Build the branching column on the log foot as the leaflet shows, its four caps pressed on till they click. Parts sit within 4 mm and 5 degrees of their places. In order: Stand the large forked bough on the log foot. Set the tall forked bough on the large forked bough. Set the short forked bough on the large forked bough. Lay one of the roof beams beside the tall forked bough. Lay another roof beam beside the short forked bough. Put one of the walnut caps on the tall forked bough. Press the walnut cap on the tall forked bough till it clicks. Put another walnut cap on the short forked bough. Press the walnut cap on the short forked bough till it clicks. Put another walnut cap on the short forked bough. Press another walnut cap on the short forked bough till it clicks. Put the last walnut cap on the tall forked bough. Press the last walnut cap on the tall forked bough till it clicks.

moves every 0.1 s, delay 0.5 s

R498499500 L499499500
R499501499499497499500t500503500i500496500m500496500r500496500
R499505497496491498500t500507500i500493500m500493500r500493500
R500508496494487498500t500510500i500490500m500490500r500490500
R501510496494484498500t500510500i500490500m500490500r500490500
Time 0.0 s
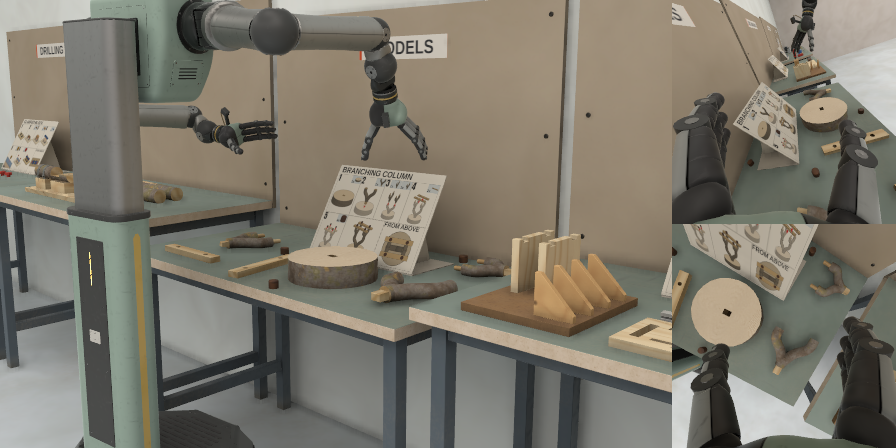C510 R537541742518590540597490480126t500425645i523574647m500574647r477574647e468473665 L437544871575507434437540433126t500576645i523426647m500426647r477426647e319523879

R503511494494483498500t500509499i500490499m500490499r500490499
R504512493493483497500t500507499i500490499m500490499r500490499
R505512493493484497500t500506500i500489500m500489500r500489500
R506512493494483497500t500506500i500489500m500489500r500489500
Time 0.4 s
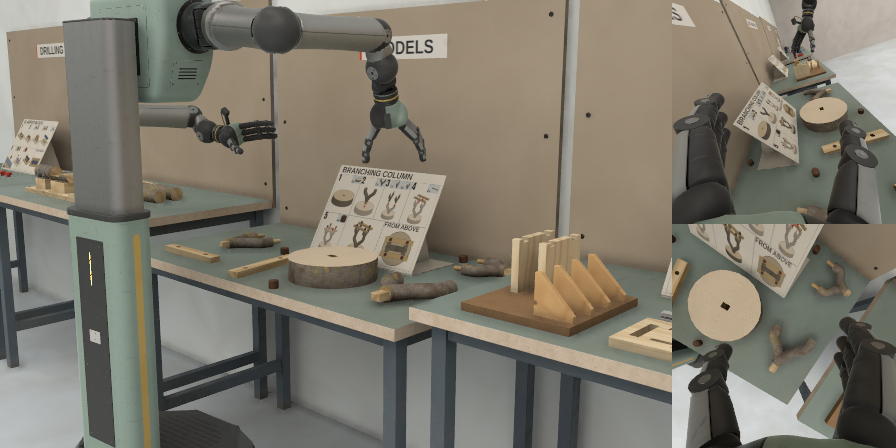C510 R537543741516591538599488489121t500429645i523568647m500568647r477568647e469472666 L437544871575507434437540433126t500576645i523426647m500426647r477426647e319523879

R508514493494483498500t500508500i500489500m500489500r500489500
R509515492494483498500t500509500i500489500m500489500r500489500
R510515492494483497500t500509500i500495500m500495500r500495500e517500512
R510515491493483497500t500509500i500495500m500495500r500495500e514502512
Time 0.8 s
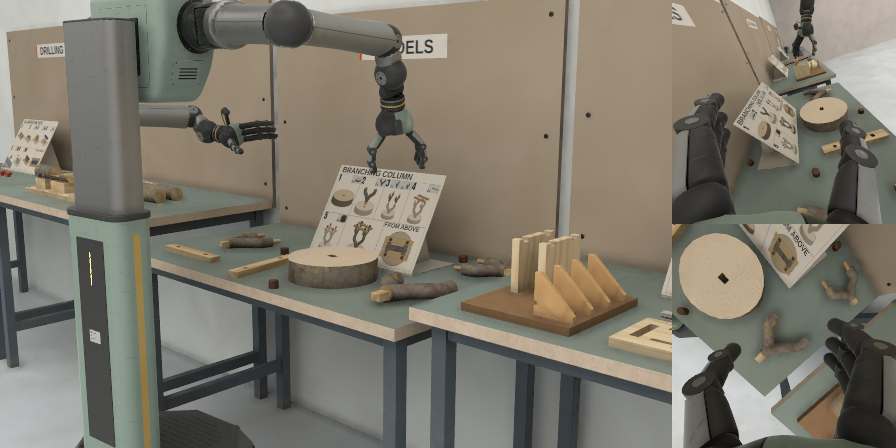C510 R539549739510594532598484516098t500440645i523555646m500555646r477555646e475469669 L437544871575507434437539433126t500576645i523426647m500426647r477426647e319523879

R510516492494483497500t500510500e516499513
R509517492494483498500t500501500i500499500m500499500r500499500
R509517492493483498500t500507500i500495500m500495500r500495500 L498499500
R509519492493483498500t500500499i500499500m500499500r500499500
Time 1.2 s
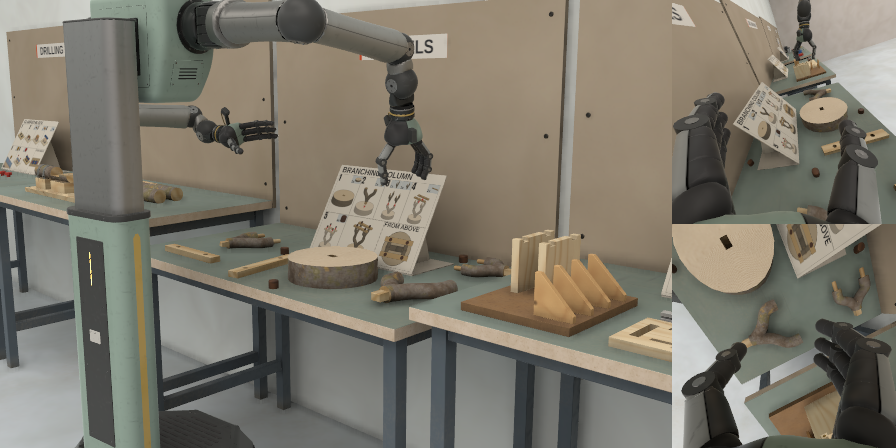C510 R543556735505597525590484542077t500447645i523542646m500542646r477542646e482466673 L437544871575507434437539433126t500576645i523426647m500426647r477426647e319523879

R509520494494483498500t500504499i500499500m500499500r500499500
R507521494494484498500t500503500i500499500m500499500r500499500
R505523494493483498500t500514498i500493499m500493499r500493499
R504524495493483498500t500501500i500501500m500501500r500501500
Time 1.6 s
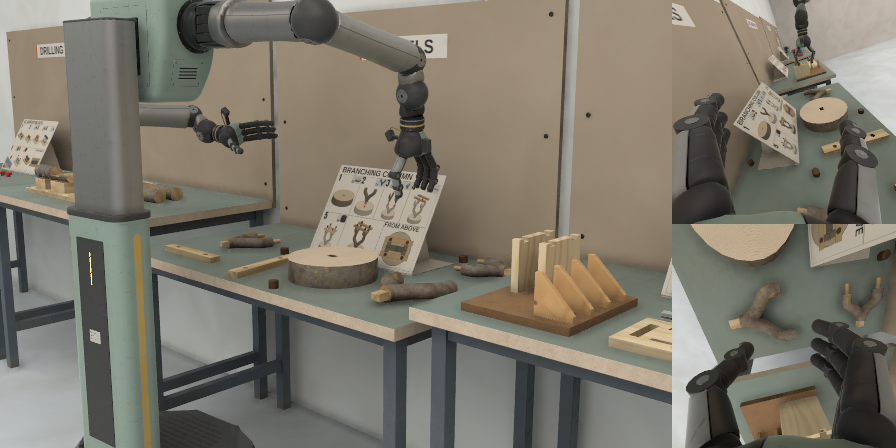C510 R548563732503598517575487565067t500454645i523539646m500539646r477539646e488466678 L437544871575507434437540433126t500576645i523426647m500426647r477426647e319523879

R502526496493484499500t500501500i500502500m500502500r500502500
R500528497492484499500t500497501
R497531497492483499500
R495533496492483500500
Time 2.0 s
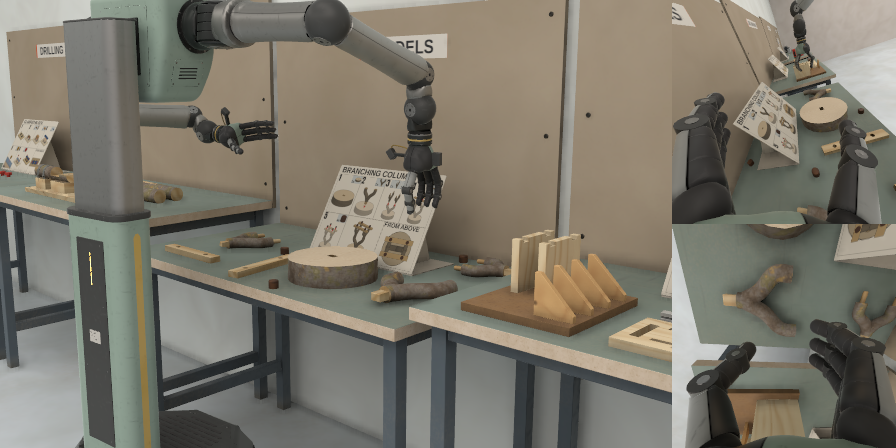C510 R552573729502600508555492583061t500458645i523537647m500537647r477537647e495466685 L437544871575507434437539433126t500576645i523426647m500426647r477426647e319523879

R494536494491484501500
R494539492491485502500
R494537490492487502500
R495531489493489502500e509518527
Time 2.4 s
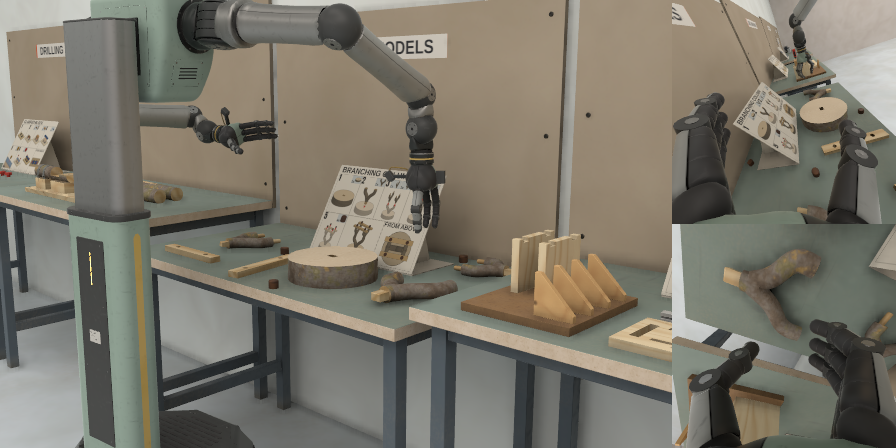C510 R553586727502600497532502595059t500461645i523537646m500537646r477537646e501469694 L437544871575507434437539433126t500576645i523426647m500426647r477426647e319523879

R496520492496493502500e506512520
R498507497e503505510
R498500498
hold
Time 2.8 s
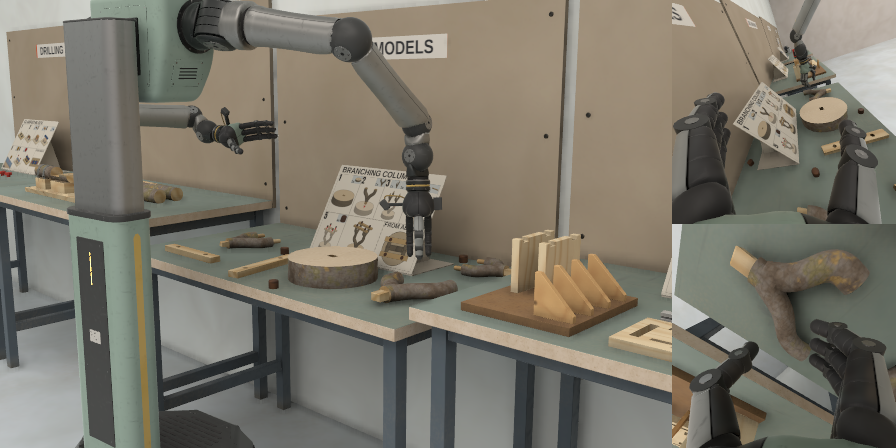C510 R551603724501599484509515598060t500461645i523538646m500538646r477538646e508475705 L437544871575507434437539433126t500576645i523426647m500426647r477426647e319523879

hold
hold
hold
R498498500
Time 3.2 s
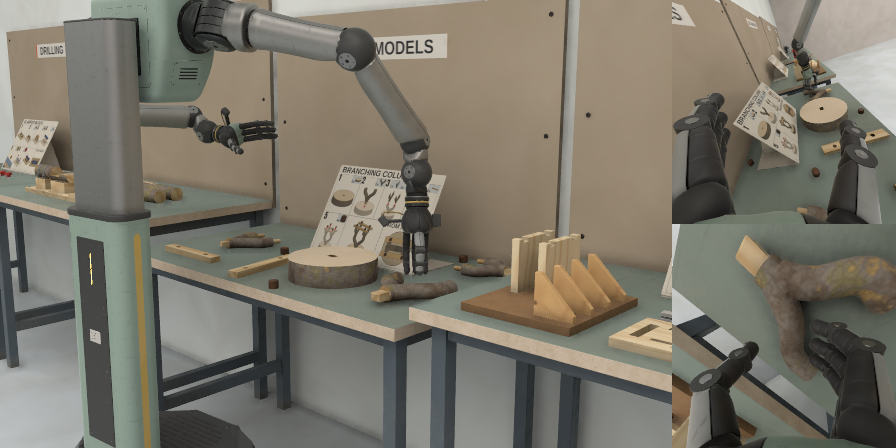C510 R550611721500598480500520598060t500461645i523538646m500538646r477538646e510480713 L437544871575507434437539433126t500576645i523426647m500426647r477426647e319523879

R498497500
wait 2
R499501500
R499509500
R498517501
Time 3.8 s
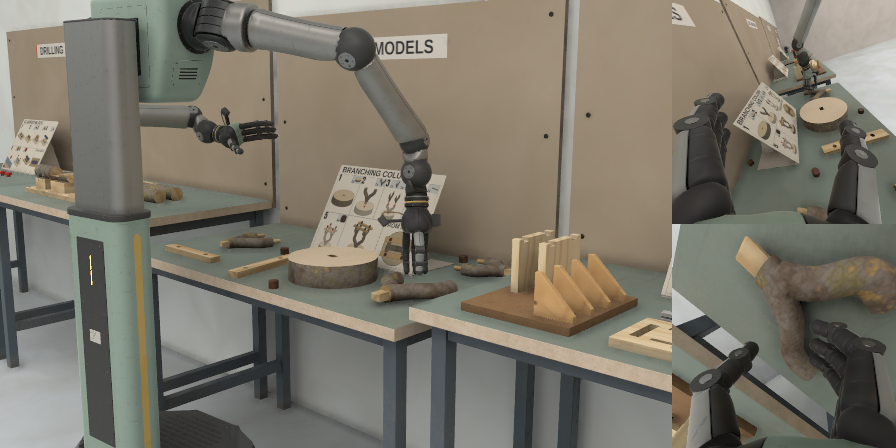C510 R550611721500598480500520598060t500461645i523538646m500538646r477538646e510480713 L437544871575507434437539433126t500576645i523426647m500426647r477426647e319523879

R499522501500499500500
R499522500t500502500i500498500m500498500r500498500
R499518500t500505500i500495500m500495500r500495500
R499512500t500508499i500496500m500496500r500496500
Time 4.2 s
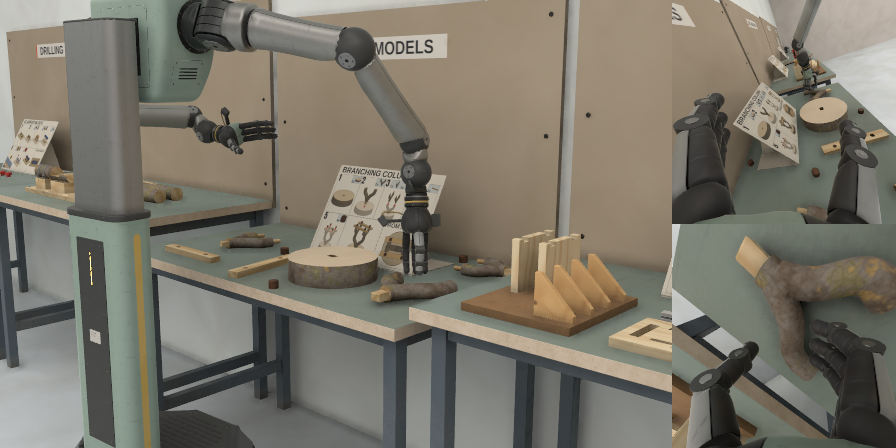C510 R550611721501598480500520598060t500461645i523538646m500538646r477538646e510480713 L437544871575507434437540433126t500576645i523426647m500426647r477426647e319523879

Rt500501500i500499500m500499500r500499500
Rt500502499i500499500m500499500r500499500
R499499500t500499500i500499500m500499500r500499500
Rt500502500
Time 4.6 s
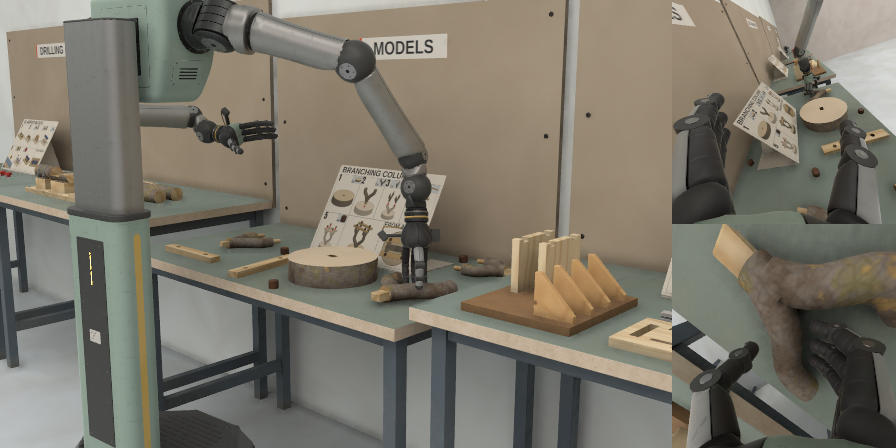C510 R550621721500598480499520598058t500461645i523537646m500537646r477537646e510487719 L437544871575507434437539433126t500576645i523426647m500426647r477426647e319523879

Rt500504500i500495500m500495500r500495500
Rt500505500
Rt500505500i500495500m500495500r500495500
Rt500505500i500495500m500495500r500495500
Rt500505500i500495500m500495500r500495500
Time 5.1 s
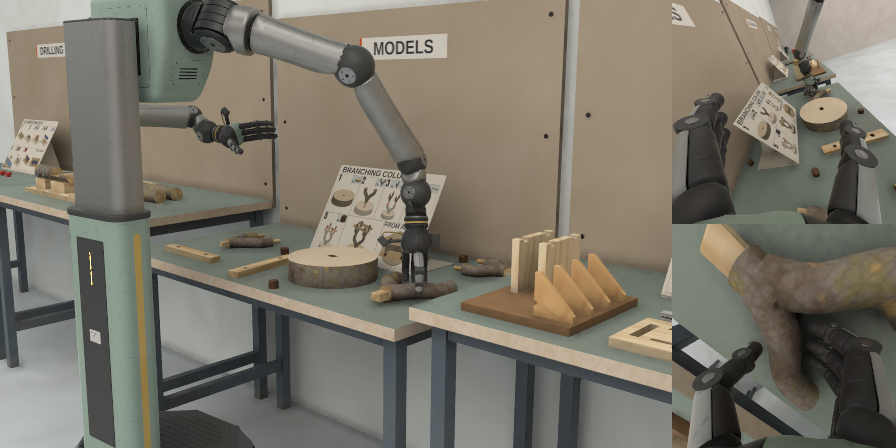C510 R550624721500598480499520598051t500465645i523534646m500534646r477534646e510490721 L437544871575507434437540433126t500576645i523426647m500426647r477426647e319523879

Rt500499500i500495500m500495500r500495500
Rt500499500i500495500m500501500r500500501
Ri500495500m500501500r500501500
Rt500501500i500501500m500499500r500499500
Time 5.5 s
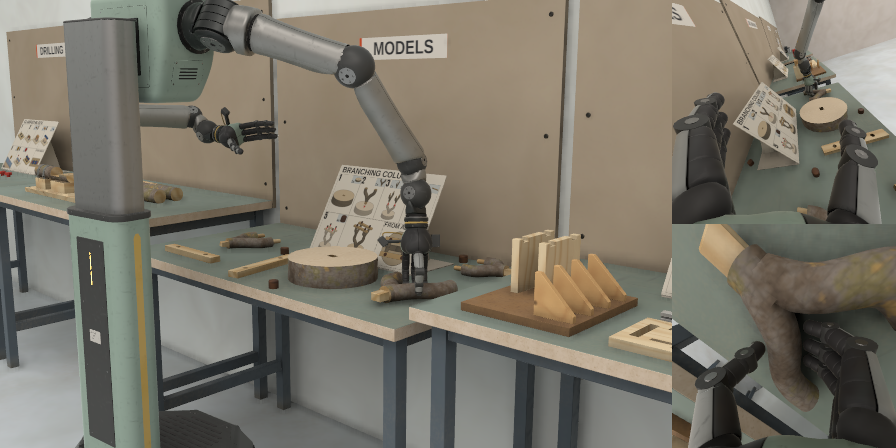C510 R550624721500598480499520598043t500469645i523530646m500530646r477530646e510490721 L437544871575507434437539433126t500576645i523426647m500426647r477426647e319523879

Rt500512497i500496499m500493499r500493498
Rt500519494i500492497m500489497r500489497
Rt500516496m500492498r500491498
Rt500518494i500491497m500490497r500490497
R499498500t500521493i500489497m500489497r500489497
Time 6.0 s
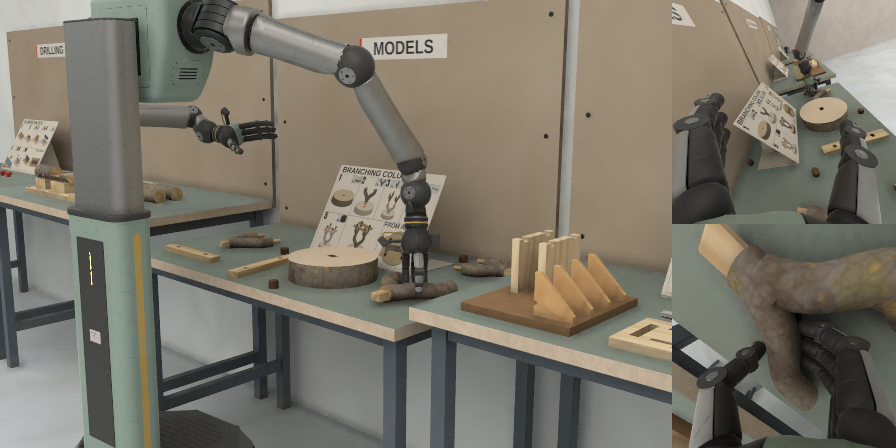C510 R550624722500598480499520598038t500471645i523524647m500526647r477526647e510490721 L437544871575507434437539433126t500576645i523426647m500426647r477426647e319523879

R499495500r500488497
R499490500t500522492i500488497m500488497r500487497
R499483499t500523492m500487497
R498477499
R498473500t500525491i500487496m500486496r500486496
R498475501t500527489i500485495m500484495r500484495
R498485500t500528488i500484495m500483495r500483495
R499494500
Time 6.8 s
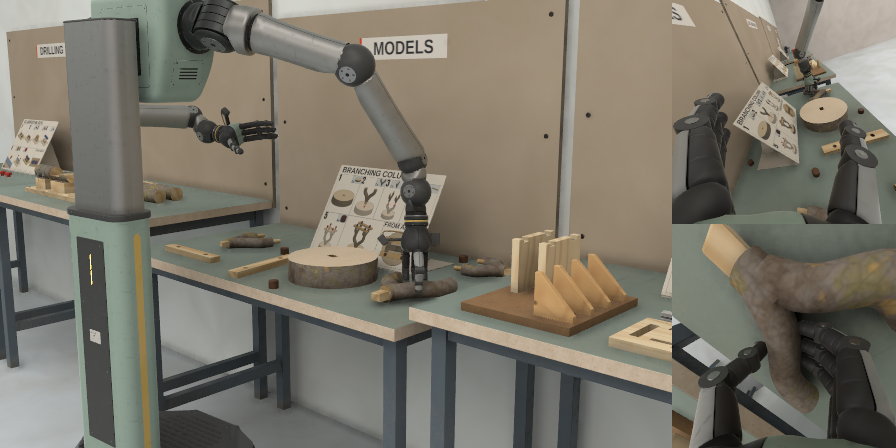C510 R550622721501598480499520598035t500473644i523523646m500525646r477525646e510488720 L437544871575507434437539433126t500576645i523426647m500426647r477426647e319523879

hold
hold
R498484505504500497500
R496469511508499493500
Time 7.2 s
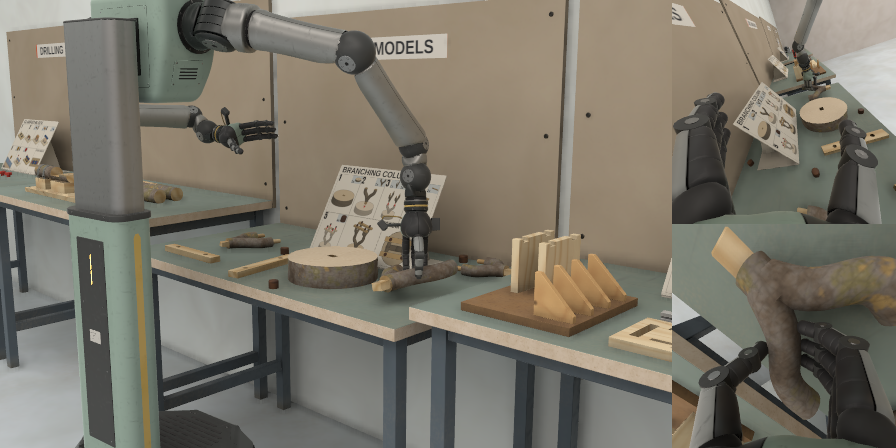C510 R550612721501598480499520598034t500473644i523523646m500525647r477524647e510481713 L437544871575507434437540433126t500576645i523426647m500426647r477426647e319523879

R490460518512498490500
R484460525514497489500
R480464529515497488500
R477470531515497488500
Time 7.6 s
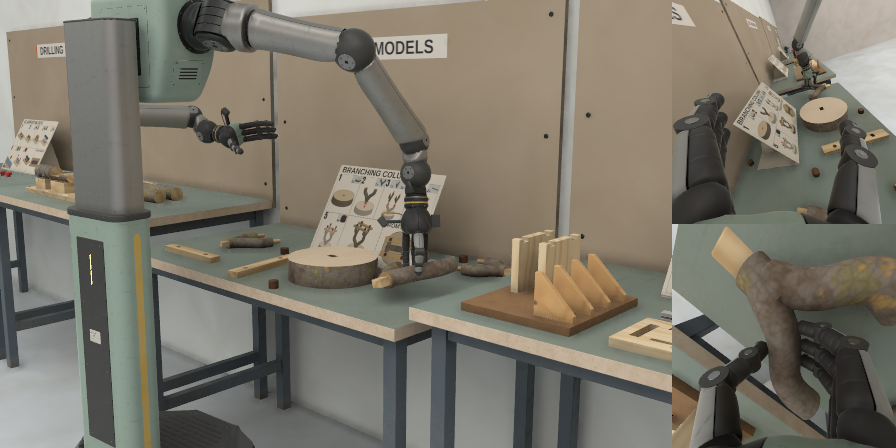C510 R550611721501598480499520598034t500474644i523523646m500525647r477524647e510480713 L437544871575507434437539433126t500576645i523426647m500426647r477426647e319523879

R475475529515497489500e471491468
R474479528516497489500e473494472
R472483527516497488500e477494478
R471486524516497488500e485492487
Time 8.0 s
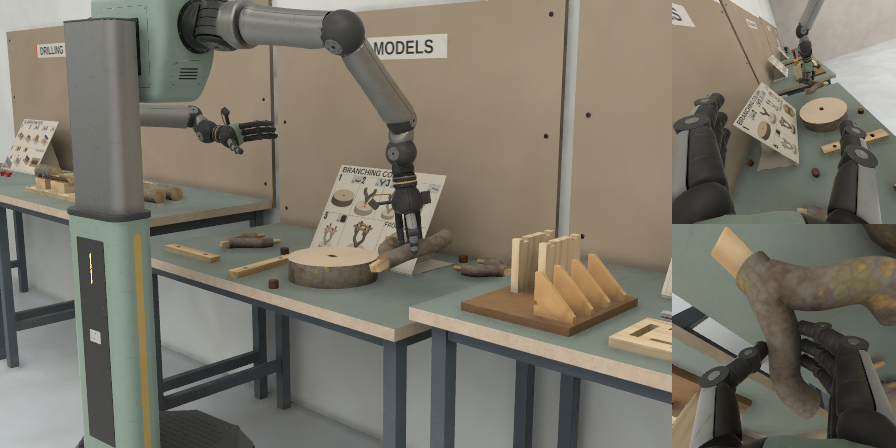C510 R547597729515599495498505600033t500474644i523522646m500525647r477524647e501470694 L437544871575507434437540433126t500576645i523426647m500426647r477426647e318523879

R472487524516497489500e494492495
R473490522516497489500e505495505
R474493520516497488500e516502514
R474495517516498488500e526513523
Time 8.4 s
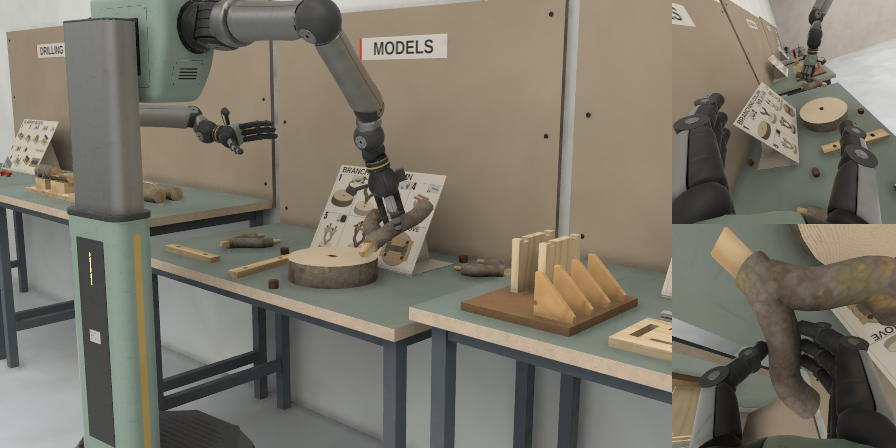C510 R537585743533593518492483598033t500474644i523522646m500525647r477524647e489466679 L437544871575507434437539433126t500576645i523426647m500426647r477426647e319523879

R475497516516498488500e530527532
R476499515516497488500e528541537
R477500514516497488500e521551537
R478502512515498488500e509556530
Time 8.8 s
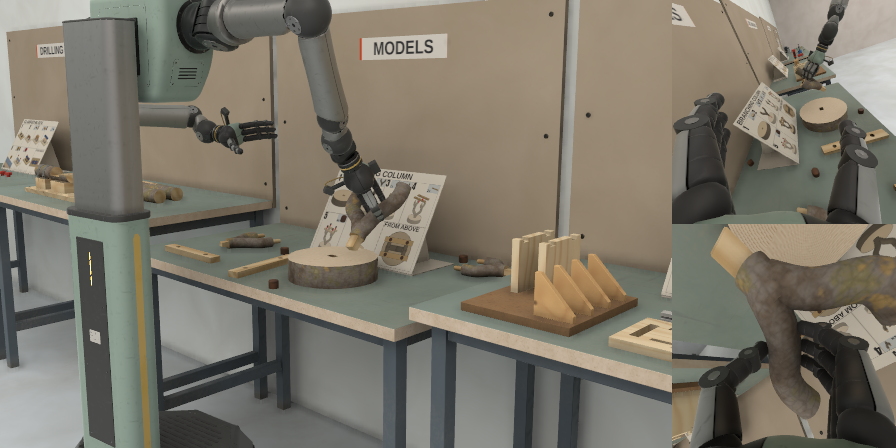C510 R526580754547579540483463592033t500473644i523522646m500524647r477524647e486463676 L436544871575507434437540433126t500576645i523426647m500426647r477426647e319523879

R483502508512499491500e497546516
R487502505509499494500e489533502
R490502504508499495500e484525492
R490502504507499495500e481523489
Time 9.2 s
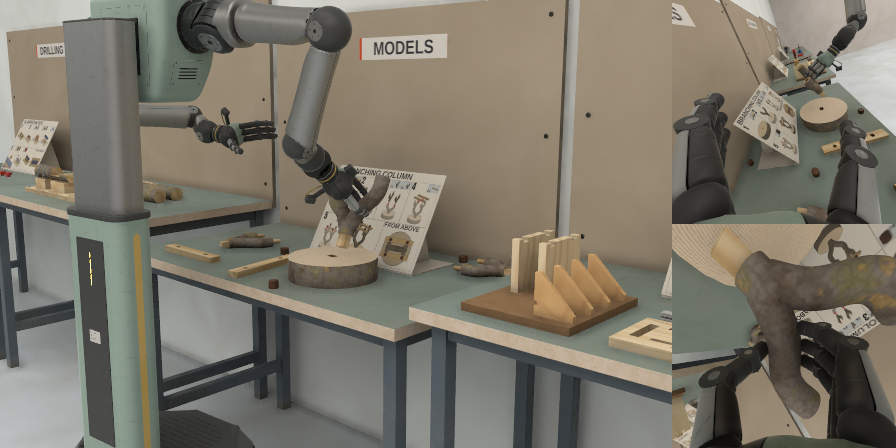C510 R515579762557558558472447580033t500473644i523522646m500524647r477524647e497473689 L437544871575507434437539433126t500576645i523426647m500426647r477426647e319523879

R491503504507499495500e480521488
R489505504509499494500e474526487
R487506503509499493500e469529488
R491504501506499495500e479518492
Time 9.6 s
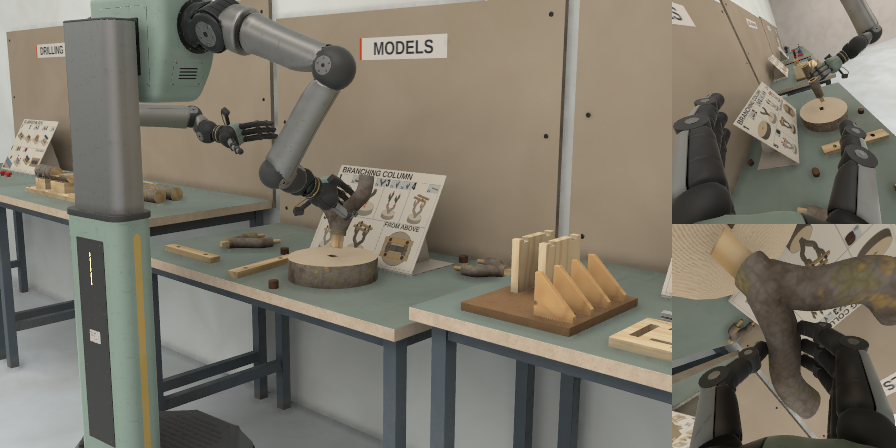C510 R508580766561539569462438569033t500473644i523522646m500524647r477524647e498492696 L437544871575507434437539433126t500576645i523426647m500426647r477426647e319523879

hold
hold
hold
R500505500501501500500
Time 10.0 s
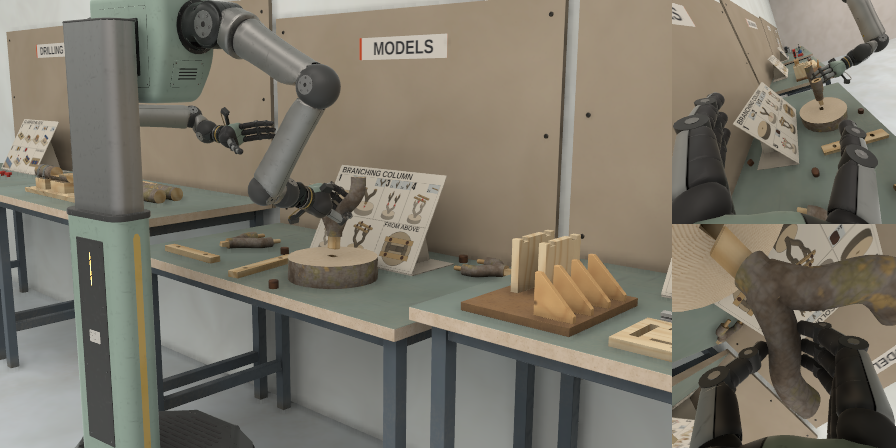C510 R504582768563526573456434561033t500473644i523522646m500524647r477524647e488503691 L437544871575507434437539433126t500576645i523426647m500426647r477426647e319524879

R500510500502501500500
R499508499e491508498
R499504499e492504496
R499503499e494502497
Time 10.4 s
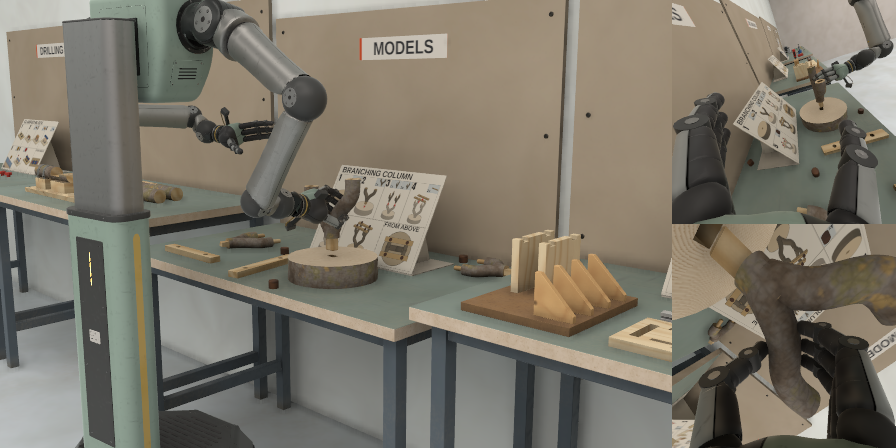C510 R502583768563519575453433557033t500473644i523522646m500524647r477524647e482507689 L437544871575507434437540433126t500576645i523426647m500426647r477426647e319523879

R499502500e496502498
R499503500e495503498
R499504500e495503498
hold
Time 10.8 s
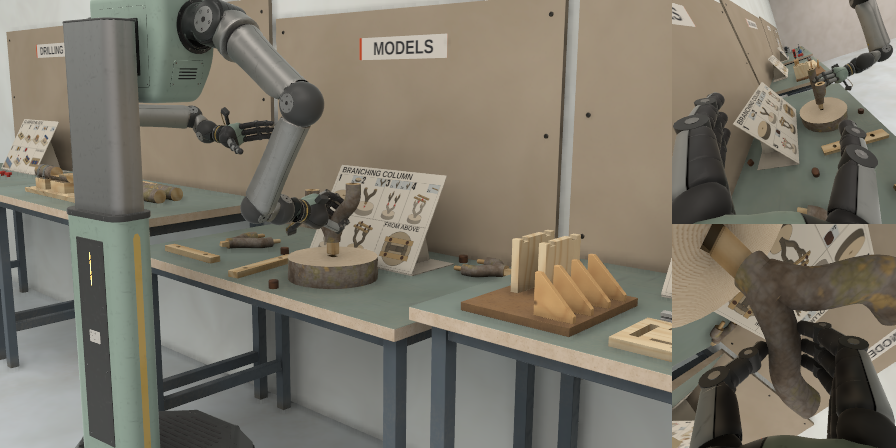C510 R503586769564518575453432557033t500473644i523522646m500524647r477524647e480510689 L437544871575507434437539433126t500576645i523426647m500426647r477426647e319523879

Rt500527489m500482493
hold
hold
R498499499
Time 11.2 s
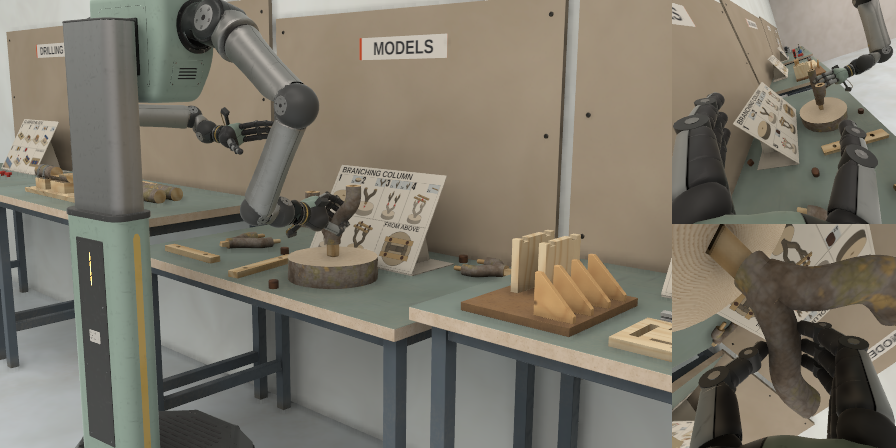C510 R503587768564518574453432557033t500474644i523522646m500525647r477525647e478511688 L437544871575507434437539433126t500576645i523426647m500426647r477426647e319523879

R499495498500500501500e500495495
R505495499500501507500e505486493 L499499499
R510498499500501513500
R508501499500500511500
R503502500
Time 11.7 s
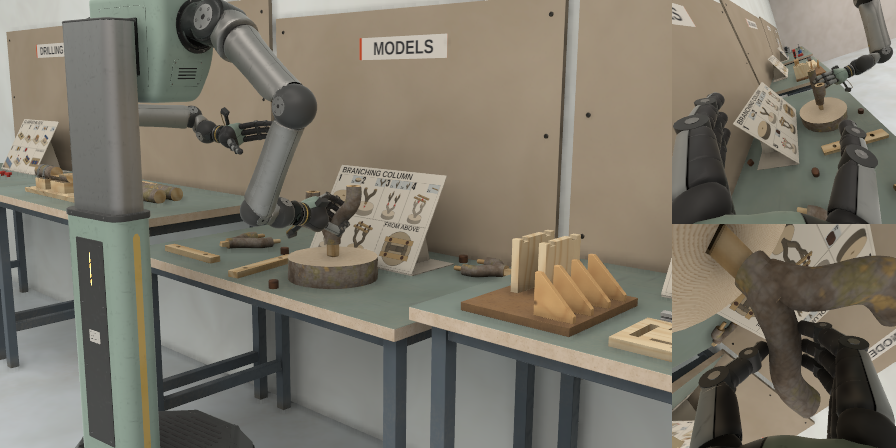C510 R503587768564517574453432556033t500474644i523523646m500525646r477525647e477512687 L436544871575507434437540433126t500576645i523426647m500426647r477426647e319523879

R500502500
R499501499
R500501499
R501501500
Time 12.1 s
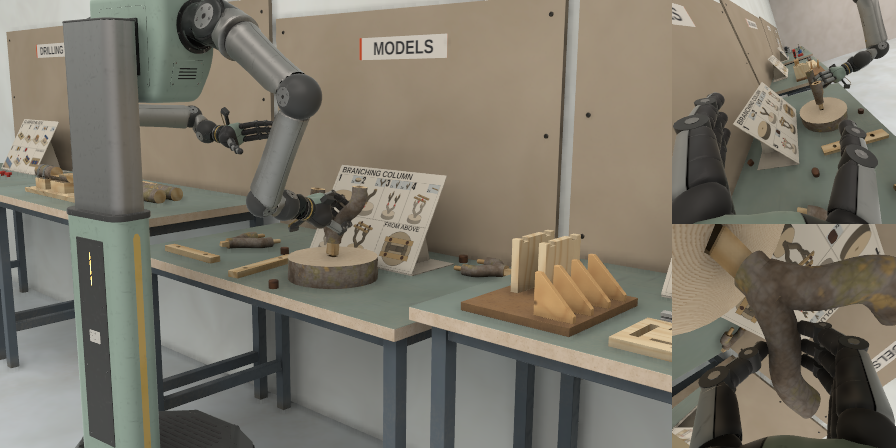C510 R506587768562526574462427557033t500474644i523522646m500525646r477525647e480506685 L437544871575507434437540433126t500576645i523426647m500426647r477426647e319523879

R502500500
R502499500
R498499500500500496500
R493499500501500492500e487514499
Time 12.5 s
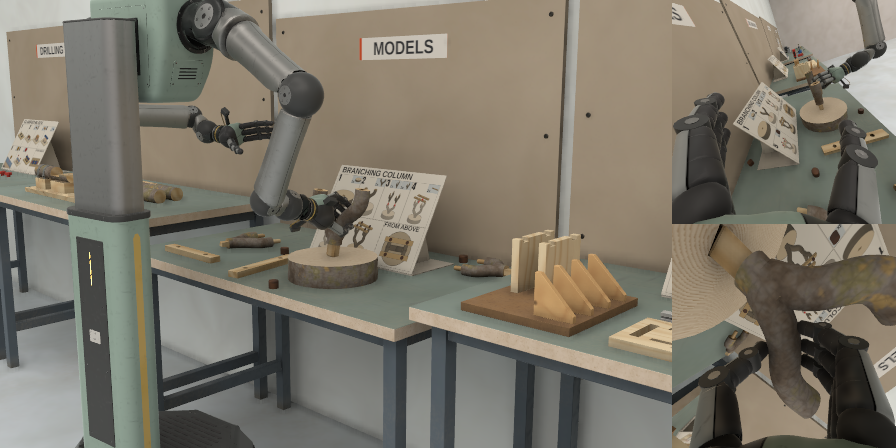C510 R506588768562527574464426557033t500474644i523522646m500525646r477525647e481505685 L437544871575507434437539433126t500576645i523426647m500426647r477426647e319523879

R488500499501500490500e480517496
R487499499500500490500e478516495
R491500499500500494500e484511496
R496501500e491505498
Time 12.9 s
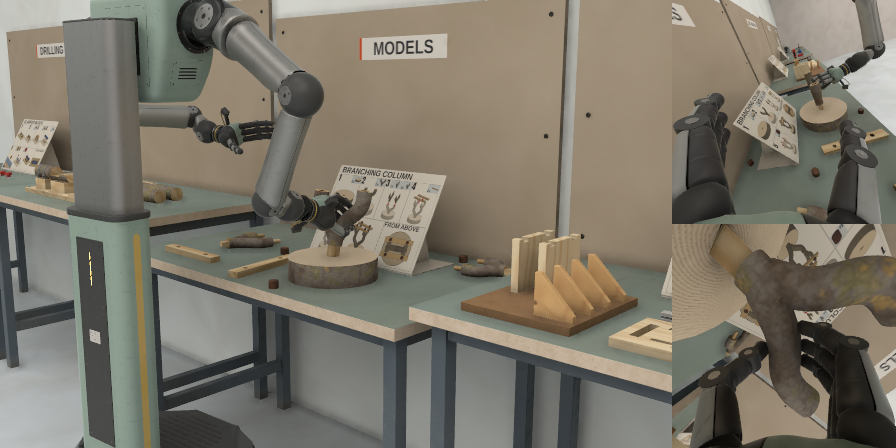C510 R507589768562527574463427557033t500474644i523523646m500525646r477524647e481505685 L437544871575507434437539433126t500576645i523426647m500426647r477426647e319523879

hold
hold
hold
hold
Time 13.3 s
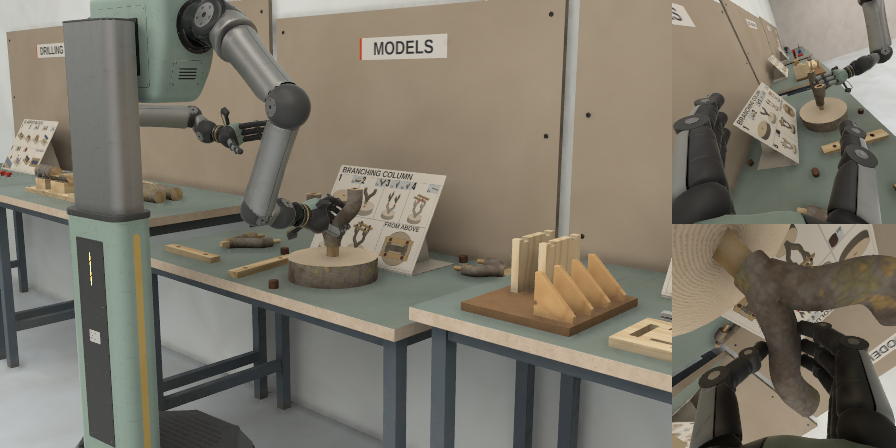C510 R503589768565518574454432557033t500474644i523522646m500524646r477524647e473511684 L436544871575507434437540433126t500576645i523426647m500426647r477426647e319523879

R498504499501500500500
R498510500e490509500
R499512500e487510500
R499511499e489509501
R499509500e492508502
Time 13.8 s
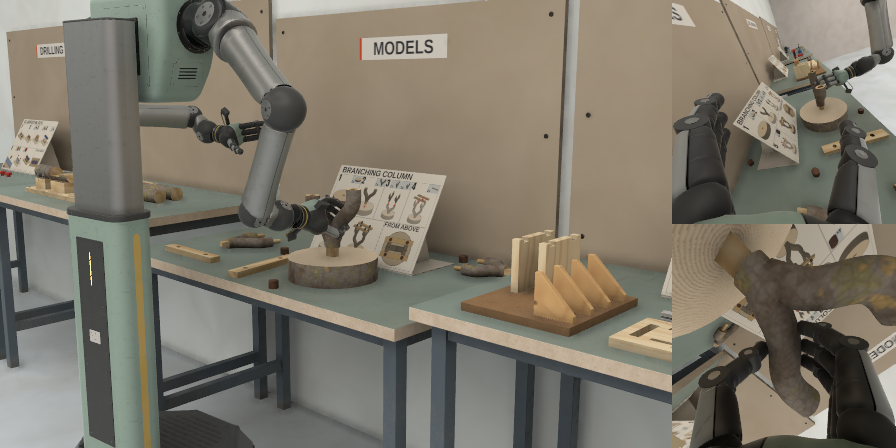C510 R503589768565518574453432557033t500474644i523522646m500524646r477524647e471513684 L437544871575507434437539433126t500576645i523426647m500426647r477426647e319523879

R499507500
R499503500
hold
hold
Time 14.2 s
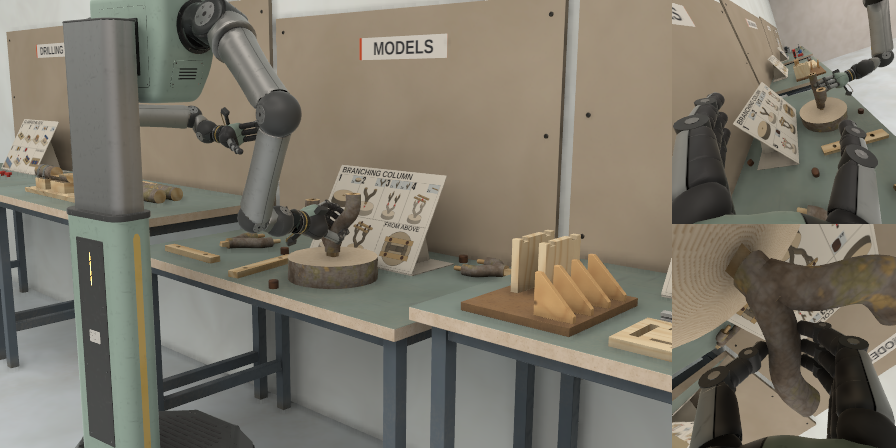C510 R502593768565517574453432557033t500473644i523522646m500524646r477524647e468516684 L437544871575507434437539433126t500576645i523426647m500426647r477426647e319523879

R499501500t500521493i500488496m500487496r500487496
R498500499t500507498i500496499m500496499r500496499
R496499497t500499500i500501500m500501500r500501500
R493498493e493499495
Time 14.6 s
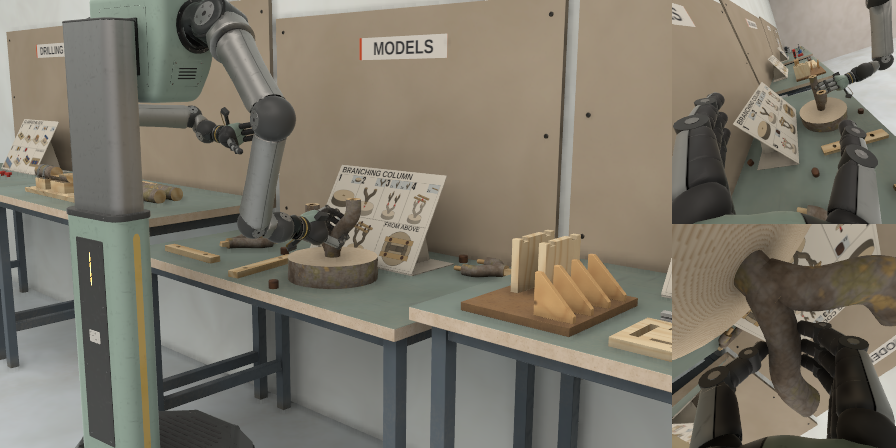C510 R503596768565517574453432557033t500473644i523522646m500524646r477524647e465518684 L436544871575507434437540433126t500576645i523426647m500426647r477426647e319523879

R488497488i500501500m500501500r500501500e488497490
R485496484t500499500i500501500m500501500r500501500e486496488
R484495482t500497500i500505500m500504500r500504500e485495487
R485495483t500493500i500509500m500507500r500508500e485495489
R491497490t500489501i500512500m500510500r500510500e490497494
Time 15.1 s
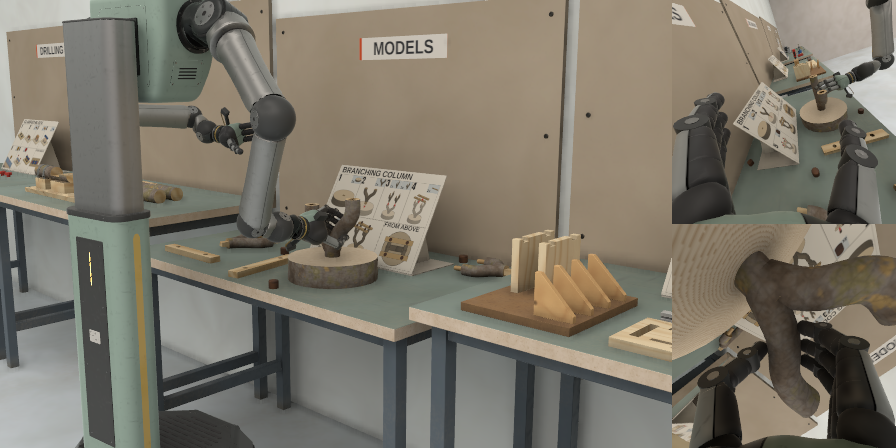C510 R502596767565517574453432557036t500472644i523523647m500526646r477526647e465518684 L437544871575507434437539433126t500576645i523426647m500426647r477426647e319523879

Ri500511500m500509500r500509500e496500498
Ri500507500
Rt500497500
hold
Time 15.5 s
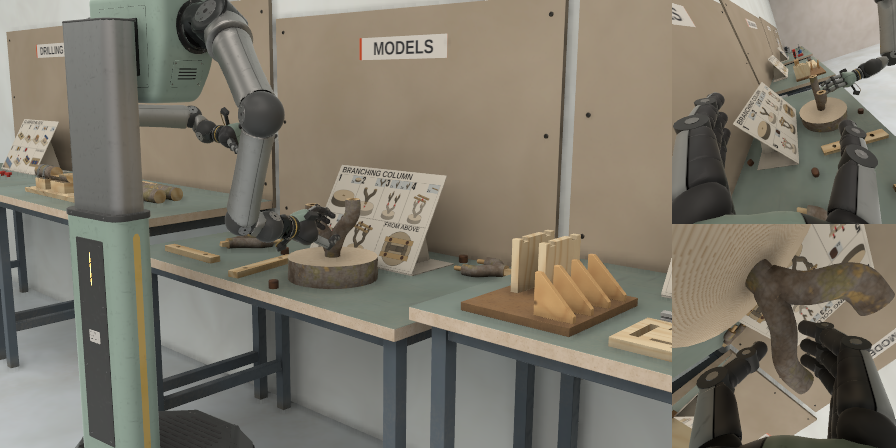C510 R496595760565517574454432557040t500471644i523526647m500528646r477528647e459515679 L436544871575507434437540433126t500576645i523426647m500426647r477426647e319524879

hold
R499500499
R499500498
hold
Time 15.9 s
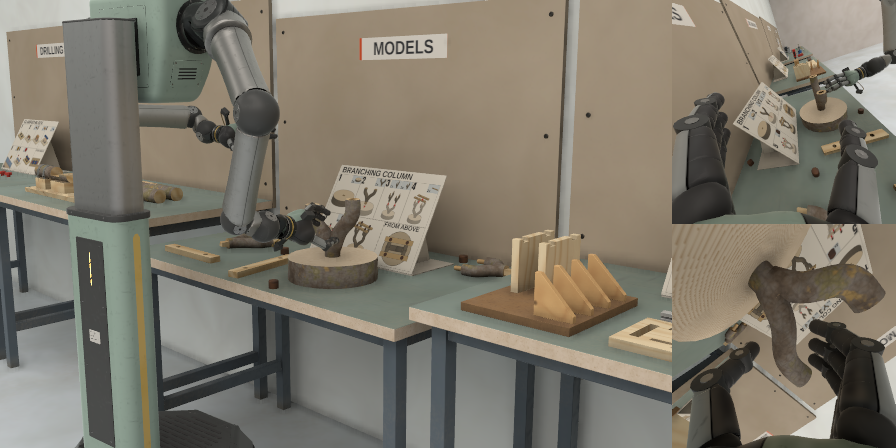C510 R494594759565517574453432557058t500461645i523537647m500537646r477537647e457514677 L437544871575507434437539433126t500576645i523426647m500426647r477426647e319523879

hold
hold
R492493494500500499500e495495495
R485485489499500498500e492488488
R485470492496499497500
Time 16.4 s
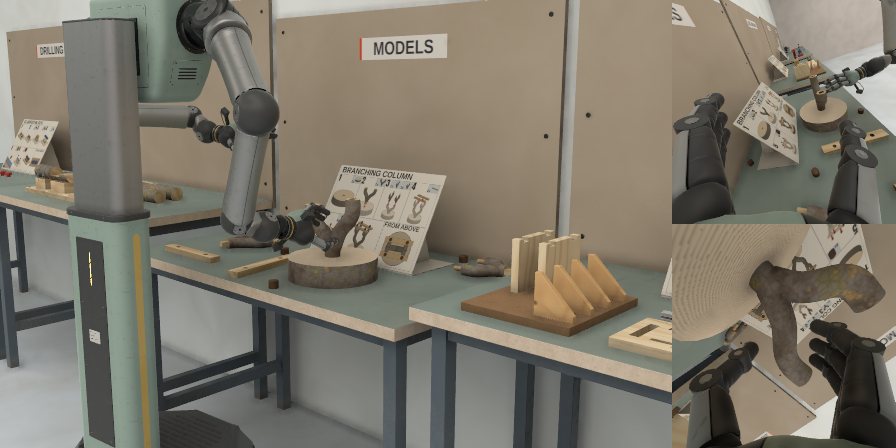C510 R494594758565517574453432557059t500460645i523538647m500537646r477538647e457514677 L436544871575507434437540433126t500576645i523426647m500426647r477426647e319523879

R490456501494498495500
R497450508493498494500
R503451512493498495500
R509453517493499497500
R516458522493501499500
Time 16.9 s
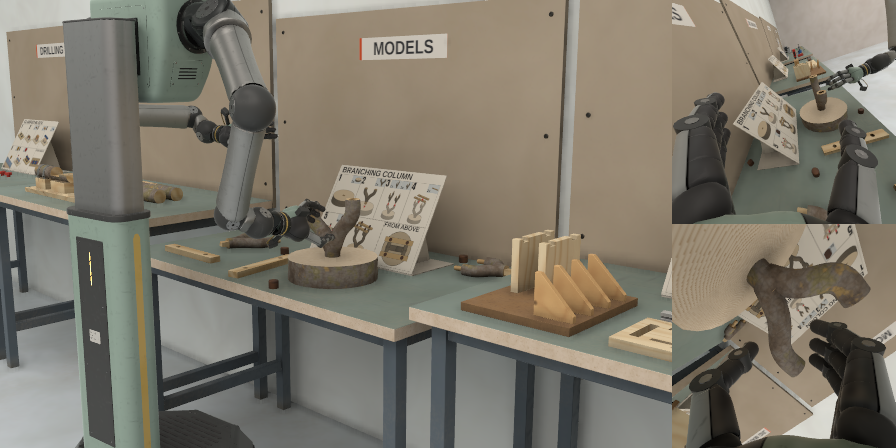C510 R490590756565517574452434558059t500460645i523538647m500537646r477538647e455512674 L437544871575507434437540433126t500576645i523426647m500426647r477426647e319523879

R525469527492502501500
R532481530492502503500e537480521
R537492530492503506500
R539501529492504508500
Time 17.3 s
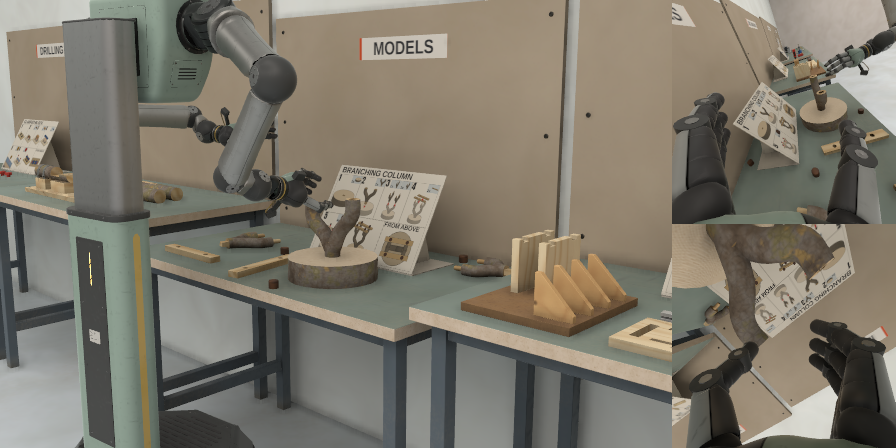C510 R490569760564521574446444563060t500460645i523538647m500538646r477538647e467497671 L437544871575507434437539433126t500576645i523426647m500426647r477426647e319524879

R540508528493505510500
R540511526493505511500
R538510522492505511500
R537509520492505512500
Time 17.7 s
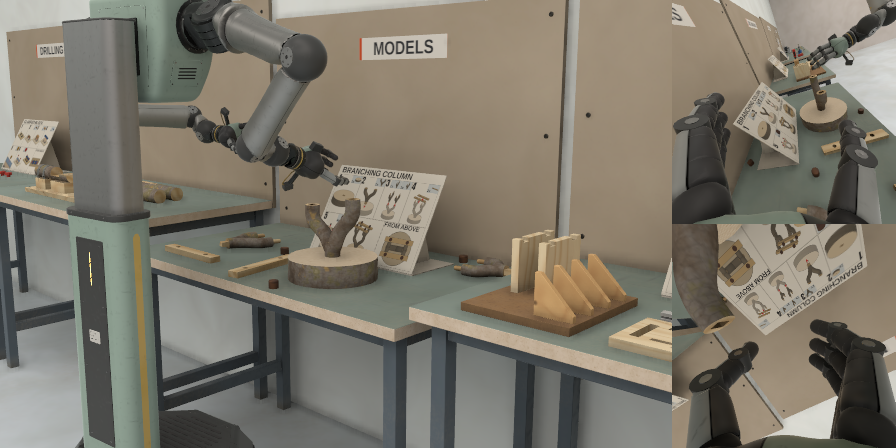C510 R502557772565532569450450571060t500460645i523538647m500538646r477538647e483486677 L436544871575507434437540433126t500576645i523426647m500426647r477426647e319523879

R533506518493505512500
R529502514494504512500
R525500511494504512500
R522498509494504512500
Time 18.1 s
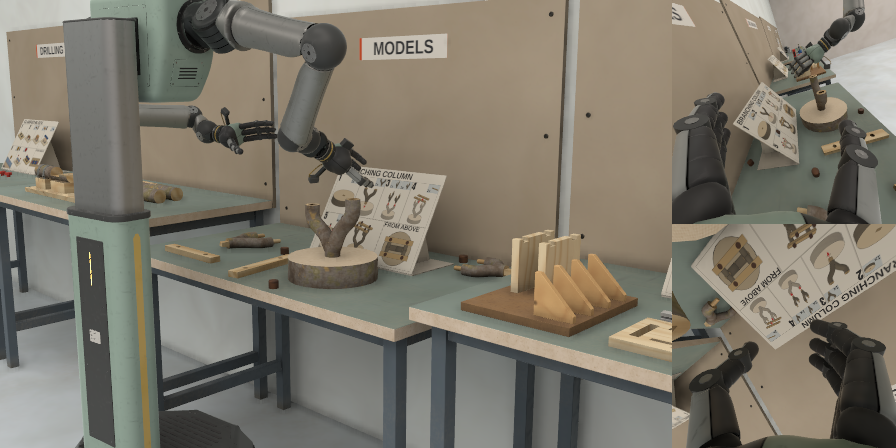C510 R521562785564549560463452579060t500460645i523538647m500538646r477538647e493480685 L437544871575507434437540433126t500576645i523426647m500426647r477426647e319523879

R518496506494503511500
R510496502496502507500
hold
hold
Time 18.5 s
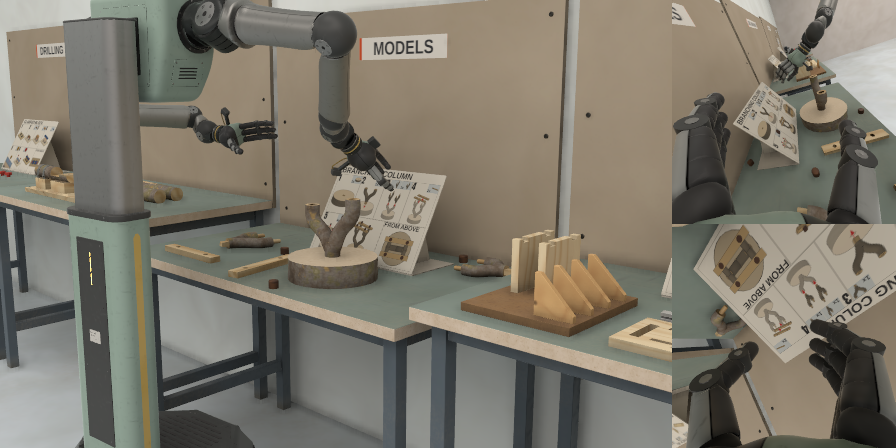C510 R536564792558564550477455586060t500460645i523538647m500538646r477538647e499473690 L437544871575507434437539433126t500576645i523426647m500426647r477426647e319523879

hold
hold
hold
hold
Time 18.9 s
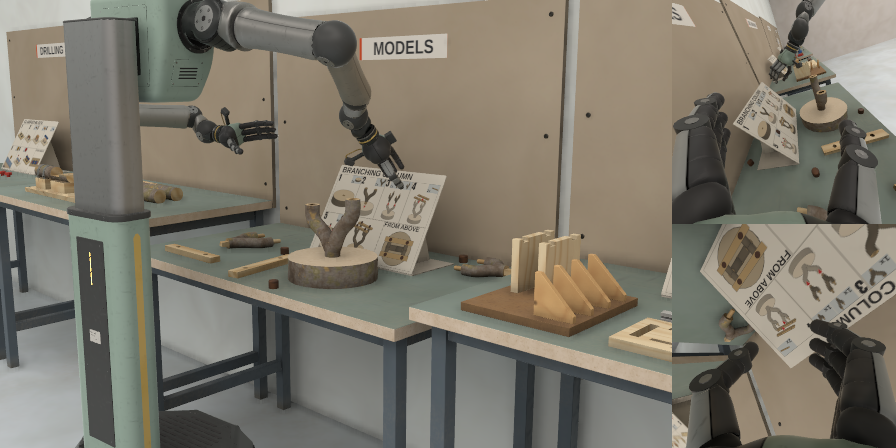C510 R542563794552574543486458590060t500460645i523538647m500538646r477538647e499478691 L437544871575507434437539433126t500576645i523426647m500426647r477426647e319523879

R498499500
hold
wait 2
B499497501
B497490505
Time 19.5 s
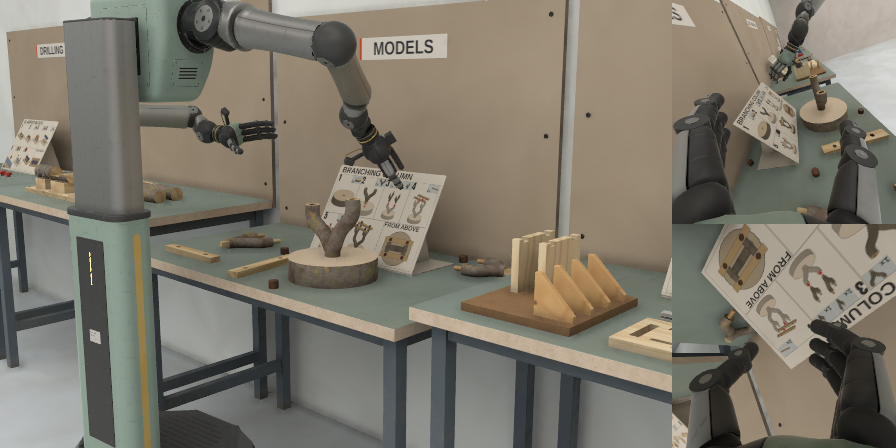C510 R542564794551574543486458590060t500460645i523538647m500538646r477538647e498478691 L437544871575507434437539433126t500576645i523426647m500426647r477426647e319523879

B494479512
B490468518
R502501495 B487458522
B485451526
B484444530
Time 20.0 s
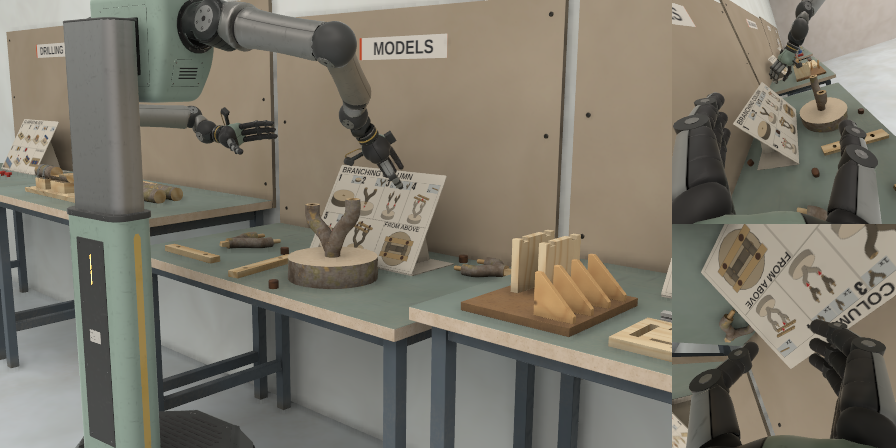C510 R542563794551574543486458590060t500460645i523538647m500538646r477538647e499478691 L437544871575507434438539433126t500576645i523426647m500426647r477426647e319523878

B483440532
B483438533
B483438534
B483440533
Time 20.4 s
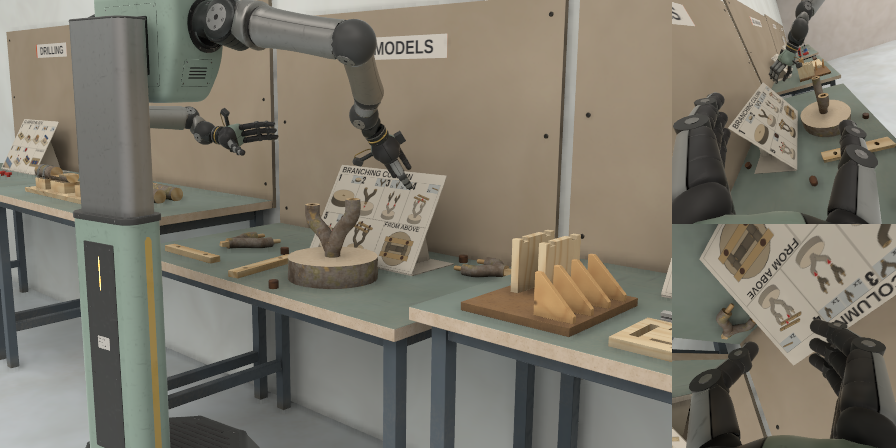C510 R549563791549574546481458589060t500460645i523538647m500538646r477538647e510478686 L439544861579507439442540429126t500576645i523426647m500426647r477426647e321523864

B484445530
B485450527
B488458522
B490467517
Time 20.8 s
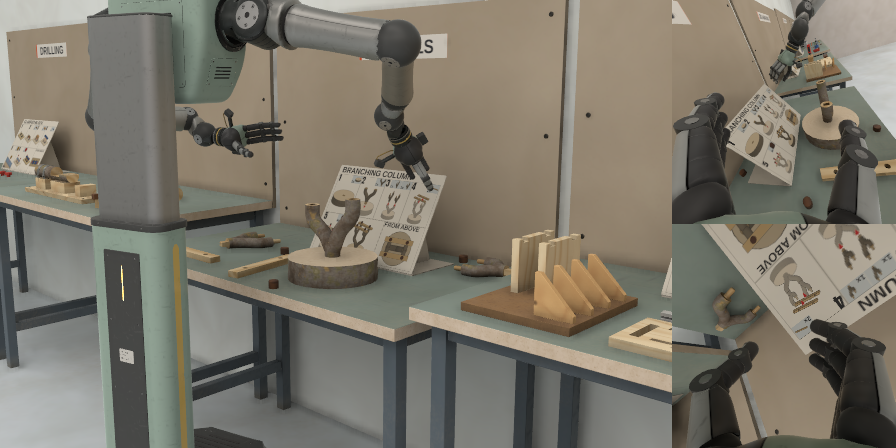C510 R562564785544574551472458586060t500460645i523538647m500538646r477538647e532478678 L446544844585507447449540424126t500576645i523426647m500426647r477426647e327523837

B493478512
B496489507
hold
hold
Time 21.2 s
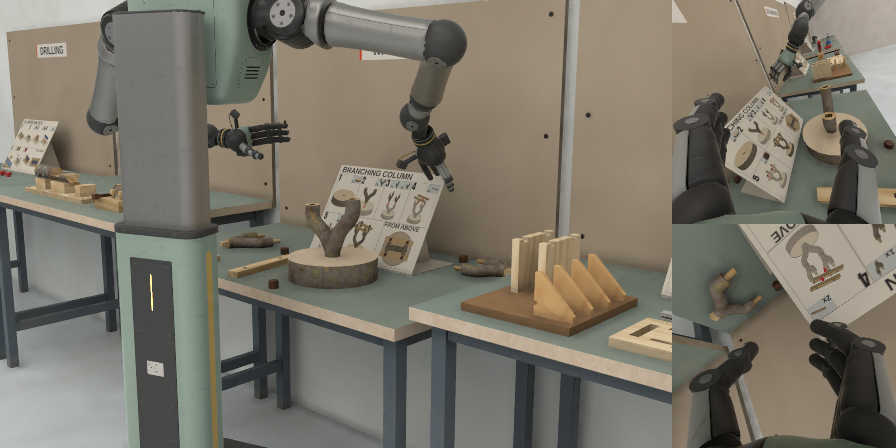C510 R574564782539574554465458583060t500460645i523538647m500538646r477538647e555479672 L453544830589507455456540419126t500576645i523426647m500426647r477426647e336523811

hold
hold
hold
hold
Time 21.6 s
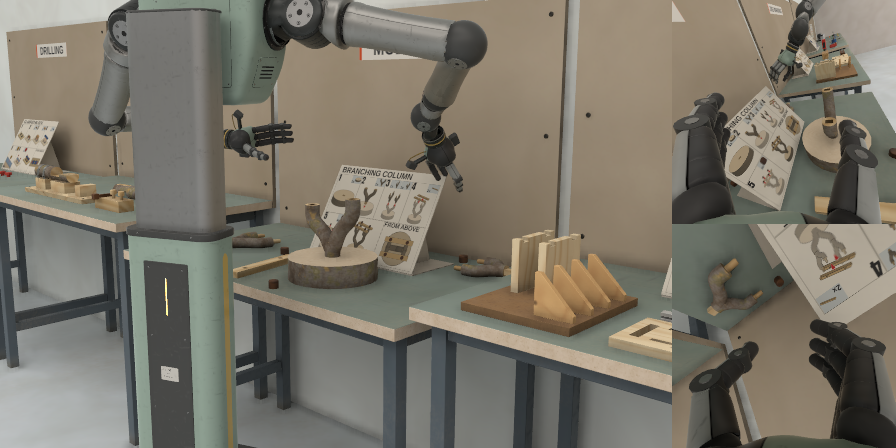C510 R579564781537574556462458582060t500460645i523538647m500538646r477538647e565479670 L456544826590507458458540418126t500576645i523426647m500426647r477426647e340523801

hold
hold
L498501500501500500500
L498507502506501501500t500496500i500504500m500504500r500504500
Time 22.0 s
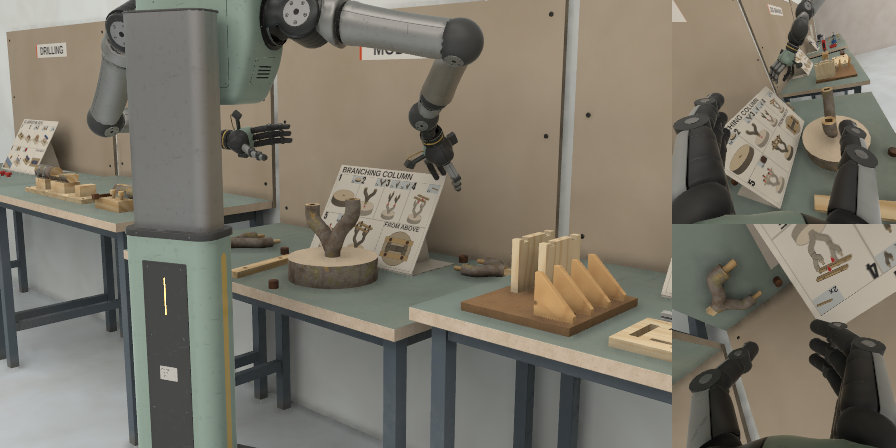C510 R578564781538574555462458582060t500460645i523538647m500538646r477538647e565478670 L455544826590507457458539418126t500576645i523426647m500426647r477426647e340523801

L498515504512502502500t500492500i500508500m500508500r500508500
L498521505516503502500t500490500i500510500m500510500r500510500
L498525504517504502500t500489500i500510500m500510500r500510500
L498526504518505503500t500491500i500510500m500510500r500510500
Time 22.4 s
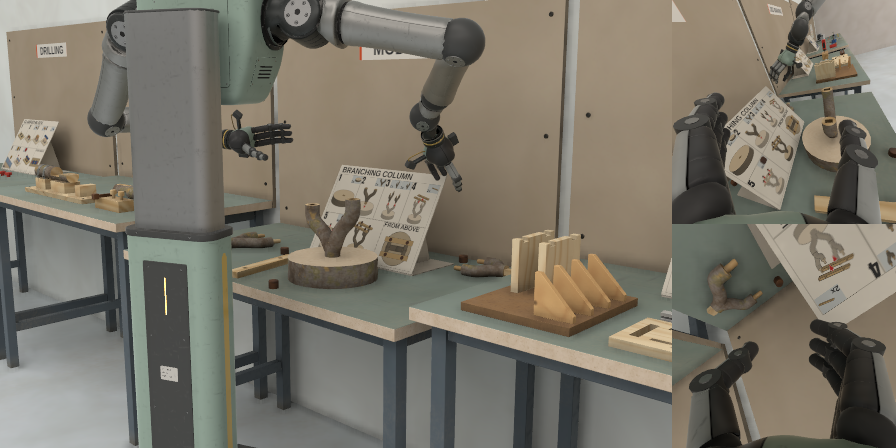C510 R578564781537574555462458582060t500460645i523538647m500538646r477538647e565478670 L456544826590507457458540418126t500576645i523426647m500426647r477426647e340523801

L498525504519505503500t500492500i500511500m500511500r500511500
L498524503519506502500t500494500i500511500m500511500r500511500
L498523502518507502500t500494500i500511500m500511500r500511500
L498523503518508503500t500493500i500511500m500511500r500511500
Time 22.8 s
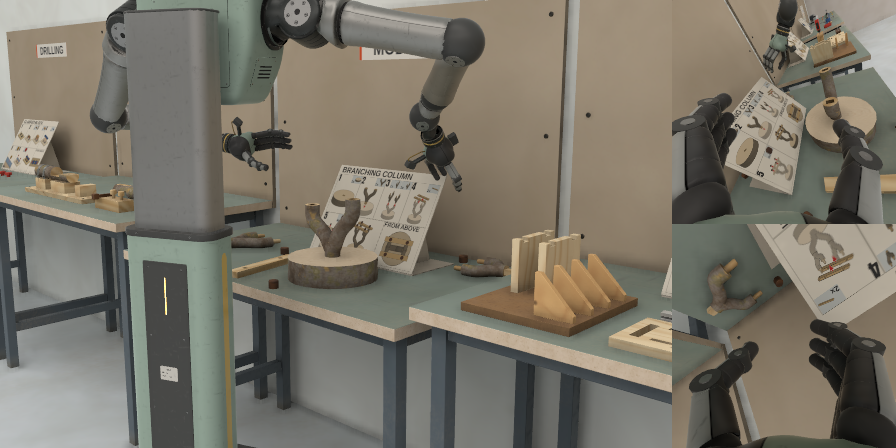C510 R578564781537574555462458582060t500460645i523538647m500538646r477538647e565478670 L455552828588517457455553428114t500567645i523435647m500435647r477435647e341521804

L498522503517508503500t500493499i500511500m500511500r500511500
L498521504517509502500t500491499i500512500m500512500r500512500
L498520504517509502500t500491500i500511500m500511500r500511500
L497519505517509502500t500490500i500505500m500505500r500505500
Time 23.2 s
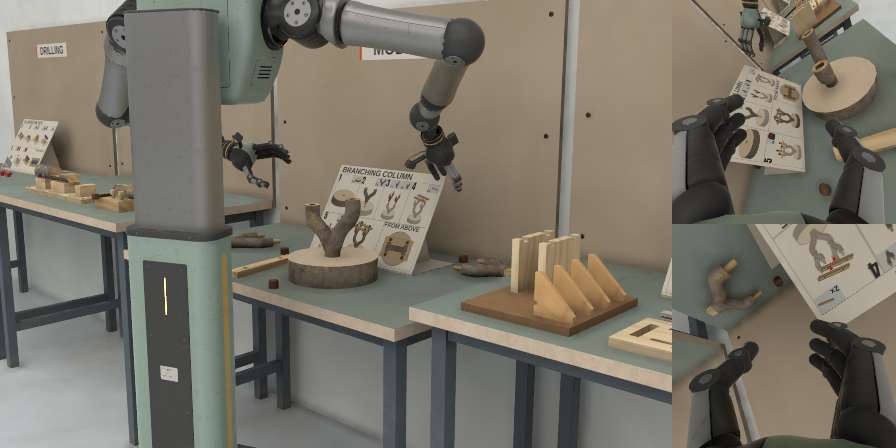C510 R578564781537574555462458582060t500460645i523538647m500538646r477538647e565478670 L455564829584532456448569450092t500558646i523448647m500448647r477448647e344518808

L496518505517510502500t500490500i500504500m500504500r500504500
L495517507517510502500t500490500
L495516508516510502500t500499500i500501500m500501500r500501500
L494514508516511502500t500493499i500505499m500505499r500505499
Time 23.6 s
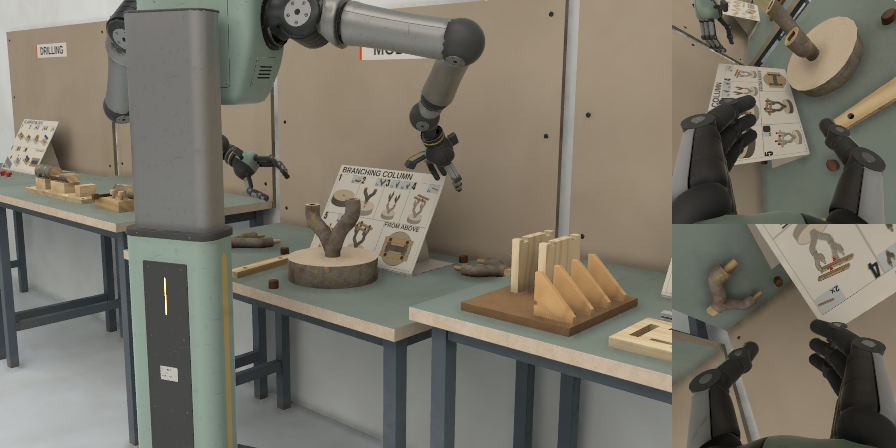C510 R578564781537574555462458582060t500460645i523538647m500538646r477538647e565478670 L454574831577546455441577476071t500550645i523462647m500462647r477462647e348515813

L493514510516511503500t500499500i500501500m500501500r500501500
L492513511515511503500t500495500
L491512512515511503500t500493499i500502500m500502500r500502500
L490511513516512503500t500497500i500499500m500499500r500499500
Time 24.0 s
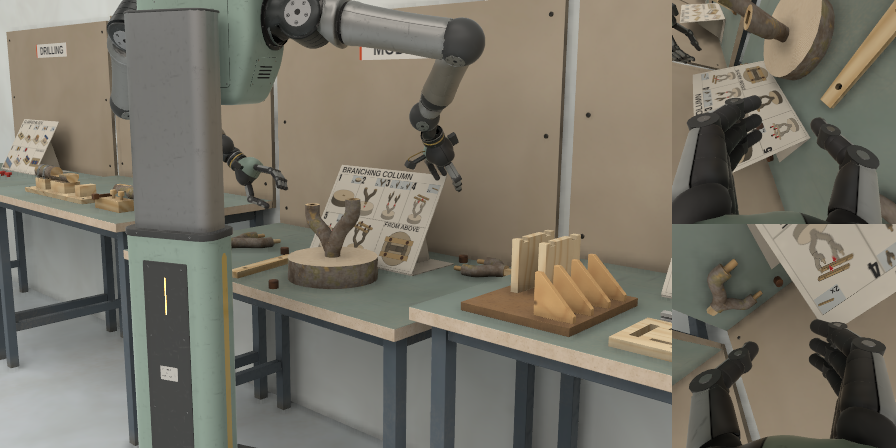C510 R578564781537574555462458582060t500460645i523538647m500538646r477538647e565478670 L452583834569558458438578505056t500540645i523466647m500466647r477466647e352512816

L490510514515512503500
L490509515515512503500
L490508515515512504500
L489508516515512504500
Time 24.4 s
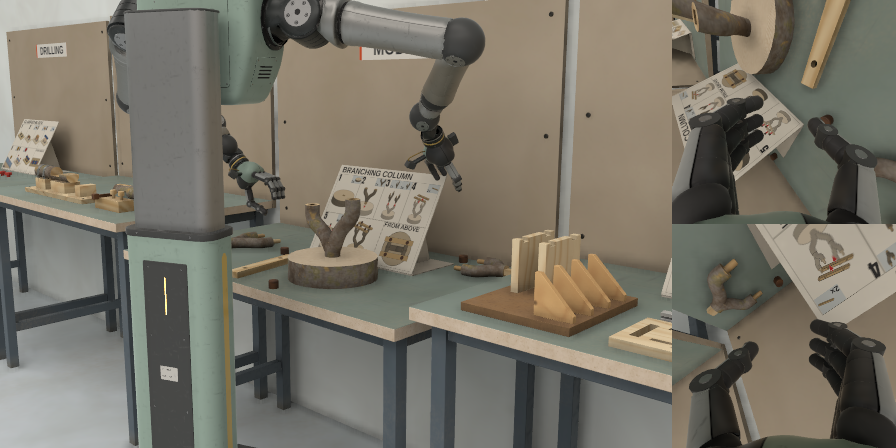C510 R578564781537574555462458582060t500460645i523538647m500538646r477538647e565478670 L450589839560570462439571534051t500537645i523468647m500468647r477468647e355509820

L488508516514512504500
L488507516514512505500
L489507516514512505500
L489508516514512506500
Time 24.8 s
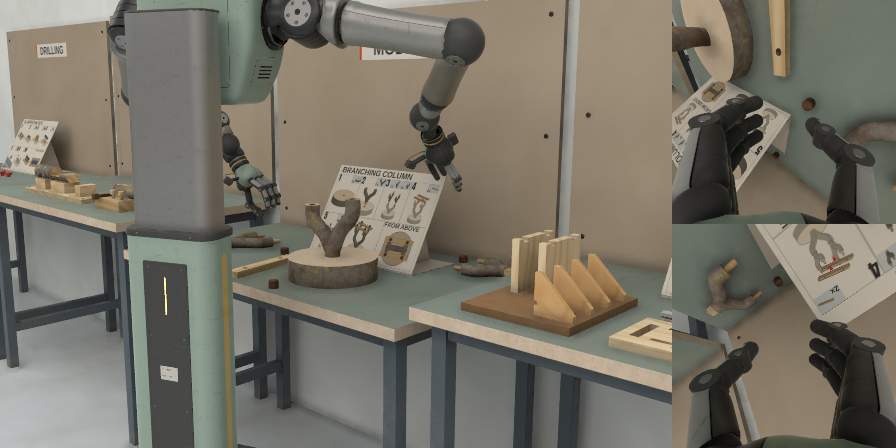C510 R578564781537574555462458582060t500460645i523538647m500538646r477538647e565478670 L445594846551580469445558560049t500534645i523468647m500468647r477468647e358505822

L489507516514512506500
L489507515513512506500
L488508515513513507500
L489508514513512508500
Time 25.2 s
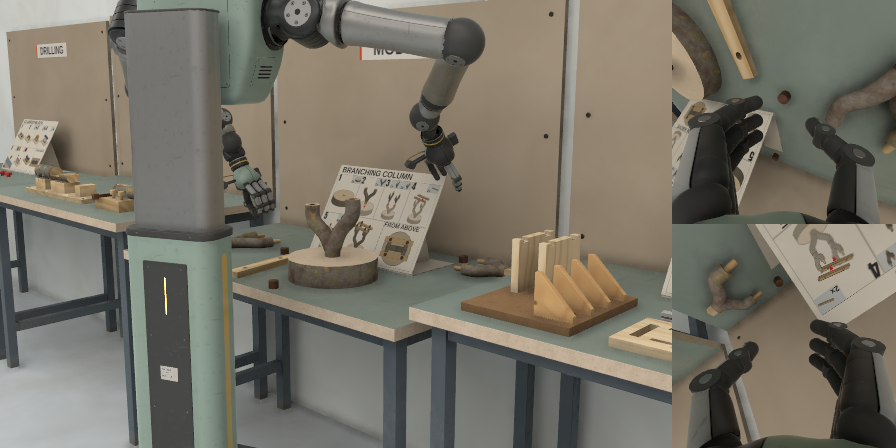C510 R578564781537574555462458582060t500460645i523538647m500538646r477538647e565478670 L441598854540589479455539580049t500535645i523467647m500467647r477467647e360502825

L490508513513512508500
L492508512512513508500
L492509511512513509500
L493511509511512510500
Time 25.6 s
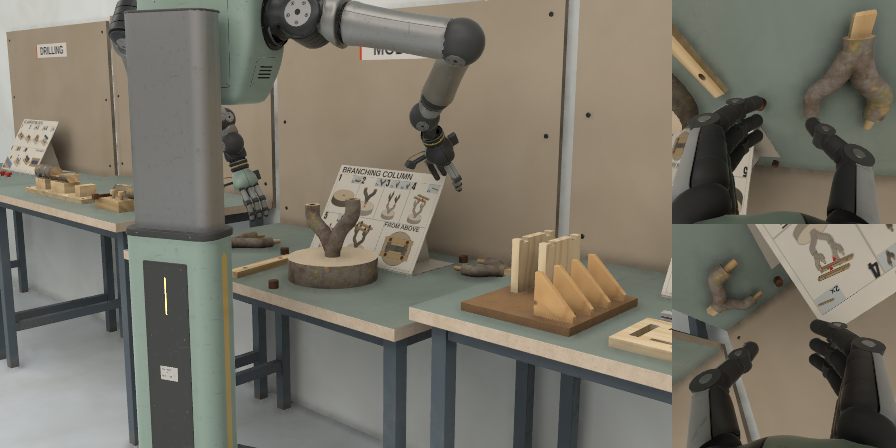C510 R578564781537574555462458582060t500460645i523538647m500538646r477538647e565478670 L436602861529595491469518593049t500535645i523467647m500467647r477467647e363500826

L494511507511511510500
L495510505510511510500
L495509504508509509500
L498505502504505505500
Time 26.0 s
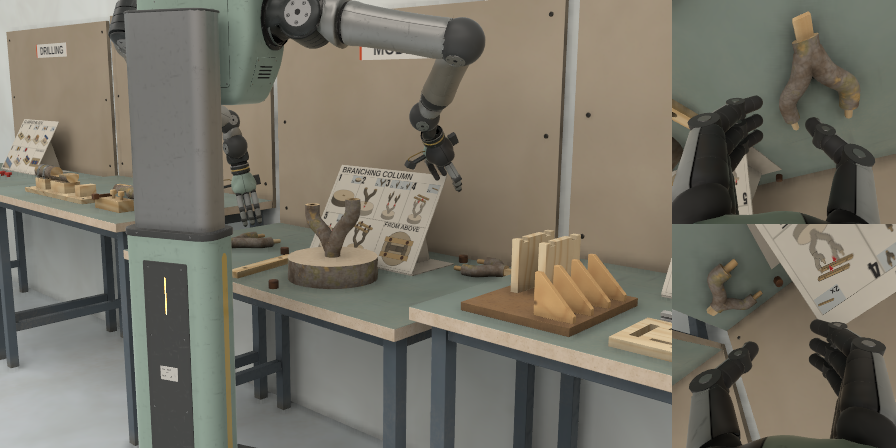C510 R578564781537574555462458582060t500460645i523538647m500538646r477538647e565478670 L432606868517598505487498599049t500535645i523467647m500467647r477467647e366498827

hold
hold
hold
hold
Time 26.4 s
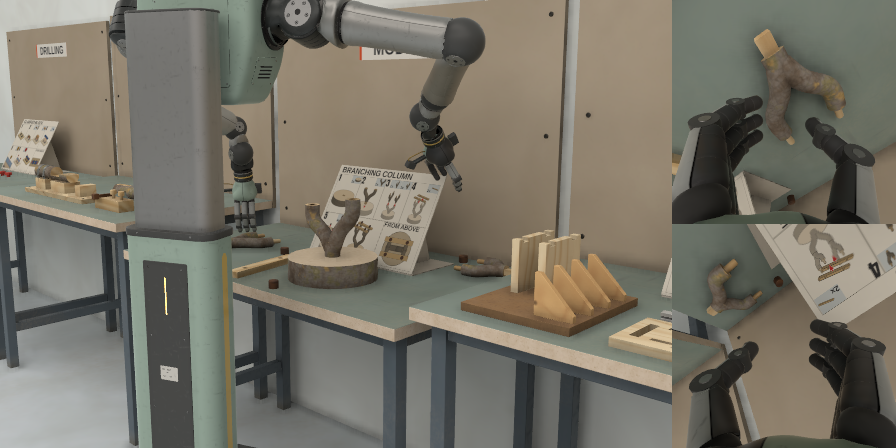C510 R578564781537574555462458582060t500460645i523538647m500538646r477538647e565478670 L429612871504598518506482598049t500535645i523467647m500467647r477467647e371499828

hold
L498499498
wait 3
L498509498501500500500
L497519497
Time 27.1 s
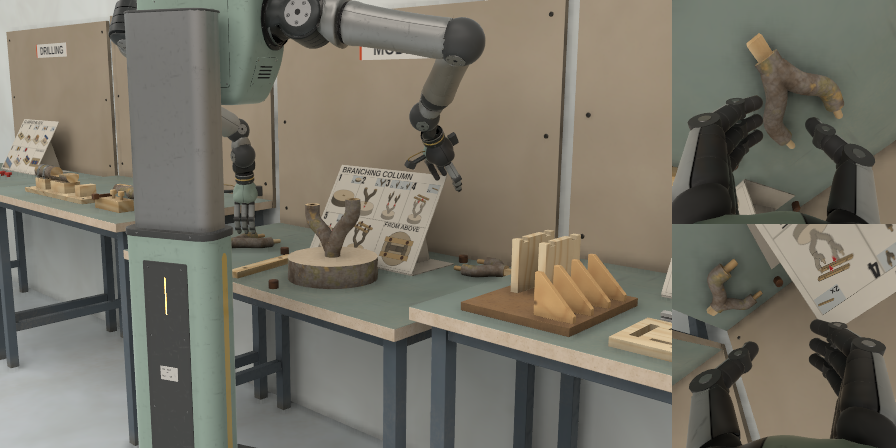C510 R578564781537574555462458582060t500460645i523538647m500538646r477538647e565478670 L429612872502598520509480598049t500535645i523467647m500467647r477467647e373499828

L497524497
L498522500t500498500i500502500m500502500r500502500
L499517500t500495500i500505500m500505500r500505500
L499512499t500492498i500504499m500504499r500504499
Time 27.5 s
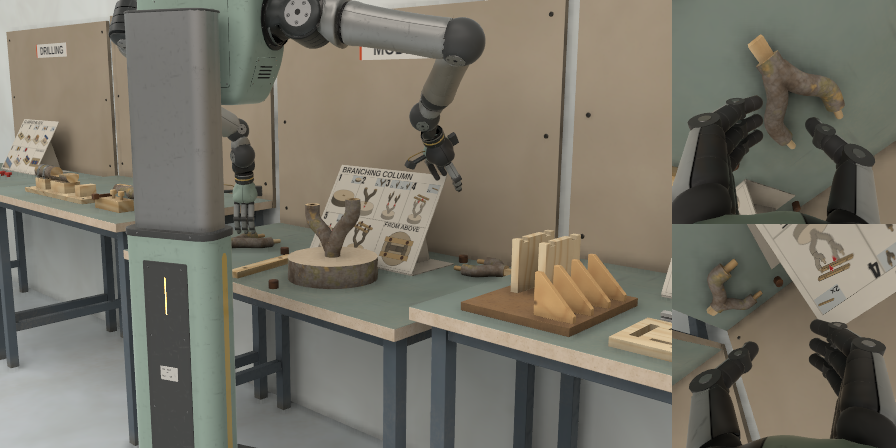C510 R578564781537574555462458582060t500460645i523538647m500538646r477538647e565478670 L429613871502598520509480598049t500535645i523467647m500467647r477467647e373499828

L499506499t500499500i500501500m500501500r500501500
L498501499t500498500i500501500m500501500r500501500
Lt500490498i500506499m500506499r500506499
Lt500499500i500501500m500501500r500501500
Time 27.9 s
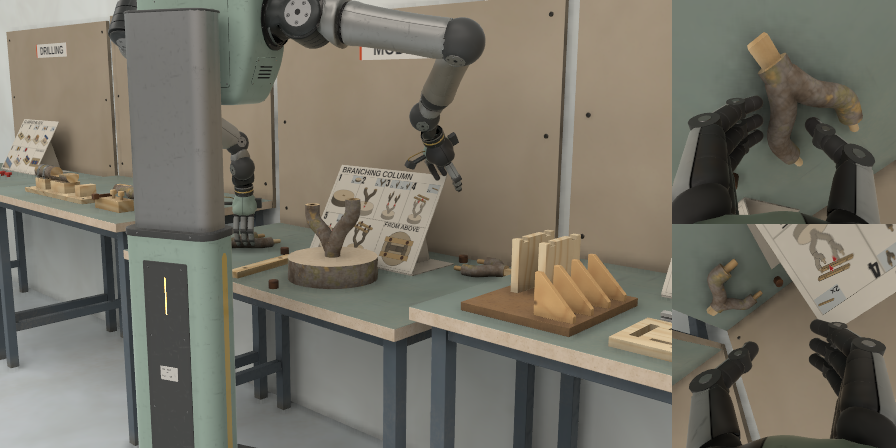C510 R578564781537574555462458582060t500460645i523538647m500538646r477538647e565478670 L428623871502598520509479597048t500534645i523468647m500468647r477468647e377504825

Lt500498500i500503500m500503500r500503500
Lt500503501i500504501m500504501r500504501
hold
Li500505500m500504500r500499500
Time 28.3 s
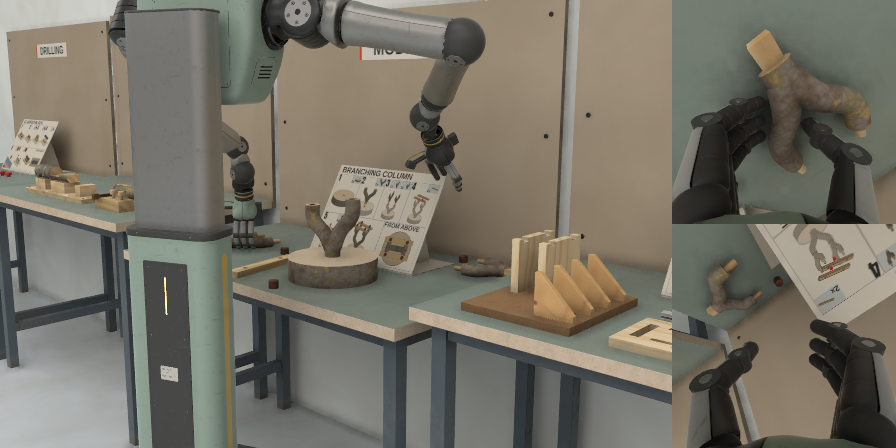C510 R578564781537574555462458582060t500460645i523538647m500538646r477538647e565478670 L428625871502598521509479597041t500530645i523471646m500471646r477471646e378506824

Li500506500m500505500r500498500
Li500501500m500505500
Lm500505500
Li500502500m500501500r500501500
Lt500488497i500508498m500506498r500507499
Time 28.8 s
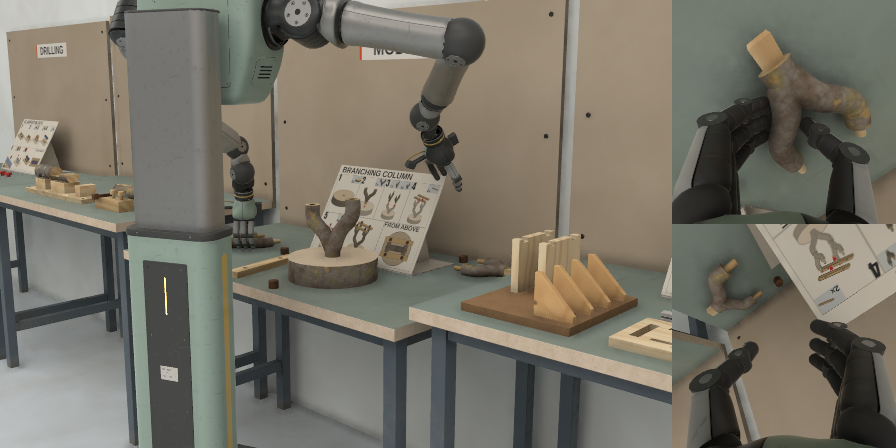C510 R578564781537574555462458582060t500460645i523538647m500538646r477538647e565478670 L428625870502598521509479597034t500528645i523476647m500476647r477476647e378506824

Lt500476492i500514496m500512496r500513497
Lt500469487i500517494m500516494r500516495
Lm500516494
Lt500471487i500519493m500518493r500515495
L499499499
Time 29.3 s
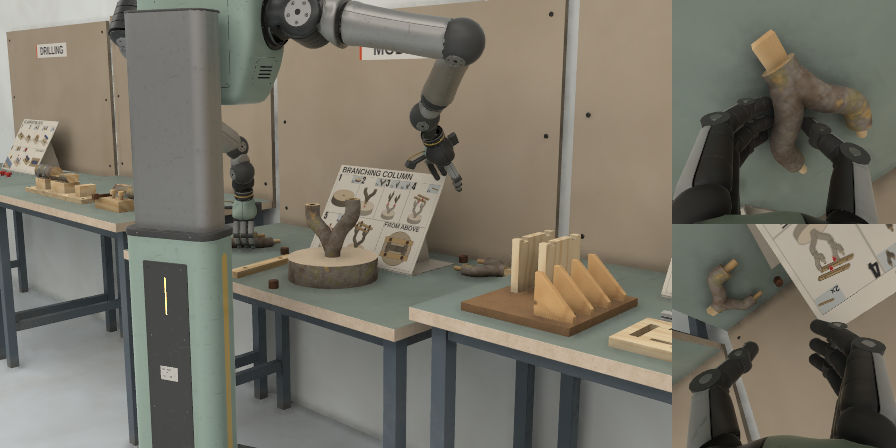C510 R578564781537574555462458582060t500460645i523538647m500538646r477538647e565478670 L428625871502598521509479597031t500529645i523478647m500481647r477474647e378506824

L499496499
L499491499
L499483500
L499477500
L499474500e492484508
L499476499
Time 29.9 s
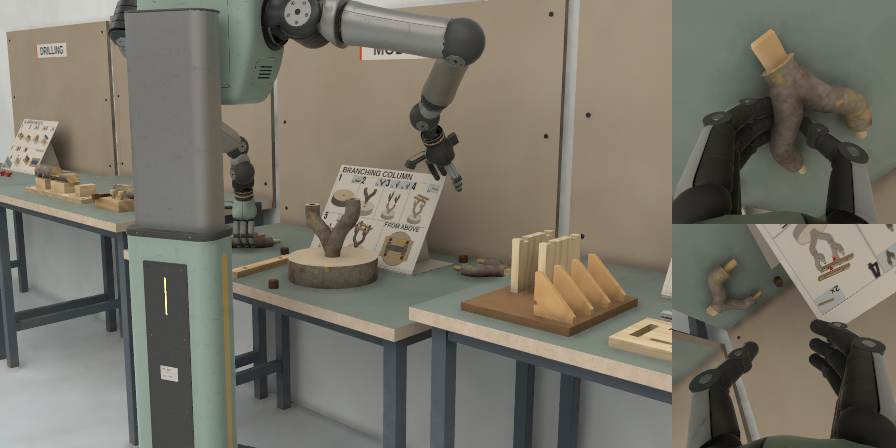C510 R578564781537574555462458582060t500460645i523538647m500538646r477538647e565478670 L428625871502598521509479597026t500526644i523480647m500482647r477478646e378506824

L499485499
hold
hold
L499499500
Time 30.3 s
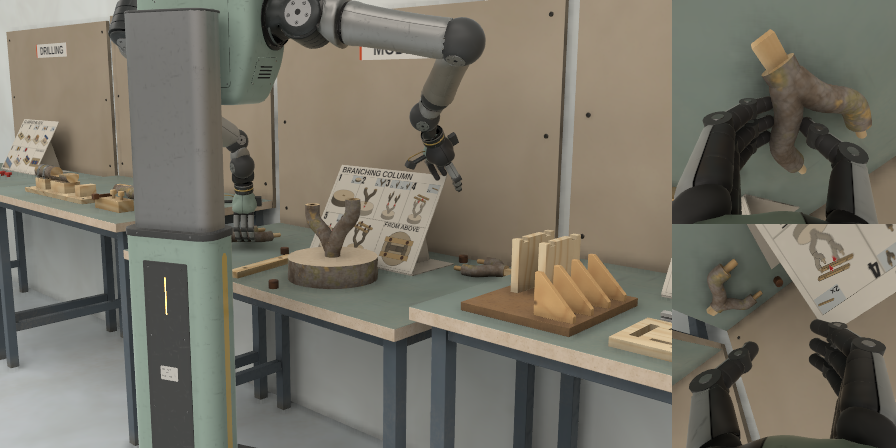C510 R578564781537574555462458582060t500460645i523538647m500538646r477538647e565478670 L428619871502598521509479597026t500526644i523480647m500482647r477478646e375503826

L499497499500500499500
L501490495499503495500
L504481490498505490500
L506474485498507486500
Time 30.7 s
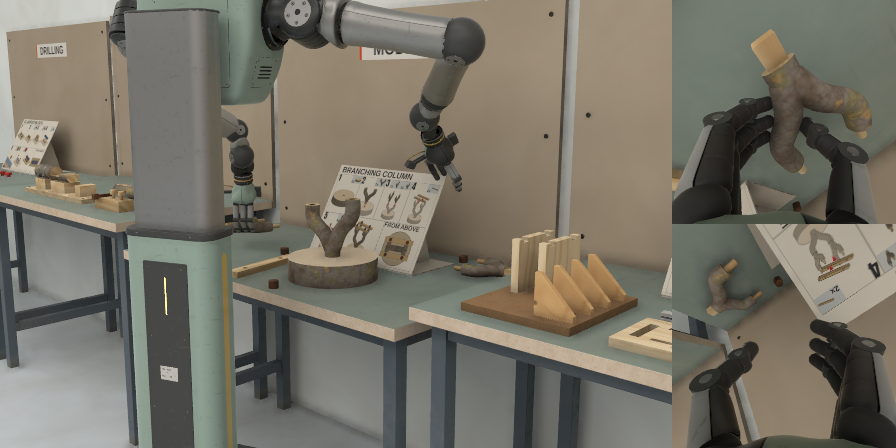C510 R578564781537574555462458582060t500460645i523538647m500538646r477538647e565478670 L428613871502598521509479597026t500526644i523480647m500482647r477478646e372499828

L509471480498509483500
L511470477498509483500
L513471475498509483500
L515472473499510483500
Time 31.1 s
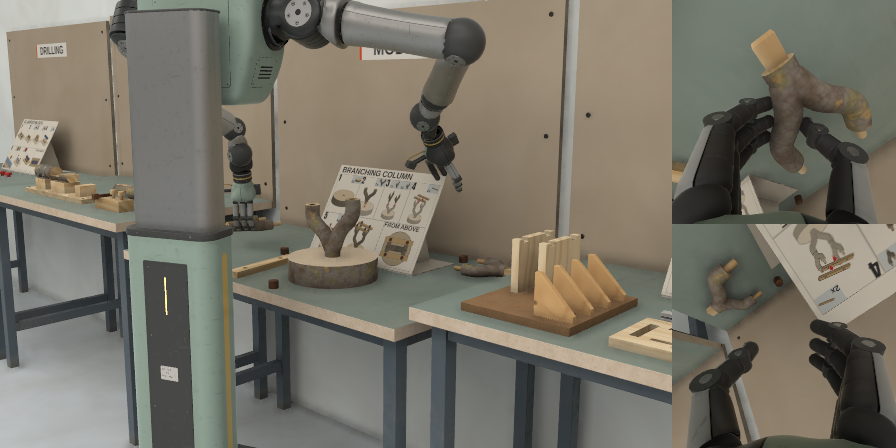C510 R578564781537574555462458582060t500460645i523538647m500538646r477538647e565478670 L429610869507598519511480597026t500526644i523480647m500482647r477478646e369498828

L516473471500511483500
L516474469500511483500
L517474468500511483500
L519474467501511484500
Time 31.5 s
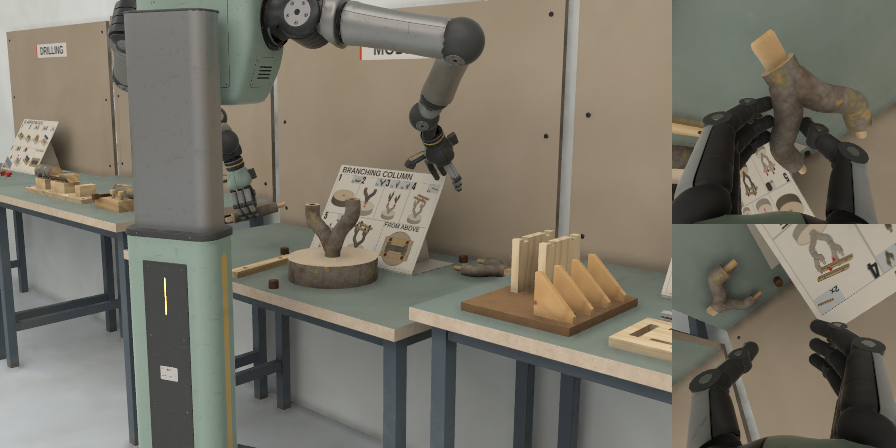C510 R578564781537574555462458582060t500460645i523538647m500538646r477538647e565478670 L434598860533594514518480596026t500526644i523480647m500482647r477478646e352493826

L519475465501511484500
L520475464500511484500e491500494
L521475463500512484500
L521476464501512484500
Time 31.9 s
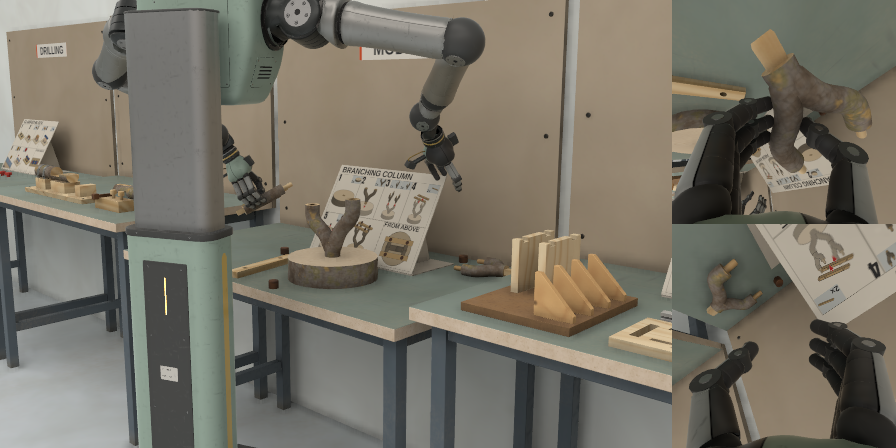C510 R578564781537574555462458582060t500460645i523538647m500538646r477538647e565478670 L441587849554584507526475593026t500526644i523480647m500482647r477478646e339491822

L521477463500512484500
L521478463500512485500
L521479463500512485500
L520481464499511484500
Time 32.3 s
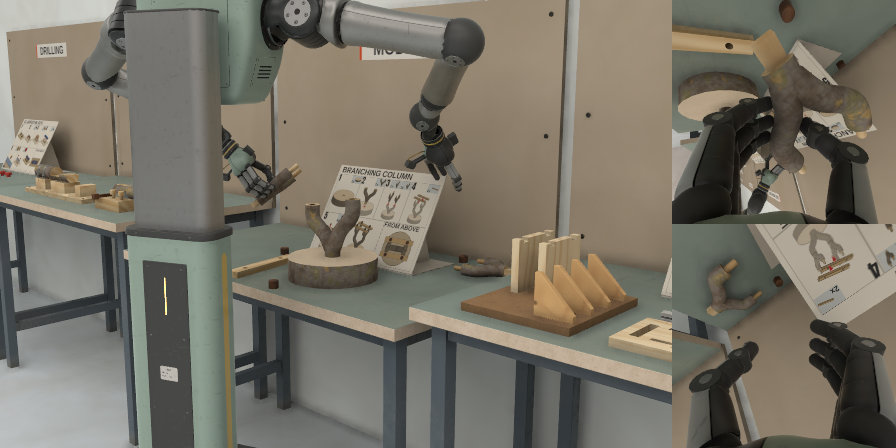C510 R578564781537574555462458582060t500460645i523538647m500538646r477538647e565478670 L451574832574567495536466587026t500526644i523480647m500482647r477478646e333491818

L519483464498511484500
L518485466498512484500
L517488468497512484500
L515492470497511484500e520518501
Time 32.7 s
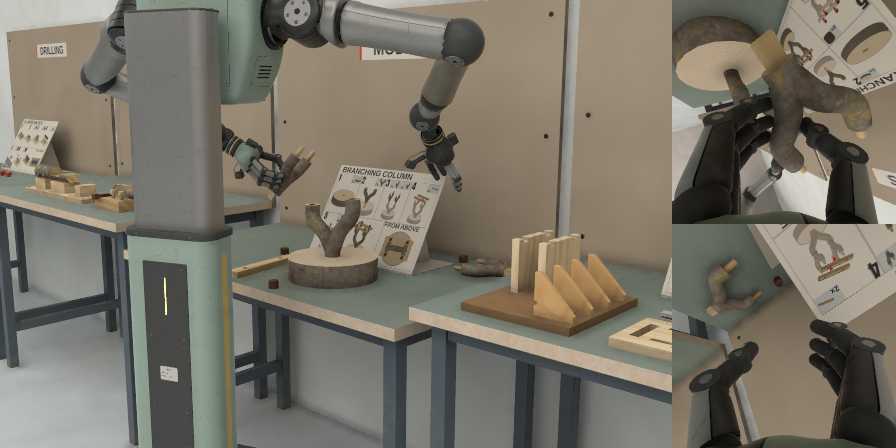C510 R578564781537574555462458582060t500460645i523538647m500538646r477538647e565478670 L461564815586548481542457580026t500526644i523480647m500482647r477478646e332494817

L513496472496510484500e521519500
L510500475495509484500
L507504478495508484500
L504508482495507485500
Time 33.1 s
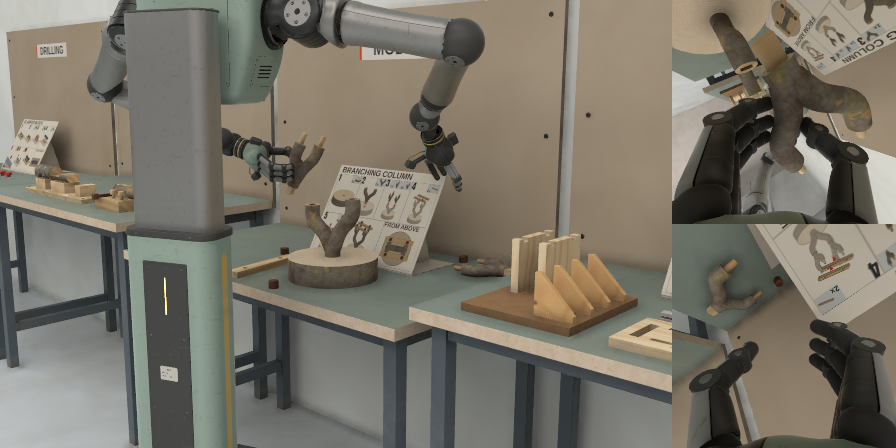C510 R578564781537574555462458582060t500460645i523538647m500538646r477538647e565478670 L470557800590526464544449574026t500526644i523480647m500482647r477478646e336500816

L502510488496505488500
L500507494497503493500
hold
L499499499
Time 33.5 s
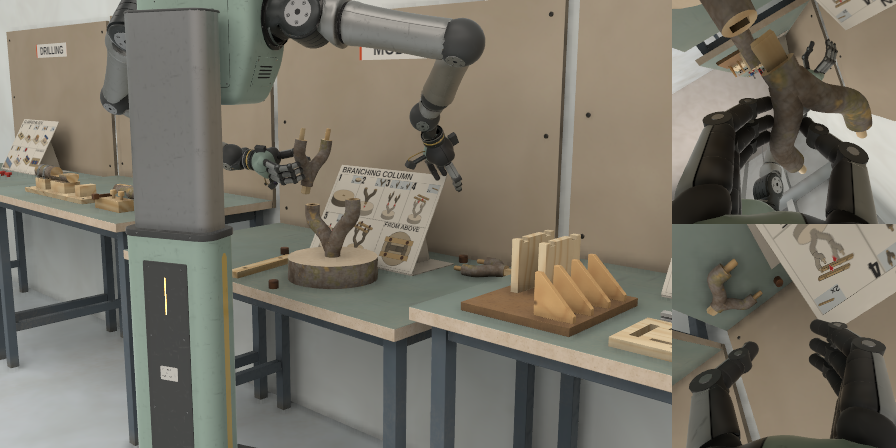C510 R578564781537574555462458582060t500460645i523538647m500538646r477538647e565478670 L476555788587501450542444571026t500526644i523480647m500482647r477478646e345509816

hold
hold
hold
L498504500501500499500
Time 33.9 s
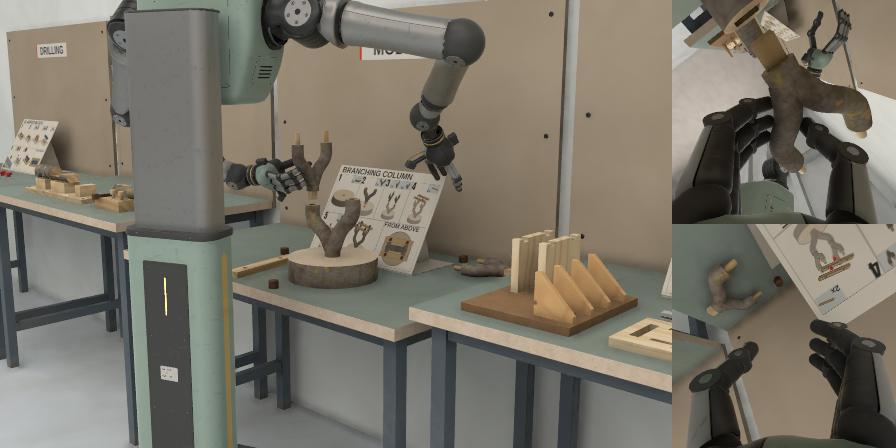C510 R578564781537574555462458582060t500460645i523538647m500538646r477538647e565478670 L477558784582486445538442572026t500526644i523480647m500482647r477478646e353517813

L498507500
L498506499
L498504499
L498503499
L499503499
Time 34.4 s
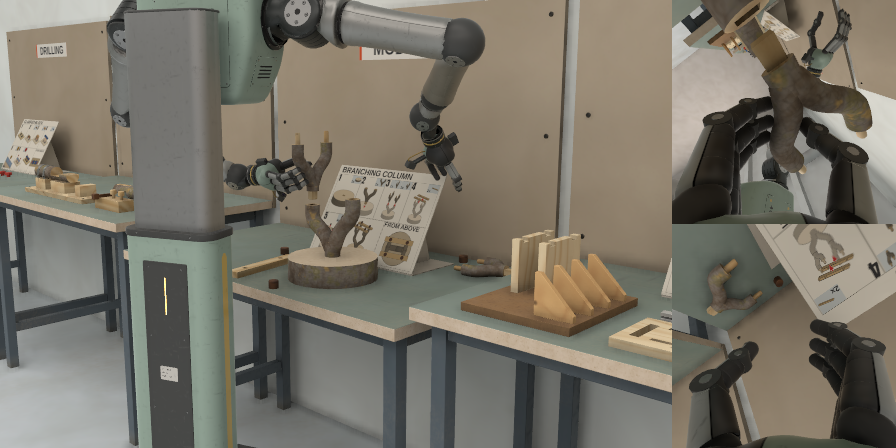C510 R578564781537574555462458582060t500460645i523538647m500538646r477538647e565478670 L477558784582486445538442572026t500526644i523480647m500482647r477478646e353518812

L499504500
L499504500
hold
hold
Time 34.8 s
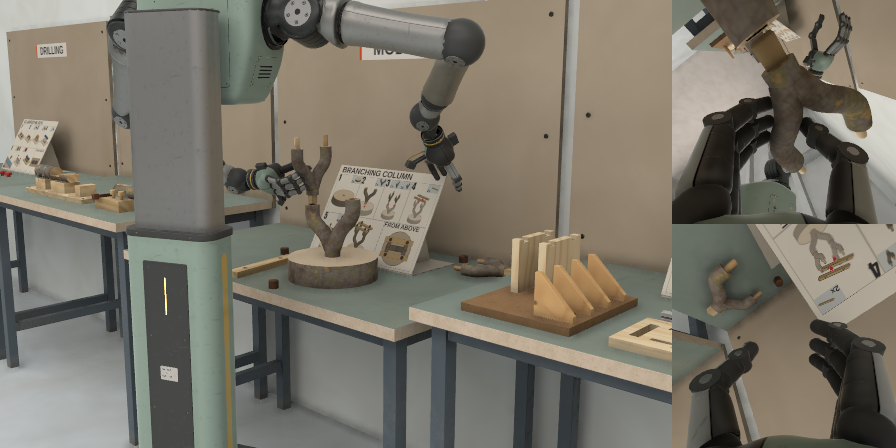C510 R578564781537574555462458582060t500460645i523538647m500538646r477538647e565478670 L476561784582486445538441571026t500526644i523480647m500482647r477478646e354519812

hold
L498506499
L498512499
L499512499
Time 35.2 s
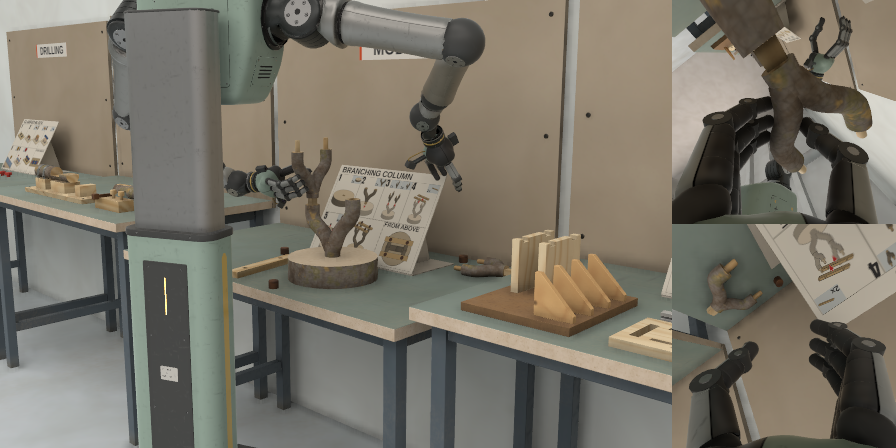C510 R578564781537574555462458582060t500460645i523538647m500538646r477538647e565478670 L476563784582486445538441571026t500526644i523480647m500482647r477478646e355520811

L499508500
L499504500
L499501499
hold
hold
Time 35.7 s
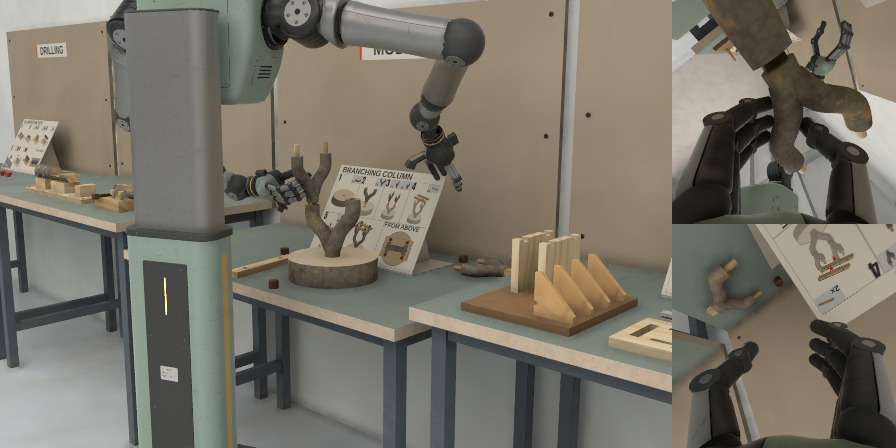C510 R578564781537574555462458582060t500460645i523538647m500538646r477538647e565478670 L476567784582486445538441571026t500526644i523480647m500482647r477478646e356521811

Lt500478492i500514495m500514495r500511496
L498500500t500492498i500505499m500505499r500504499
L495501502t500501500i500499500m500499500r500499500
L491501505
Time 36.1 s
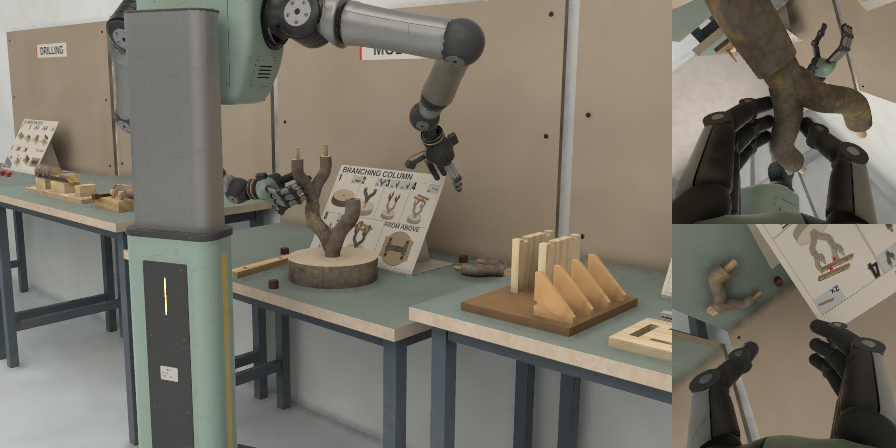C510 R578564781537574555462458582060t500460645i523538647m500538646r477538647e565478670 L476568784582486445538441571026t500526644i523480647m500482647r477479646e357522810

L485502508i500499500m500499500r500499500
L481502511t500500499i500499500m500499500r500499500
L480502512t500503500i500495500m500495500r500496500
L481502512t500508501i500490500m500489500r500492500
L488501507t500509501i500489500m500488500r500491501
Lr500493500
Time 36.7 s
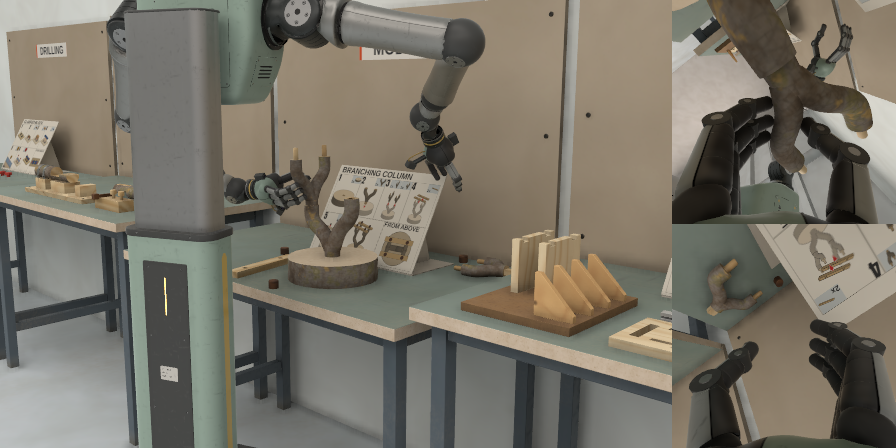C510 R578564781537574555462458582060t500460645i523538647m500538646r477538647e565478670 L475569785582486445538441571030t500528645i523479647m500480647r477477646e356521810

Lt500503500
Lt500499500
R499499498500499500500t500502500i500498500m500499500r500498500 L496499500t500499500
R501500496497495499500t500505500i500495500m500495500r500495500 L485494502502499503500
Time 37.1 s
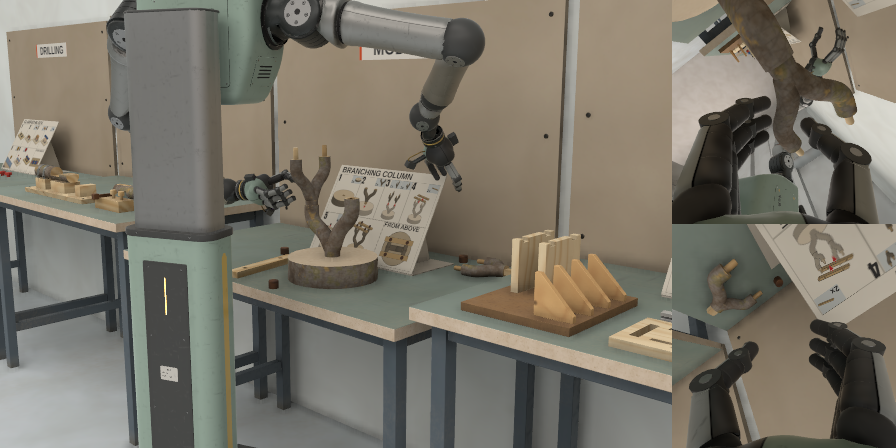C510 R578564781537574555462458582060t500460645i523538647m500538646r477538647e565478670 L467570790582486445538441571036t500530644i523475647m500476647r477474646e351519810

R503501494494490498500t500508499i500496500m500496500r500496499 L473488505503499506500
R507505494493485498500t500501500i500499500m500499500r500499500 L463479508503499509500
R511511496493483498500t500501500i500499500m500500501r500499500 L460472510503498509500
R514516498494482497500i500499500m500499500r500499500 L465466515501500502500
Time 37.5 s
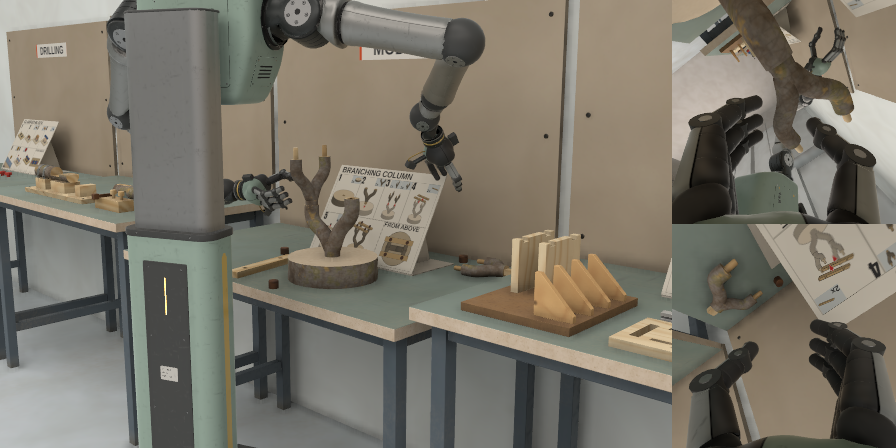C510 R578564781537574555462458582060t500460645i523538647m500538646r477538647e565478670 L466570791582486445538441571050t500536645i523467647m500468647r477467646e351519810

R516521499494482497500 L473464518498502494500
R519524500494483497500i500499500 L478469517497502490500
R519525501495483497500m500499500 L482477512497502490500
R518525502496482496500 L489487505498502494500
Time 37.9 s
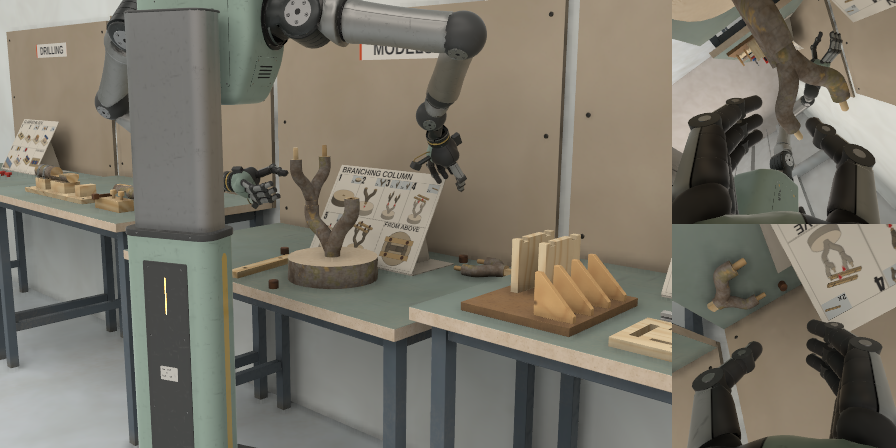C510 R580565779531578555450465579051t500465645i523534647m500534646r477534646e566474671 L456565793584495446542442570050t500535645i523467647m500467647r477467646e340510812

R517526502496481495500
R516525501496482495500
R516524501496483495500
R515523501496482494500
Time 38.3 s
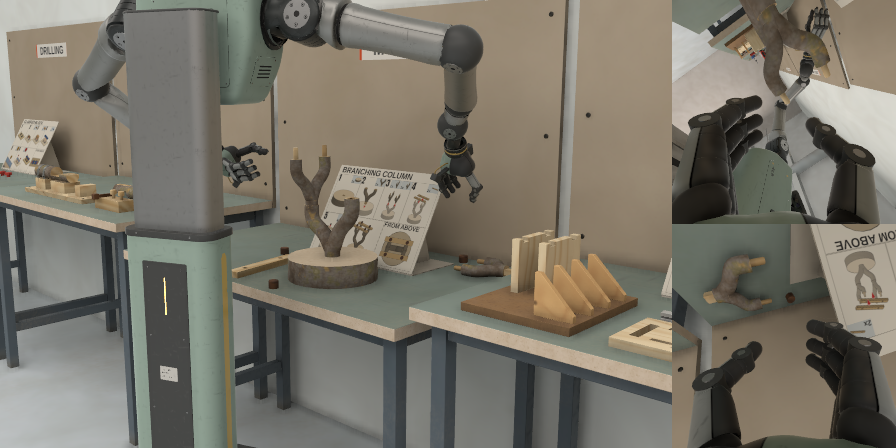C510 R587575779520582554429474565051t500465645i523534647m500534646r477533646e564484671 L443551800584491446540441570050t500535645i523467647m500467647r477467646e328499811

R513521500497482494500
R511518499497483494500
R509517499496483493500
R507514498496482493500
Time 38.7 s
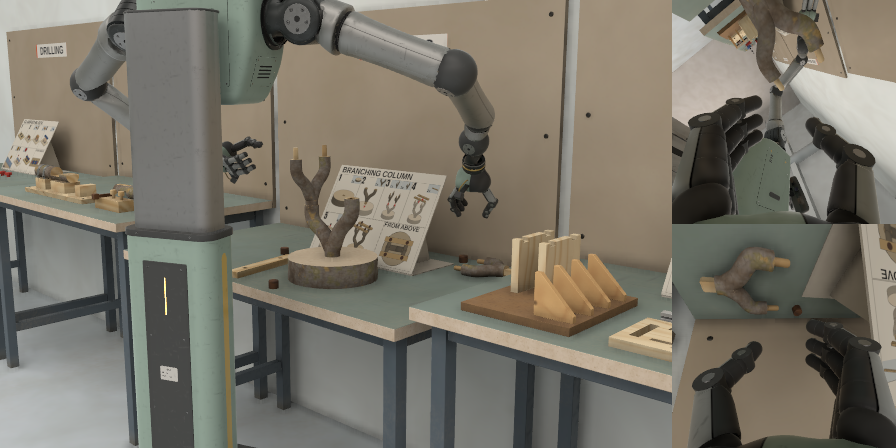C510 R595587780510584553412482544051t500465645i523534647m500533646r477533646e562495677 L441548802582486445538441571050t500535645i523467647m500467647r477467646e327499810

R506512497497482493500
R505511497497483493500
R503510497496483493500
R502508496496483492500
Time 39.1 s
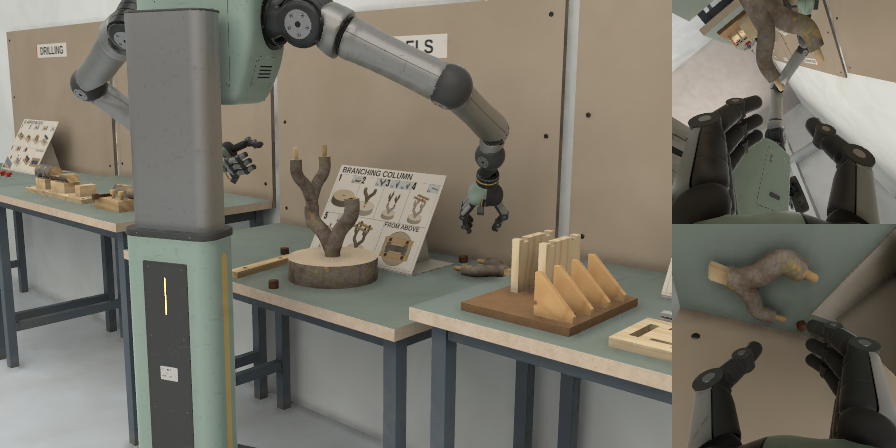C510 R601597780503586550402492520051t500465645i523533647m500533646r477533646e562502687 L441548802582486444538441571050t500535645i523467647m500467647r477467646e327499810

R501506496496483492500
R499505495496483493500
R498503495496483493500
R497502495496483493500
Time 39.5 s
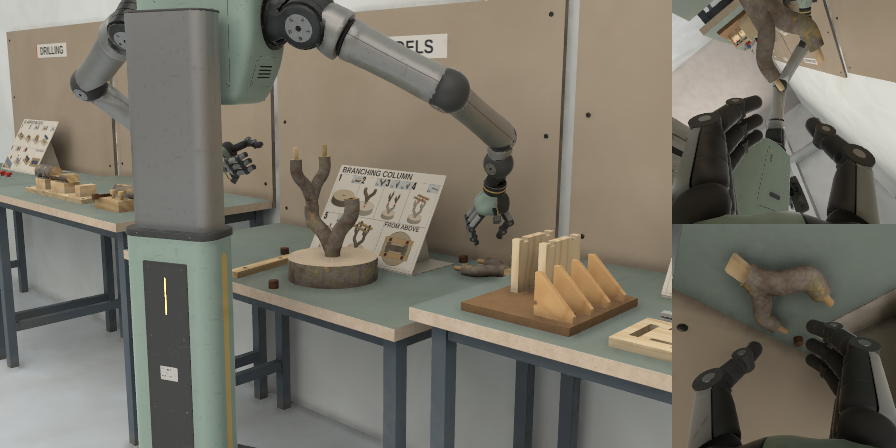C510 R604603780499589546400502493051t500465645i523533647m500533646r477533646e562504695 L441548802582486444538441571050t500535645i523467647m500467647r477467646e327499810

R497502495495483493500
R497501495495484493500
R496500496495484493500
R495500495495483493500
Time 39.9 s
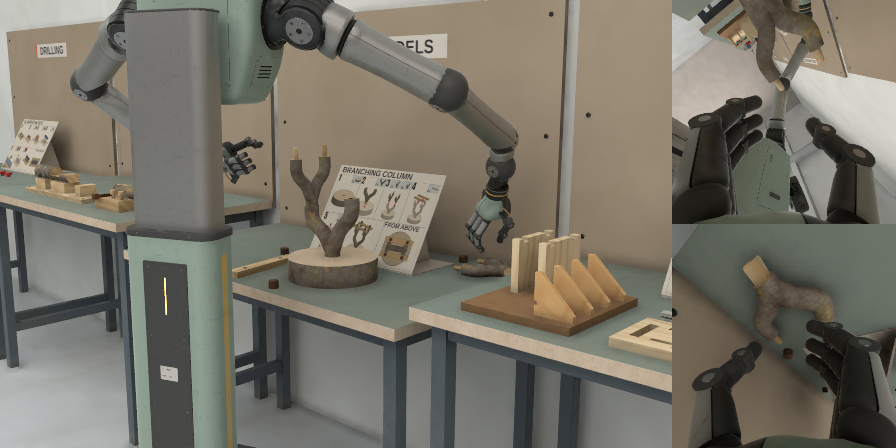C510 R604607778497592540407512466051t500465645i523533647m500533646r477533646e562503701 L441548802582486444538441571050t500535645i523467647m500467647r477467646e327499810

R495499496495483493500
R496500496495483493500
R496500497495483493500
R495500497494483493500
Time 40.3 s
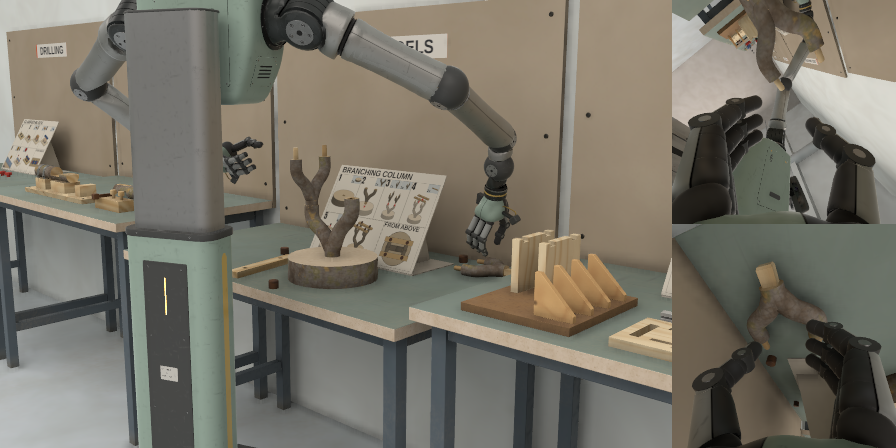C510 R603608776497594533420518443051t500465645i523533647m500533646r477533646e563502703 L441548802582486444538441571050t500535645i523467647m500467647r477467646e327499810

R496500497493484494500
R497500498493484494500
R497501499493483494500
R497501499493483494500
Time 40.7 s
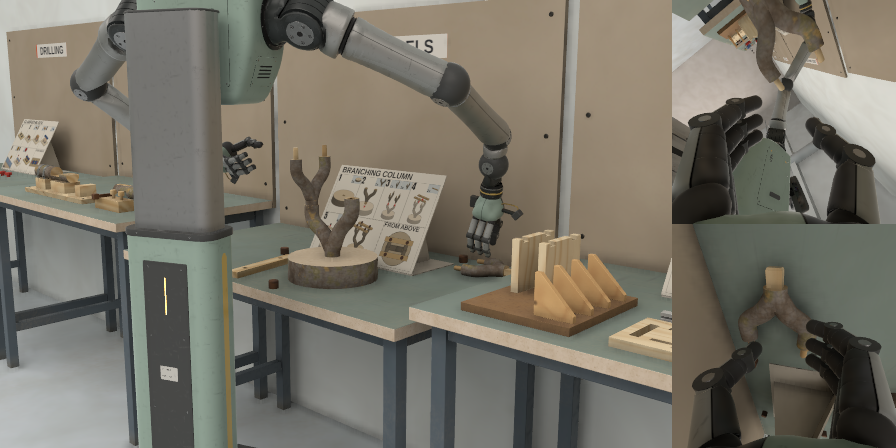C510 R602609775500597526440520423051t500465645i523533647m500533646r477533646e563500704 L441548802582486444538441571050t500535645i523467647m500467647r477467646e327499810

R498501500493484495500
R499502500493484495500
R500503501493484495500
R500503501493485495500
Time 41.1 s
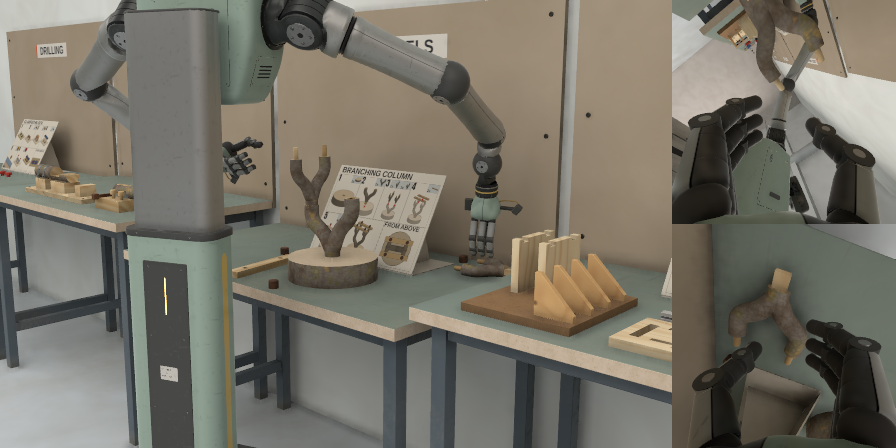C510 R601609774504599517463517409051t500465645i523533647m500533646r477533646e564499707 L441548802582486444538441571050t500535645i523467647m500467647r477467646e327499810

R500502501494488496500
R500501501496493498500
hold
hold
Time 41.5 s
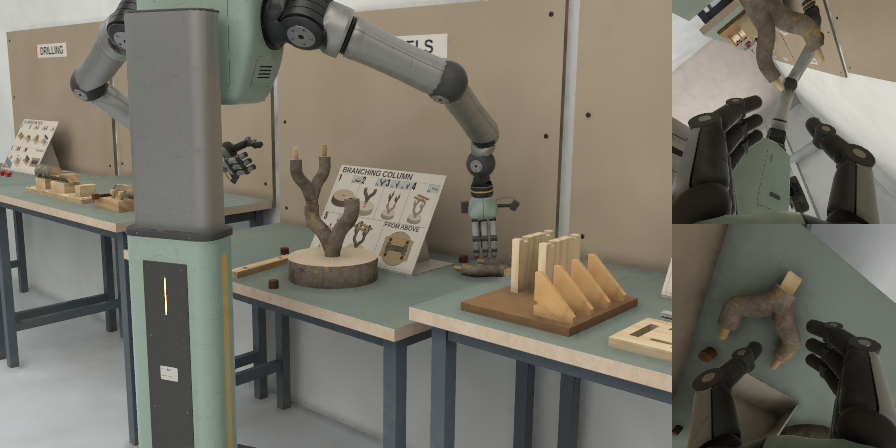C510 R600610773509599508489509401051t500465645i523533647m500533646r477533646e563499712 L441548802582486444538441571050t500535645i523467647m500467647r477467646e327499810

hold
R501508499500500499500
R502518500500499499500
R501523501
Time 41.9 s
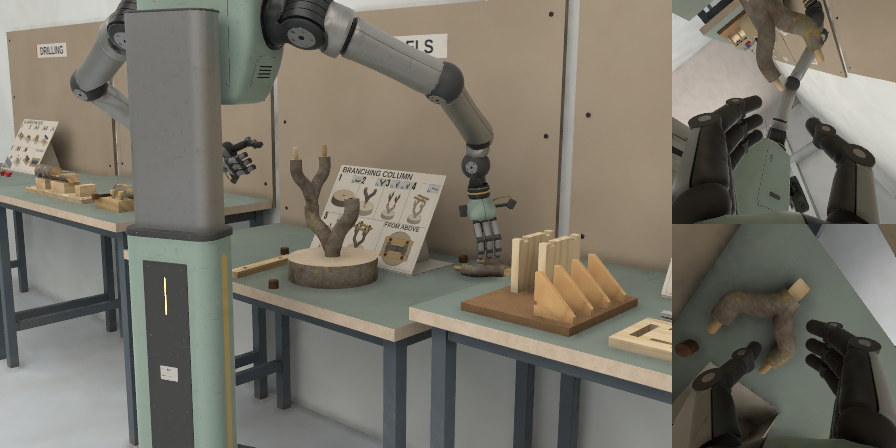C510 R601612774513599501507500400051t500465645i523533647m500533646r477533646e562499718 L441548802582486444538441571050t500535645i523467647m500467647r477467646e327499810

R501522501t500502500i500498500m500499500r500499500
R500518500t500505500i500495500m500495500r500495500
R499512499
Rt500503500i500499500m500499500r500499500 L499499499
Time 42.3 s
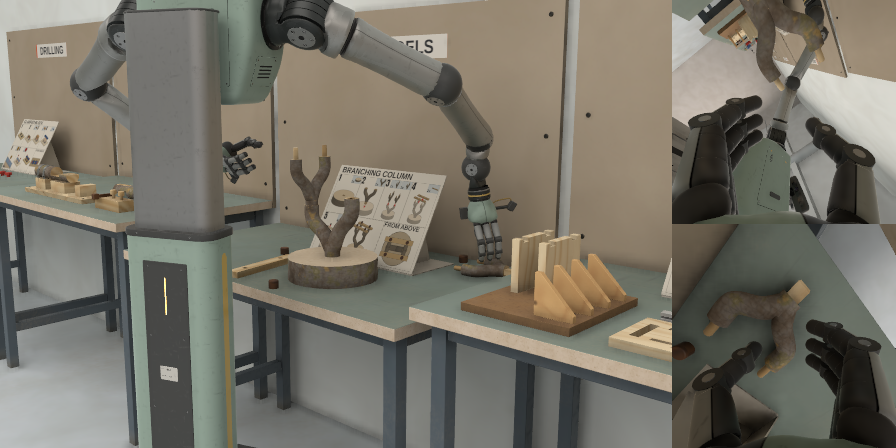C510 R601615774514599501507500400051t500465645i523533647m500533646r477533646e561500719 L441548801582486444538441571050t500535645i523467647m500467647r477467646e327499810

R500500499t500512497i500494499m500495499r500495499
Rt500502500i500499500m500499500r500499500
Rt500508498i500495499m500495499r500495499
Rt500499501i500499500m500500501r500500501
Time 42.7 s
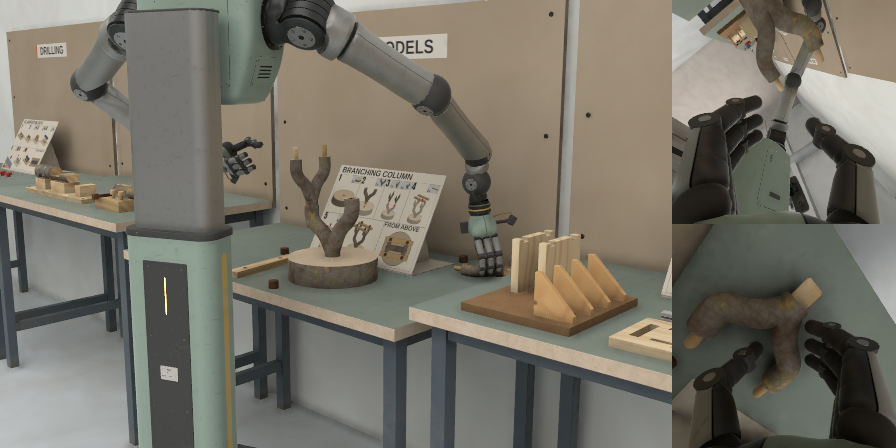C510 R602624774514599501508500400046t500467645i523531647m500531646r477531646e556506726 L441548802582486444538441571050t500535645i523467647m500467647r477467646e327499810

Rt500502501i500496500m500497500r500497500
Rt500502502i500496501m500496501r500496501
Rt500503500r500495500
Rt500505500i500501500m500495500r500495500
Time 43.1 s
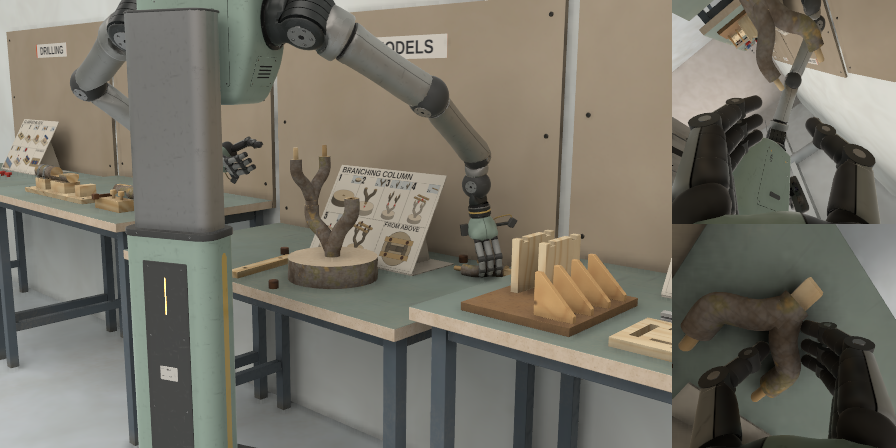C510 R602625774514599501508500400034t500475644i523526646m500526646r477527646e555507727 L441548802582486444538441571050t500535645i523467647m500467647r477467646e327499810

Rt500500499i500501500m500495500r500501500
Rt500502499i500498499m500499499r500499499
Rt500513496i500491498m500494498r500492498
Rt500525490i500485496m500488496r500486496
Rt500531486i500483495m500484495r500483495
hold
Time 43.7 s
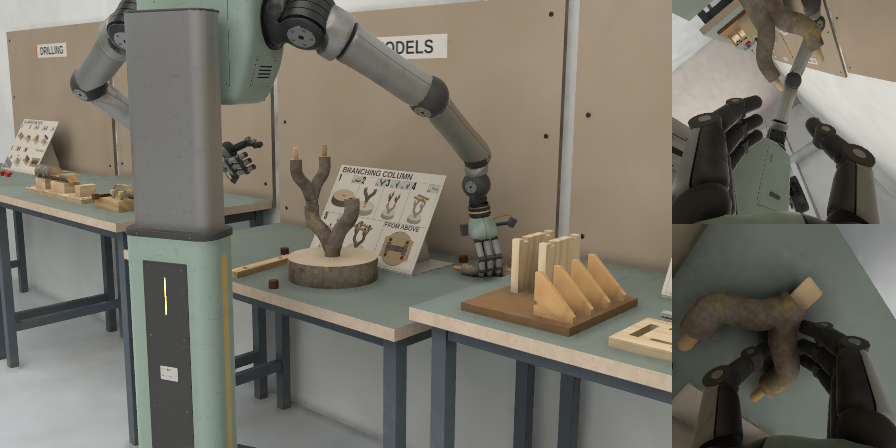C510 R602625774514599501508500400029t500476645i523525647m500523647r477524647e555507727 L441548802582486444538441571050t500535645i523467647m500467647r477467646e327499810

Rm500484495
R499495499i500483495
R499490499
R499483499
R499477498
R499474498
R498476499
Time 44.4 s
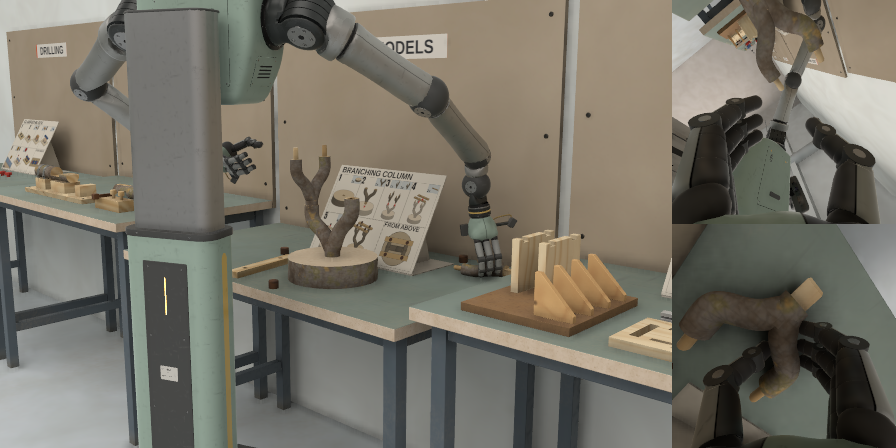C510 R602625774514599501508500400026t500478644i523523647m500521646r477523646e555507727 L441548802582486444538441571050t500535645i523467647m500467647r477467646e327499810

R498485499
hold
hold
hold
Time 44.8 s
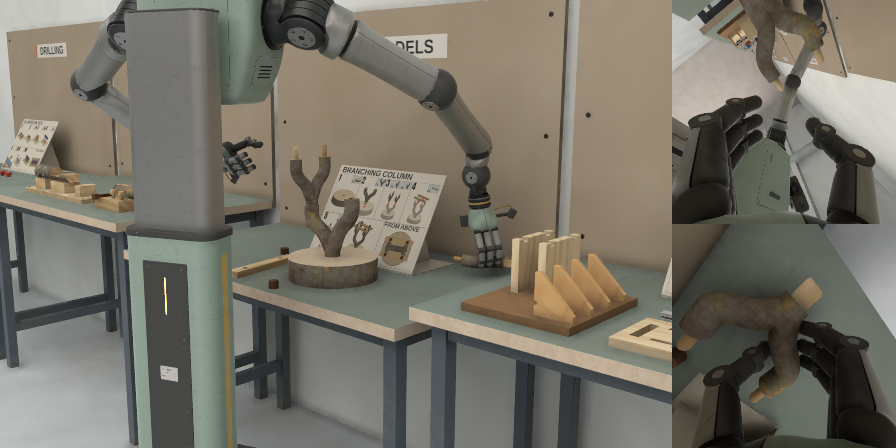C510 R602617774514599501508500400026t500478644i523523647m500521646r477523646e559503722 L441548802582486444538441571050t500535645i523467647m500467647r477467646e327499810

hold
hold
R500498500
hold
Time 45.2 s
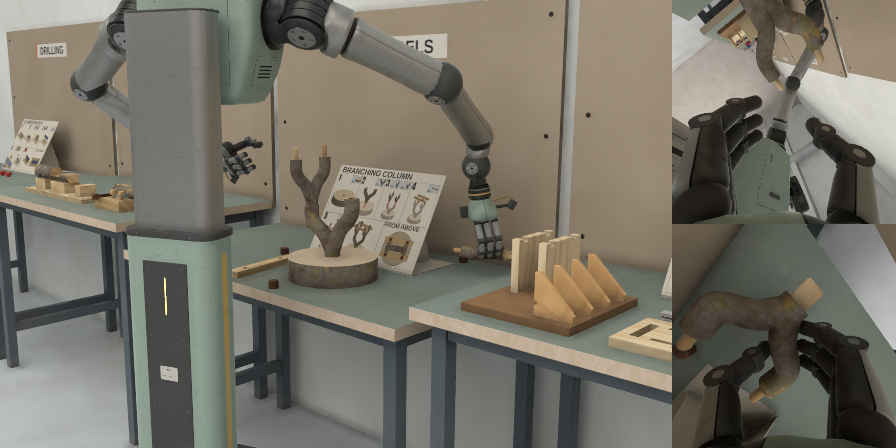C510 R602613774514599501508500400026t500478644i523523647m500521646r477523646e562500719 L441548802582486444538441571050t500535645i523467647m500467647r477467646e327499810

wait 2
R492486498504499504500
R485474497508499508500
R480464490511499510500
R475459485513499512500
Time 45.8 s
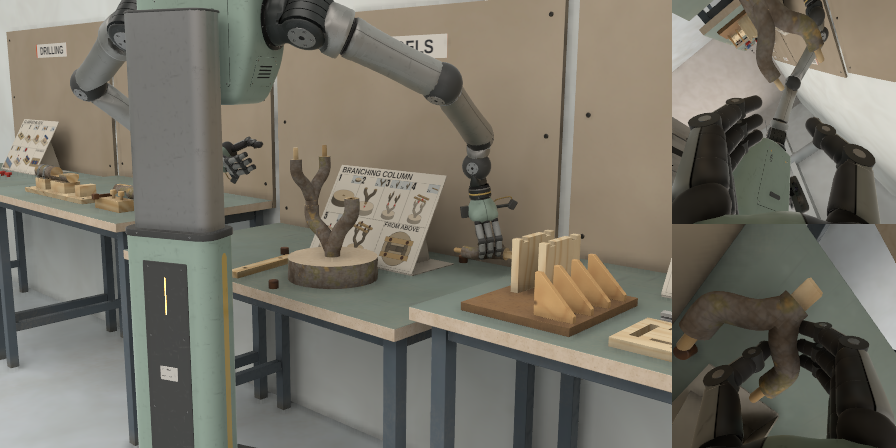C510 R602613774514599501508500400026t500478644i523523647m500521646r477523646e561500719 L441548802582486444538441571050t500535645i523467647m500467647r477467646e327499810

R474457480513499514500
R472458478513499515500
R470460476513500514500
R468462476513500513500
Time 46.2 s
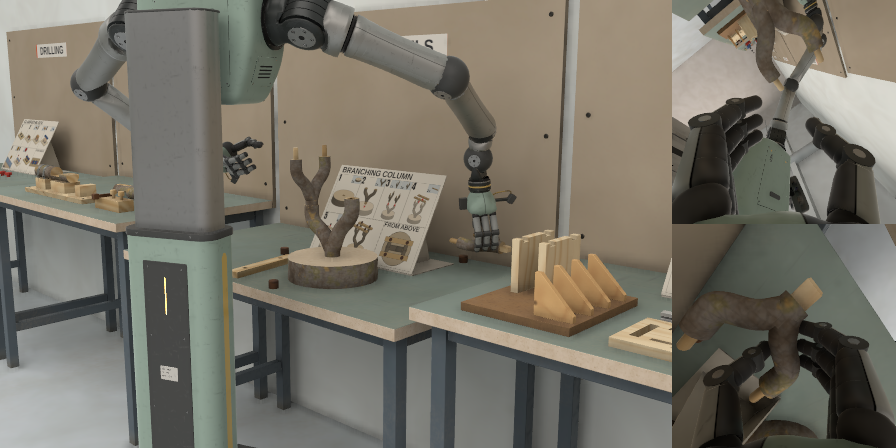C510 R598605774507599509509508401026t500478644i523523647m500521646r477523646e564496712 L441548802582486444538441571050t500535645i523467647m500467647r477467646e327499810

R465463477513499514500
R463464480513499514500
R460466482512499513500
R457468484512500513500
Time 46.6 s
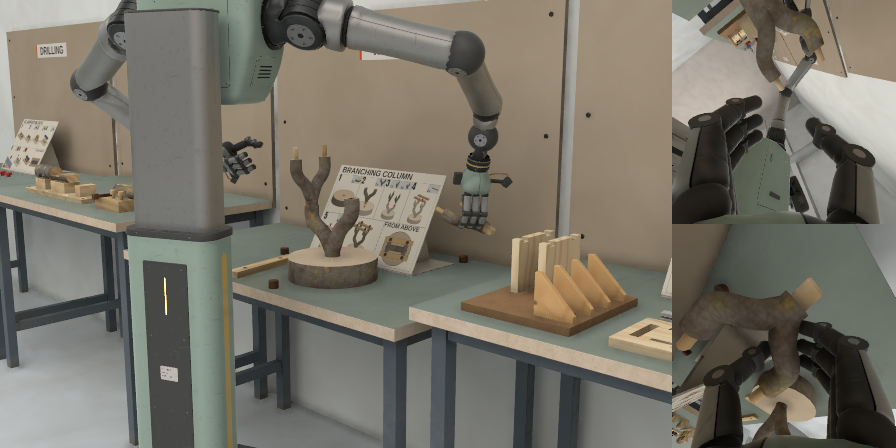C510 R586587766488595528507529404026t500478644i523523647m500521646r477523646e568484689 L441548802582486444538441571050t500535645i523467647m500467647r477467646e327499810

R455470488512500513500
R454472491512500513500
R452475493512500513500
R451478495512500513500
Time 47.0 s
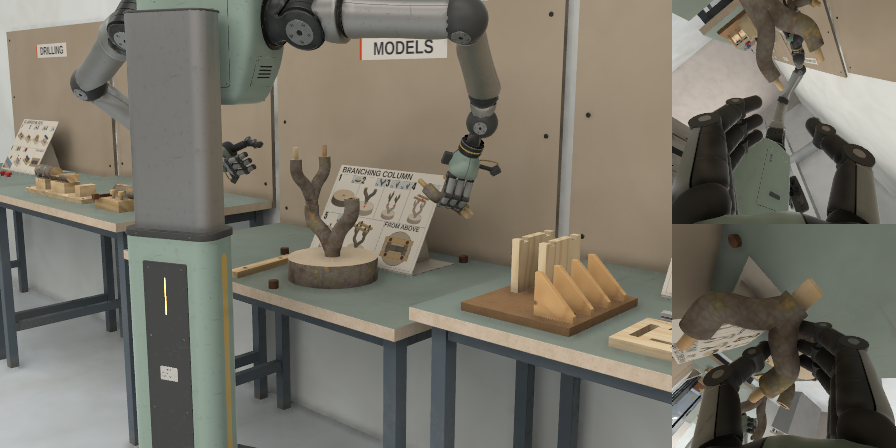C510 R571572758471585545500547412026t500478644i523523647m500521646r477523646e566467671 L441548802582486444538441571050t500535645i523467647m500467647r477467646e327499810

R450480498513499513500e495500491
R450483500513499513500e499505497
R451488502513500513500e503512503
R451493503513500514500
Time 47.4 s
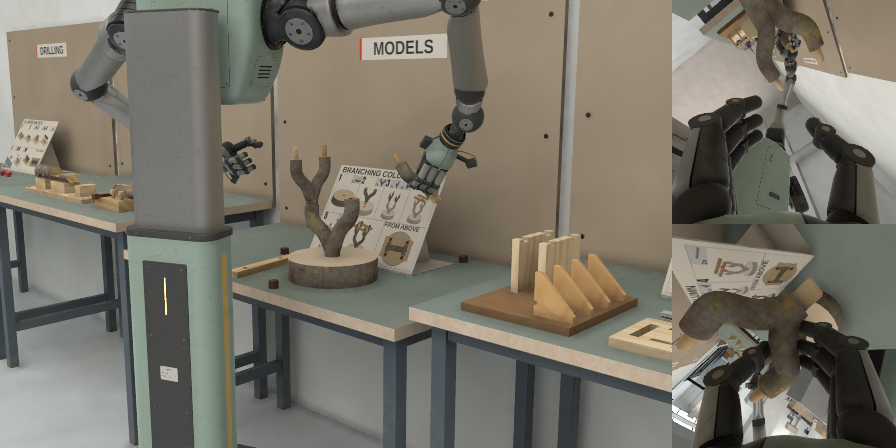C510 R552559754456569558491560421026t500478644i523523647m500521646r477523646e562453662 L441548802582486444538441571050t500535645i523467647m500467647r477467646e327499810

R454498506514499514500t500528487i500482494
R459504506514499513500
R467509506512500511500
R476510505509500509500
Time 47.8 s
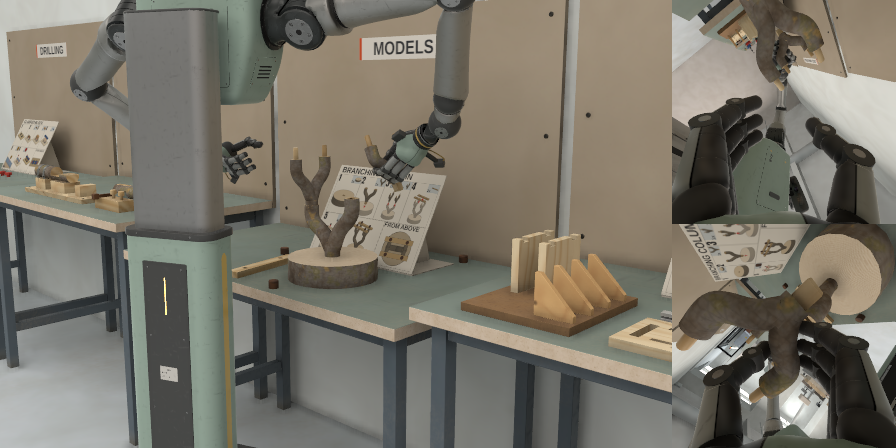C510 R530551754444548568479571433026t500478644i523523647m500521646r477523646e560451659 L441548802582486444538441571050t500535645i523467647m500467647r477467646e327499810

R487506502505500505500
hold
R499500499500500500500
R499499499
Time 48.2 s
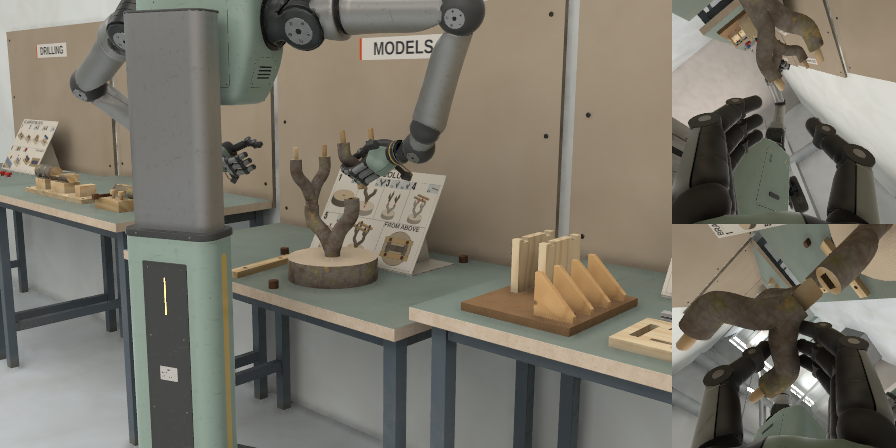C510 R511551757437521575464577448026t500478644i523523647m500521646r477523646e563463664 L441548802582486444538441571050t500535645i523467647m500467647r477467646e327499810

R499500499
R501504499
R502509498
R501508499
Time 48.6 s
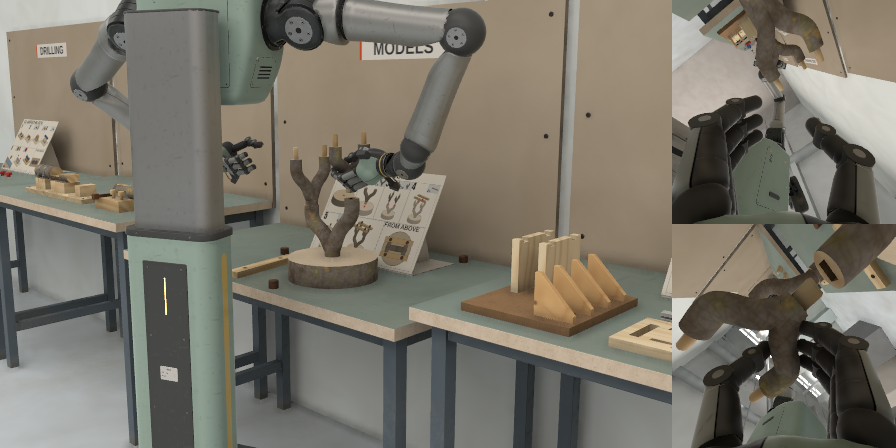C510 R506553758436512576459578453026t500478644i523523647m500521646r477523646e565473669 L441548802582486444538441571050t500535645i523467647m500467647r477467646e327499810

R500505499
R499503499
R499503499
R499503499
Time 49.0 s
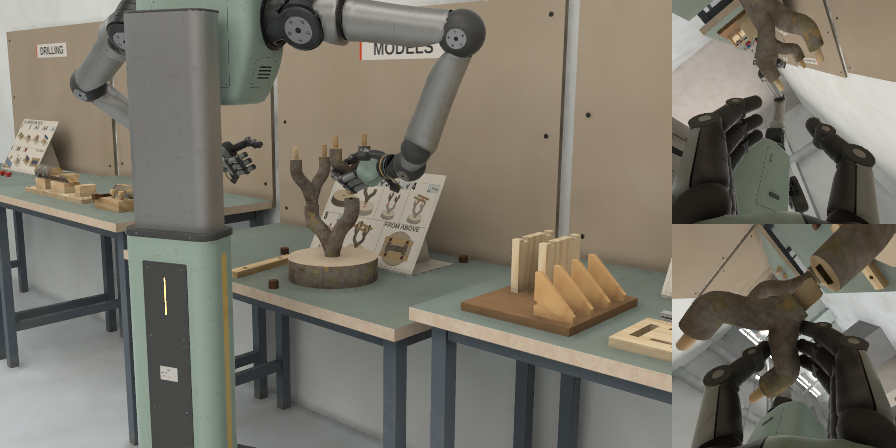C510 R506555758436512576459578453026t500478644i523523647m500521646r477523646e565474669 L441548802582486444538441571050t500535645i523467647m500467647r477467646e327499810

R499503499
R499502499
hold
hold
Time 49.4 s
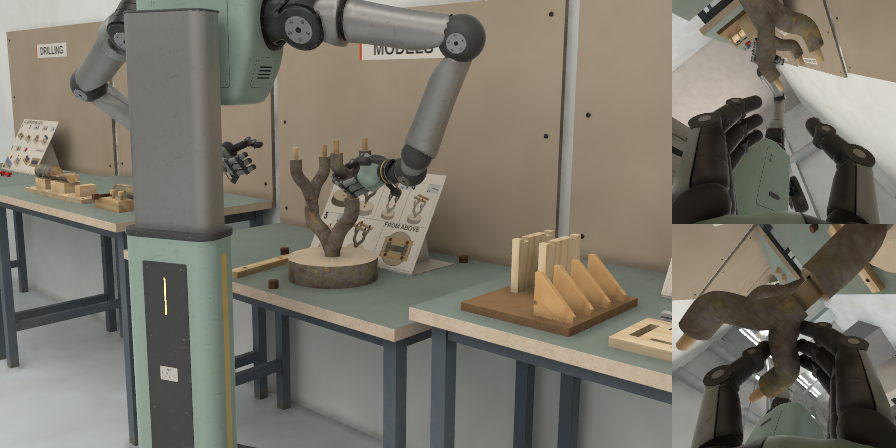C510 R507558758436512576459578453026t500478644i523523647m500521646r477523646e565476670 L441548802582486444538441571050t500535645i523467647m500467647r477467646e327499810

R500505499500499500500
R500512499
R499512499
R499509499
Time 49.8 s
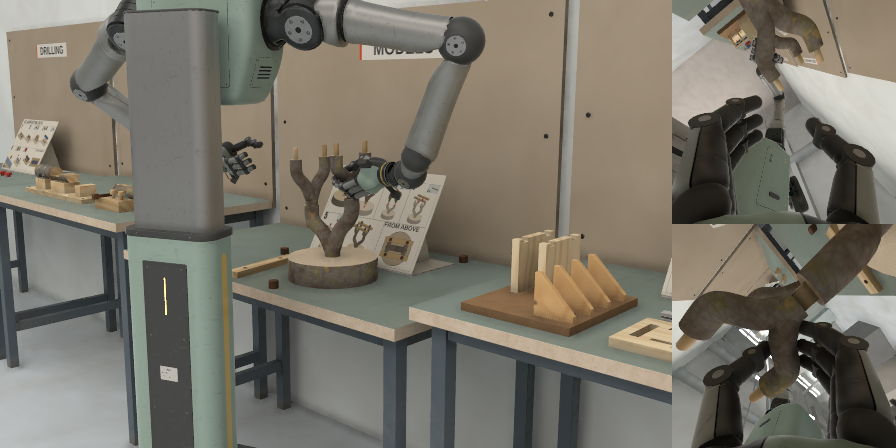C510 R507559758436512576459578453026t500478644i523523647m500521646r477523646e565478671 L441548802582486444538441571050t500535645i523467647m500467647r477467646e327499810

hold
hold
R498501500
hold
hold
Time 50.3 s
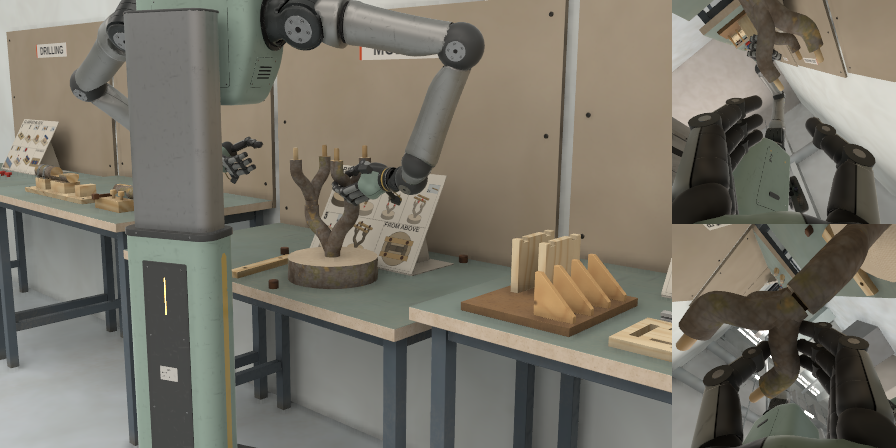C510 R507563758435512575459578452026t500478644i523523647m500521646r477523646e565481672 L441548802582486444538441571050t500535645i523467647m500467647r477467646e327499810

Rt500522491i500487495m500488496r500488496
R499500499t500508498i500495499m500496499r500496499
R502499496t500499500i500501500m500501500r500501500
R505499493
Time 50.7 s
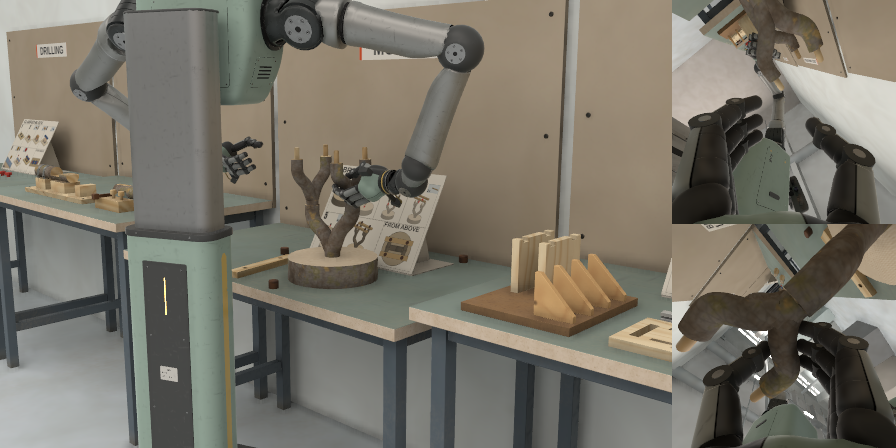C510 R507564757435512575459578453026t500478644i523522646m500521646r477523646e565482673 L441548802582486444538441571050t500535645i523467647m500467647r477467646e327499810

R509497488i500501500m500501500r500501500
R513496483t500500499r500501500
R515497481t500498500i500503500m500503500r500503500
R513497483t500493500i500506500m500507500r500506500
R508497490t500490501i500508500m500510500r500508500
R502499497r500506500
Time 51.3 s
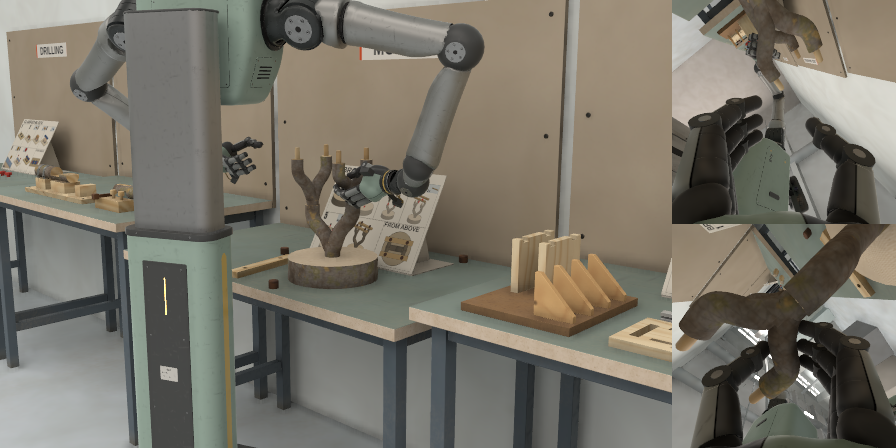C510 R508564756435512575459578452030t500475645i523524647m500523647r477525647e565481672 L441548802582486444538441571050t500535645i523467647m500467647r477467646e327499810

Ri500504500
Rt500497500
R499499499
Lm500499500r500499500
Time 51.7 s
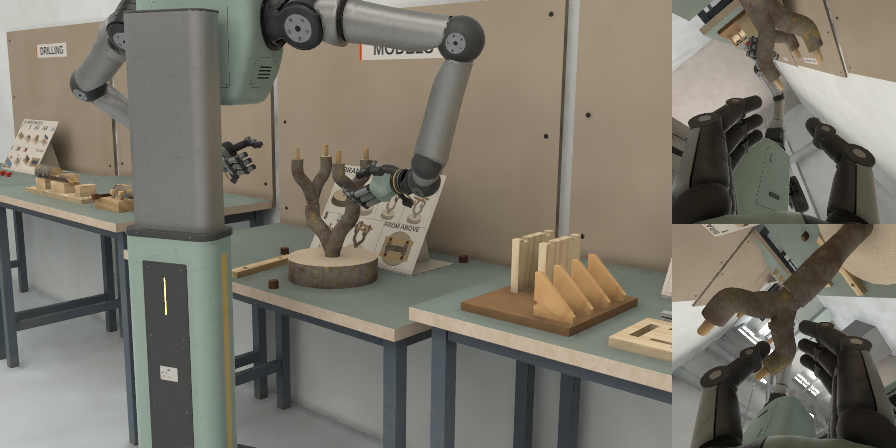C510 R514563749435512575459578452034t500474644i523526647m500525647r477527647e565477669 L441548802582486444538441571050t500535645i523467647m500467647r477467646e327499810

Lt500506502i500490501m500494501r500489502
Lt500519504i500475502m500481503r500471502
Lt500532502i500445491m500468501r500452495
Lt500532499i500446485m500466498r500445483
Lt500527496i500464486m500476497r500463485
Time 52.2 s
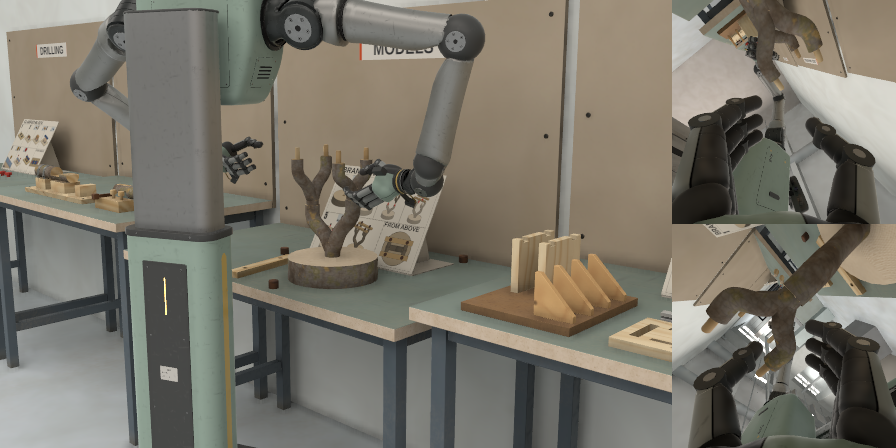C510 R515562748435512575459578452050t500466645i523533647m500533647r477533647e565476669 L441548802582486444538441571050t500535645i523467647m500467647r477467646e327499810

Li500483490r500479488
Li500489492r500489492
Lt500503499
R500499498 Lt500499500m500502500
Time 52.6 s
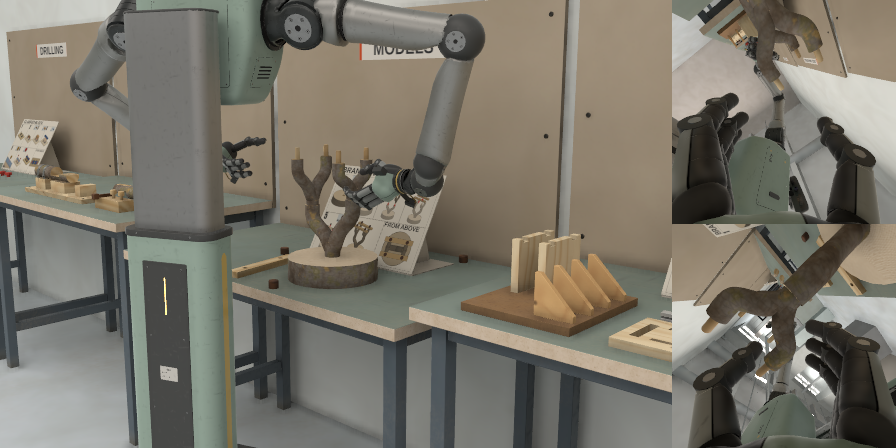C510 R515562748435512575459578452050t500465645i523533647m500533647r477533647e565476669 L441548802582486444538441571094t500556649i523429647m500444650r477431647e327499810

R508499494 L499500499505499502500t500495500m500505500
R517498488 L500501499511498505500t500492500m500508500
R526497484501500497500 L500501499514498507500t500490499m500510499
R532498482501500495500 L499503498516498508500t500490499m500510499
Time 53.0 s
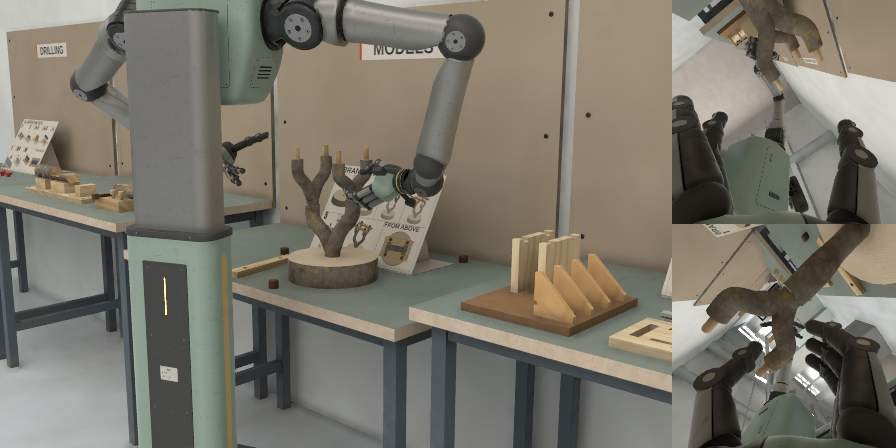C510 R515562748435512575459578452050t500465645i523533647m500533647r477533647e565476669 L441548802582486444538441571126t500575645i523400632m500426647r477399631e327499810

R535500484 L499505498517499508500t500491499m500510499
R536501488500500500500 L498506499517499508500t500493500m500510500
R530501491500500503500 L498507500517500508500t500494500m500511500
R521500492500500504500 L498509499517501508500t500494500m500512500e499485504
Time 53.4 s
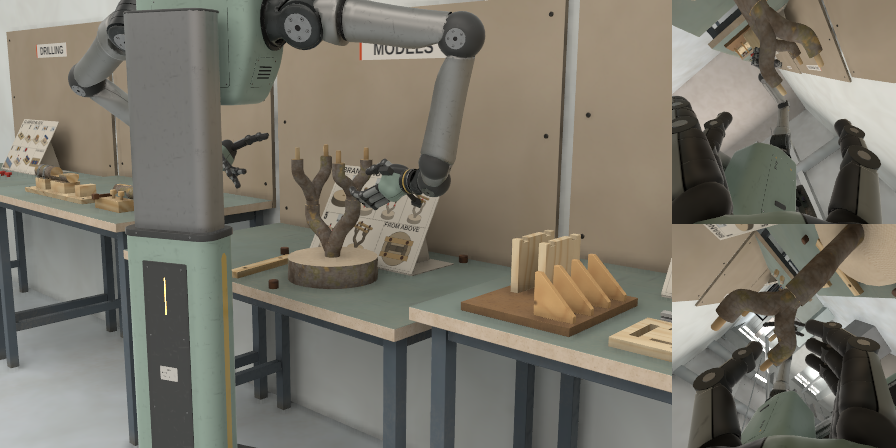C510 R520562745435512575460578452050t500465645i523533647m500533647r477533647e565475669 L441548802583496445540435565119t500569646i523399631m500433647r477398630e325496811

R510500495 L498510499517501508500t500493500m500512500
L497511499517501508500t500492500m500512500
L497513498517502507500t500491500m500506500
L497514499517503507500t500491500m500505500
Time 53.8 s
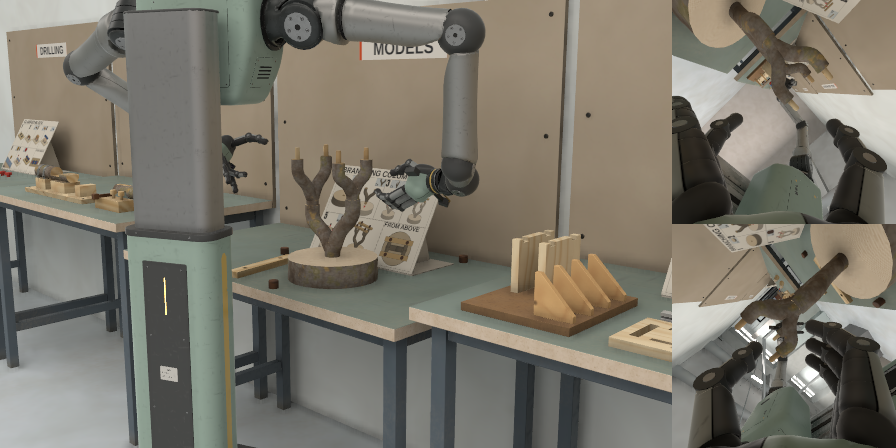C510 R536562739435514575462579452050t500465645i523533647m500533647r477533647e564474668 L441551801584519449546426549096t500559645i523399631m500446646r477398630e322488812

L498515499517503507500t500491499m500504500
L499516499517503507500t500491499m500504500
L498517498517503507500t500491500
L498518498517503507500t500498500m500507499
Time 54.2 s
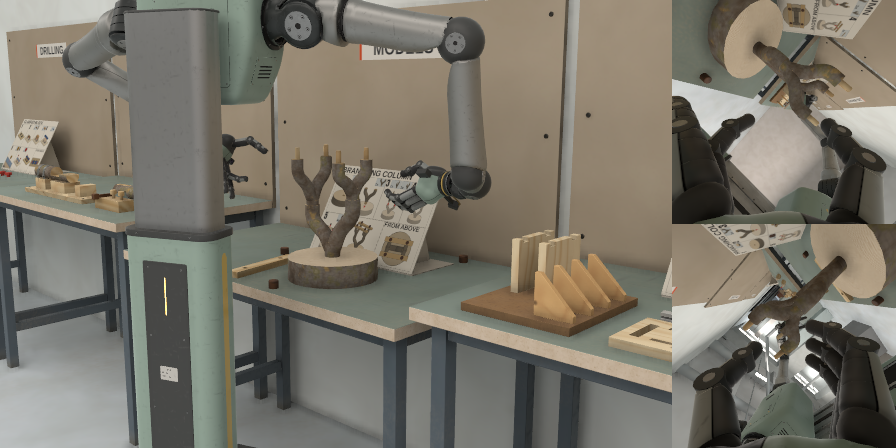C510 R540562737435512575460578452050t500465645i523533647m500533647r477533647e564478669 L440557801579541455556422528075t500552645i523399631m500460646r477398630e321483813

R499499499 L499520499517504507500t500490499i500501501m500521496r500502501
L500521498517504507500t500498500i500498498m500499500r500499499
L500522498517504507500t500498500m500494501r500498498
L500523498517504507500r500497497e517506510
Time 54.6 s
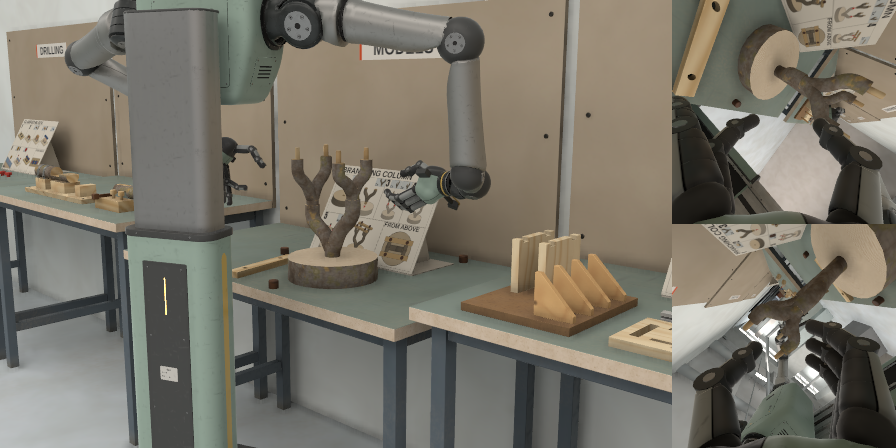C510 R540562737435512575460578452050t500465645i523533647m500533647r477533647e564478669 L440565801572559465564424504061t500542645i523399631m500464646r477398630e323481814

L501524498516504507500r500496497e519509510
L502526498517504508500e521514509
L502526497517503508500r500497497e523516508
L503527497517503508500r500499499
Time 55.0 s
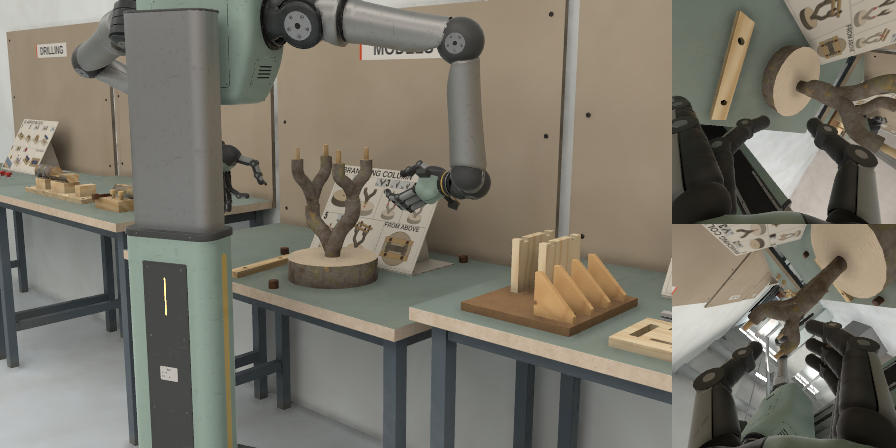C510 R540562737435512575460578452050t500465645i523533647m500533647r477533647e564478669 L440574801564574478571432482046t500536644i523399631m500473645r477401632e327483817

L504527497516503508500
L505528497516503509500
L505528497515503510500
L506528497515503510500
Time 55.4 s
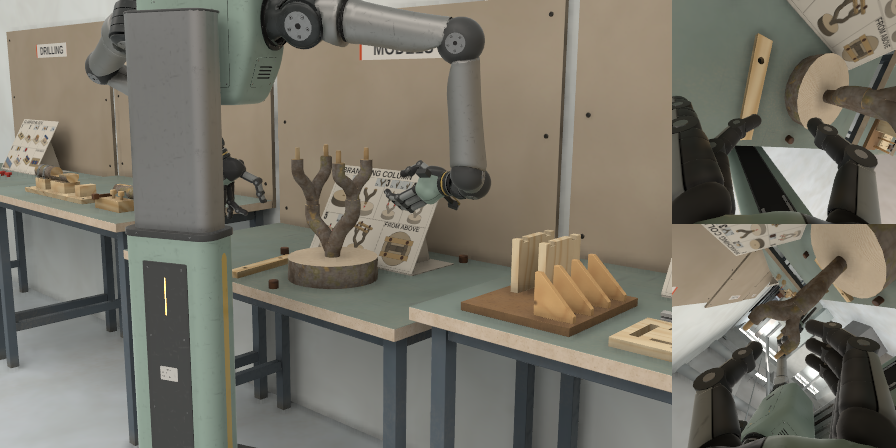C510 R540562737435512575460578452050t500465645i523533647m500533647r477533647e564478669 L440586801554584494576448461054t500537645i523399631m500466646r477398630e335488821

L506527497515503511500
L506525497514503512500
L506521497512502511500
L506516498509501509500
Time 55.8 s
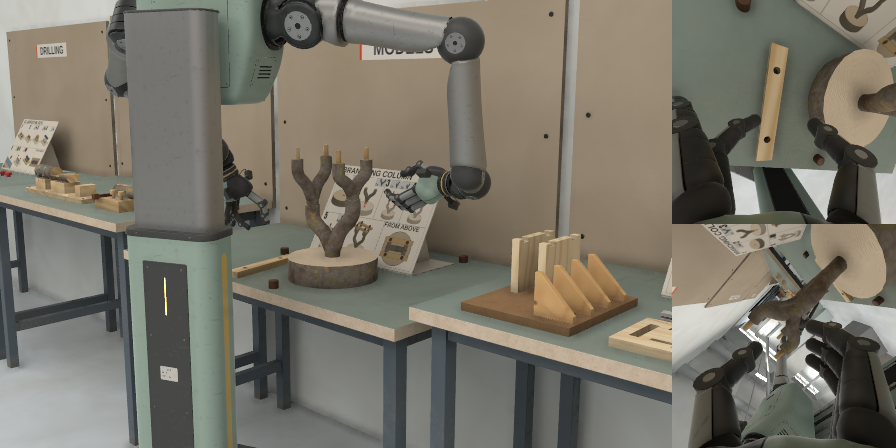C510 R540562737435512575460578452050t500465645i523533647m500533647r477533647e564478669 L442598800543589513579469447054t500537645i523399631m500465646r477397629e347496823

L503508498505500505500
L499502499502500502500
hold
hold
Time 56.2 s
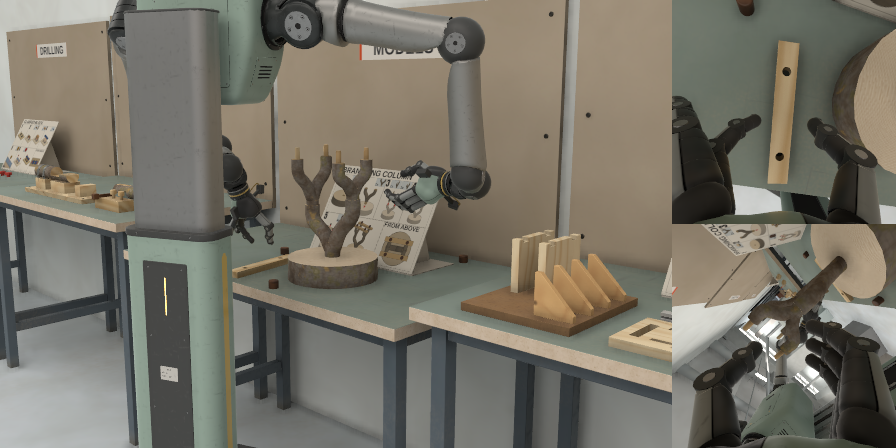C510 R540562737435512575460578452050t500465645i523533647m500533647r477533647e564478669 L445610800529591531579495439054t500537645i523399631m500465646r477397629e364507823

L499509500
L499519501501500500500
L499523501
L499522500t500499500i500498498m500501500
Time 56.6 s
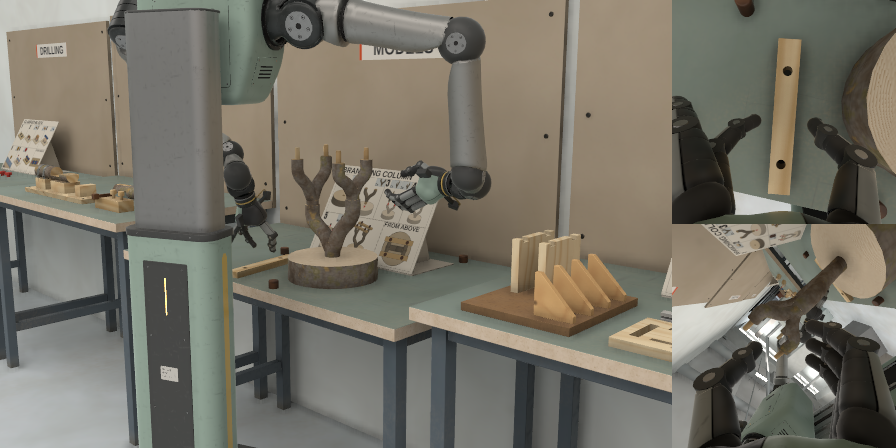C510 R540562737435512575460578452050t500465645i523533647m500533647r477533647e564478669 L446613799523590537579505439054t500537645i523399631m500465646r477397629e372513820

L498518500500500500500t500495500m500505500
L499512500
L499506500t500499500m500501500
Lt500493499i500499499m500510498r500502502
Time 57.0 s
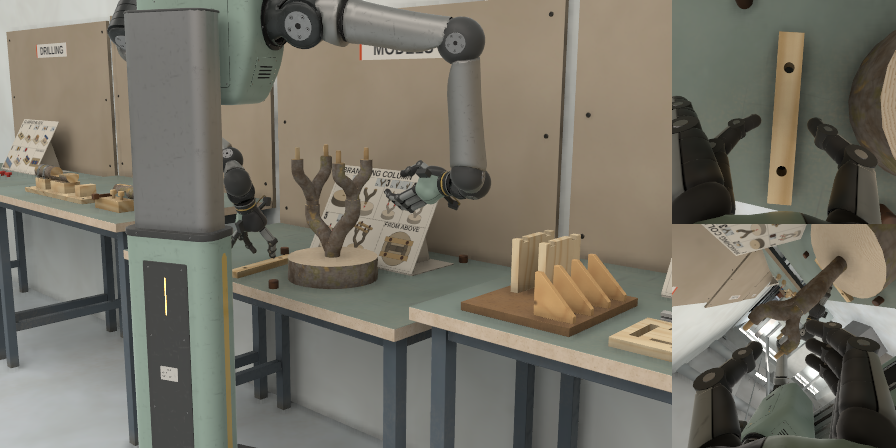C510 R540562737435512575460578452050t500465645i523533647m500533647r477533647e564478669 L446619800523590537579505439054t500537645i523399631m500465646r477397629e374514819

L498500499t500486497i500502502m500521494r500506505
Lt500482496i500505504m500526492r500506505
Lt500476492i500506505m500532486r500506505
Lt500476491i500506505m500531486r500506505
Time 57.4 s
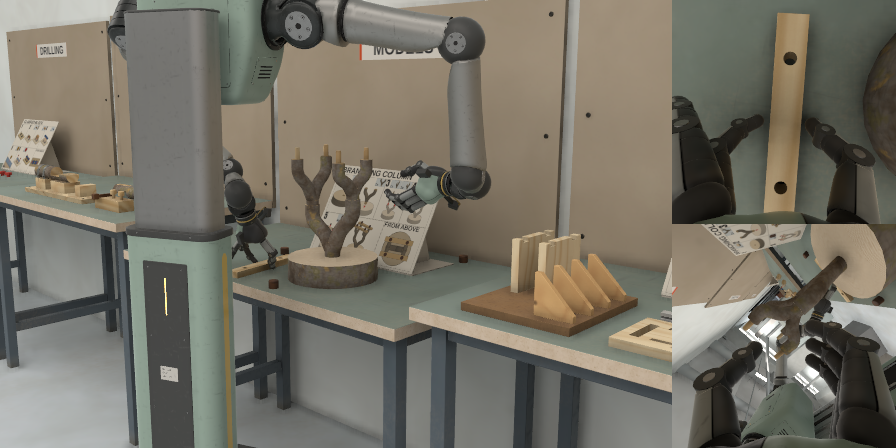C510 R540562737435512575460578452050t500465645i523533647m500533647r477533647e564478669 L446626800523590537579505439047t500534645i523400631m500469646r477397629e378515818

Lt500474491i500506504m500533485r500506505
Lt500474490m500534484r500507505
L499495499t500474490i500504503m500535483
L499491499t500474490i500505503m500537482
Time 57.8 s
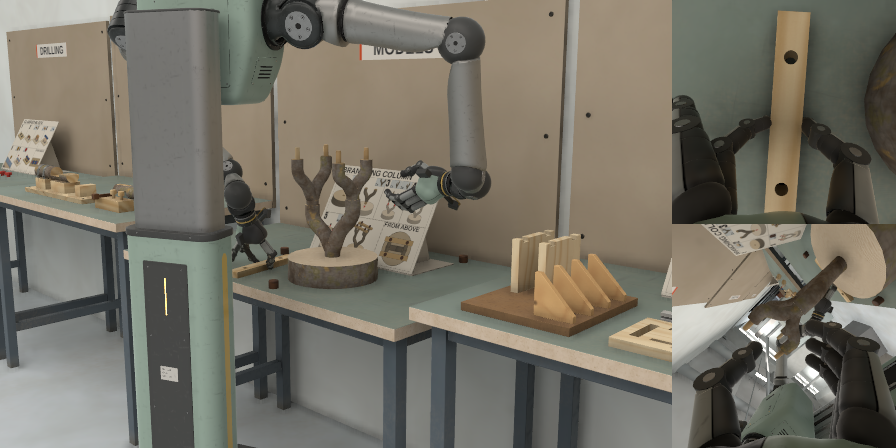C510 R540562737435512575460578452050t500465645i523533647m500533647r477533647e564478669 L446627800523590537579505439031t500527644i523403634m500479644r477402633e379515818

L499484500m500538481r500502501
L499478500t500473489i500502501m500538480r500502501
L499475500i500502501m500539479r500503502
L499477500i500503501r500504502e487500499
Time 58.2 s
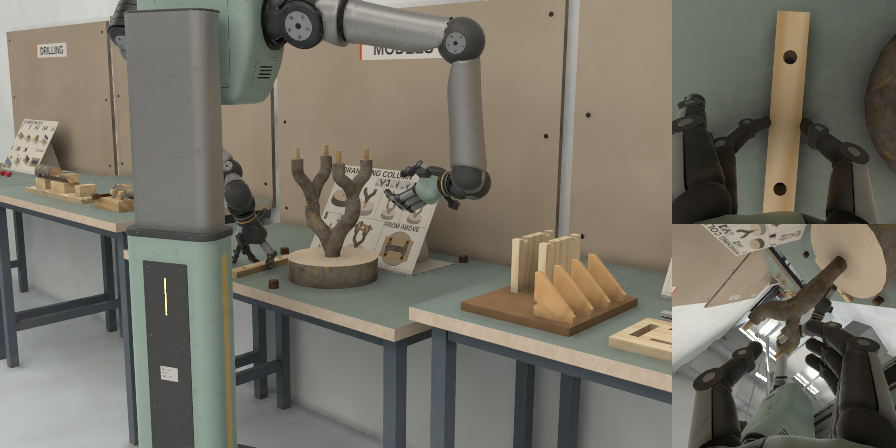C510 R540562737435512575460578452050t500465645i523533647m500533647r477533647e564478669 L446626800523590537579505439029t500526644i523410639m500479645r477409639e379515818

L499486500t500472489
Li500503501r500501501
Li500504502r500502501
hold
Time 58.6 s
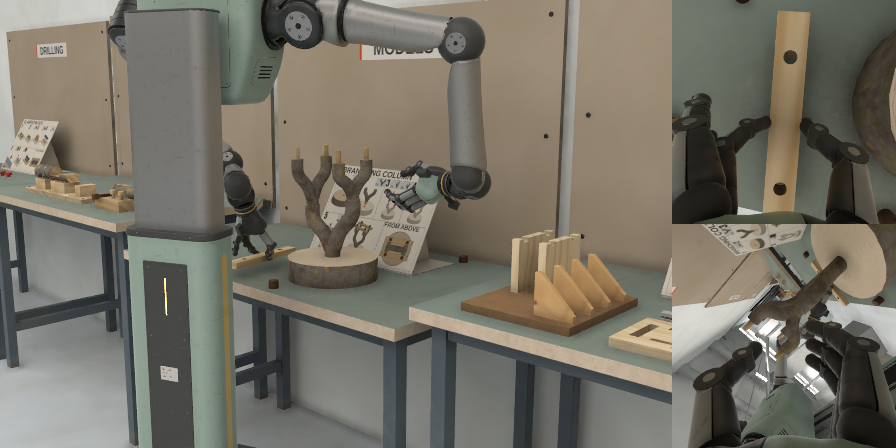C510 R540562737435512575460578452050t500465645i523533647m500533647r477533647e564478669 L446619800523590537579505439029t500526644i523414642m500479645r477413641e376514819

L499497499i500504502r500499499
L496485500498503499500r500500499
L494470501496508499500r500501500
L493457503494511498500r500503501
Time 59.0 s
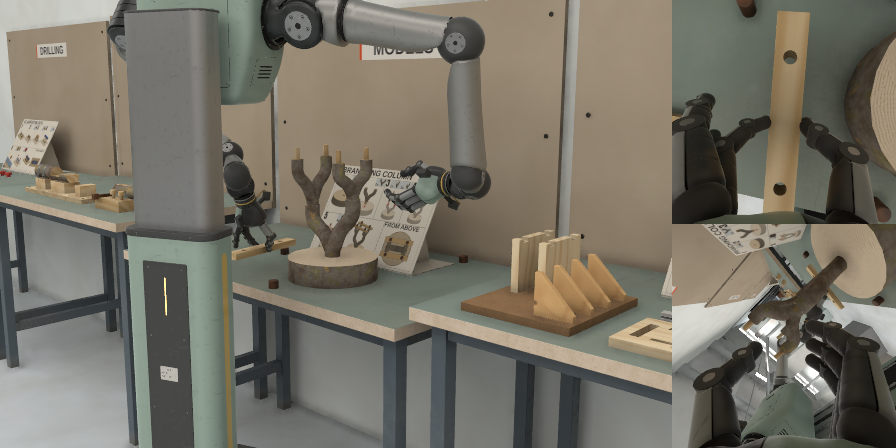C510 R540562737435512575460578452050t500465645i523533647m500533647r477533647e564478669 L446614800523590537579505439029t500526644i523418643m500479645r477415642e372513820

L492451504493513497500r500505502
L492448506493515496500
L494448506493515496500
L495447507493516496500
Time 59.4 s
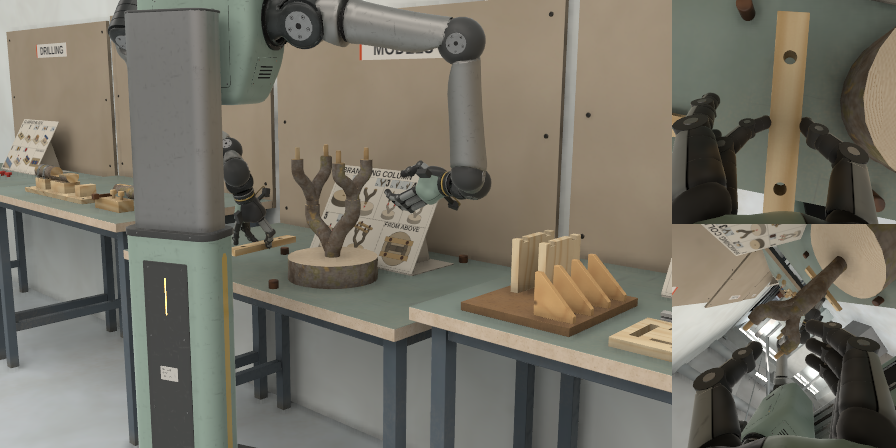C510 R540563737435512575460578452050t500465645i523533647m500533647r477533647e564478669 L446609800525591535577503436029t500526644i523422645m500479645r477417643e370512820

L497449507493516495500
L499450508493517494500
L500452507494517494500
L502455507496517494500
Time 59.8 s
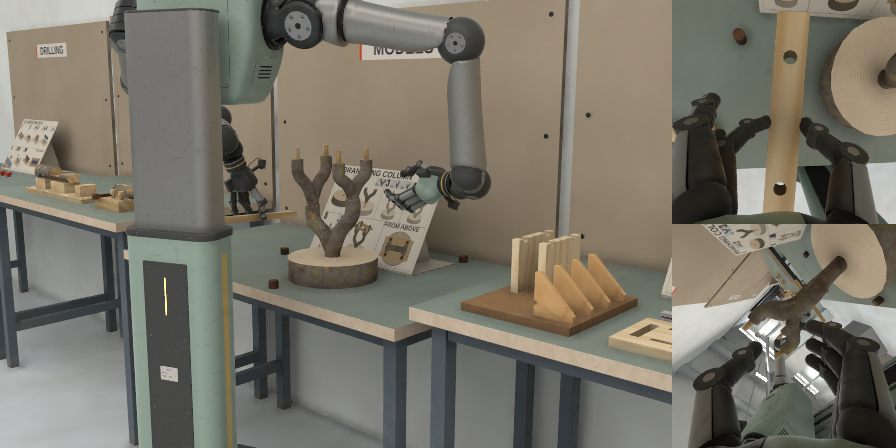C510 R540562737435512575460578452050t500465645i523533647m500533647r477533647e564478669 L443588802535592519562493422029t500525644i523422645m500479645r477422645e357497826

L505457505496517494500
L508459503497517494500
L511460501498517494500
L515463496499517494500e508484505
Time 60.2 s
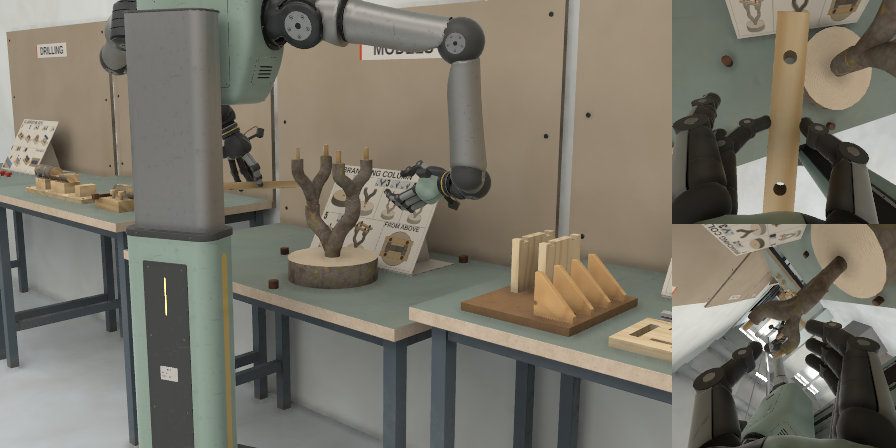C510 R540562737435512575460578452050t500465645i523533647m500533647r477533647e564478669 L443566805544590500540481410029t500525644i523422645m500479645r477422645e343481827

L519465492500517494500e514484508
L523469487502517494500e520487511
L527472481503517494500e526489512
L531475475505517495500
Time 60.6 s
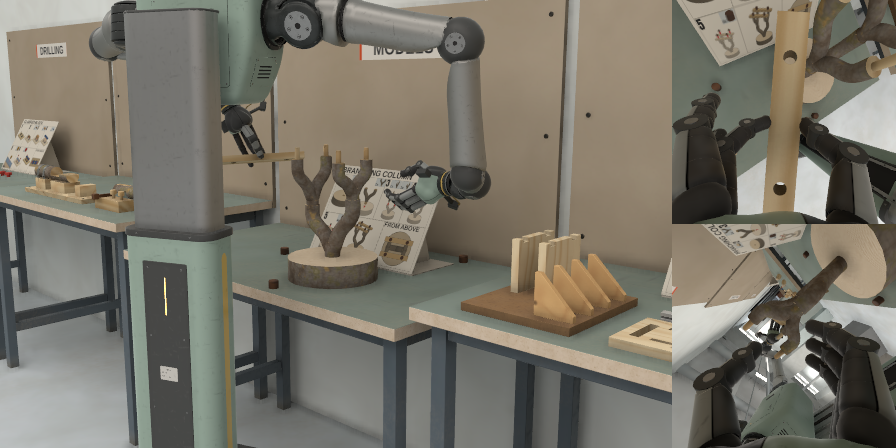C510 R540562737435512575460578452050t500465645i523533647m500533647r477533647e564478669 L446548806550585484514474404029t500525644i523422645m500479645r477422645e337471825

L533479470506517496500
L535484466507517497500e552486512
L535490463508516498500e557482509
L534496461509515499500e562478504
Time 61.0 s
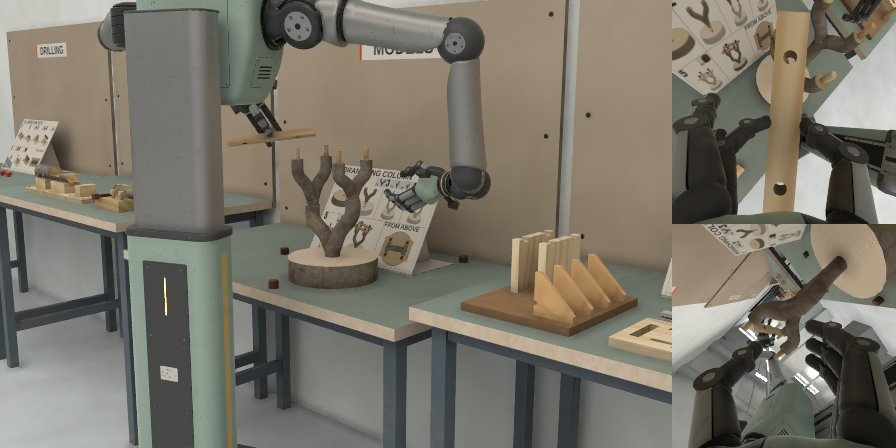C510 R540562737435512575460578452050t500465645i523533647m500533647r477533647e564478669 L455533801552581472486476404029t500525644i523422645m500479645r477422645e342465828

L532502461510515500500e566472497
L527508464510515501500e565462488
L520514466510514502500e562457480
L512517474509512501500e551458476
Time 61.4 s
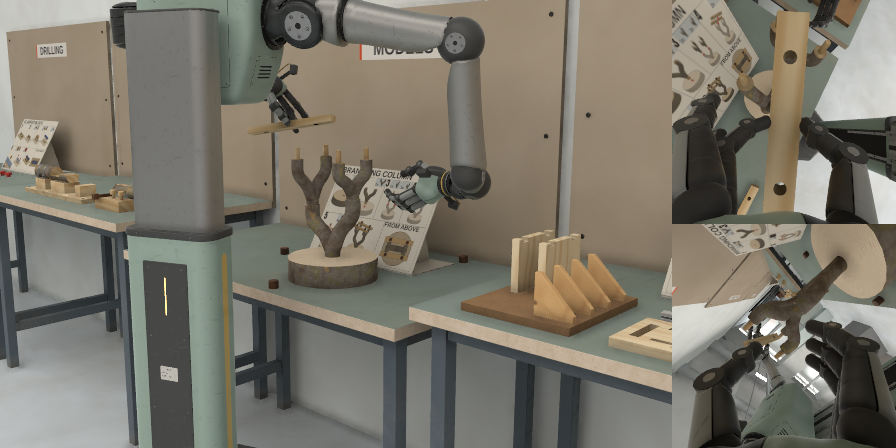C510 R540562737435512575460578452050t500465645i523533647m500533647r477533647e564478669 L470525788548581466460486409029t500525644i523422645m500479645r477422645e361459834

L506517483507509501500e539467477
L501510493504505501500e522481485
hold
R498498500500500500500 L497499501500500499500
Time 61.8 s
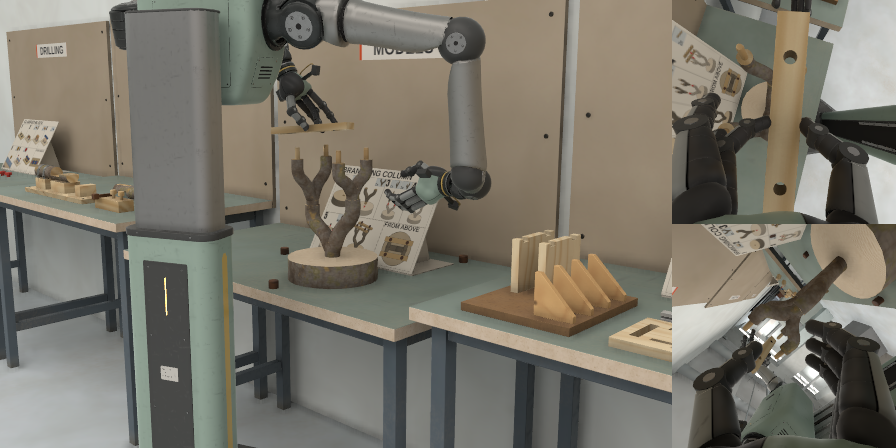C510 R540563737435512575460578452050t500465645i523533647m500533647r477533647e564478669 L484528772539587469440498420029t500525644i523422645m500479645r477422645e390446832

R498498500
hold
hold
L500503498e505497497
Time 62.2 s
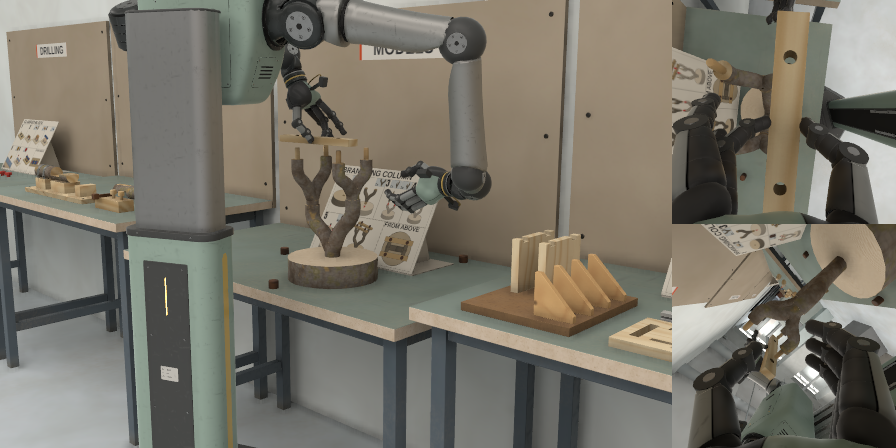C510 R540563737435512575460578452050t500465645i523533647m500533647r477533647e564478669 L486534766534590472431503427029t500525644i523422645m500479645r477422645e407432823

L499508498500500499500e507497496
L498507499e505499497
L498504500e503498498
L498503500e504499498
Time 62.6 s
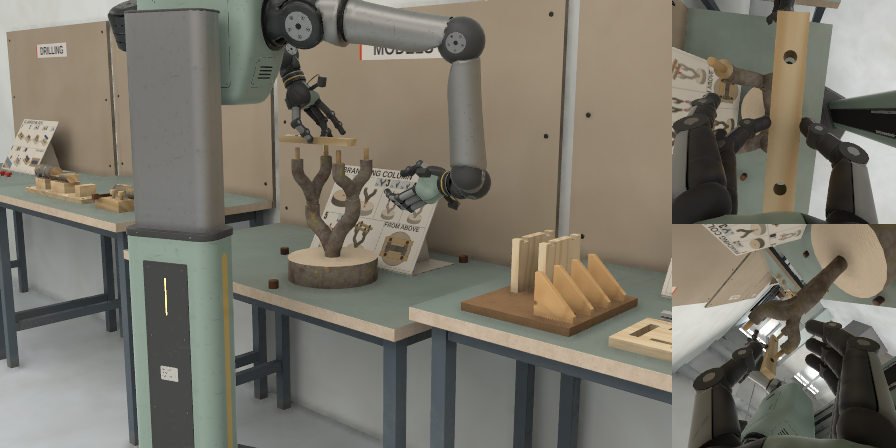C510 R540562737435512575460578452050t500465645i523533647m500533647r477533647e564478669 L486534766534590472432503427029t500525644i523422645m500479645r477422645e407432823

L498504499e505498497
L499505499e505499497
L499504500e504500498
L499502499
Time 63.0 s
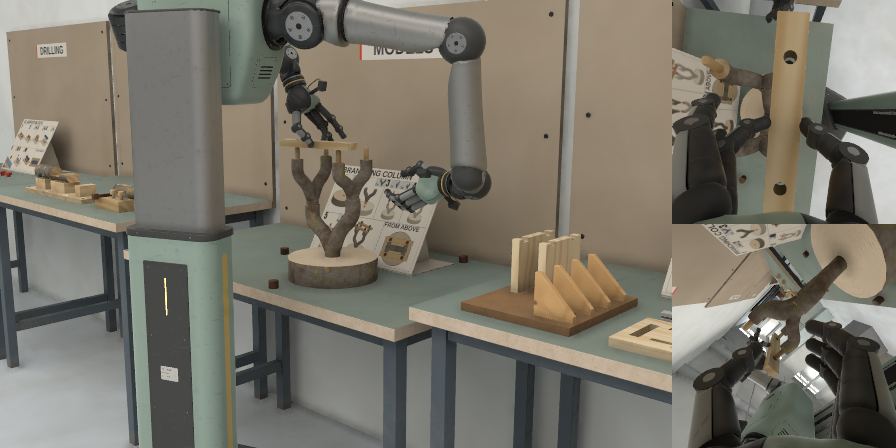C510 R540562737435512575459578452050t500465645i523533647m500533647r477533647e564478669 L486537766535589472432504427029t500525644i523422645m500479645r477422645e408431822

hold
hold
L498499500
hold
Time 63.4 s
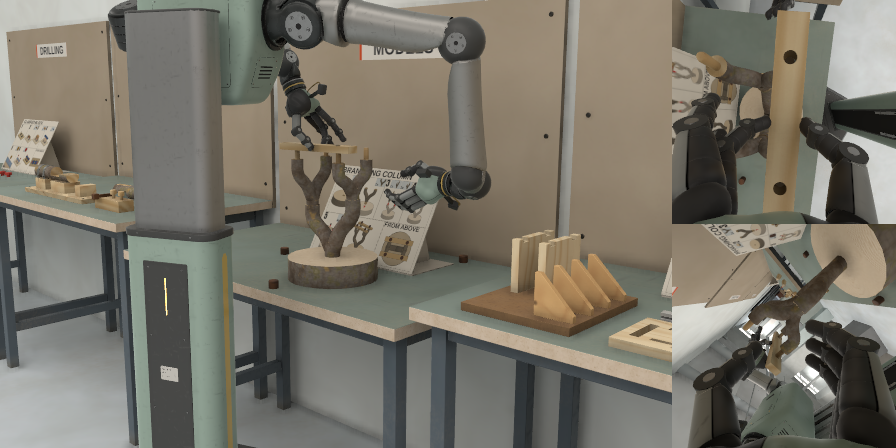C510 R540562737435512575459578452050t500465645i523533647m500533647r477533647e564478669 L486539766535589472432504427029t500525644i523422645m500479645r477422645e410430821

hold
L498504499e505499497
L499509499e509498495
L499511499e510499495
L499510500501500499500e509500495
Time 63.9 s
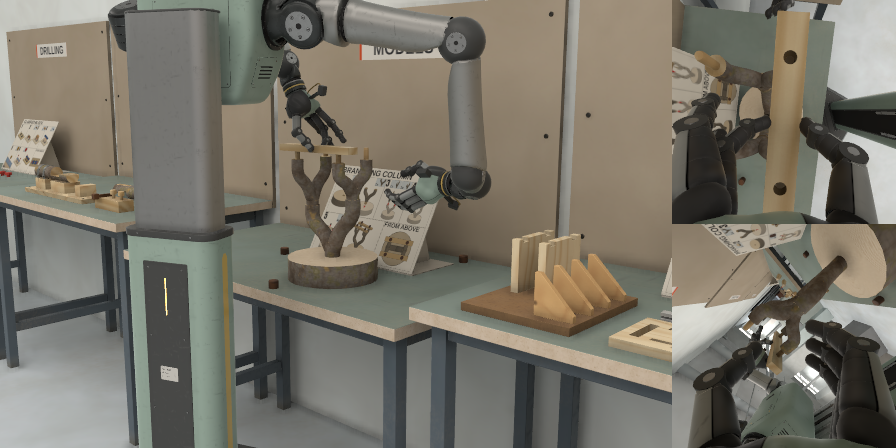C510 R540562737435512575459578452050t500465645i523533647m500533647r477533647e564478669 L486540766535589472432504427029t500525644i523422645m500479645r477422645e410430821

L499507500e507500496
L498506499e506500497
L498503499500500500500
hold
hold
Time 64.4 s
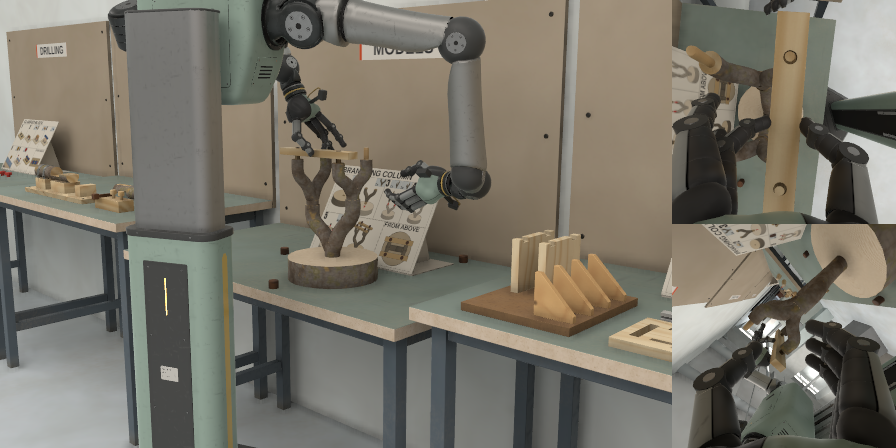C510 R540562737435512575459578452050t500465645i523533647m500533647r477533647e564478669 L486543765535589472432504427029t500525644i523422645m500479645r477422645e413430819

hold
L499500500t500486496m500522492
L499499499t500499500m500501500
L498493499t500501500m500500501
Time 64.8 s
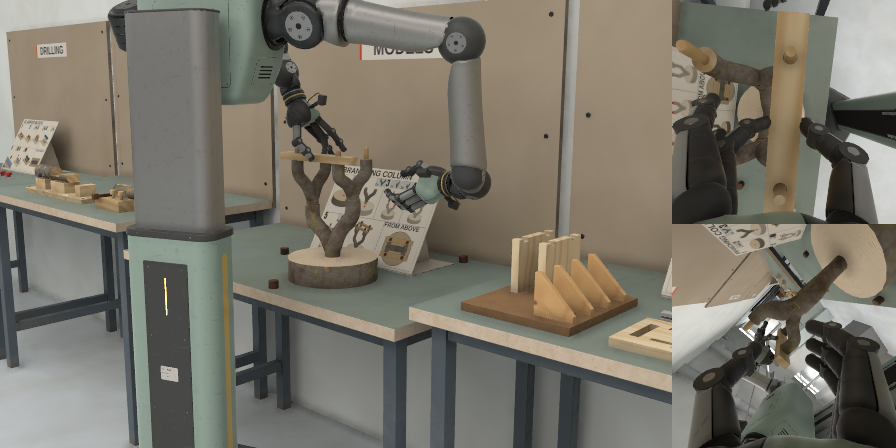C510 R540562737435512575460578452050t500465645i523533647m500533647r477533647e564478669 L486546765536589473432505427029t500525644i523422645m500479645r477422645e415429818

L496486501m500499500
L495478502t500500499
L494475502t500501500m500500499
L495483501t500505500i500492496m500494500r500492496
Lt500509501i500486492m500489501r500486492
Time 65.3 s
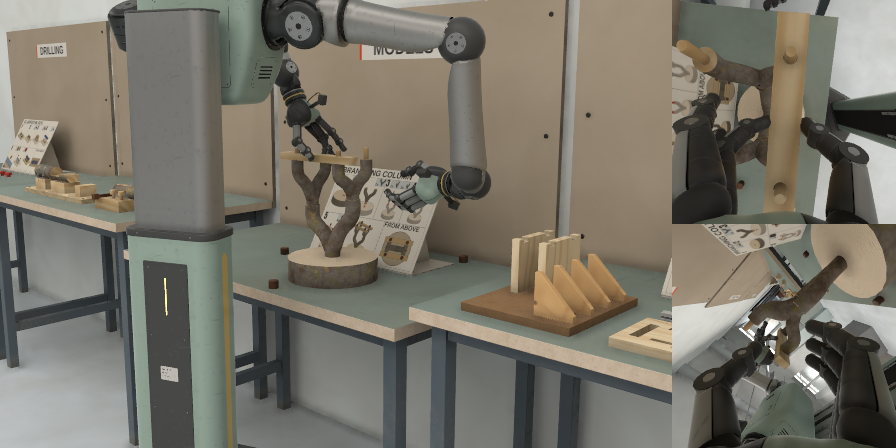C510 R540562737435512575459578452050t500465645i523533647m500533647r477533647e564478669 L487545765535589473432505427032t500527644i523422645m500477645r477422645e415429818

Li500481488m500490501r500486492
Li500485490r500487492
Li500489492r500490493
L497498500500499500500t500502500i500493494m500498500r500492494
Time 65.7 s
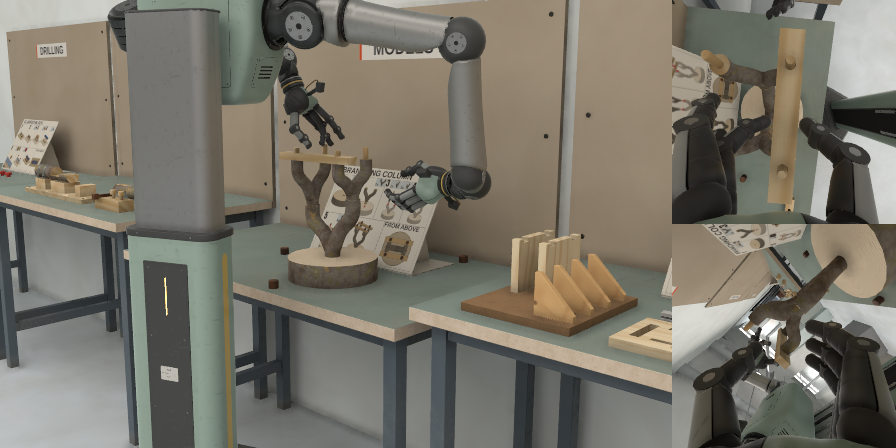C510 R540562737435512575460578452050t500465645i523533647m500533647r477533647e564478669 L485536766535589473432505427033t500528644i523422645m500477645r477422645e410424817

L495490504500495502500r500493495
L492482510499490504500i500497498
L489480513499485506500
L488481515500483507500e489481492
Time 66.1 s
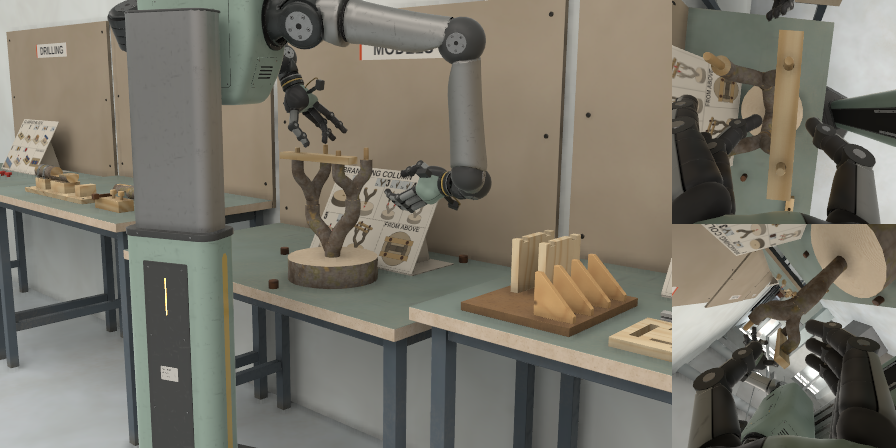C510 R540562737435512575459578452050t500465645i523533647m500533647r477533647e564478669 L485536766535589473432505427051t500535645i523403634m500467646r477406636e410423817

L488482517500482507500e489481491
L486483517500482507500
L485485518500482506500
L484487520500482505500
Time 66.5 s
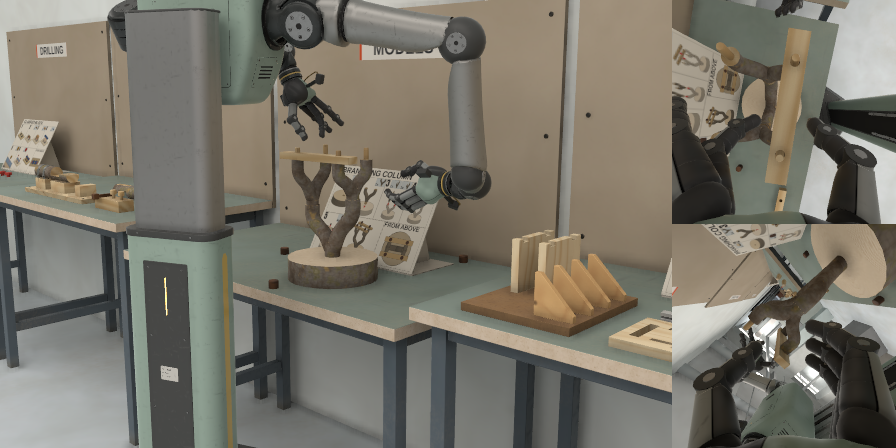C510 R540562737435512575459578452050t500465645i523533647m500533647r477533647e564478669 L483531770534591476440501420053t500536645i523398629m500465646r477398630e407420817

L482489521500482505500
L481491521501482505500
L480493521501481505500
L480495522501481505500
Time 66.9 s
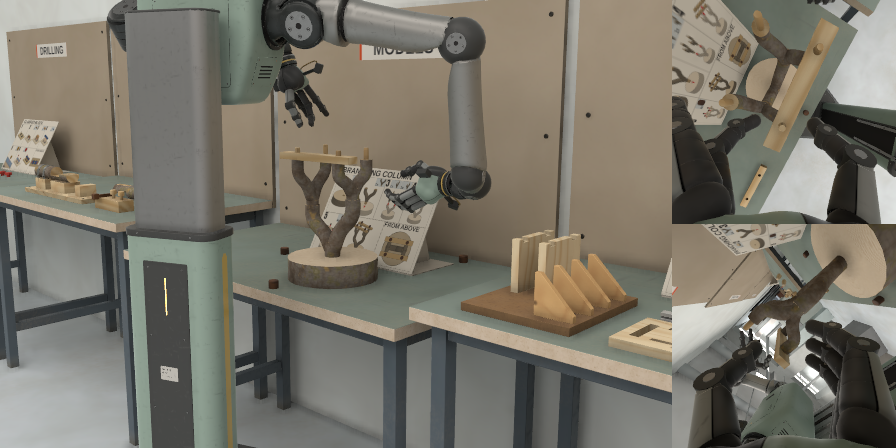C510 R540562737435512575459578452050t500465645i523533647m500533647r477533647e564478669 L478524777530594485464496407054t500536645i523397629m500465646r477398629e400412814

L479498522501481504500e488495497
L477501523501481504500e488496498
L476504523501482504500e490499501
L476507522501482503500e491501503
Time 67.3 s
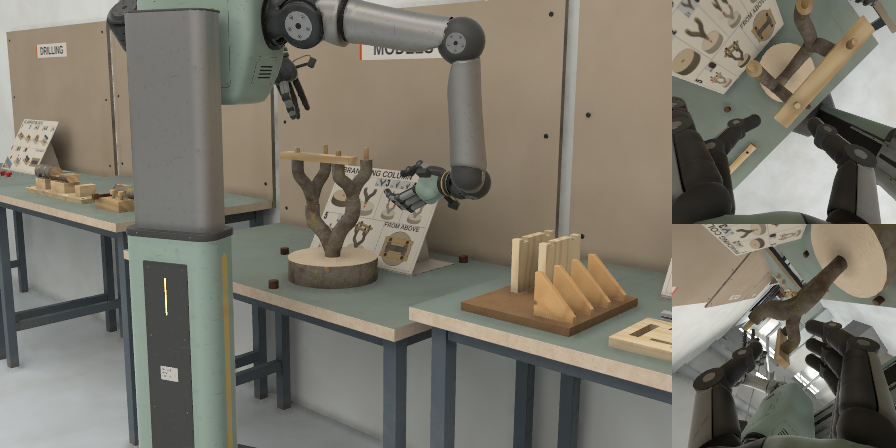C510 R540562737435512575459578452050t500465645i523533647m500533647r477533647e564478669 L470520787526596493492495400054t500536645i523397629m500465646r477398629e393408813

L475510522502481503500
L474513523502481503500
L473517522502481503500
L473520521503481502500
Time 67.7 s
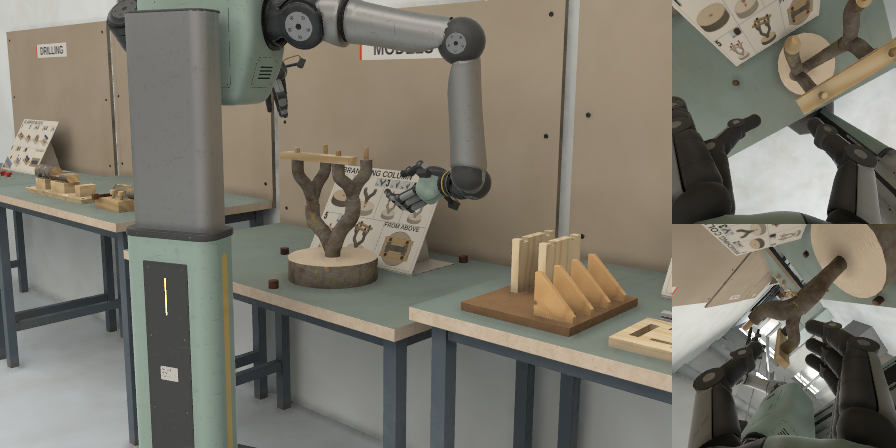C510 R540562737435512575459578452050t500465645i523533647m500533647r477533647e564478669 L461519797520598501521497402054t500537645i523397629m500465646r477398629e386406812

L472523521503481502500e494521516
L472526520503481502500e490532523
L472529520503481502500e487542526
L471532520503481502500e488544524
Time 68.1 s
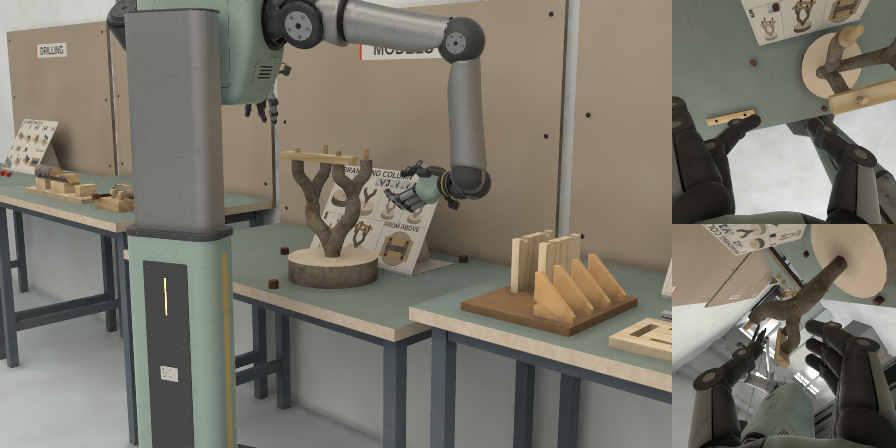C510 R540562737435512575459578452050t500465645i523533647m500533647r477533647e564478669 L451525808514599508548500412054t500537645i523397629m500465646r477398629e382407814

L470535519503481502500e489544520
L471536517504481502500e490544517
L471538516504481502500e490544514
L471540516505481501500
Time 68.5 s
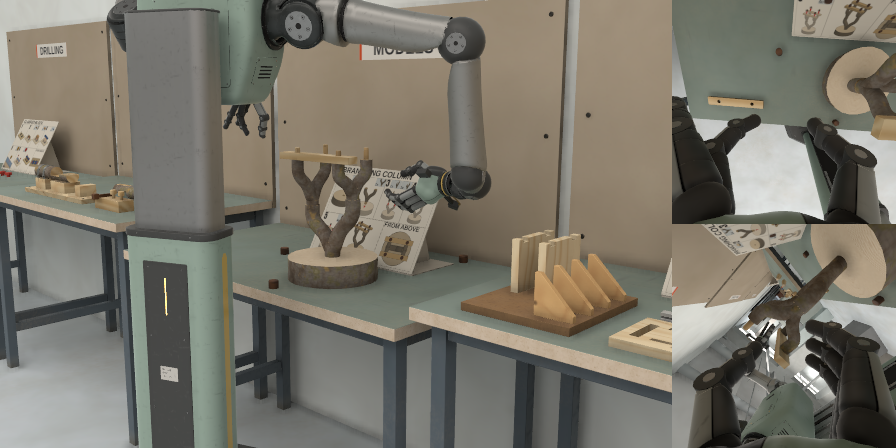C510 R540562737435512575459578452050t500465645i523533647m500533647r477533647e564478669 L439536817508599515571505430054t500537645i523397629m500465646r477398629e378416821

L471542515505481501500
L472542514505482501500e494541506
L472542513505482502500e494543505
L472543512506481501500e494541502
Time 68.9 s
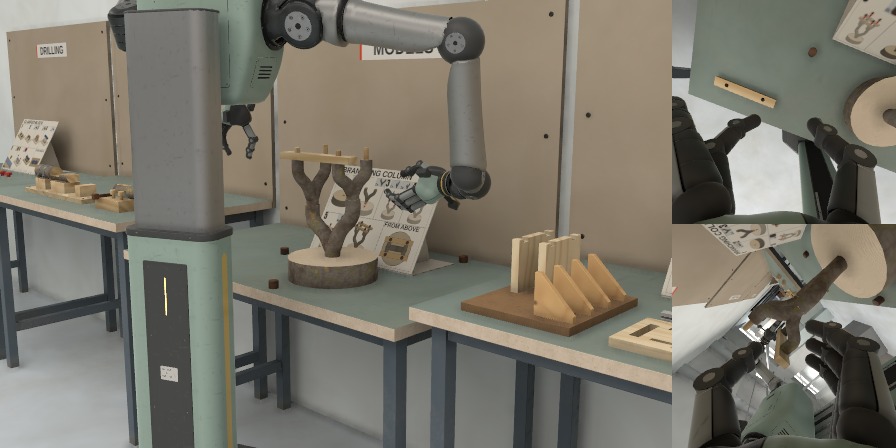C510 R540562737435512575460578452050t500465645i523533647m500533647r477533647e564478669 L427551826499598521588510454054t500537645i523397629m500465646r477398629e371436830

L474542511506482501500e493540501
L475541509506482501500e497539498
L477539509507482501500
L477539508507482501500e498537495
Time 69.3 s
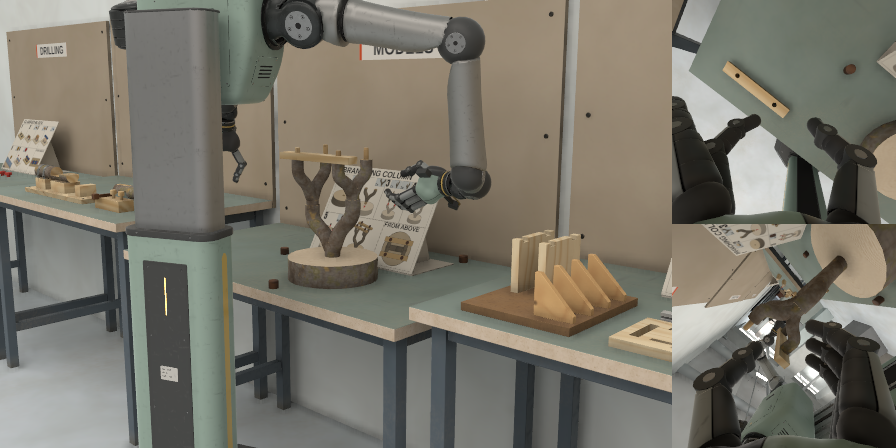C510 R540562737435512575459578452050t500465645i523533647m500533647r477533647e564478669 L415570832490596526597515481054t500537645i523397629m500465646r477398629e368453834

L479535507508483500500e499534494
L479532506508483500500e504529494
L482529505508482500500
L485525503509483501500
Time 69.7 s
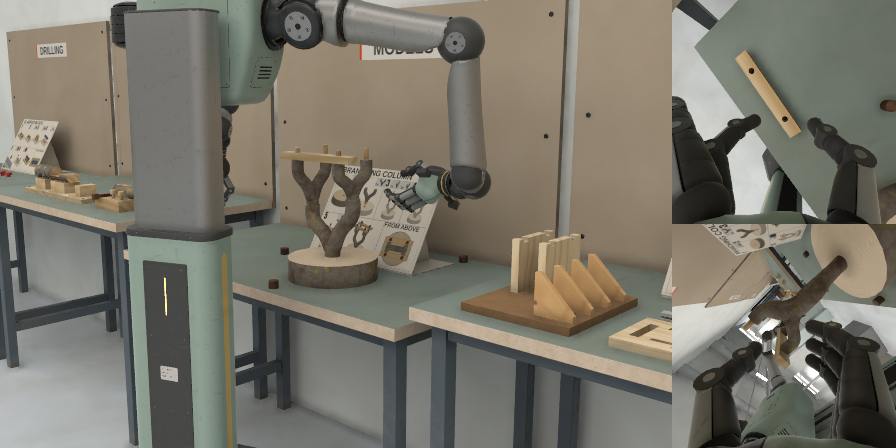C510 R540562737435512575460578452050t500465645i523533647m500533647r477533647e564478669 L403589838480593530598517511054t500537645i523397629m500465646r477398629e365471834

L487521502509483501500
L489516501509484500500
L491511500509486500500
L494507499508488500500
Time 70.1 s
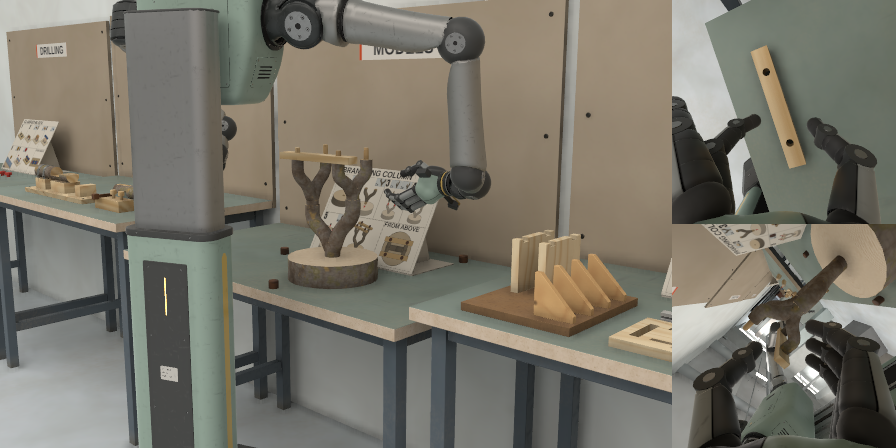C510 R540562737435512575460578452050t500465645i523533647m500533647r477533647e564478669 L394604841470589533591516539054t500537645i523397629m500465646r477398629e366485832

L496503499504493500500
hold
hold
hold
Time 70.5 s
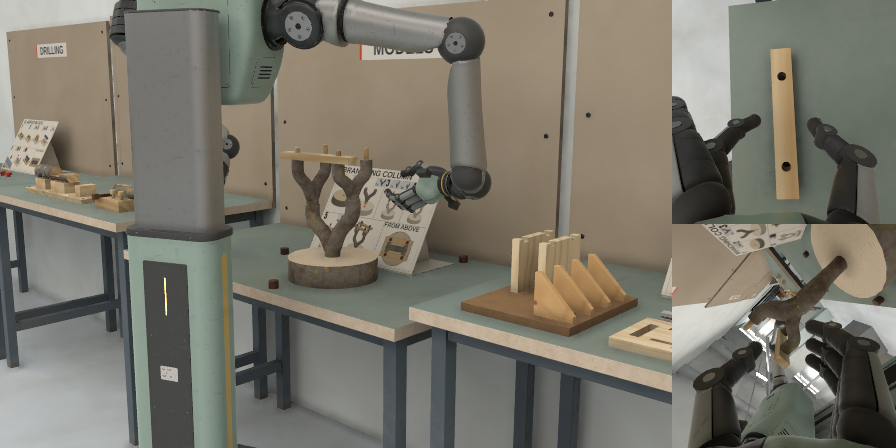C510 R540562737435512575459578452050t500465645i523533647m500533647r477533647e564478669 L389613842460584537578510562054t500537645i523397629m500465646r477398629e370495829

hold
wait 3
L500509500501500500500
L500519501
L500523500
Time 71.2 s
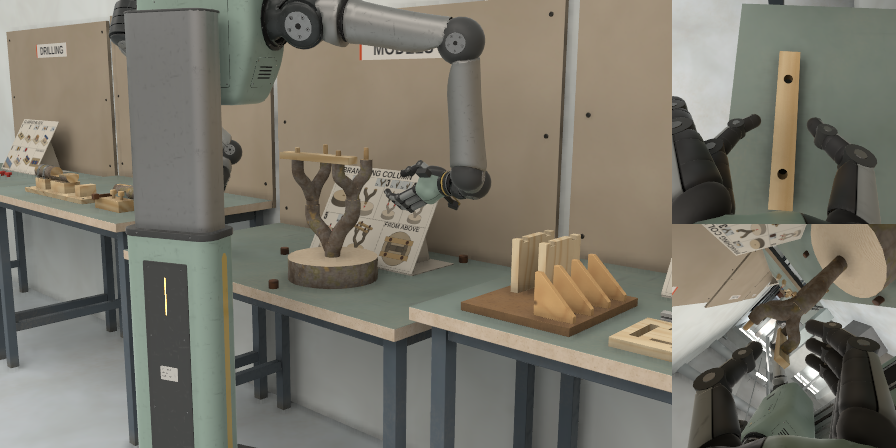C510 R540562737435512575459578452050t500465645i523533647m500533647r477533647e564478669 L388614842457582537572506569054t500537645i523397629m500465646r477398629e373498828

L500522500t500498500m500501500
L499518499t500495500m500504500
L499512499
Lt500497500m500504500e498506497
Lt500488497i500502502m500517496r500503502
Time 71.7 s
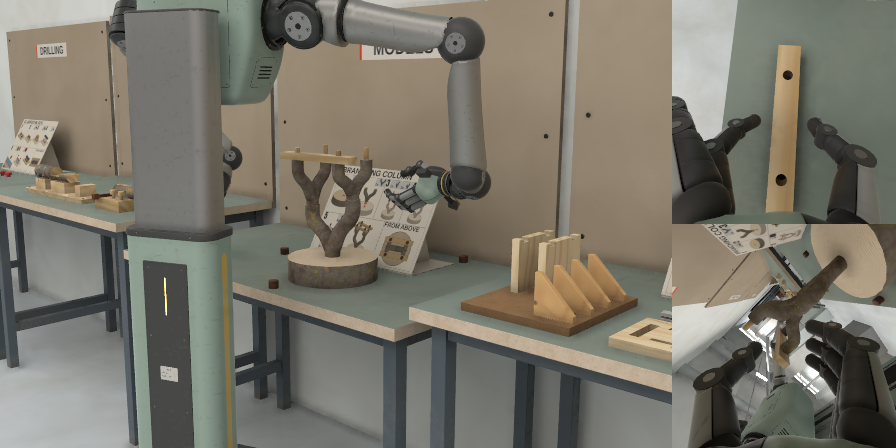C510 R540562737435512575459578452050t500465645i523533647m500533647r477533647e564478669 L388619843457582538572506569054t500537645i523397629m500465646r477398629e374501827

L498500500t500499500i500500499m500501500r500500499
Lt500493499i500501501m500509499r500501501
Lt500485496i500503503m500520494r500503503
Lt500473490i500504504m500537483r500505504
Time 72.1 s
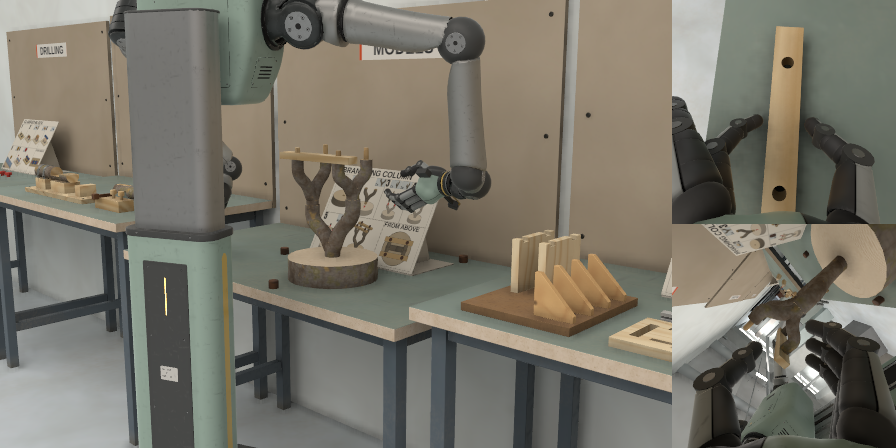C510 R540562737435512575459578452050t500465645i523533647m500533647r477533647e564478669 L388626842457582538572506569047t500533645i523397629m500468646r477398629e377506824

Lt500472488i500507505m500538480r500506505
L499499499t500470488i500508506m500539479r500506505
Li500506504r500507505
Li500502501m500540479
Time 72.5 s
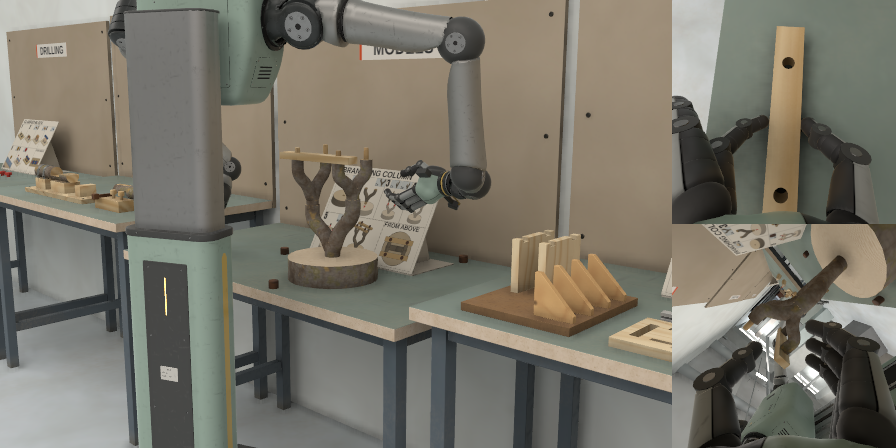C510 R540562737435512575459578452050t500465645i523533647m500533647r477533647e564478669 L388627843457582538572506569034t500528644i523400632m500476645r477398630e376507824

L499496500t500472488r500506504
L499491500r500507504
L499484499
L500478499
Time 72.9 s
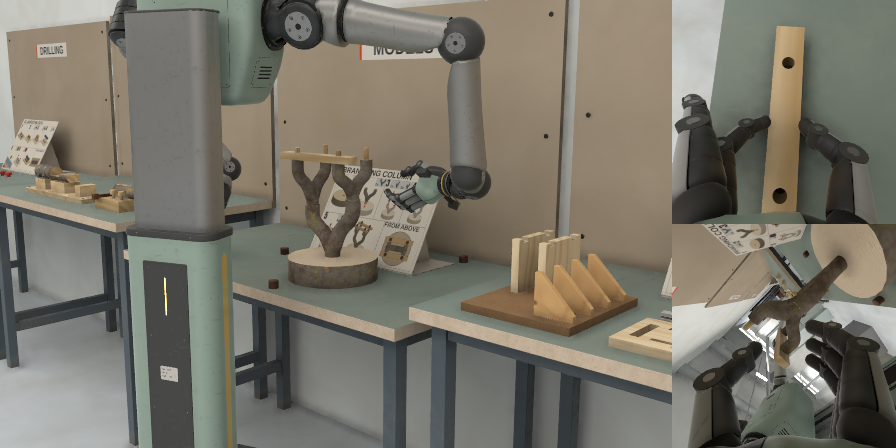C510 R540562737435512575459578452050t500465645i523533647m500533647r477533647e564478669 L388627842457582538572506569029t500525644i523410639m500478645r477405636e376507824

L499476500i500496497m500541478r500505502
L499478499
L499486500r500504502
L499495500r500503502
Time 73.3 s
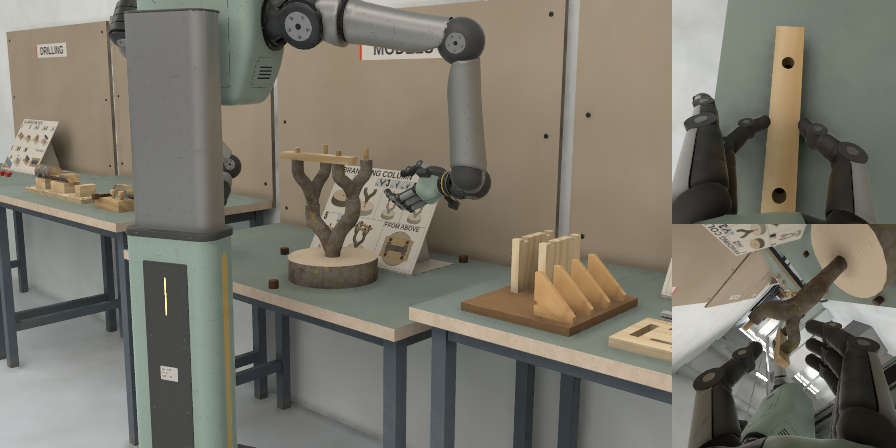C510 R540562737435512575459578452050t500465645i523533647m500533647r477533647e564478669 L388624842457582538572506569029t500524644i523415643m500478645r477414641e375506824

hold
hold
hold
L500497497499494497500
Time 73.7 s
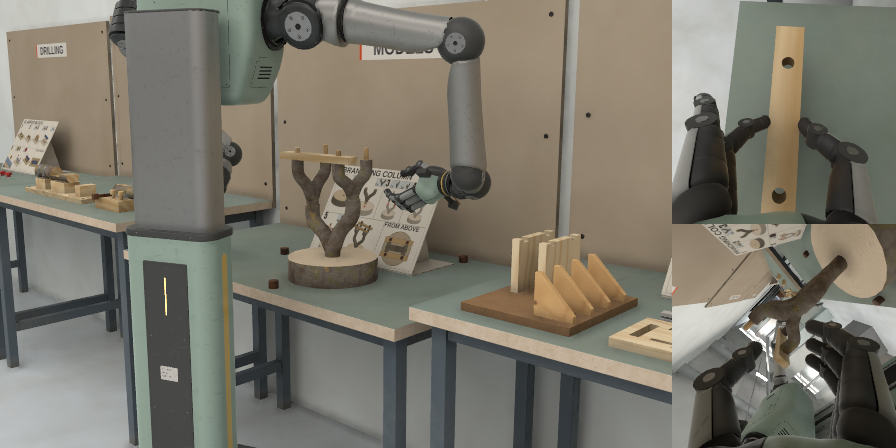C510 R540562737435512575459578452050t500465645i523533647m500533647r477533647e564478669 L388614842457582538572506569029t500524644i523416643m500478645r477419644e372500827

L502494495498489493500
L504490494498485492500
L505487494497483492500
L507484494497483492500e492487504
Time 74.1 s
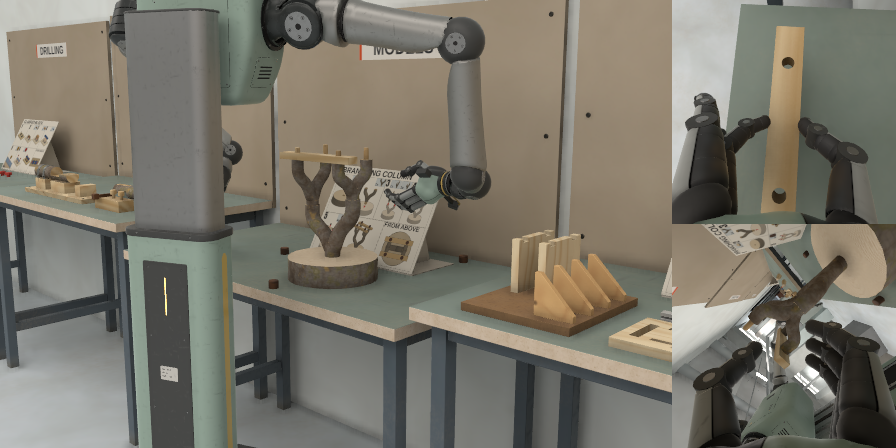C510 R540562737435512575459578452050t500465645i523533647m500533647r477533647e564478669 L388614842457582538572506569029t500524644i523416643m500478645r477422645e372500827

L507482494497483492500e496480507
L508479493497483493500e501474509
L508476493497482494500e499477507
L510474493497482494500e497476506
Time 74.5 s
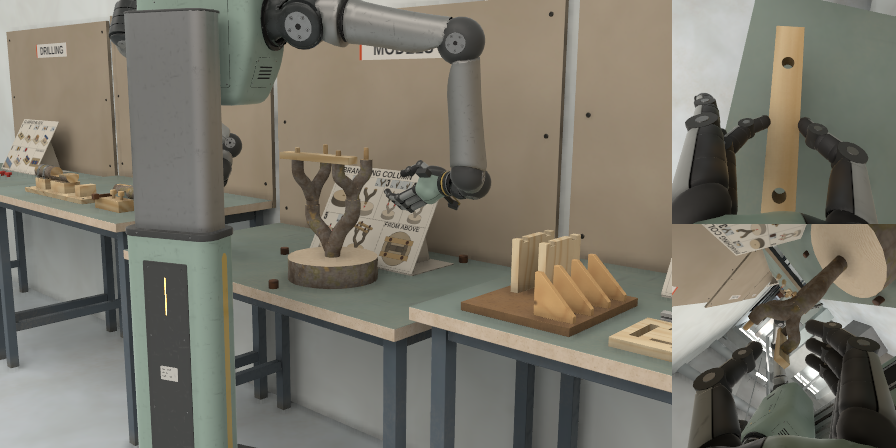C510 R540562737435512575460578452050t500465645i523533647m500533647r477533647e564478669 L390611840459587528559502581029t500524644i523416643m500478645r477422645e368498828

L510472493497482494500e500471507
L510470493497482495500e499471506
L511468493496481496500e498474504
L512467493496481496500e498474503
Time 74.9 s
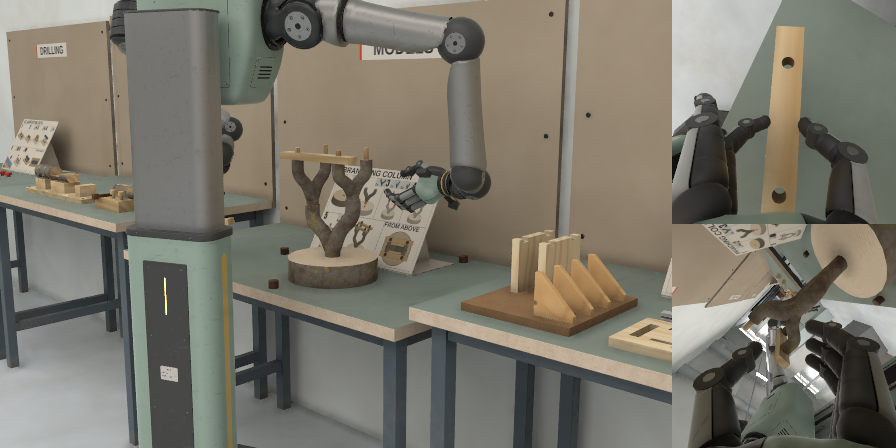C510 R540562737435512575459578452050t500465645i523533647m500533647r477533647e564478669 L394603837463592514537500593029t500524644i523416643m500478645r477422645e366490831

L513466493497482496500e500472503
L514465492497482497500e501471502
Re500499500 L515464491497481497500e501472501
L516464491497481497500e501472499
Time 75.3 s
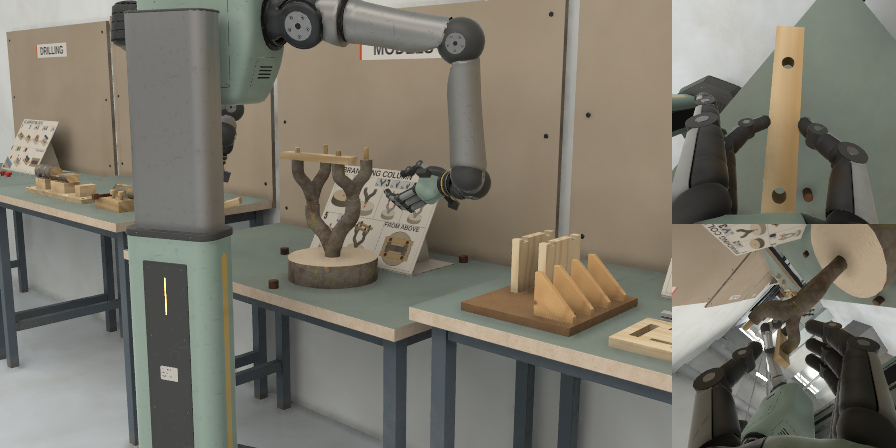C510 R540562737435512575459578452050t500465645i523533647m500533647r477533647e564478669 L399590834469595501509502600029t500524644i523416643m500478645r477422645e365478833

L517463491496481498500e501473499
L519463491496481498500e503475498
L520464490497482499500e502479498
L520465489497482499500e504481497
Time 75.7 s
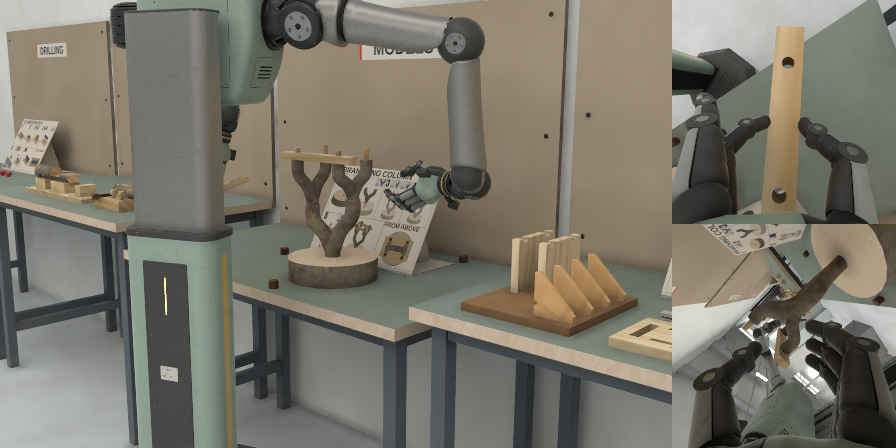C510 R540562737435512575459578452050t500465645i523533647m500533647r477533647e564478669 L406575830475596488481507598029t500524644i523416643m500478645r477422645e364466834

L522465489496481499500e503479497
L523467488496481499500e503485498
L525468487497481500500e504490499
L526470486497481500500e504492499
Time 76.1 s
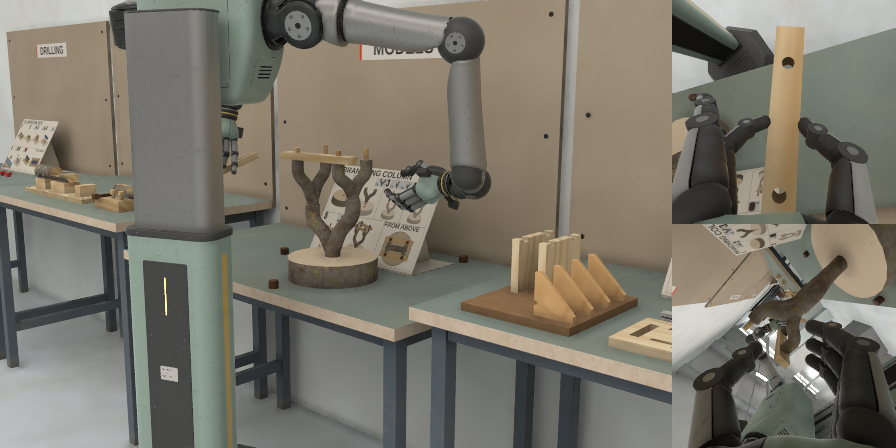C510 R540562737435512575459578452050t500465645i523533647m500533647r477533647e564478669 L414560826483596478454512588029t500524644i523416643m500478645r477422645e364454834

L528471486496481500500e509484497
L529473485496481500500e510485497
L530475484497482500500
L532478483496481500500
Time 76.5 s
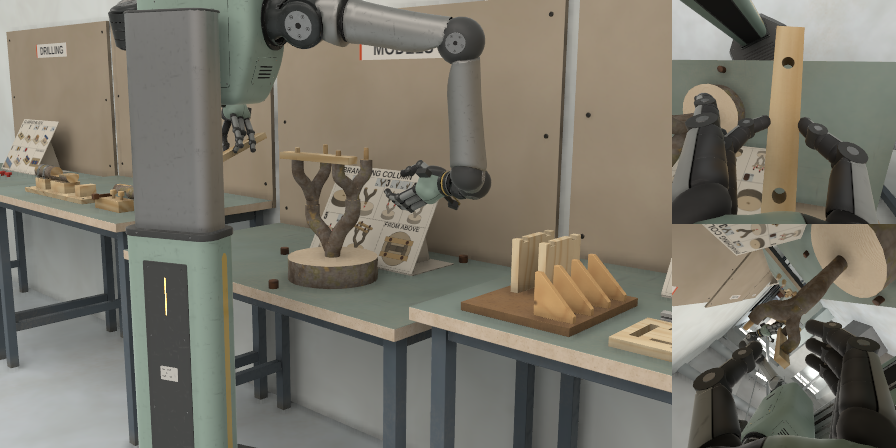C510 R540562737435512575459578452050t500465645i523533647m500533647r477533647e564478669 L425545821491595470431516571029t500524644i523416643m500478645r477422645e364446832

L534480484496481500500
L535483483496481501500
L536486482496481501500
L538489480496481501500e521505502
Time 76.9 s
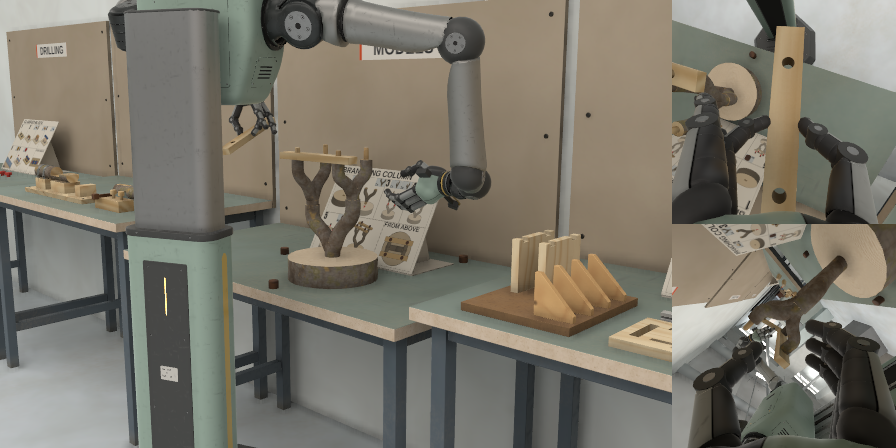C510 R540562737435512575459578452050t500465645i523533647m500533647r477533647e564478669 L438533815500593464414518548029t500524644i523416643m500478645r477422645e367440831

L538492481497482501500e522510503
L539495480496481500500e522515503
L539498480496481500500
L538500481496481500500
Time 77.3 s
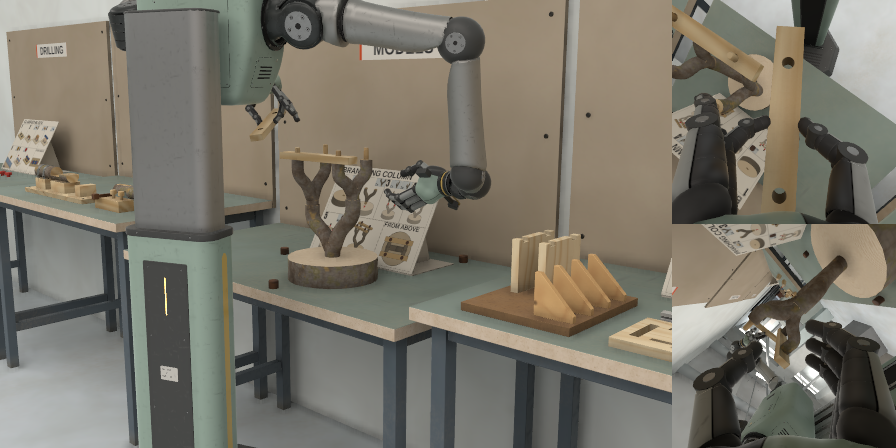C510 R540562737435512575460578452050t500465645i523533647m500533647r477533647e564478669 L454525807509591460404518520029t500524644i523416643m500478645r477422645e372441832

L538503481496481501500
L537506482495482501500
L535508483495482500500
L531510485495481500500e520516497
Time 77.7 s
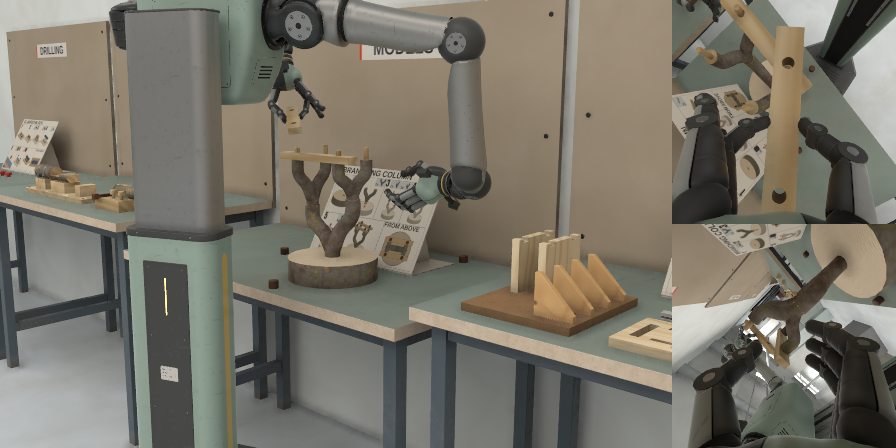C510 R540562737435512575459578452050t500465645i523533647m500533647r477533647e564478669 L472522799519589459402516491029t500524644i523416643m500478645r477422645e382445833

L528511487494482500500
L523513490494482500500
L518514493493482500500
L511513496493485500500
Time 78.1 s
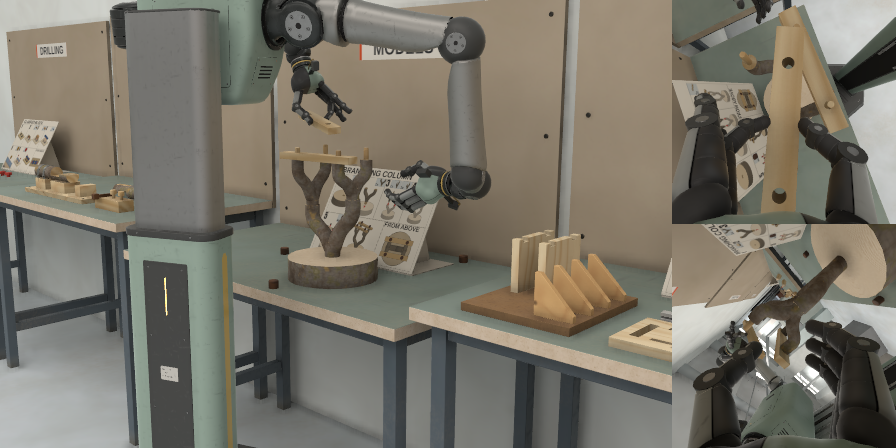C510 R540562737435512575459578452050t500465645i523533647m500533647r477533647e564478669 L489524791528587460408513463029t500524644i523416643m500478645r477422645e394452833

L506511499494488500500
L501506500497493500500
hold
hold
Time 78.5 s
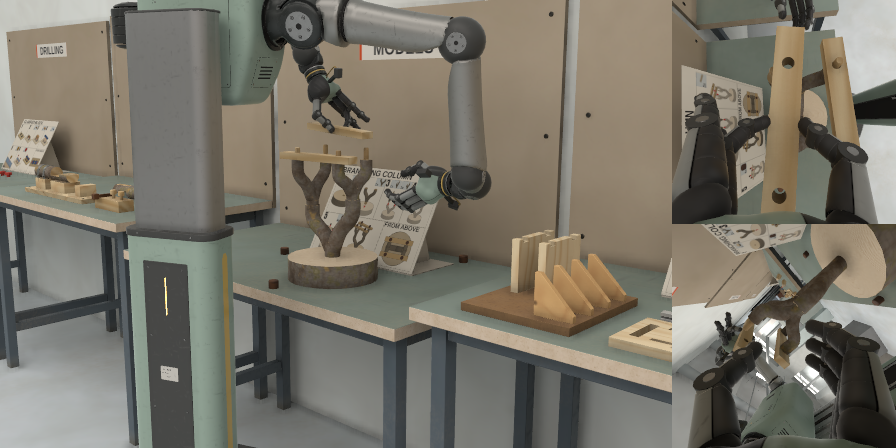C510 R540562737435512575459578452050t500465645i523533647m500533647r477533647e564478669 L502530786538584462421507439029t500524644i523416643m500478645r477422645e402460831

hold
hold
L500503500501500498500
L500507500
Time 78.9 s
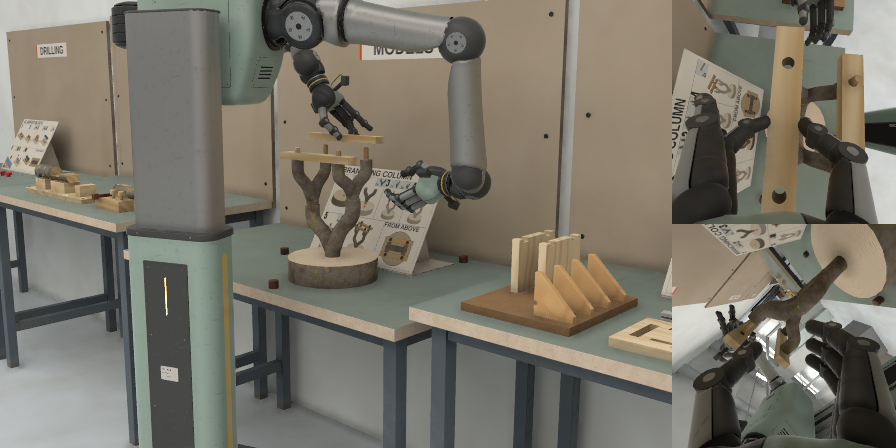C510 R540562737435512575460578452050t500465645i523533647m500533647r477533647e564478669 L505534786543582462431502427029t500524644i523416643m500478645r477422645e402468831

L499507499501499499500
L499504499
L498504499
L498504499
L498504500
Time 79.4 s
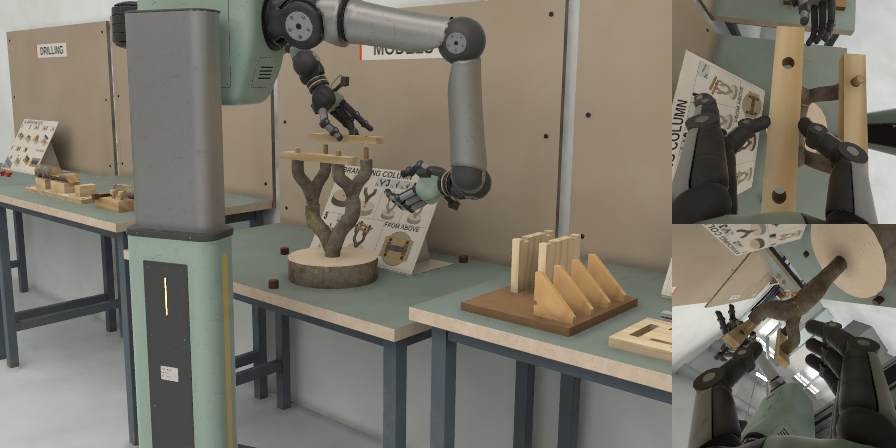C510 R540562737435512575459578452050t500465645i523533647m500533647r477533647e564478669 L505535785544581462431503427029t500524644i523416643m500478645r477422645e401468831

L499504500
hold
L498500499
hold
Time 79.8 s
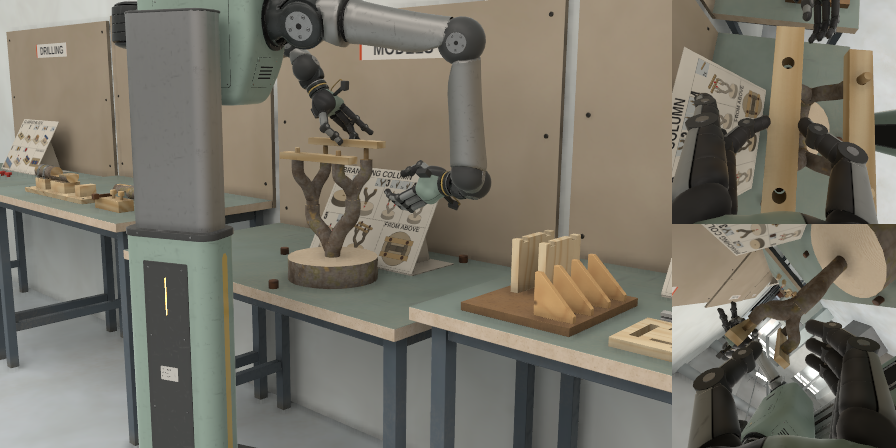C510 R540562737435512575459578452050t500465645i523533647m500533647r477533647e564478669 L505538785545582463432504427029t500524644i523416643m500478645r477422645e401470831

hold
L499504499
L499510500
L498512500e503503499
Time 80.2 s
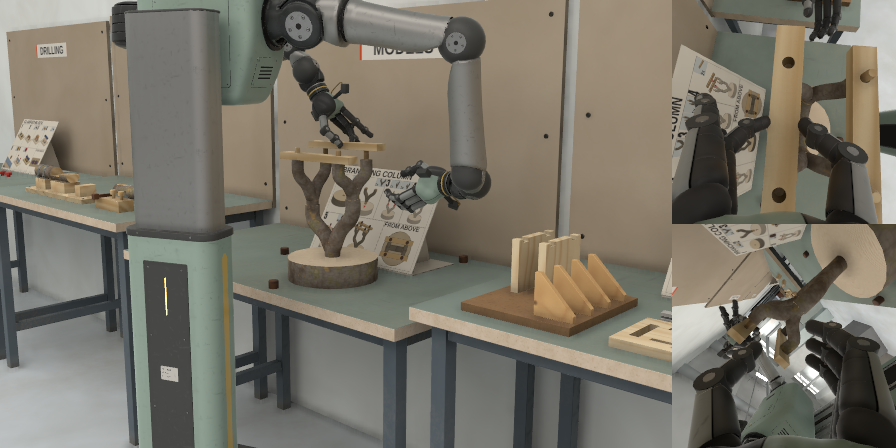C510 R540562737435512575459578452050t500465645i523533647m500533647r477533647e564478669 L505539785545582463432504427029t500524644i523416643m500478645r477422645e401471831

L498510499501500500500e502501499
L498508499
L499506499
hold
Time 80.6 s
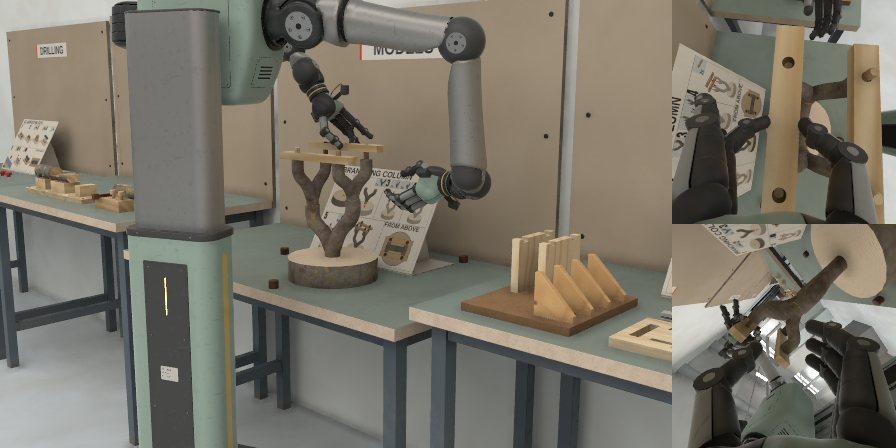C510 R540562737435512575459578452050t500465645i523533647m500533647r477533647e564478669 L505541785545582463432504427029t500524644i523416643m500478645r477422645e401472831

hold
Lt500479492i500496497m500533485
L499499500t500493498i500499499m500512497
L497494501t500501500i500499500m500500501
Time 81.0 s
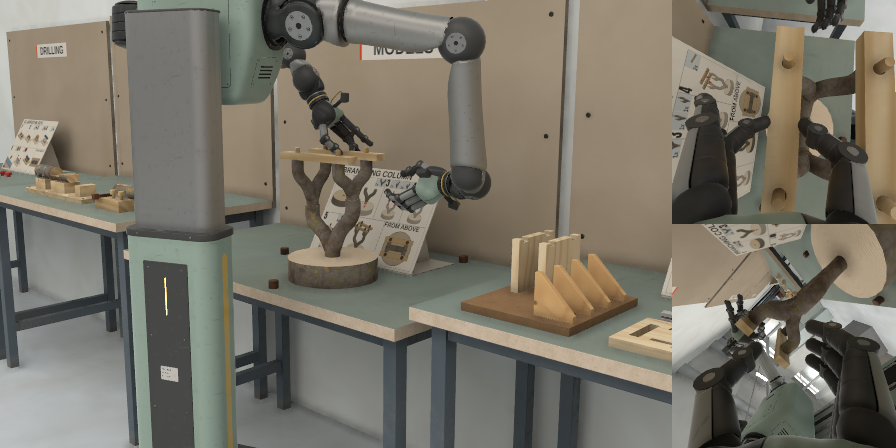C510 R540562737435512575459578452050t500465645i523533647m500533647r477533647e564478669 L505545785545582464432505427029t500524644i523416643m500478645r477422645e402473831

L496487502m500499500
L494478503500500499500
L493475503t500500499m500500499
L494484502t500503500i500493496m500496500r500492496
L497494500t500508501i500490493m500492501r500486492
Lt500510501i500487491m500490501r500486492
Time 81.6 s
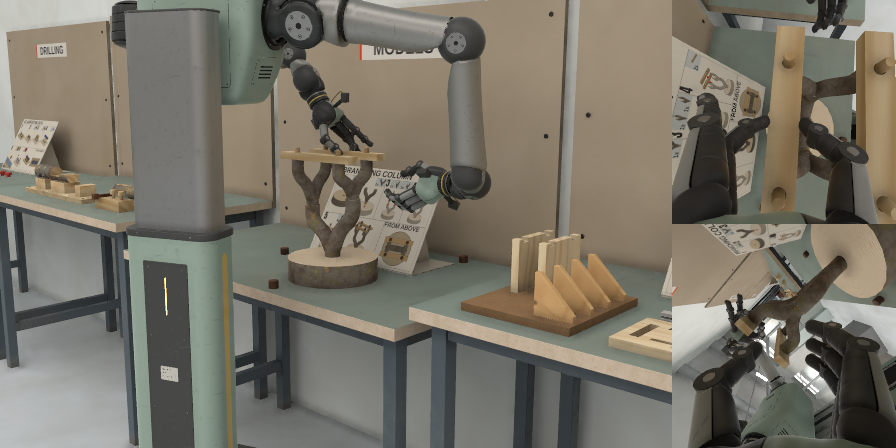C510 R540562737435512575459578452050t500465645i523533647m500533647r477533647e564478669 L505545786544582464432504427032t500526644i523419645m500476646r477422645e402473831

Li500488491r500488492
Li500491493r500490493
R499499501500501500500t500502500i500498500m500498500r500498500 L497498501i500494495r500493494
R502498508496504501500t500503500r500499500 L492489509r500494494
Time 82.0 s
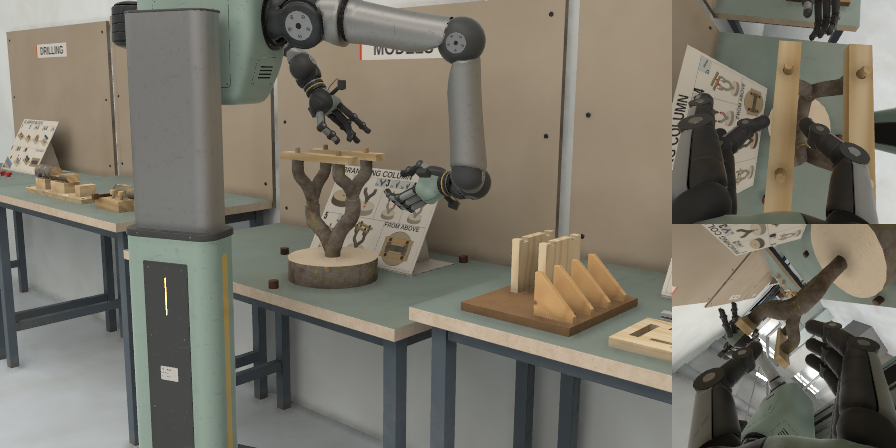C510 R540562737435512575460578452050t500465645i523533647m500533647r477533647e564478669 L503536787545582464432505427033t500526644i523415643m500475646r477421645e399469832

R504498517492507503500t500509498i500496499m500495499r500496499 L484481519
R503497527490510504500t500502500i500499500m500499500r500499500 L475482530r500493494e474485507
R501497532488512505500m500499500r500499500 L469487537501499500500
R501498533488513505500 L468494537506496499500r500496496
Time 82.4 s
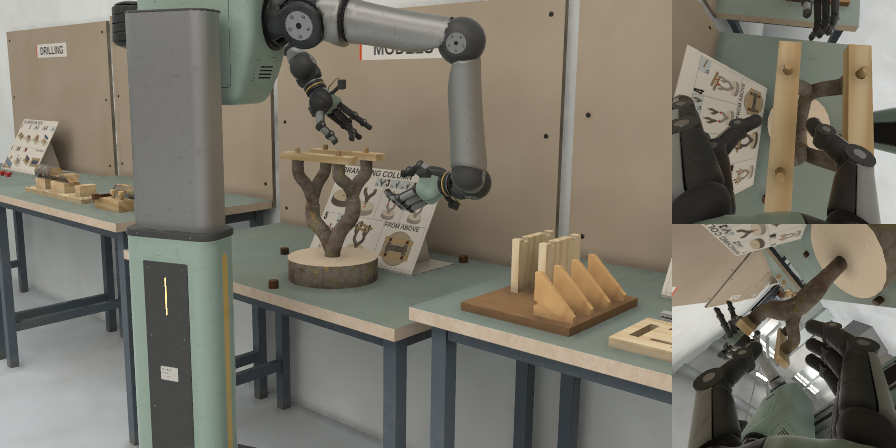C510 R540562737435512575459578452050t500465645i523533647m500533647r477533647e564478669 L504536787545582464432505427051t500535644i523401632m500466647r477404635e399469832

R503499529488513506500 L469500535511493498500
R509499524489514507500t500499500 L469504534515492498500
R515500519489514507500 L469505534516491498500e465495500
R520502516489513508500 L468505535516491497500e465496497
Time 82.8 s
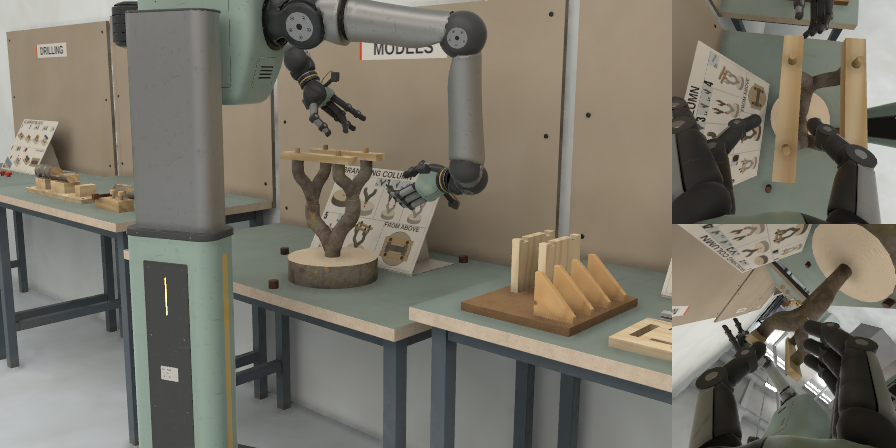C510 R542562744442517580451571450042t500470644i523530646m500530646r477531646e565474668 L498531795545582464432505427053t500536645i523398630m500466647r477402633e391465834

R522504513490513509500 L468504536516490497500e465499496
R522506512490513509500 L468503536516490497500e468500495
R521507512490513508500 L467503536516490497500
R516508511492512507500 L468502535515490497500
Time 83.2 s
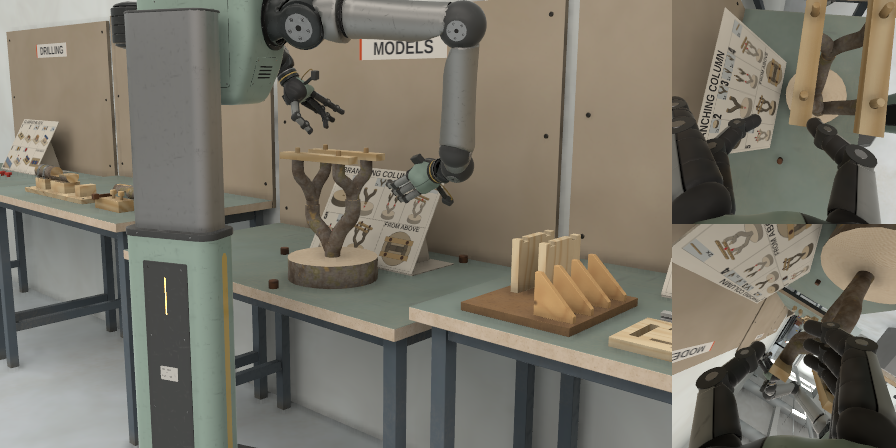C510 R545562758456526586435557450044t500469645i523531647m500530647r477531646e565470667 L484530812550584480439518423053t500536645i523398630m500466647r477398629e375463835

R512508510494510506500 L468501534515490498500
R506504506496505503500 L473500529513491498500
L480499522510493498500
R499499500500500500500 L489500512506496499500
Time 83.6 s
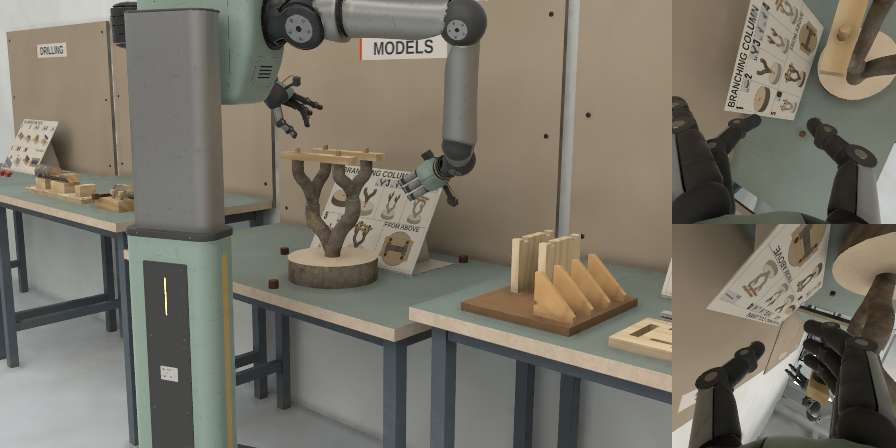C510 R555564764470535589419539457045t500468645i523531647m500530647r477531646e565469667 L471532829554583508452539422053t500536645i523398630m500466647r477398629e359462833

hold
hold
R499499499 L499499499
hold
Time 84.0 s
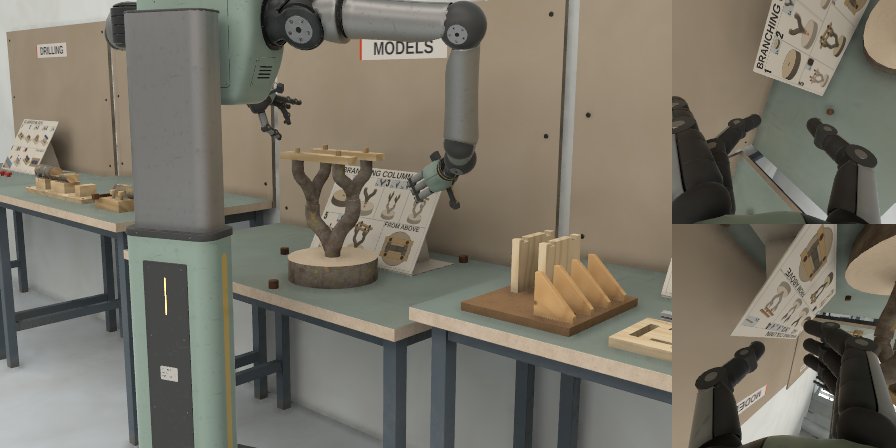C510 R561568769478541588411528465045t500468645i523531647m500530647r477531646e565470668 L459533844555577534465558426053t500536645i523398630m500466647r477398629e346464830

R498502499e500504500 L498502499e502500501
R499508499e500510500 L498509499e502506501
R499515499e500517500 L499515499e501515501
R499520500e500522500 L499520500e501522500
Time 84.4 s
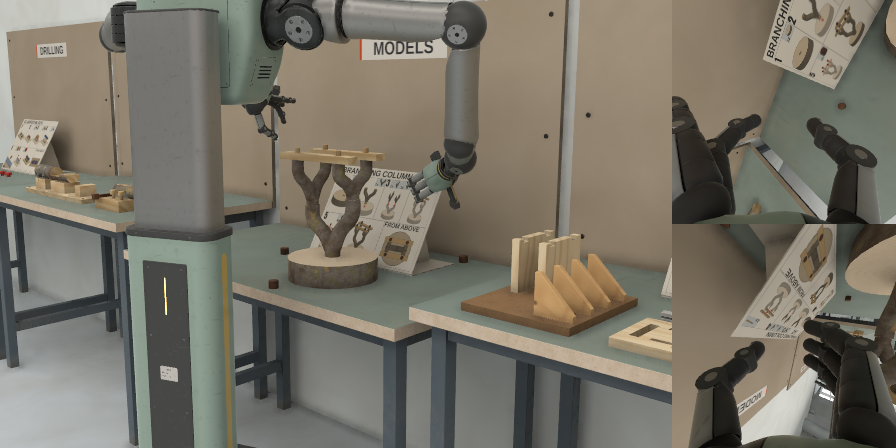C510 R561568769478541588410527465045t500468645i523531647m500530647r477531646e565470668 L456533847554574539468562428053t500536645i523398630m500466647r477398629e343465829

R499524500e500526502 L499525500e501525500
R499526500e501527503 L498527500e501526500
R498523499e500524502 L498524499e501524500
R498522499e500523501 L498522499e501523500
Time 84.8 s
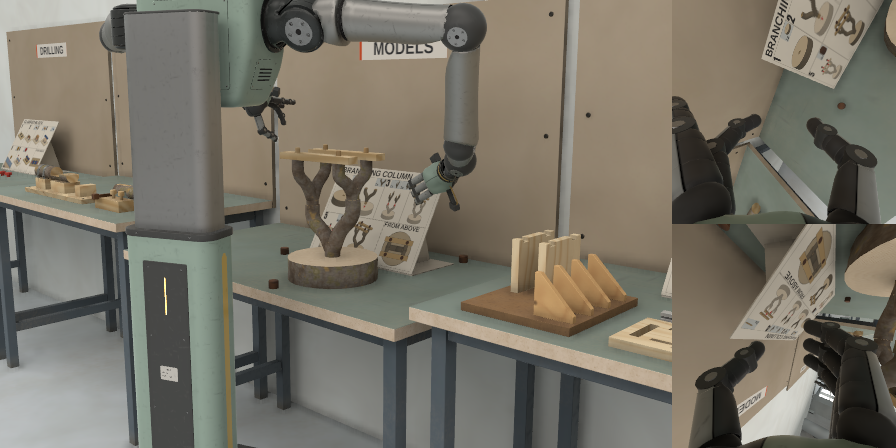C510 R561570768478541588410527465045t500468645i523531647m500530647r477531646e565472668 L456535847554574540468562428053t500536645i523398630m500466647r477398629e344466829

R499521499e500522501 L499520499e501522500
R499518500e500520500 L499518499e501520500
R499518500e500521500 L499519499e501520500
R498520499e500522500 L498520499e501522500
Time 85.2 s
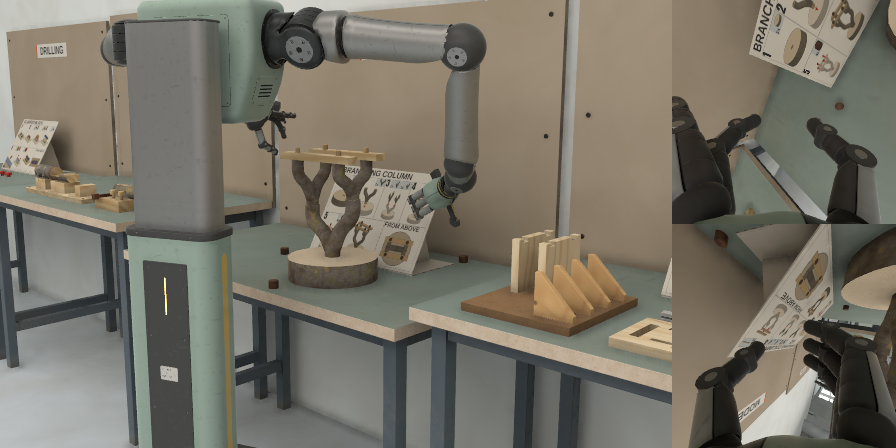C510 R561581769478541588410527465045t500468645i523531647m500530647r477531646e565482669 L456546847554574539468562428053t500536645i523398630m500466647r477398629e344477829

R498521499e500523501 L498521500e501523500
R499520500e500522501 L499520500e501521500
R499519500e500521501 L499519499e501520501
R499516500e500519499 L499517499e501519501
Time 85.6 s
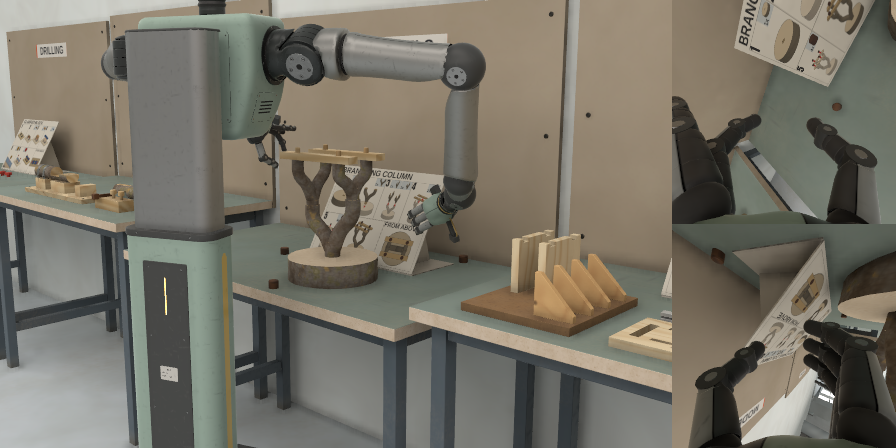C510 R561590769478541588410527465045t500468645i523531647m500530647r477531646e565492669 L456555847554574540468562428053t500536645i523398630m500466647r477398629e344486829

R499510499e499514498 L499511499e501515501
R499503499 L499504499
R499500499
L498500500
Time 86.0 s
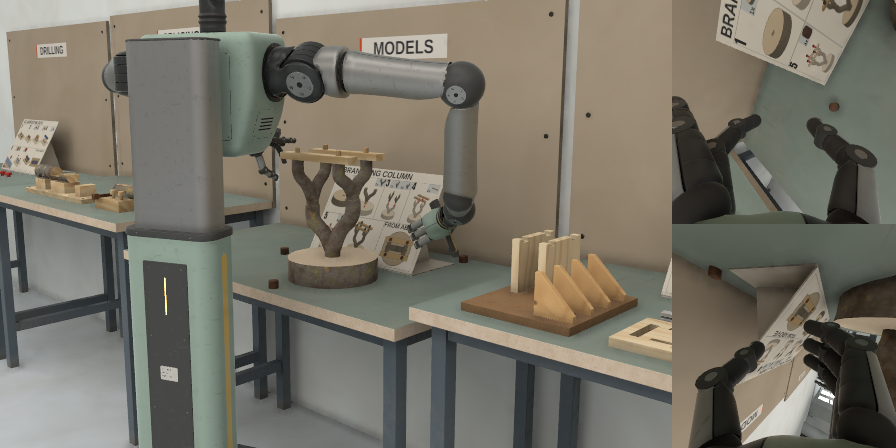C510 R561599769478541588410527465045t500468645i523531647m500530647r477531646e565501669 L456565847554574539468562428053t500536645i523398630m500466647r477398629e343496829

hold
hold
R503497498497504504500
R509496498493507508500
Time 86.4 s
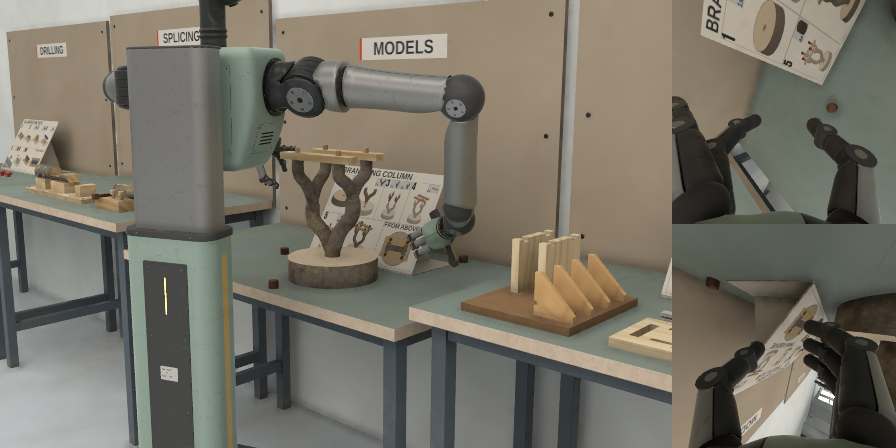C510 R561605768478541588410527465045t500468645i523531647m500530647r477531646e565507668 L456570847554574539468562428053t500536645i523398630m500466647r477398629e344502829

R517498503491509510500
R524502510491510511500
R533507518490511511500
R537510525489512511500
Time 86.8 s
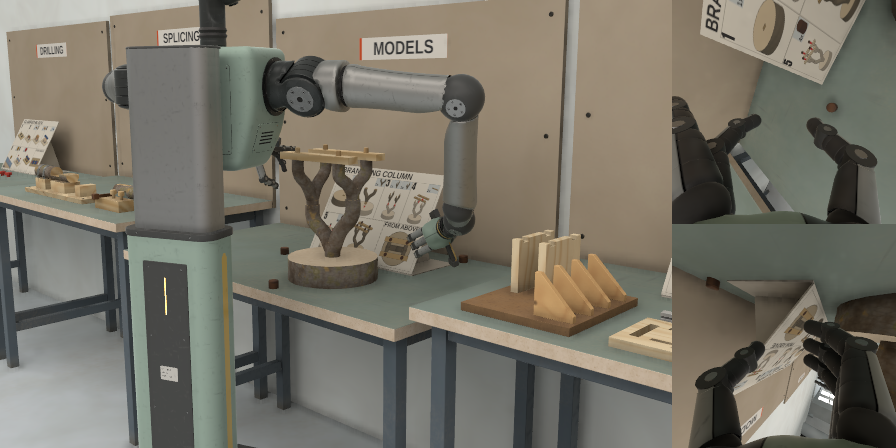C510 R561605768478541588410527465045t500468645i523531647m500530647r477531646e565507668 L456570847554574539468562428053t500536645i523398630m500466647r477398629e343502829

R536511530488512510500
R534509533488511510500
R529506536488512509500
R525504537488512508500e506517534
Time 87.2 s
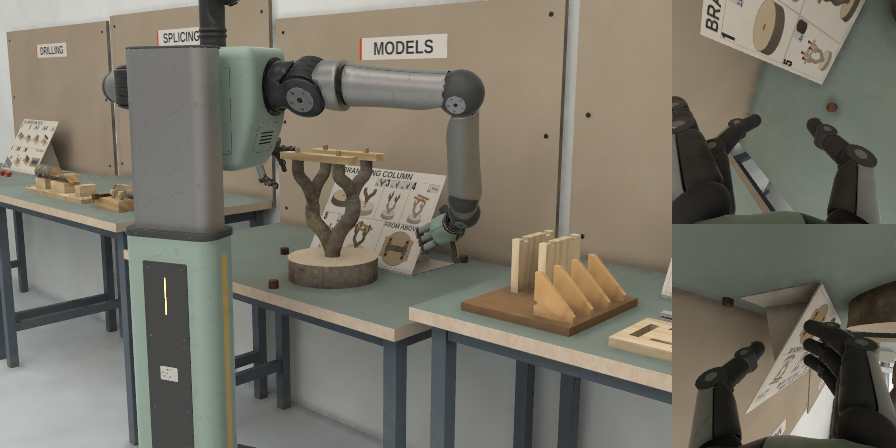C510 R569605770483549586404510475045t500468645i523531647m500530647r477531646e565505668 L456570847554574540468562428053t500536645i523398630m500466647r477398629e343502829

R518501536487512508500
R511497536487512508500
R504495534487512507500
R500493532486512506500
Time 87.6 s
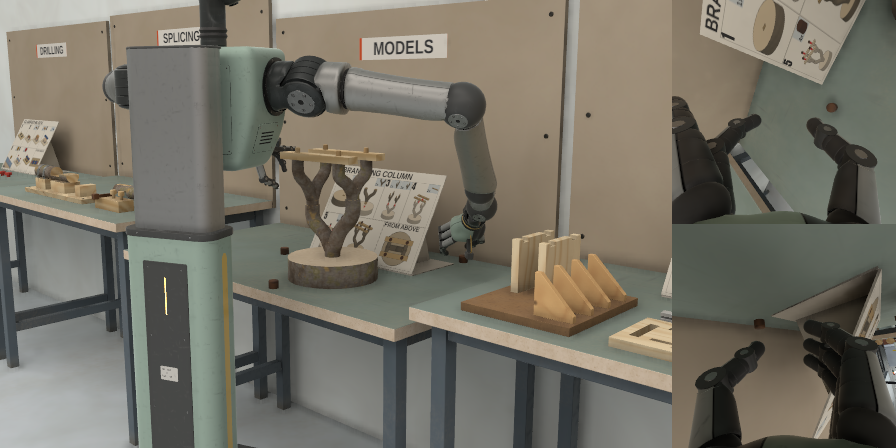C510 R585610782488560579401491492045t500468645i523531647m500530647r477531646e567512675 L456570847554574539468562428053t500536645i523398630m500466647r477398629e343502829

R497493528486512505500
R495495525486512504500
R495498522485512504500
R496502519486513503500
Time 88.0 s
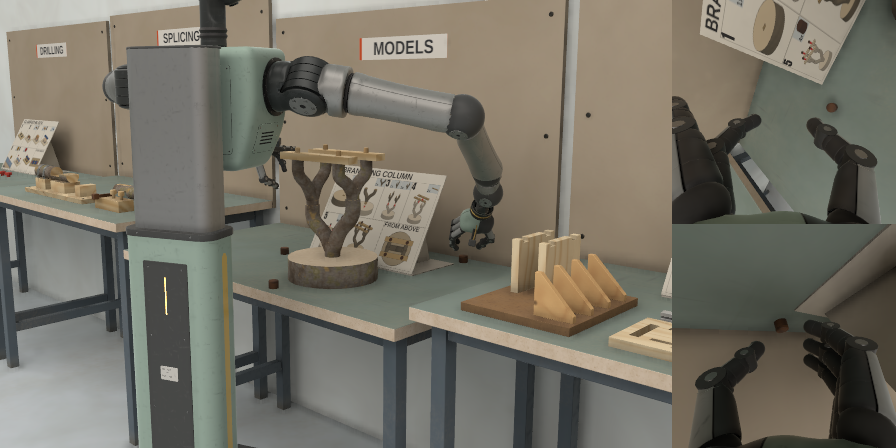C510 R594611798492572569403477513045t500468645i523531647m500530647r477531646e569518690 L456570847554574539468562428053t500536645i523398630m500466647r477398629e343502829

R498506514487512502500
R499507508489509501500
R499504504494505500500
hold
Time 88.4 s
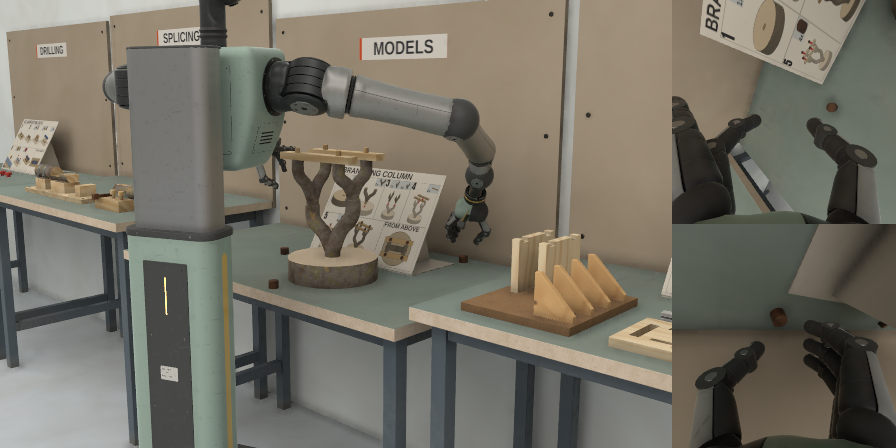C510 R594609811496584554410474535045t500468645i523531647m500530647r477531646e569520707 L456570847554574539468562428053t500536645i523398630m500466647r477398629e343502829

hold
hold
R500509499
R500519498500500501500
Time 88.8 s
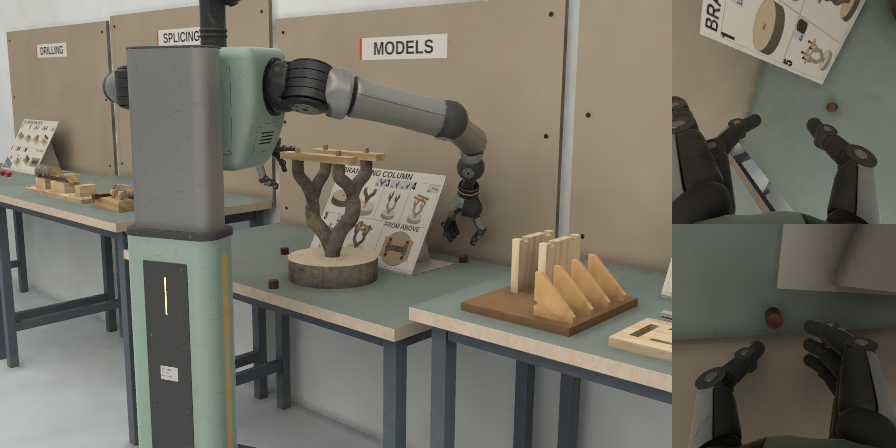C510 R593612817500593537419478554045t500468645i523531647m500530647r477531646e566521725 L456570847554574539468562428053t500536645i523398630m500466647r477398629e343502829

R499523498
R500522499t500502500i500498500m500498500r500499500
R499518499t500505500i500495500m500495500r500495500
R499512499
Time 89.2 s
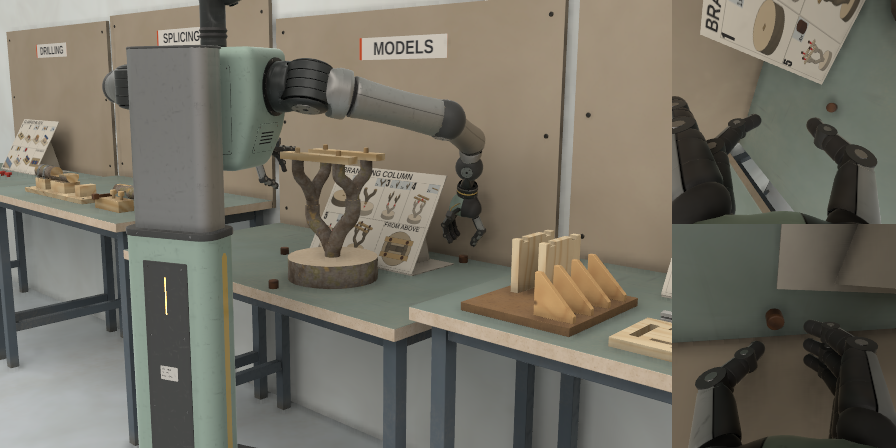C510 R593613817500594535419479556045t500468645i523531647m500530647r477531646e565521726 L456570847554574540468562428053t500536645i523398630m500466647r477398629e343502829

R499506499501500499500t500502500i500499500m500499500r500499500
Rt500505499i500497500m500498500r500498500
Rt500508498i500496499m500496499r500497499
Rt500508498i500495499r500496499
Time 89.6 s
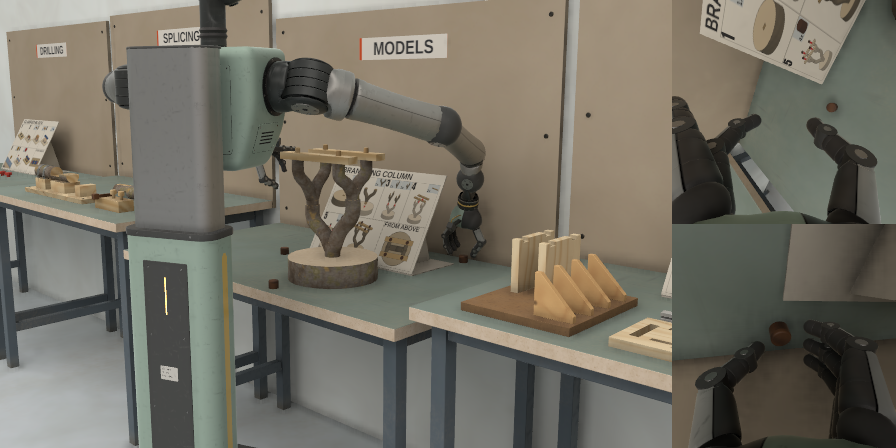C510 R593622817499594535420479555044t500468645i523530647m500530647r477531646e563526729 L456570847554574539468562428053t500536645i523398630m500466647r477398629e343502829

Rt500507498i500496499m500496499r500496499
Rt500505500i500497500m500497500r500497500
Rt500504500i500497500m500497500r500497500
Rm500496500
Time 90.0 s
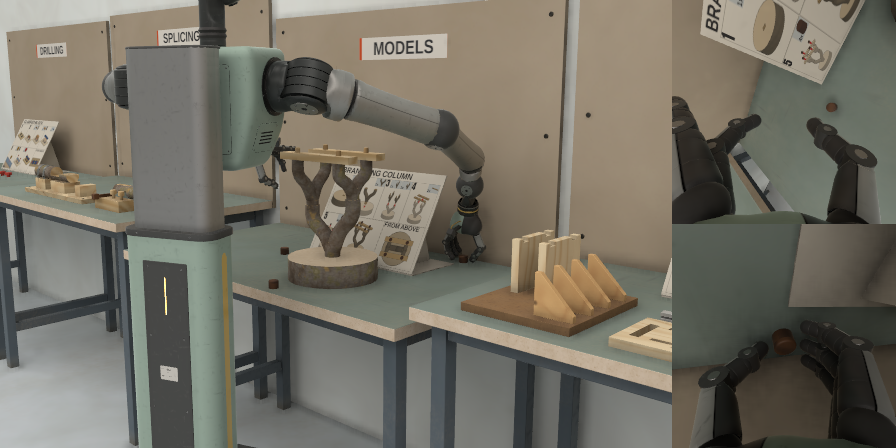C510 R594625817501593536420479556036t500473645i523527647m500526647r477527646e562527730 L456570847554574540468562428053t500536645i523398630m500466647r477398629e343502829

Rt500504500i500497500m500495499r500497500
Rm500494499
R498496500i500498500r500497500
R498491500t500504499i500498500m500493499
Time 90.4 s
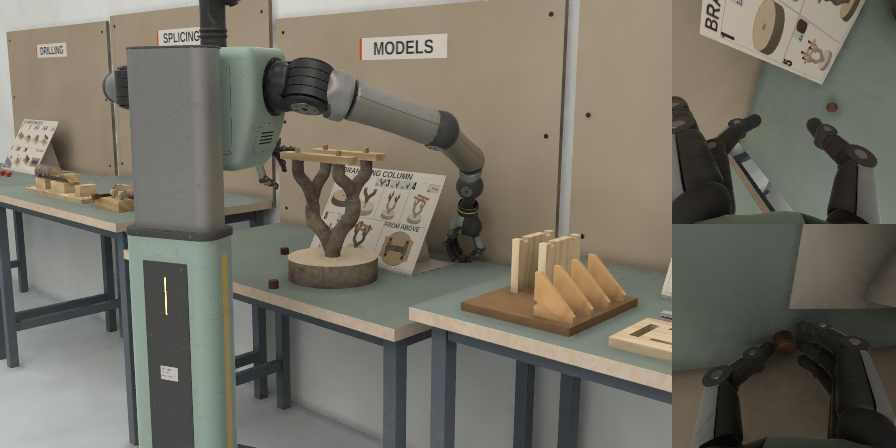C510 R594626817500593536420479556025t500480642i523522646m500523646r477523645e562528730 L456570847554574539468562428053t500536645i523398630m500466647r477398629e343502829

R499483500
R499477499t500501500i500500501m500495499r500500501
R499475498i500501500r500501501
R499476499
R499485500
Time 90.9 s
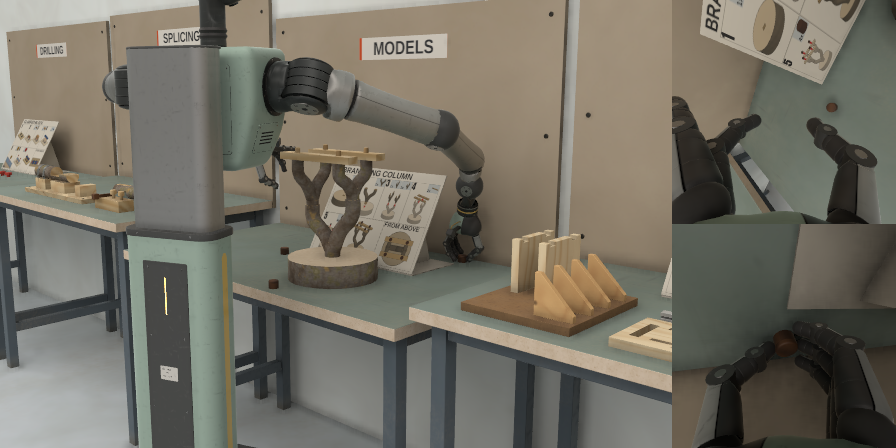C510 R593625817500593536419479555023t500482644i523518646m500522647r477519646e562528730 L456570847554574539468562428053t500536645i523398630m500466647r477398629e343502829

hold
hold
R499498499
R499498499
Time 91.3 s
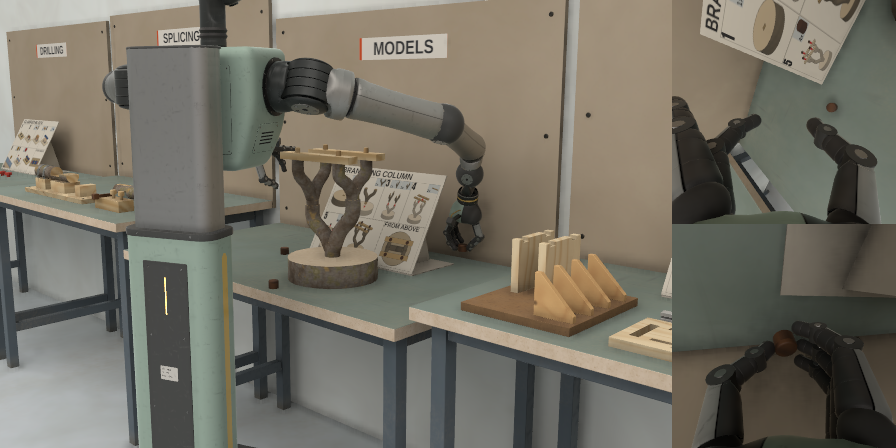C510 R593616817500593536419479555024t500481644i523518646m500522647r477519646e564524727 L456570847554574539468562428053t500536645i523398630m500466647r477398629e343502829

hold
hold
R502488489e505491492
R504477478
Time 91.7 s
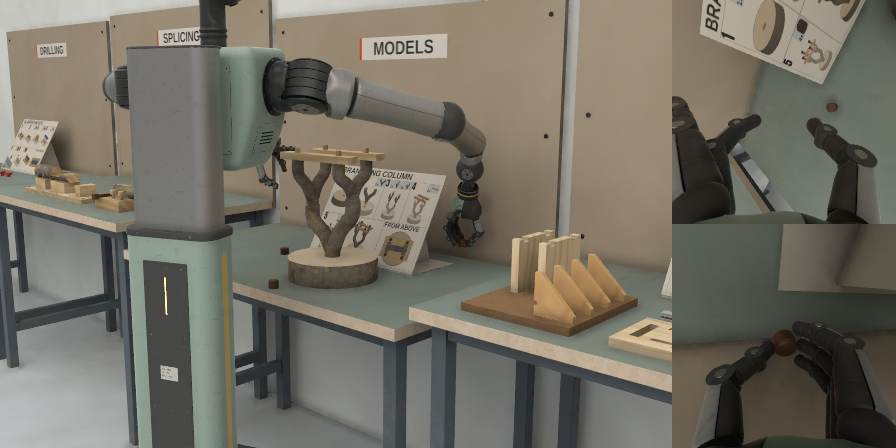C510 R593614817500593536419479555024t500481644i523518646m500522647r477519646e565522726 L456570847554574539468562428053t500536645i523398630m500466647r477398629e343502829

R505467468501498500500t500503499i500499500
R504462465503495500500
R502459465504492499500t500504499m500495499r500499500
R499458467505489498500t500505499i500499500m500494499
R494457471505487497500r500498499
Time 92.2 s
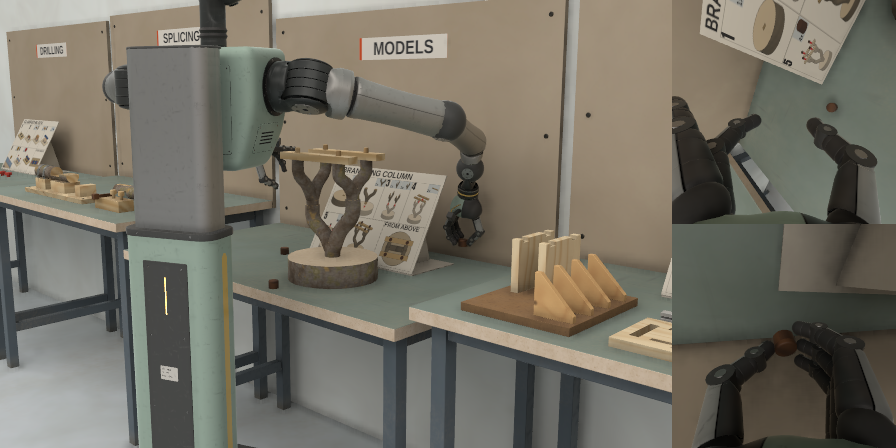C510 R594612816500593536419479555024t500481644i523518646m500522647r477519646e566521724 L456570848554574539468561428053t500536645i523398630m500466647r477398629e343502829

R490455473505487497500t500506498i500498499m500493498
R484455477505486497500t500506498m500492498r500498499
R480454481504485497500
R474455486502485497500t500506498i500498500m500491498r500498500
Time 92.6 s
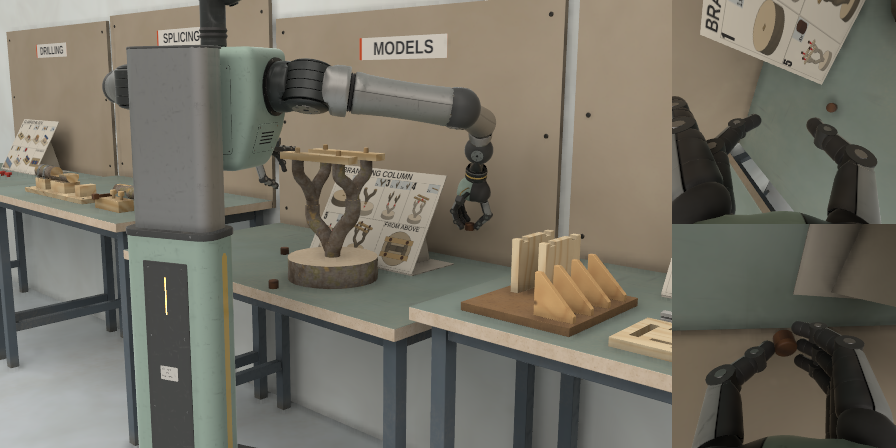C510 R596596801499592540416478549023t500481644i523517646m500522647r477519646e571513705 L456570847554574539468562428053t500536645i523398630m500466647r477398629e343502829

R470456490501484497500
R466459495499483497500
R464462499498484498500
R470472502497488499500
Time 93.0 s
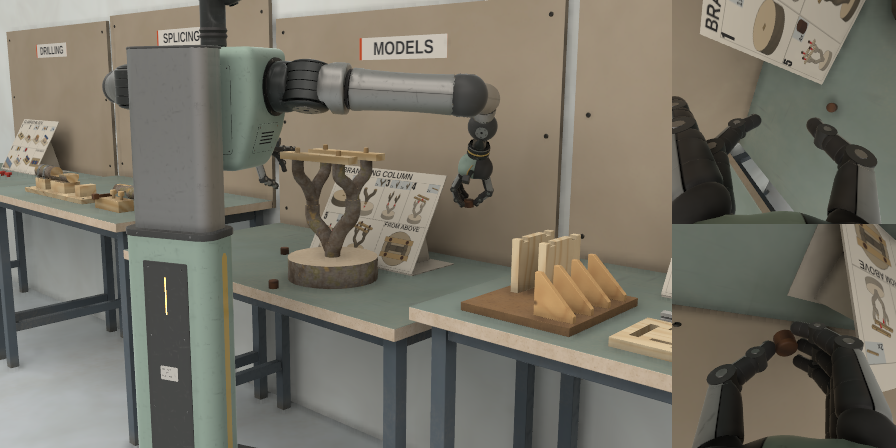C510 R592577790495589546407480529023t500482644i523516645m500522647r477517646e570505687 L456570847554574539468562428053t500536645i523398630m500466647r477398629e343502829

R476480503497491500500
R479484503497492500500e502494516
R480485503497492500500t500504499i500501501m500492498r500501500e501487515
R478484504497492500500t500502500i500502501m500493498r500502501e501482515
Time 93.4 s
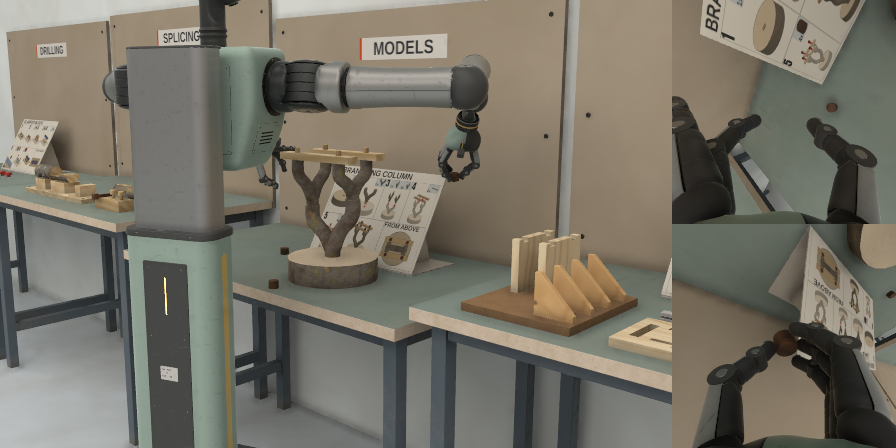C510 R580558785489588546401485506022t500482644i523514645m500522647r477515645e569501681 L456570847554574539468562428053t500536645i523398630m500466647r477398629e343502829

R475484505496491500500e501478517
R474485505496491501500e499475519
R473485506495491501500e498473521
R466482508494489501500e497472527
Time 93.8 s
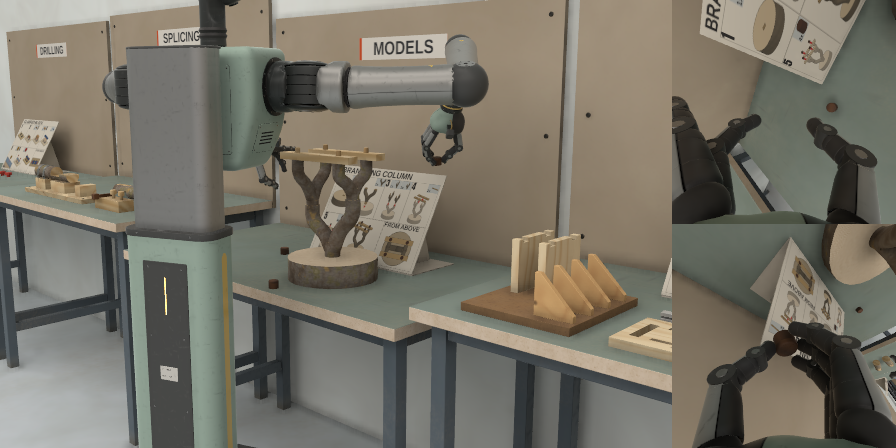C510 R569548786484590540401486491022t500482644i523514645m500522648r477515645e570499686 L456570847554574539468562428053t500536645i523398630m500466647r477398629e343502829

R457480510494487502500e494469532
R452481512496491501500e492469527
R450483513e490469520
R449486511e489470517
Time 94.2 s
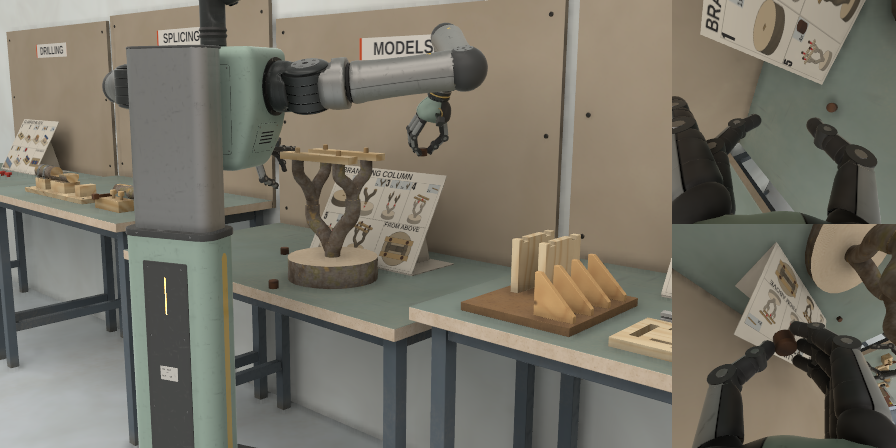C510 R559542788478592533403485479023t500481645i523516646m500522647r477517646e570490693 L456570847554574540468562428053t500536645i523398630m500466647r477398629e343502829

R449489510500500501500t500505499m500494499e490477518
R448492510t500505498e491484523
R448495510t500506498i500499500r500499500e491488525
R448499508t500507497m500492497r500499499e490490526
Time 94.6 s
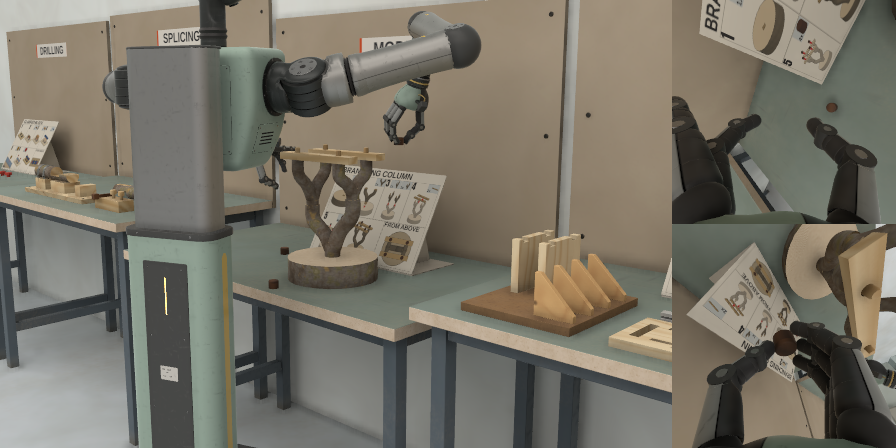C510 R541535793473594522408481466023t500481645i523516646m500522647r477517646e568477704 L456570847554574539468561428053t500536645i523398630m500466647r477398629e343502829

R449503504i500498499m500491497r500498499
R456505500t500507497
R466505497
R481504497t500505498
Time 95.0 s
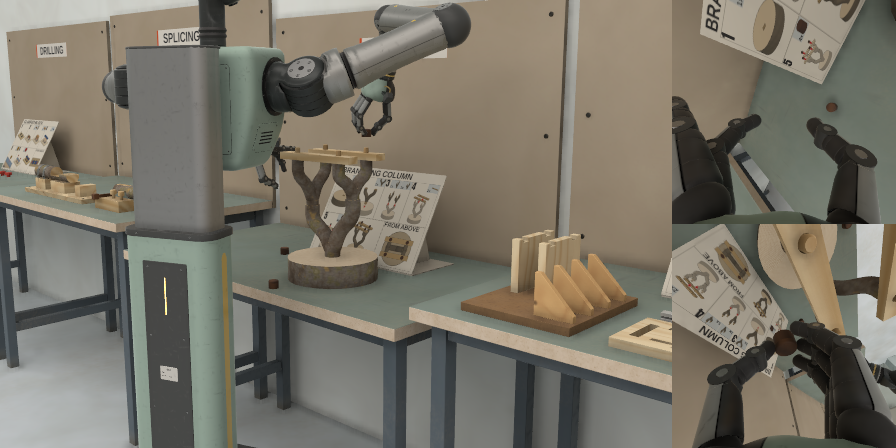C510 R519530798473594521408481466023t500481645i523516646m500522648r477517646e564467712 L456570847554574540468562428053t500536645i523398630m500466647r477398629e343502829

Rt500503499i500501500m500492498r500501500
Rt500502500i500502501r500502501
hold
Rm500493498
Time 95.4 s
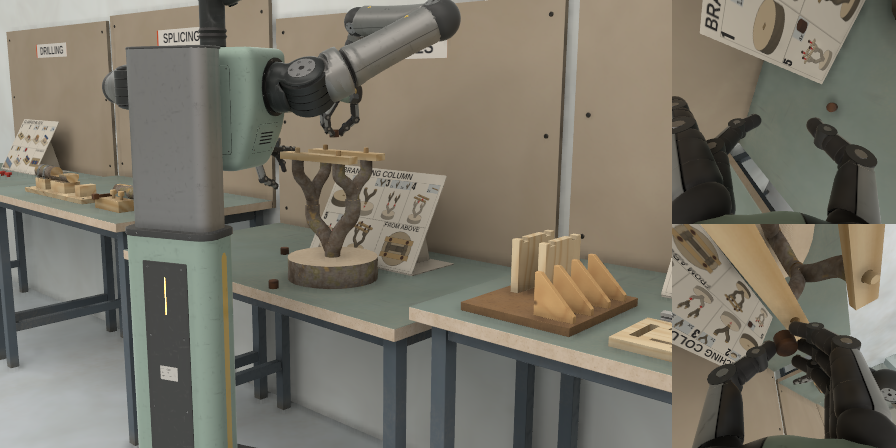C510 R498531800473594521408481465022t500483644i523514645m500522647r477515646e560463722 L456570847554574539468562428053t500536645i523398630m500466647r477398629e343502829

hold
hold
hold
hold
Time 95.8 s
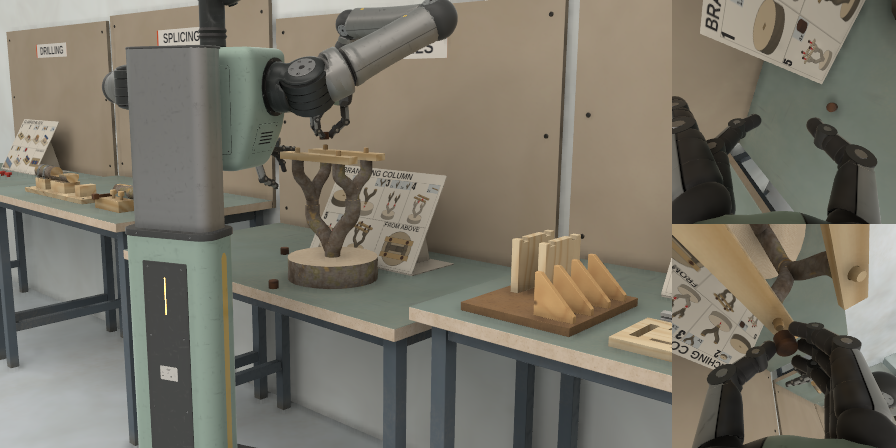C510 R493532800472594521408481465023t500482644i523515645m500522647r477516646e559463724 L456570847554574539468562428053t500536645i523398630m500466647r477398629e343502829

R501503496
R502507494
R502507496501500499500
R500505498
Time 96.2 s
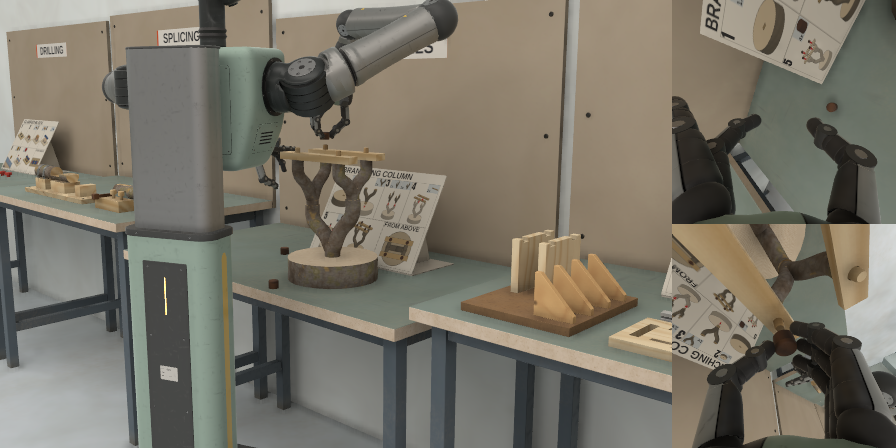C510 R493532800472594521408481465023t500481645i523516646m500522647r477517646e559463724 L456570847554574539468562428053t500536645i523398630m500466647r477398629e343502829

R499503499500500500500
R499504499
R500504499
R500504499
hold
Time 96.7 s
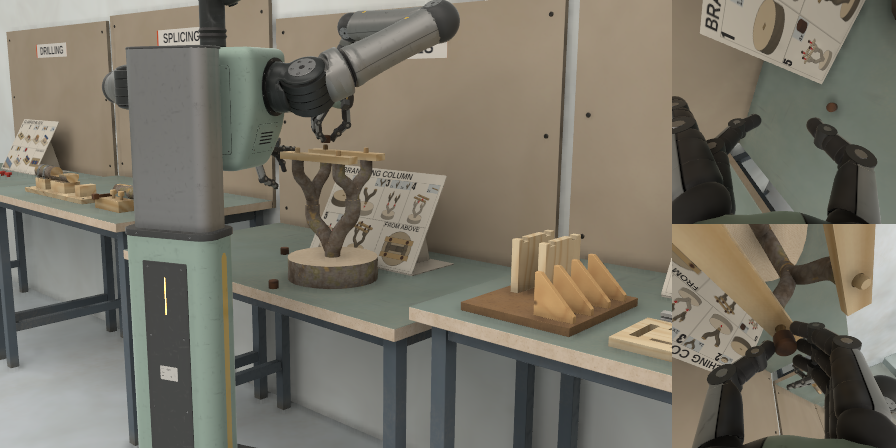C510 R494535799473594522408481465023t500481645i523516646m500522647r477517646e560464723 L456570847554574539468562428053t500536645i523398630m500466647r477398629e343502829

R499501499
hold
hold
R500501498
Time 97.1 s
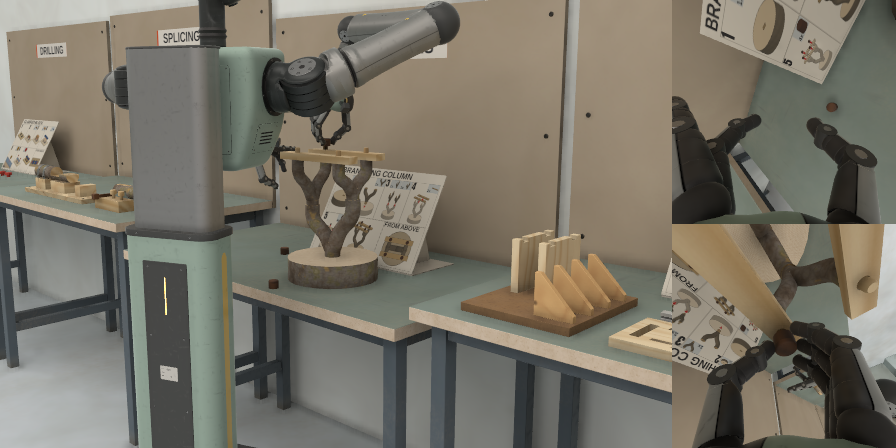C510 R494537799473594522408481465023t500481645i523516646m500522647r477517646e560465724 L456570847554574539468562428053t500536645i523398630m500466647r477398629e343502829

R500503498t500503499m500496499
Rt500501500m500499500
R499501499t500499500m500501500
Ri500501500r500501500
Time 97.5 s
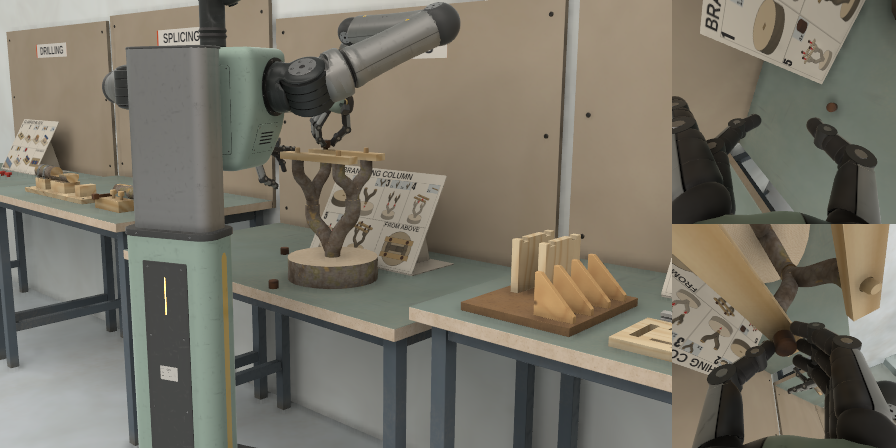C510 R494538799473594522408481465023t500481645i523516646m500522647r477517646e560466724 L456570847554574539468562428053t500536645i523398630m500466647r477398629e343502829

Rt500499500i500502500m500501500r500502500
Rt500498500i500502500
Rt500496500i500504500m500503500r500504500
Rt500493500i500508500m500506499r500507500
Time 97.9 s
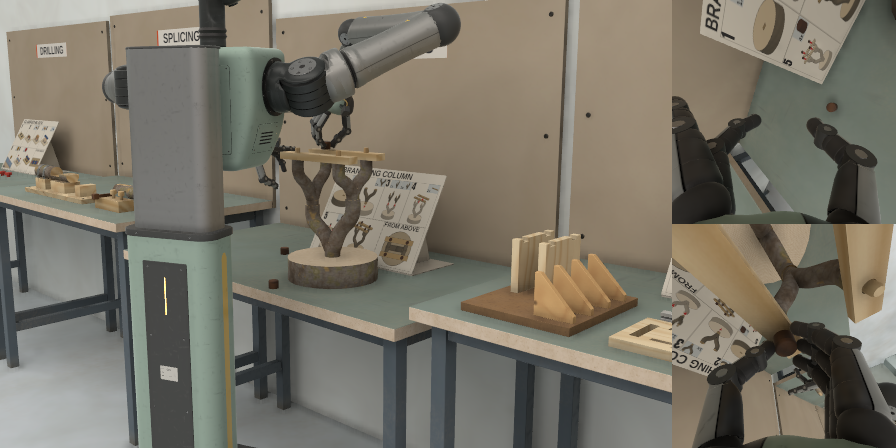C510 R494539799473594522408481465024t500481645i523516646m500522647r477517646e561466724 L456570847554574539468562428053t500536645i523398630m500466647r477398629e343502829

Rm500504499r500507500
Ri500506500m500501499
Rm500499500
hold
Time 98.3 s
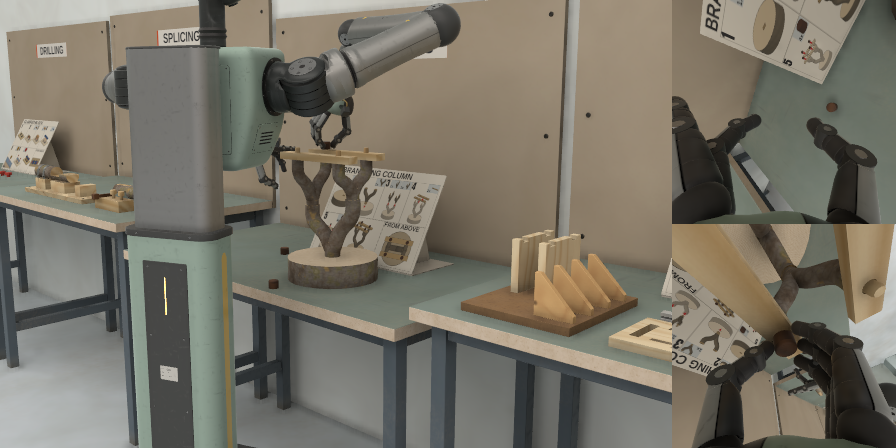C510 R494539799473594522408481465027t500479645i523517646m500523648r477518646e561466724 L456570847554574539468562428053t500536645i523398630m500466647r477398629e343502829

R500498499t500498500i500502500m500501500r500502500
R504492501t500495500i500505500m500504500r500505500
R508488502
R513491504
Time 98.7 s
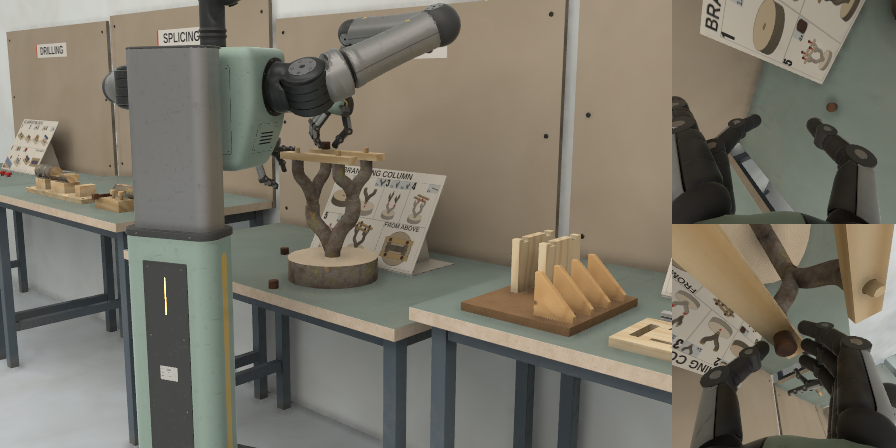C510 R494539799473594522408481465037t500473645i523525646m500527647r477525646e561466724 L456570847554574539468562428053t500536645i523398630m500466647r477398629e343502829

R516498505
R511504504
R503508501
R500512498
R499517496
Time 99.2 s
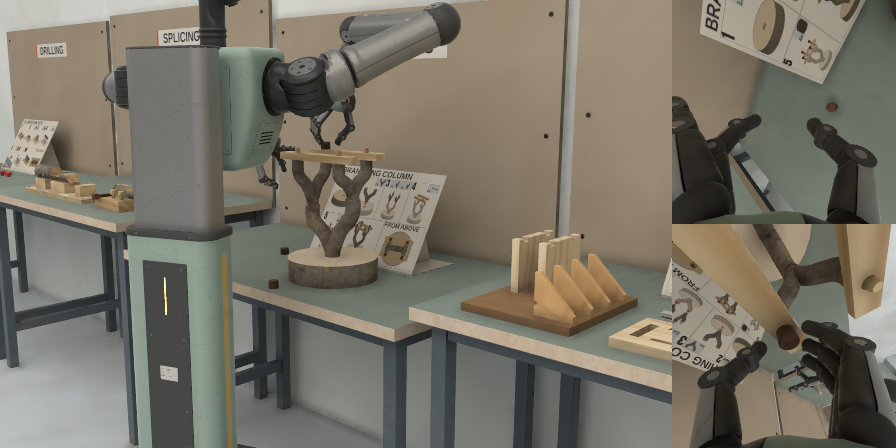C510 R495536799473594522408481465042t500470645i523529646m500529647r477529647e561465723 L456570847554574539468562428053t500536645i523398630m500466647r477398629e343502829

R499522495
R500525494
R502524494
R502521493m500502506
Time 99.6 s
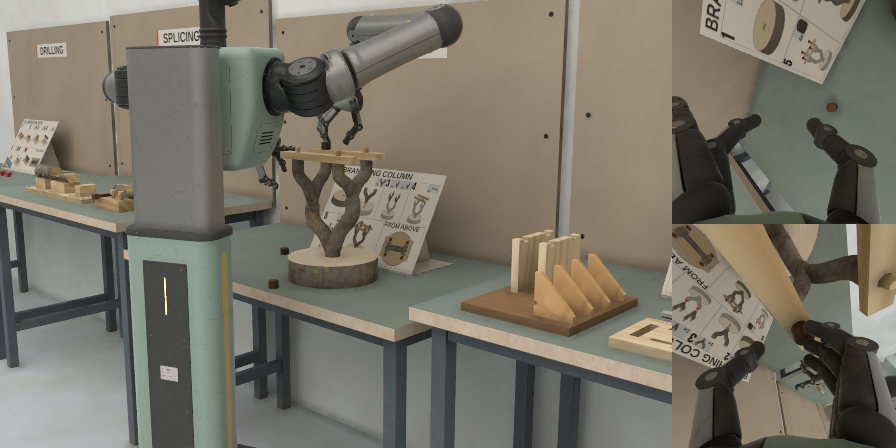C510 R500537802472593522408481465045t500468645i523530646m500530646r477531647e561467723 L456570847554574539468562428053t500536645i523398630m500466647r477398629e343502829

R502510494m500503507
R502498494m500503508
R502486495m500505508
R501477495m500506506
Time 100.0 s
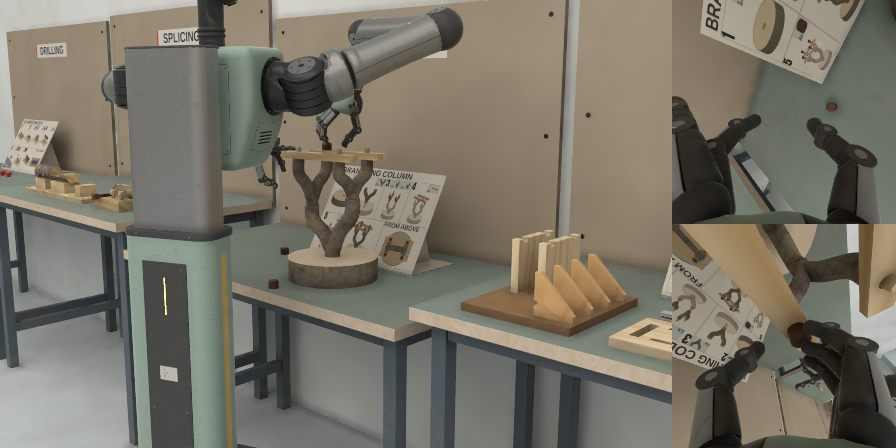C510 R499538802470592524409479465041t500468645i523531646m500527641r477531647e563469722 L455570847554574540468562428053t500536645i523398630m500466647r477398629e343502829

R500480497m500502501
Rm500498498
Rm500497497
hold
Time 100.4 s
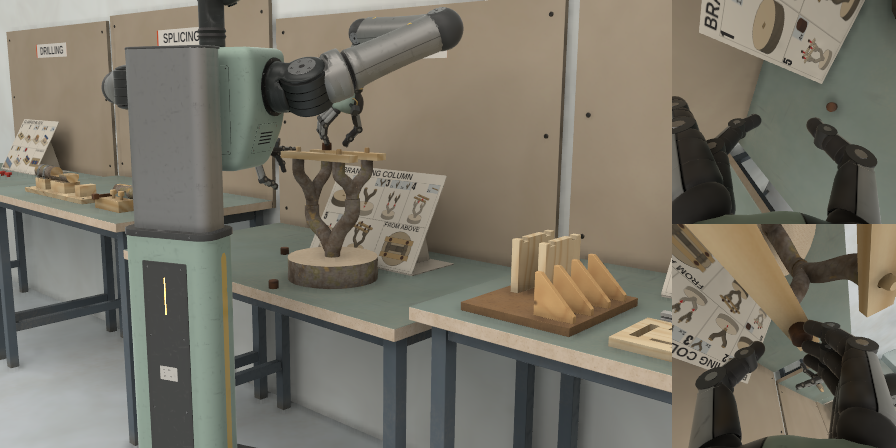C510 R500537802470593522408479466043t500468645i523531646m500529645r477531647e562468722 L456571848554574539468561428053t500536645i523398630m500466647r477398629e343502829

hold
Rm500500499
R497492496501501501500e499496496 L493503498
R494481493503502503500e500495489 L482509496
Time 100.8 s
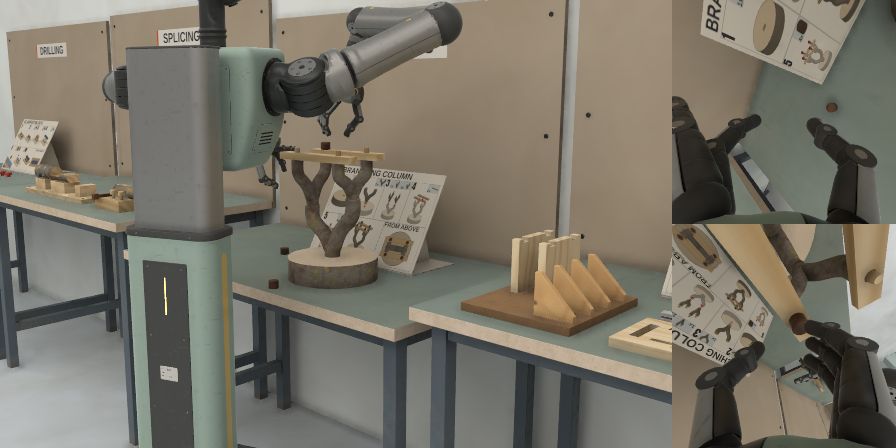C510 R501531801472594522408481465047t500468645i523531646m500533649r477531647e561465721 L456570847554574539468562428053t500536645i523398630m500466647r477398629e343502829

R495470493 L470514495501504502500
R500460499 L461517496502510506500
R503459504 L454519497503514508500
R502465505498499498500e483473504 L452518495503515509500
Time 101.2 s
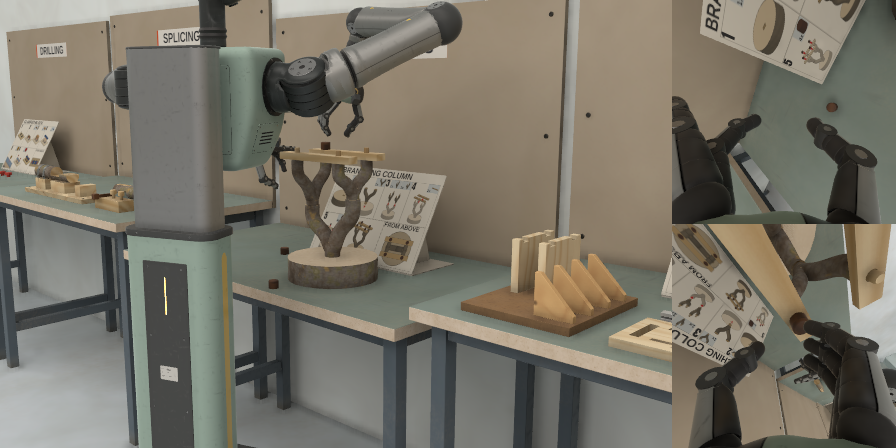C510 R501531801473594522408481465045t500468645i523531646m500531647r477531647e561465722 L456570847554574539468562428053t500536645i523398630m500466647r477398629e343502829

R501477503497498497500e482472504 L452516494504514510500
R500489500 L452515493505513510500
L458514493505512510500
L466512495505510509500
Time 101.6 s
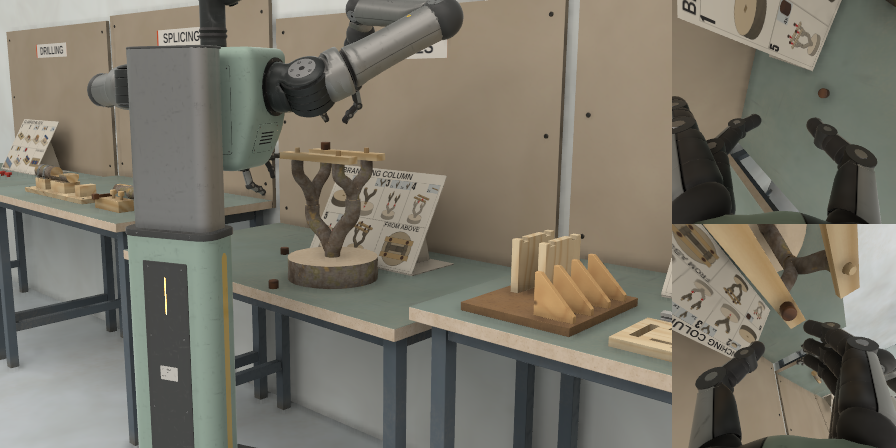C510 R500519799471592525408480466045t500468645i523531646m500531646r477531647e560461717 L444576846553576537460561431053t500536645i523398630m500466647r477398629e332504823

L479508497503506506500
L491503498
L498500499
R500499499
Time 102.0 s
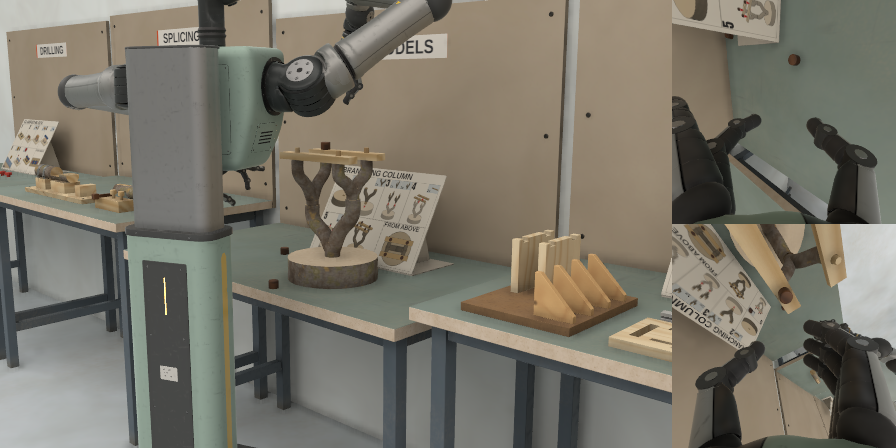C510 R500508801472594522408481465045t500468645i523531646m500531646r477531647e555452718 L423584844550581531439558446053t500536645i523398630m500466647r477398629e316505810

hold
hold
hold
L502499499
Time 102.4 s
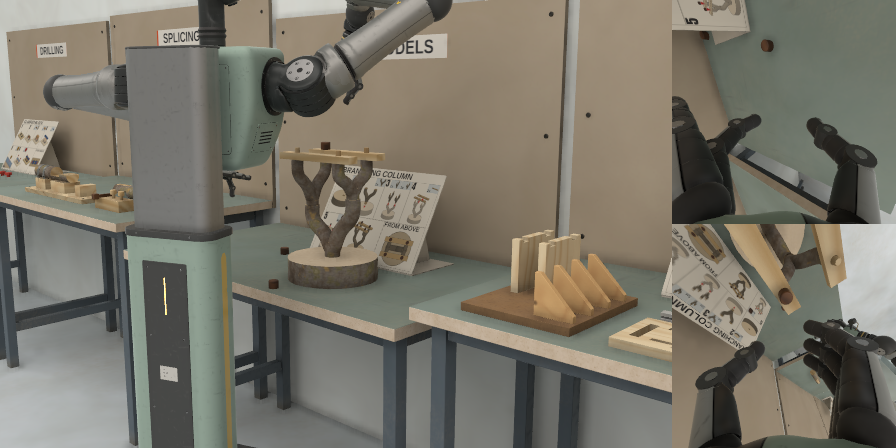C510 R500508801472594522408481465045t500468645i523531646m500531646r477531647e555453718 L413587843546584530429555456053t500536645i523398630m500466647r477398629e310505804

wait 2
L500499498
hold
B500500499
B500503493
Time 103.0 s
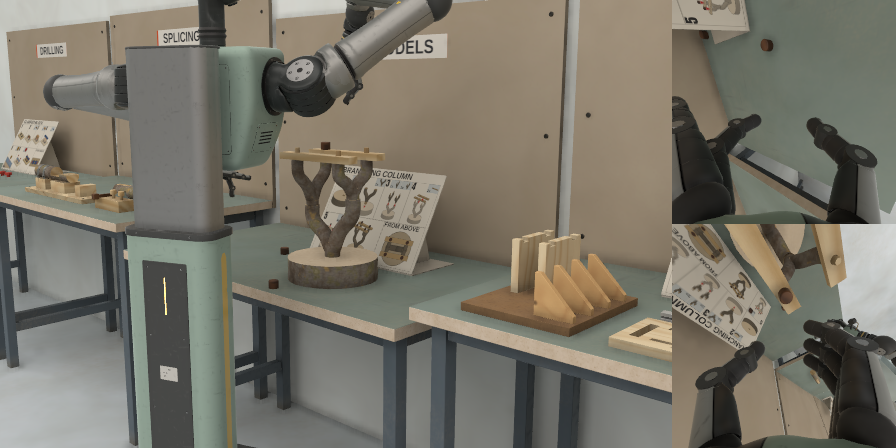C510 R500508801472594522408481465045t500468645i523531646m500531646r477531647e555453718 L413587843546584530429554455053t500536645i523398630m500466647r477398629e310505804

B501509481
B502517467
B503523455
B503527445
B504531436
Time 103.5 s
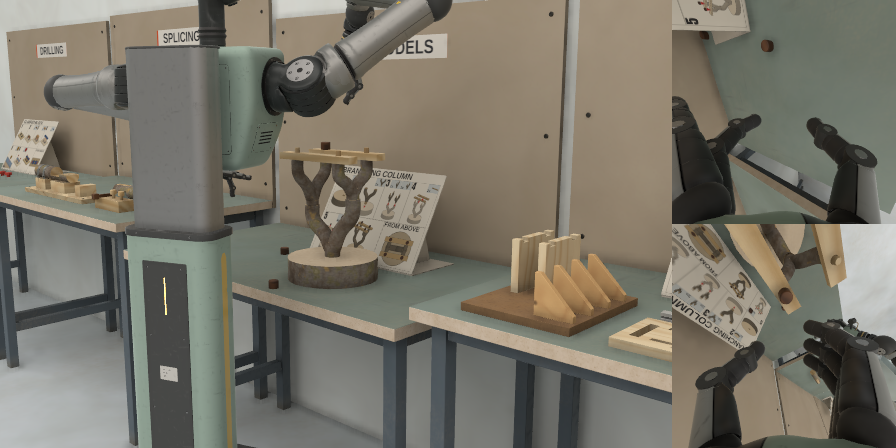C510 R500508801472594522408481465045t500468645i523531646m500531646r477531647e555453718 L413587842546584530429554455053t500536645i523398630m500466647r477398629e310505805

B505534431
B505535427
B505535426
B505534429
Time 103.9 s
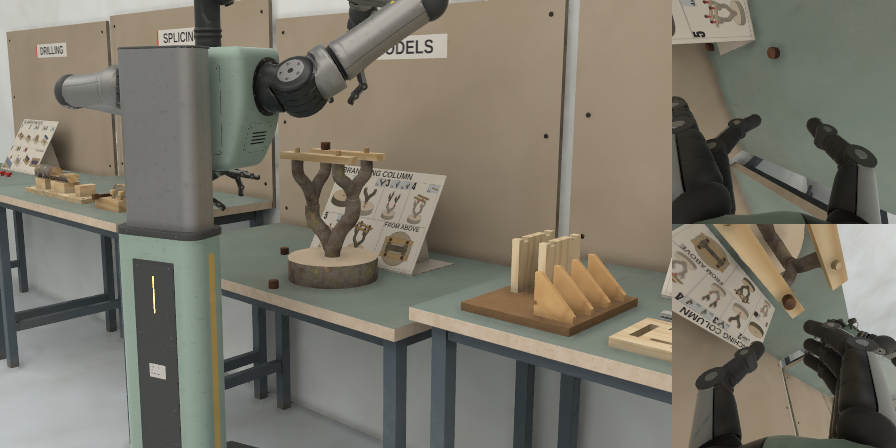C510 R503508796474594524405481474045t500468645i523531646m500531646r477531647e550453709 L421587846548584526425554462053t500536645i523398630m500466647r477398629e314505818

B505533434
B504528442
B503523451
B502518463
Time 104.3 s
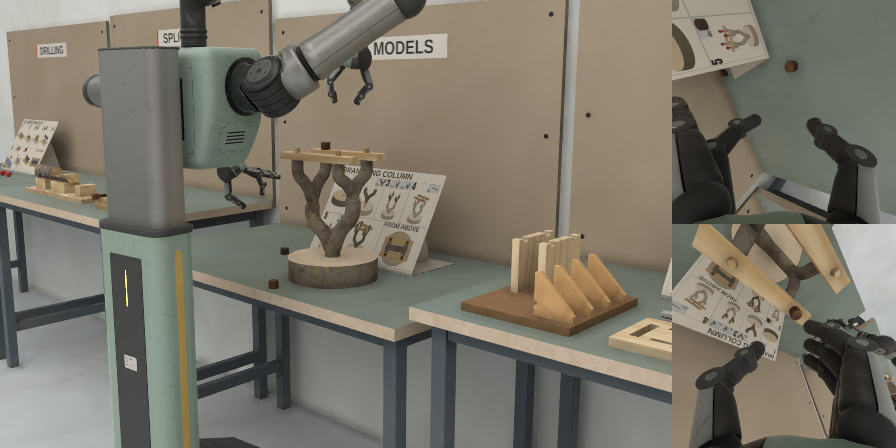C510 R507508786480594529402481494045t500468645i523531646m500531646r477531647e535453691 L437587852552584515419554479053t500536645i523398630m500466647r477398629e327505847

B501512476
B500505490
B499503492
B496507483
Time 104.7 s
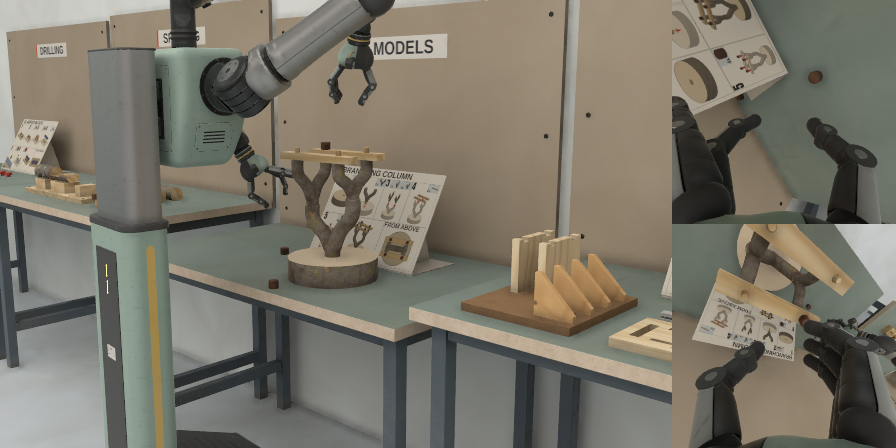C510 R509508776487594532403481514045t500468645i523531646m500531646r477531647e517453677 L453587855554584504416554495053t500536645i523398630m500466647r477398629e345505871

B492514468
B489521455
B488526445
B486530437
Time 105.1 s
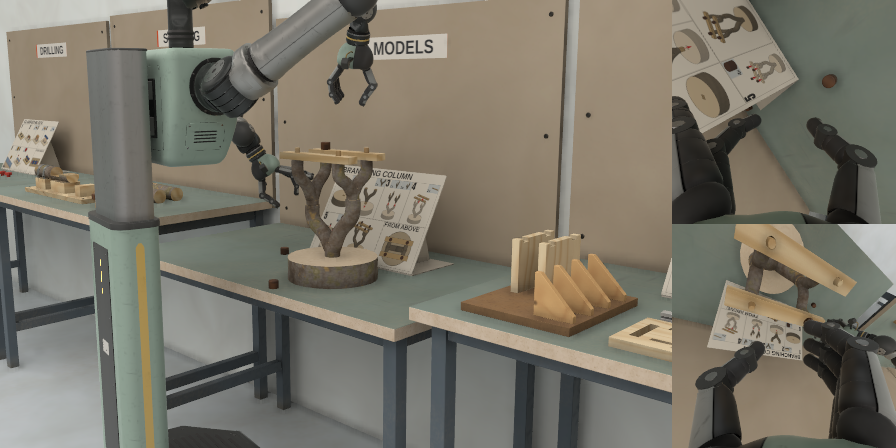C510 R510508772489594533404481522045t500468645i523531646m500531646r477531647e510453672 L460587854554584500416554502053t500536645i523398630m500466647r477398629e353505880

B485532431
B484534427
B484534427
B485533429
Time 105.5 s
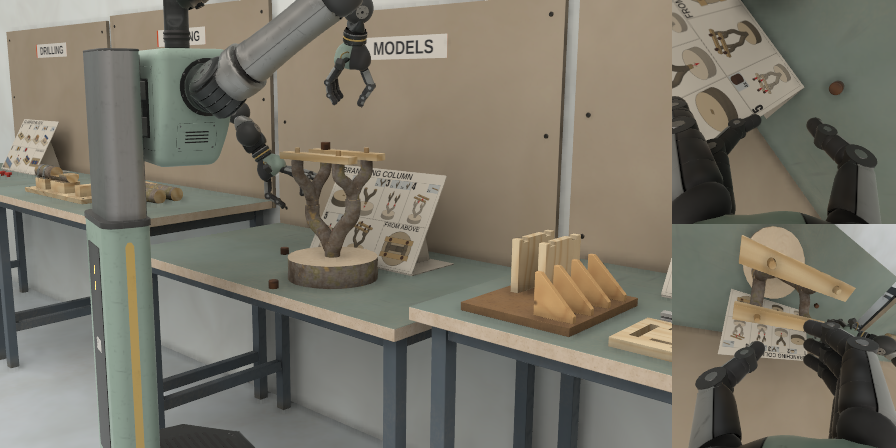C510 R507508764492594534407481530045t500468645i523531646m500531646r477531647e498453665 L465587850554584495417554510053t500536645i523398630m500466647r477398629e361505886

B486530434
B488526443
B490521453
B492516464
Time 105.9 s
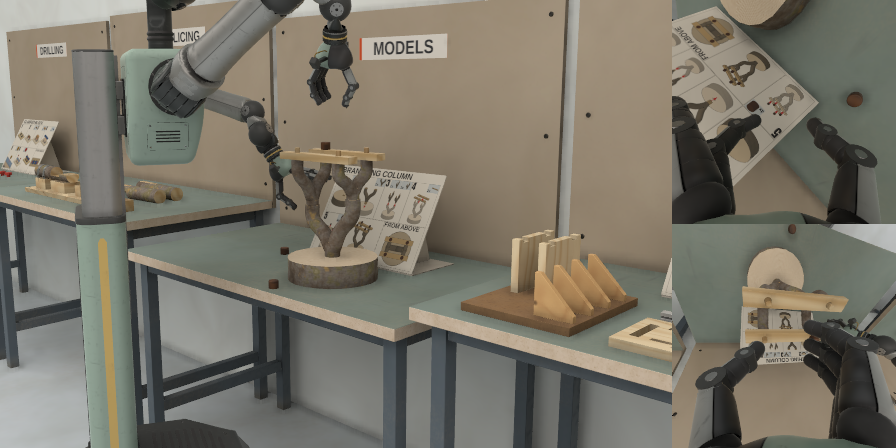C510 R498508749499594535415481549045t500468645i523531646m500531646r477531647e468453655 L474587843552584484420554526053t500536645i523398630m500466647r477398629e380505898

B495510478
hold
hold
hold
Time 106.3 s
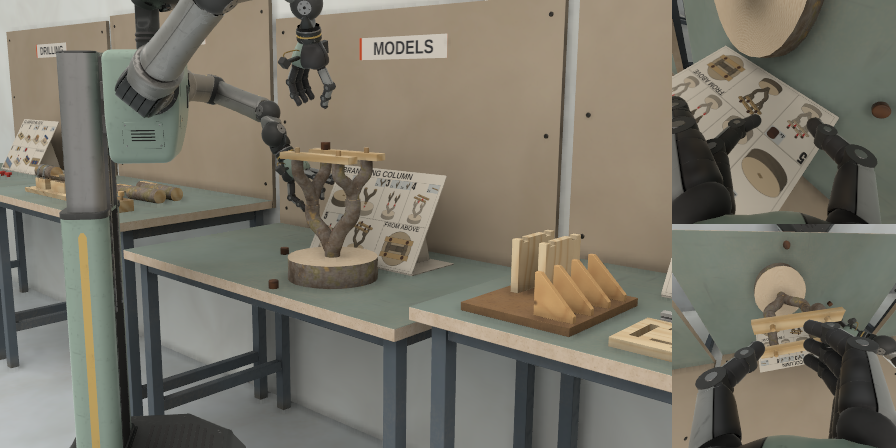C510 R486508737507594535426481565045t500468645i523531646m500531646r477531647e438453650 L482587833548584474427555542053t500536645i523398630m500466647r477398629e400505906

hold
hold
hold
L499499500
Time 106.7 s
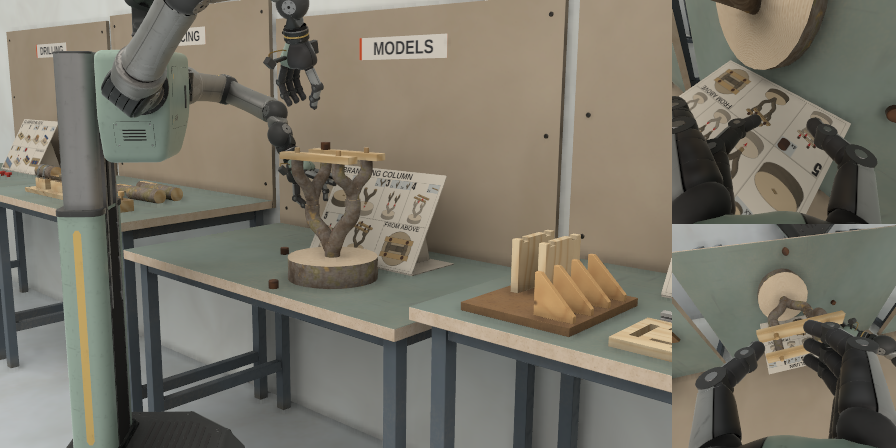C510 R481508733509594534431481570045t500468645i523531646m500531646r477531647e427453649 L484587829546584470431555547053t500536645i523398630m500466647r477398629e408505908

hold
hold
hold
Lm500499500
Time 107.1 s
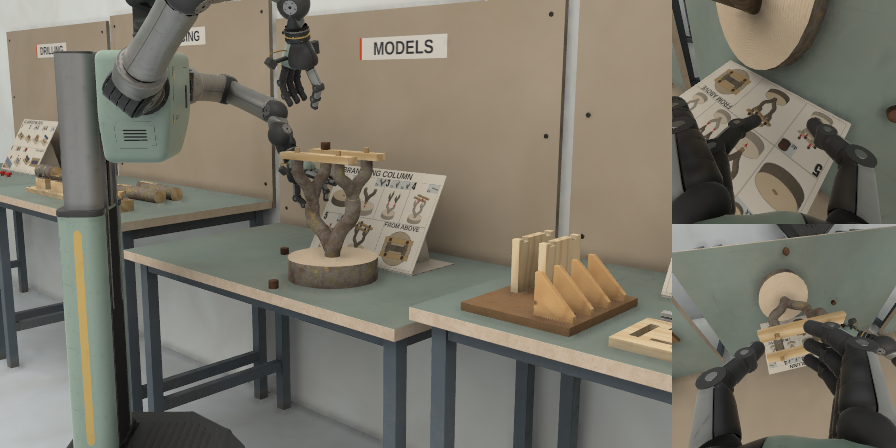C510 R481508733509594534431481570045t500468645i523531646m500531646r477531647e428453649 L484587829546584470430554547053t500536645i523398630m500466647r477398629e408505908

Lt500507503i500504504m500493502r500504504
Lt500521504i500512509m500481503r500513510
Lt500530502i500523514m500468501r500523515
Lt500532498i500520512m500469498r500523513
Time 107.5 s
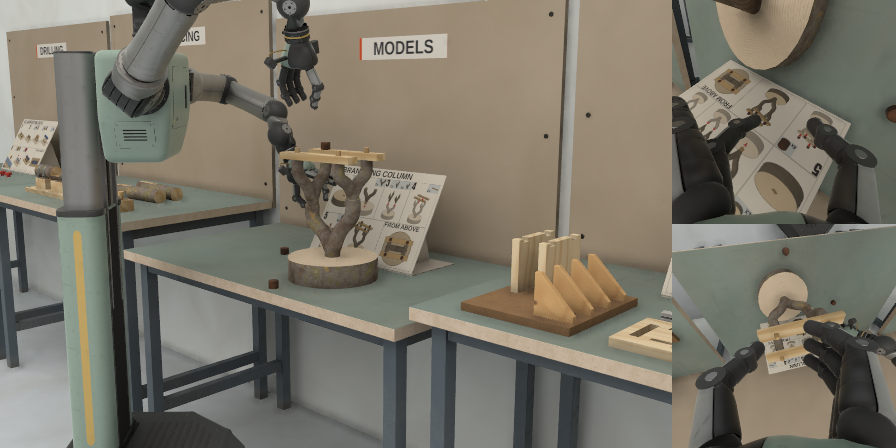C510 R481508733509594534431481570045t500468645i523531646m500531646r477531647e428453649 L484587829546584470430554547053t500536645i523398630m500466647r477398629e408505908

Lt500523497i500517509m500479497r500517509
Li500509504m500490498r500509504
Lt500507498m500496499
Lt500503499
L500499503500501500500t500499499i500502500m500502500r500502500
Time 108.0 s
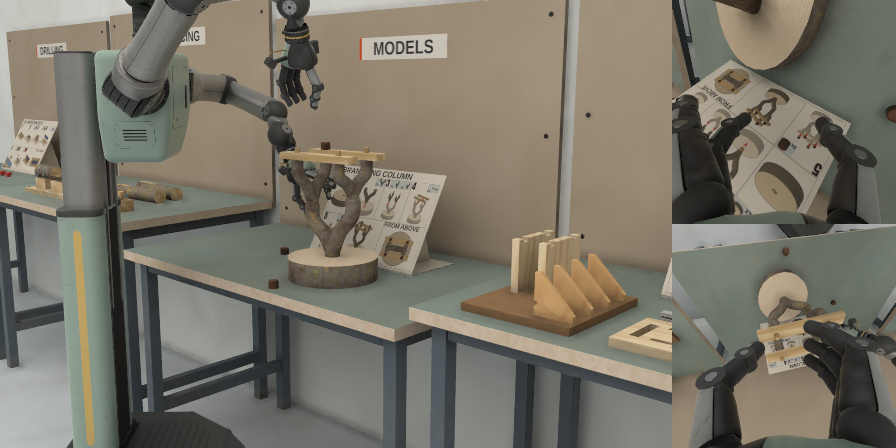C510 R481508733509594534431481570045t500468645i523531646m500531646r477531647e428453649 L484587829546584470430554547087t500552648i523409638m500448650r477409638e408505908

L502499516497504498500t500495500i500506500m500505500r500506500
L502499531495508496500t500492500i500509500m500508500r500508500
L493499543495511494500t500490500i500510500m500510500r500510500
L485500549496511493500t500490500i500510500m500510500r500510500
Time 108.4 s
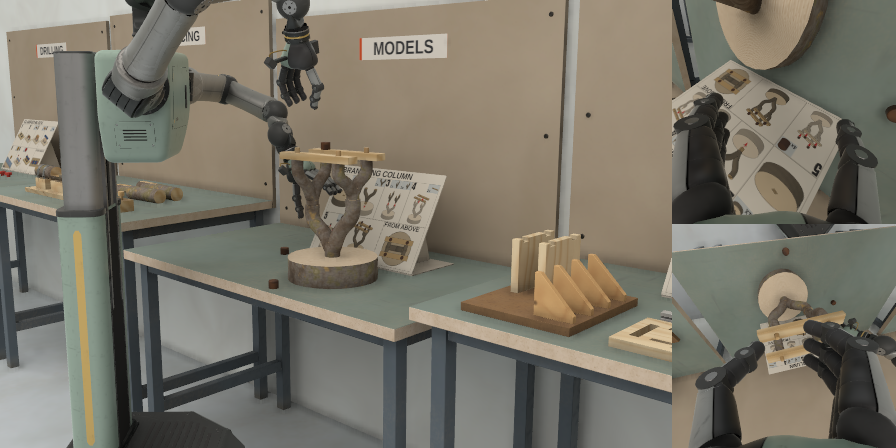C510 R481508733509594534431481570045t500468645i523531646m500531646r477531647e428453649 L484587829546584470430554547126t500574646i523426646m500426647r477426646e408505908

L479502550498510494500t500492500i500510500m500510500r500511500
L477504548500510496500t500494500i500511500m500510500r500511500
L479506547502509496500t500494500i500511500m500510500r500511500
L481509548505508497500t500494499i500511500m500510500r500511500e479497498
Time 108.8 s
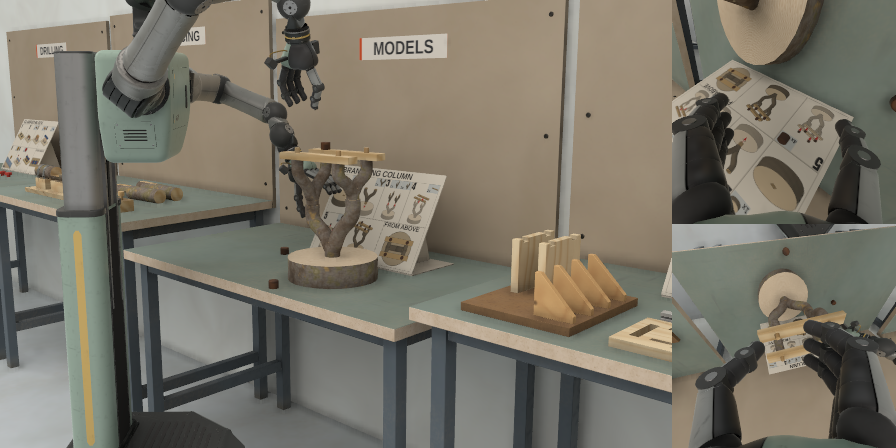C510 R481508733509594534431481570045t500468645i523531646m500531646r477531647e428453649 L485587836546581464435558549121t500570645i523432647m500432647r477432647e399505910

L487511548508508498500t500493499i500511500m500510500r500511500e490500499
L494513549510508498500t500492499i500512500m500511500r500512500e500502500
L503516546513507500500t500491500i500512500m500511500r500512500
L514518543515507501500t500490500i500512500m500511500r500511500
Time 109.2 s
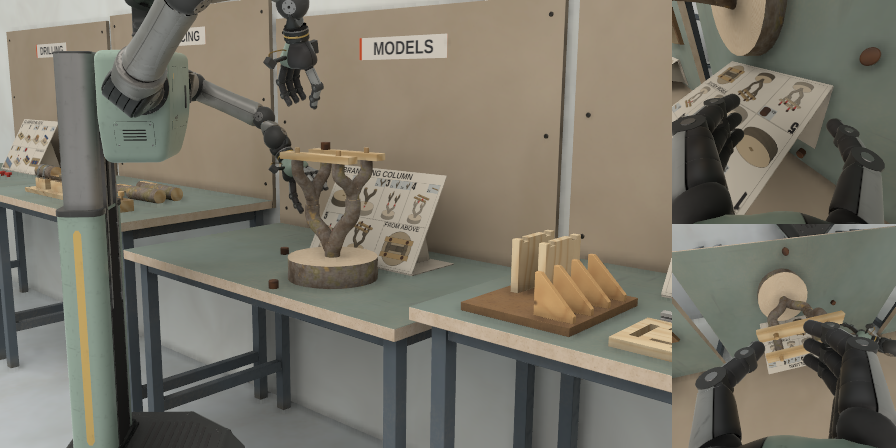C510 R481508733509594534431481570045t500468645i523531646m500531646r477531647e428453649 L477588857546576454449565556098t500560646i523445647m500444647r477445647e378502912

L525519535516507502500t500490500i500505500m500506500r500505500
L533520526517506502500t500490500i500504500m500505500r500505500
L541518515518506503500t500490500i500502500m500504500
L545517506517506503500t500490500
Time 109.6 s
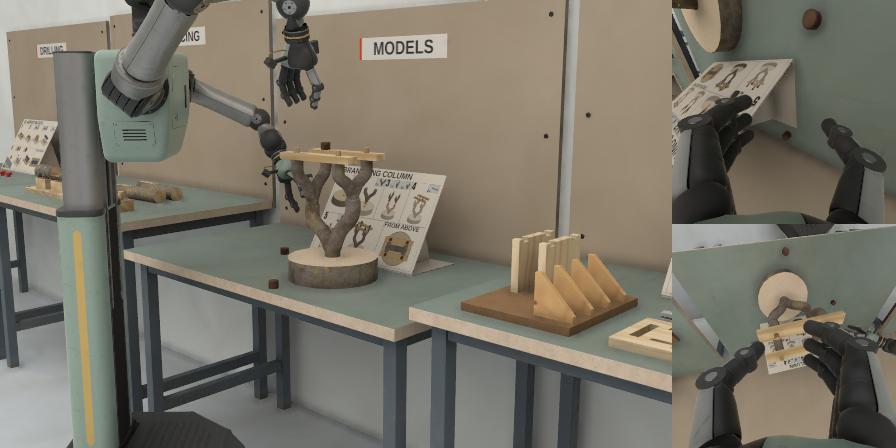C510 R481508733509594534431481570045t500468645i523531646m500531646r477531647e428453649 L472593879544579456460561568079t500553645i523458647m500456647r477458647e372501911

L549515495514504503500t500496499i500504499m500504499r500503499
L549513488510502502500t500487497i500508498m500509498r500508498
L549511481506501501500t500498500i500500499m500501500r500499500
L546509478t500496500i500501500m500501500r500501500e550509477
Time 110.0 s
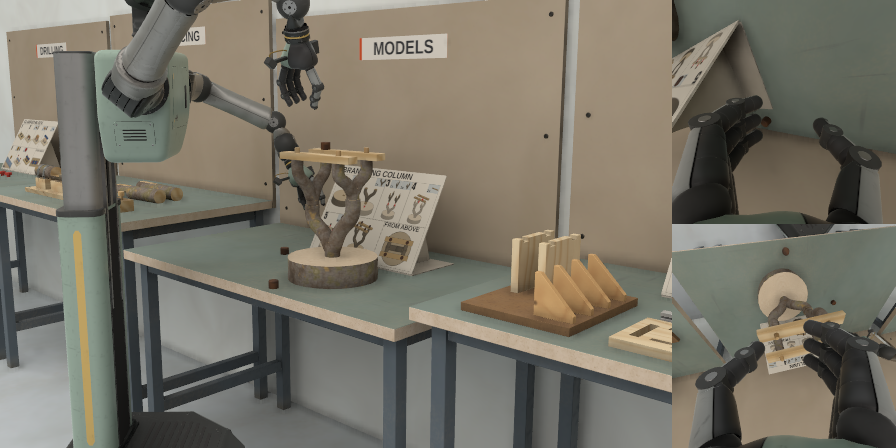C510 R481508733509594534431481570045t500468645i523531646m500531646r477531647e428453650 L482602896538588471467542584059t500543645i523467647m500466647r477467647e387504912

L538506479t500502501i500496501m500496501r500496501e540505478
L528503483
L513501490m500498500
hold
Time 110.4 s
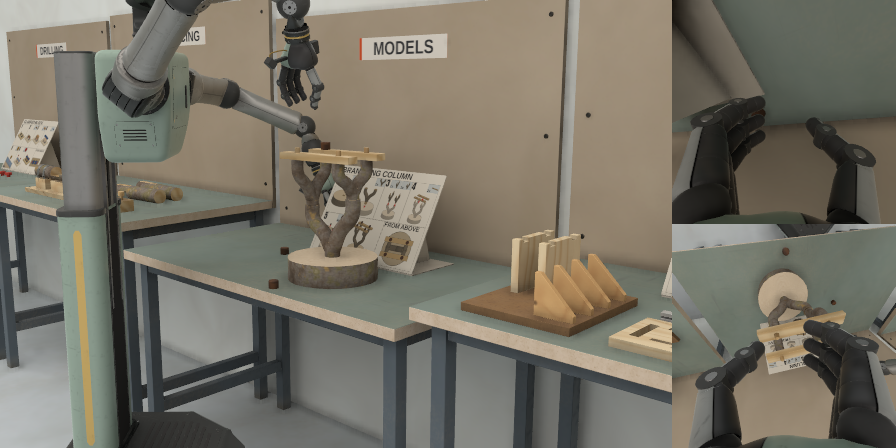C510 R481508733509594534431481570045t500468645i523531646m500531646r477531647e428453649 L503610896533593486472524593045t500534644i523472646m500471646r477472646e411509907

hold
hold
L501500499
L507506496500500499500
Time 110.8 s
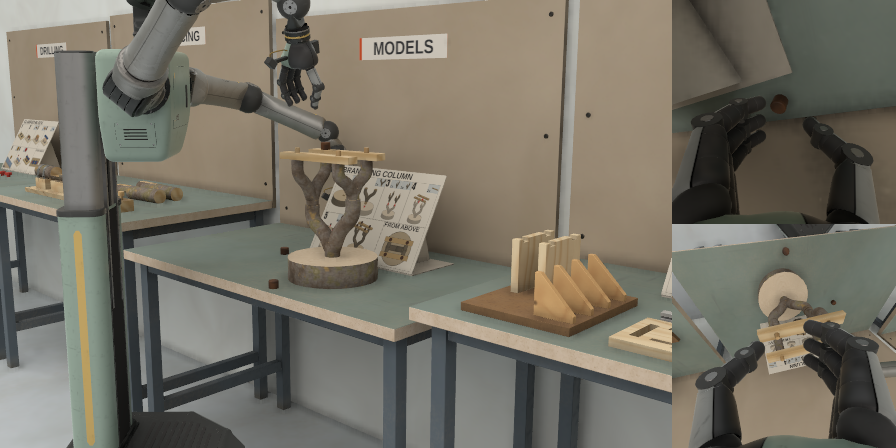C510 R481508733509594534431481570045t500468645i523531646m500531646r477531647e428452649 L520614888532594488472521594043t500532645i523471646m500470647r477471647e429512898

L513512493
L510519495
L504523498t500499500i500501500m500502500r500502500
L499520499t500495500i500505500m500505500r500505500
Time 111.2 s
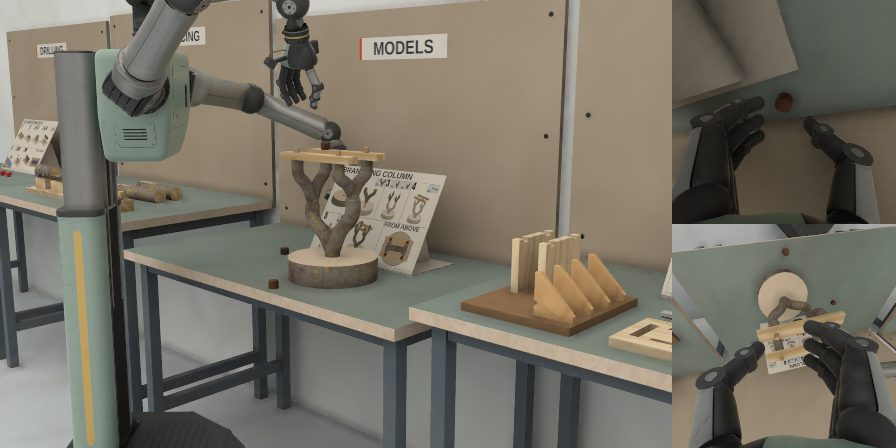C510 R481508733509594534431481570045t500468645i523531646m500531646r477531647e427452649 L521614887533594488472521594045t500532645i523470646m500470647r477470647e430512897

L498513499t500498500i500501500m500501500r500501500
L499506500t500496500i500502500m500501500r500502500
Lt500494499i500503499m500503499r500503499
Lt500493498i500504499m500505499r500505499
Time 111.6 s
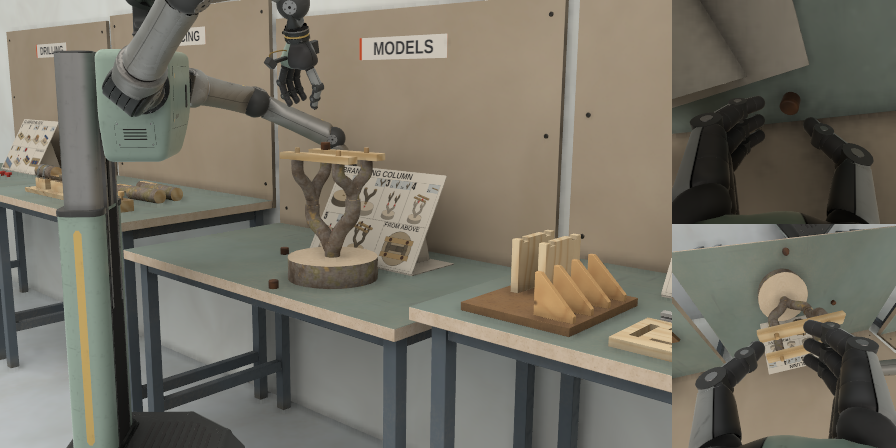C510 R481508733509594534431481570045t500468645i523531646m500531646r477531647e428452649 L525619885533594488472522594045t500532645i523470646m500470647r477470647e435516893

L499502498500501500500t500493498i500504499
Lt500494499i500504500m500504500r500504500
Lt500496500m500503500r500503500
Lt500496500i500503500m500503500r500503500
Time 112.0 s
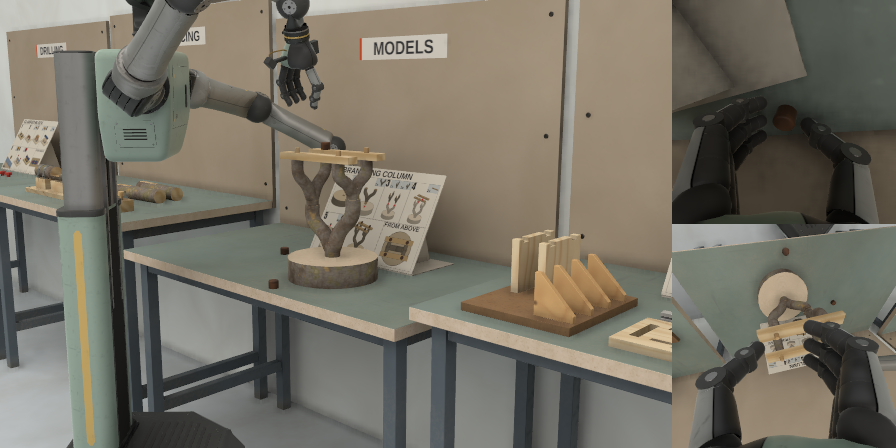C510 R481508733509594534431481570045t500468645i523531646m500531646r477531647e428452649 L525626885534593489472521594039t500528644i523472646m500472647r477472647e436519891

Lt500499501
Li500502500m500503500
Lt500499500r500501500
L499496500t500498500i500502500m500504499r500502500
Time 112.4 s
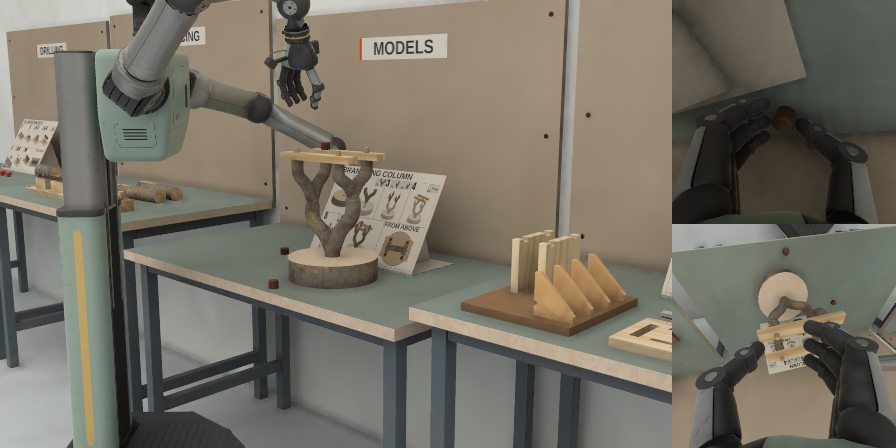C510 R481508733509594534431481570045t500468645i523531646m500531646r477531647e428452649 L525626885533594489473521594027t500522643i523476645m500477646r477477646e436519891

L499491500t500497499
L499483499t500498500r500501500
L499477499t500500501i500500501m500502500
L500473500
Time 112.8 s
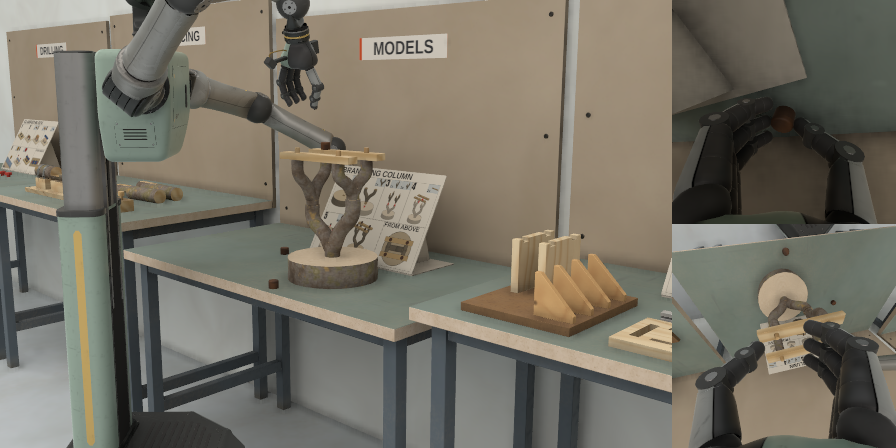C510 R481508733509594534431481570045t500468645i523531646m500531646r477531647e428452649 L525626885533594489473521594024t500520643i523479646m500478646r477480646e436519891

L499475499t500499500m500503500
L499485499t500497500i500501500
Lt500497499r500501500
hold
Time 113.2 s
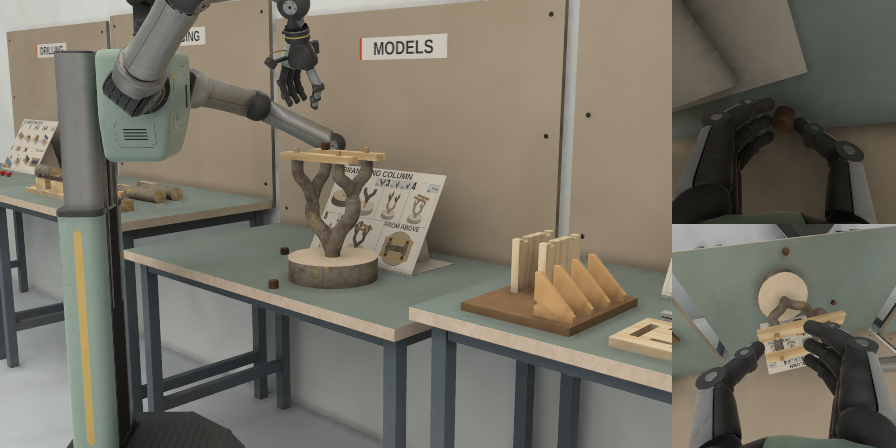C510 R481508733509594534431481570045t500468645i523531646m500531646r477531647e428452649 L525622885534594489473521594024t500520644i523481646m500478646r477482646e435518892

Lt500497499m500504499
L497497501
L488490508
L477482516
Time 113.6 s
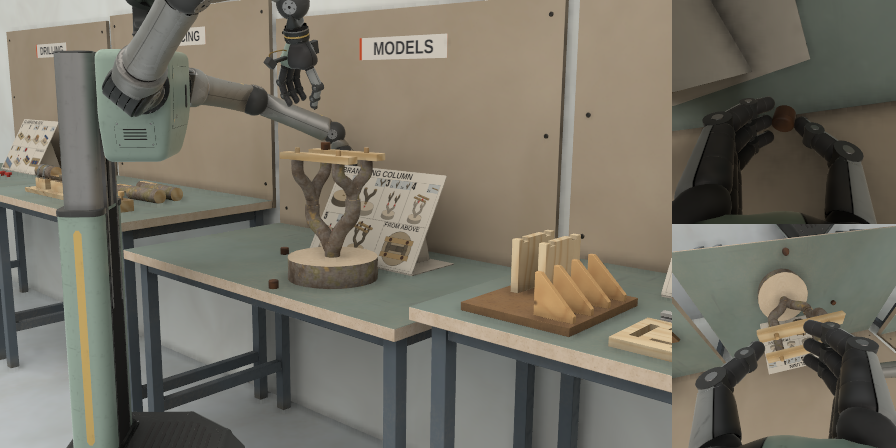C510 R481508733509594534431481570045t500468645i523531646m500531646r477531647e428452649 L525614885534594489473521594024t500520644i523481646m500479647r477482646e433513895

L468473520
L463467520
L462462516t500497499i500501499
L463460511t500496499i500502499r500501500
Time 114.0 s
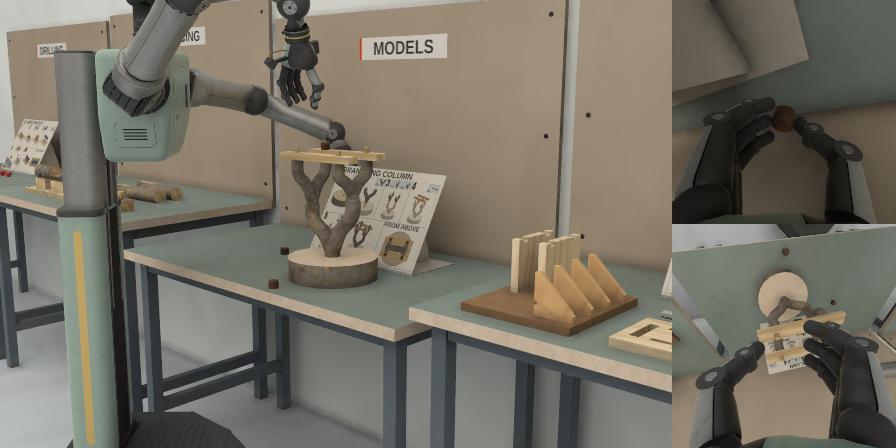C510 R481508733509594534431481570045t500468645i523531646m500531646r477531647e428452649 L524613886533594488473521594024t500520644i523481646m500478647r477482646e433513895

L465457504t500495499m500505499
L467455497t500495498r500502500
L471454489t500494498i500502500m500506499
L475452483t500494498m500507498r500502500
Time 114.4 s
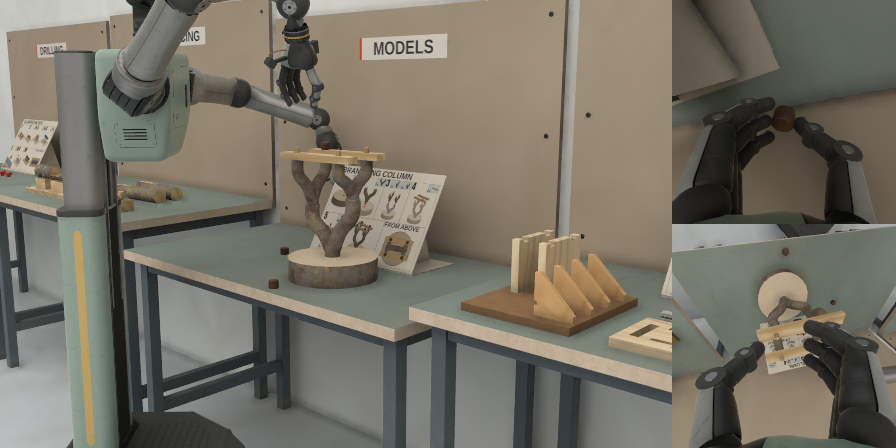C510 R481508733509594534431481570045t500468645i523531646m500531646r477531647e428452649 L510601895534593489473521594024t500520644i523481646m500478647r477482646e418508904

L479452476
L485455471t500494498i500502500m500509498r500502500
L490456465
L495459463
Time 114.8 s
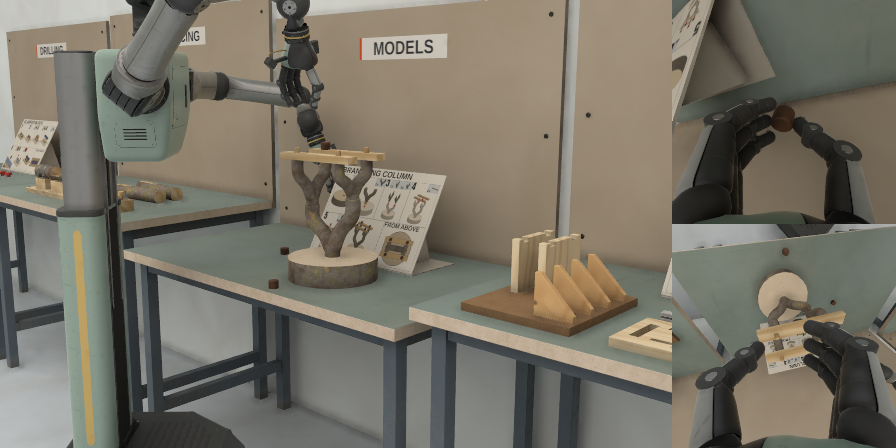C510 R481508733509594534431481570045t500468645i523531646m500531646r477531647e428452649 L496583896534593489473521594023t500519644i523483646m500478647r477484646e400502910

L499469469500501501500t500494498
Re501501501 L502480476501503500500e517490497
L503485479502504500500t500495499e514485496
L502484481503504500500t500498499i500499500m500508498r500499500e514483496
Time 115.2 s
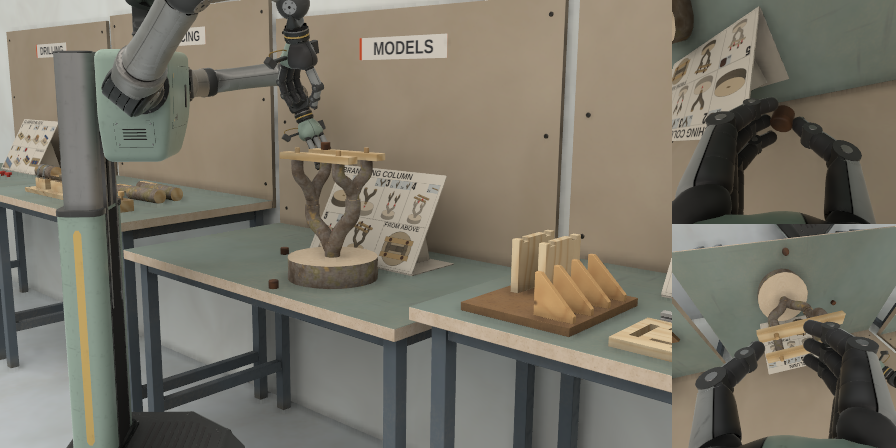C510 R481508733509594534431481570045t500468645i523531646m500531646r477531647e428452649 L487563886534593489473521594022t500518644i523485646m500478647r477486646e393499911

L502483479504504500500t500499500i500498500m500507498r500498500e514481496
L507479469506507499500e525473490
L513474457509512499500t500497499e536461483
L517474451510513500500e540451475
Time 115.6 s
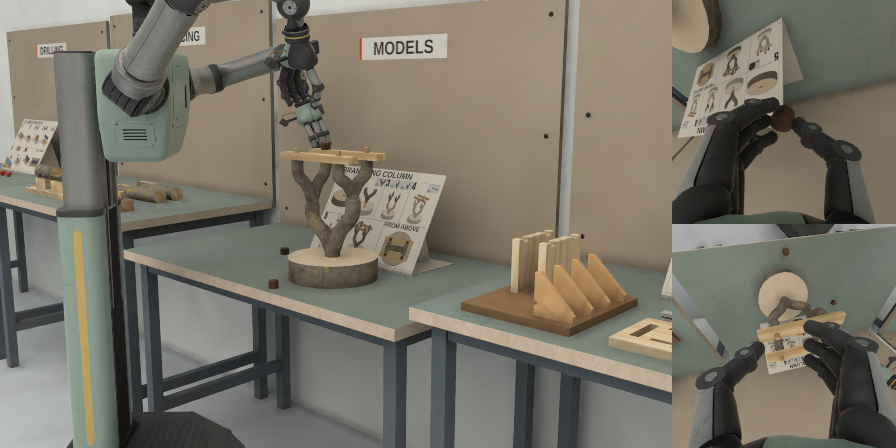C510 R481508733509594534431481570045t500468645i523531646m500531646r477531647e428452649 L487551874534594489475520595022t500518644i523486645m500478648r477486646e398497911

L520477450509513500500e537446468
L522479451507512500500e534445461
L523482452506512500500t500496499e533453457
L524485452505512501500m500505499e534465456
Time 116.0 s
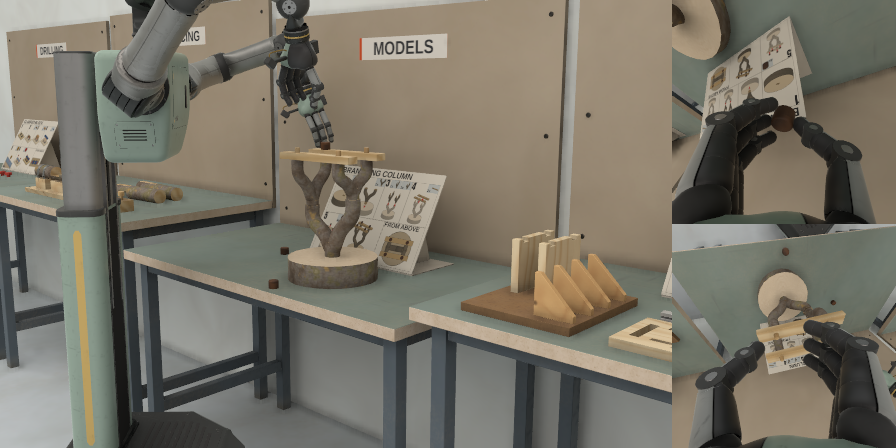C510 R481508733509594534431481570045t500468645i523531646m500531646r477531647e428453649 L490543862534594494485512598023t500519644i523484646m500479647r477485646e405488908

L525488452503511501500m500506499e534477456
L526491452502511502500
L525493452501511502500t500497499
L524495451499510502500
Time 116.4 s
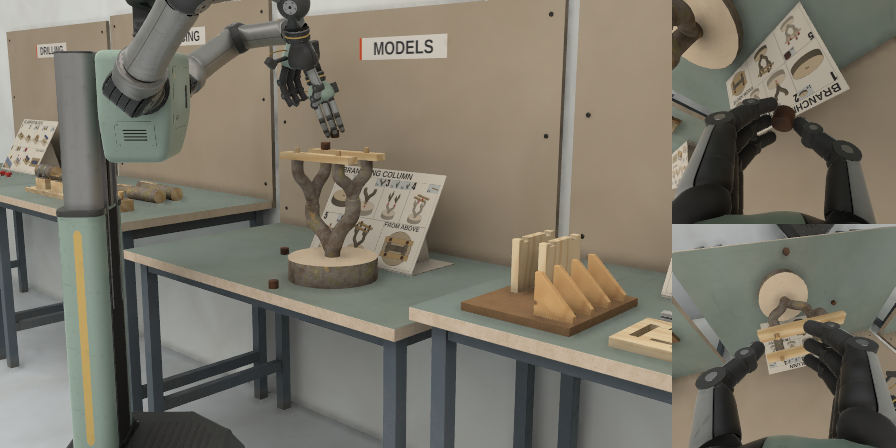C510 R481508733509594534431481570045t500468645i523531646m500531646r477531647e428453649 L499534841533595500504499600023t500519644i523484646m500479647r477484646e421465894

L521497451497510502500
L519500450495511503500e523501463
L516501449494511503500e522505465
L509504449492511503500e521513474
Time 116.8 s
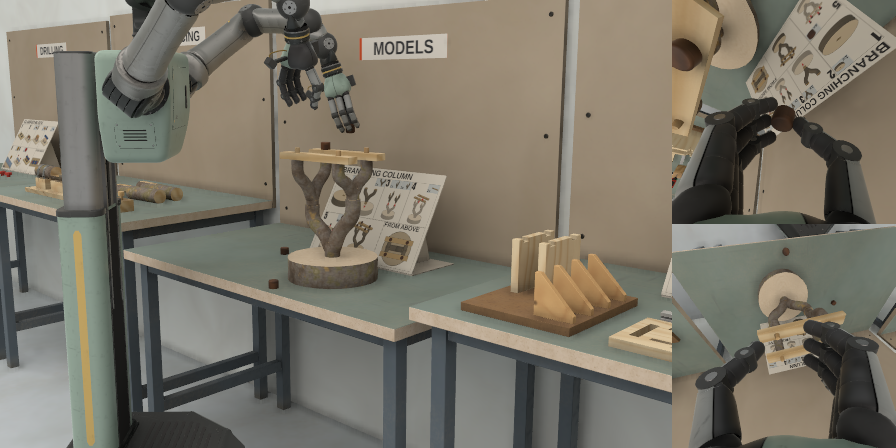C510 R481508733509594534431481570045t500468645i523531646m500531646r477531647e428453649 L511530820529596499521494598023t500519644i523484646m500478648r477484646e435453875

L502507450490511503500
L496507458490510502500t500496499
L491507468492508502500t500495498i500501500m500507498r500501500
L492504484495504501500t500494498
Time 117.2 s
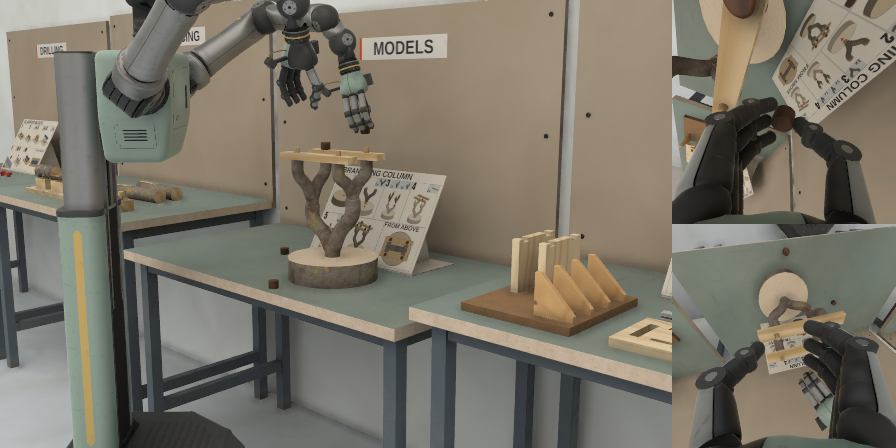C510 R481508733509594534431481570045t500468645i523531646m500531646r477531647e428453649 L520529798524597490536500593023t500519644i523484646m500478648r477484646e447451857

Lt500497499i500500501m500506498r500500501
L499499501
hold
hold
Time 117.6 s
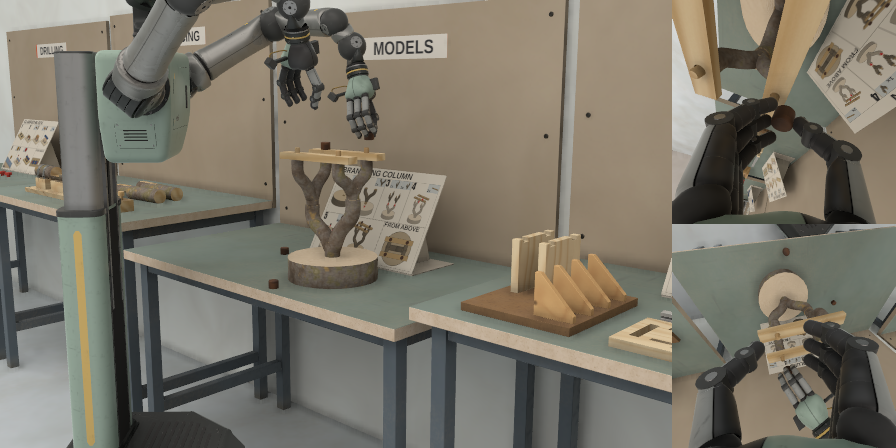C510 R481508732509594534431481570045t500468645i523531646m500531646r477531647e427453649 L521532777517595475550514586023t500519644i523484646m500478648r477484646e454457849

hold
L499499502
hold
hold
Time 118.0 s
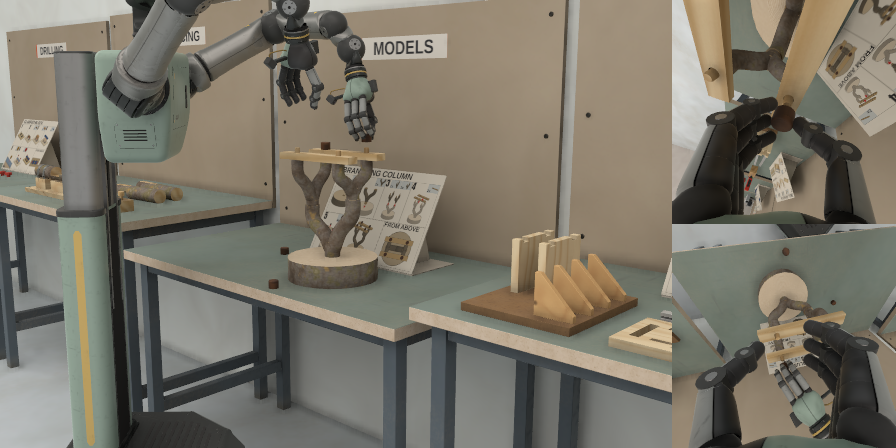C510 R481508733509594534431481570045t500468645i523531646m500531646r477531647e427453649 L520533774516595472552517584023t500519644i523484646m500478647r477484646e455459849

hold
L498504501
L497508502499501499500
L498507502
L498505501499500500500
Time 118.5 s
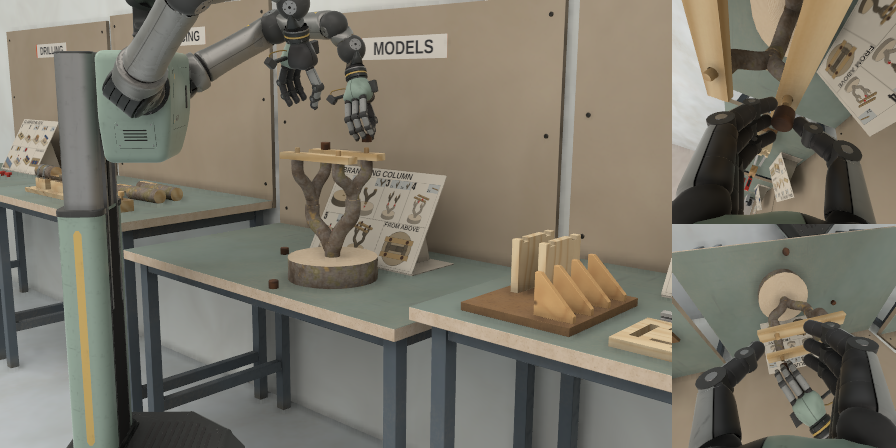C510 R481508733509594534431481570045t500468645i523531646m500531646r477531647e427453649 L520533774516595471552517584023t500519644i523484646m500479647r477484647e455459849

L498504500
L499504500
L499504500
L499505501
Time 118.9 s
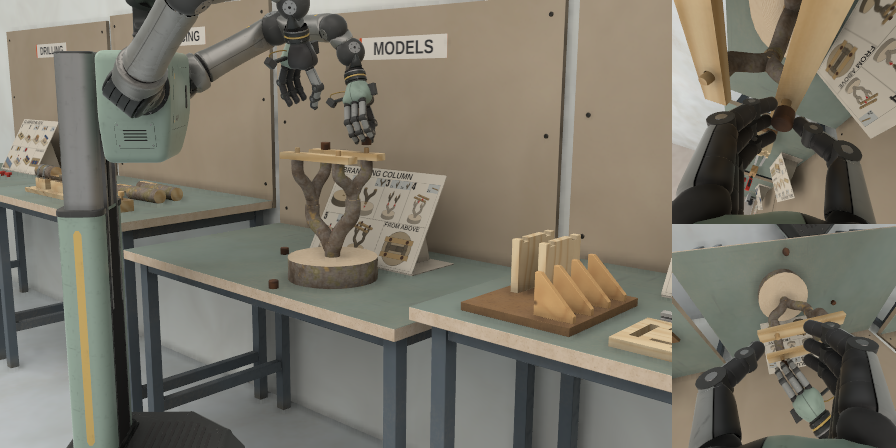C510 R481508732509594534431481570045t500468645i523531646m500531646r477531647e427453649 L519536775516594471552517584023t500519644i523484646m500479647r477484647e455460850

hold
hold
hold
hold
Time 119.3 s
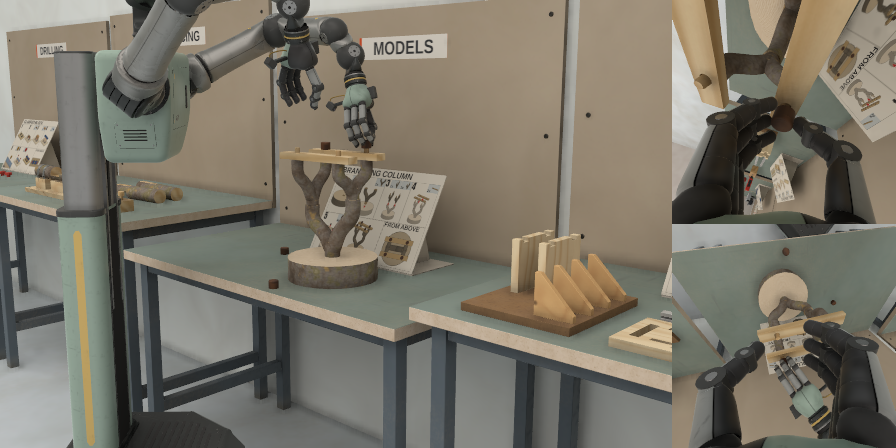C510 R481508733509594534431481570045t500468645i523531646m500531646r477531647e427453649 L519538774516594470552518584023t500519644i523484646m500479647r477484647e456461851

L498502501
L499504501m500504499
L499503501t500499500m500501500
Lt500501500m500499500
Li500499500r500499500
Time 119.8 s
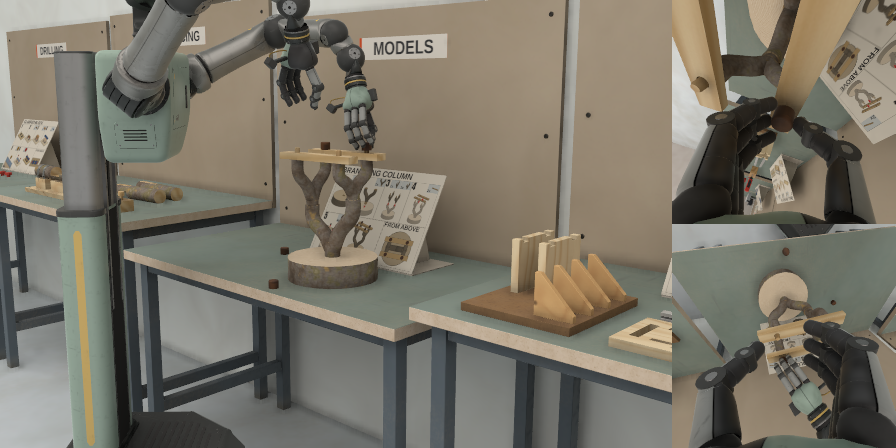C510 R481508733509594534431481570045t500468645i523531646m500531646r477531647e427453649 L519539775516594470552518584023t500519644i523484646m500478647r477484647e456462851

Lt500501500i500498500m500499500r500498500
Lt500502500
Lt500503500i500496500m500497500r500496500
Lt500507500i500492500m500495499r500491500
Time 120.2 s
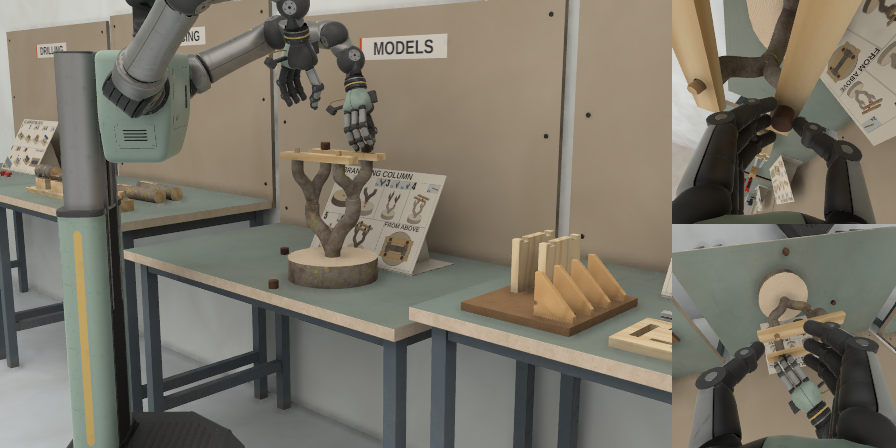C510 R481508733509594534431481570045t500468645i523531646m500531646r477531647e427453649 L519540775516594470552518584023t500519644i523484646m500478648r477484647e457463851

Lm500496499
Lm500499499
hold
Lm500501500
L499498500t500502500i500498500m500499500r500498500
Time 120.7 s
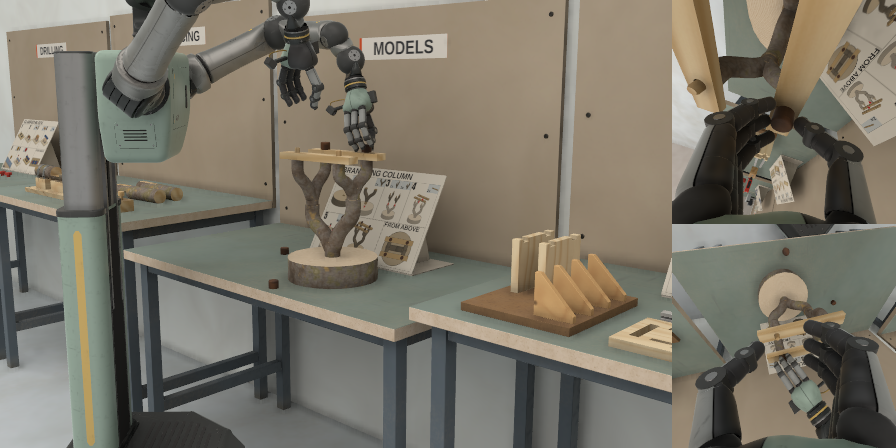C510 R481508733509594534431481570045t500468645i523531646m500531646r477531647e427453649 L519540775516594470552518584027t500521644i523482647m500476648r477482647e457463851

L499490500t500505500i500495500m500496500r500495500
L498483499
L494484494r500497500
L490490488
L489495485
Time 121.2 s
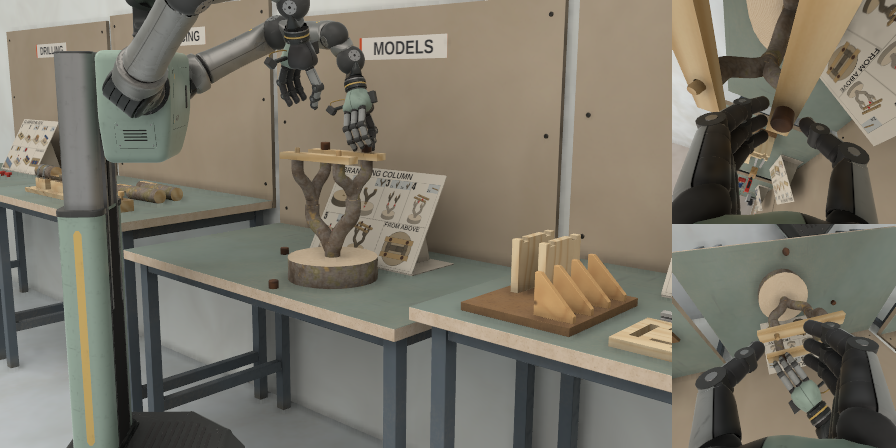C510 R481508733509594534431481570045t500468645i523531646m500531646r477531647e427453649 L519540775516594470552518584036t500527644i523475647m500473647r477474647e457463851

L489499484
L493504490e502500494
L496508497e502502497
L498512501e503506500
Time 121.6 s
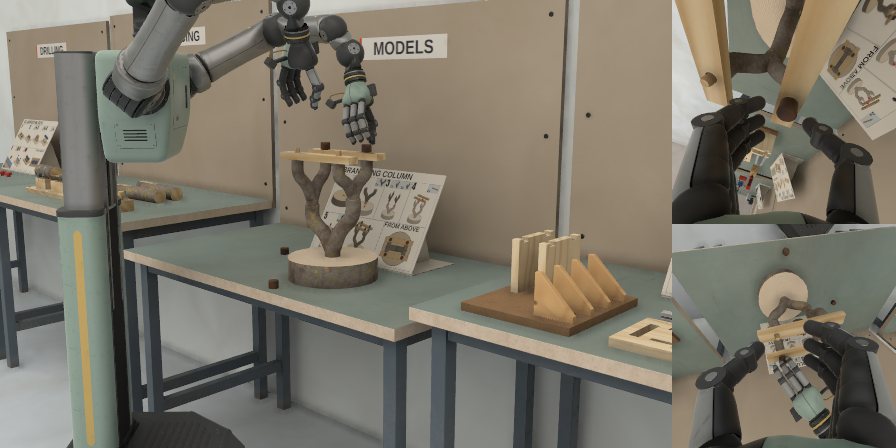C510 R481508733509594534431481570045t500468645i523531646m500531646r477531647e427453649 L519535773516594470552518583044t500531645i523470647m500470647r477470647e456460850

L498518502t500501501
L497523502
L495526501
L494527500t500503503
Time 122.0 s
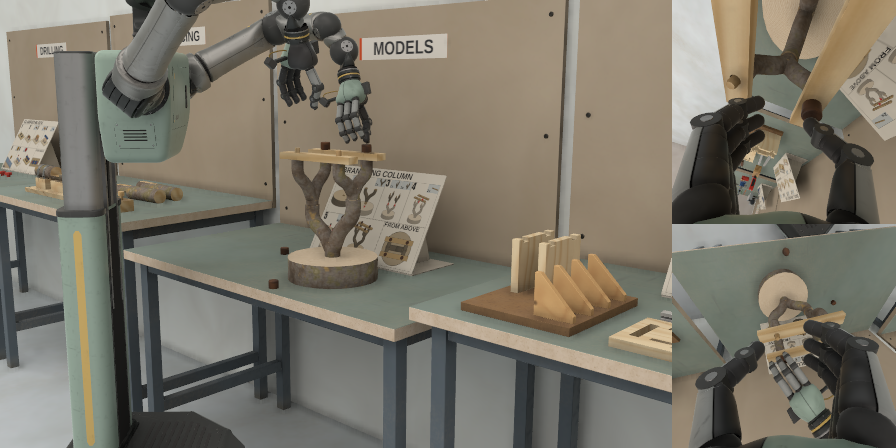C510 R481508732509594534431481570045t500468645i523531646m500531646r477531647e428453649 L515535767516594470552517584045t500532644i523470647m500469647r477470647e456459847

L494524500t500504504
L494513500t500505504
L494501500t500506504
L494488501t500506504
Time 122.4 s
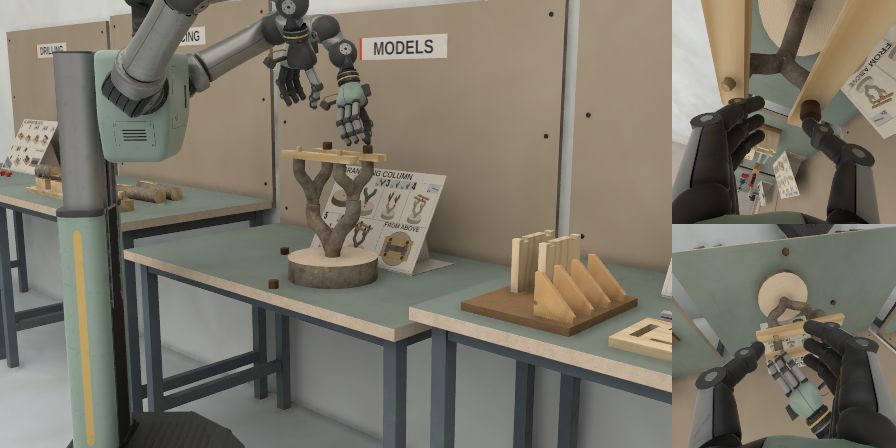C510 R481508733509594534431481570045t500468645i523531646m500531646r477531647e428453649 L516536767519594471553515584043t500530643i523470647m500469647r477470647e456460848

L495478503
L497480503t500501500
Lt500498499
Lt500497498
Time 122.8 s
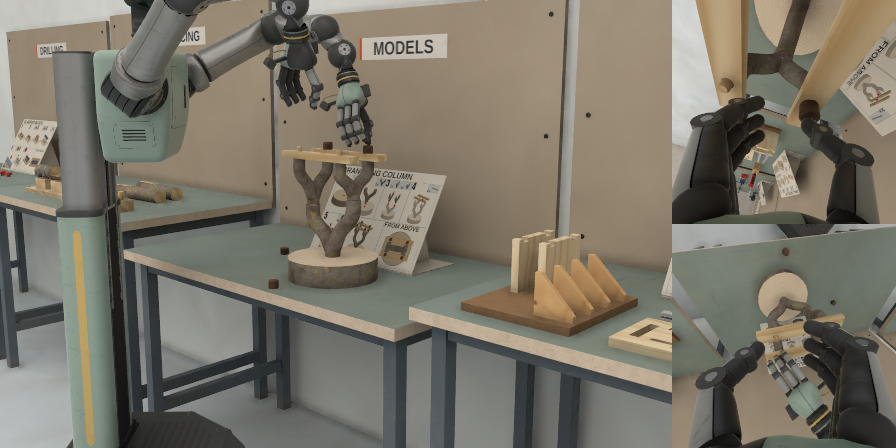C510 R481508733509594534431481570045t500468645i523531646m500531646r477531647e428453650 L516536767520594472553513584043t500530644i523470647m500469647r477470647e456460847

hold
hold
hold
R498498501 L498498501
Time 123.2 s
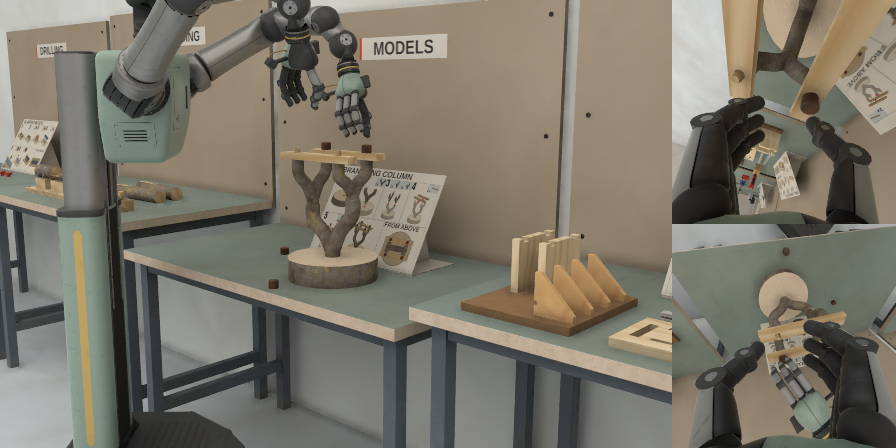C510 R481508732509594534431481570045t500468645i523531646m500531646r477531647e427453649 L515530768516594471552517584048t500535647i523470647m500469647r477470647e455457847

R498494501e501494501 L498494501e500493498
R498488501e502488501 L499488501e500487498
R498483501e502484501 L499483501e501483498
R499480501e502481501 L499479501e501481498
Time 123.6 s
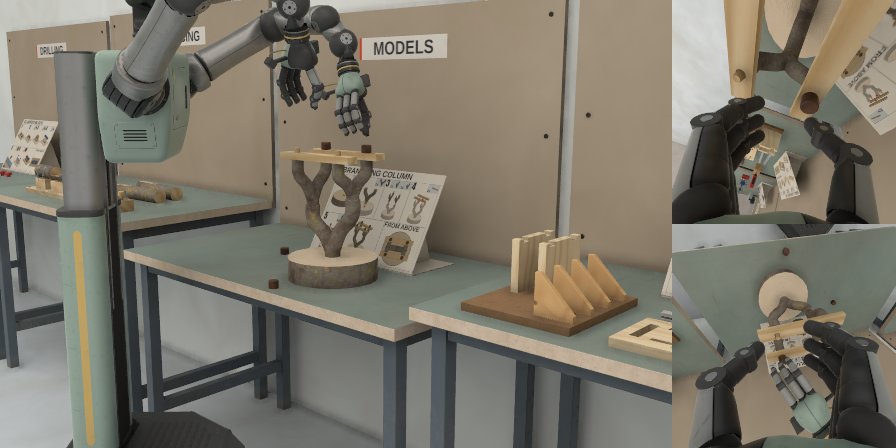C510 R481508732509594534431481570045t500468645i523531646m500531646r477531647e427453649 L515530768516594470552517584045t500532645i523470647m500469647r477470647e455457848

R499475501e501477502 L499474501e500478498
R499474501e501477502 L498474501e500478498
R498475501e501478502 L498476501e500479498
R498479501e502480501 L499479501e501481498
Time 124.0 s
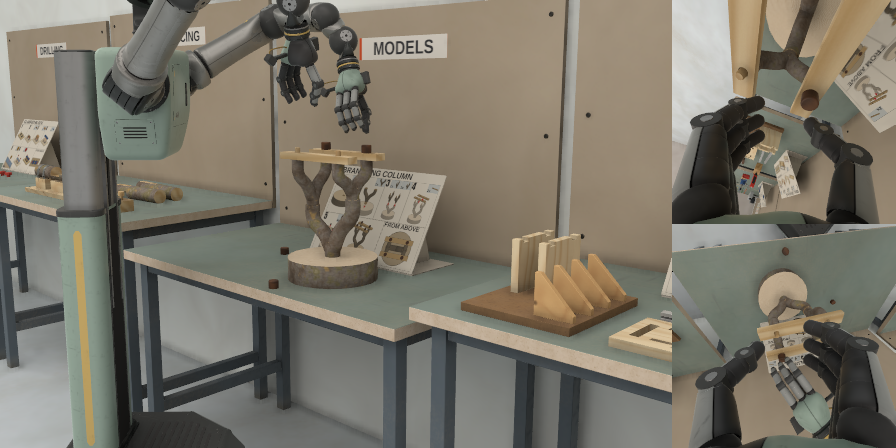C510 R481506733509594534431481570045t500468645i523531646m500531646r477531647e427450649 L515527768516594470552518583045t500532645i523470647m500469647r477470647e454454848

R499480501e502480501 L499480501e502481498
R499480500e502480501 L499480500e502481498
R499479500e502480501 L499479500e501480498
R499478501e502479502 L498478501e501480498
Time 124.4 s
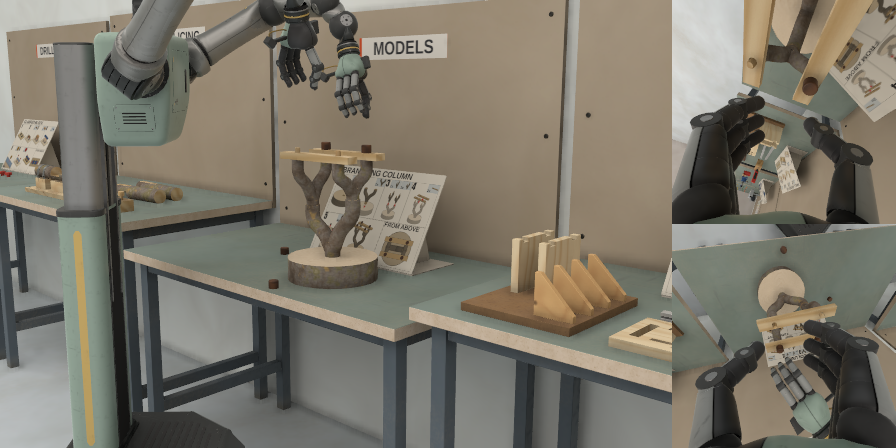C510 R481497733509594534431481570045t500468645i523531646m500531646r477531647e427440650 L515518768516594470552518584045t500532645i523470647m500469647r477470647e454444847

R498479501e502480502 L498479501e501481499
R498480501e502481501 L498480501e501482499
R499480501e502480501 L499480501e501482498
R499480501e502480501 L499480501e501481498
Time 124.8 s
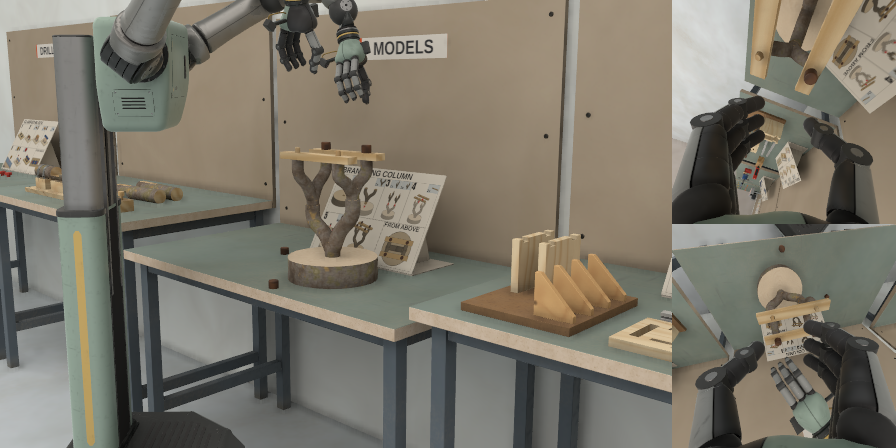C510 R481486732509594534431481570045t500468645i523531646m500531646r477531647e427431650 L515507768516594470552517584045t500532645i523470647m500469647r477470647e454435847

R498479501e502480501 L499479501e501481498
R498479501e502480501 L498479501e501481498
R498480501e502480502 L498480501e501482498
R499481501e502480501 L498481501e502482498
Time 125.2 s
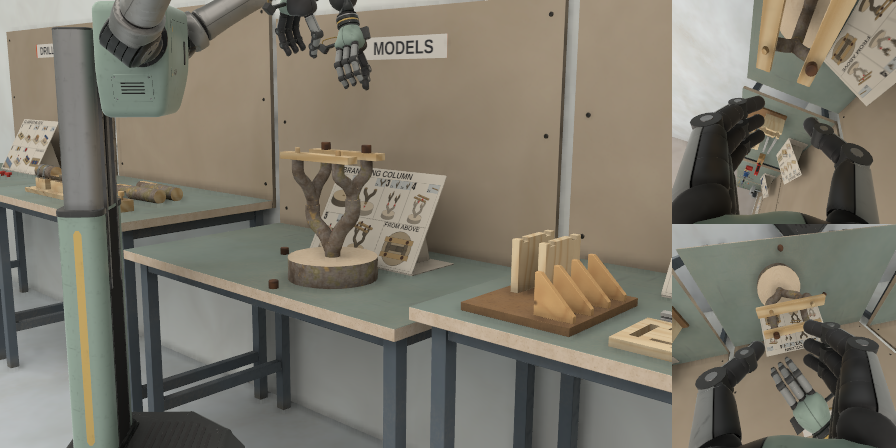C510 R481477732509594534431481570045t500468645i523531646m500531646r477531647e427422650 L514498768516594470552517584045t500532645i523470647m500469647r477470647e454426847

R499482501e502481501 L499482501e502482499
R499485501e503483500 L499485501e503484499
R498490501e503488500 L499489501e502489499
R498495501
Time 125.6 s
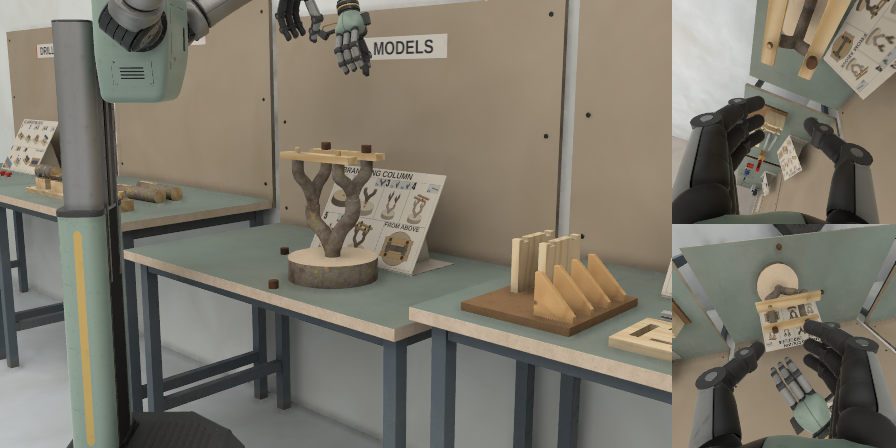C510 R481469732509594534431481570045t500468645i523531646m500531646r477531647e427414650 L515490768516594470552517584045t500532645i523470647m500469647r477470647e454417847

hold
hold
hold
hold
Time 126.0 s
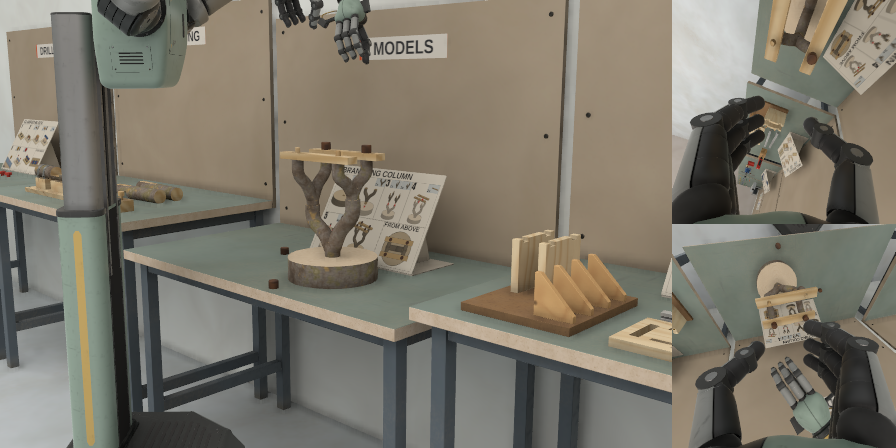C510 R481461732509594534431481570045t500468645i523531646m500531646r477531647e427405649 L515482768516594470552517584045t500532645i523470647m500469647r477470647e454409847

Li500499500r500499500
Lt500506502i500490502m500494502r500490502
Lt500520504i500469502m500480503r500470502
Lt500535502i500447494m500466502r500451496
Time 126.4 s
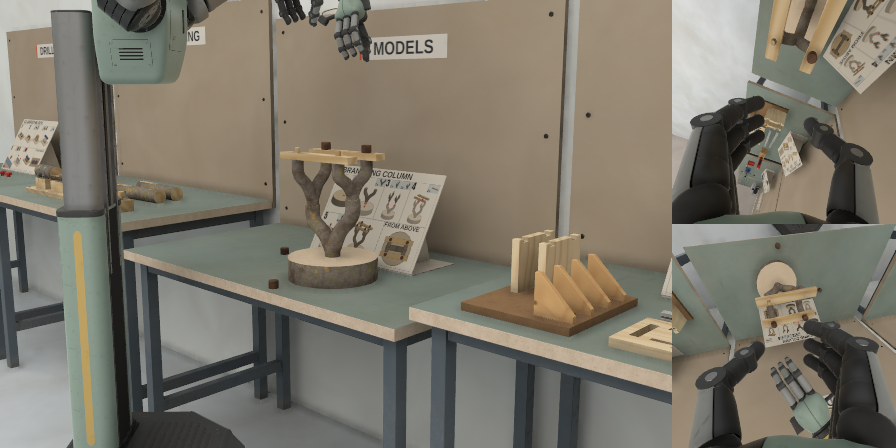C510 R481460732509594534431481570045t500468645i523531646m500531646r477531647e427404649 L515481768516594470552517584045t500532645i523470647m500469647r477470647e454408848

Lt500534499i500440481m500464498r500443484
Lt500528496i500463485r500457481
Lt500517496i500483489m500488497
Li500491493r500489491
Lt500503498
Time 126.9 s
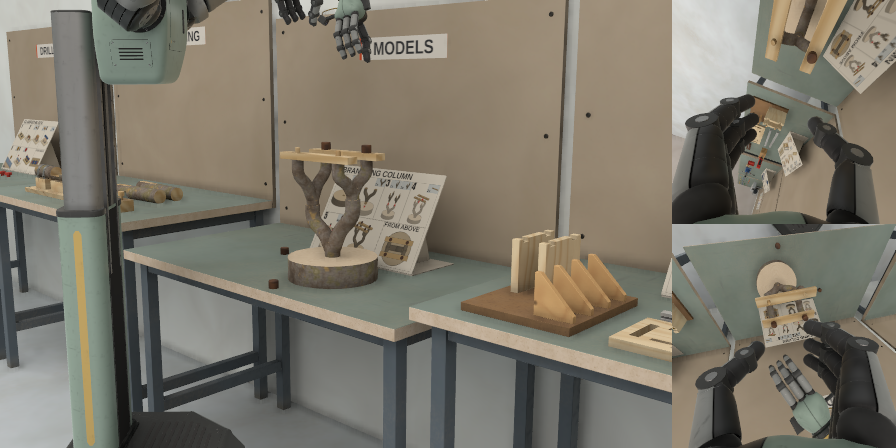C510 R481460732509594534431481570045t500468645i523531646m500531646r477531647e427404649 L515481768516594470552517584067t500542648i523451650m500457650r477451650e454408848

L497501500499500500500t500499499m500501499
L488508496495501500500t500495500i500498498m500505500
L479517495491501501500t500493500m500508500
L473525509487500503500t500490500m500509500
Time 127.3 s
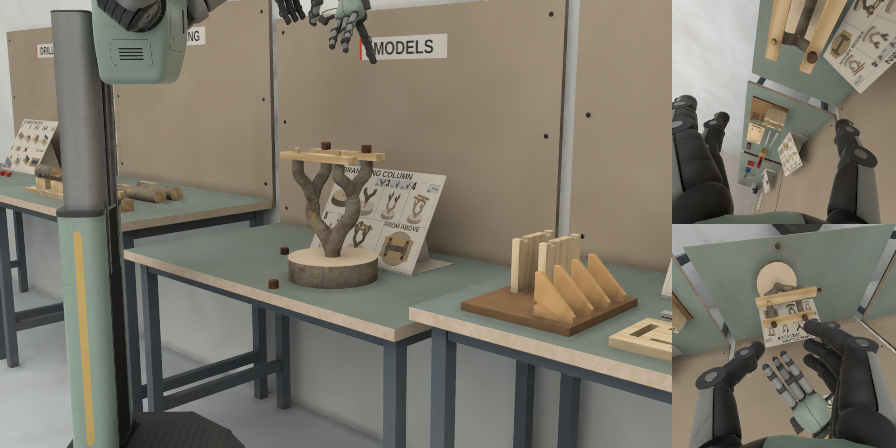C510 R481460732509594534431481570045t500468645i523531646m500531646r477531647e427404649 L515481768516594470552517584126t500574646i523404634m500427647r477401632e454408848

L471529525486500503500t500489500m500510500
L473528537487500503500t500491500m500510500
L476527543490499502500t500493500m500511500e474530553
L479527543493498502500t500494500m500511500e472525545
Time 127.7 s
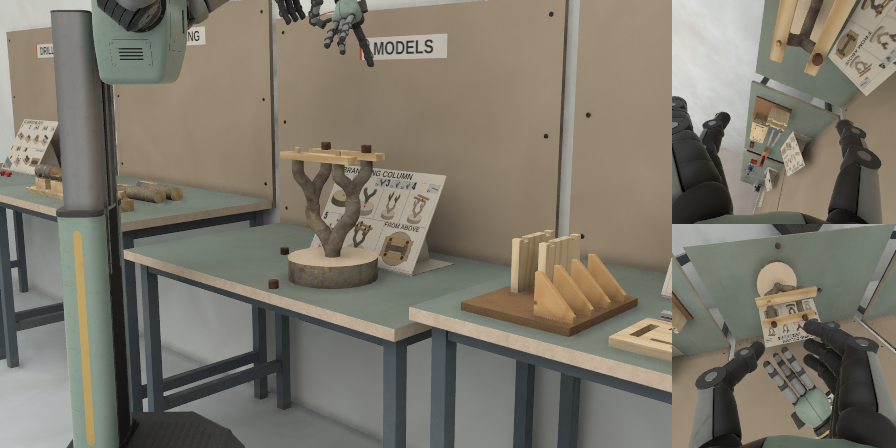C510 R481460732509594534431481570045t500468645i523531646m500531646r477531647e427404649 L512484766515593466553522582124t500572645i523398630m500430647r477397629e455410850

L480528541495497502500t500494499m500511499e471524539
R499500498 L481530540497497502500t500493499m500511499
L482532538498497501500t500493499m500511500
L482535537498496500500t500492500m500511501
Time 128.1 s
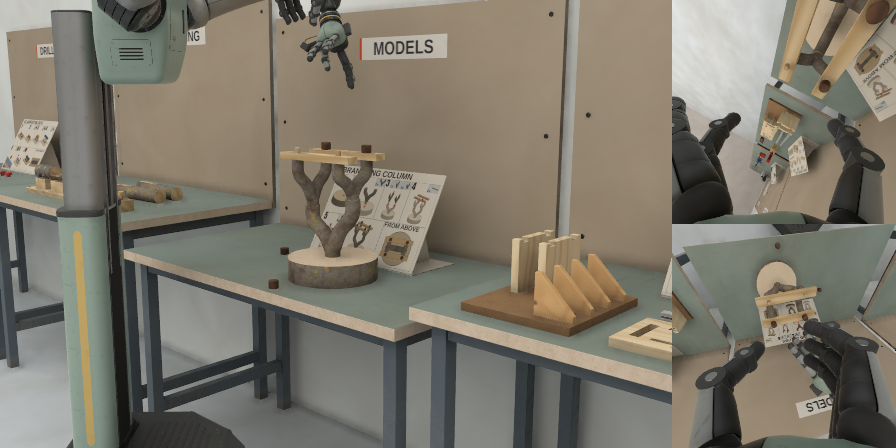C510 R481460733509594534431481570045t500468645i523531646m500531646r477531647e427404649 L500496777512585449551539577100t500561646i523398629m500443647r477397629e450424873

L482537535499495500500t500491500m500512500
L482539533500495500500t500491500m500505500
L482541530501495500500t500491500m500505500
L482541527501494500500t500491500e478515511
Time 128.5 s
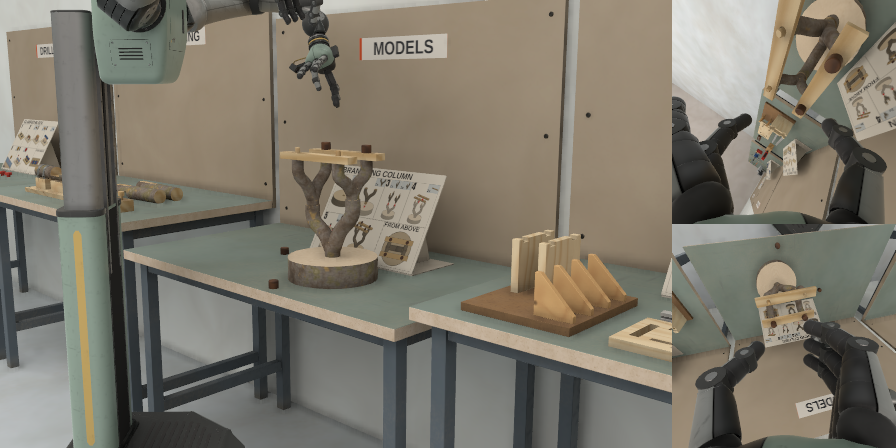C510 R481460733509594534431481570045t500468645i523531646m500531646r477531647e427404649 L492509795512582444547545576080t500554645i523398629m500456646r477397629e437435891

L482543525502494499500t500490500
L482544522502494499500t500499500m500503500
L482546521503494499500t500496499i500502502m500508498r500503502
L482546520504493498500t500498500i500500501m500501500r500500501
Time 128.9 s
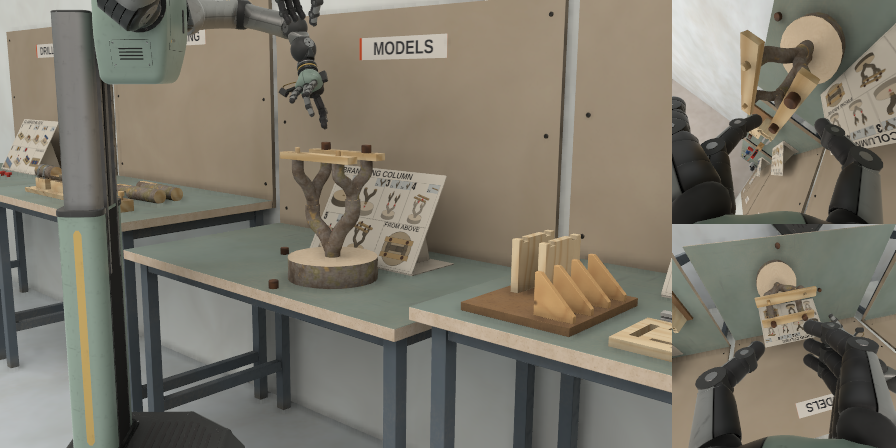C510 R481460733509594534431481570045t500468645i523531646m500531646r477531647e427404649 L485526810517581443541547578060t500545645i523398629m500467647r477397629e423445902

L482546518504493498500t500495500m500498500
L482546517504493498500t500498500m500499500
L483547516504492497500t500497500m500498500e496519499
L483547515505492497500e498521498
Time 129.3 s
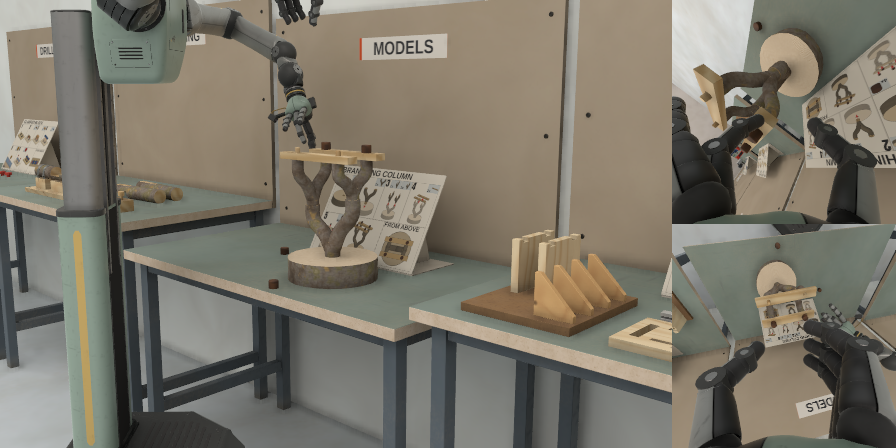C510 R481460733509594534431481570045t500468645i523531646m500531646r477531647e428404649 L477545821522582447534544583050t500538645i523398629m500470647r477397629e413452906

L483547514505492497500
L483548514506491496500
L483548514507490495500e504528493
L484547514508489495500
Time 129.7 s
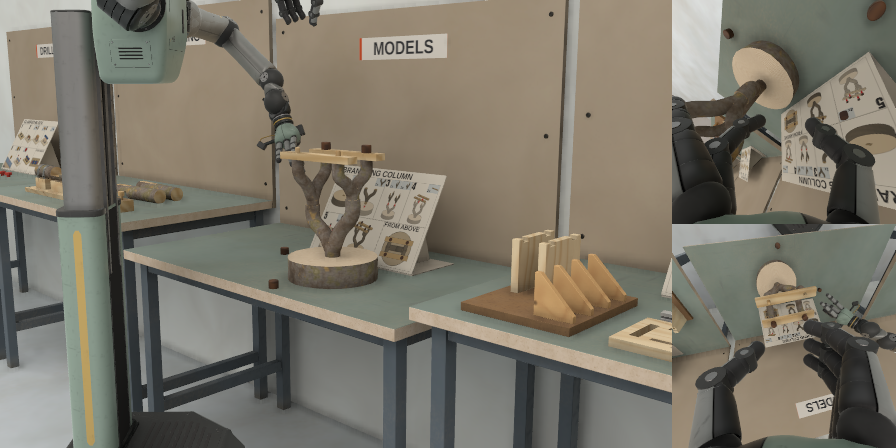C510 R481460733509594534431481570045t500468645i523531646m500531646r477531647e428404649 L470566829530584455526538589045t500534645i523398629m500471646r477398629e409459908

L485546515508488494500
L486543516509487493500
L489537517510486493500
L493526515509488493500e498532486
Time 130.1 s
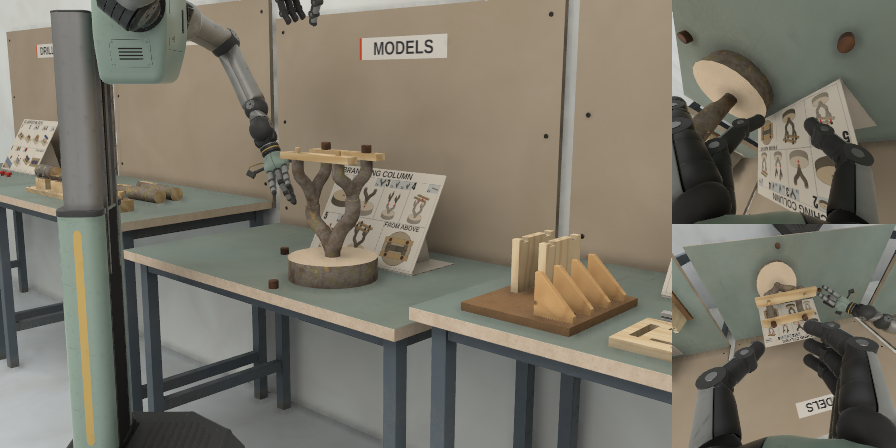C510 R481460733509594534431481570045t500468645i523531646m500531646r477531647e428404649 L464587836539586466516530594045t500533645i523398629m500470646r477398629e409468906

L496517512507490494500
L497508507505494497500
hold
hold
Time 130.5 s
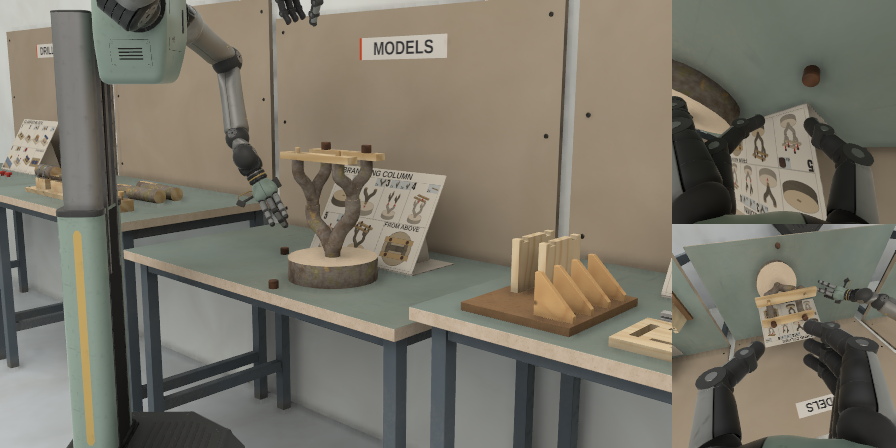C510 R481460733509594534431481570045t500468645i523531646m500531646r477531647e428404649 L458607844550585486500517599045t500533645i523398630m500470646r477398629e412482901

hold
hold
hold
L500499498
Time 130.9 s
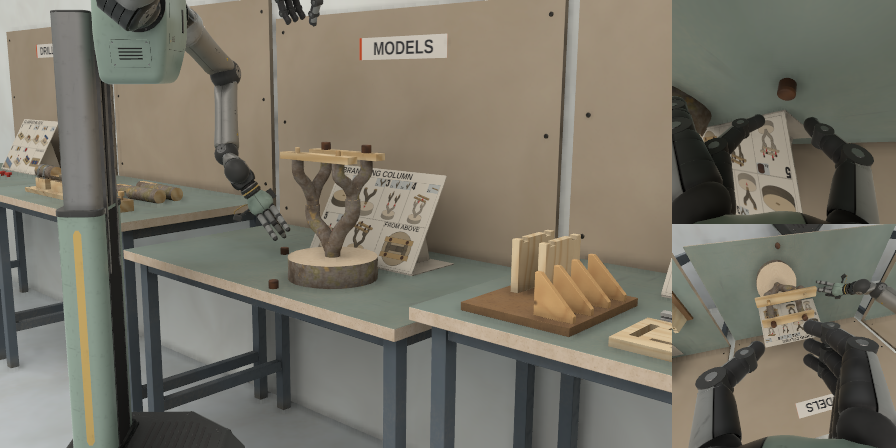C510 R481460733509594534431481570045t500468645i523531646m500531646r477531647e428404649 L457614849556583500488508599045t500533645i523398630m500470646r477398629e411493897

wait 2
L499499499
hold
L499501499
L500509499500500499500
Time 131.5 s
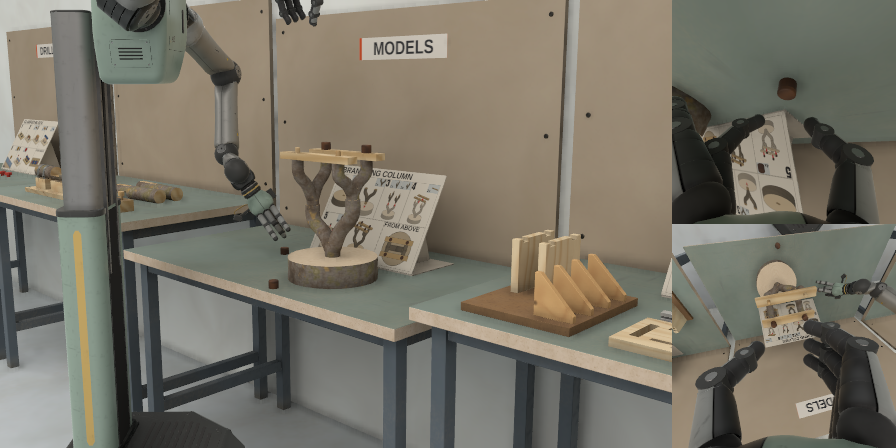C510 R481460733509594534431481570045t500468645i523531646m500531646r477531647e428404649 L457614848556583500488508599045t500533645i523398630m500470646r477398629e411493896

L502517499
L502521500500500499500
L500522500t500498500m500501500
L499517500t500495500m500504500
L499512500
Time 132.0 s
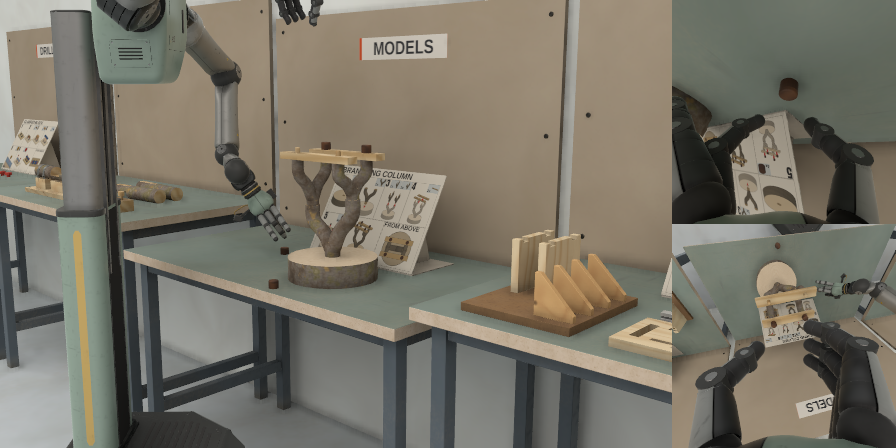C510 R481460733509594534431481570045t500468645i523531646m500531646r477531647e428404649 L457614848556583500488508599045t500533645i523398630m500470646r477398629e411493896

L499506499t500498500
Lt500495499i500503502m500508499r500503503
Lt500499500i500500499m500499500r500499500
Lt500496499i500501500m500504499r500501501
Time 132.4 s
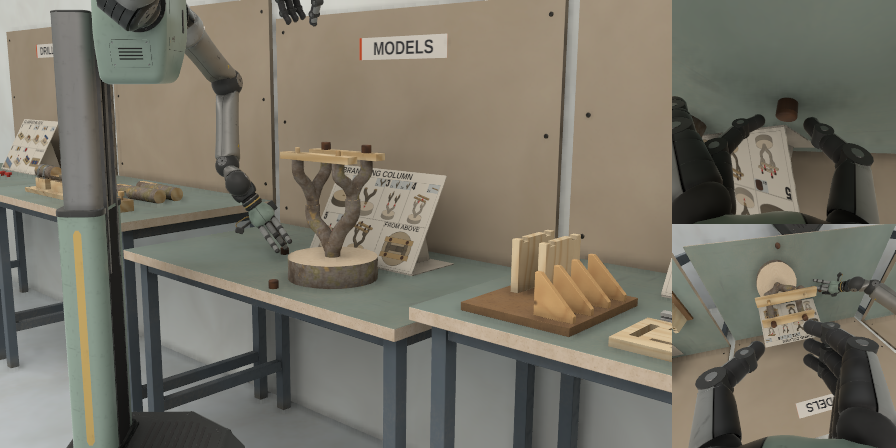C510 R481460733509594534431481570045t500468645i523531646m500531646r477531647e428404649 L458624848558582500489508599044t500532645i523398630m500470646r477398629e412500892

Lt500493499i500503503m500508498r500503502
Lt500491498m500512497r500507505
L500499500t500492498i500506505m500510497r500507506
Lt500494499i500506505m500506499r500505504
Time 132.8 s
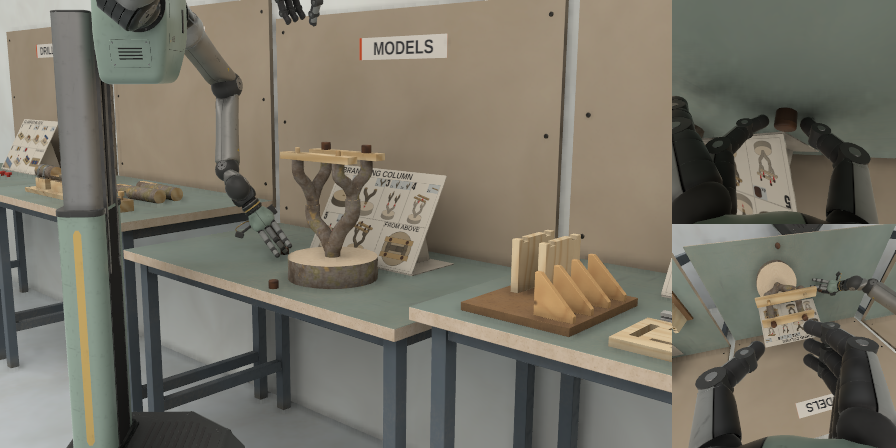C510 R481460733509594534431481570045t500468645i523531646m500531646r477531647e428404649 L458626848558582500489508599034t500528645i523400631m500476646r477398630e413502890

Lt500494499i500506505m500507499r500503502
Li500507505
Lt500494499i500507504m500509498r500502501
Lt500493499i500504503m500510497r500503502
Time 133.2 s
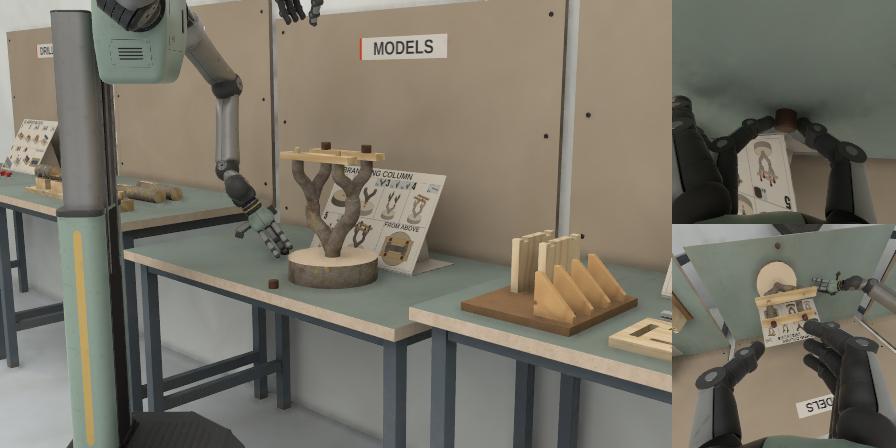C510 R481460733509594534431481570045t500468645i523531646m500531646r477531647e428404649 L458626848557582500489508599023t500523644i523402633m500482645r477406636e413502890

L499496500i500505503r500504502
L499491500t500492498i500505503m500511496r500504502
L499484500i500502501
L499478500i500501501m500512496r500504502
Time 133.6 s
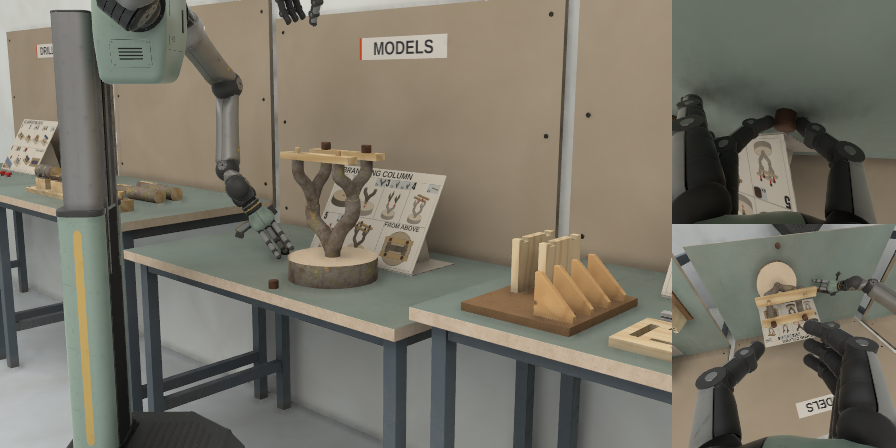C510 R481460733509594534431481570045t500468645i523531646m500531646r477531647e428404649 L458626848558582500489508599022t500522644i523408638m500482645r477410639e413502890

L500475499i500501501r500504502e500484511
L499477499i500501500r500504502
L500486500i500497498r500504502
L499495500i500497498
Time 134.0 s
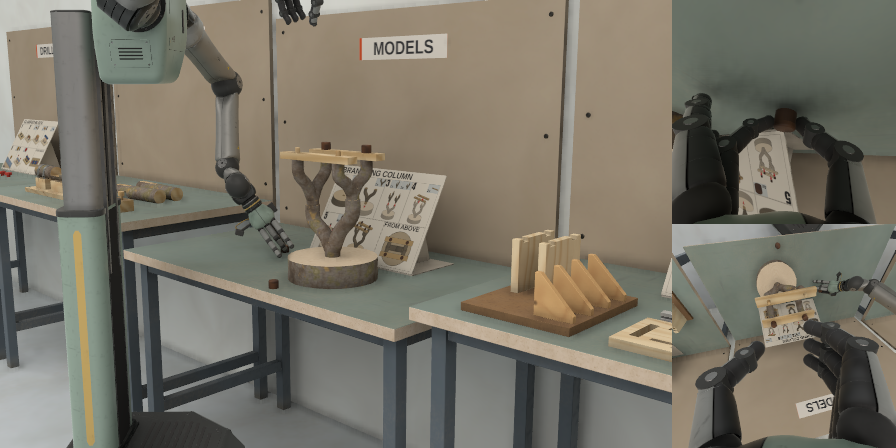C510 R481460733509594534431481570045t500468645i523531646m500531646r477531647e428404649 L458624848557582500489508599022t500521645i523415642m500482646r477415642e412501891

Li500501500
Li500502501r500502500
hold
Li500503501r500501500
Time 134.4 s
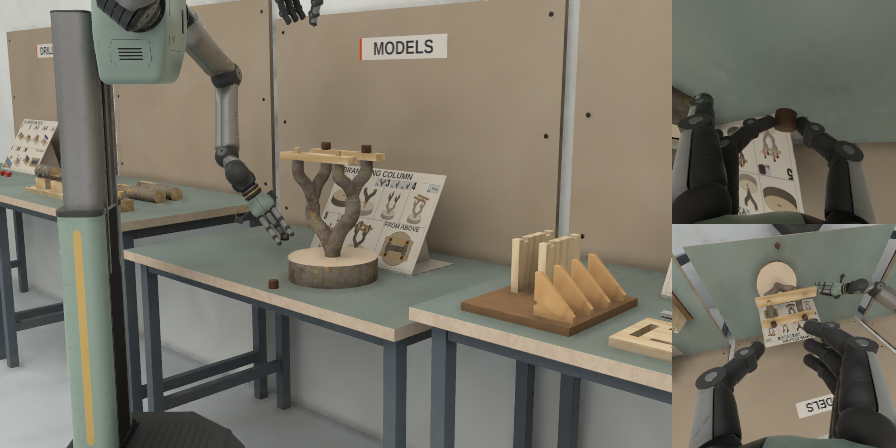C510 R481460733509594534431481570045t500468645i523531646m500531646r477531647e428404649 L458614848557582500488508599022t500521645i523416643m500482646r477419644e411494896

hold
L499500500
Li500504502
L499499500
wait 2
L502486495497504499500
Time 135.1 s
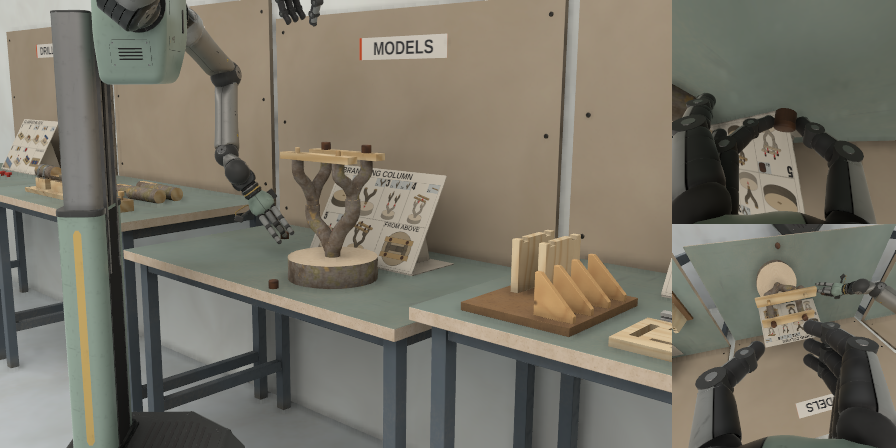C510 R481460733509594534431481570045t500468645i523531646m500531646r477531647e428404649 L458614848558582500489508599022t500521645i523419644m500482646r477422645e411494896

L506472490494508497500
L510461490492511496500
L514454491491512496500
L517451493491511497500
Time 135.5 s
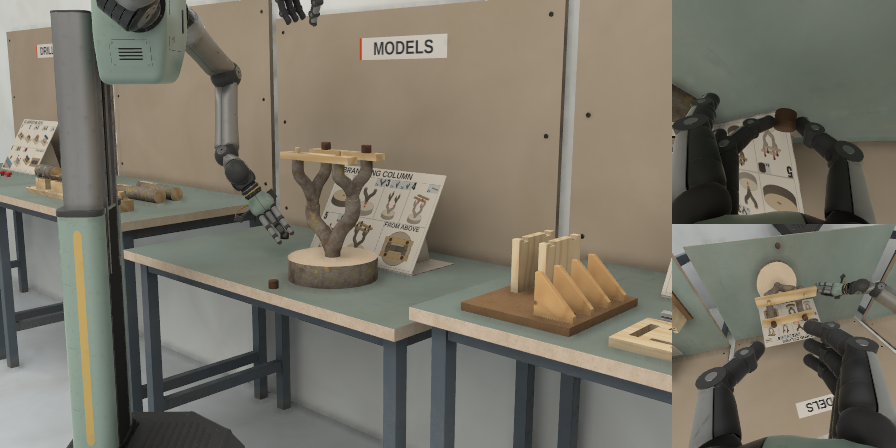C510 R481460733509594534431481570045t500468645i523531646m500531646r477531647e428404649 L458614848558582500489508599022t500521645i523422645m500482646r477422645e411494896

L518451494492511497500
L519450495493510496500
L520451495494509496500
L520451495494509497500
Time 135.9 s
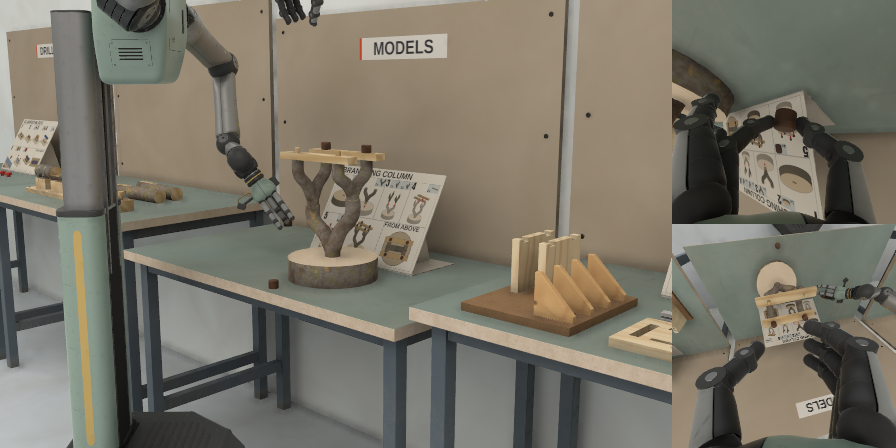C510 R481460733509594534431481570045t500468645i523531646m500531646r477531647e428404649 L461601844560579485502517598022t500521645i523422645m500482646r477422645e408486901

L520451494494509497500
L520451492496509496500
L521451490496508496500
L520453486496508497500
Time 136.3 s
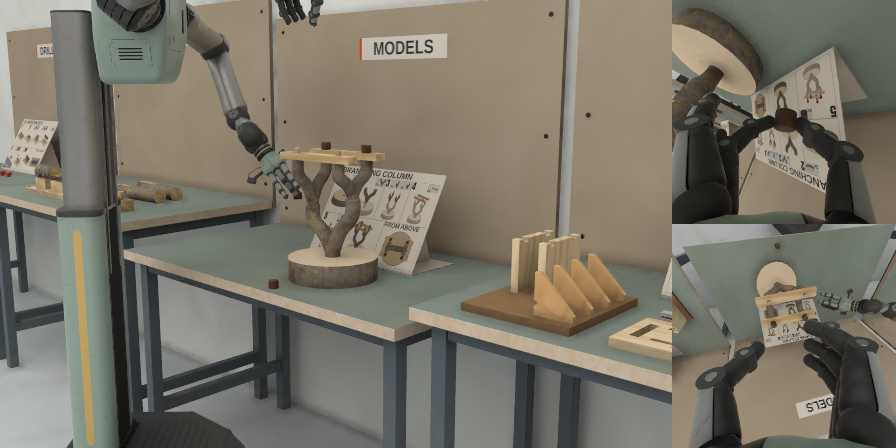C510 R481460733509594534431481570045t500468645i523531646m500531646r477531647e428404649 L470579841560573467518528594022t500521645i523422645m500482646r477422645e400471908

L519454482497508497500
L518457476499508497500
L516459470500508497500
L514464462500507498500e525498497
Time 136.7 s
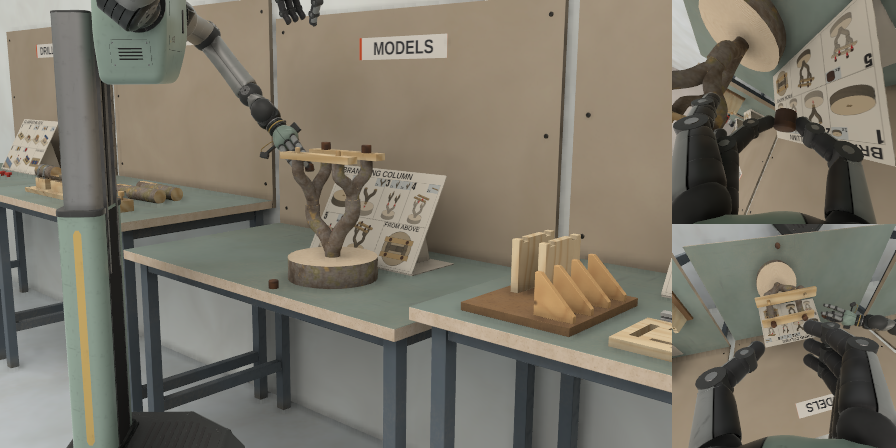C510 R481460733509594534431481570045t500468645i523531646m500531646r477531647e428404649 L479558838559567454532533589022t500521645i523422645m500482646r477422645e393462911

L511471457501506498500
L508477452502506498500
L504485449503506499500
L502490447504505500500
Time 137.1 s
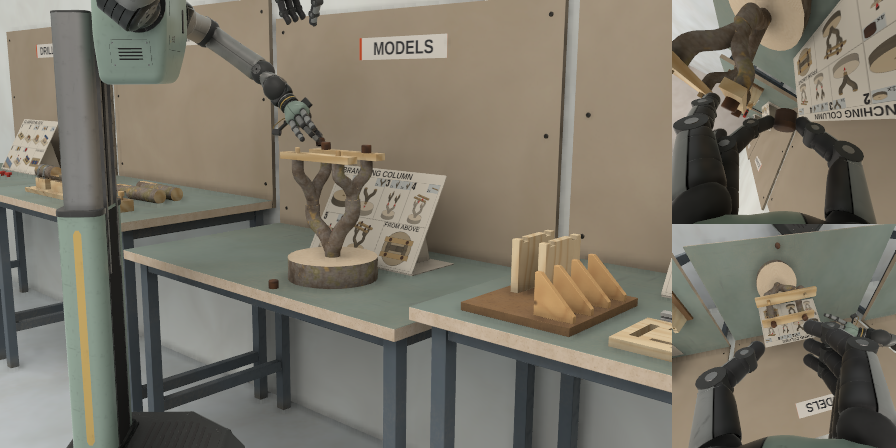C510 R481460733509594534431481570045t500468645i523531646m500531646r477531647e428404649 L487539829555563445544534583022t500521645i523422645m500482646r477422645e393459911

L501495447505504500500e553502478
L500498445506503500500
L500501446507503501500
L500505446507503502500
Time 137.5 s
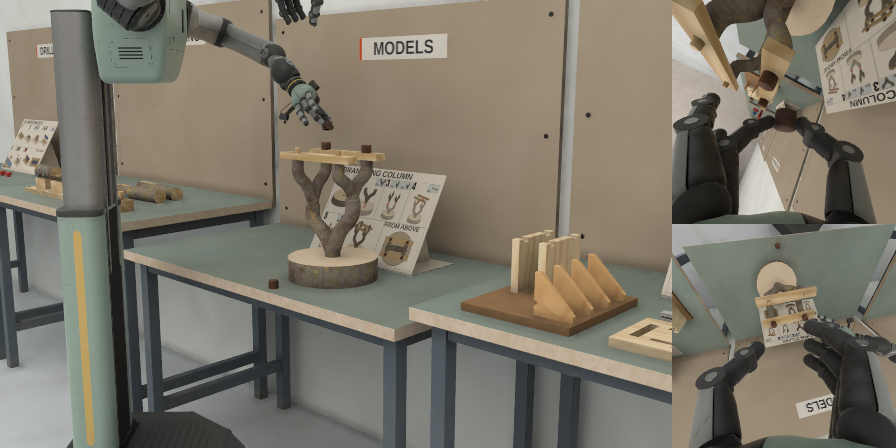C510 R481460733509594534431481570045t500468645i523531646m500531646r477531647e428404649 L492527810551562441552531579022t500521645i523422645m500482646r477422645e406459909

L502507447508503502500e557496448
L505509447509503502500
L508510450510503503500
L512510460511502504500
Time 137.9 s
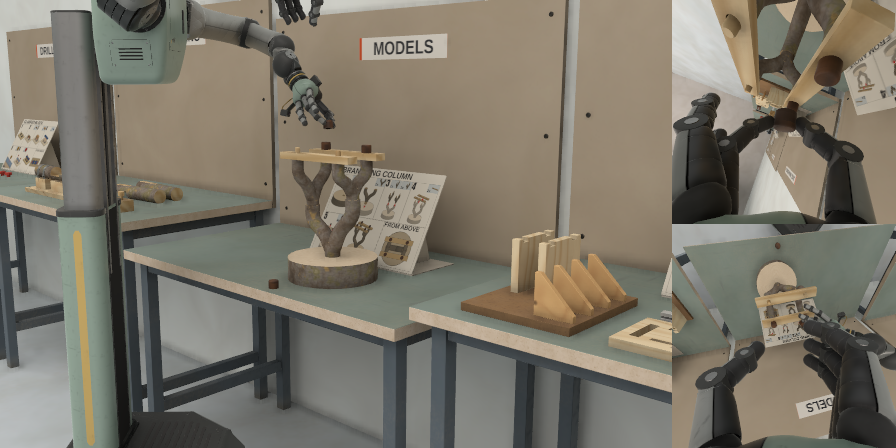C510 R481460733509594534431481570045t500468645i523531646m500531646r477531647e428404649 L492526787548567444557525578022t500521645i523422645m500482646r477422645e428460899

L514507472510502504500
L509503486506501502500
hold
hold
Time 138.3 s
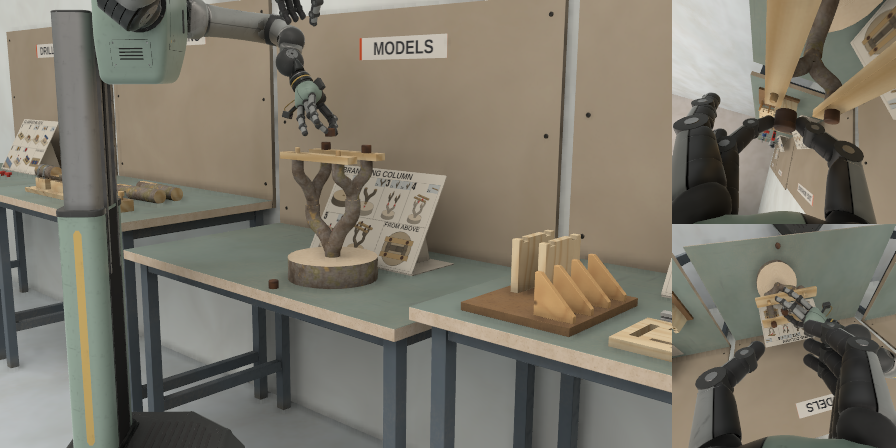C510 R481460733509594534431481570045t500468645i523531646m500531646r477531647e428404649 L494530764543576451560517578022t500521645i523422645m500482646r477422645e453459876

hold
hold
hold
L499505501
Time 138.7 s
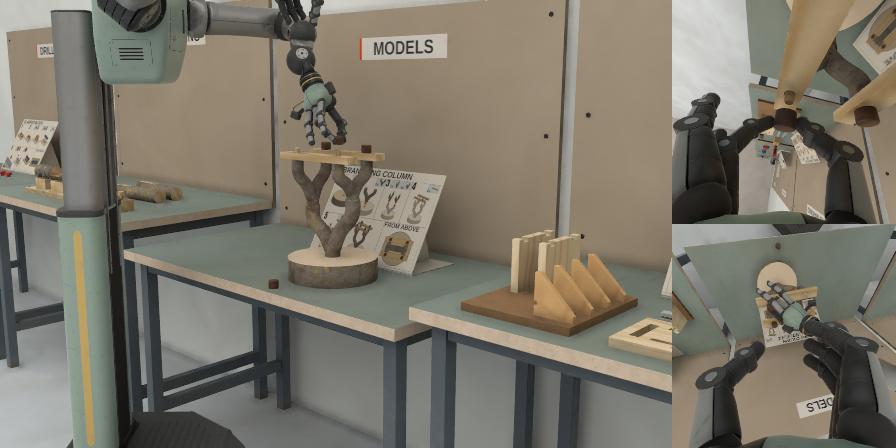C510 R482460732509594534431481570045t500468645i523531646m500531646r477531647e427404649 L499534753538583459561510578022t500521645i523422645m500482646r477422645e464457856

L498509502501501499500
L498508502
L499505502
L499504501
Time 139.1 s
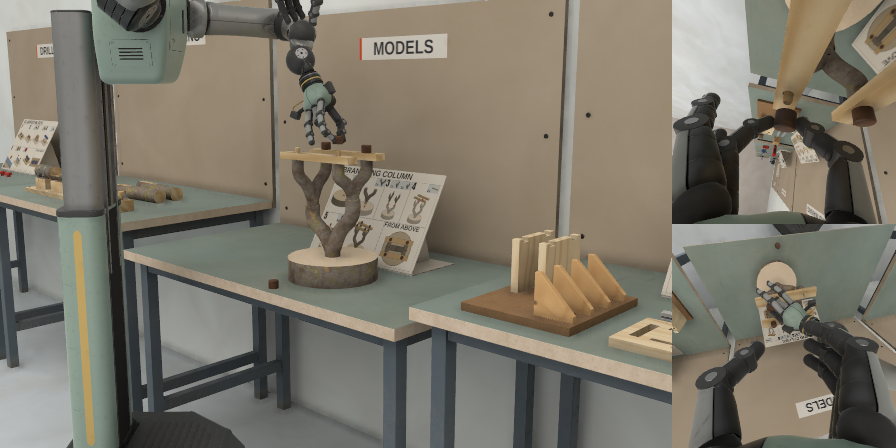C510 R481460733509594534431481570045t500468645i523531646m500531646r477531647e427404649 L499533754538583459561510578022t500521645i523422645m500482646r477422645e464457856

L498504501e500500498
L498504500
L499504500
hold
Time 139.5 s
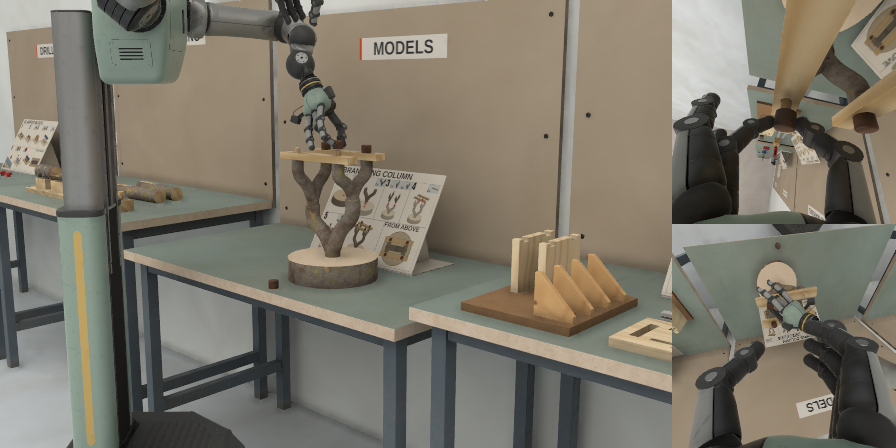C510 R481460732509594534431481570045t500468645i523531646m500531646r477531647e427404649 L499537754539583460562509578022t500521645i523422645m500482646r477422645e464459856

hold
hold
hold
hold
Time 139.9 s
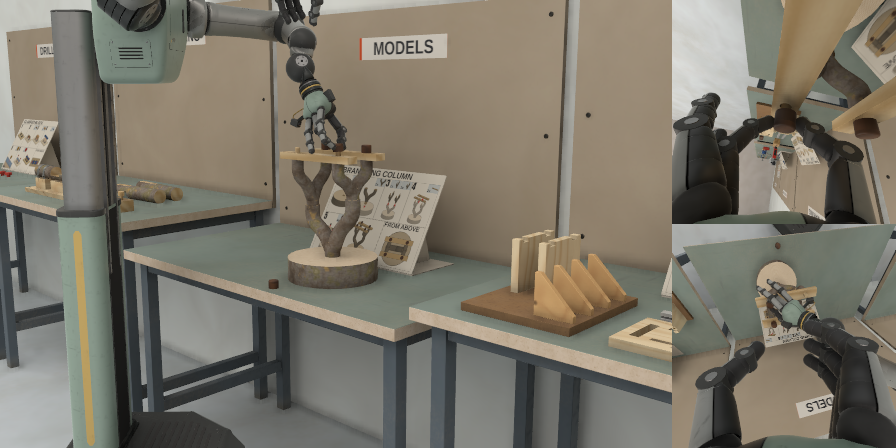C510 R481460732509594534431481570045t500468645i523531646m500531646r477531647e427404649 L499539754539583459562509578021t500521645i523422645m500482646r477422645e464459856

L499499502
hold
L498499502
hold
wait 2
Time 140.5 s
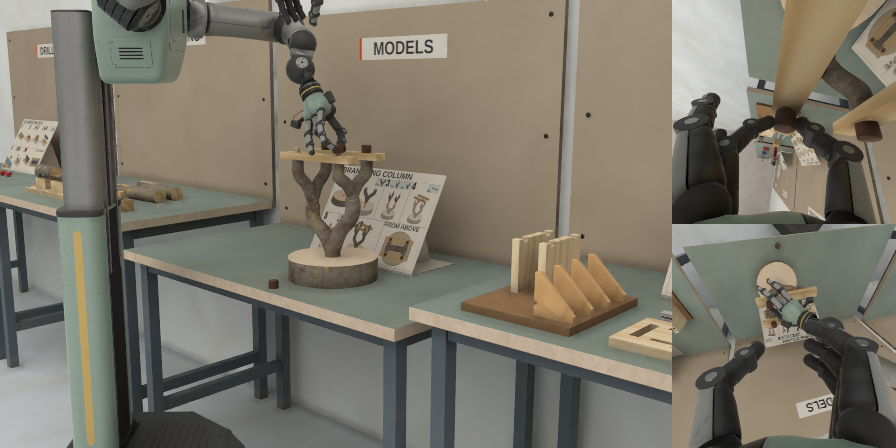C510 R481460732509594534431481570045t500468645i523531646m500531646r477531647e427404649 L499539754539583459562509578022t500521645i523422645m500482646r477422645e464460856

L499502501
L499504501t500494498m500509497
Lt500498499m500503499
Lt500501500m500499500
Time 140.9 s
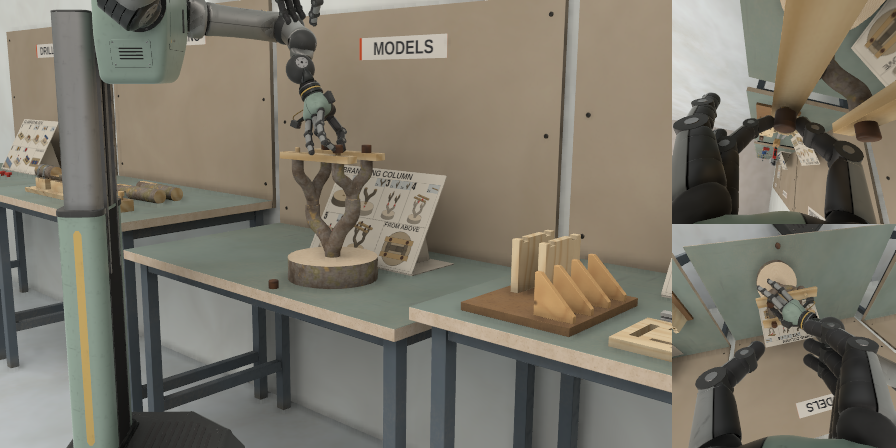C510 R481460732509594534431481570045t500468645i523531646m500531646r477531647e427404649 L499539755539583459562509578022t500521645i523422645m500482646r477422645e464460856

hold
Lt500501500
Lt500501500m500499500
Lt500504500m500497500
Lt500504500m500496500
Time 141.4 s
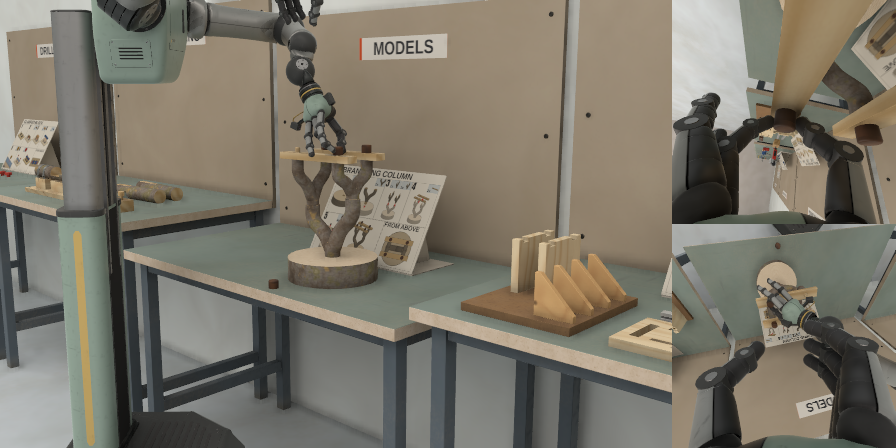C510 R481460732509594534431481570045t500468645i523531646m500531646r477531647e427404649 L499540755539583460562509578022t500522645i523422645m500482646r477422645e464460856

hold
Li500494497m500498500r500494497
L499498500t500501500i500486492m500498500r500487493
L499491500t500505500i500481488m500495500r500486492
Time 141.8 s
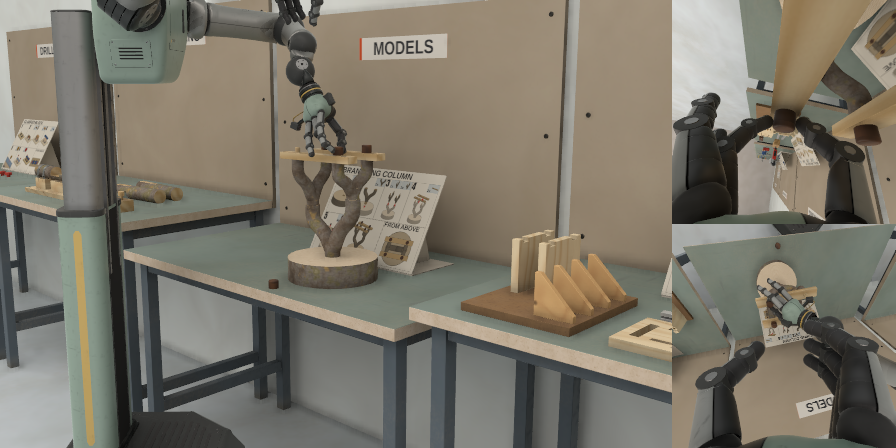C510 R481460732509594534431481570045t500468645i523531646m500531646r477531647e427404649 L499540755539583460562509578026t500523645i523422645m500480646r477422645e464460856

L498484499t500505500i500483489m500494501r500487492
L495484495i500489492r500489493
L491488489i500493495r500491494
L488495486r500493494
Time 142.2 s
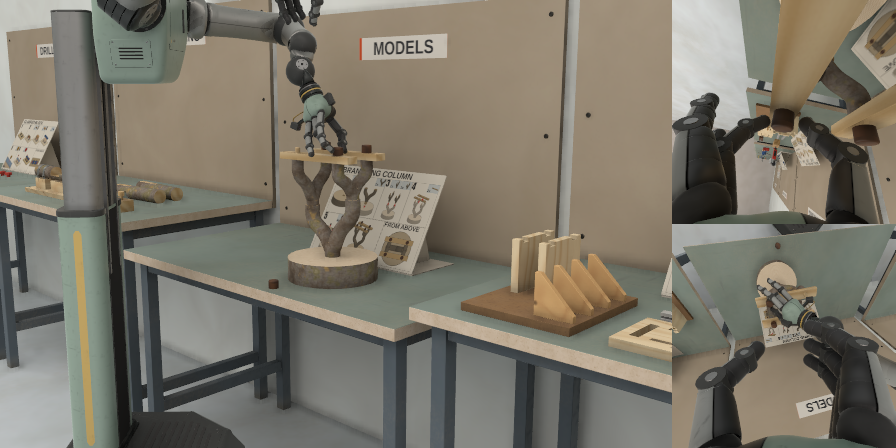C510 R481460732509594534431481570045t500468645i523531646m500531646r477531647e427404649 L499540755539583460562509578033t500527645i523419644m500476646r477420644e464460856

L488499486t500501500i500498498
L492503491i500499499
L496508497i500497498r500496496
L498513501r500496496
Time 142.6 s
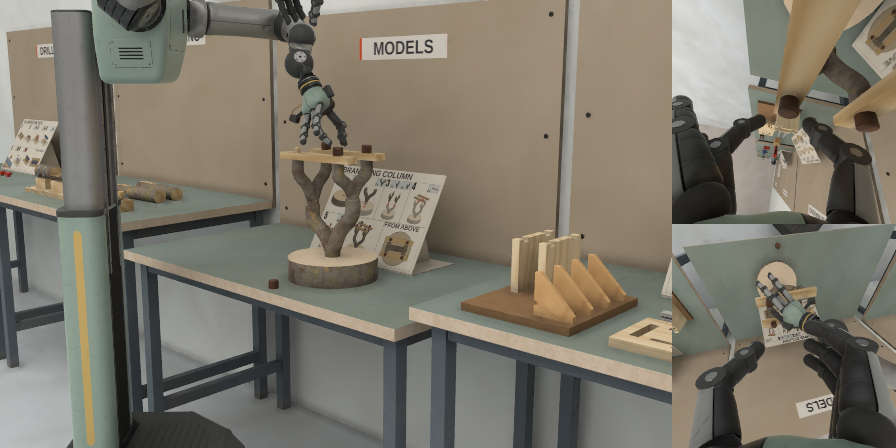C510 R481460733509594534431481570045t500468645i523531646m500531646r477531647e427404649 L498535753539583459562509578043t500531645i523401632m500471647r477403634e464458855

L497517504i500498498e499509501
L497521505e499510502
L496524505t500508503e499511502
L496523506t500512504r500496496e498512502
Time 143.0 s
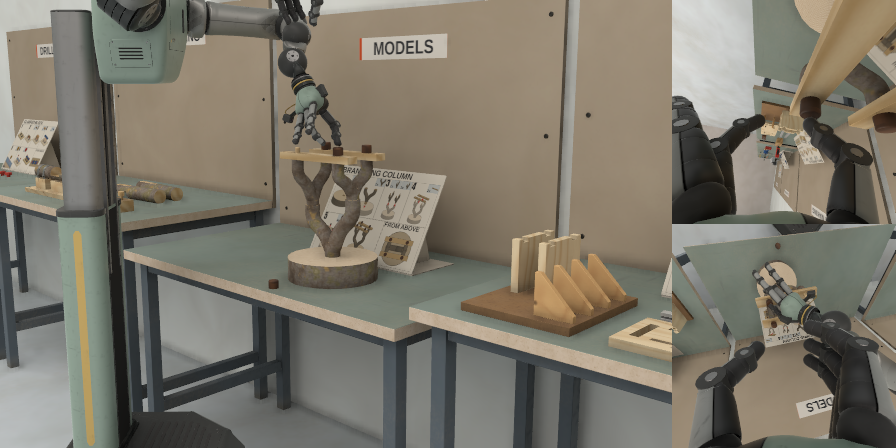C510 R481460732509594534431481570045t500468645i523531646m500531646r477531647e427404649 L494535748539583460562509578043t500531645i523400631m500470647r477401633e466458850

L496520506t500515505
L497510505t500518506
L498497505t500520506r500496496
L498485505t500520505
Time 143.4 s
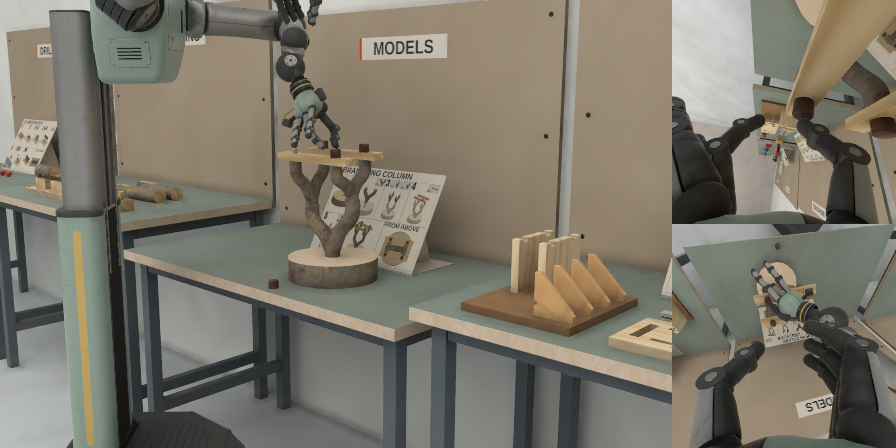C510 R481460732509594534431481570045t500468645i523531646m500531646r477531647e428404649 L494537747541581459562508578036t500524642i523397629m500470647r477402633e466460850

L497477506t500517503
L496482504t500504501r500496496
L496491501t500494499
Lt500491498
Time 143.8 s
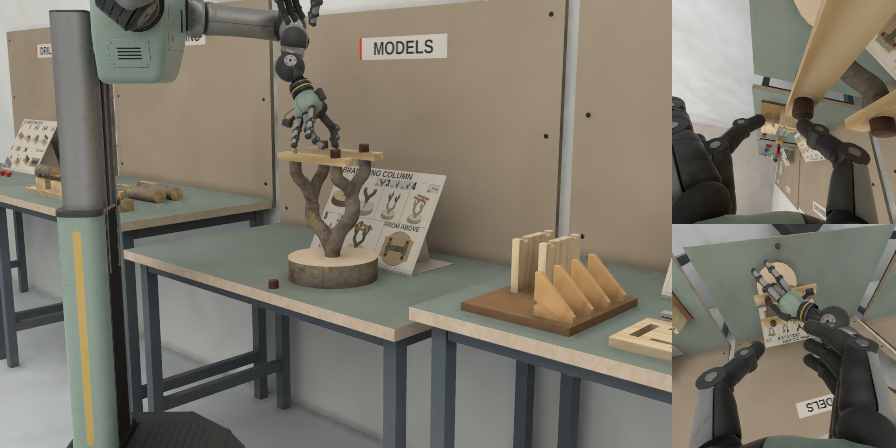C510 R481460732509594534431481570045t500468645i523531646m500531646r477531647e428404649 L494537747541582460563507578037t500525643i523397629m500470647r477402633e466459849

Lt500492498r500493494
L500500501
Lr500496496
L500500502r500499499
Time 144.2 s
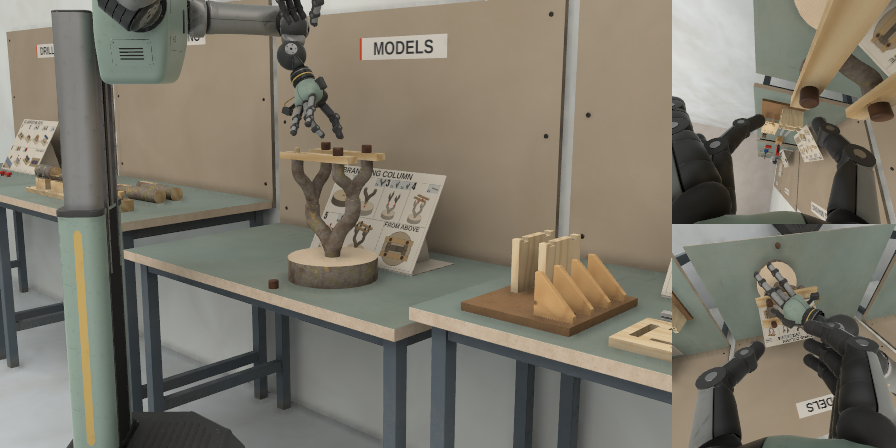C510 R481460733509594534431481570045t500468645i523531646m500531646r477531647e428404649 L494530749539583460562509578054t500542647i523397629m500470647r477402633e466455851

hold
L499500501t500499500r500497497
Lr500497497
hold
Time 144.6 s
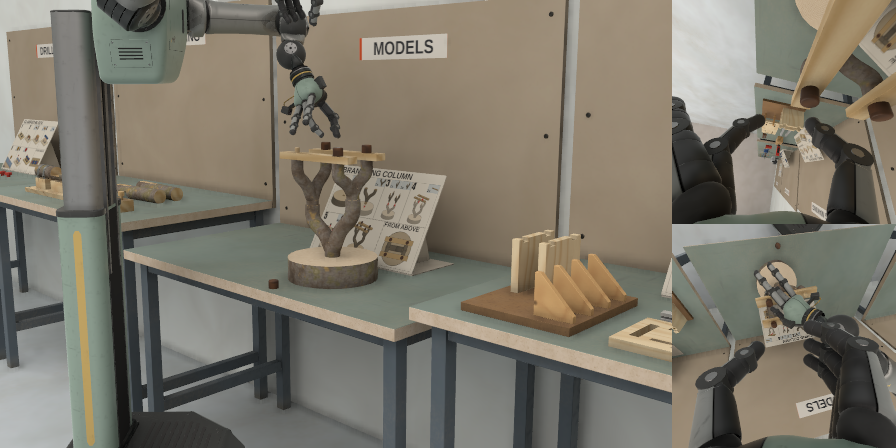C510 R481460732509594534431481570045t500468645i523531646m500531646r477531647e427404649 L494530749539583460562509578046t500533645i523397629m500470647r477397629e466455851

hold
L486493500499501500500e499495501
L472490500498502499500e499494504
L464502500495507497500
L461520499491511495500
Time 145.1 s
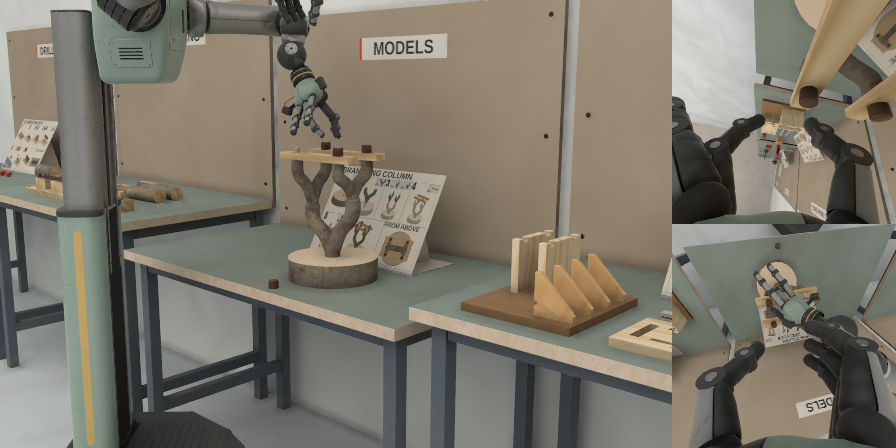C510 R481460732509594534431481570045t500468645i523531646m500531646r477531647e427404649 L494530749539583460562509578045t500533645i523397629m500470647r477399631e466455851

L460533499490512494500
L463538500491510495500
L466542499492509496500e474548525
L467545498493508496500e474545519
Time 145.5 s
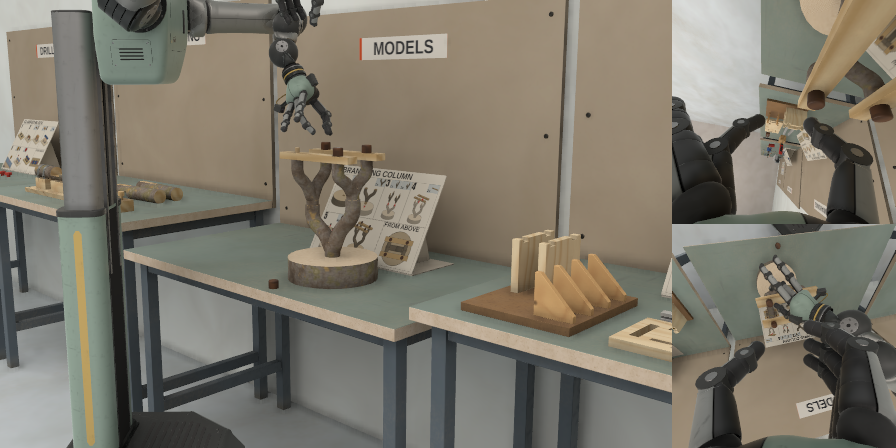C510 R481460732509594534431481570045t500468645i523531646m500531646r477531647e427404649 L487528748539581457565510576044t500532645i523397629m500470647r477399631e466453852

L470547497494506496500
L472548497495505497500
L476550497497504498500
L481551497498502498500
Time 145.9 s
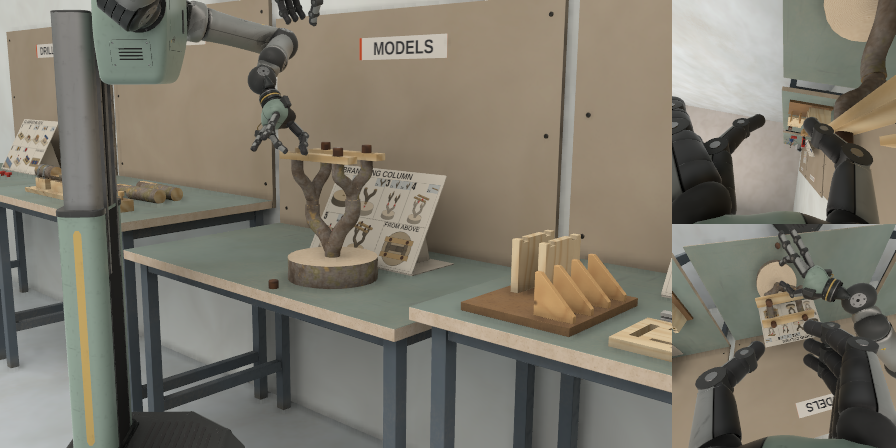C510 R481460733509594534431481570045t500468645i523531646m500531646r477531647e427404649 L470542747535572440577514563044t500532645i523397629m500470647r477399631e459471864

L486554497500499499500e487531484
L492553497502496501500e491527479
L498553499505493503500e492526477
L503552502508489504500e492525476
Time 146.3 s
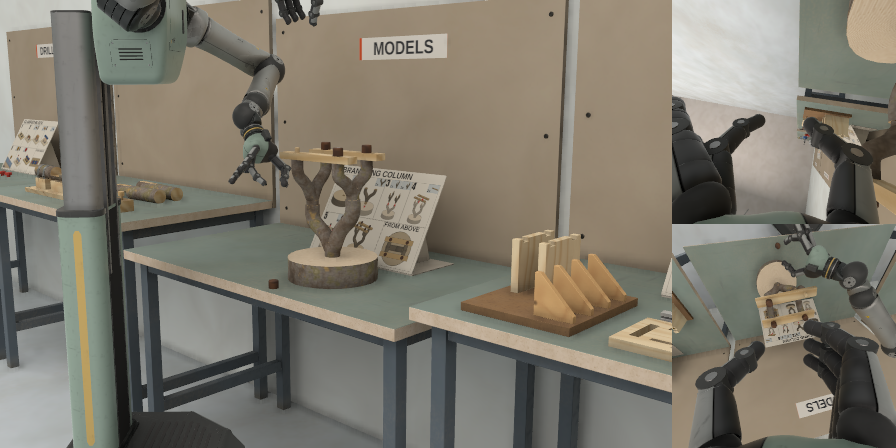C510 R481460733509594534431481570045t500468645i523531646m500531646r477531647e427404649 L459560746533566433582516555044t500532645i523397629m500470647r477399631e448490869

L506548507510487505500e492521476
L506545510511487505500e492519478
L504537512510488505500e492516483
L502528511508490504500
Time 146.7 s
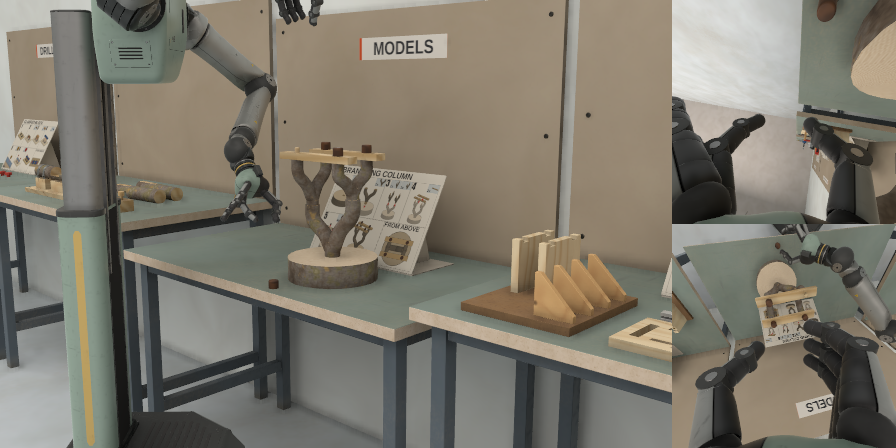C510 R481460733509594534431481570045t500468645i523531646m500531646r477531647e428404649 L453586744534567434580515557044t500532645i523397629m500470647r477399631e442504863

L500515508505495502500
L499505503
hold
hold
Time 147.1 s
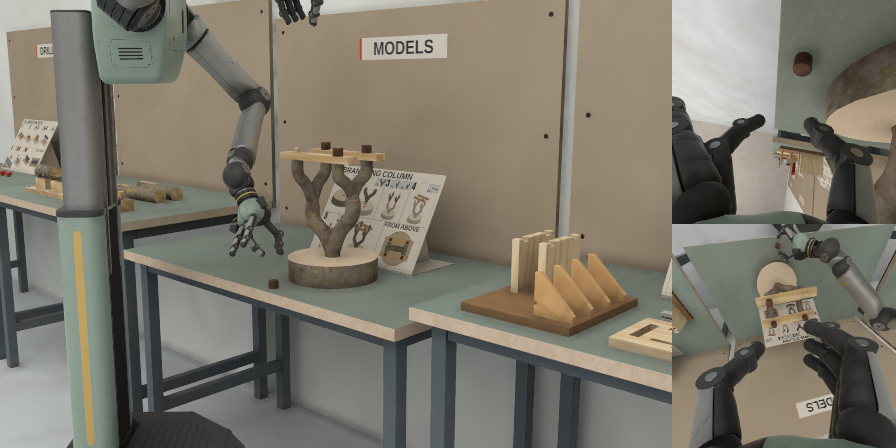C510 R481460732509594534431481570045t500468645i523531646m500531646r477531647e428404649 L456607747540578452567511573044t500532645i523397629m500470647r477399631e438514853

hold
hold
L499499500
L499498500
hold
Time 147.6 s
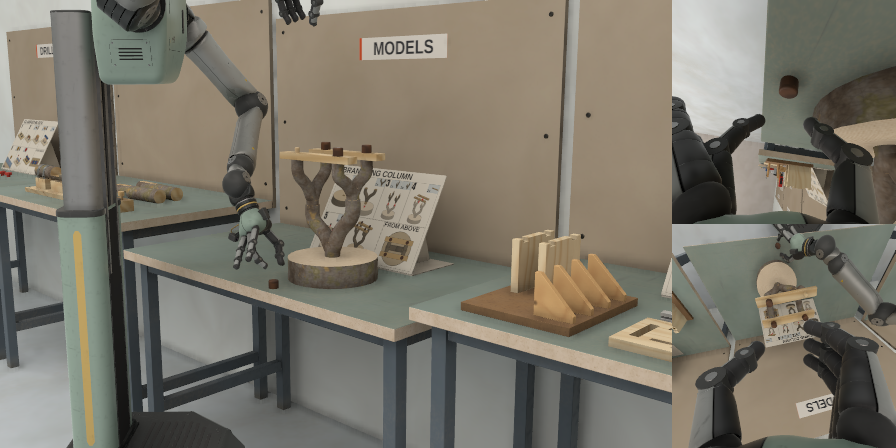C510 R481460732509594534431481570045t500468645i523531646m500531646r477531647e428404649 L456613750540582459562508578044t500532645i523397629m500470647r477399631e436517849

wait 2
L499509500
L500519500500499499500
L499523500
L499523500t500498500m500502500r500498498
L499519501t500495500m500504500
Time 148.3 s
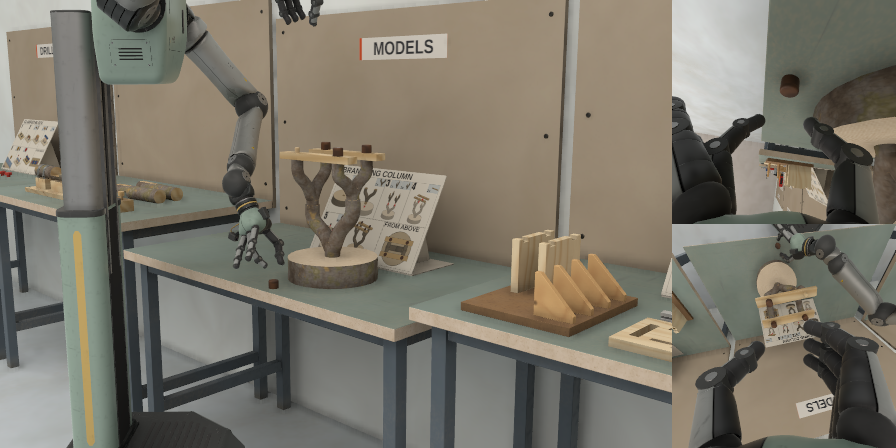C510 R481460732509594534431481570045t500468645i523531646m500531646r477531647e428404649 L456613750540582459562508578044t500532645i523397629m500470647r477399631e436517849

L499512501t500496499i500501501m500506499r500499499
L499506501t500499500m500501500r500497498
Lt500499500m500501500
Lt500496500i500501501m500505499r500498498
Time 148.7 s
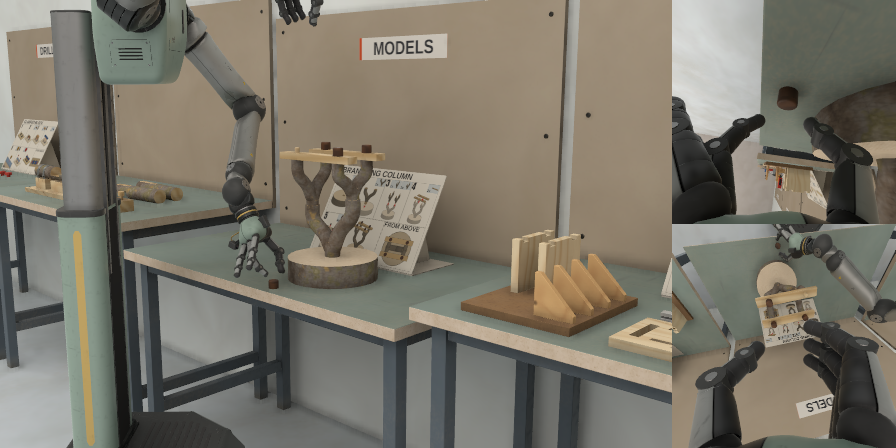C510 R481460732509594534431481570045t500468645i523531646m500531646r477531647e428404649 L456620749541582460562508578044t500532645i523397629m500470647r477399631e434520846

Lt500494499i500505504m500510498r500504503
Lt500491498i500506505m500513497r500506505
Lt500499500i500498498m500499501r500498499
Lm500497502
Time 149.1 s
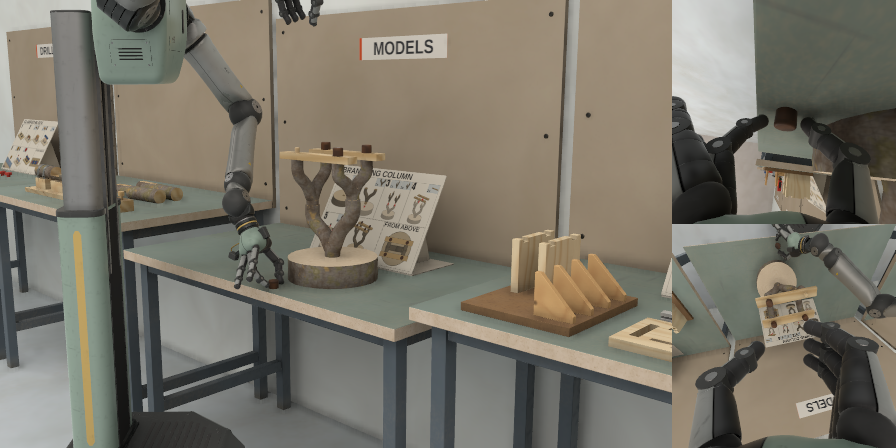C510 R481460732509594534431481570045t500468645i523531646m500531646r477531647e428404649 L456626749541582460562508578037t500529645i523398629m500474646r477400632e432522843

Lt500499500i500497497m500502500r500497497
Lt500494499i500504503m500510497r500504503
Lt500492498i500506505m500513496r500506505
Lt500500501i500498499m500500501r500498498
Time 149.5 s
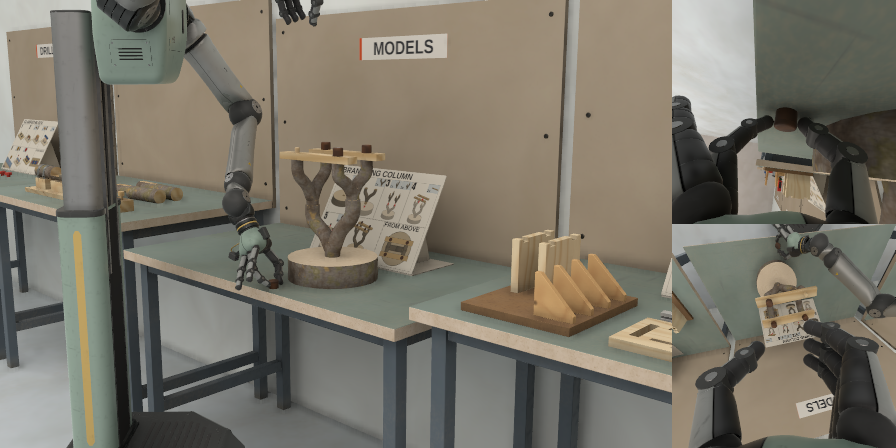C510 R481460732509594534431481570045t500468645i523531646m500531646r477531647e428404649 L456626749541582460562508578025t500524644i523401633m500482645r477401632e432522843

Lt500498499i500498499m500504499r500498498
Lt500494498i500504503m500509497r500503503
Lt500492498m500512496r500506505
Lt500492498i500506505m500512496
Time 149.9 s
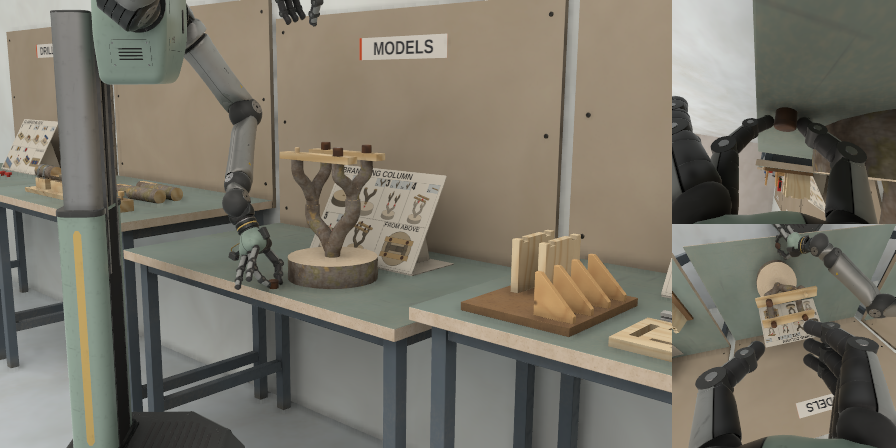C510 R481460732509594534431481570045t500468645i523531646m500531646r477531647e428404649 L456626749541582460562508578024t500524644i523399631m500482646r477400631e432522843

L499499501i500507505r500506505
L499495501t500492498r500507504
L499491501i500506504r500507504
L499484500i500506503r500506504
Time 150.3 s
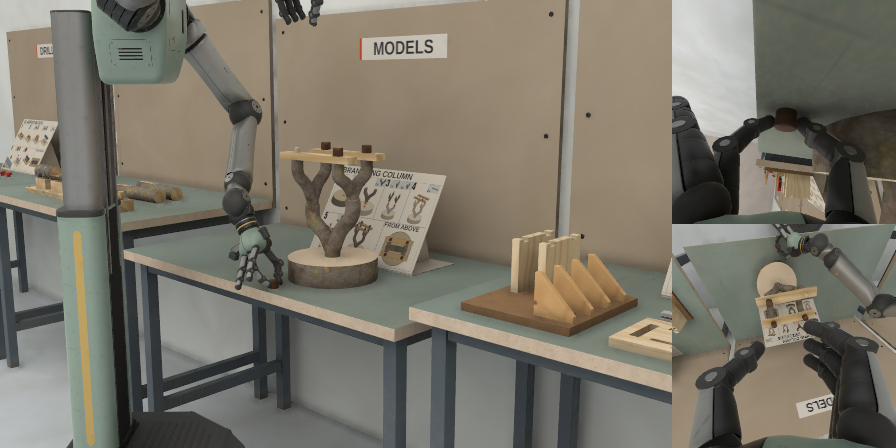C510 R481460732509594534431481570045t500468645i523531646m500531646r477531647e428404649 L456626749541582460562508578023t500523644i523400632m500483646r477400631e432522843

L499478500i500505503r500507504e509490509
L500476501i500505503r500507504
L500478501i500505503r500504502
L499486501i500504502r500503501
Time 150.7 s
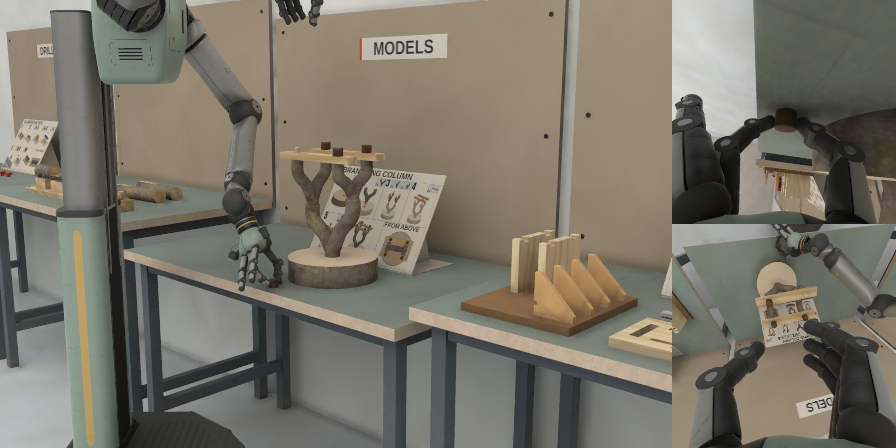C510 R481460732509594534431481570045t500468645i523531646m500531646r477531647e428404649 L456625750541582460562508578021t500522644i523409639m500483646r477408638e432522843

hold
Lr500503501
Li500501500r500503501
L499497500500501500500
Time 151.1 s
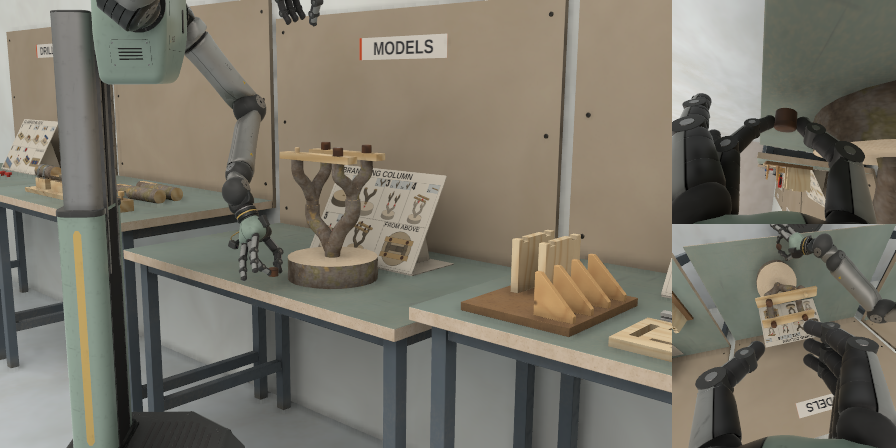C510 R481460732509594534431481570045t500468645i523531646m500531646r477531647e428404649 L456617750541582460562508578021t500522644i523415642m500483646r477417643e435518847

L497485501500502500500i500502501
L495471503500503500500
L493459505500504501500
L493452505500505501500e509480522
L494449505500506501500e510479521
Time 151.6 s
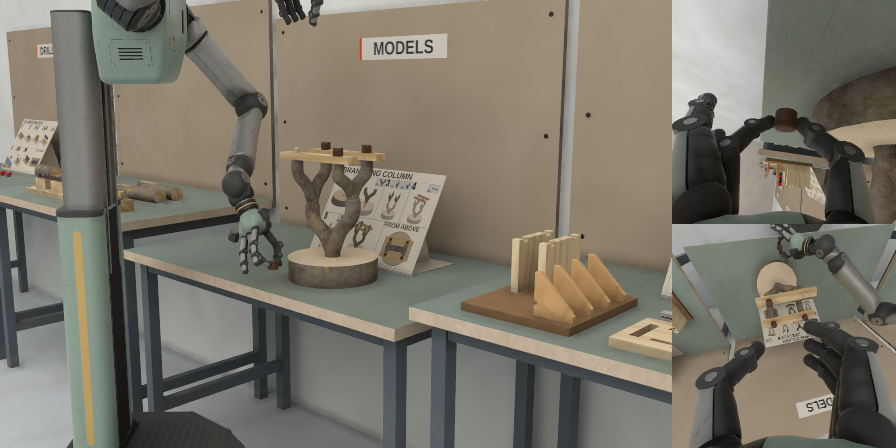C510 R481460732509594534431481570045t500468645i523531646m500531646r477531647e428404649 L456614750541582460562508578021t500522644i523419644m500483646r477421644e436517849

L496449504500507501500e508480519
L498449504500507501500e508480516
L500448504500507501500e511479511
L502448503500508501500e515476506
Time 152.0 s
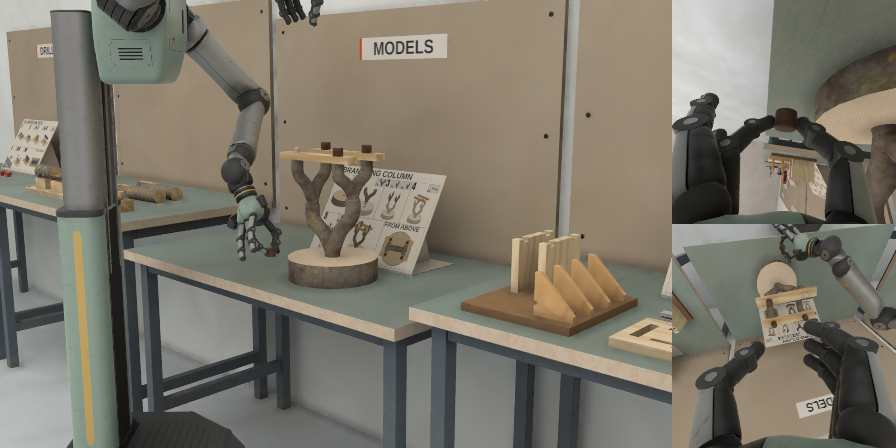C510 R481460732509594534431481570045t500468645i523531646m500531646r477531647e428404649 L455602751539582458565508576021t500522644i523421645m500483646r477422645e438513855

L505449504501509501500e520472502
L510450505501509501500e522467500
L514451506501509501500e521462502
L519453508501509502500
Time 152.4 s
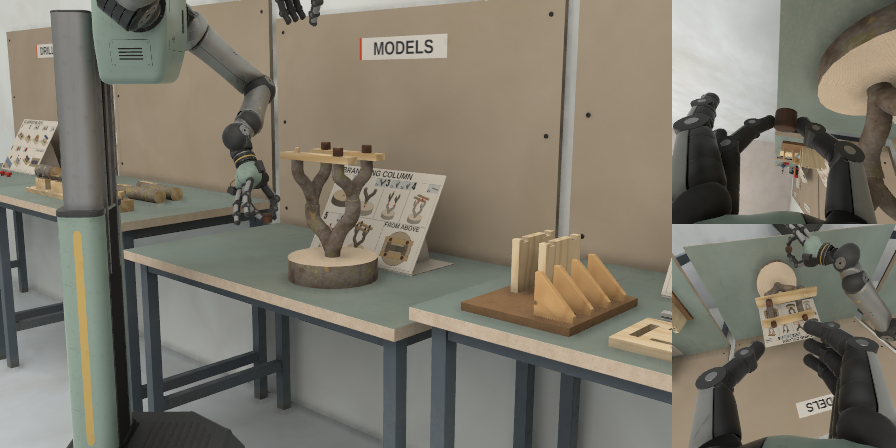C510 R481460733509594534431481570045t500468645i523531646m500531646r477531647e428404649 L453580752534582454572509569021t500522644i523421645m500483646r477422645e441504863

L523456513501509501500
L523461521500506500500
L522464529
L517473538500497499500
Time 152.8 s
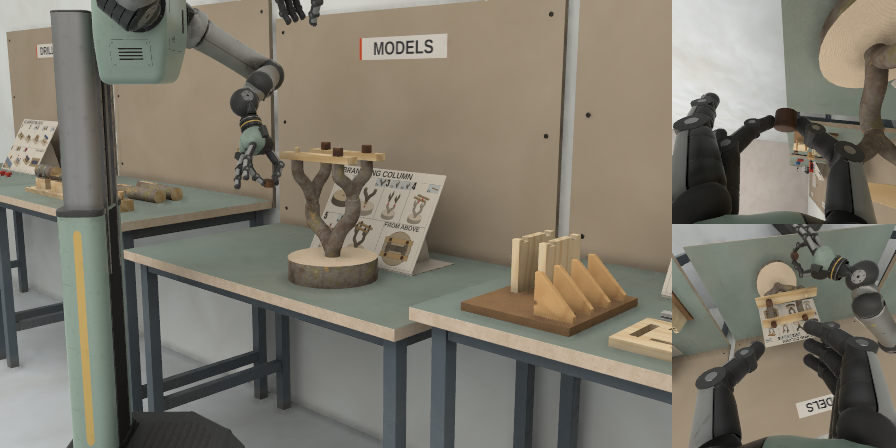C510 R481460733509594534431481570045t500468645i523531646m500531646r477531647e428404649 L455558754527583450580509559021t500522644i523421645m500483646r477422645e449492866

L512483542501493498500
L507497536501491498500
L505506525500492498500
L502507513500495498500
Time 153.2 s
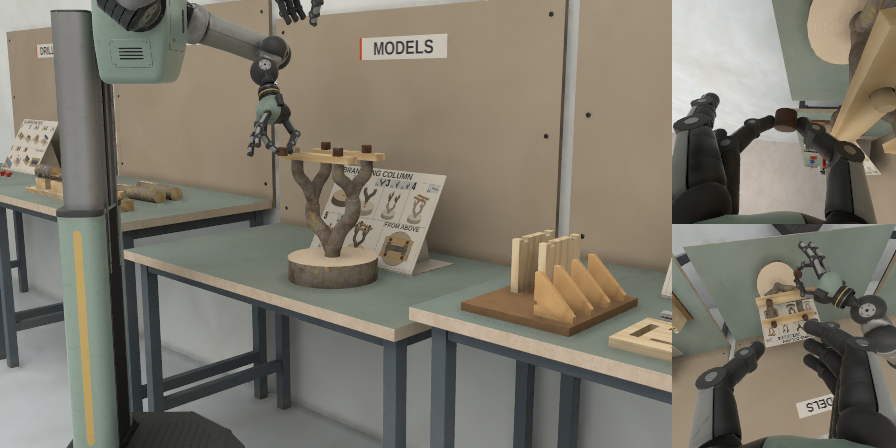C510 R481460732509594534431481570045t500468645i523531646m500531646r477531647e428404649 L465539760520583448587509549021t500522644i523421645m500483646r477422645e452476872

hold
hold
hold
hold
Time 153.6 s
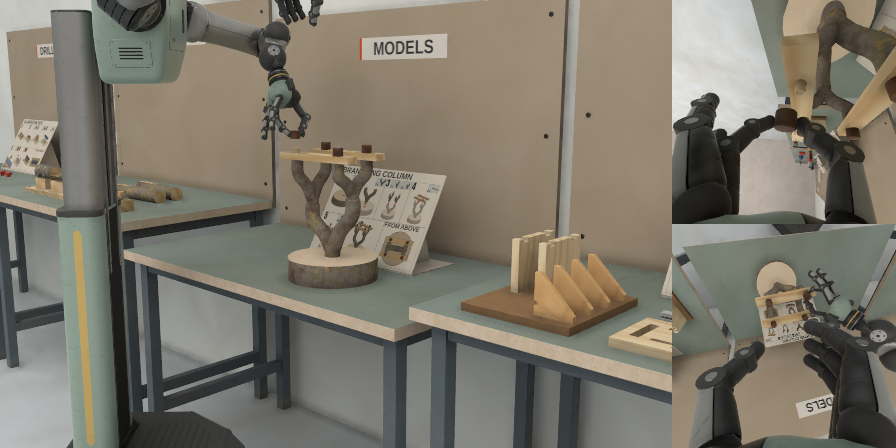C510 R481460733509594534431481570045t500468645i523531646m500531646r477531647e427404649 L471532776526583451583507556021t500522644i523421645m500483646r477422645e443470885

hold
L498504499501501500500
L498509498
L498509498501500499500
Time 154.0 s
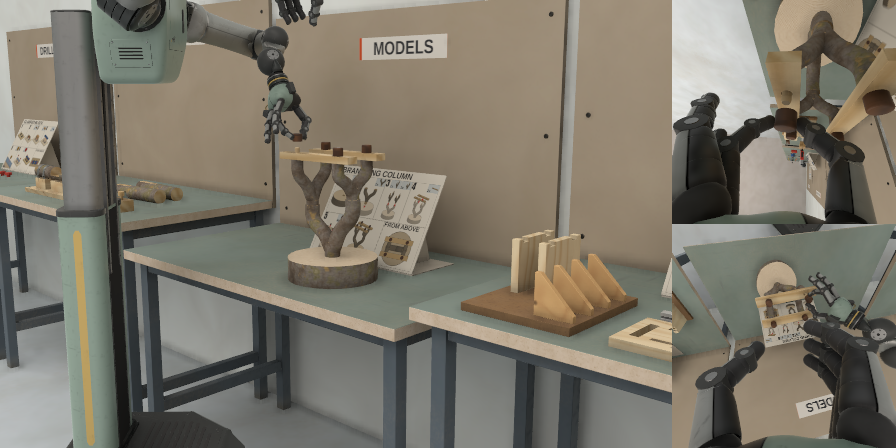C510 R481460733509594534431481570045t500468645i523531646m500531646r477531647e428404649 L472533780530582452580506560021t500522644i523421645m500483646r477422645e440471888

L499505499500500499500
L499503499e500499500
L499504500
L498504501
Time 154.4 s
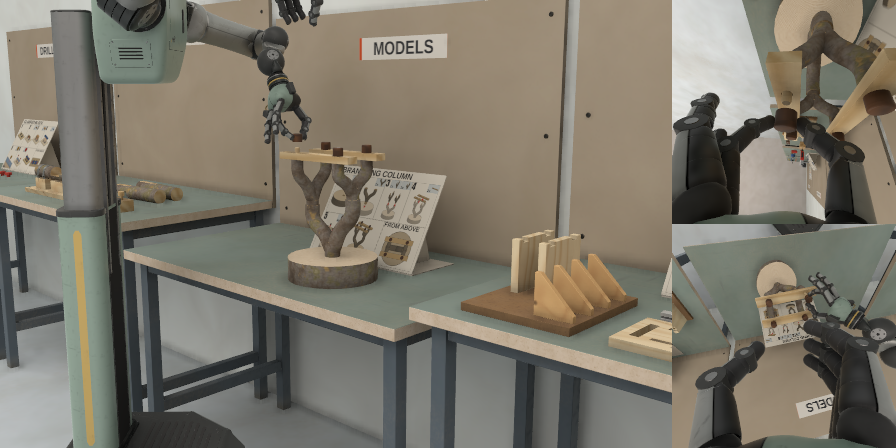C510 R481460733509594534431481570045t500468645i523531646m500531646r477531647e428404649 L472534779530583452580505559021t500522644i523421645m500483646r477422645e441471887

L498504501
L499503500
hold
hold
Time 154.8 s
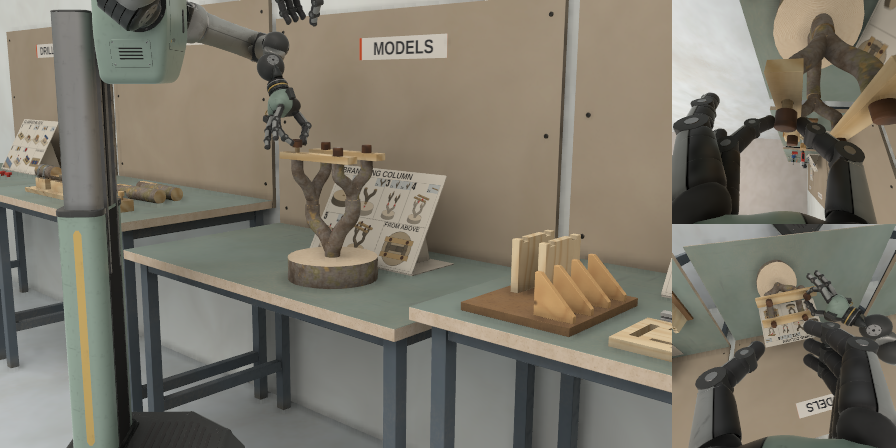C510 R481460733509594534431481570045t500468645i523531646m500531646r477531647e428404649 L472537779530583452581505559021t500522644i523421645m500483646r477422645e441472887

hold
L499501500
L499503500t500494498m500509497
L498503500t500498499m500503499
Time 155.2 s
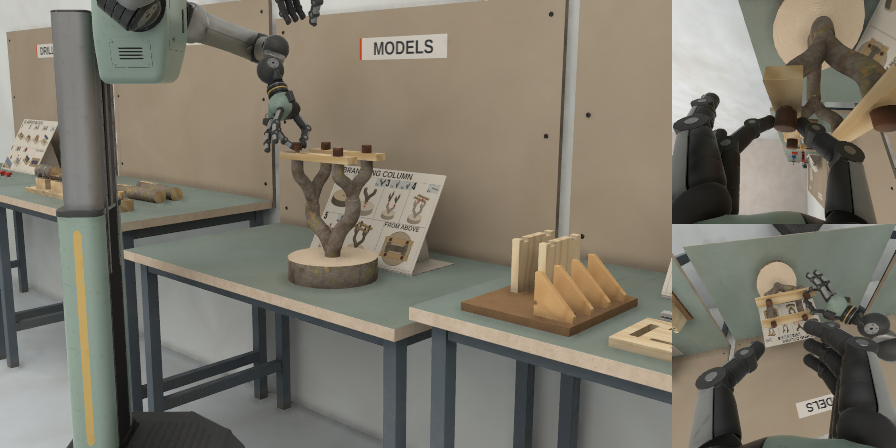C510 R481460733509594534431481570045t500468645i523531646m500531646r477531647e428404649 L472539779530583452581505559021t500522644i523421645m500483646r477422645e440473887

Lt500501500m500499500
hold
Lt500501500m500499500
Lt500501500
Lt500503500i500498499m500497500r500498499
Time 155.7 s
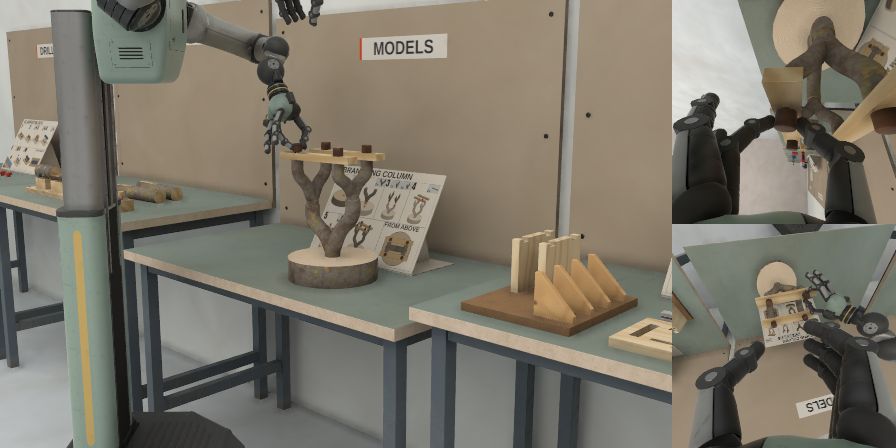C510 R481460733509594534431481570045t500468645i523531646m500531646r477531647e428404649 L472540779530583452581505559021t500522644i523421645m500483646r477422645e440474887

Lt500506500i500491495m500494500r500491495
L499499500t500505500i500486492m500494500r500486493
Lt500503500i500486492m500495500r500482489
L499498500i500487491r500486491
L499491500t500503500i500490492m500495500r500489492
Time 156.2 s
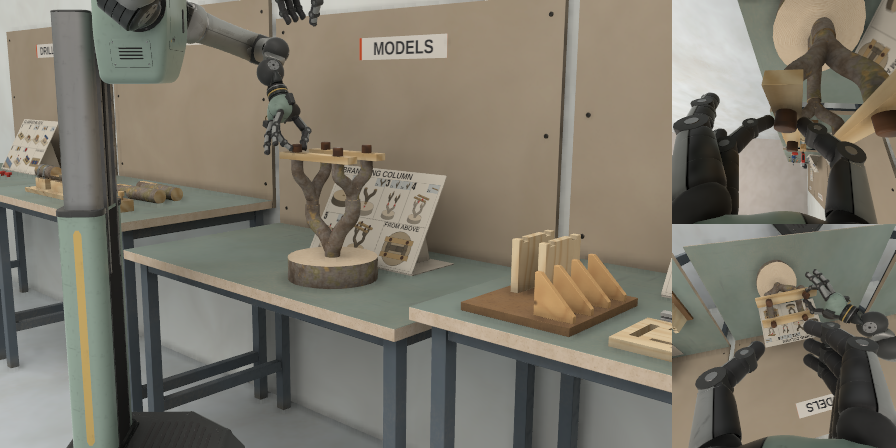C510 R481460733509594534431481570045t500468645i523531646m500531646r477531647e428404649 L472541779530583452581505559025t500524645i523421645m500481646r477422645e440474887

L498485499i500495496m500495500r500493495
L493486496
L488490492i500496497r500499499
L485495490i500496496r500499499
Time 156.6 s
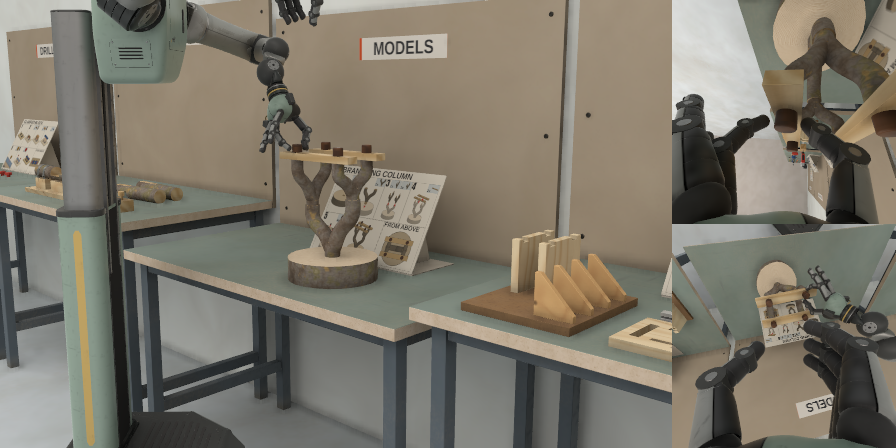C510 R481460733509594534431481570045t500468645i523531646m500531646r477531647e428404649 L472541779530583452581505559036t500529645i523407637m500475646r477407636e440474887

L485499490
L490504494i500496497r500498498
L496508498i500497498
L498513501i500496497
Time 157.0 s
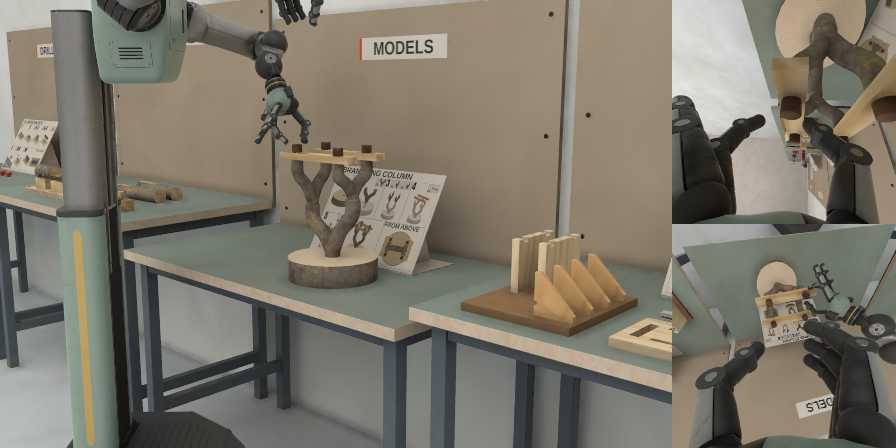C510 R481460733509594534431481570045t500468645i523531646m500531646r477531647e428404649 L470536778530583452581505559043t500531645i523401632m500470646r477399630e441472886

L497518502t500503501i500499499r500497497
L497522503t500506502
L498524503t500510504
L498523503t500514505
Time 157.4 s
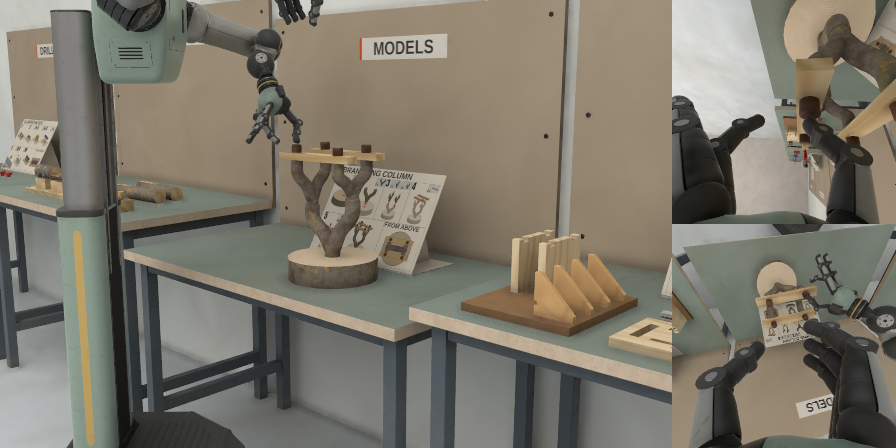C510 R481460732509594534431481570045t500468645i523531646m500531646r477531647e428404649 L466536774530583452581504559043t500531644i523399631m500470646r477399631e444473883

L498520502t500517507
L500510501t500520507
L501497500t500523508
L501485501t500524507e507485499
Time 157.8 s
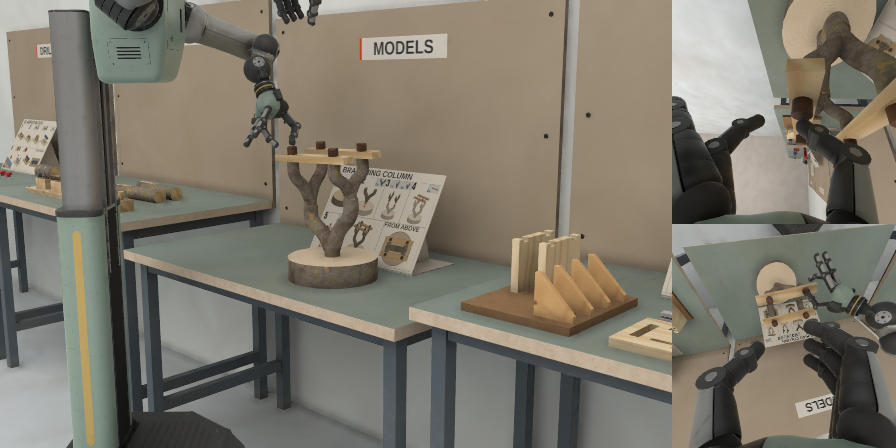C510 R480459733509594534431481570045t500468645i523531646m500531646r477531647e428404649 L465538774533581452581502559035t500523641i523398629m500470646r477399631e443475884

L500478503t500521504e505480501
L497482503t500507501
Lt500493498
Lt500488497
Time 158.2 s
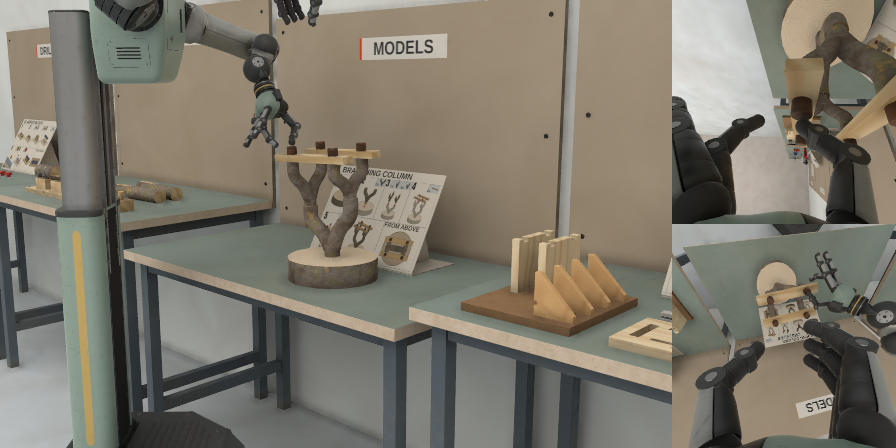C510 R481460733509594534431481570045t500468645i523531646m500531646r477531647e428404650 L465537775532582453581502559036t500524642i523398629m500470646r477399631e443475884

hold
hold
hold
L500500500t500498500
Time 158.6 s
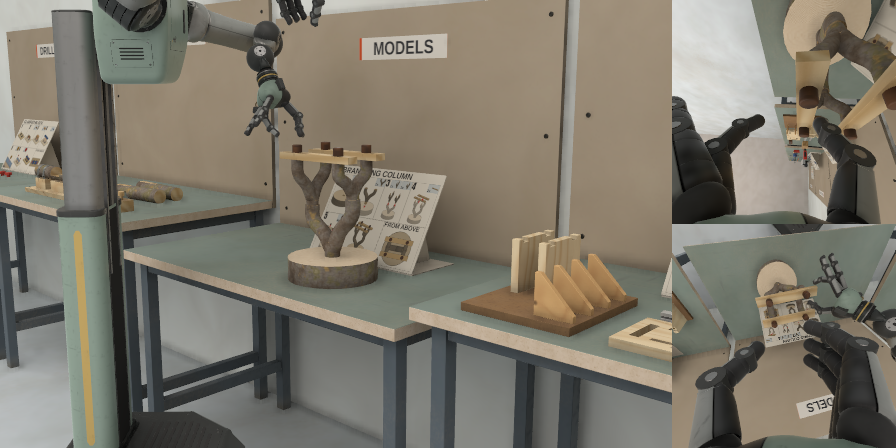C510 R482460733509594534431481570045t500468645i523531646m500531646r477531647e428404649 L465531776530583453581504559057t500544648i523398629m500470646r477399631e445469883

hold
L499500499
hold
hold
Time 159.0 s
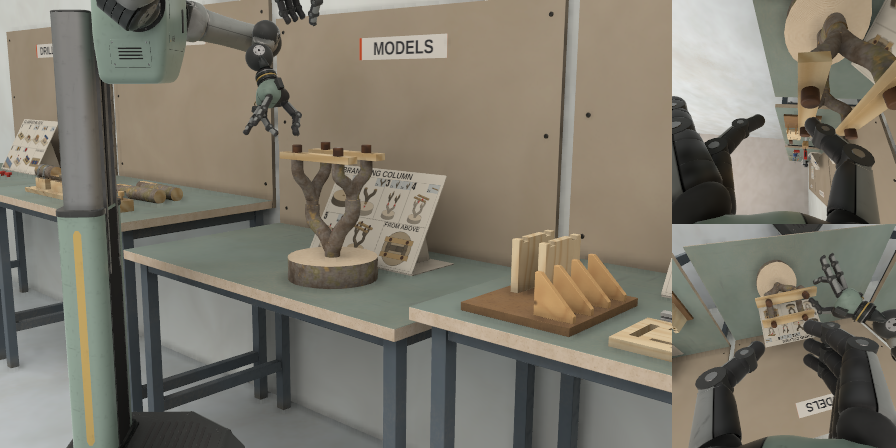C510 R481460733509594534431481570045t500468645i523531646m500531646r477531647e428404649 L465531775530583453581505559046t500534645i523398629m500470646r477399631e445469883

hold
L500497515t500504500m500496500
L501495531499500501500t500507500m500493500
L502494544496499504500t500510500m500490500
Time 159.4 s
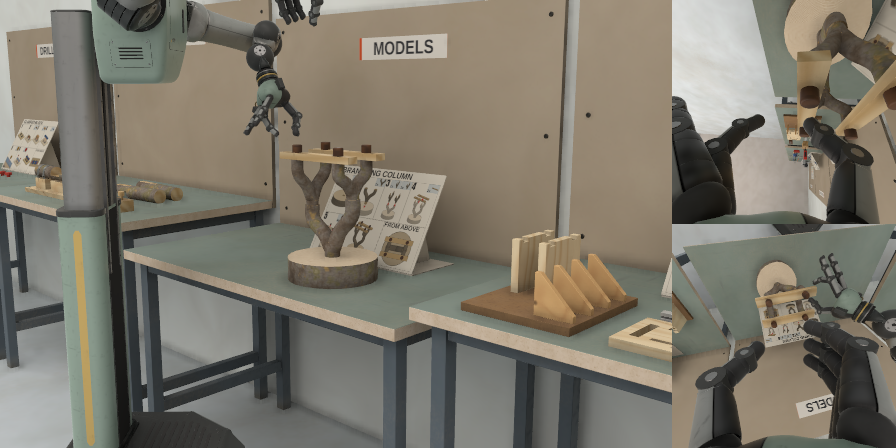C510 R481460733509594534431481570045t500468645i523531646m500531646r477531647e428404649 L465531775530583453581505559045t500532645i523398629m500470646r477399631e445469883

L504494551493499507500t500512500m500488500
L508496553491499509500t500513500m500488500
L511498552490498509500t500513500m500488500
L513501550493499506500t500511500m500490500
L512503549498500502500m500494500
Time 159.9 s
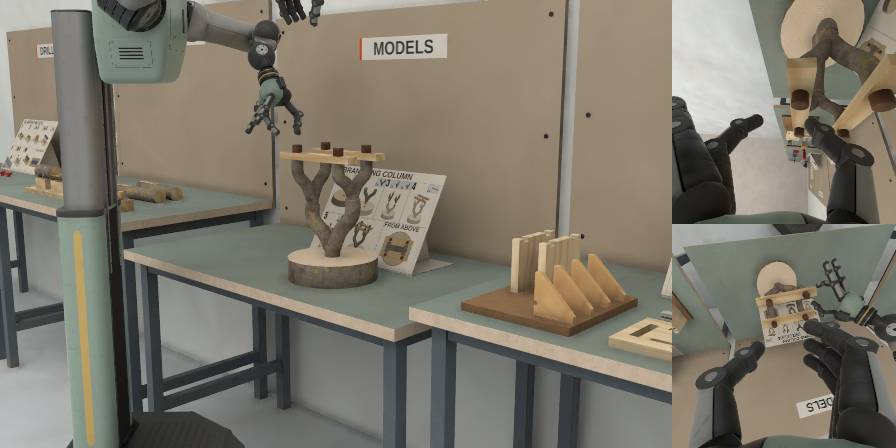C510 R482460732509594534431481570045t500468645i523531646m500531646r477531647e428404649 L466530779530583453581505559047t500533645i523398629m500468646r477399631e439468890

L506500546505501496500
L498495543510501490500
L494491536511501489500
L493491528509502492500
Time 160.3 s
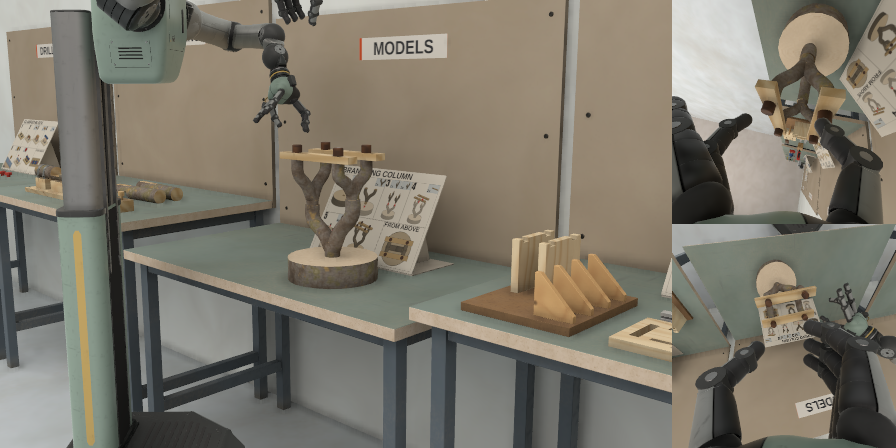C510 R481460733509594534431481570045t500468645i523531646m500531646r477531647e428404649 L469528804521579443577523559077t500548645i523398629m500453647r477399631e413462906

L496494515505501496500
L499498505
hold
hold
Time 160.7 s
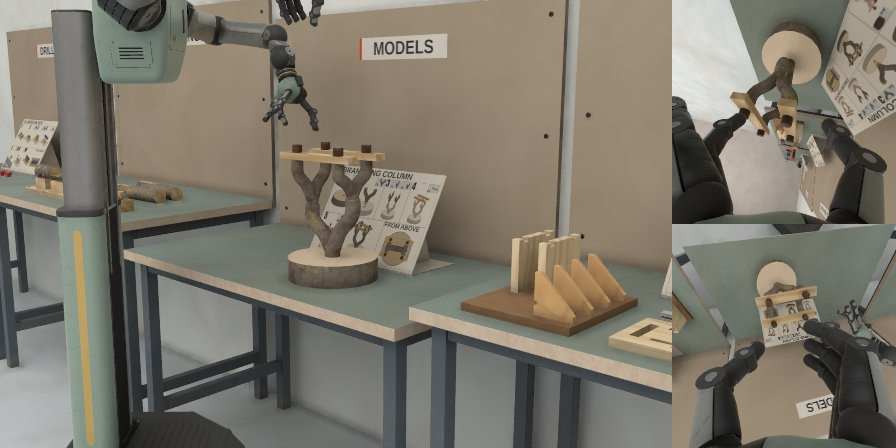C510 R482460733509594534431481570045t500468645i523531646m500531646r477531647e428404649 L473528825524581446579516559089t500554645i523398629m500448647r477399631e398457910

hold
hold
L497499499
L497498498
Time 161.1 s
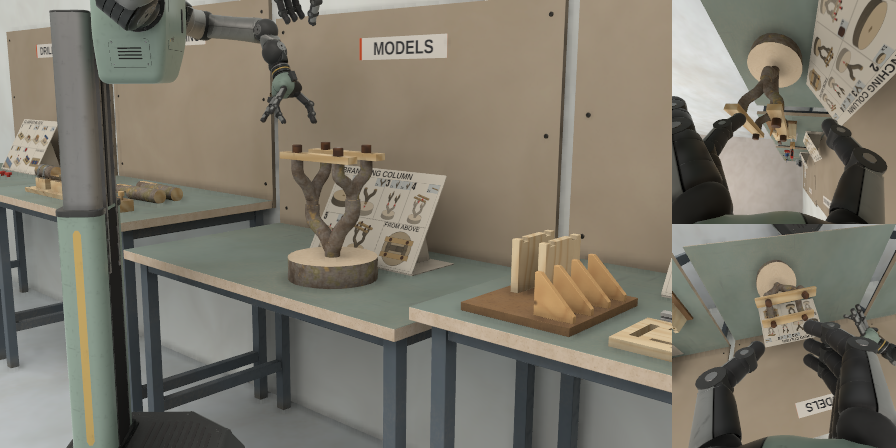C510 R481460733509594534431481570045t500468645i523531646m500531646r477531647e428404649 L471526833530583453581505559089t500555645i523398629m500447647r477399631e391454911

hold
L499499499
hold
hold
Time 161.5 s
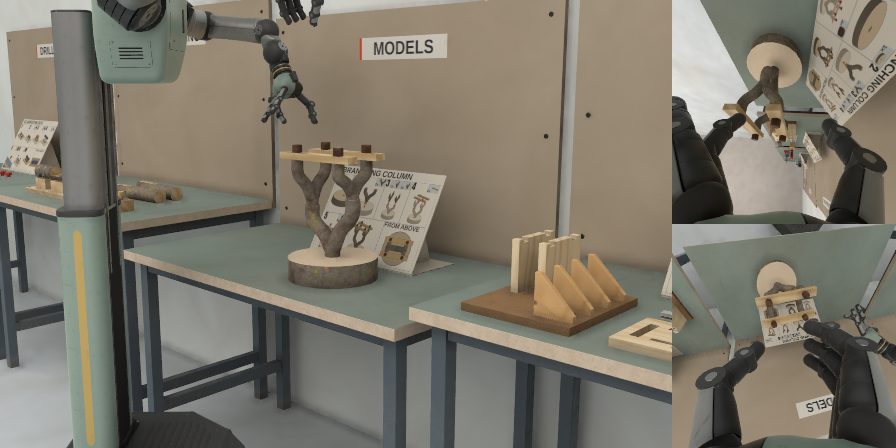C510 R481460733509594534431481570045t500468645i523531646m500531646r477531647e428404649 L472526833530583453581505559089t500555645i523398629m500447647r477399631e391454911

hold
hold
hold
hold
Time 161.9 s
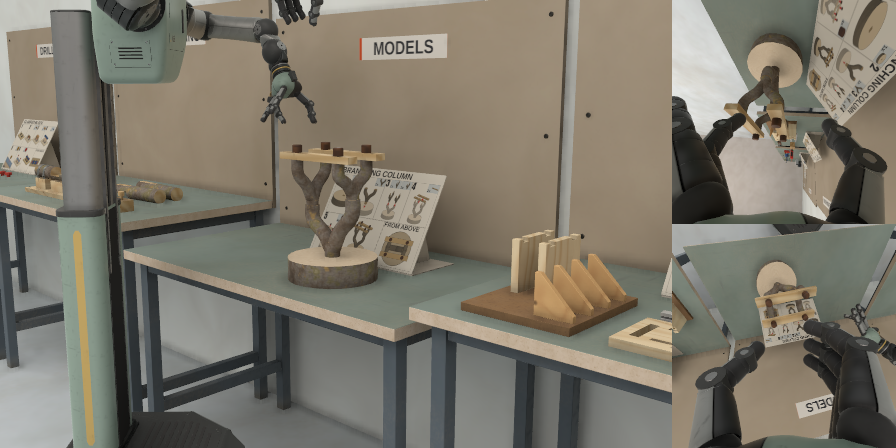C510 R481460733509594534431481570045t500468645i523531646m500531646r477531647e428404649 L471526833530583453581505559089t500555645i523398629m500447647r477399631e391453911

hold
hold
hold
hold
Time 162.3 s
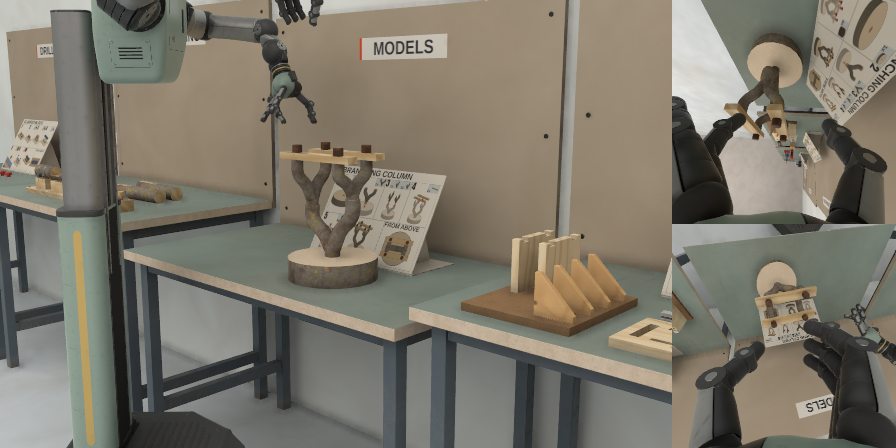C510 R481460733509594534431481570045t500468645i523531646m500531646r477531647e428404649 L471526833530583453581505559089t500555645i523398629m500447647r477399631e391453911

hold
hold
hold
hold
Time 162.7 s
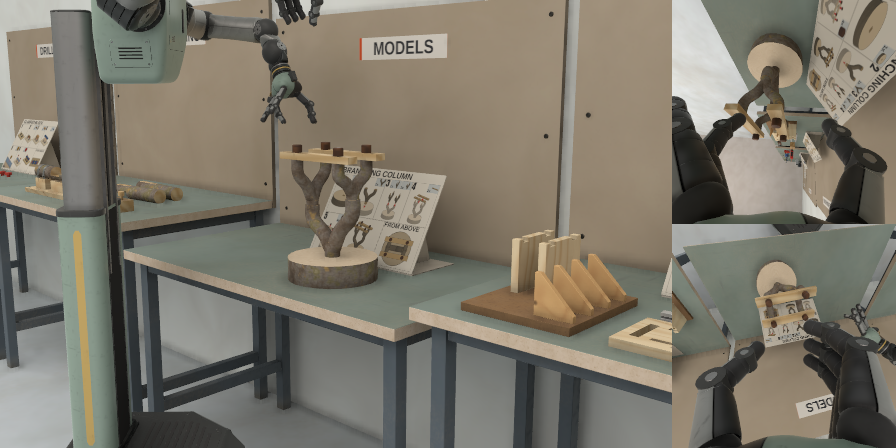C510 R481460733509594534431481570045t500468645i523531646m500531646r477531647e428404649 L471526833530583453581505559089t500555645i523398629m500447647r477399631e391453911

done
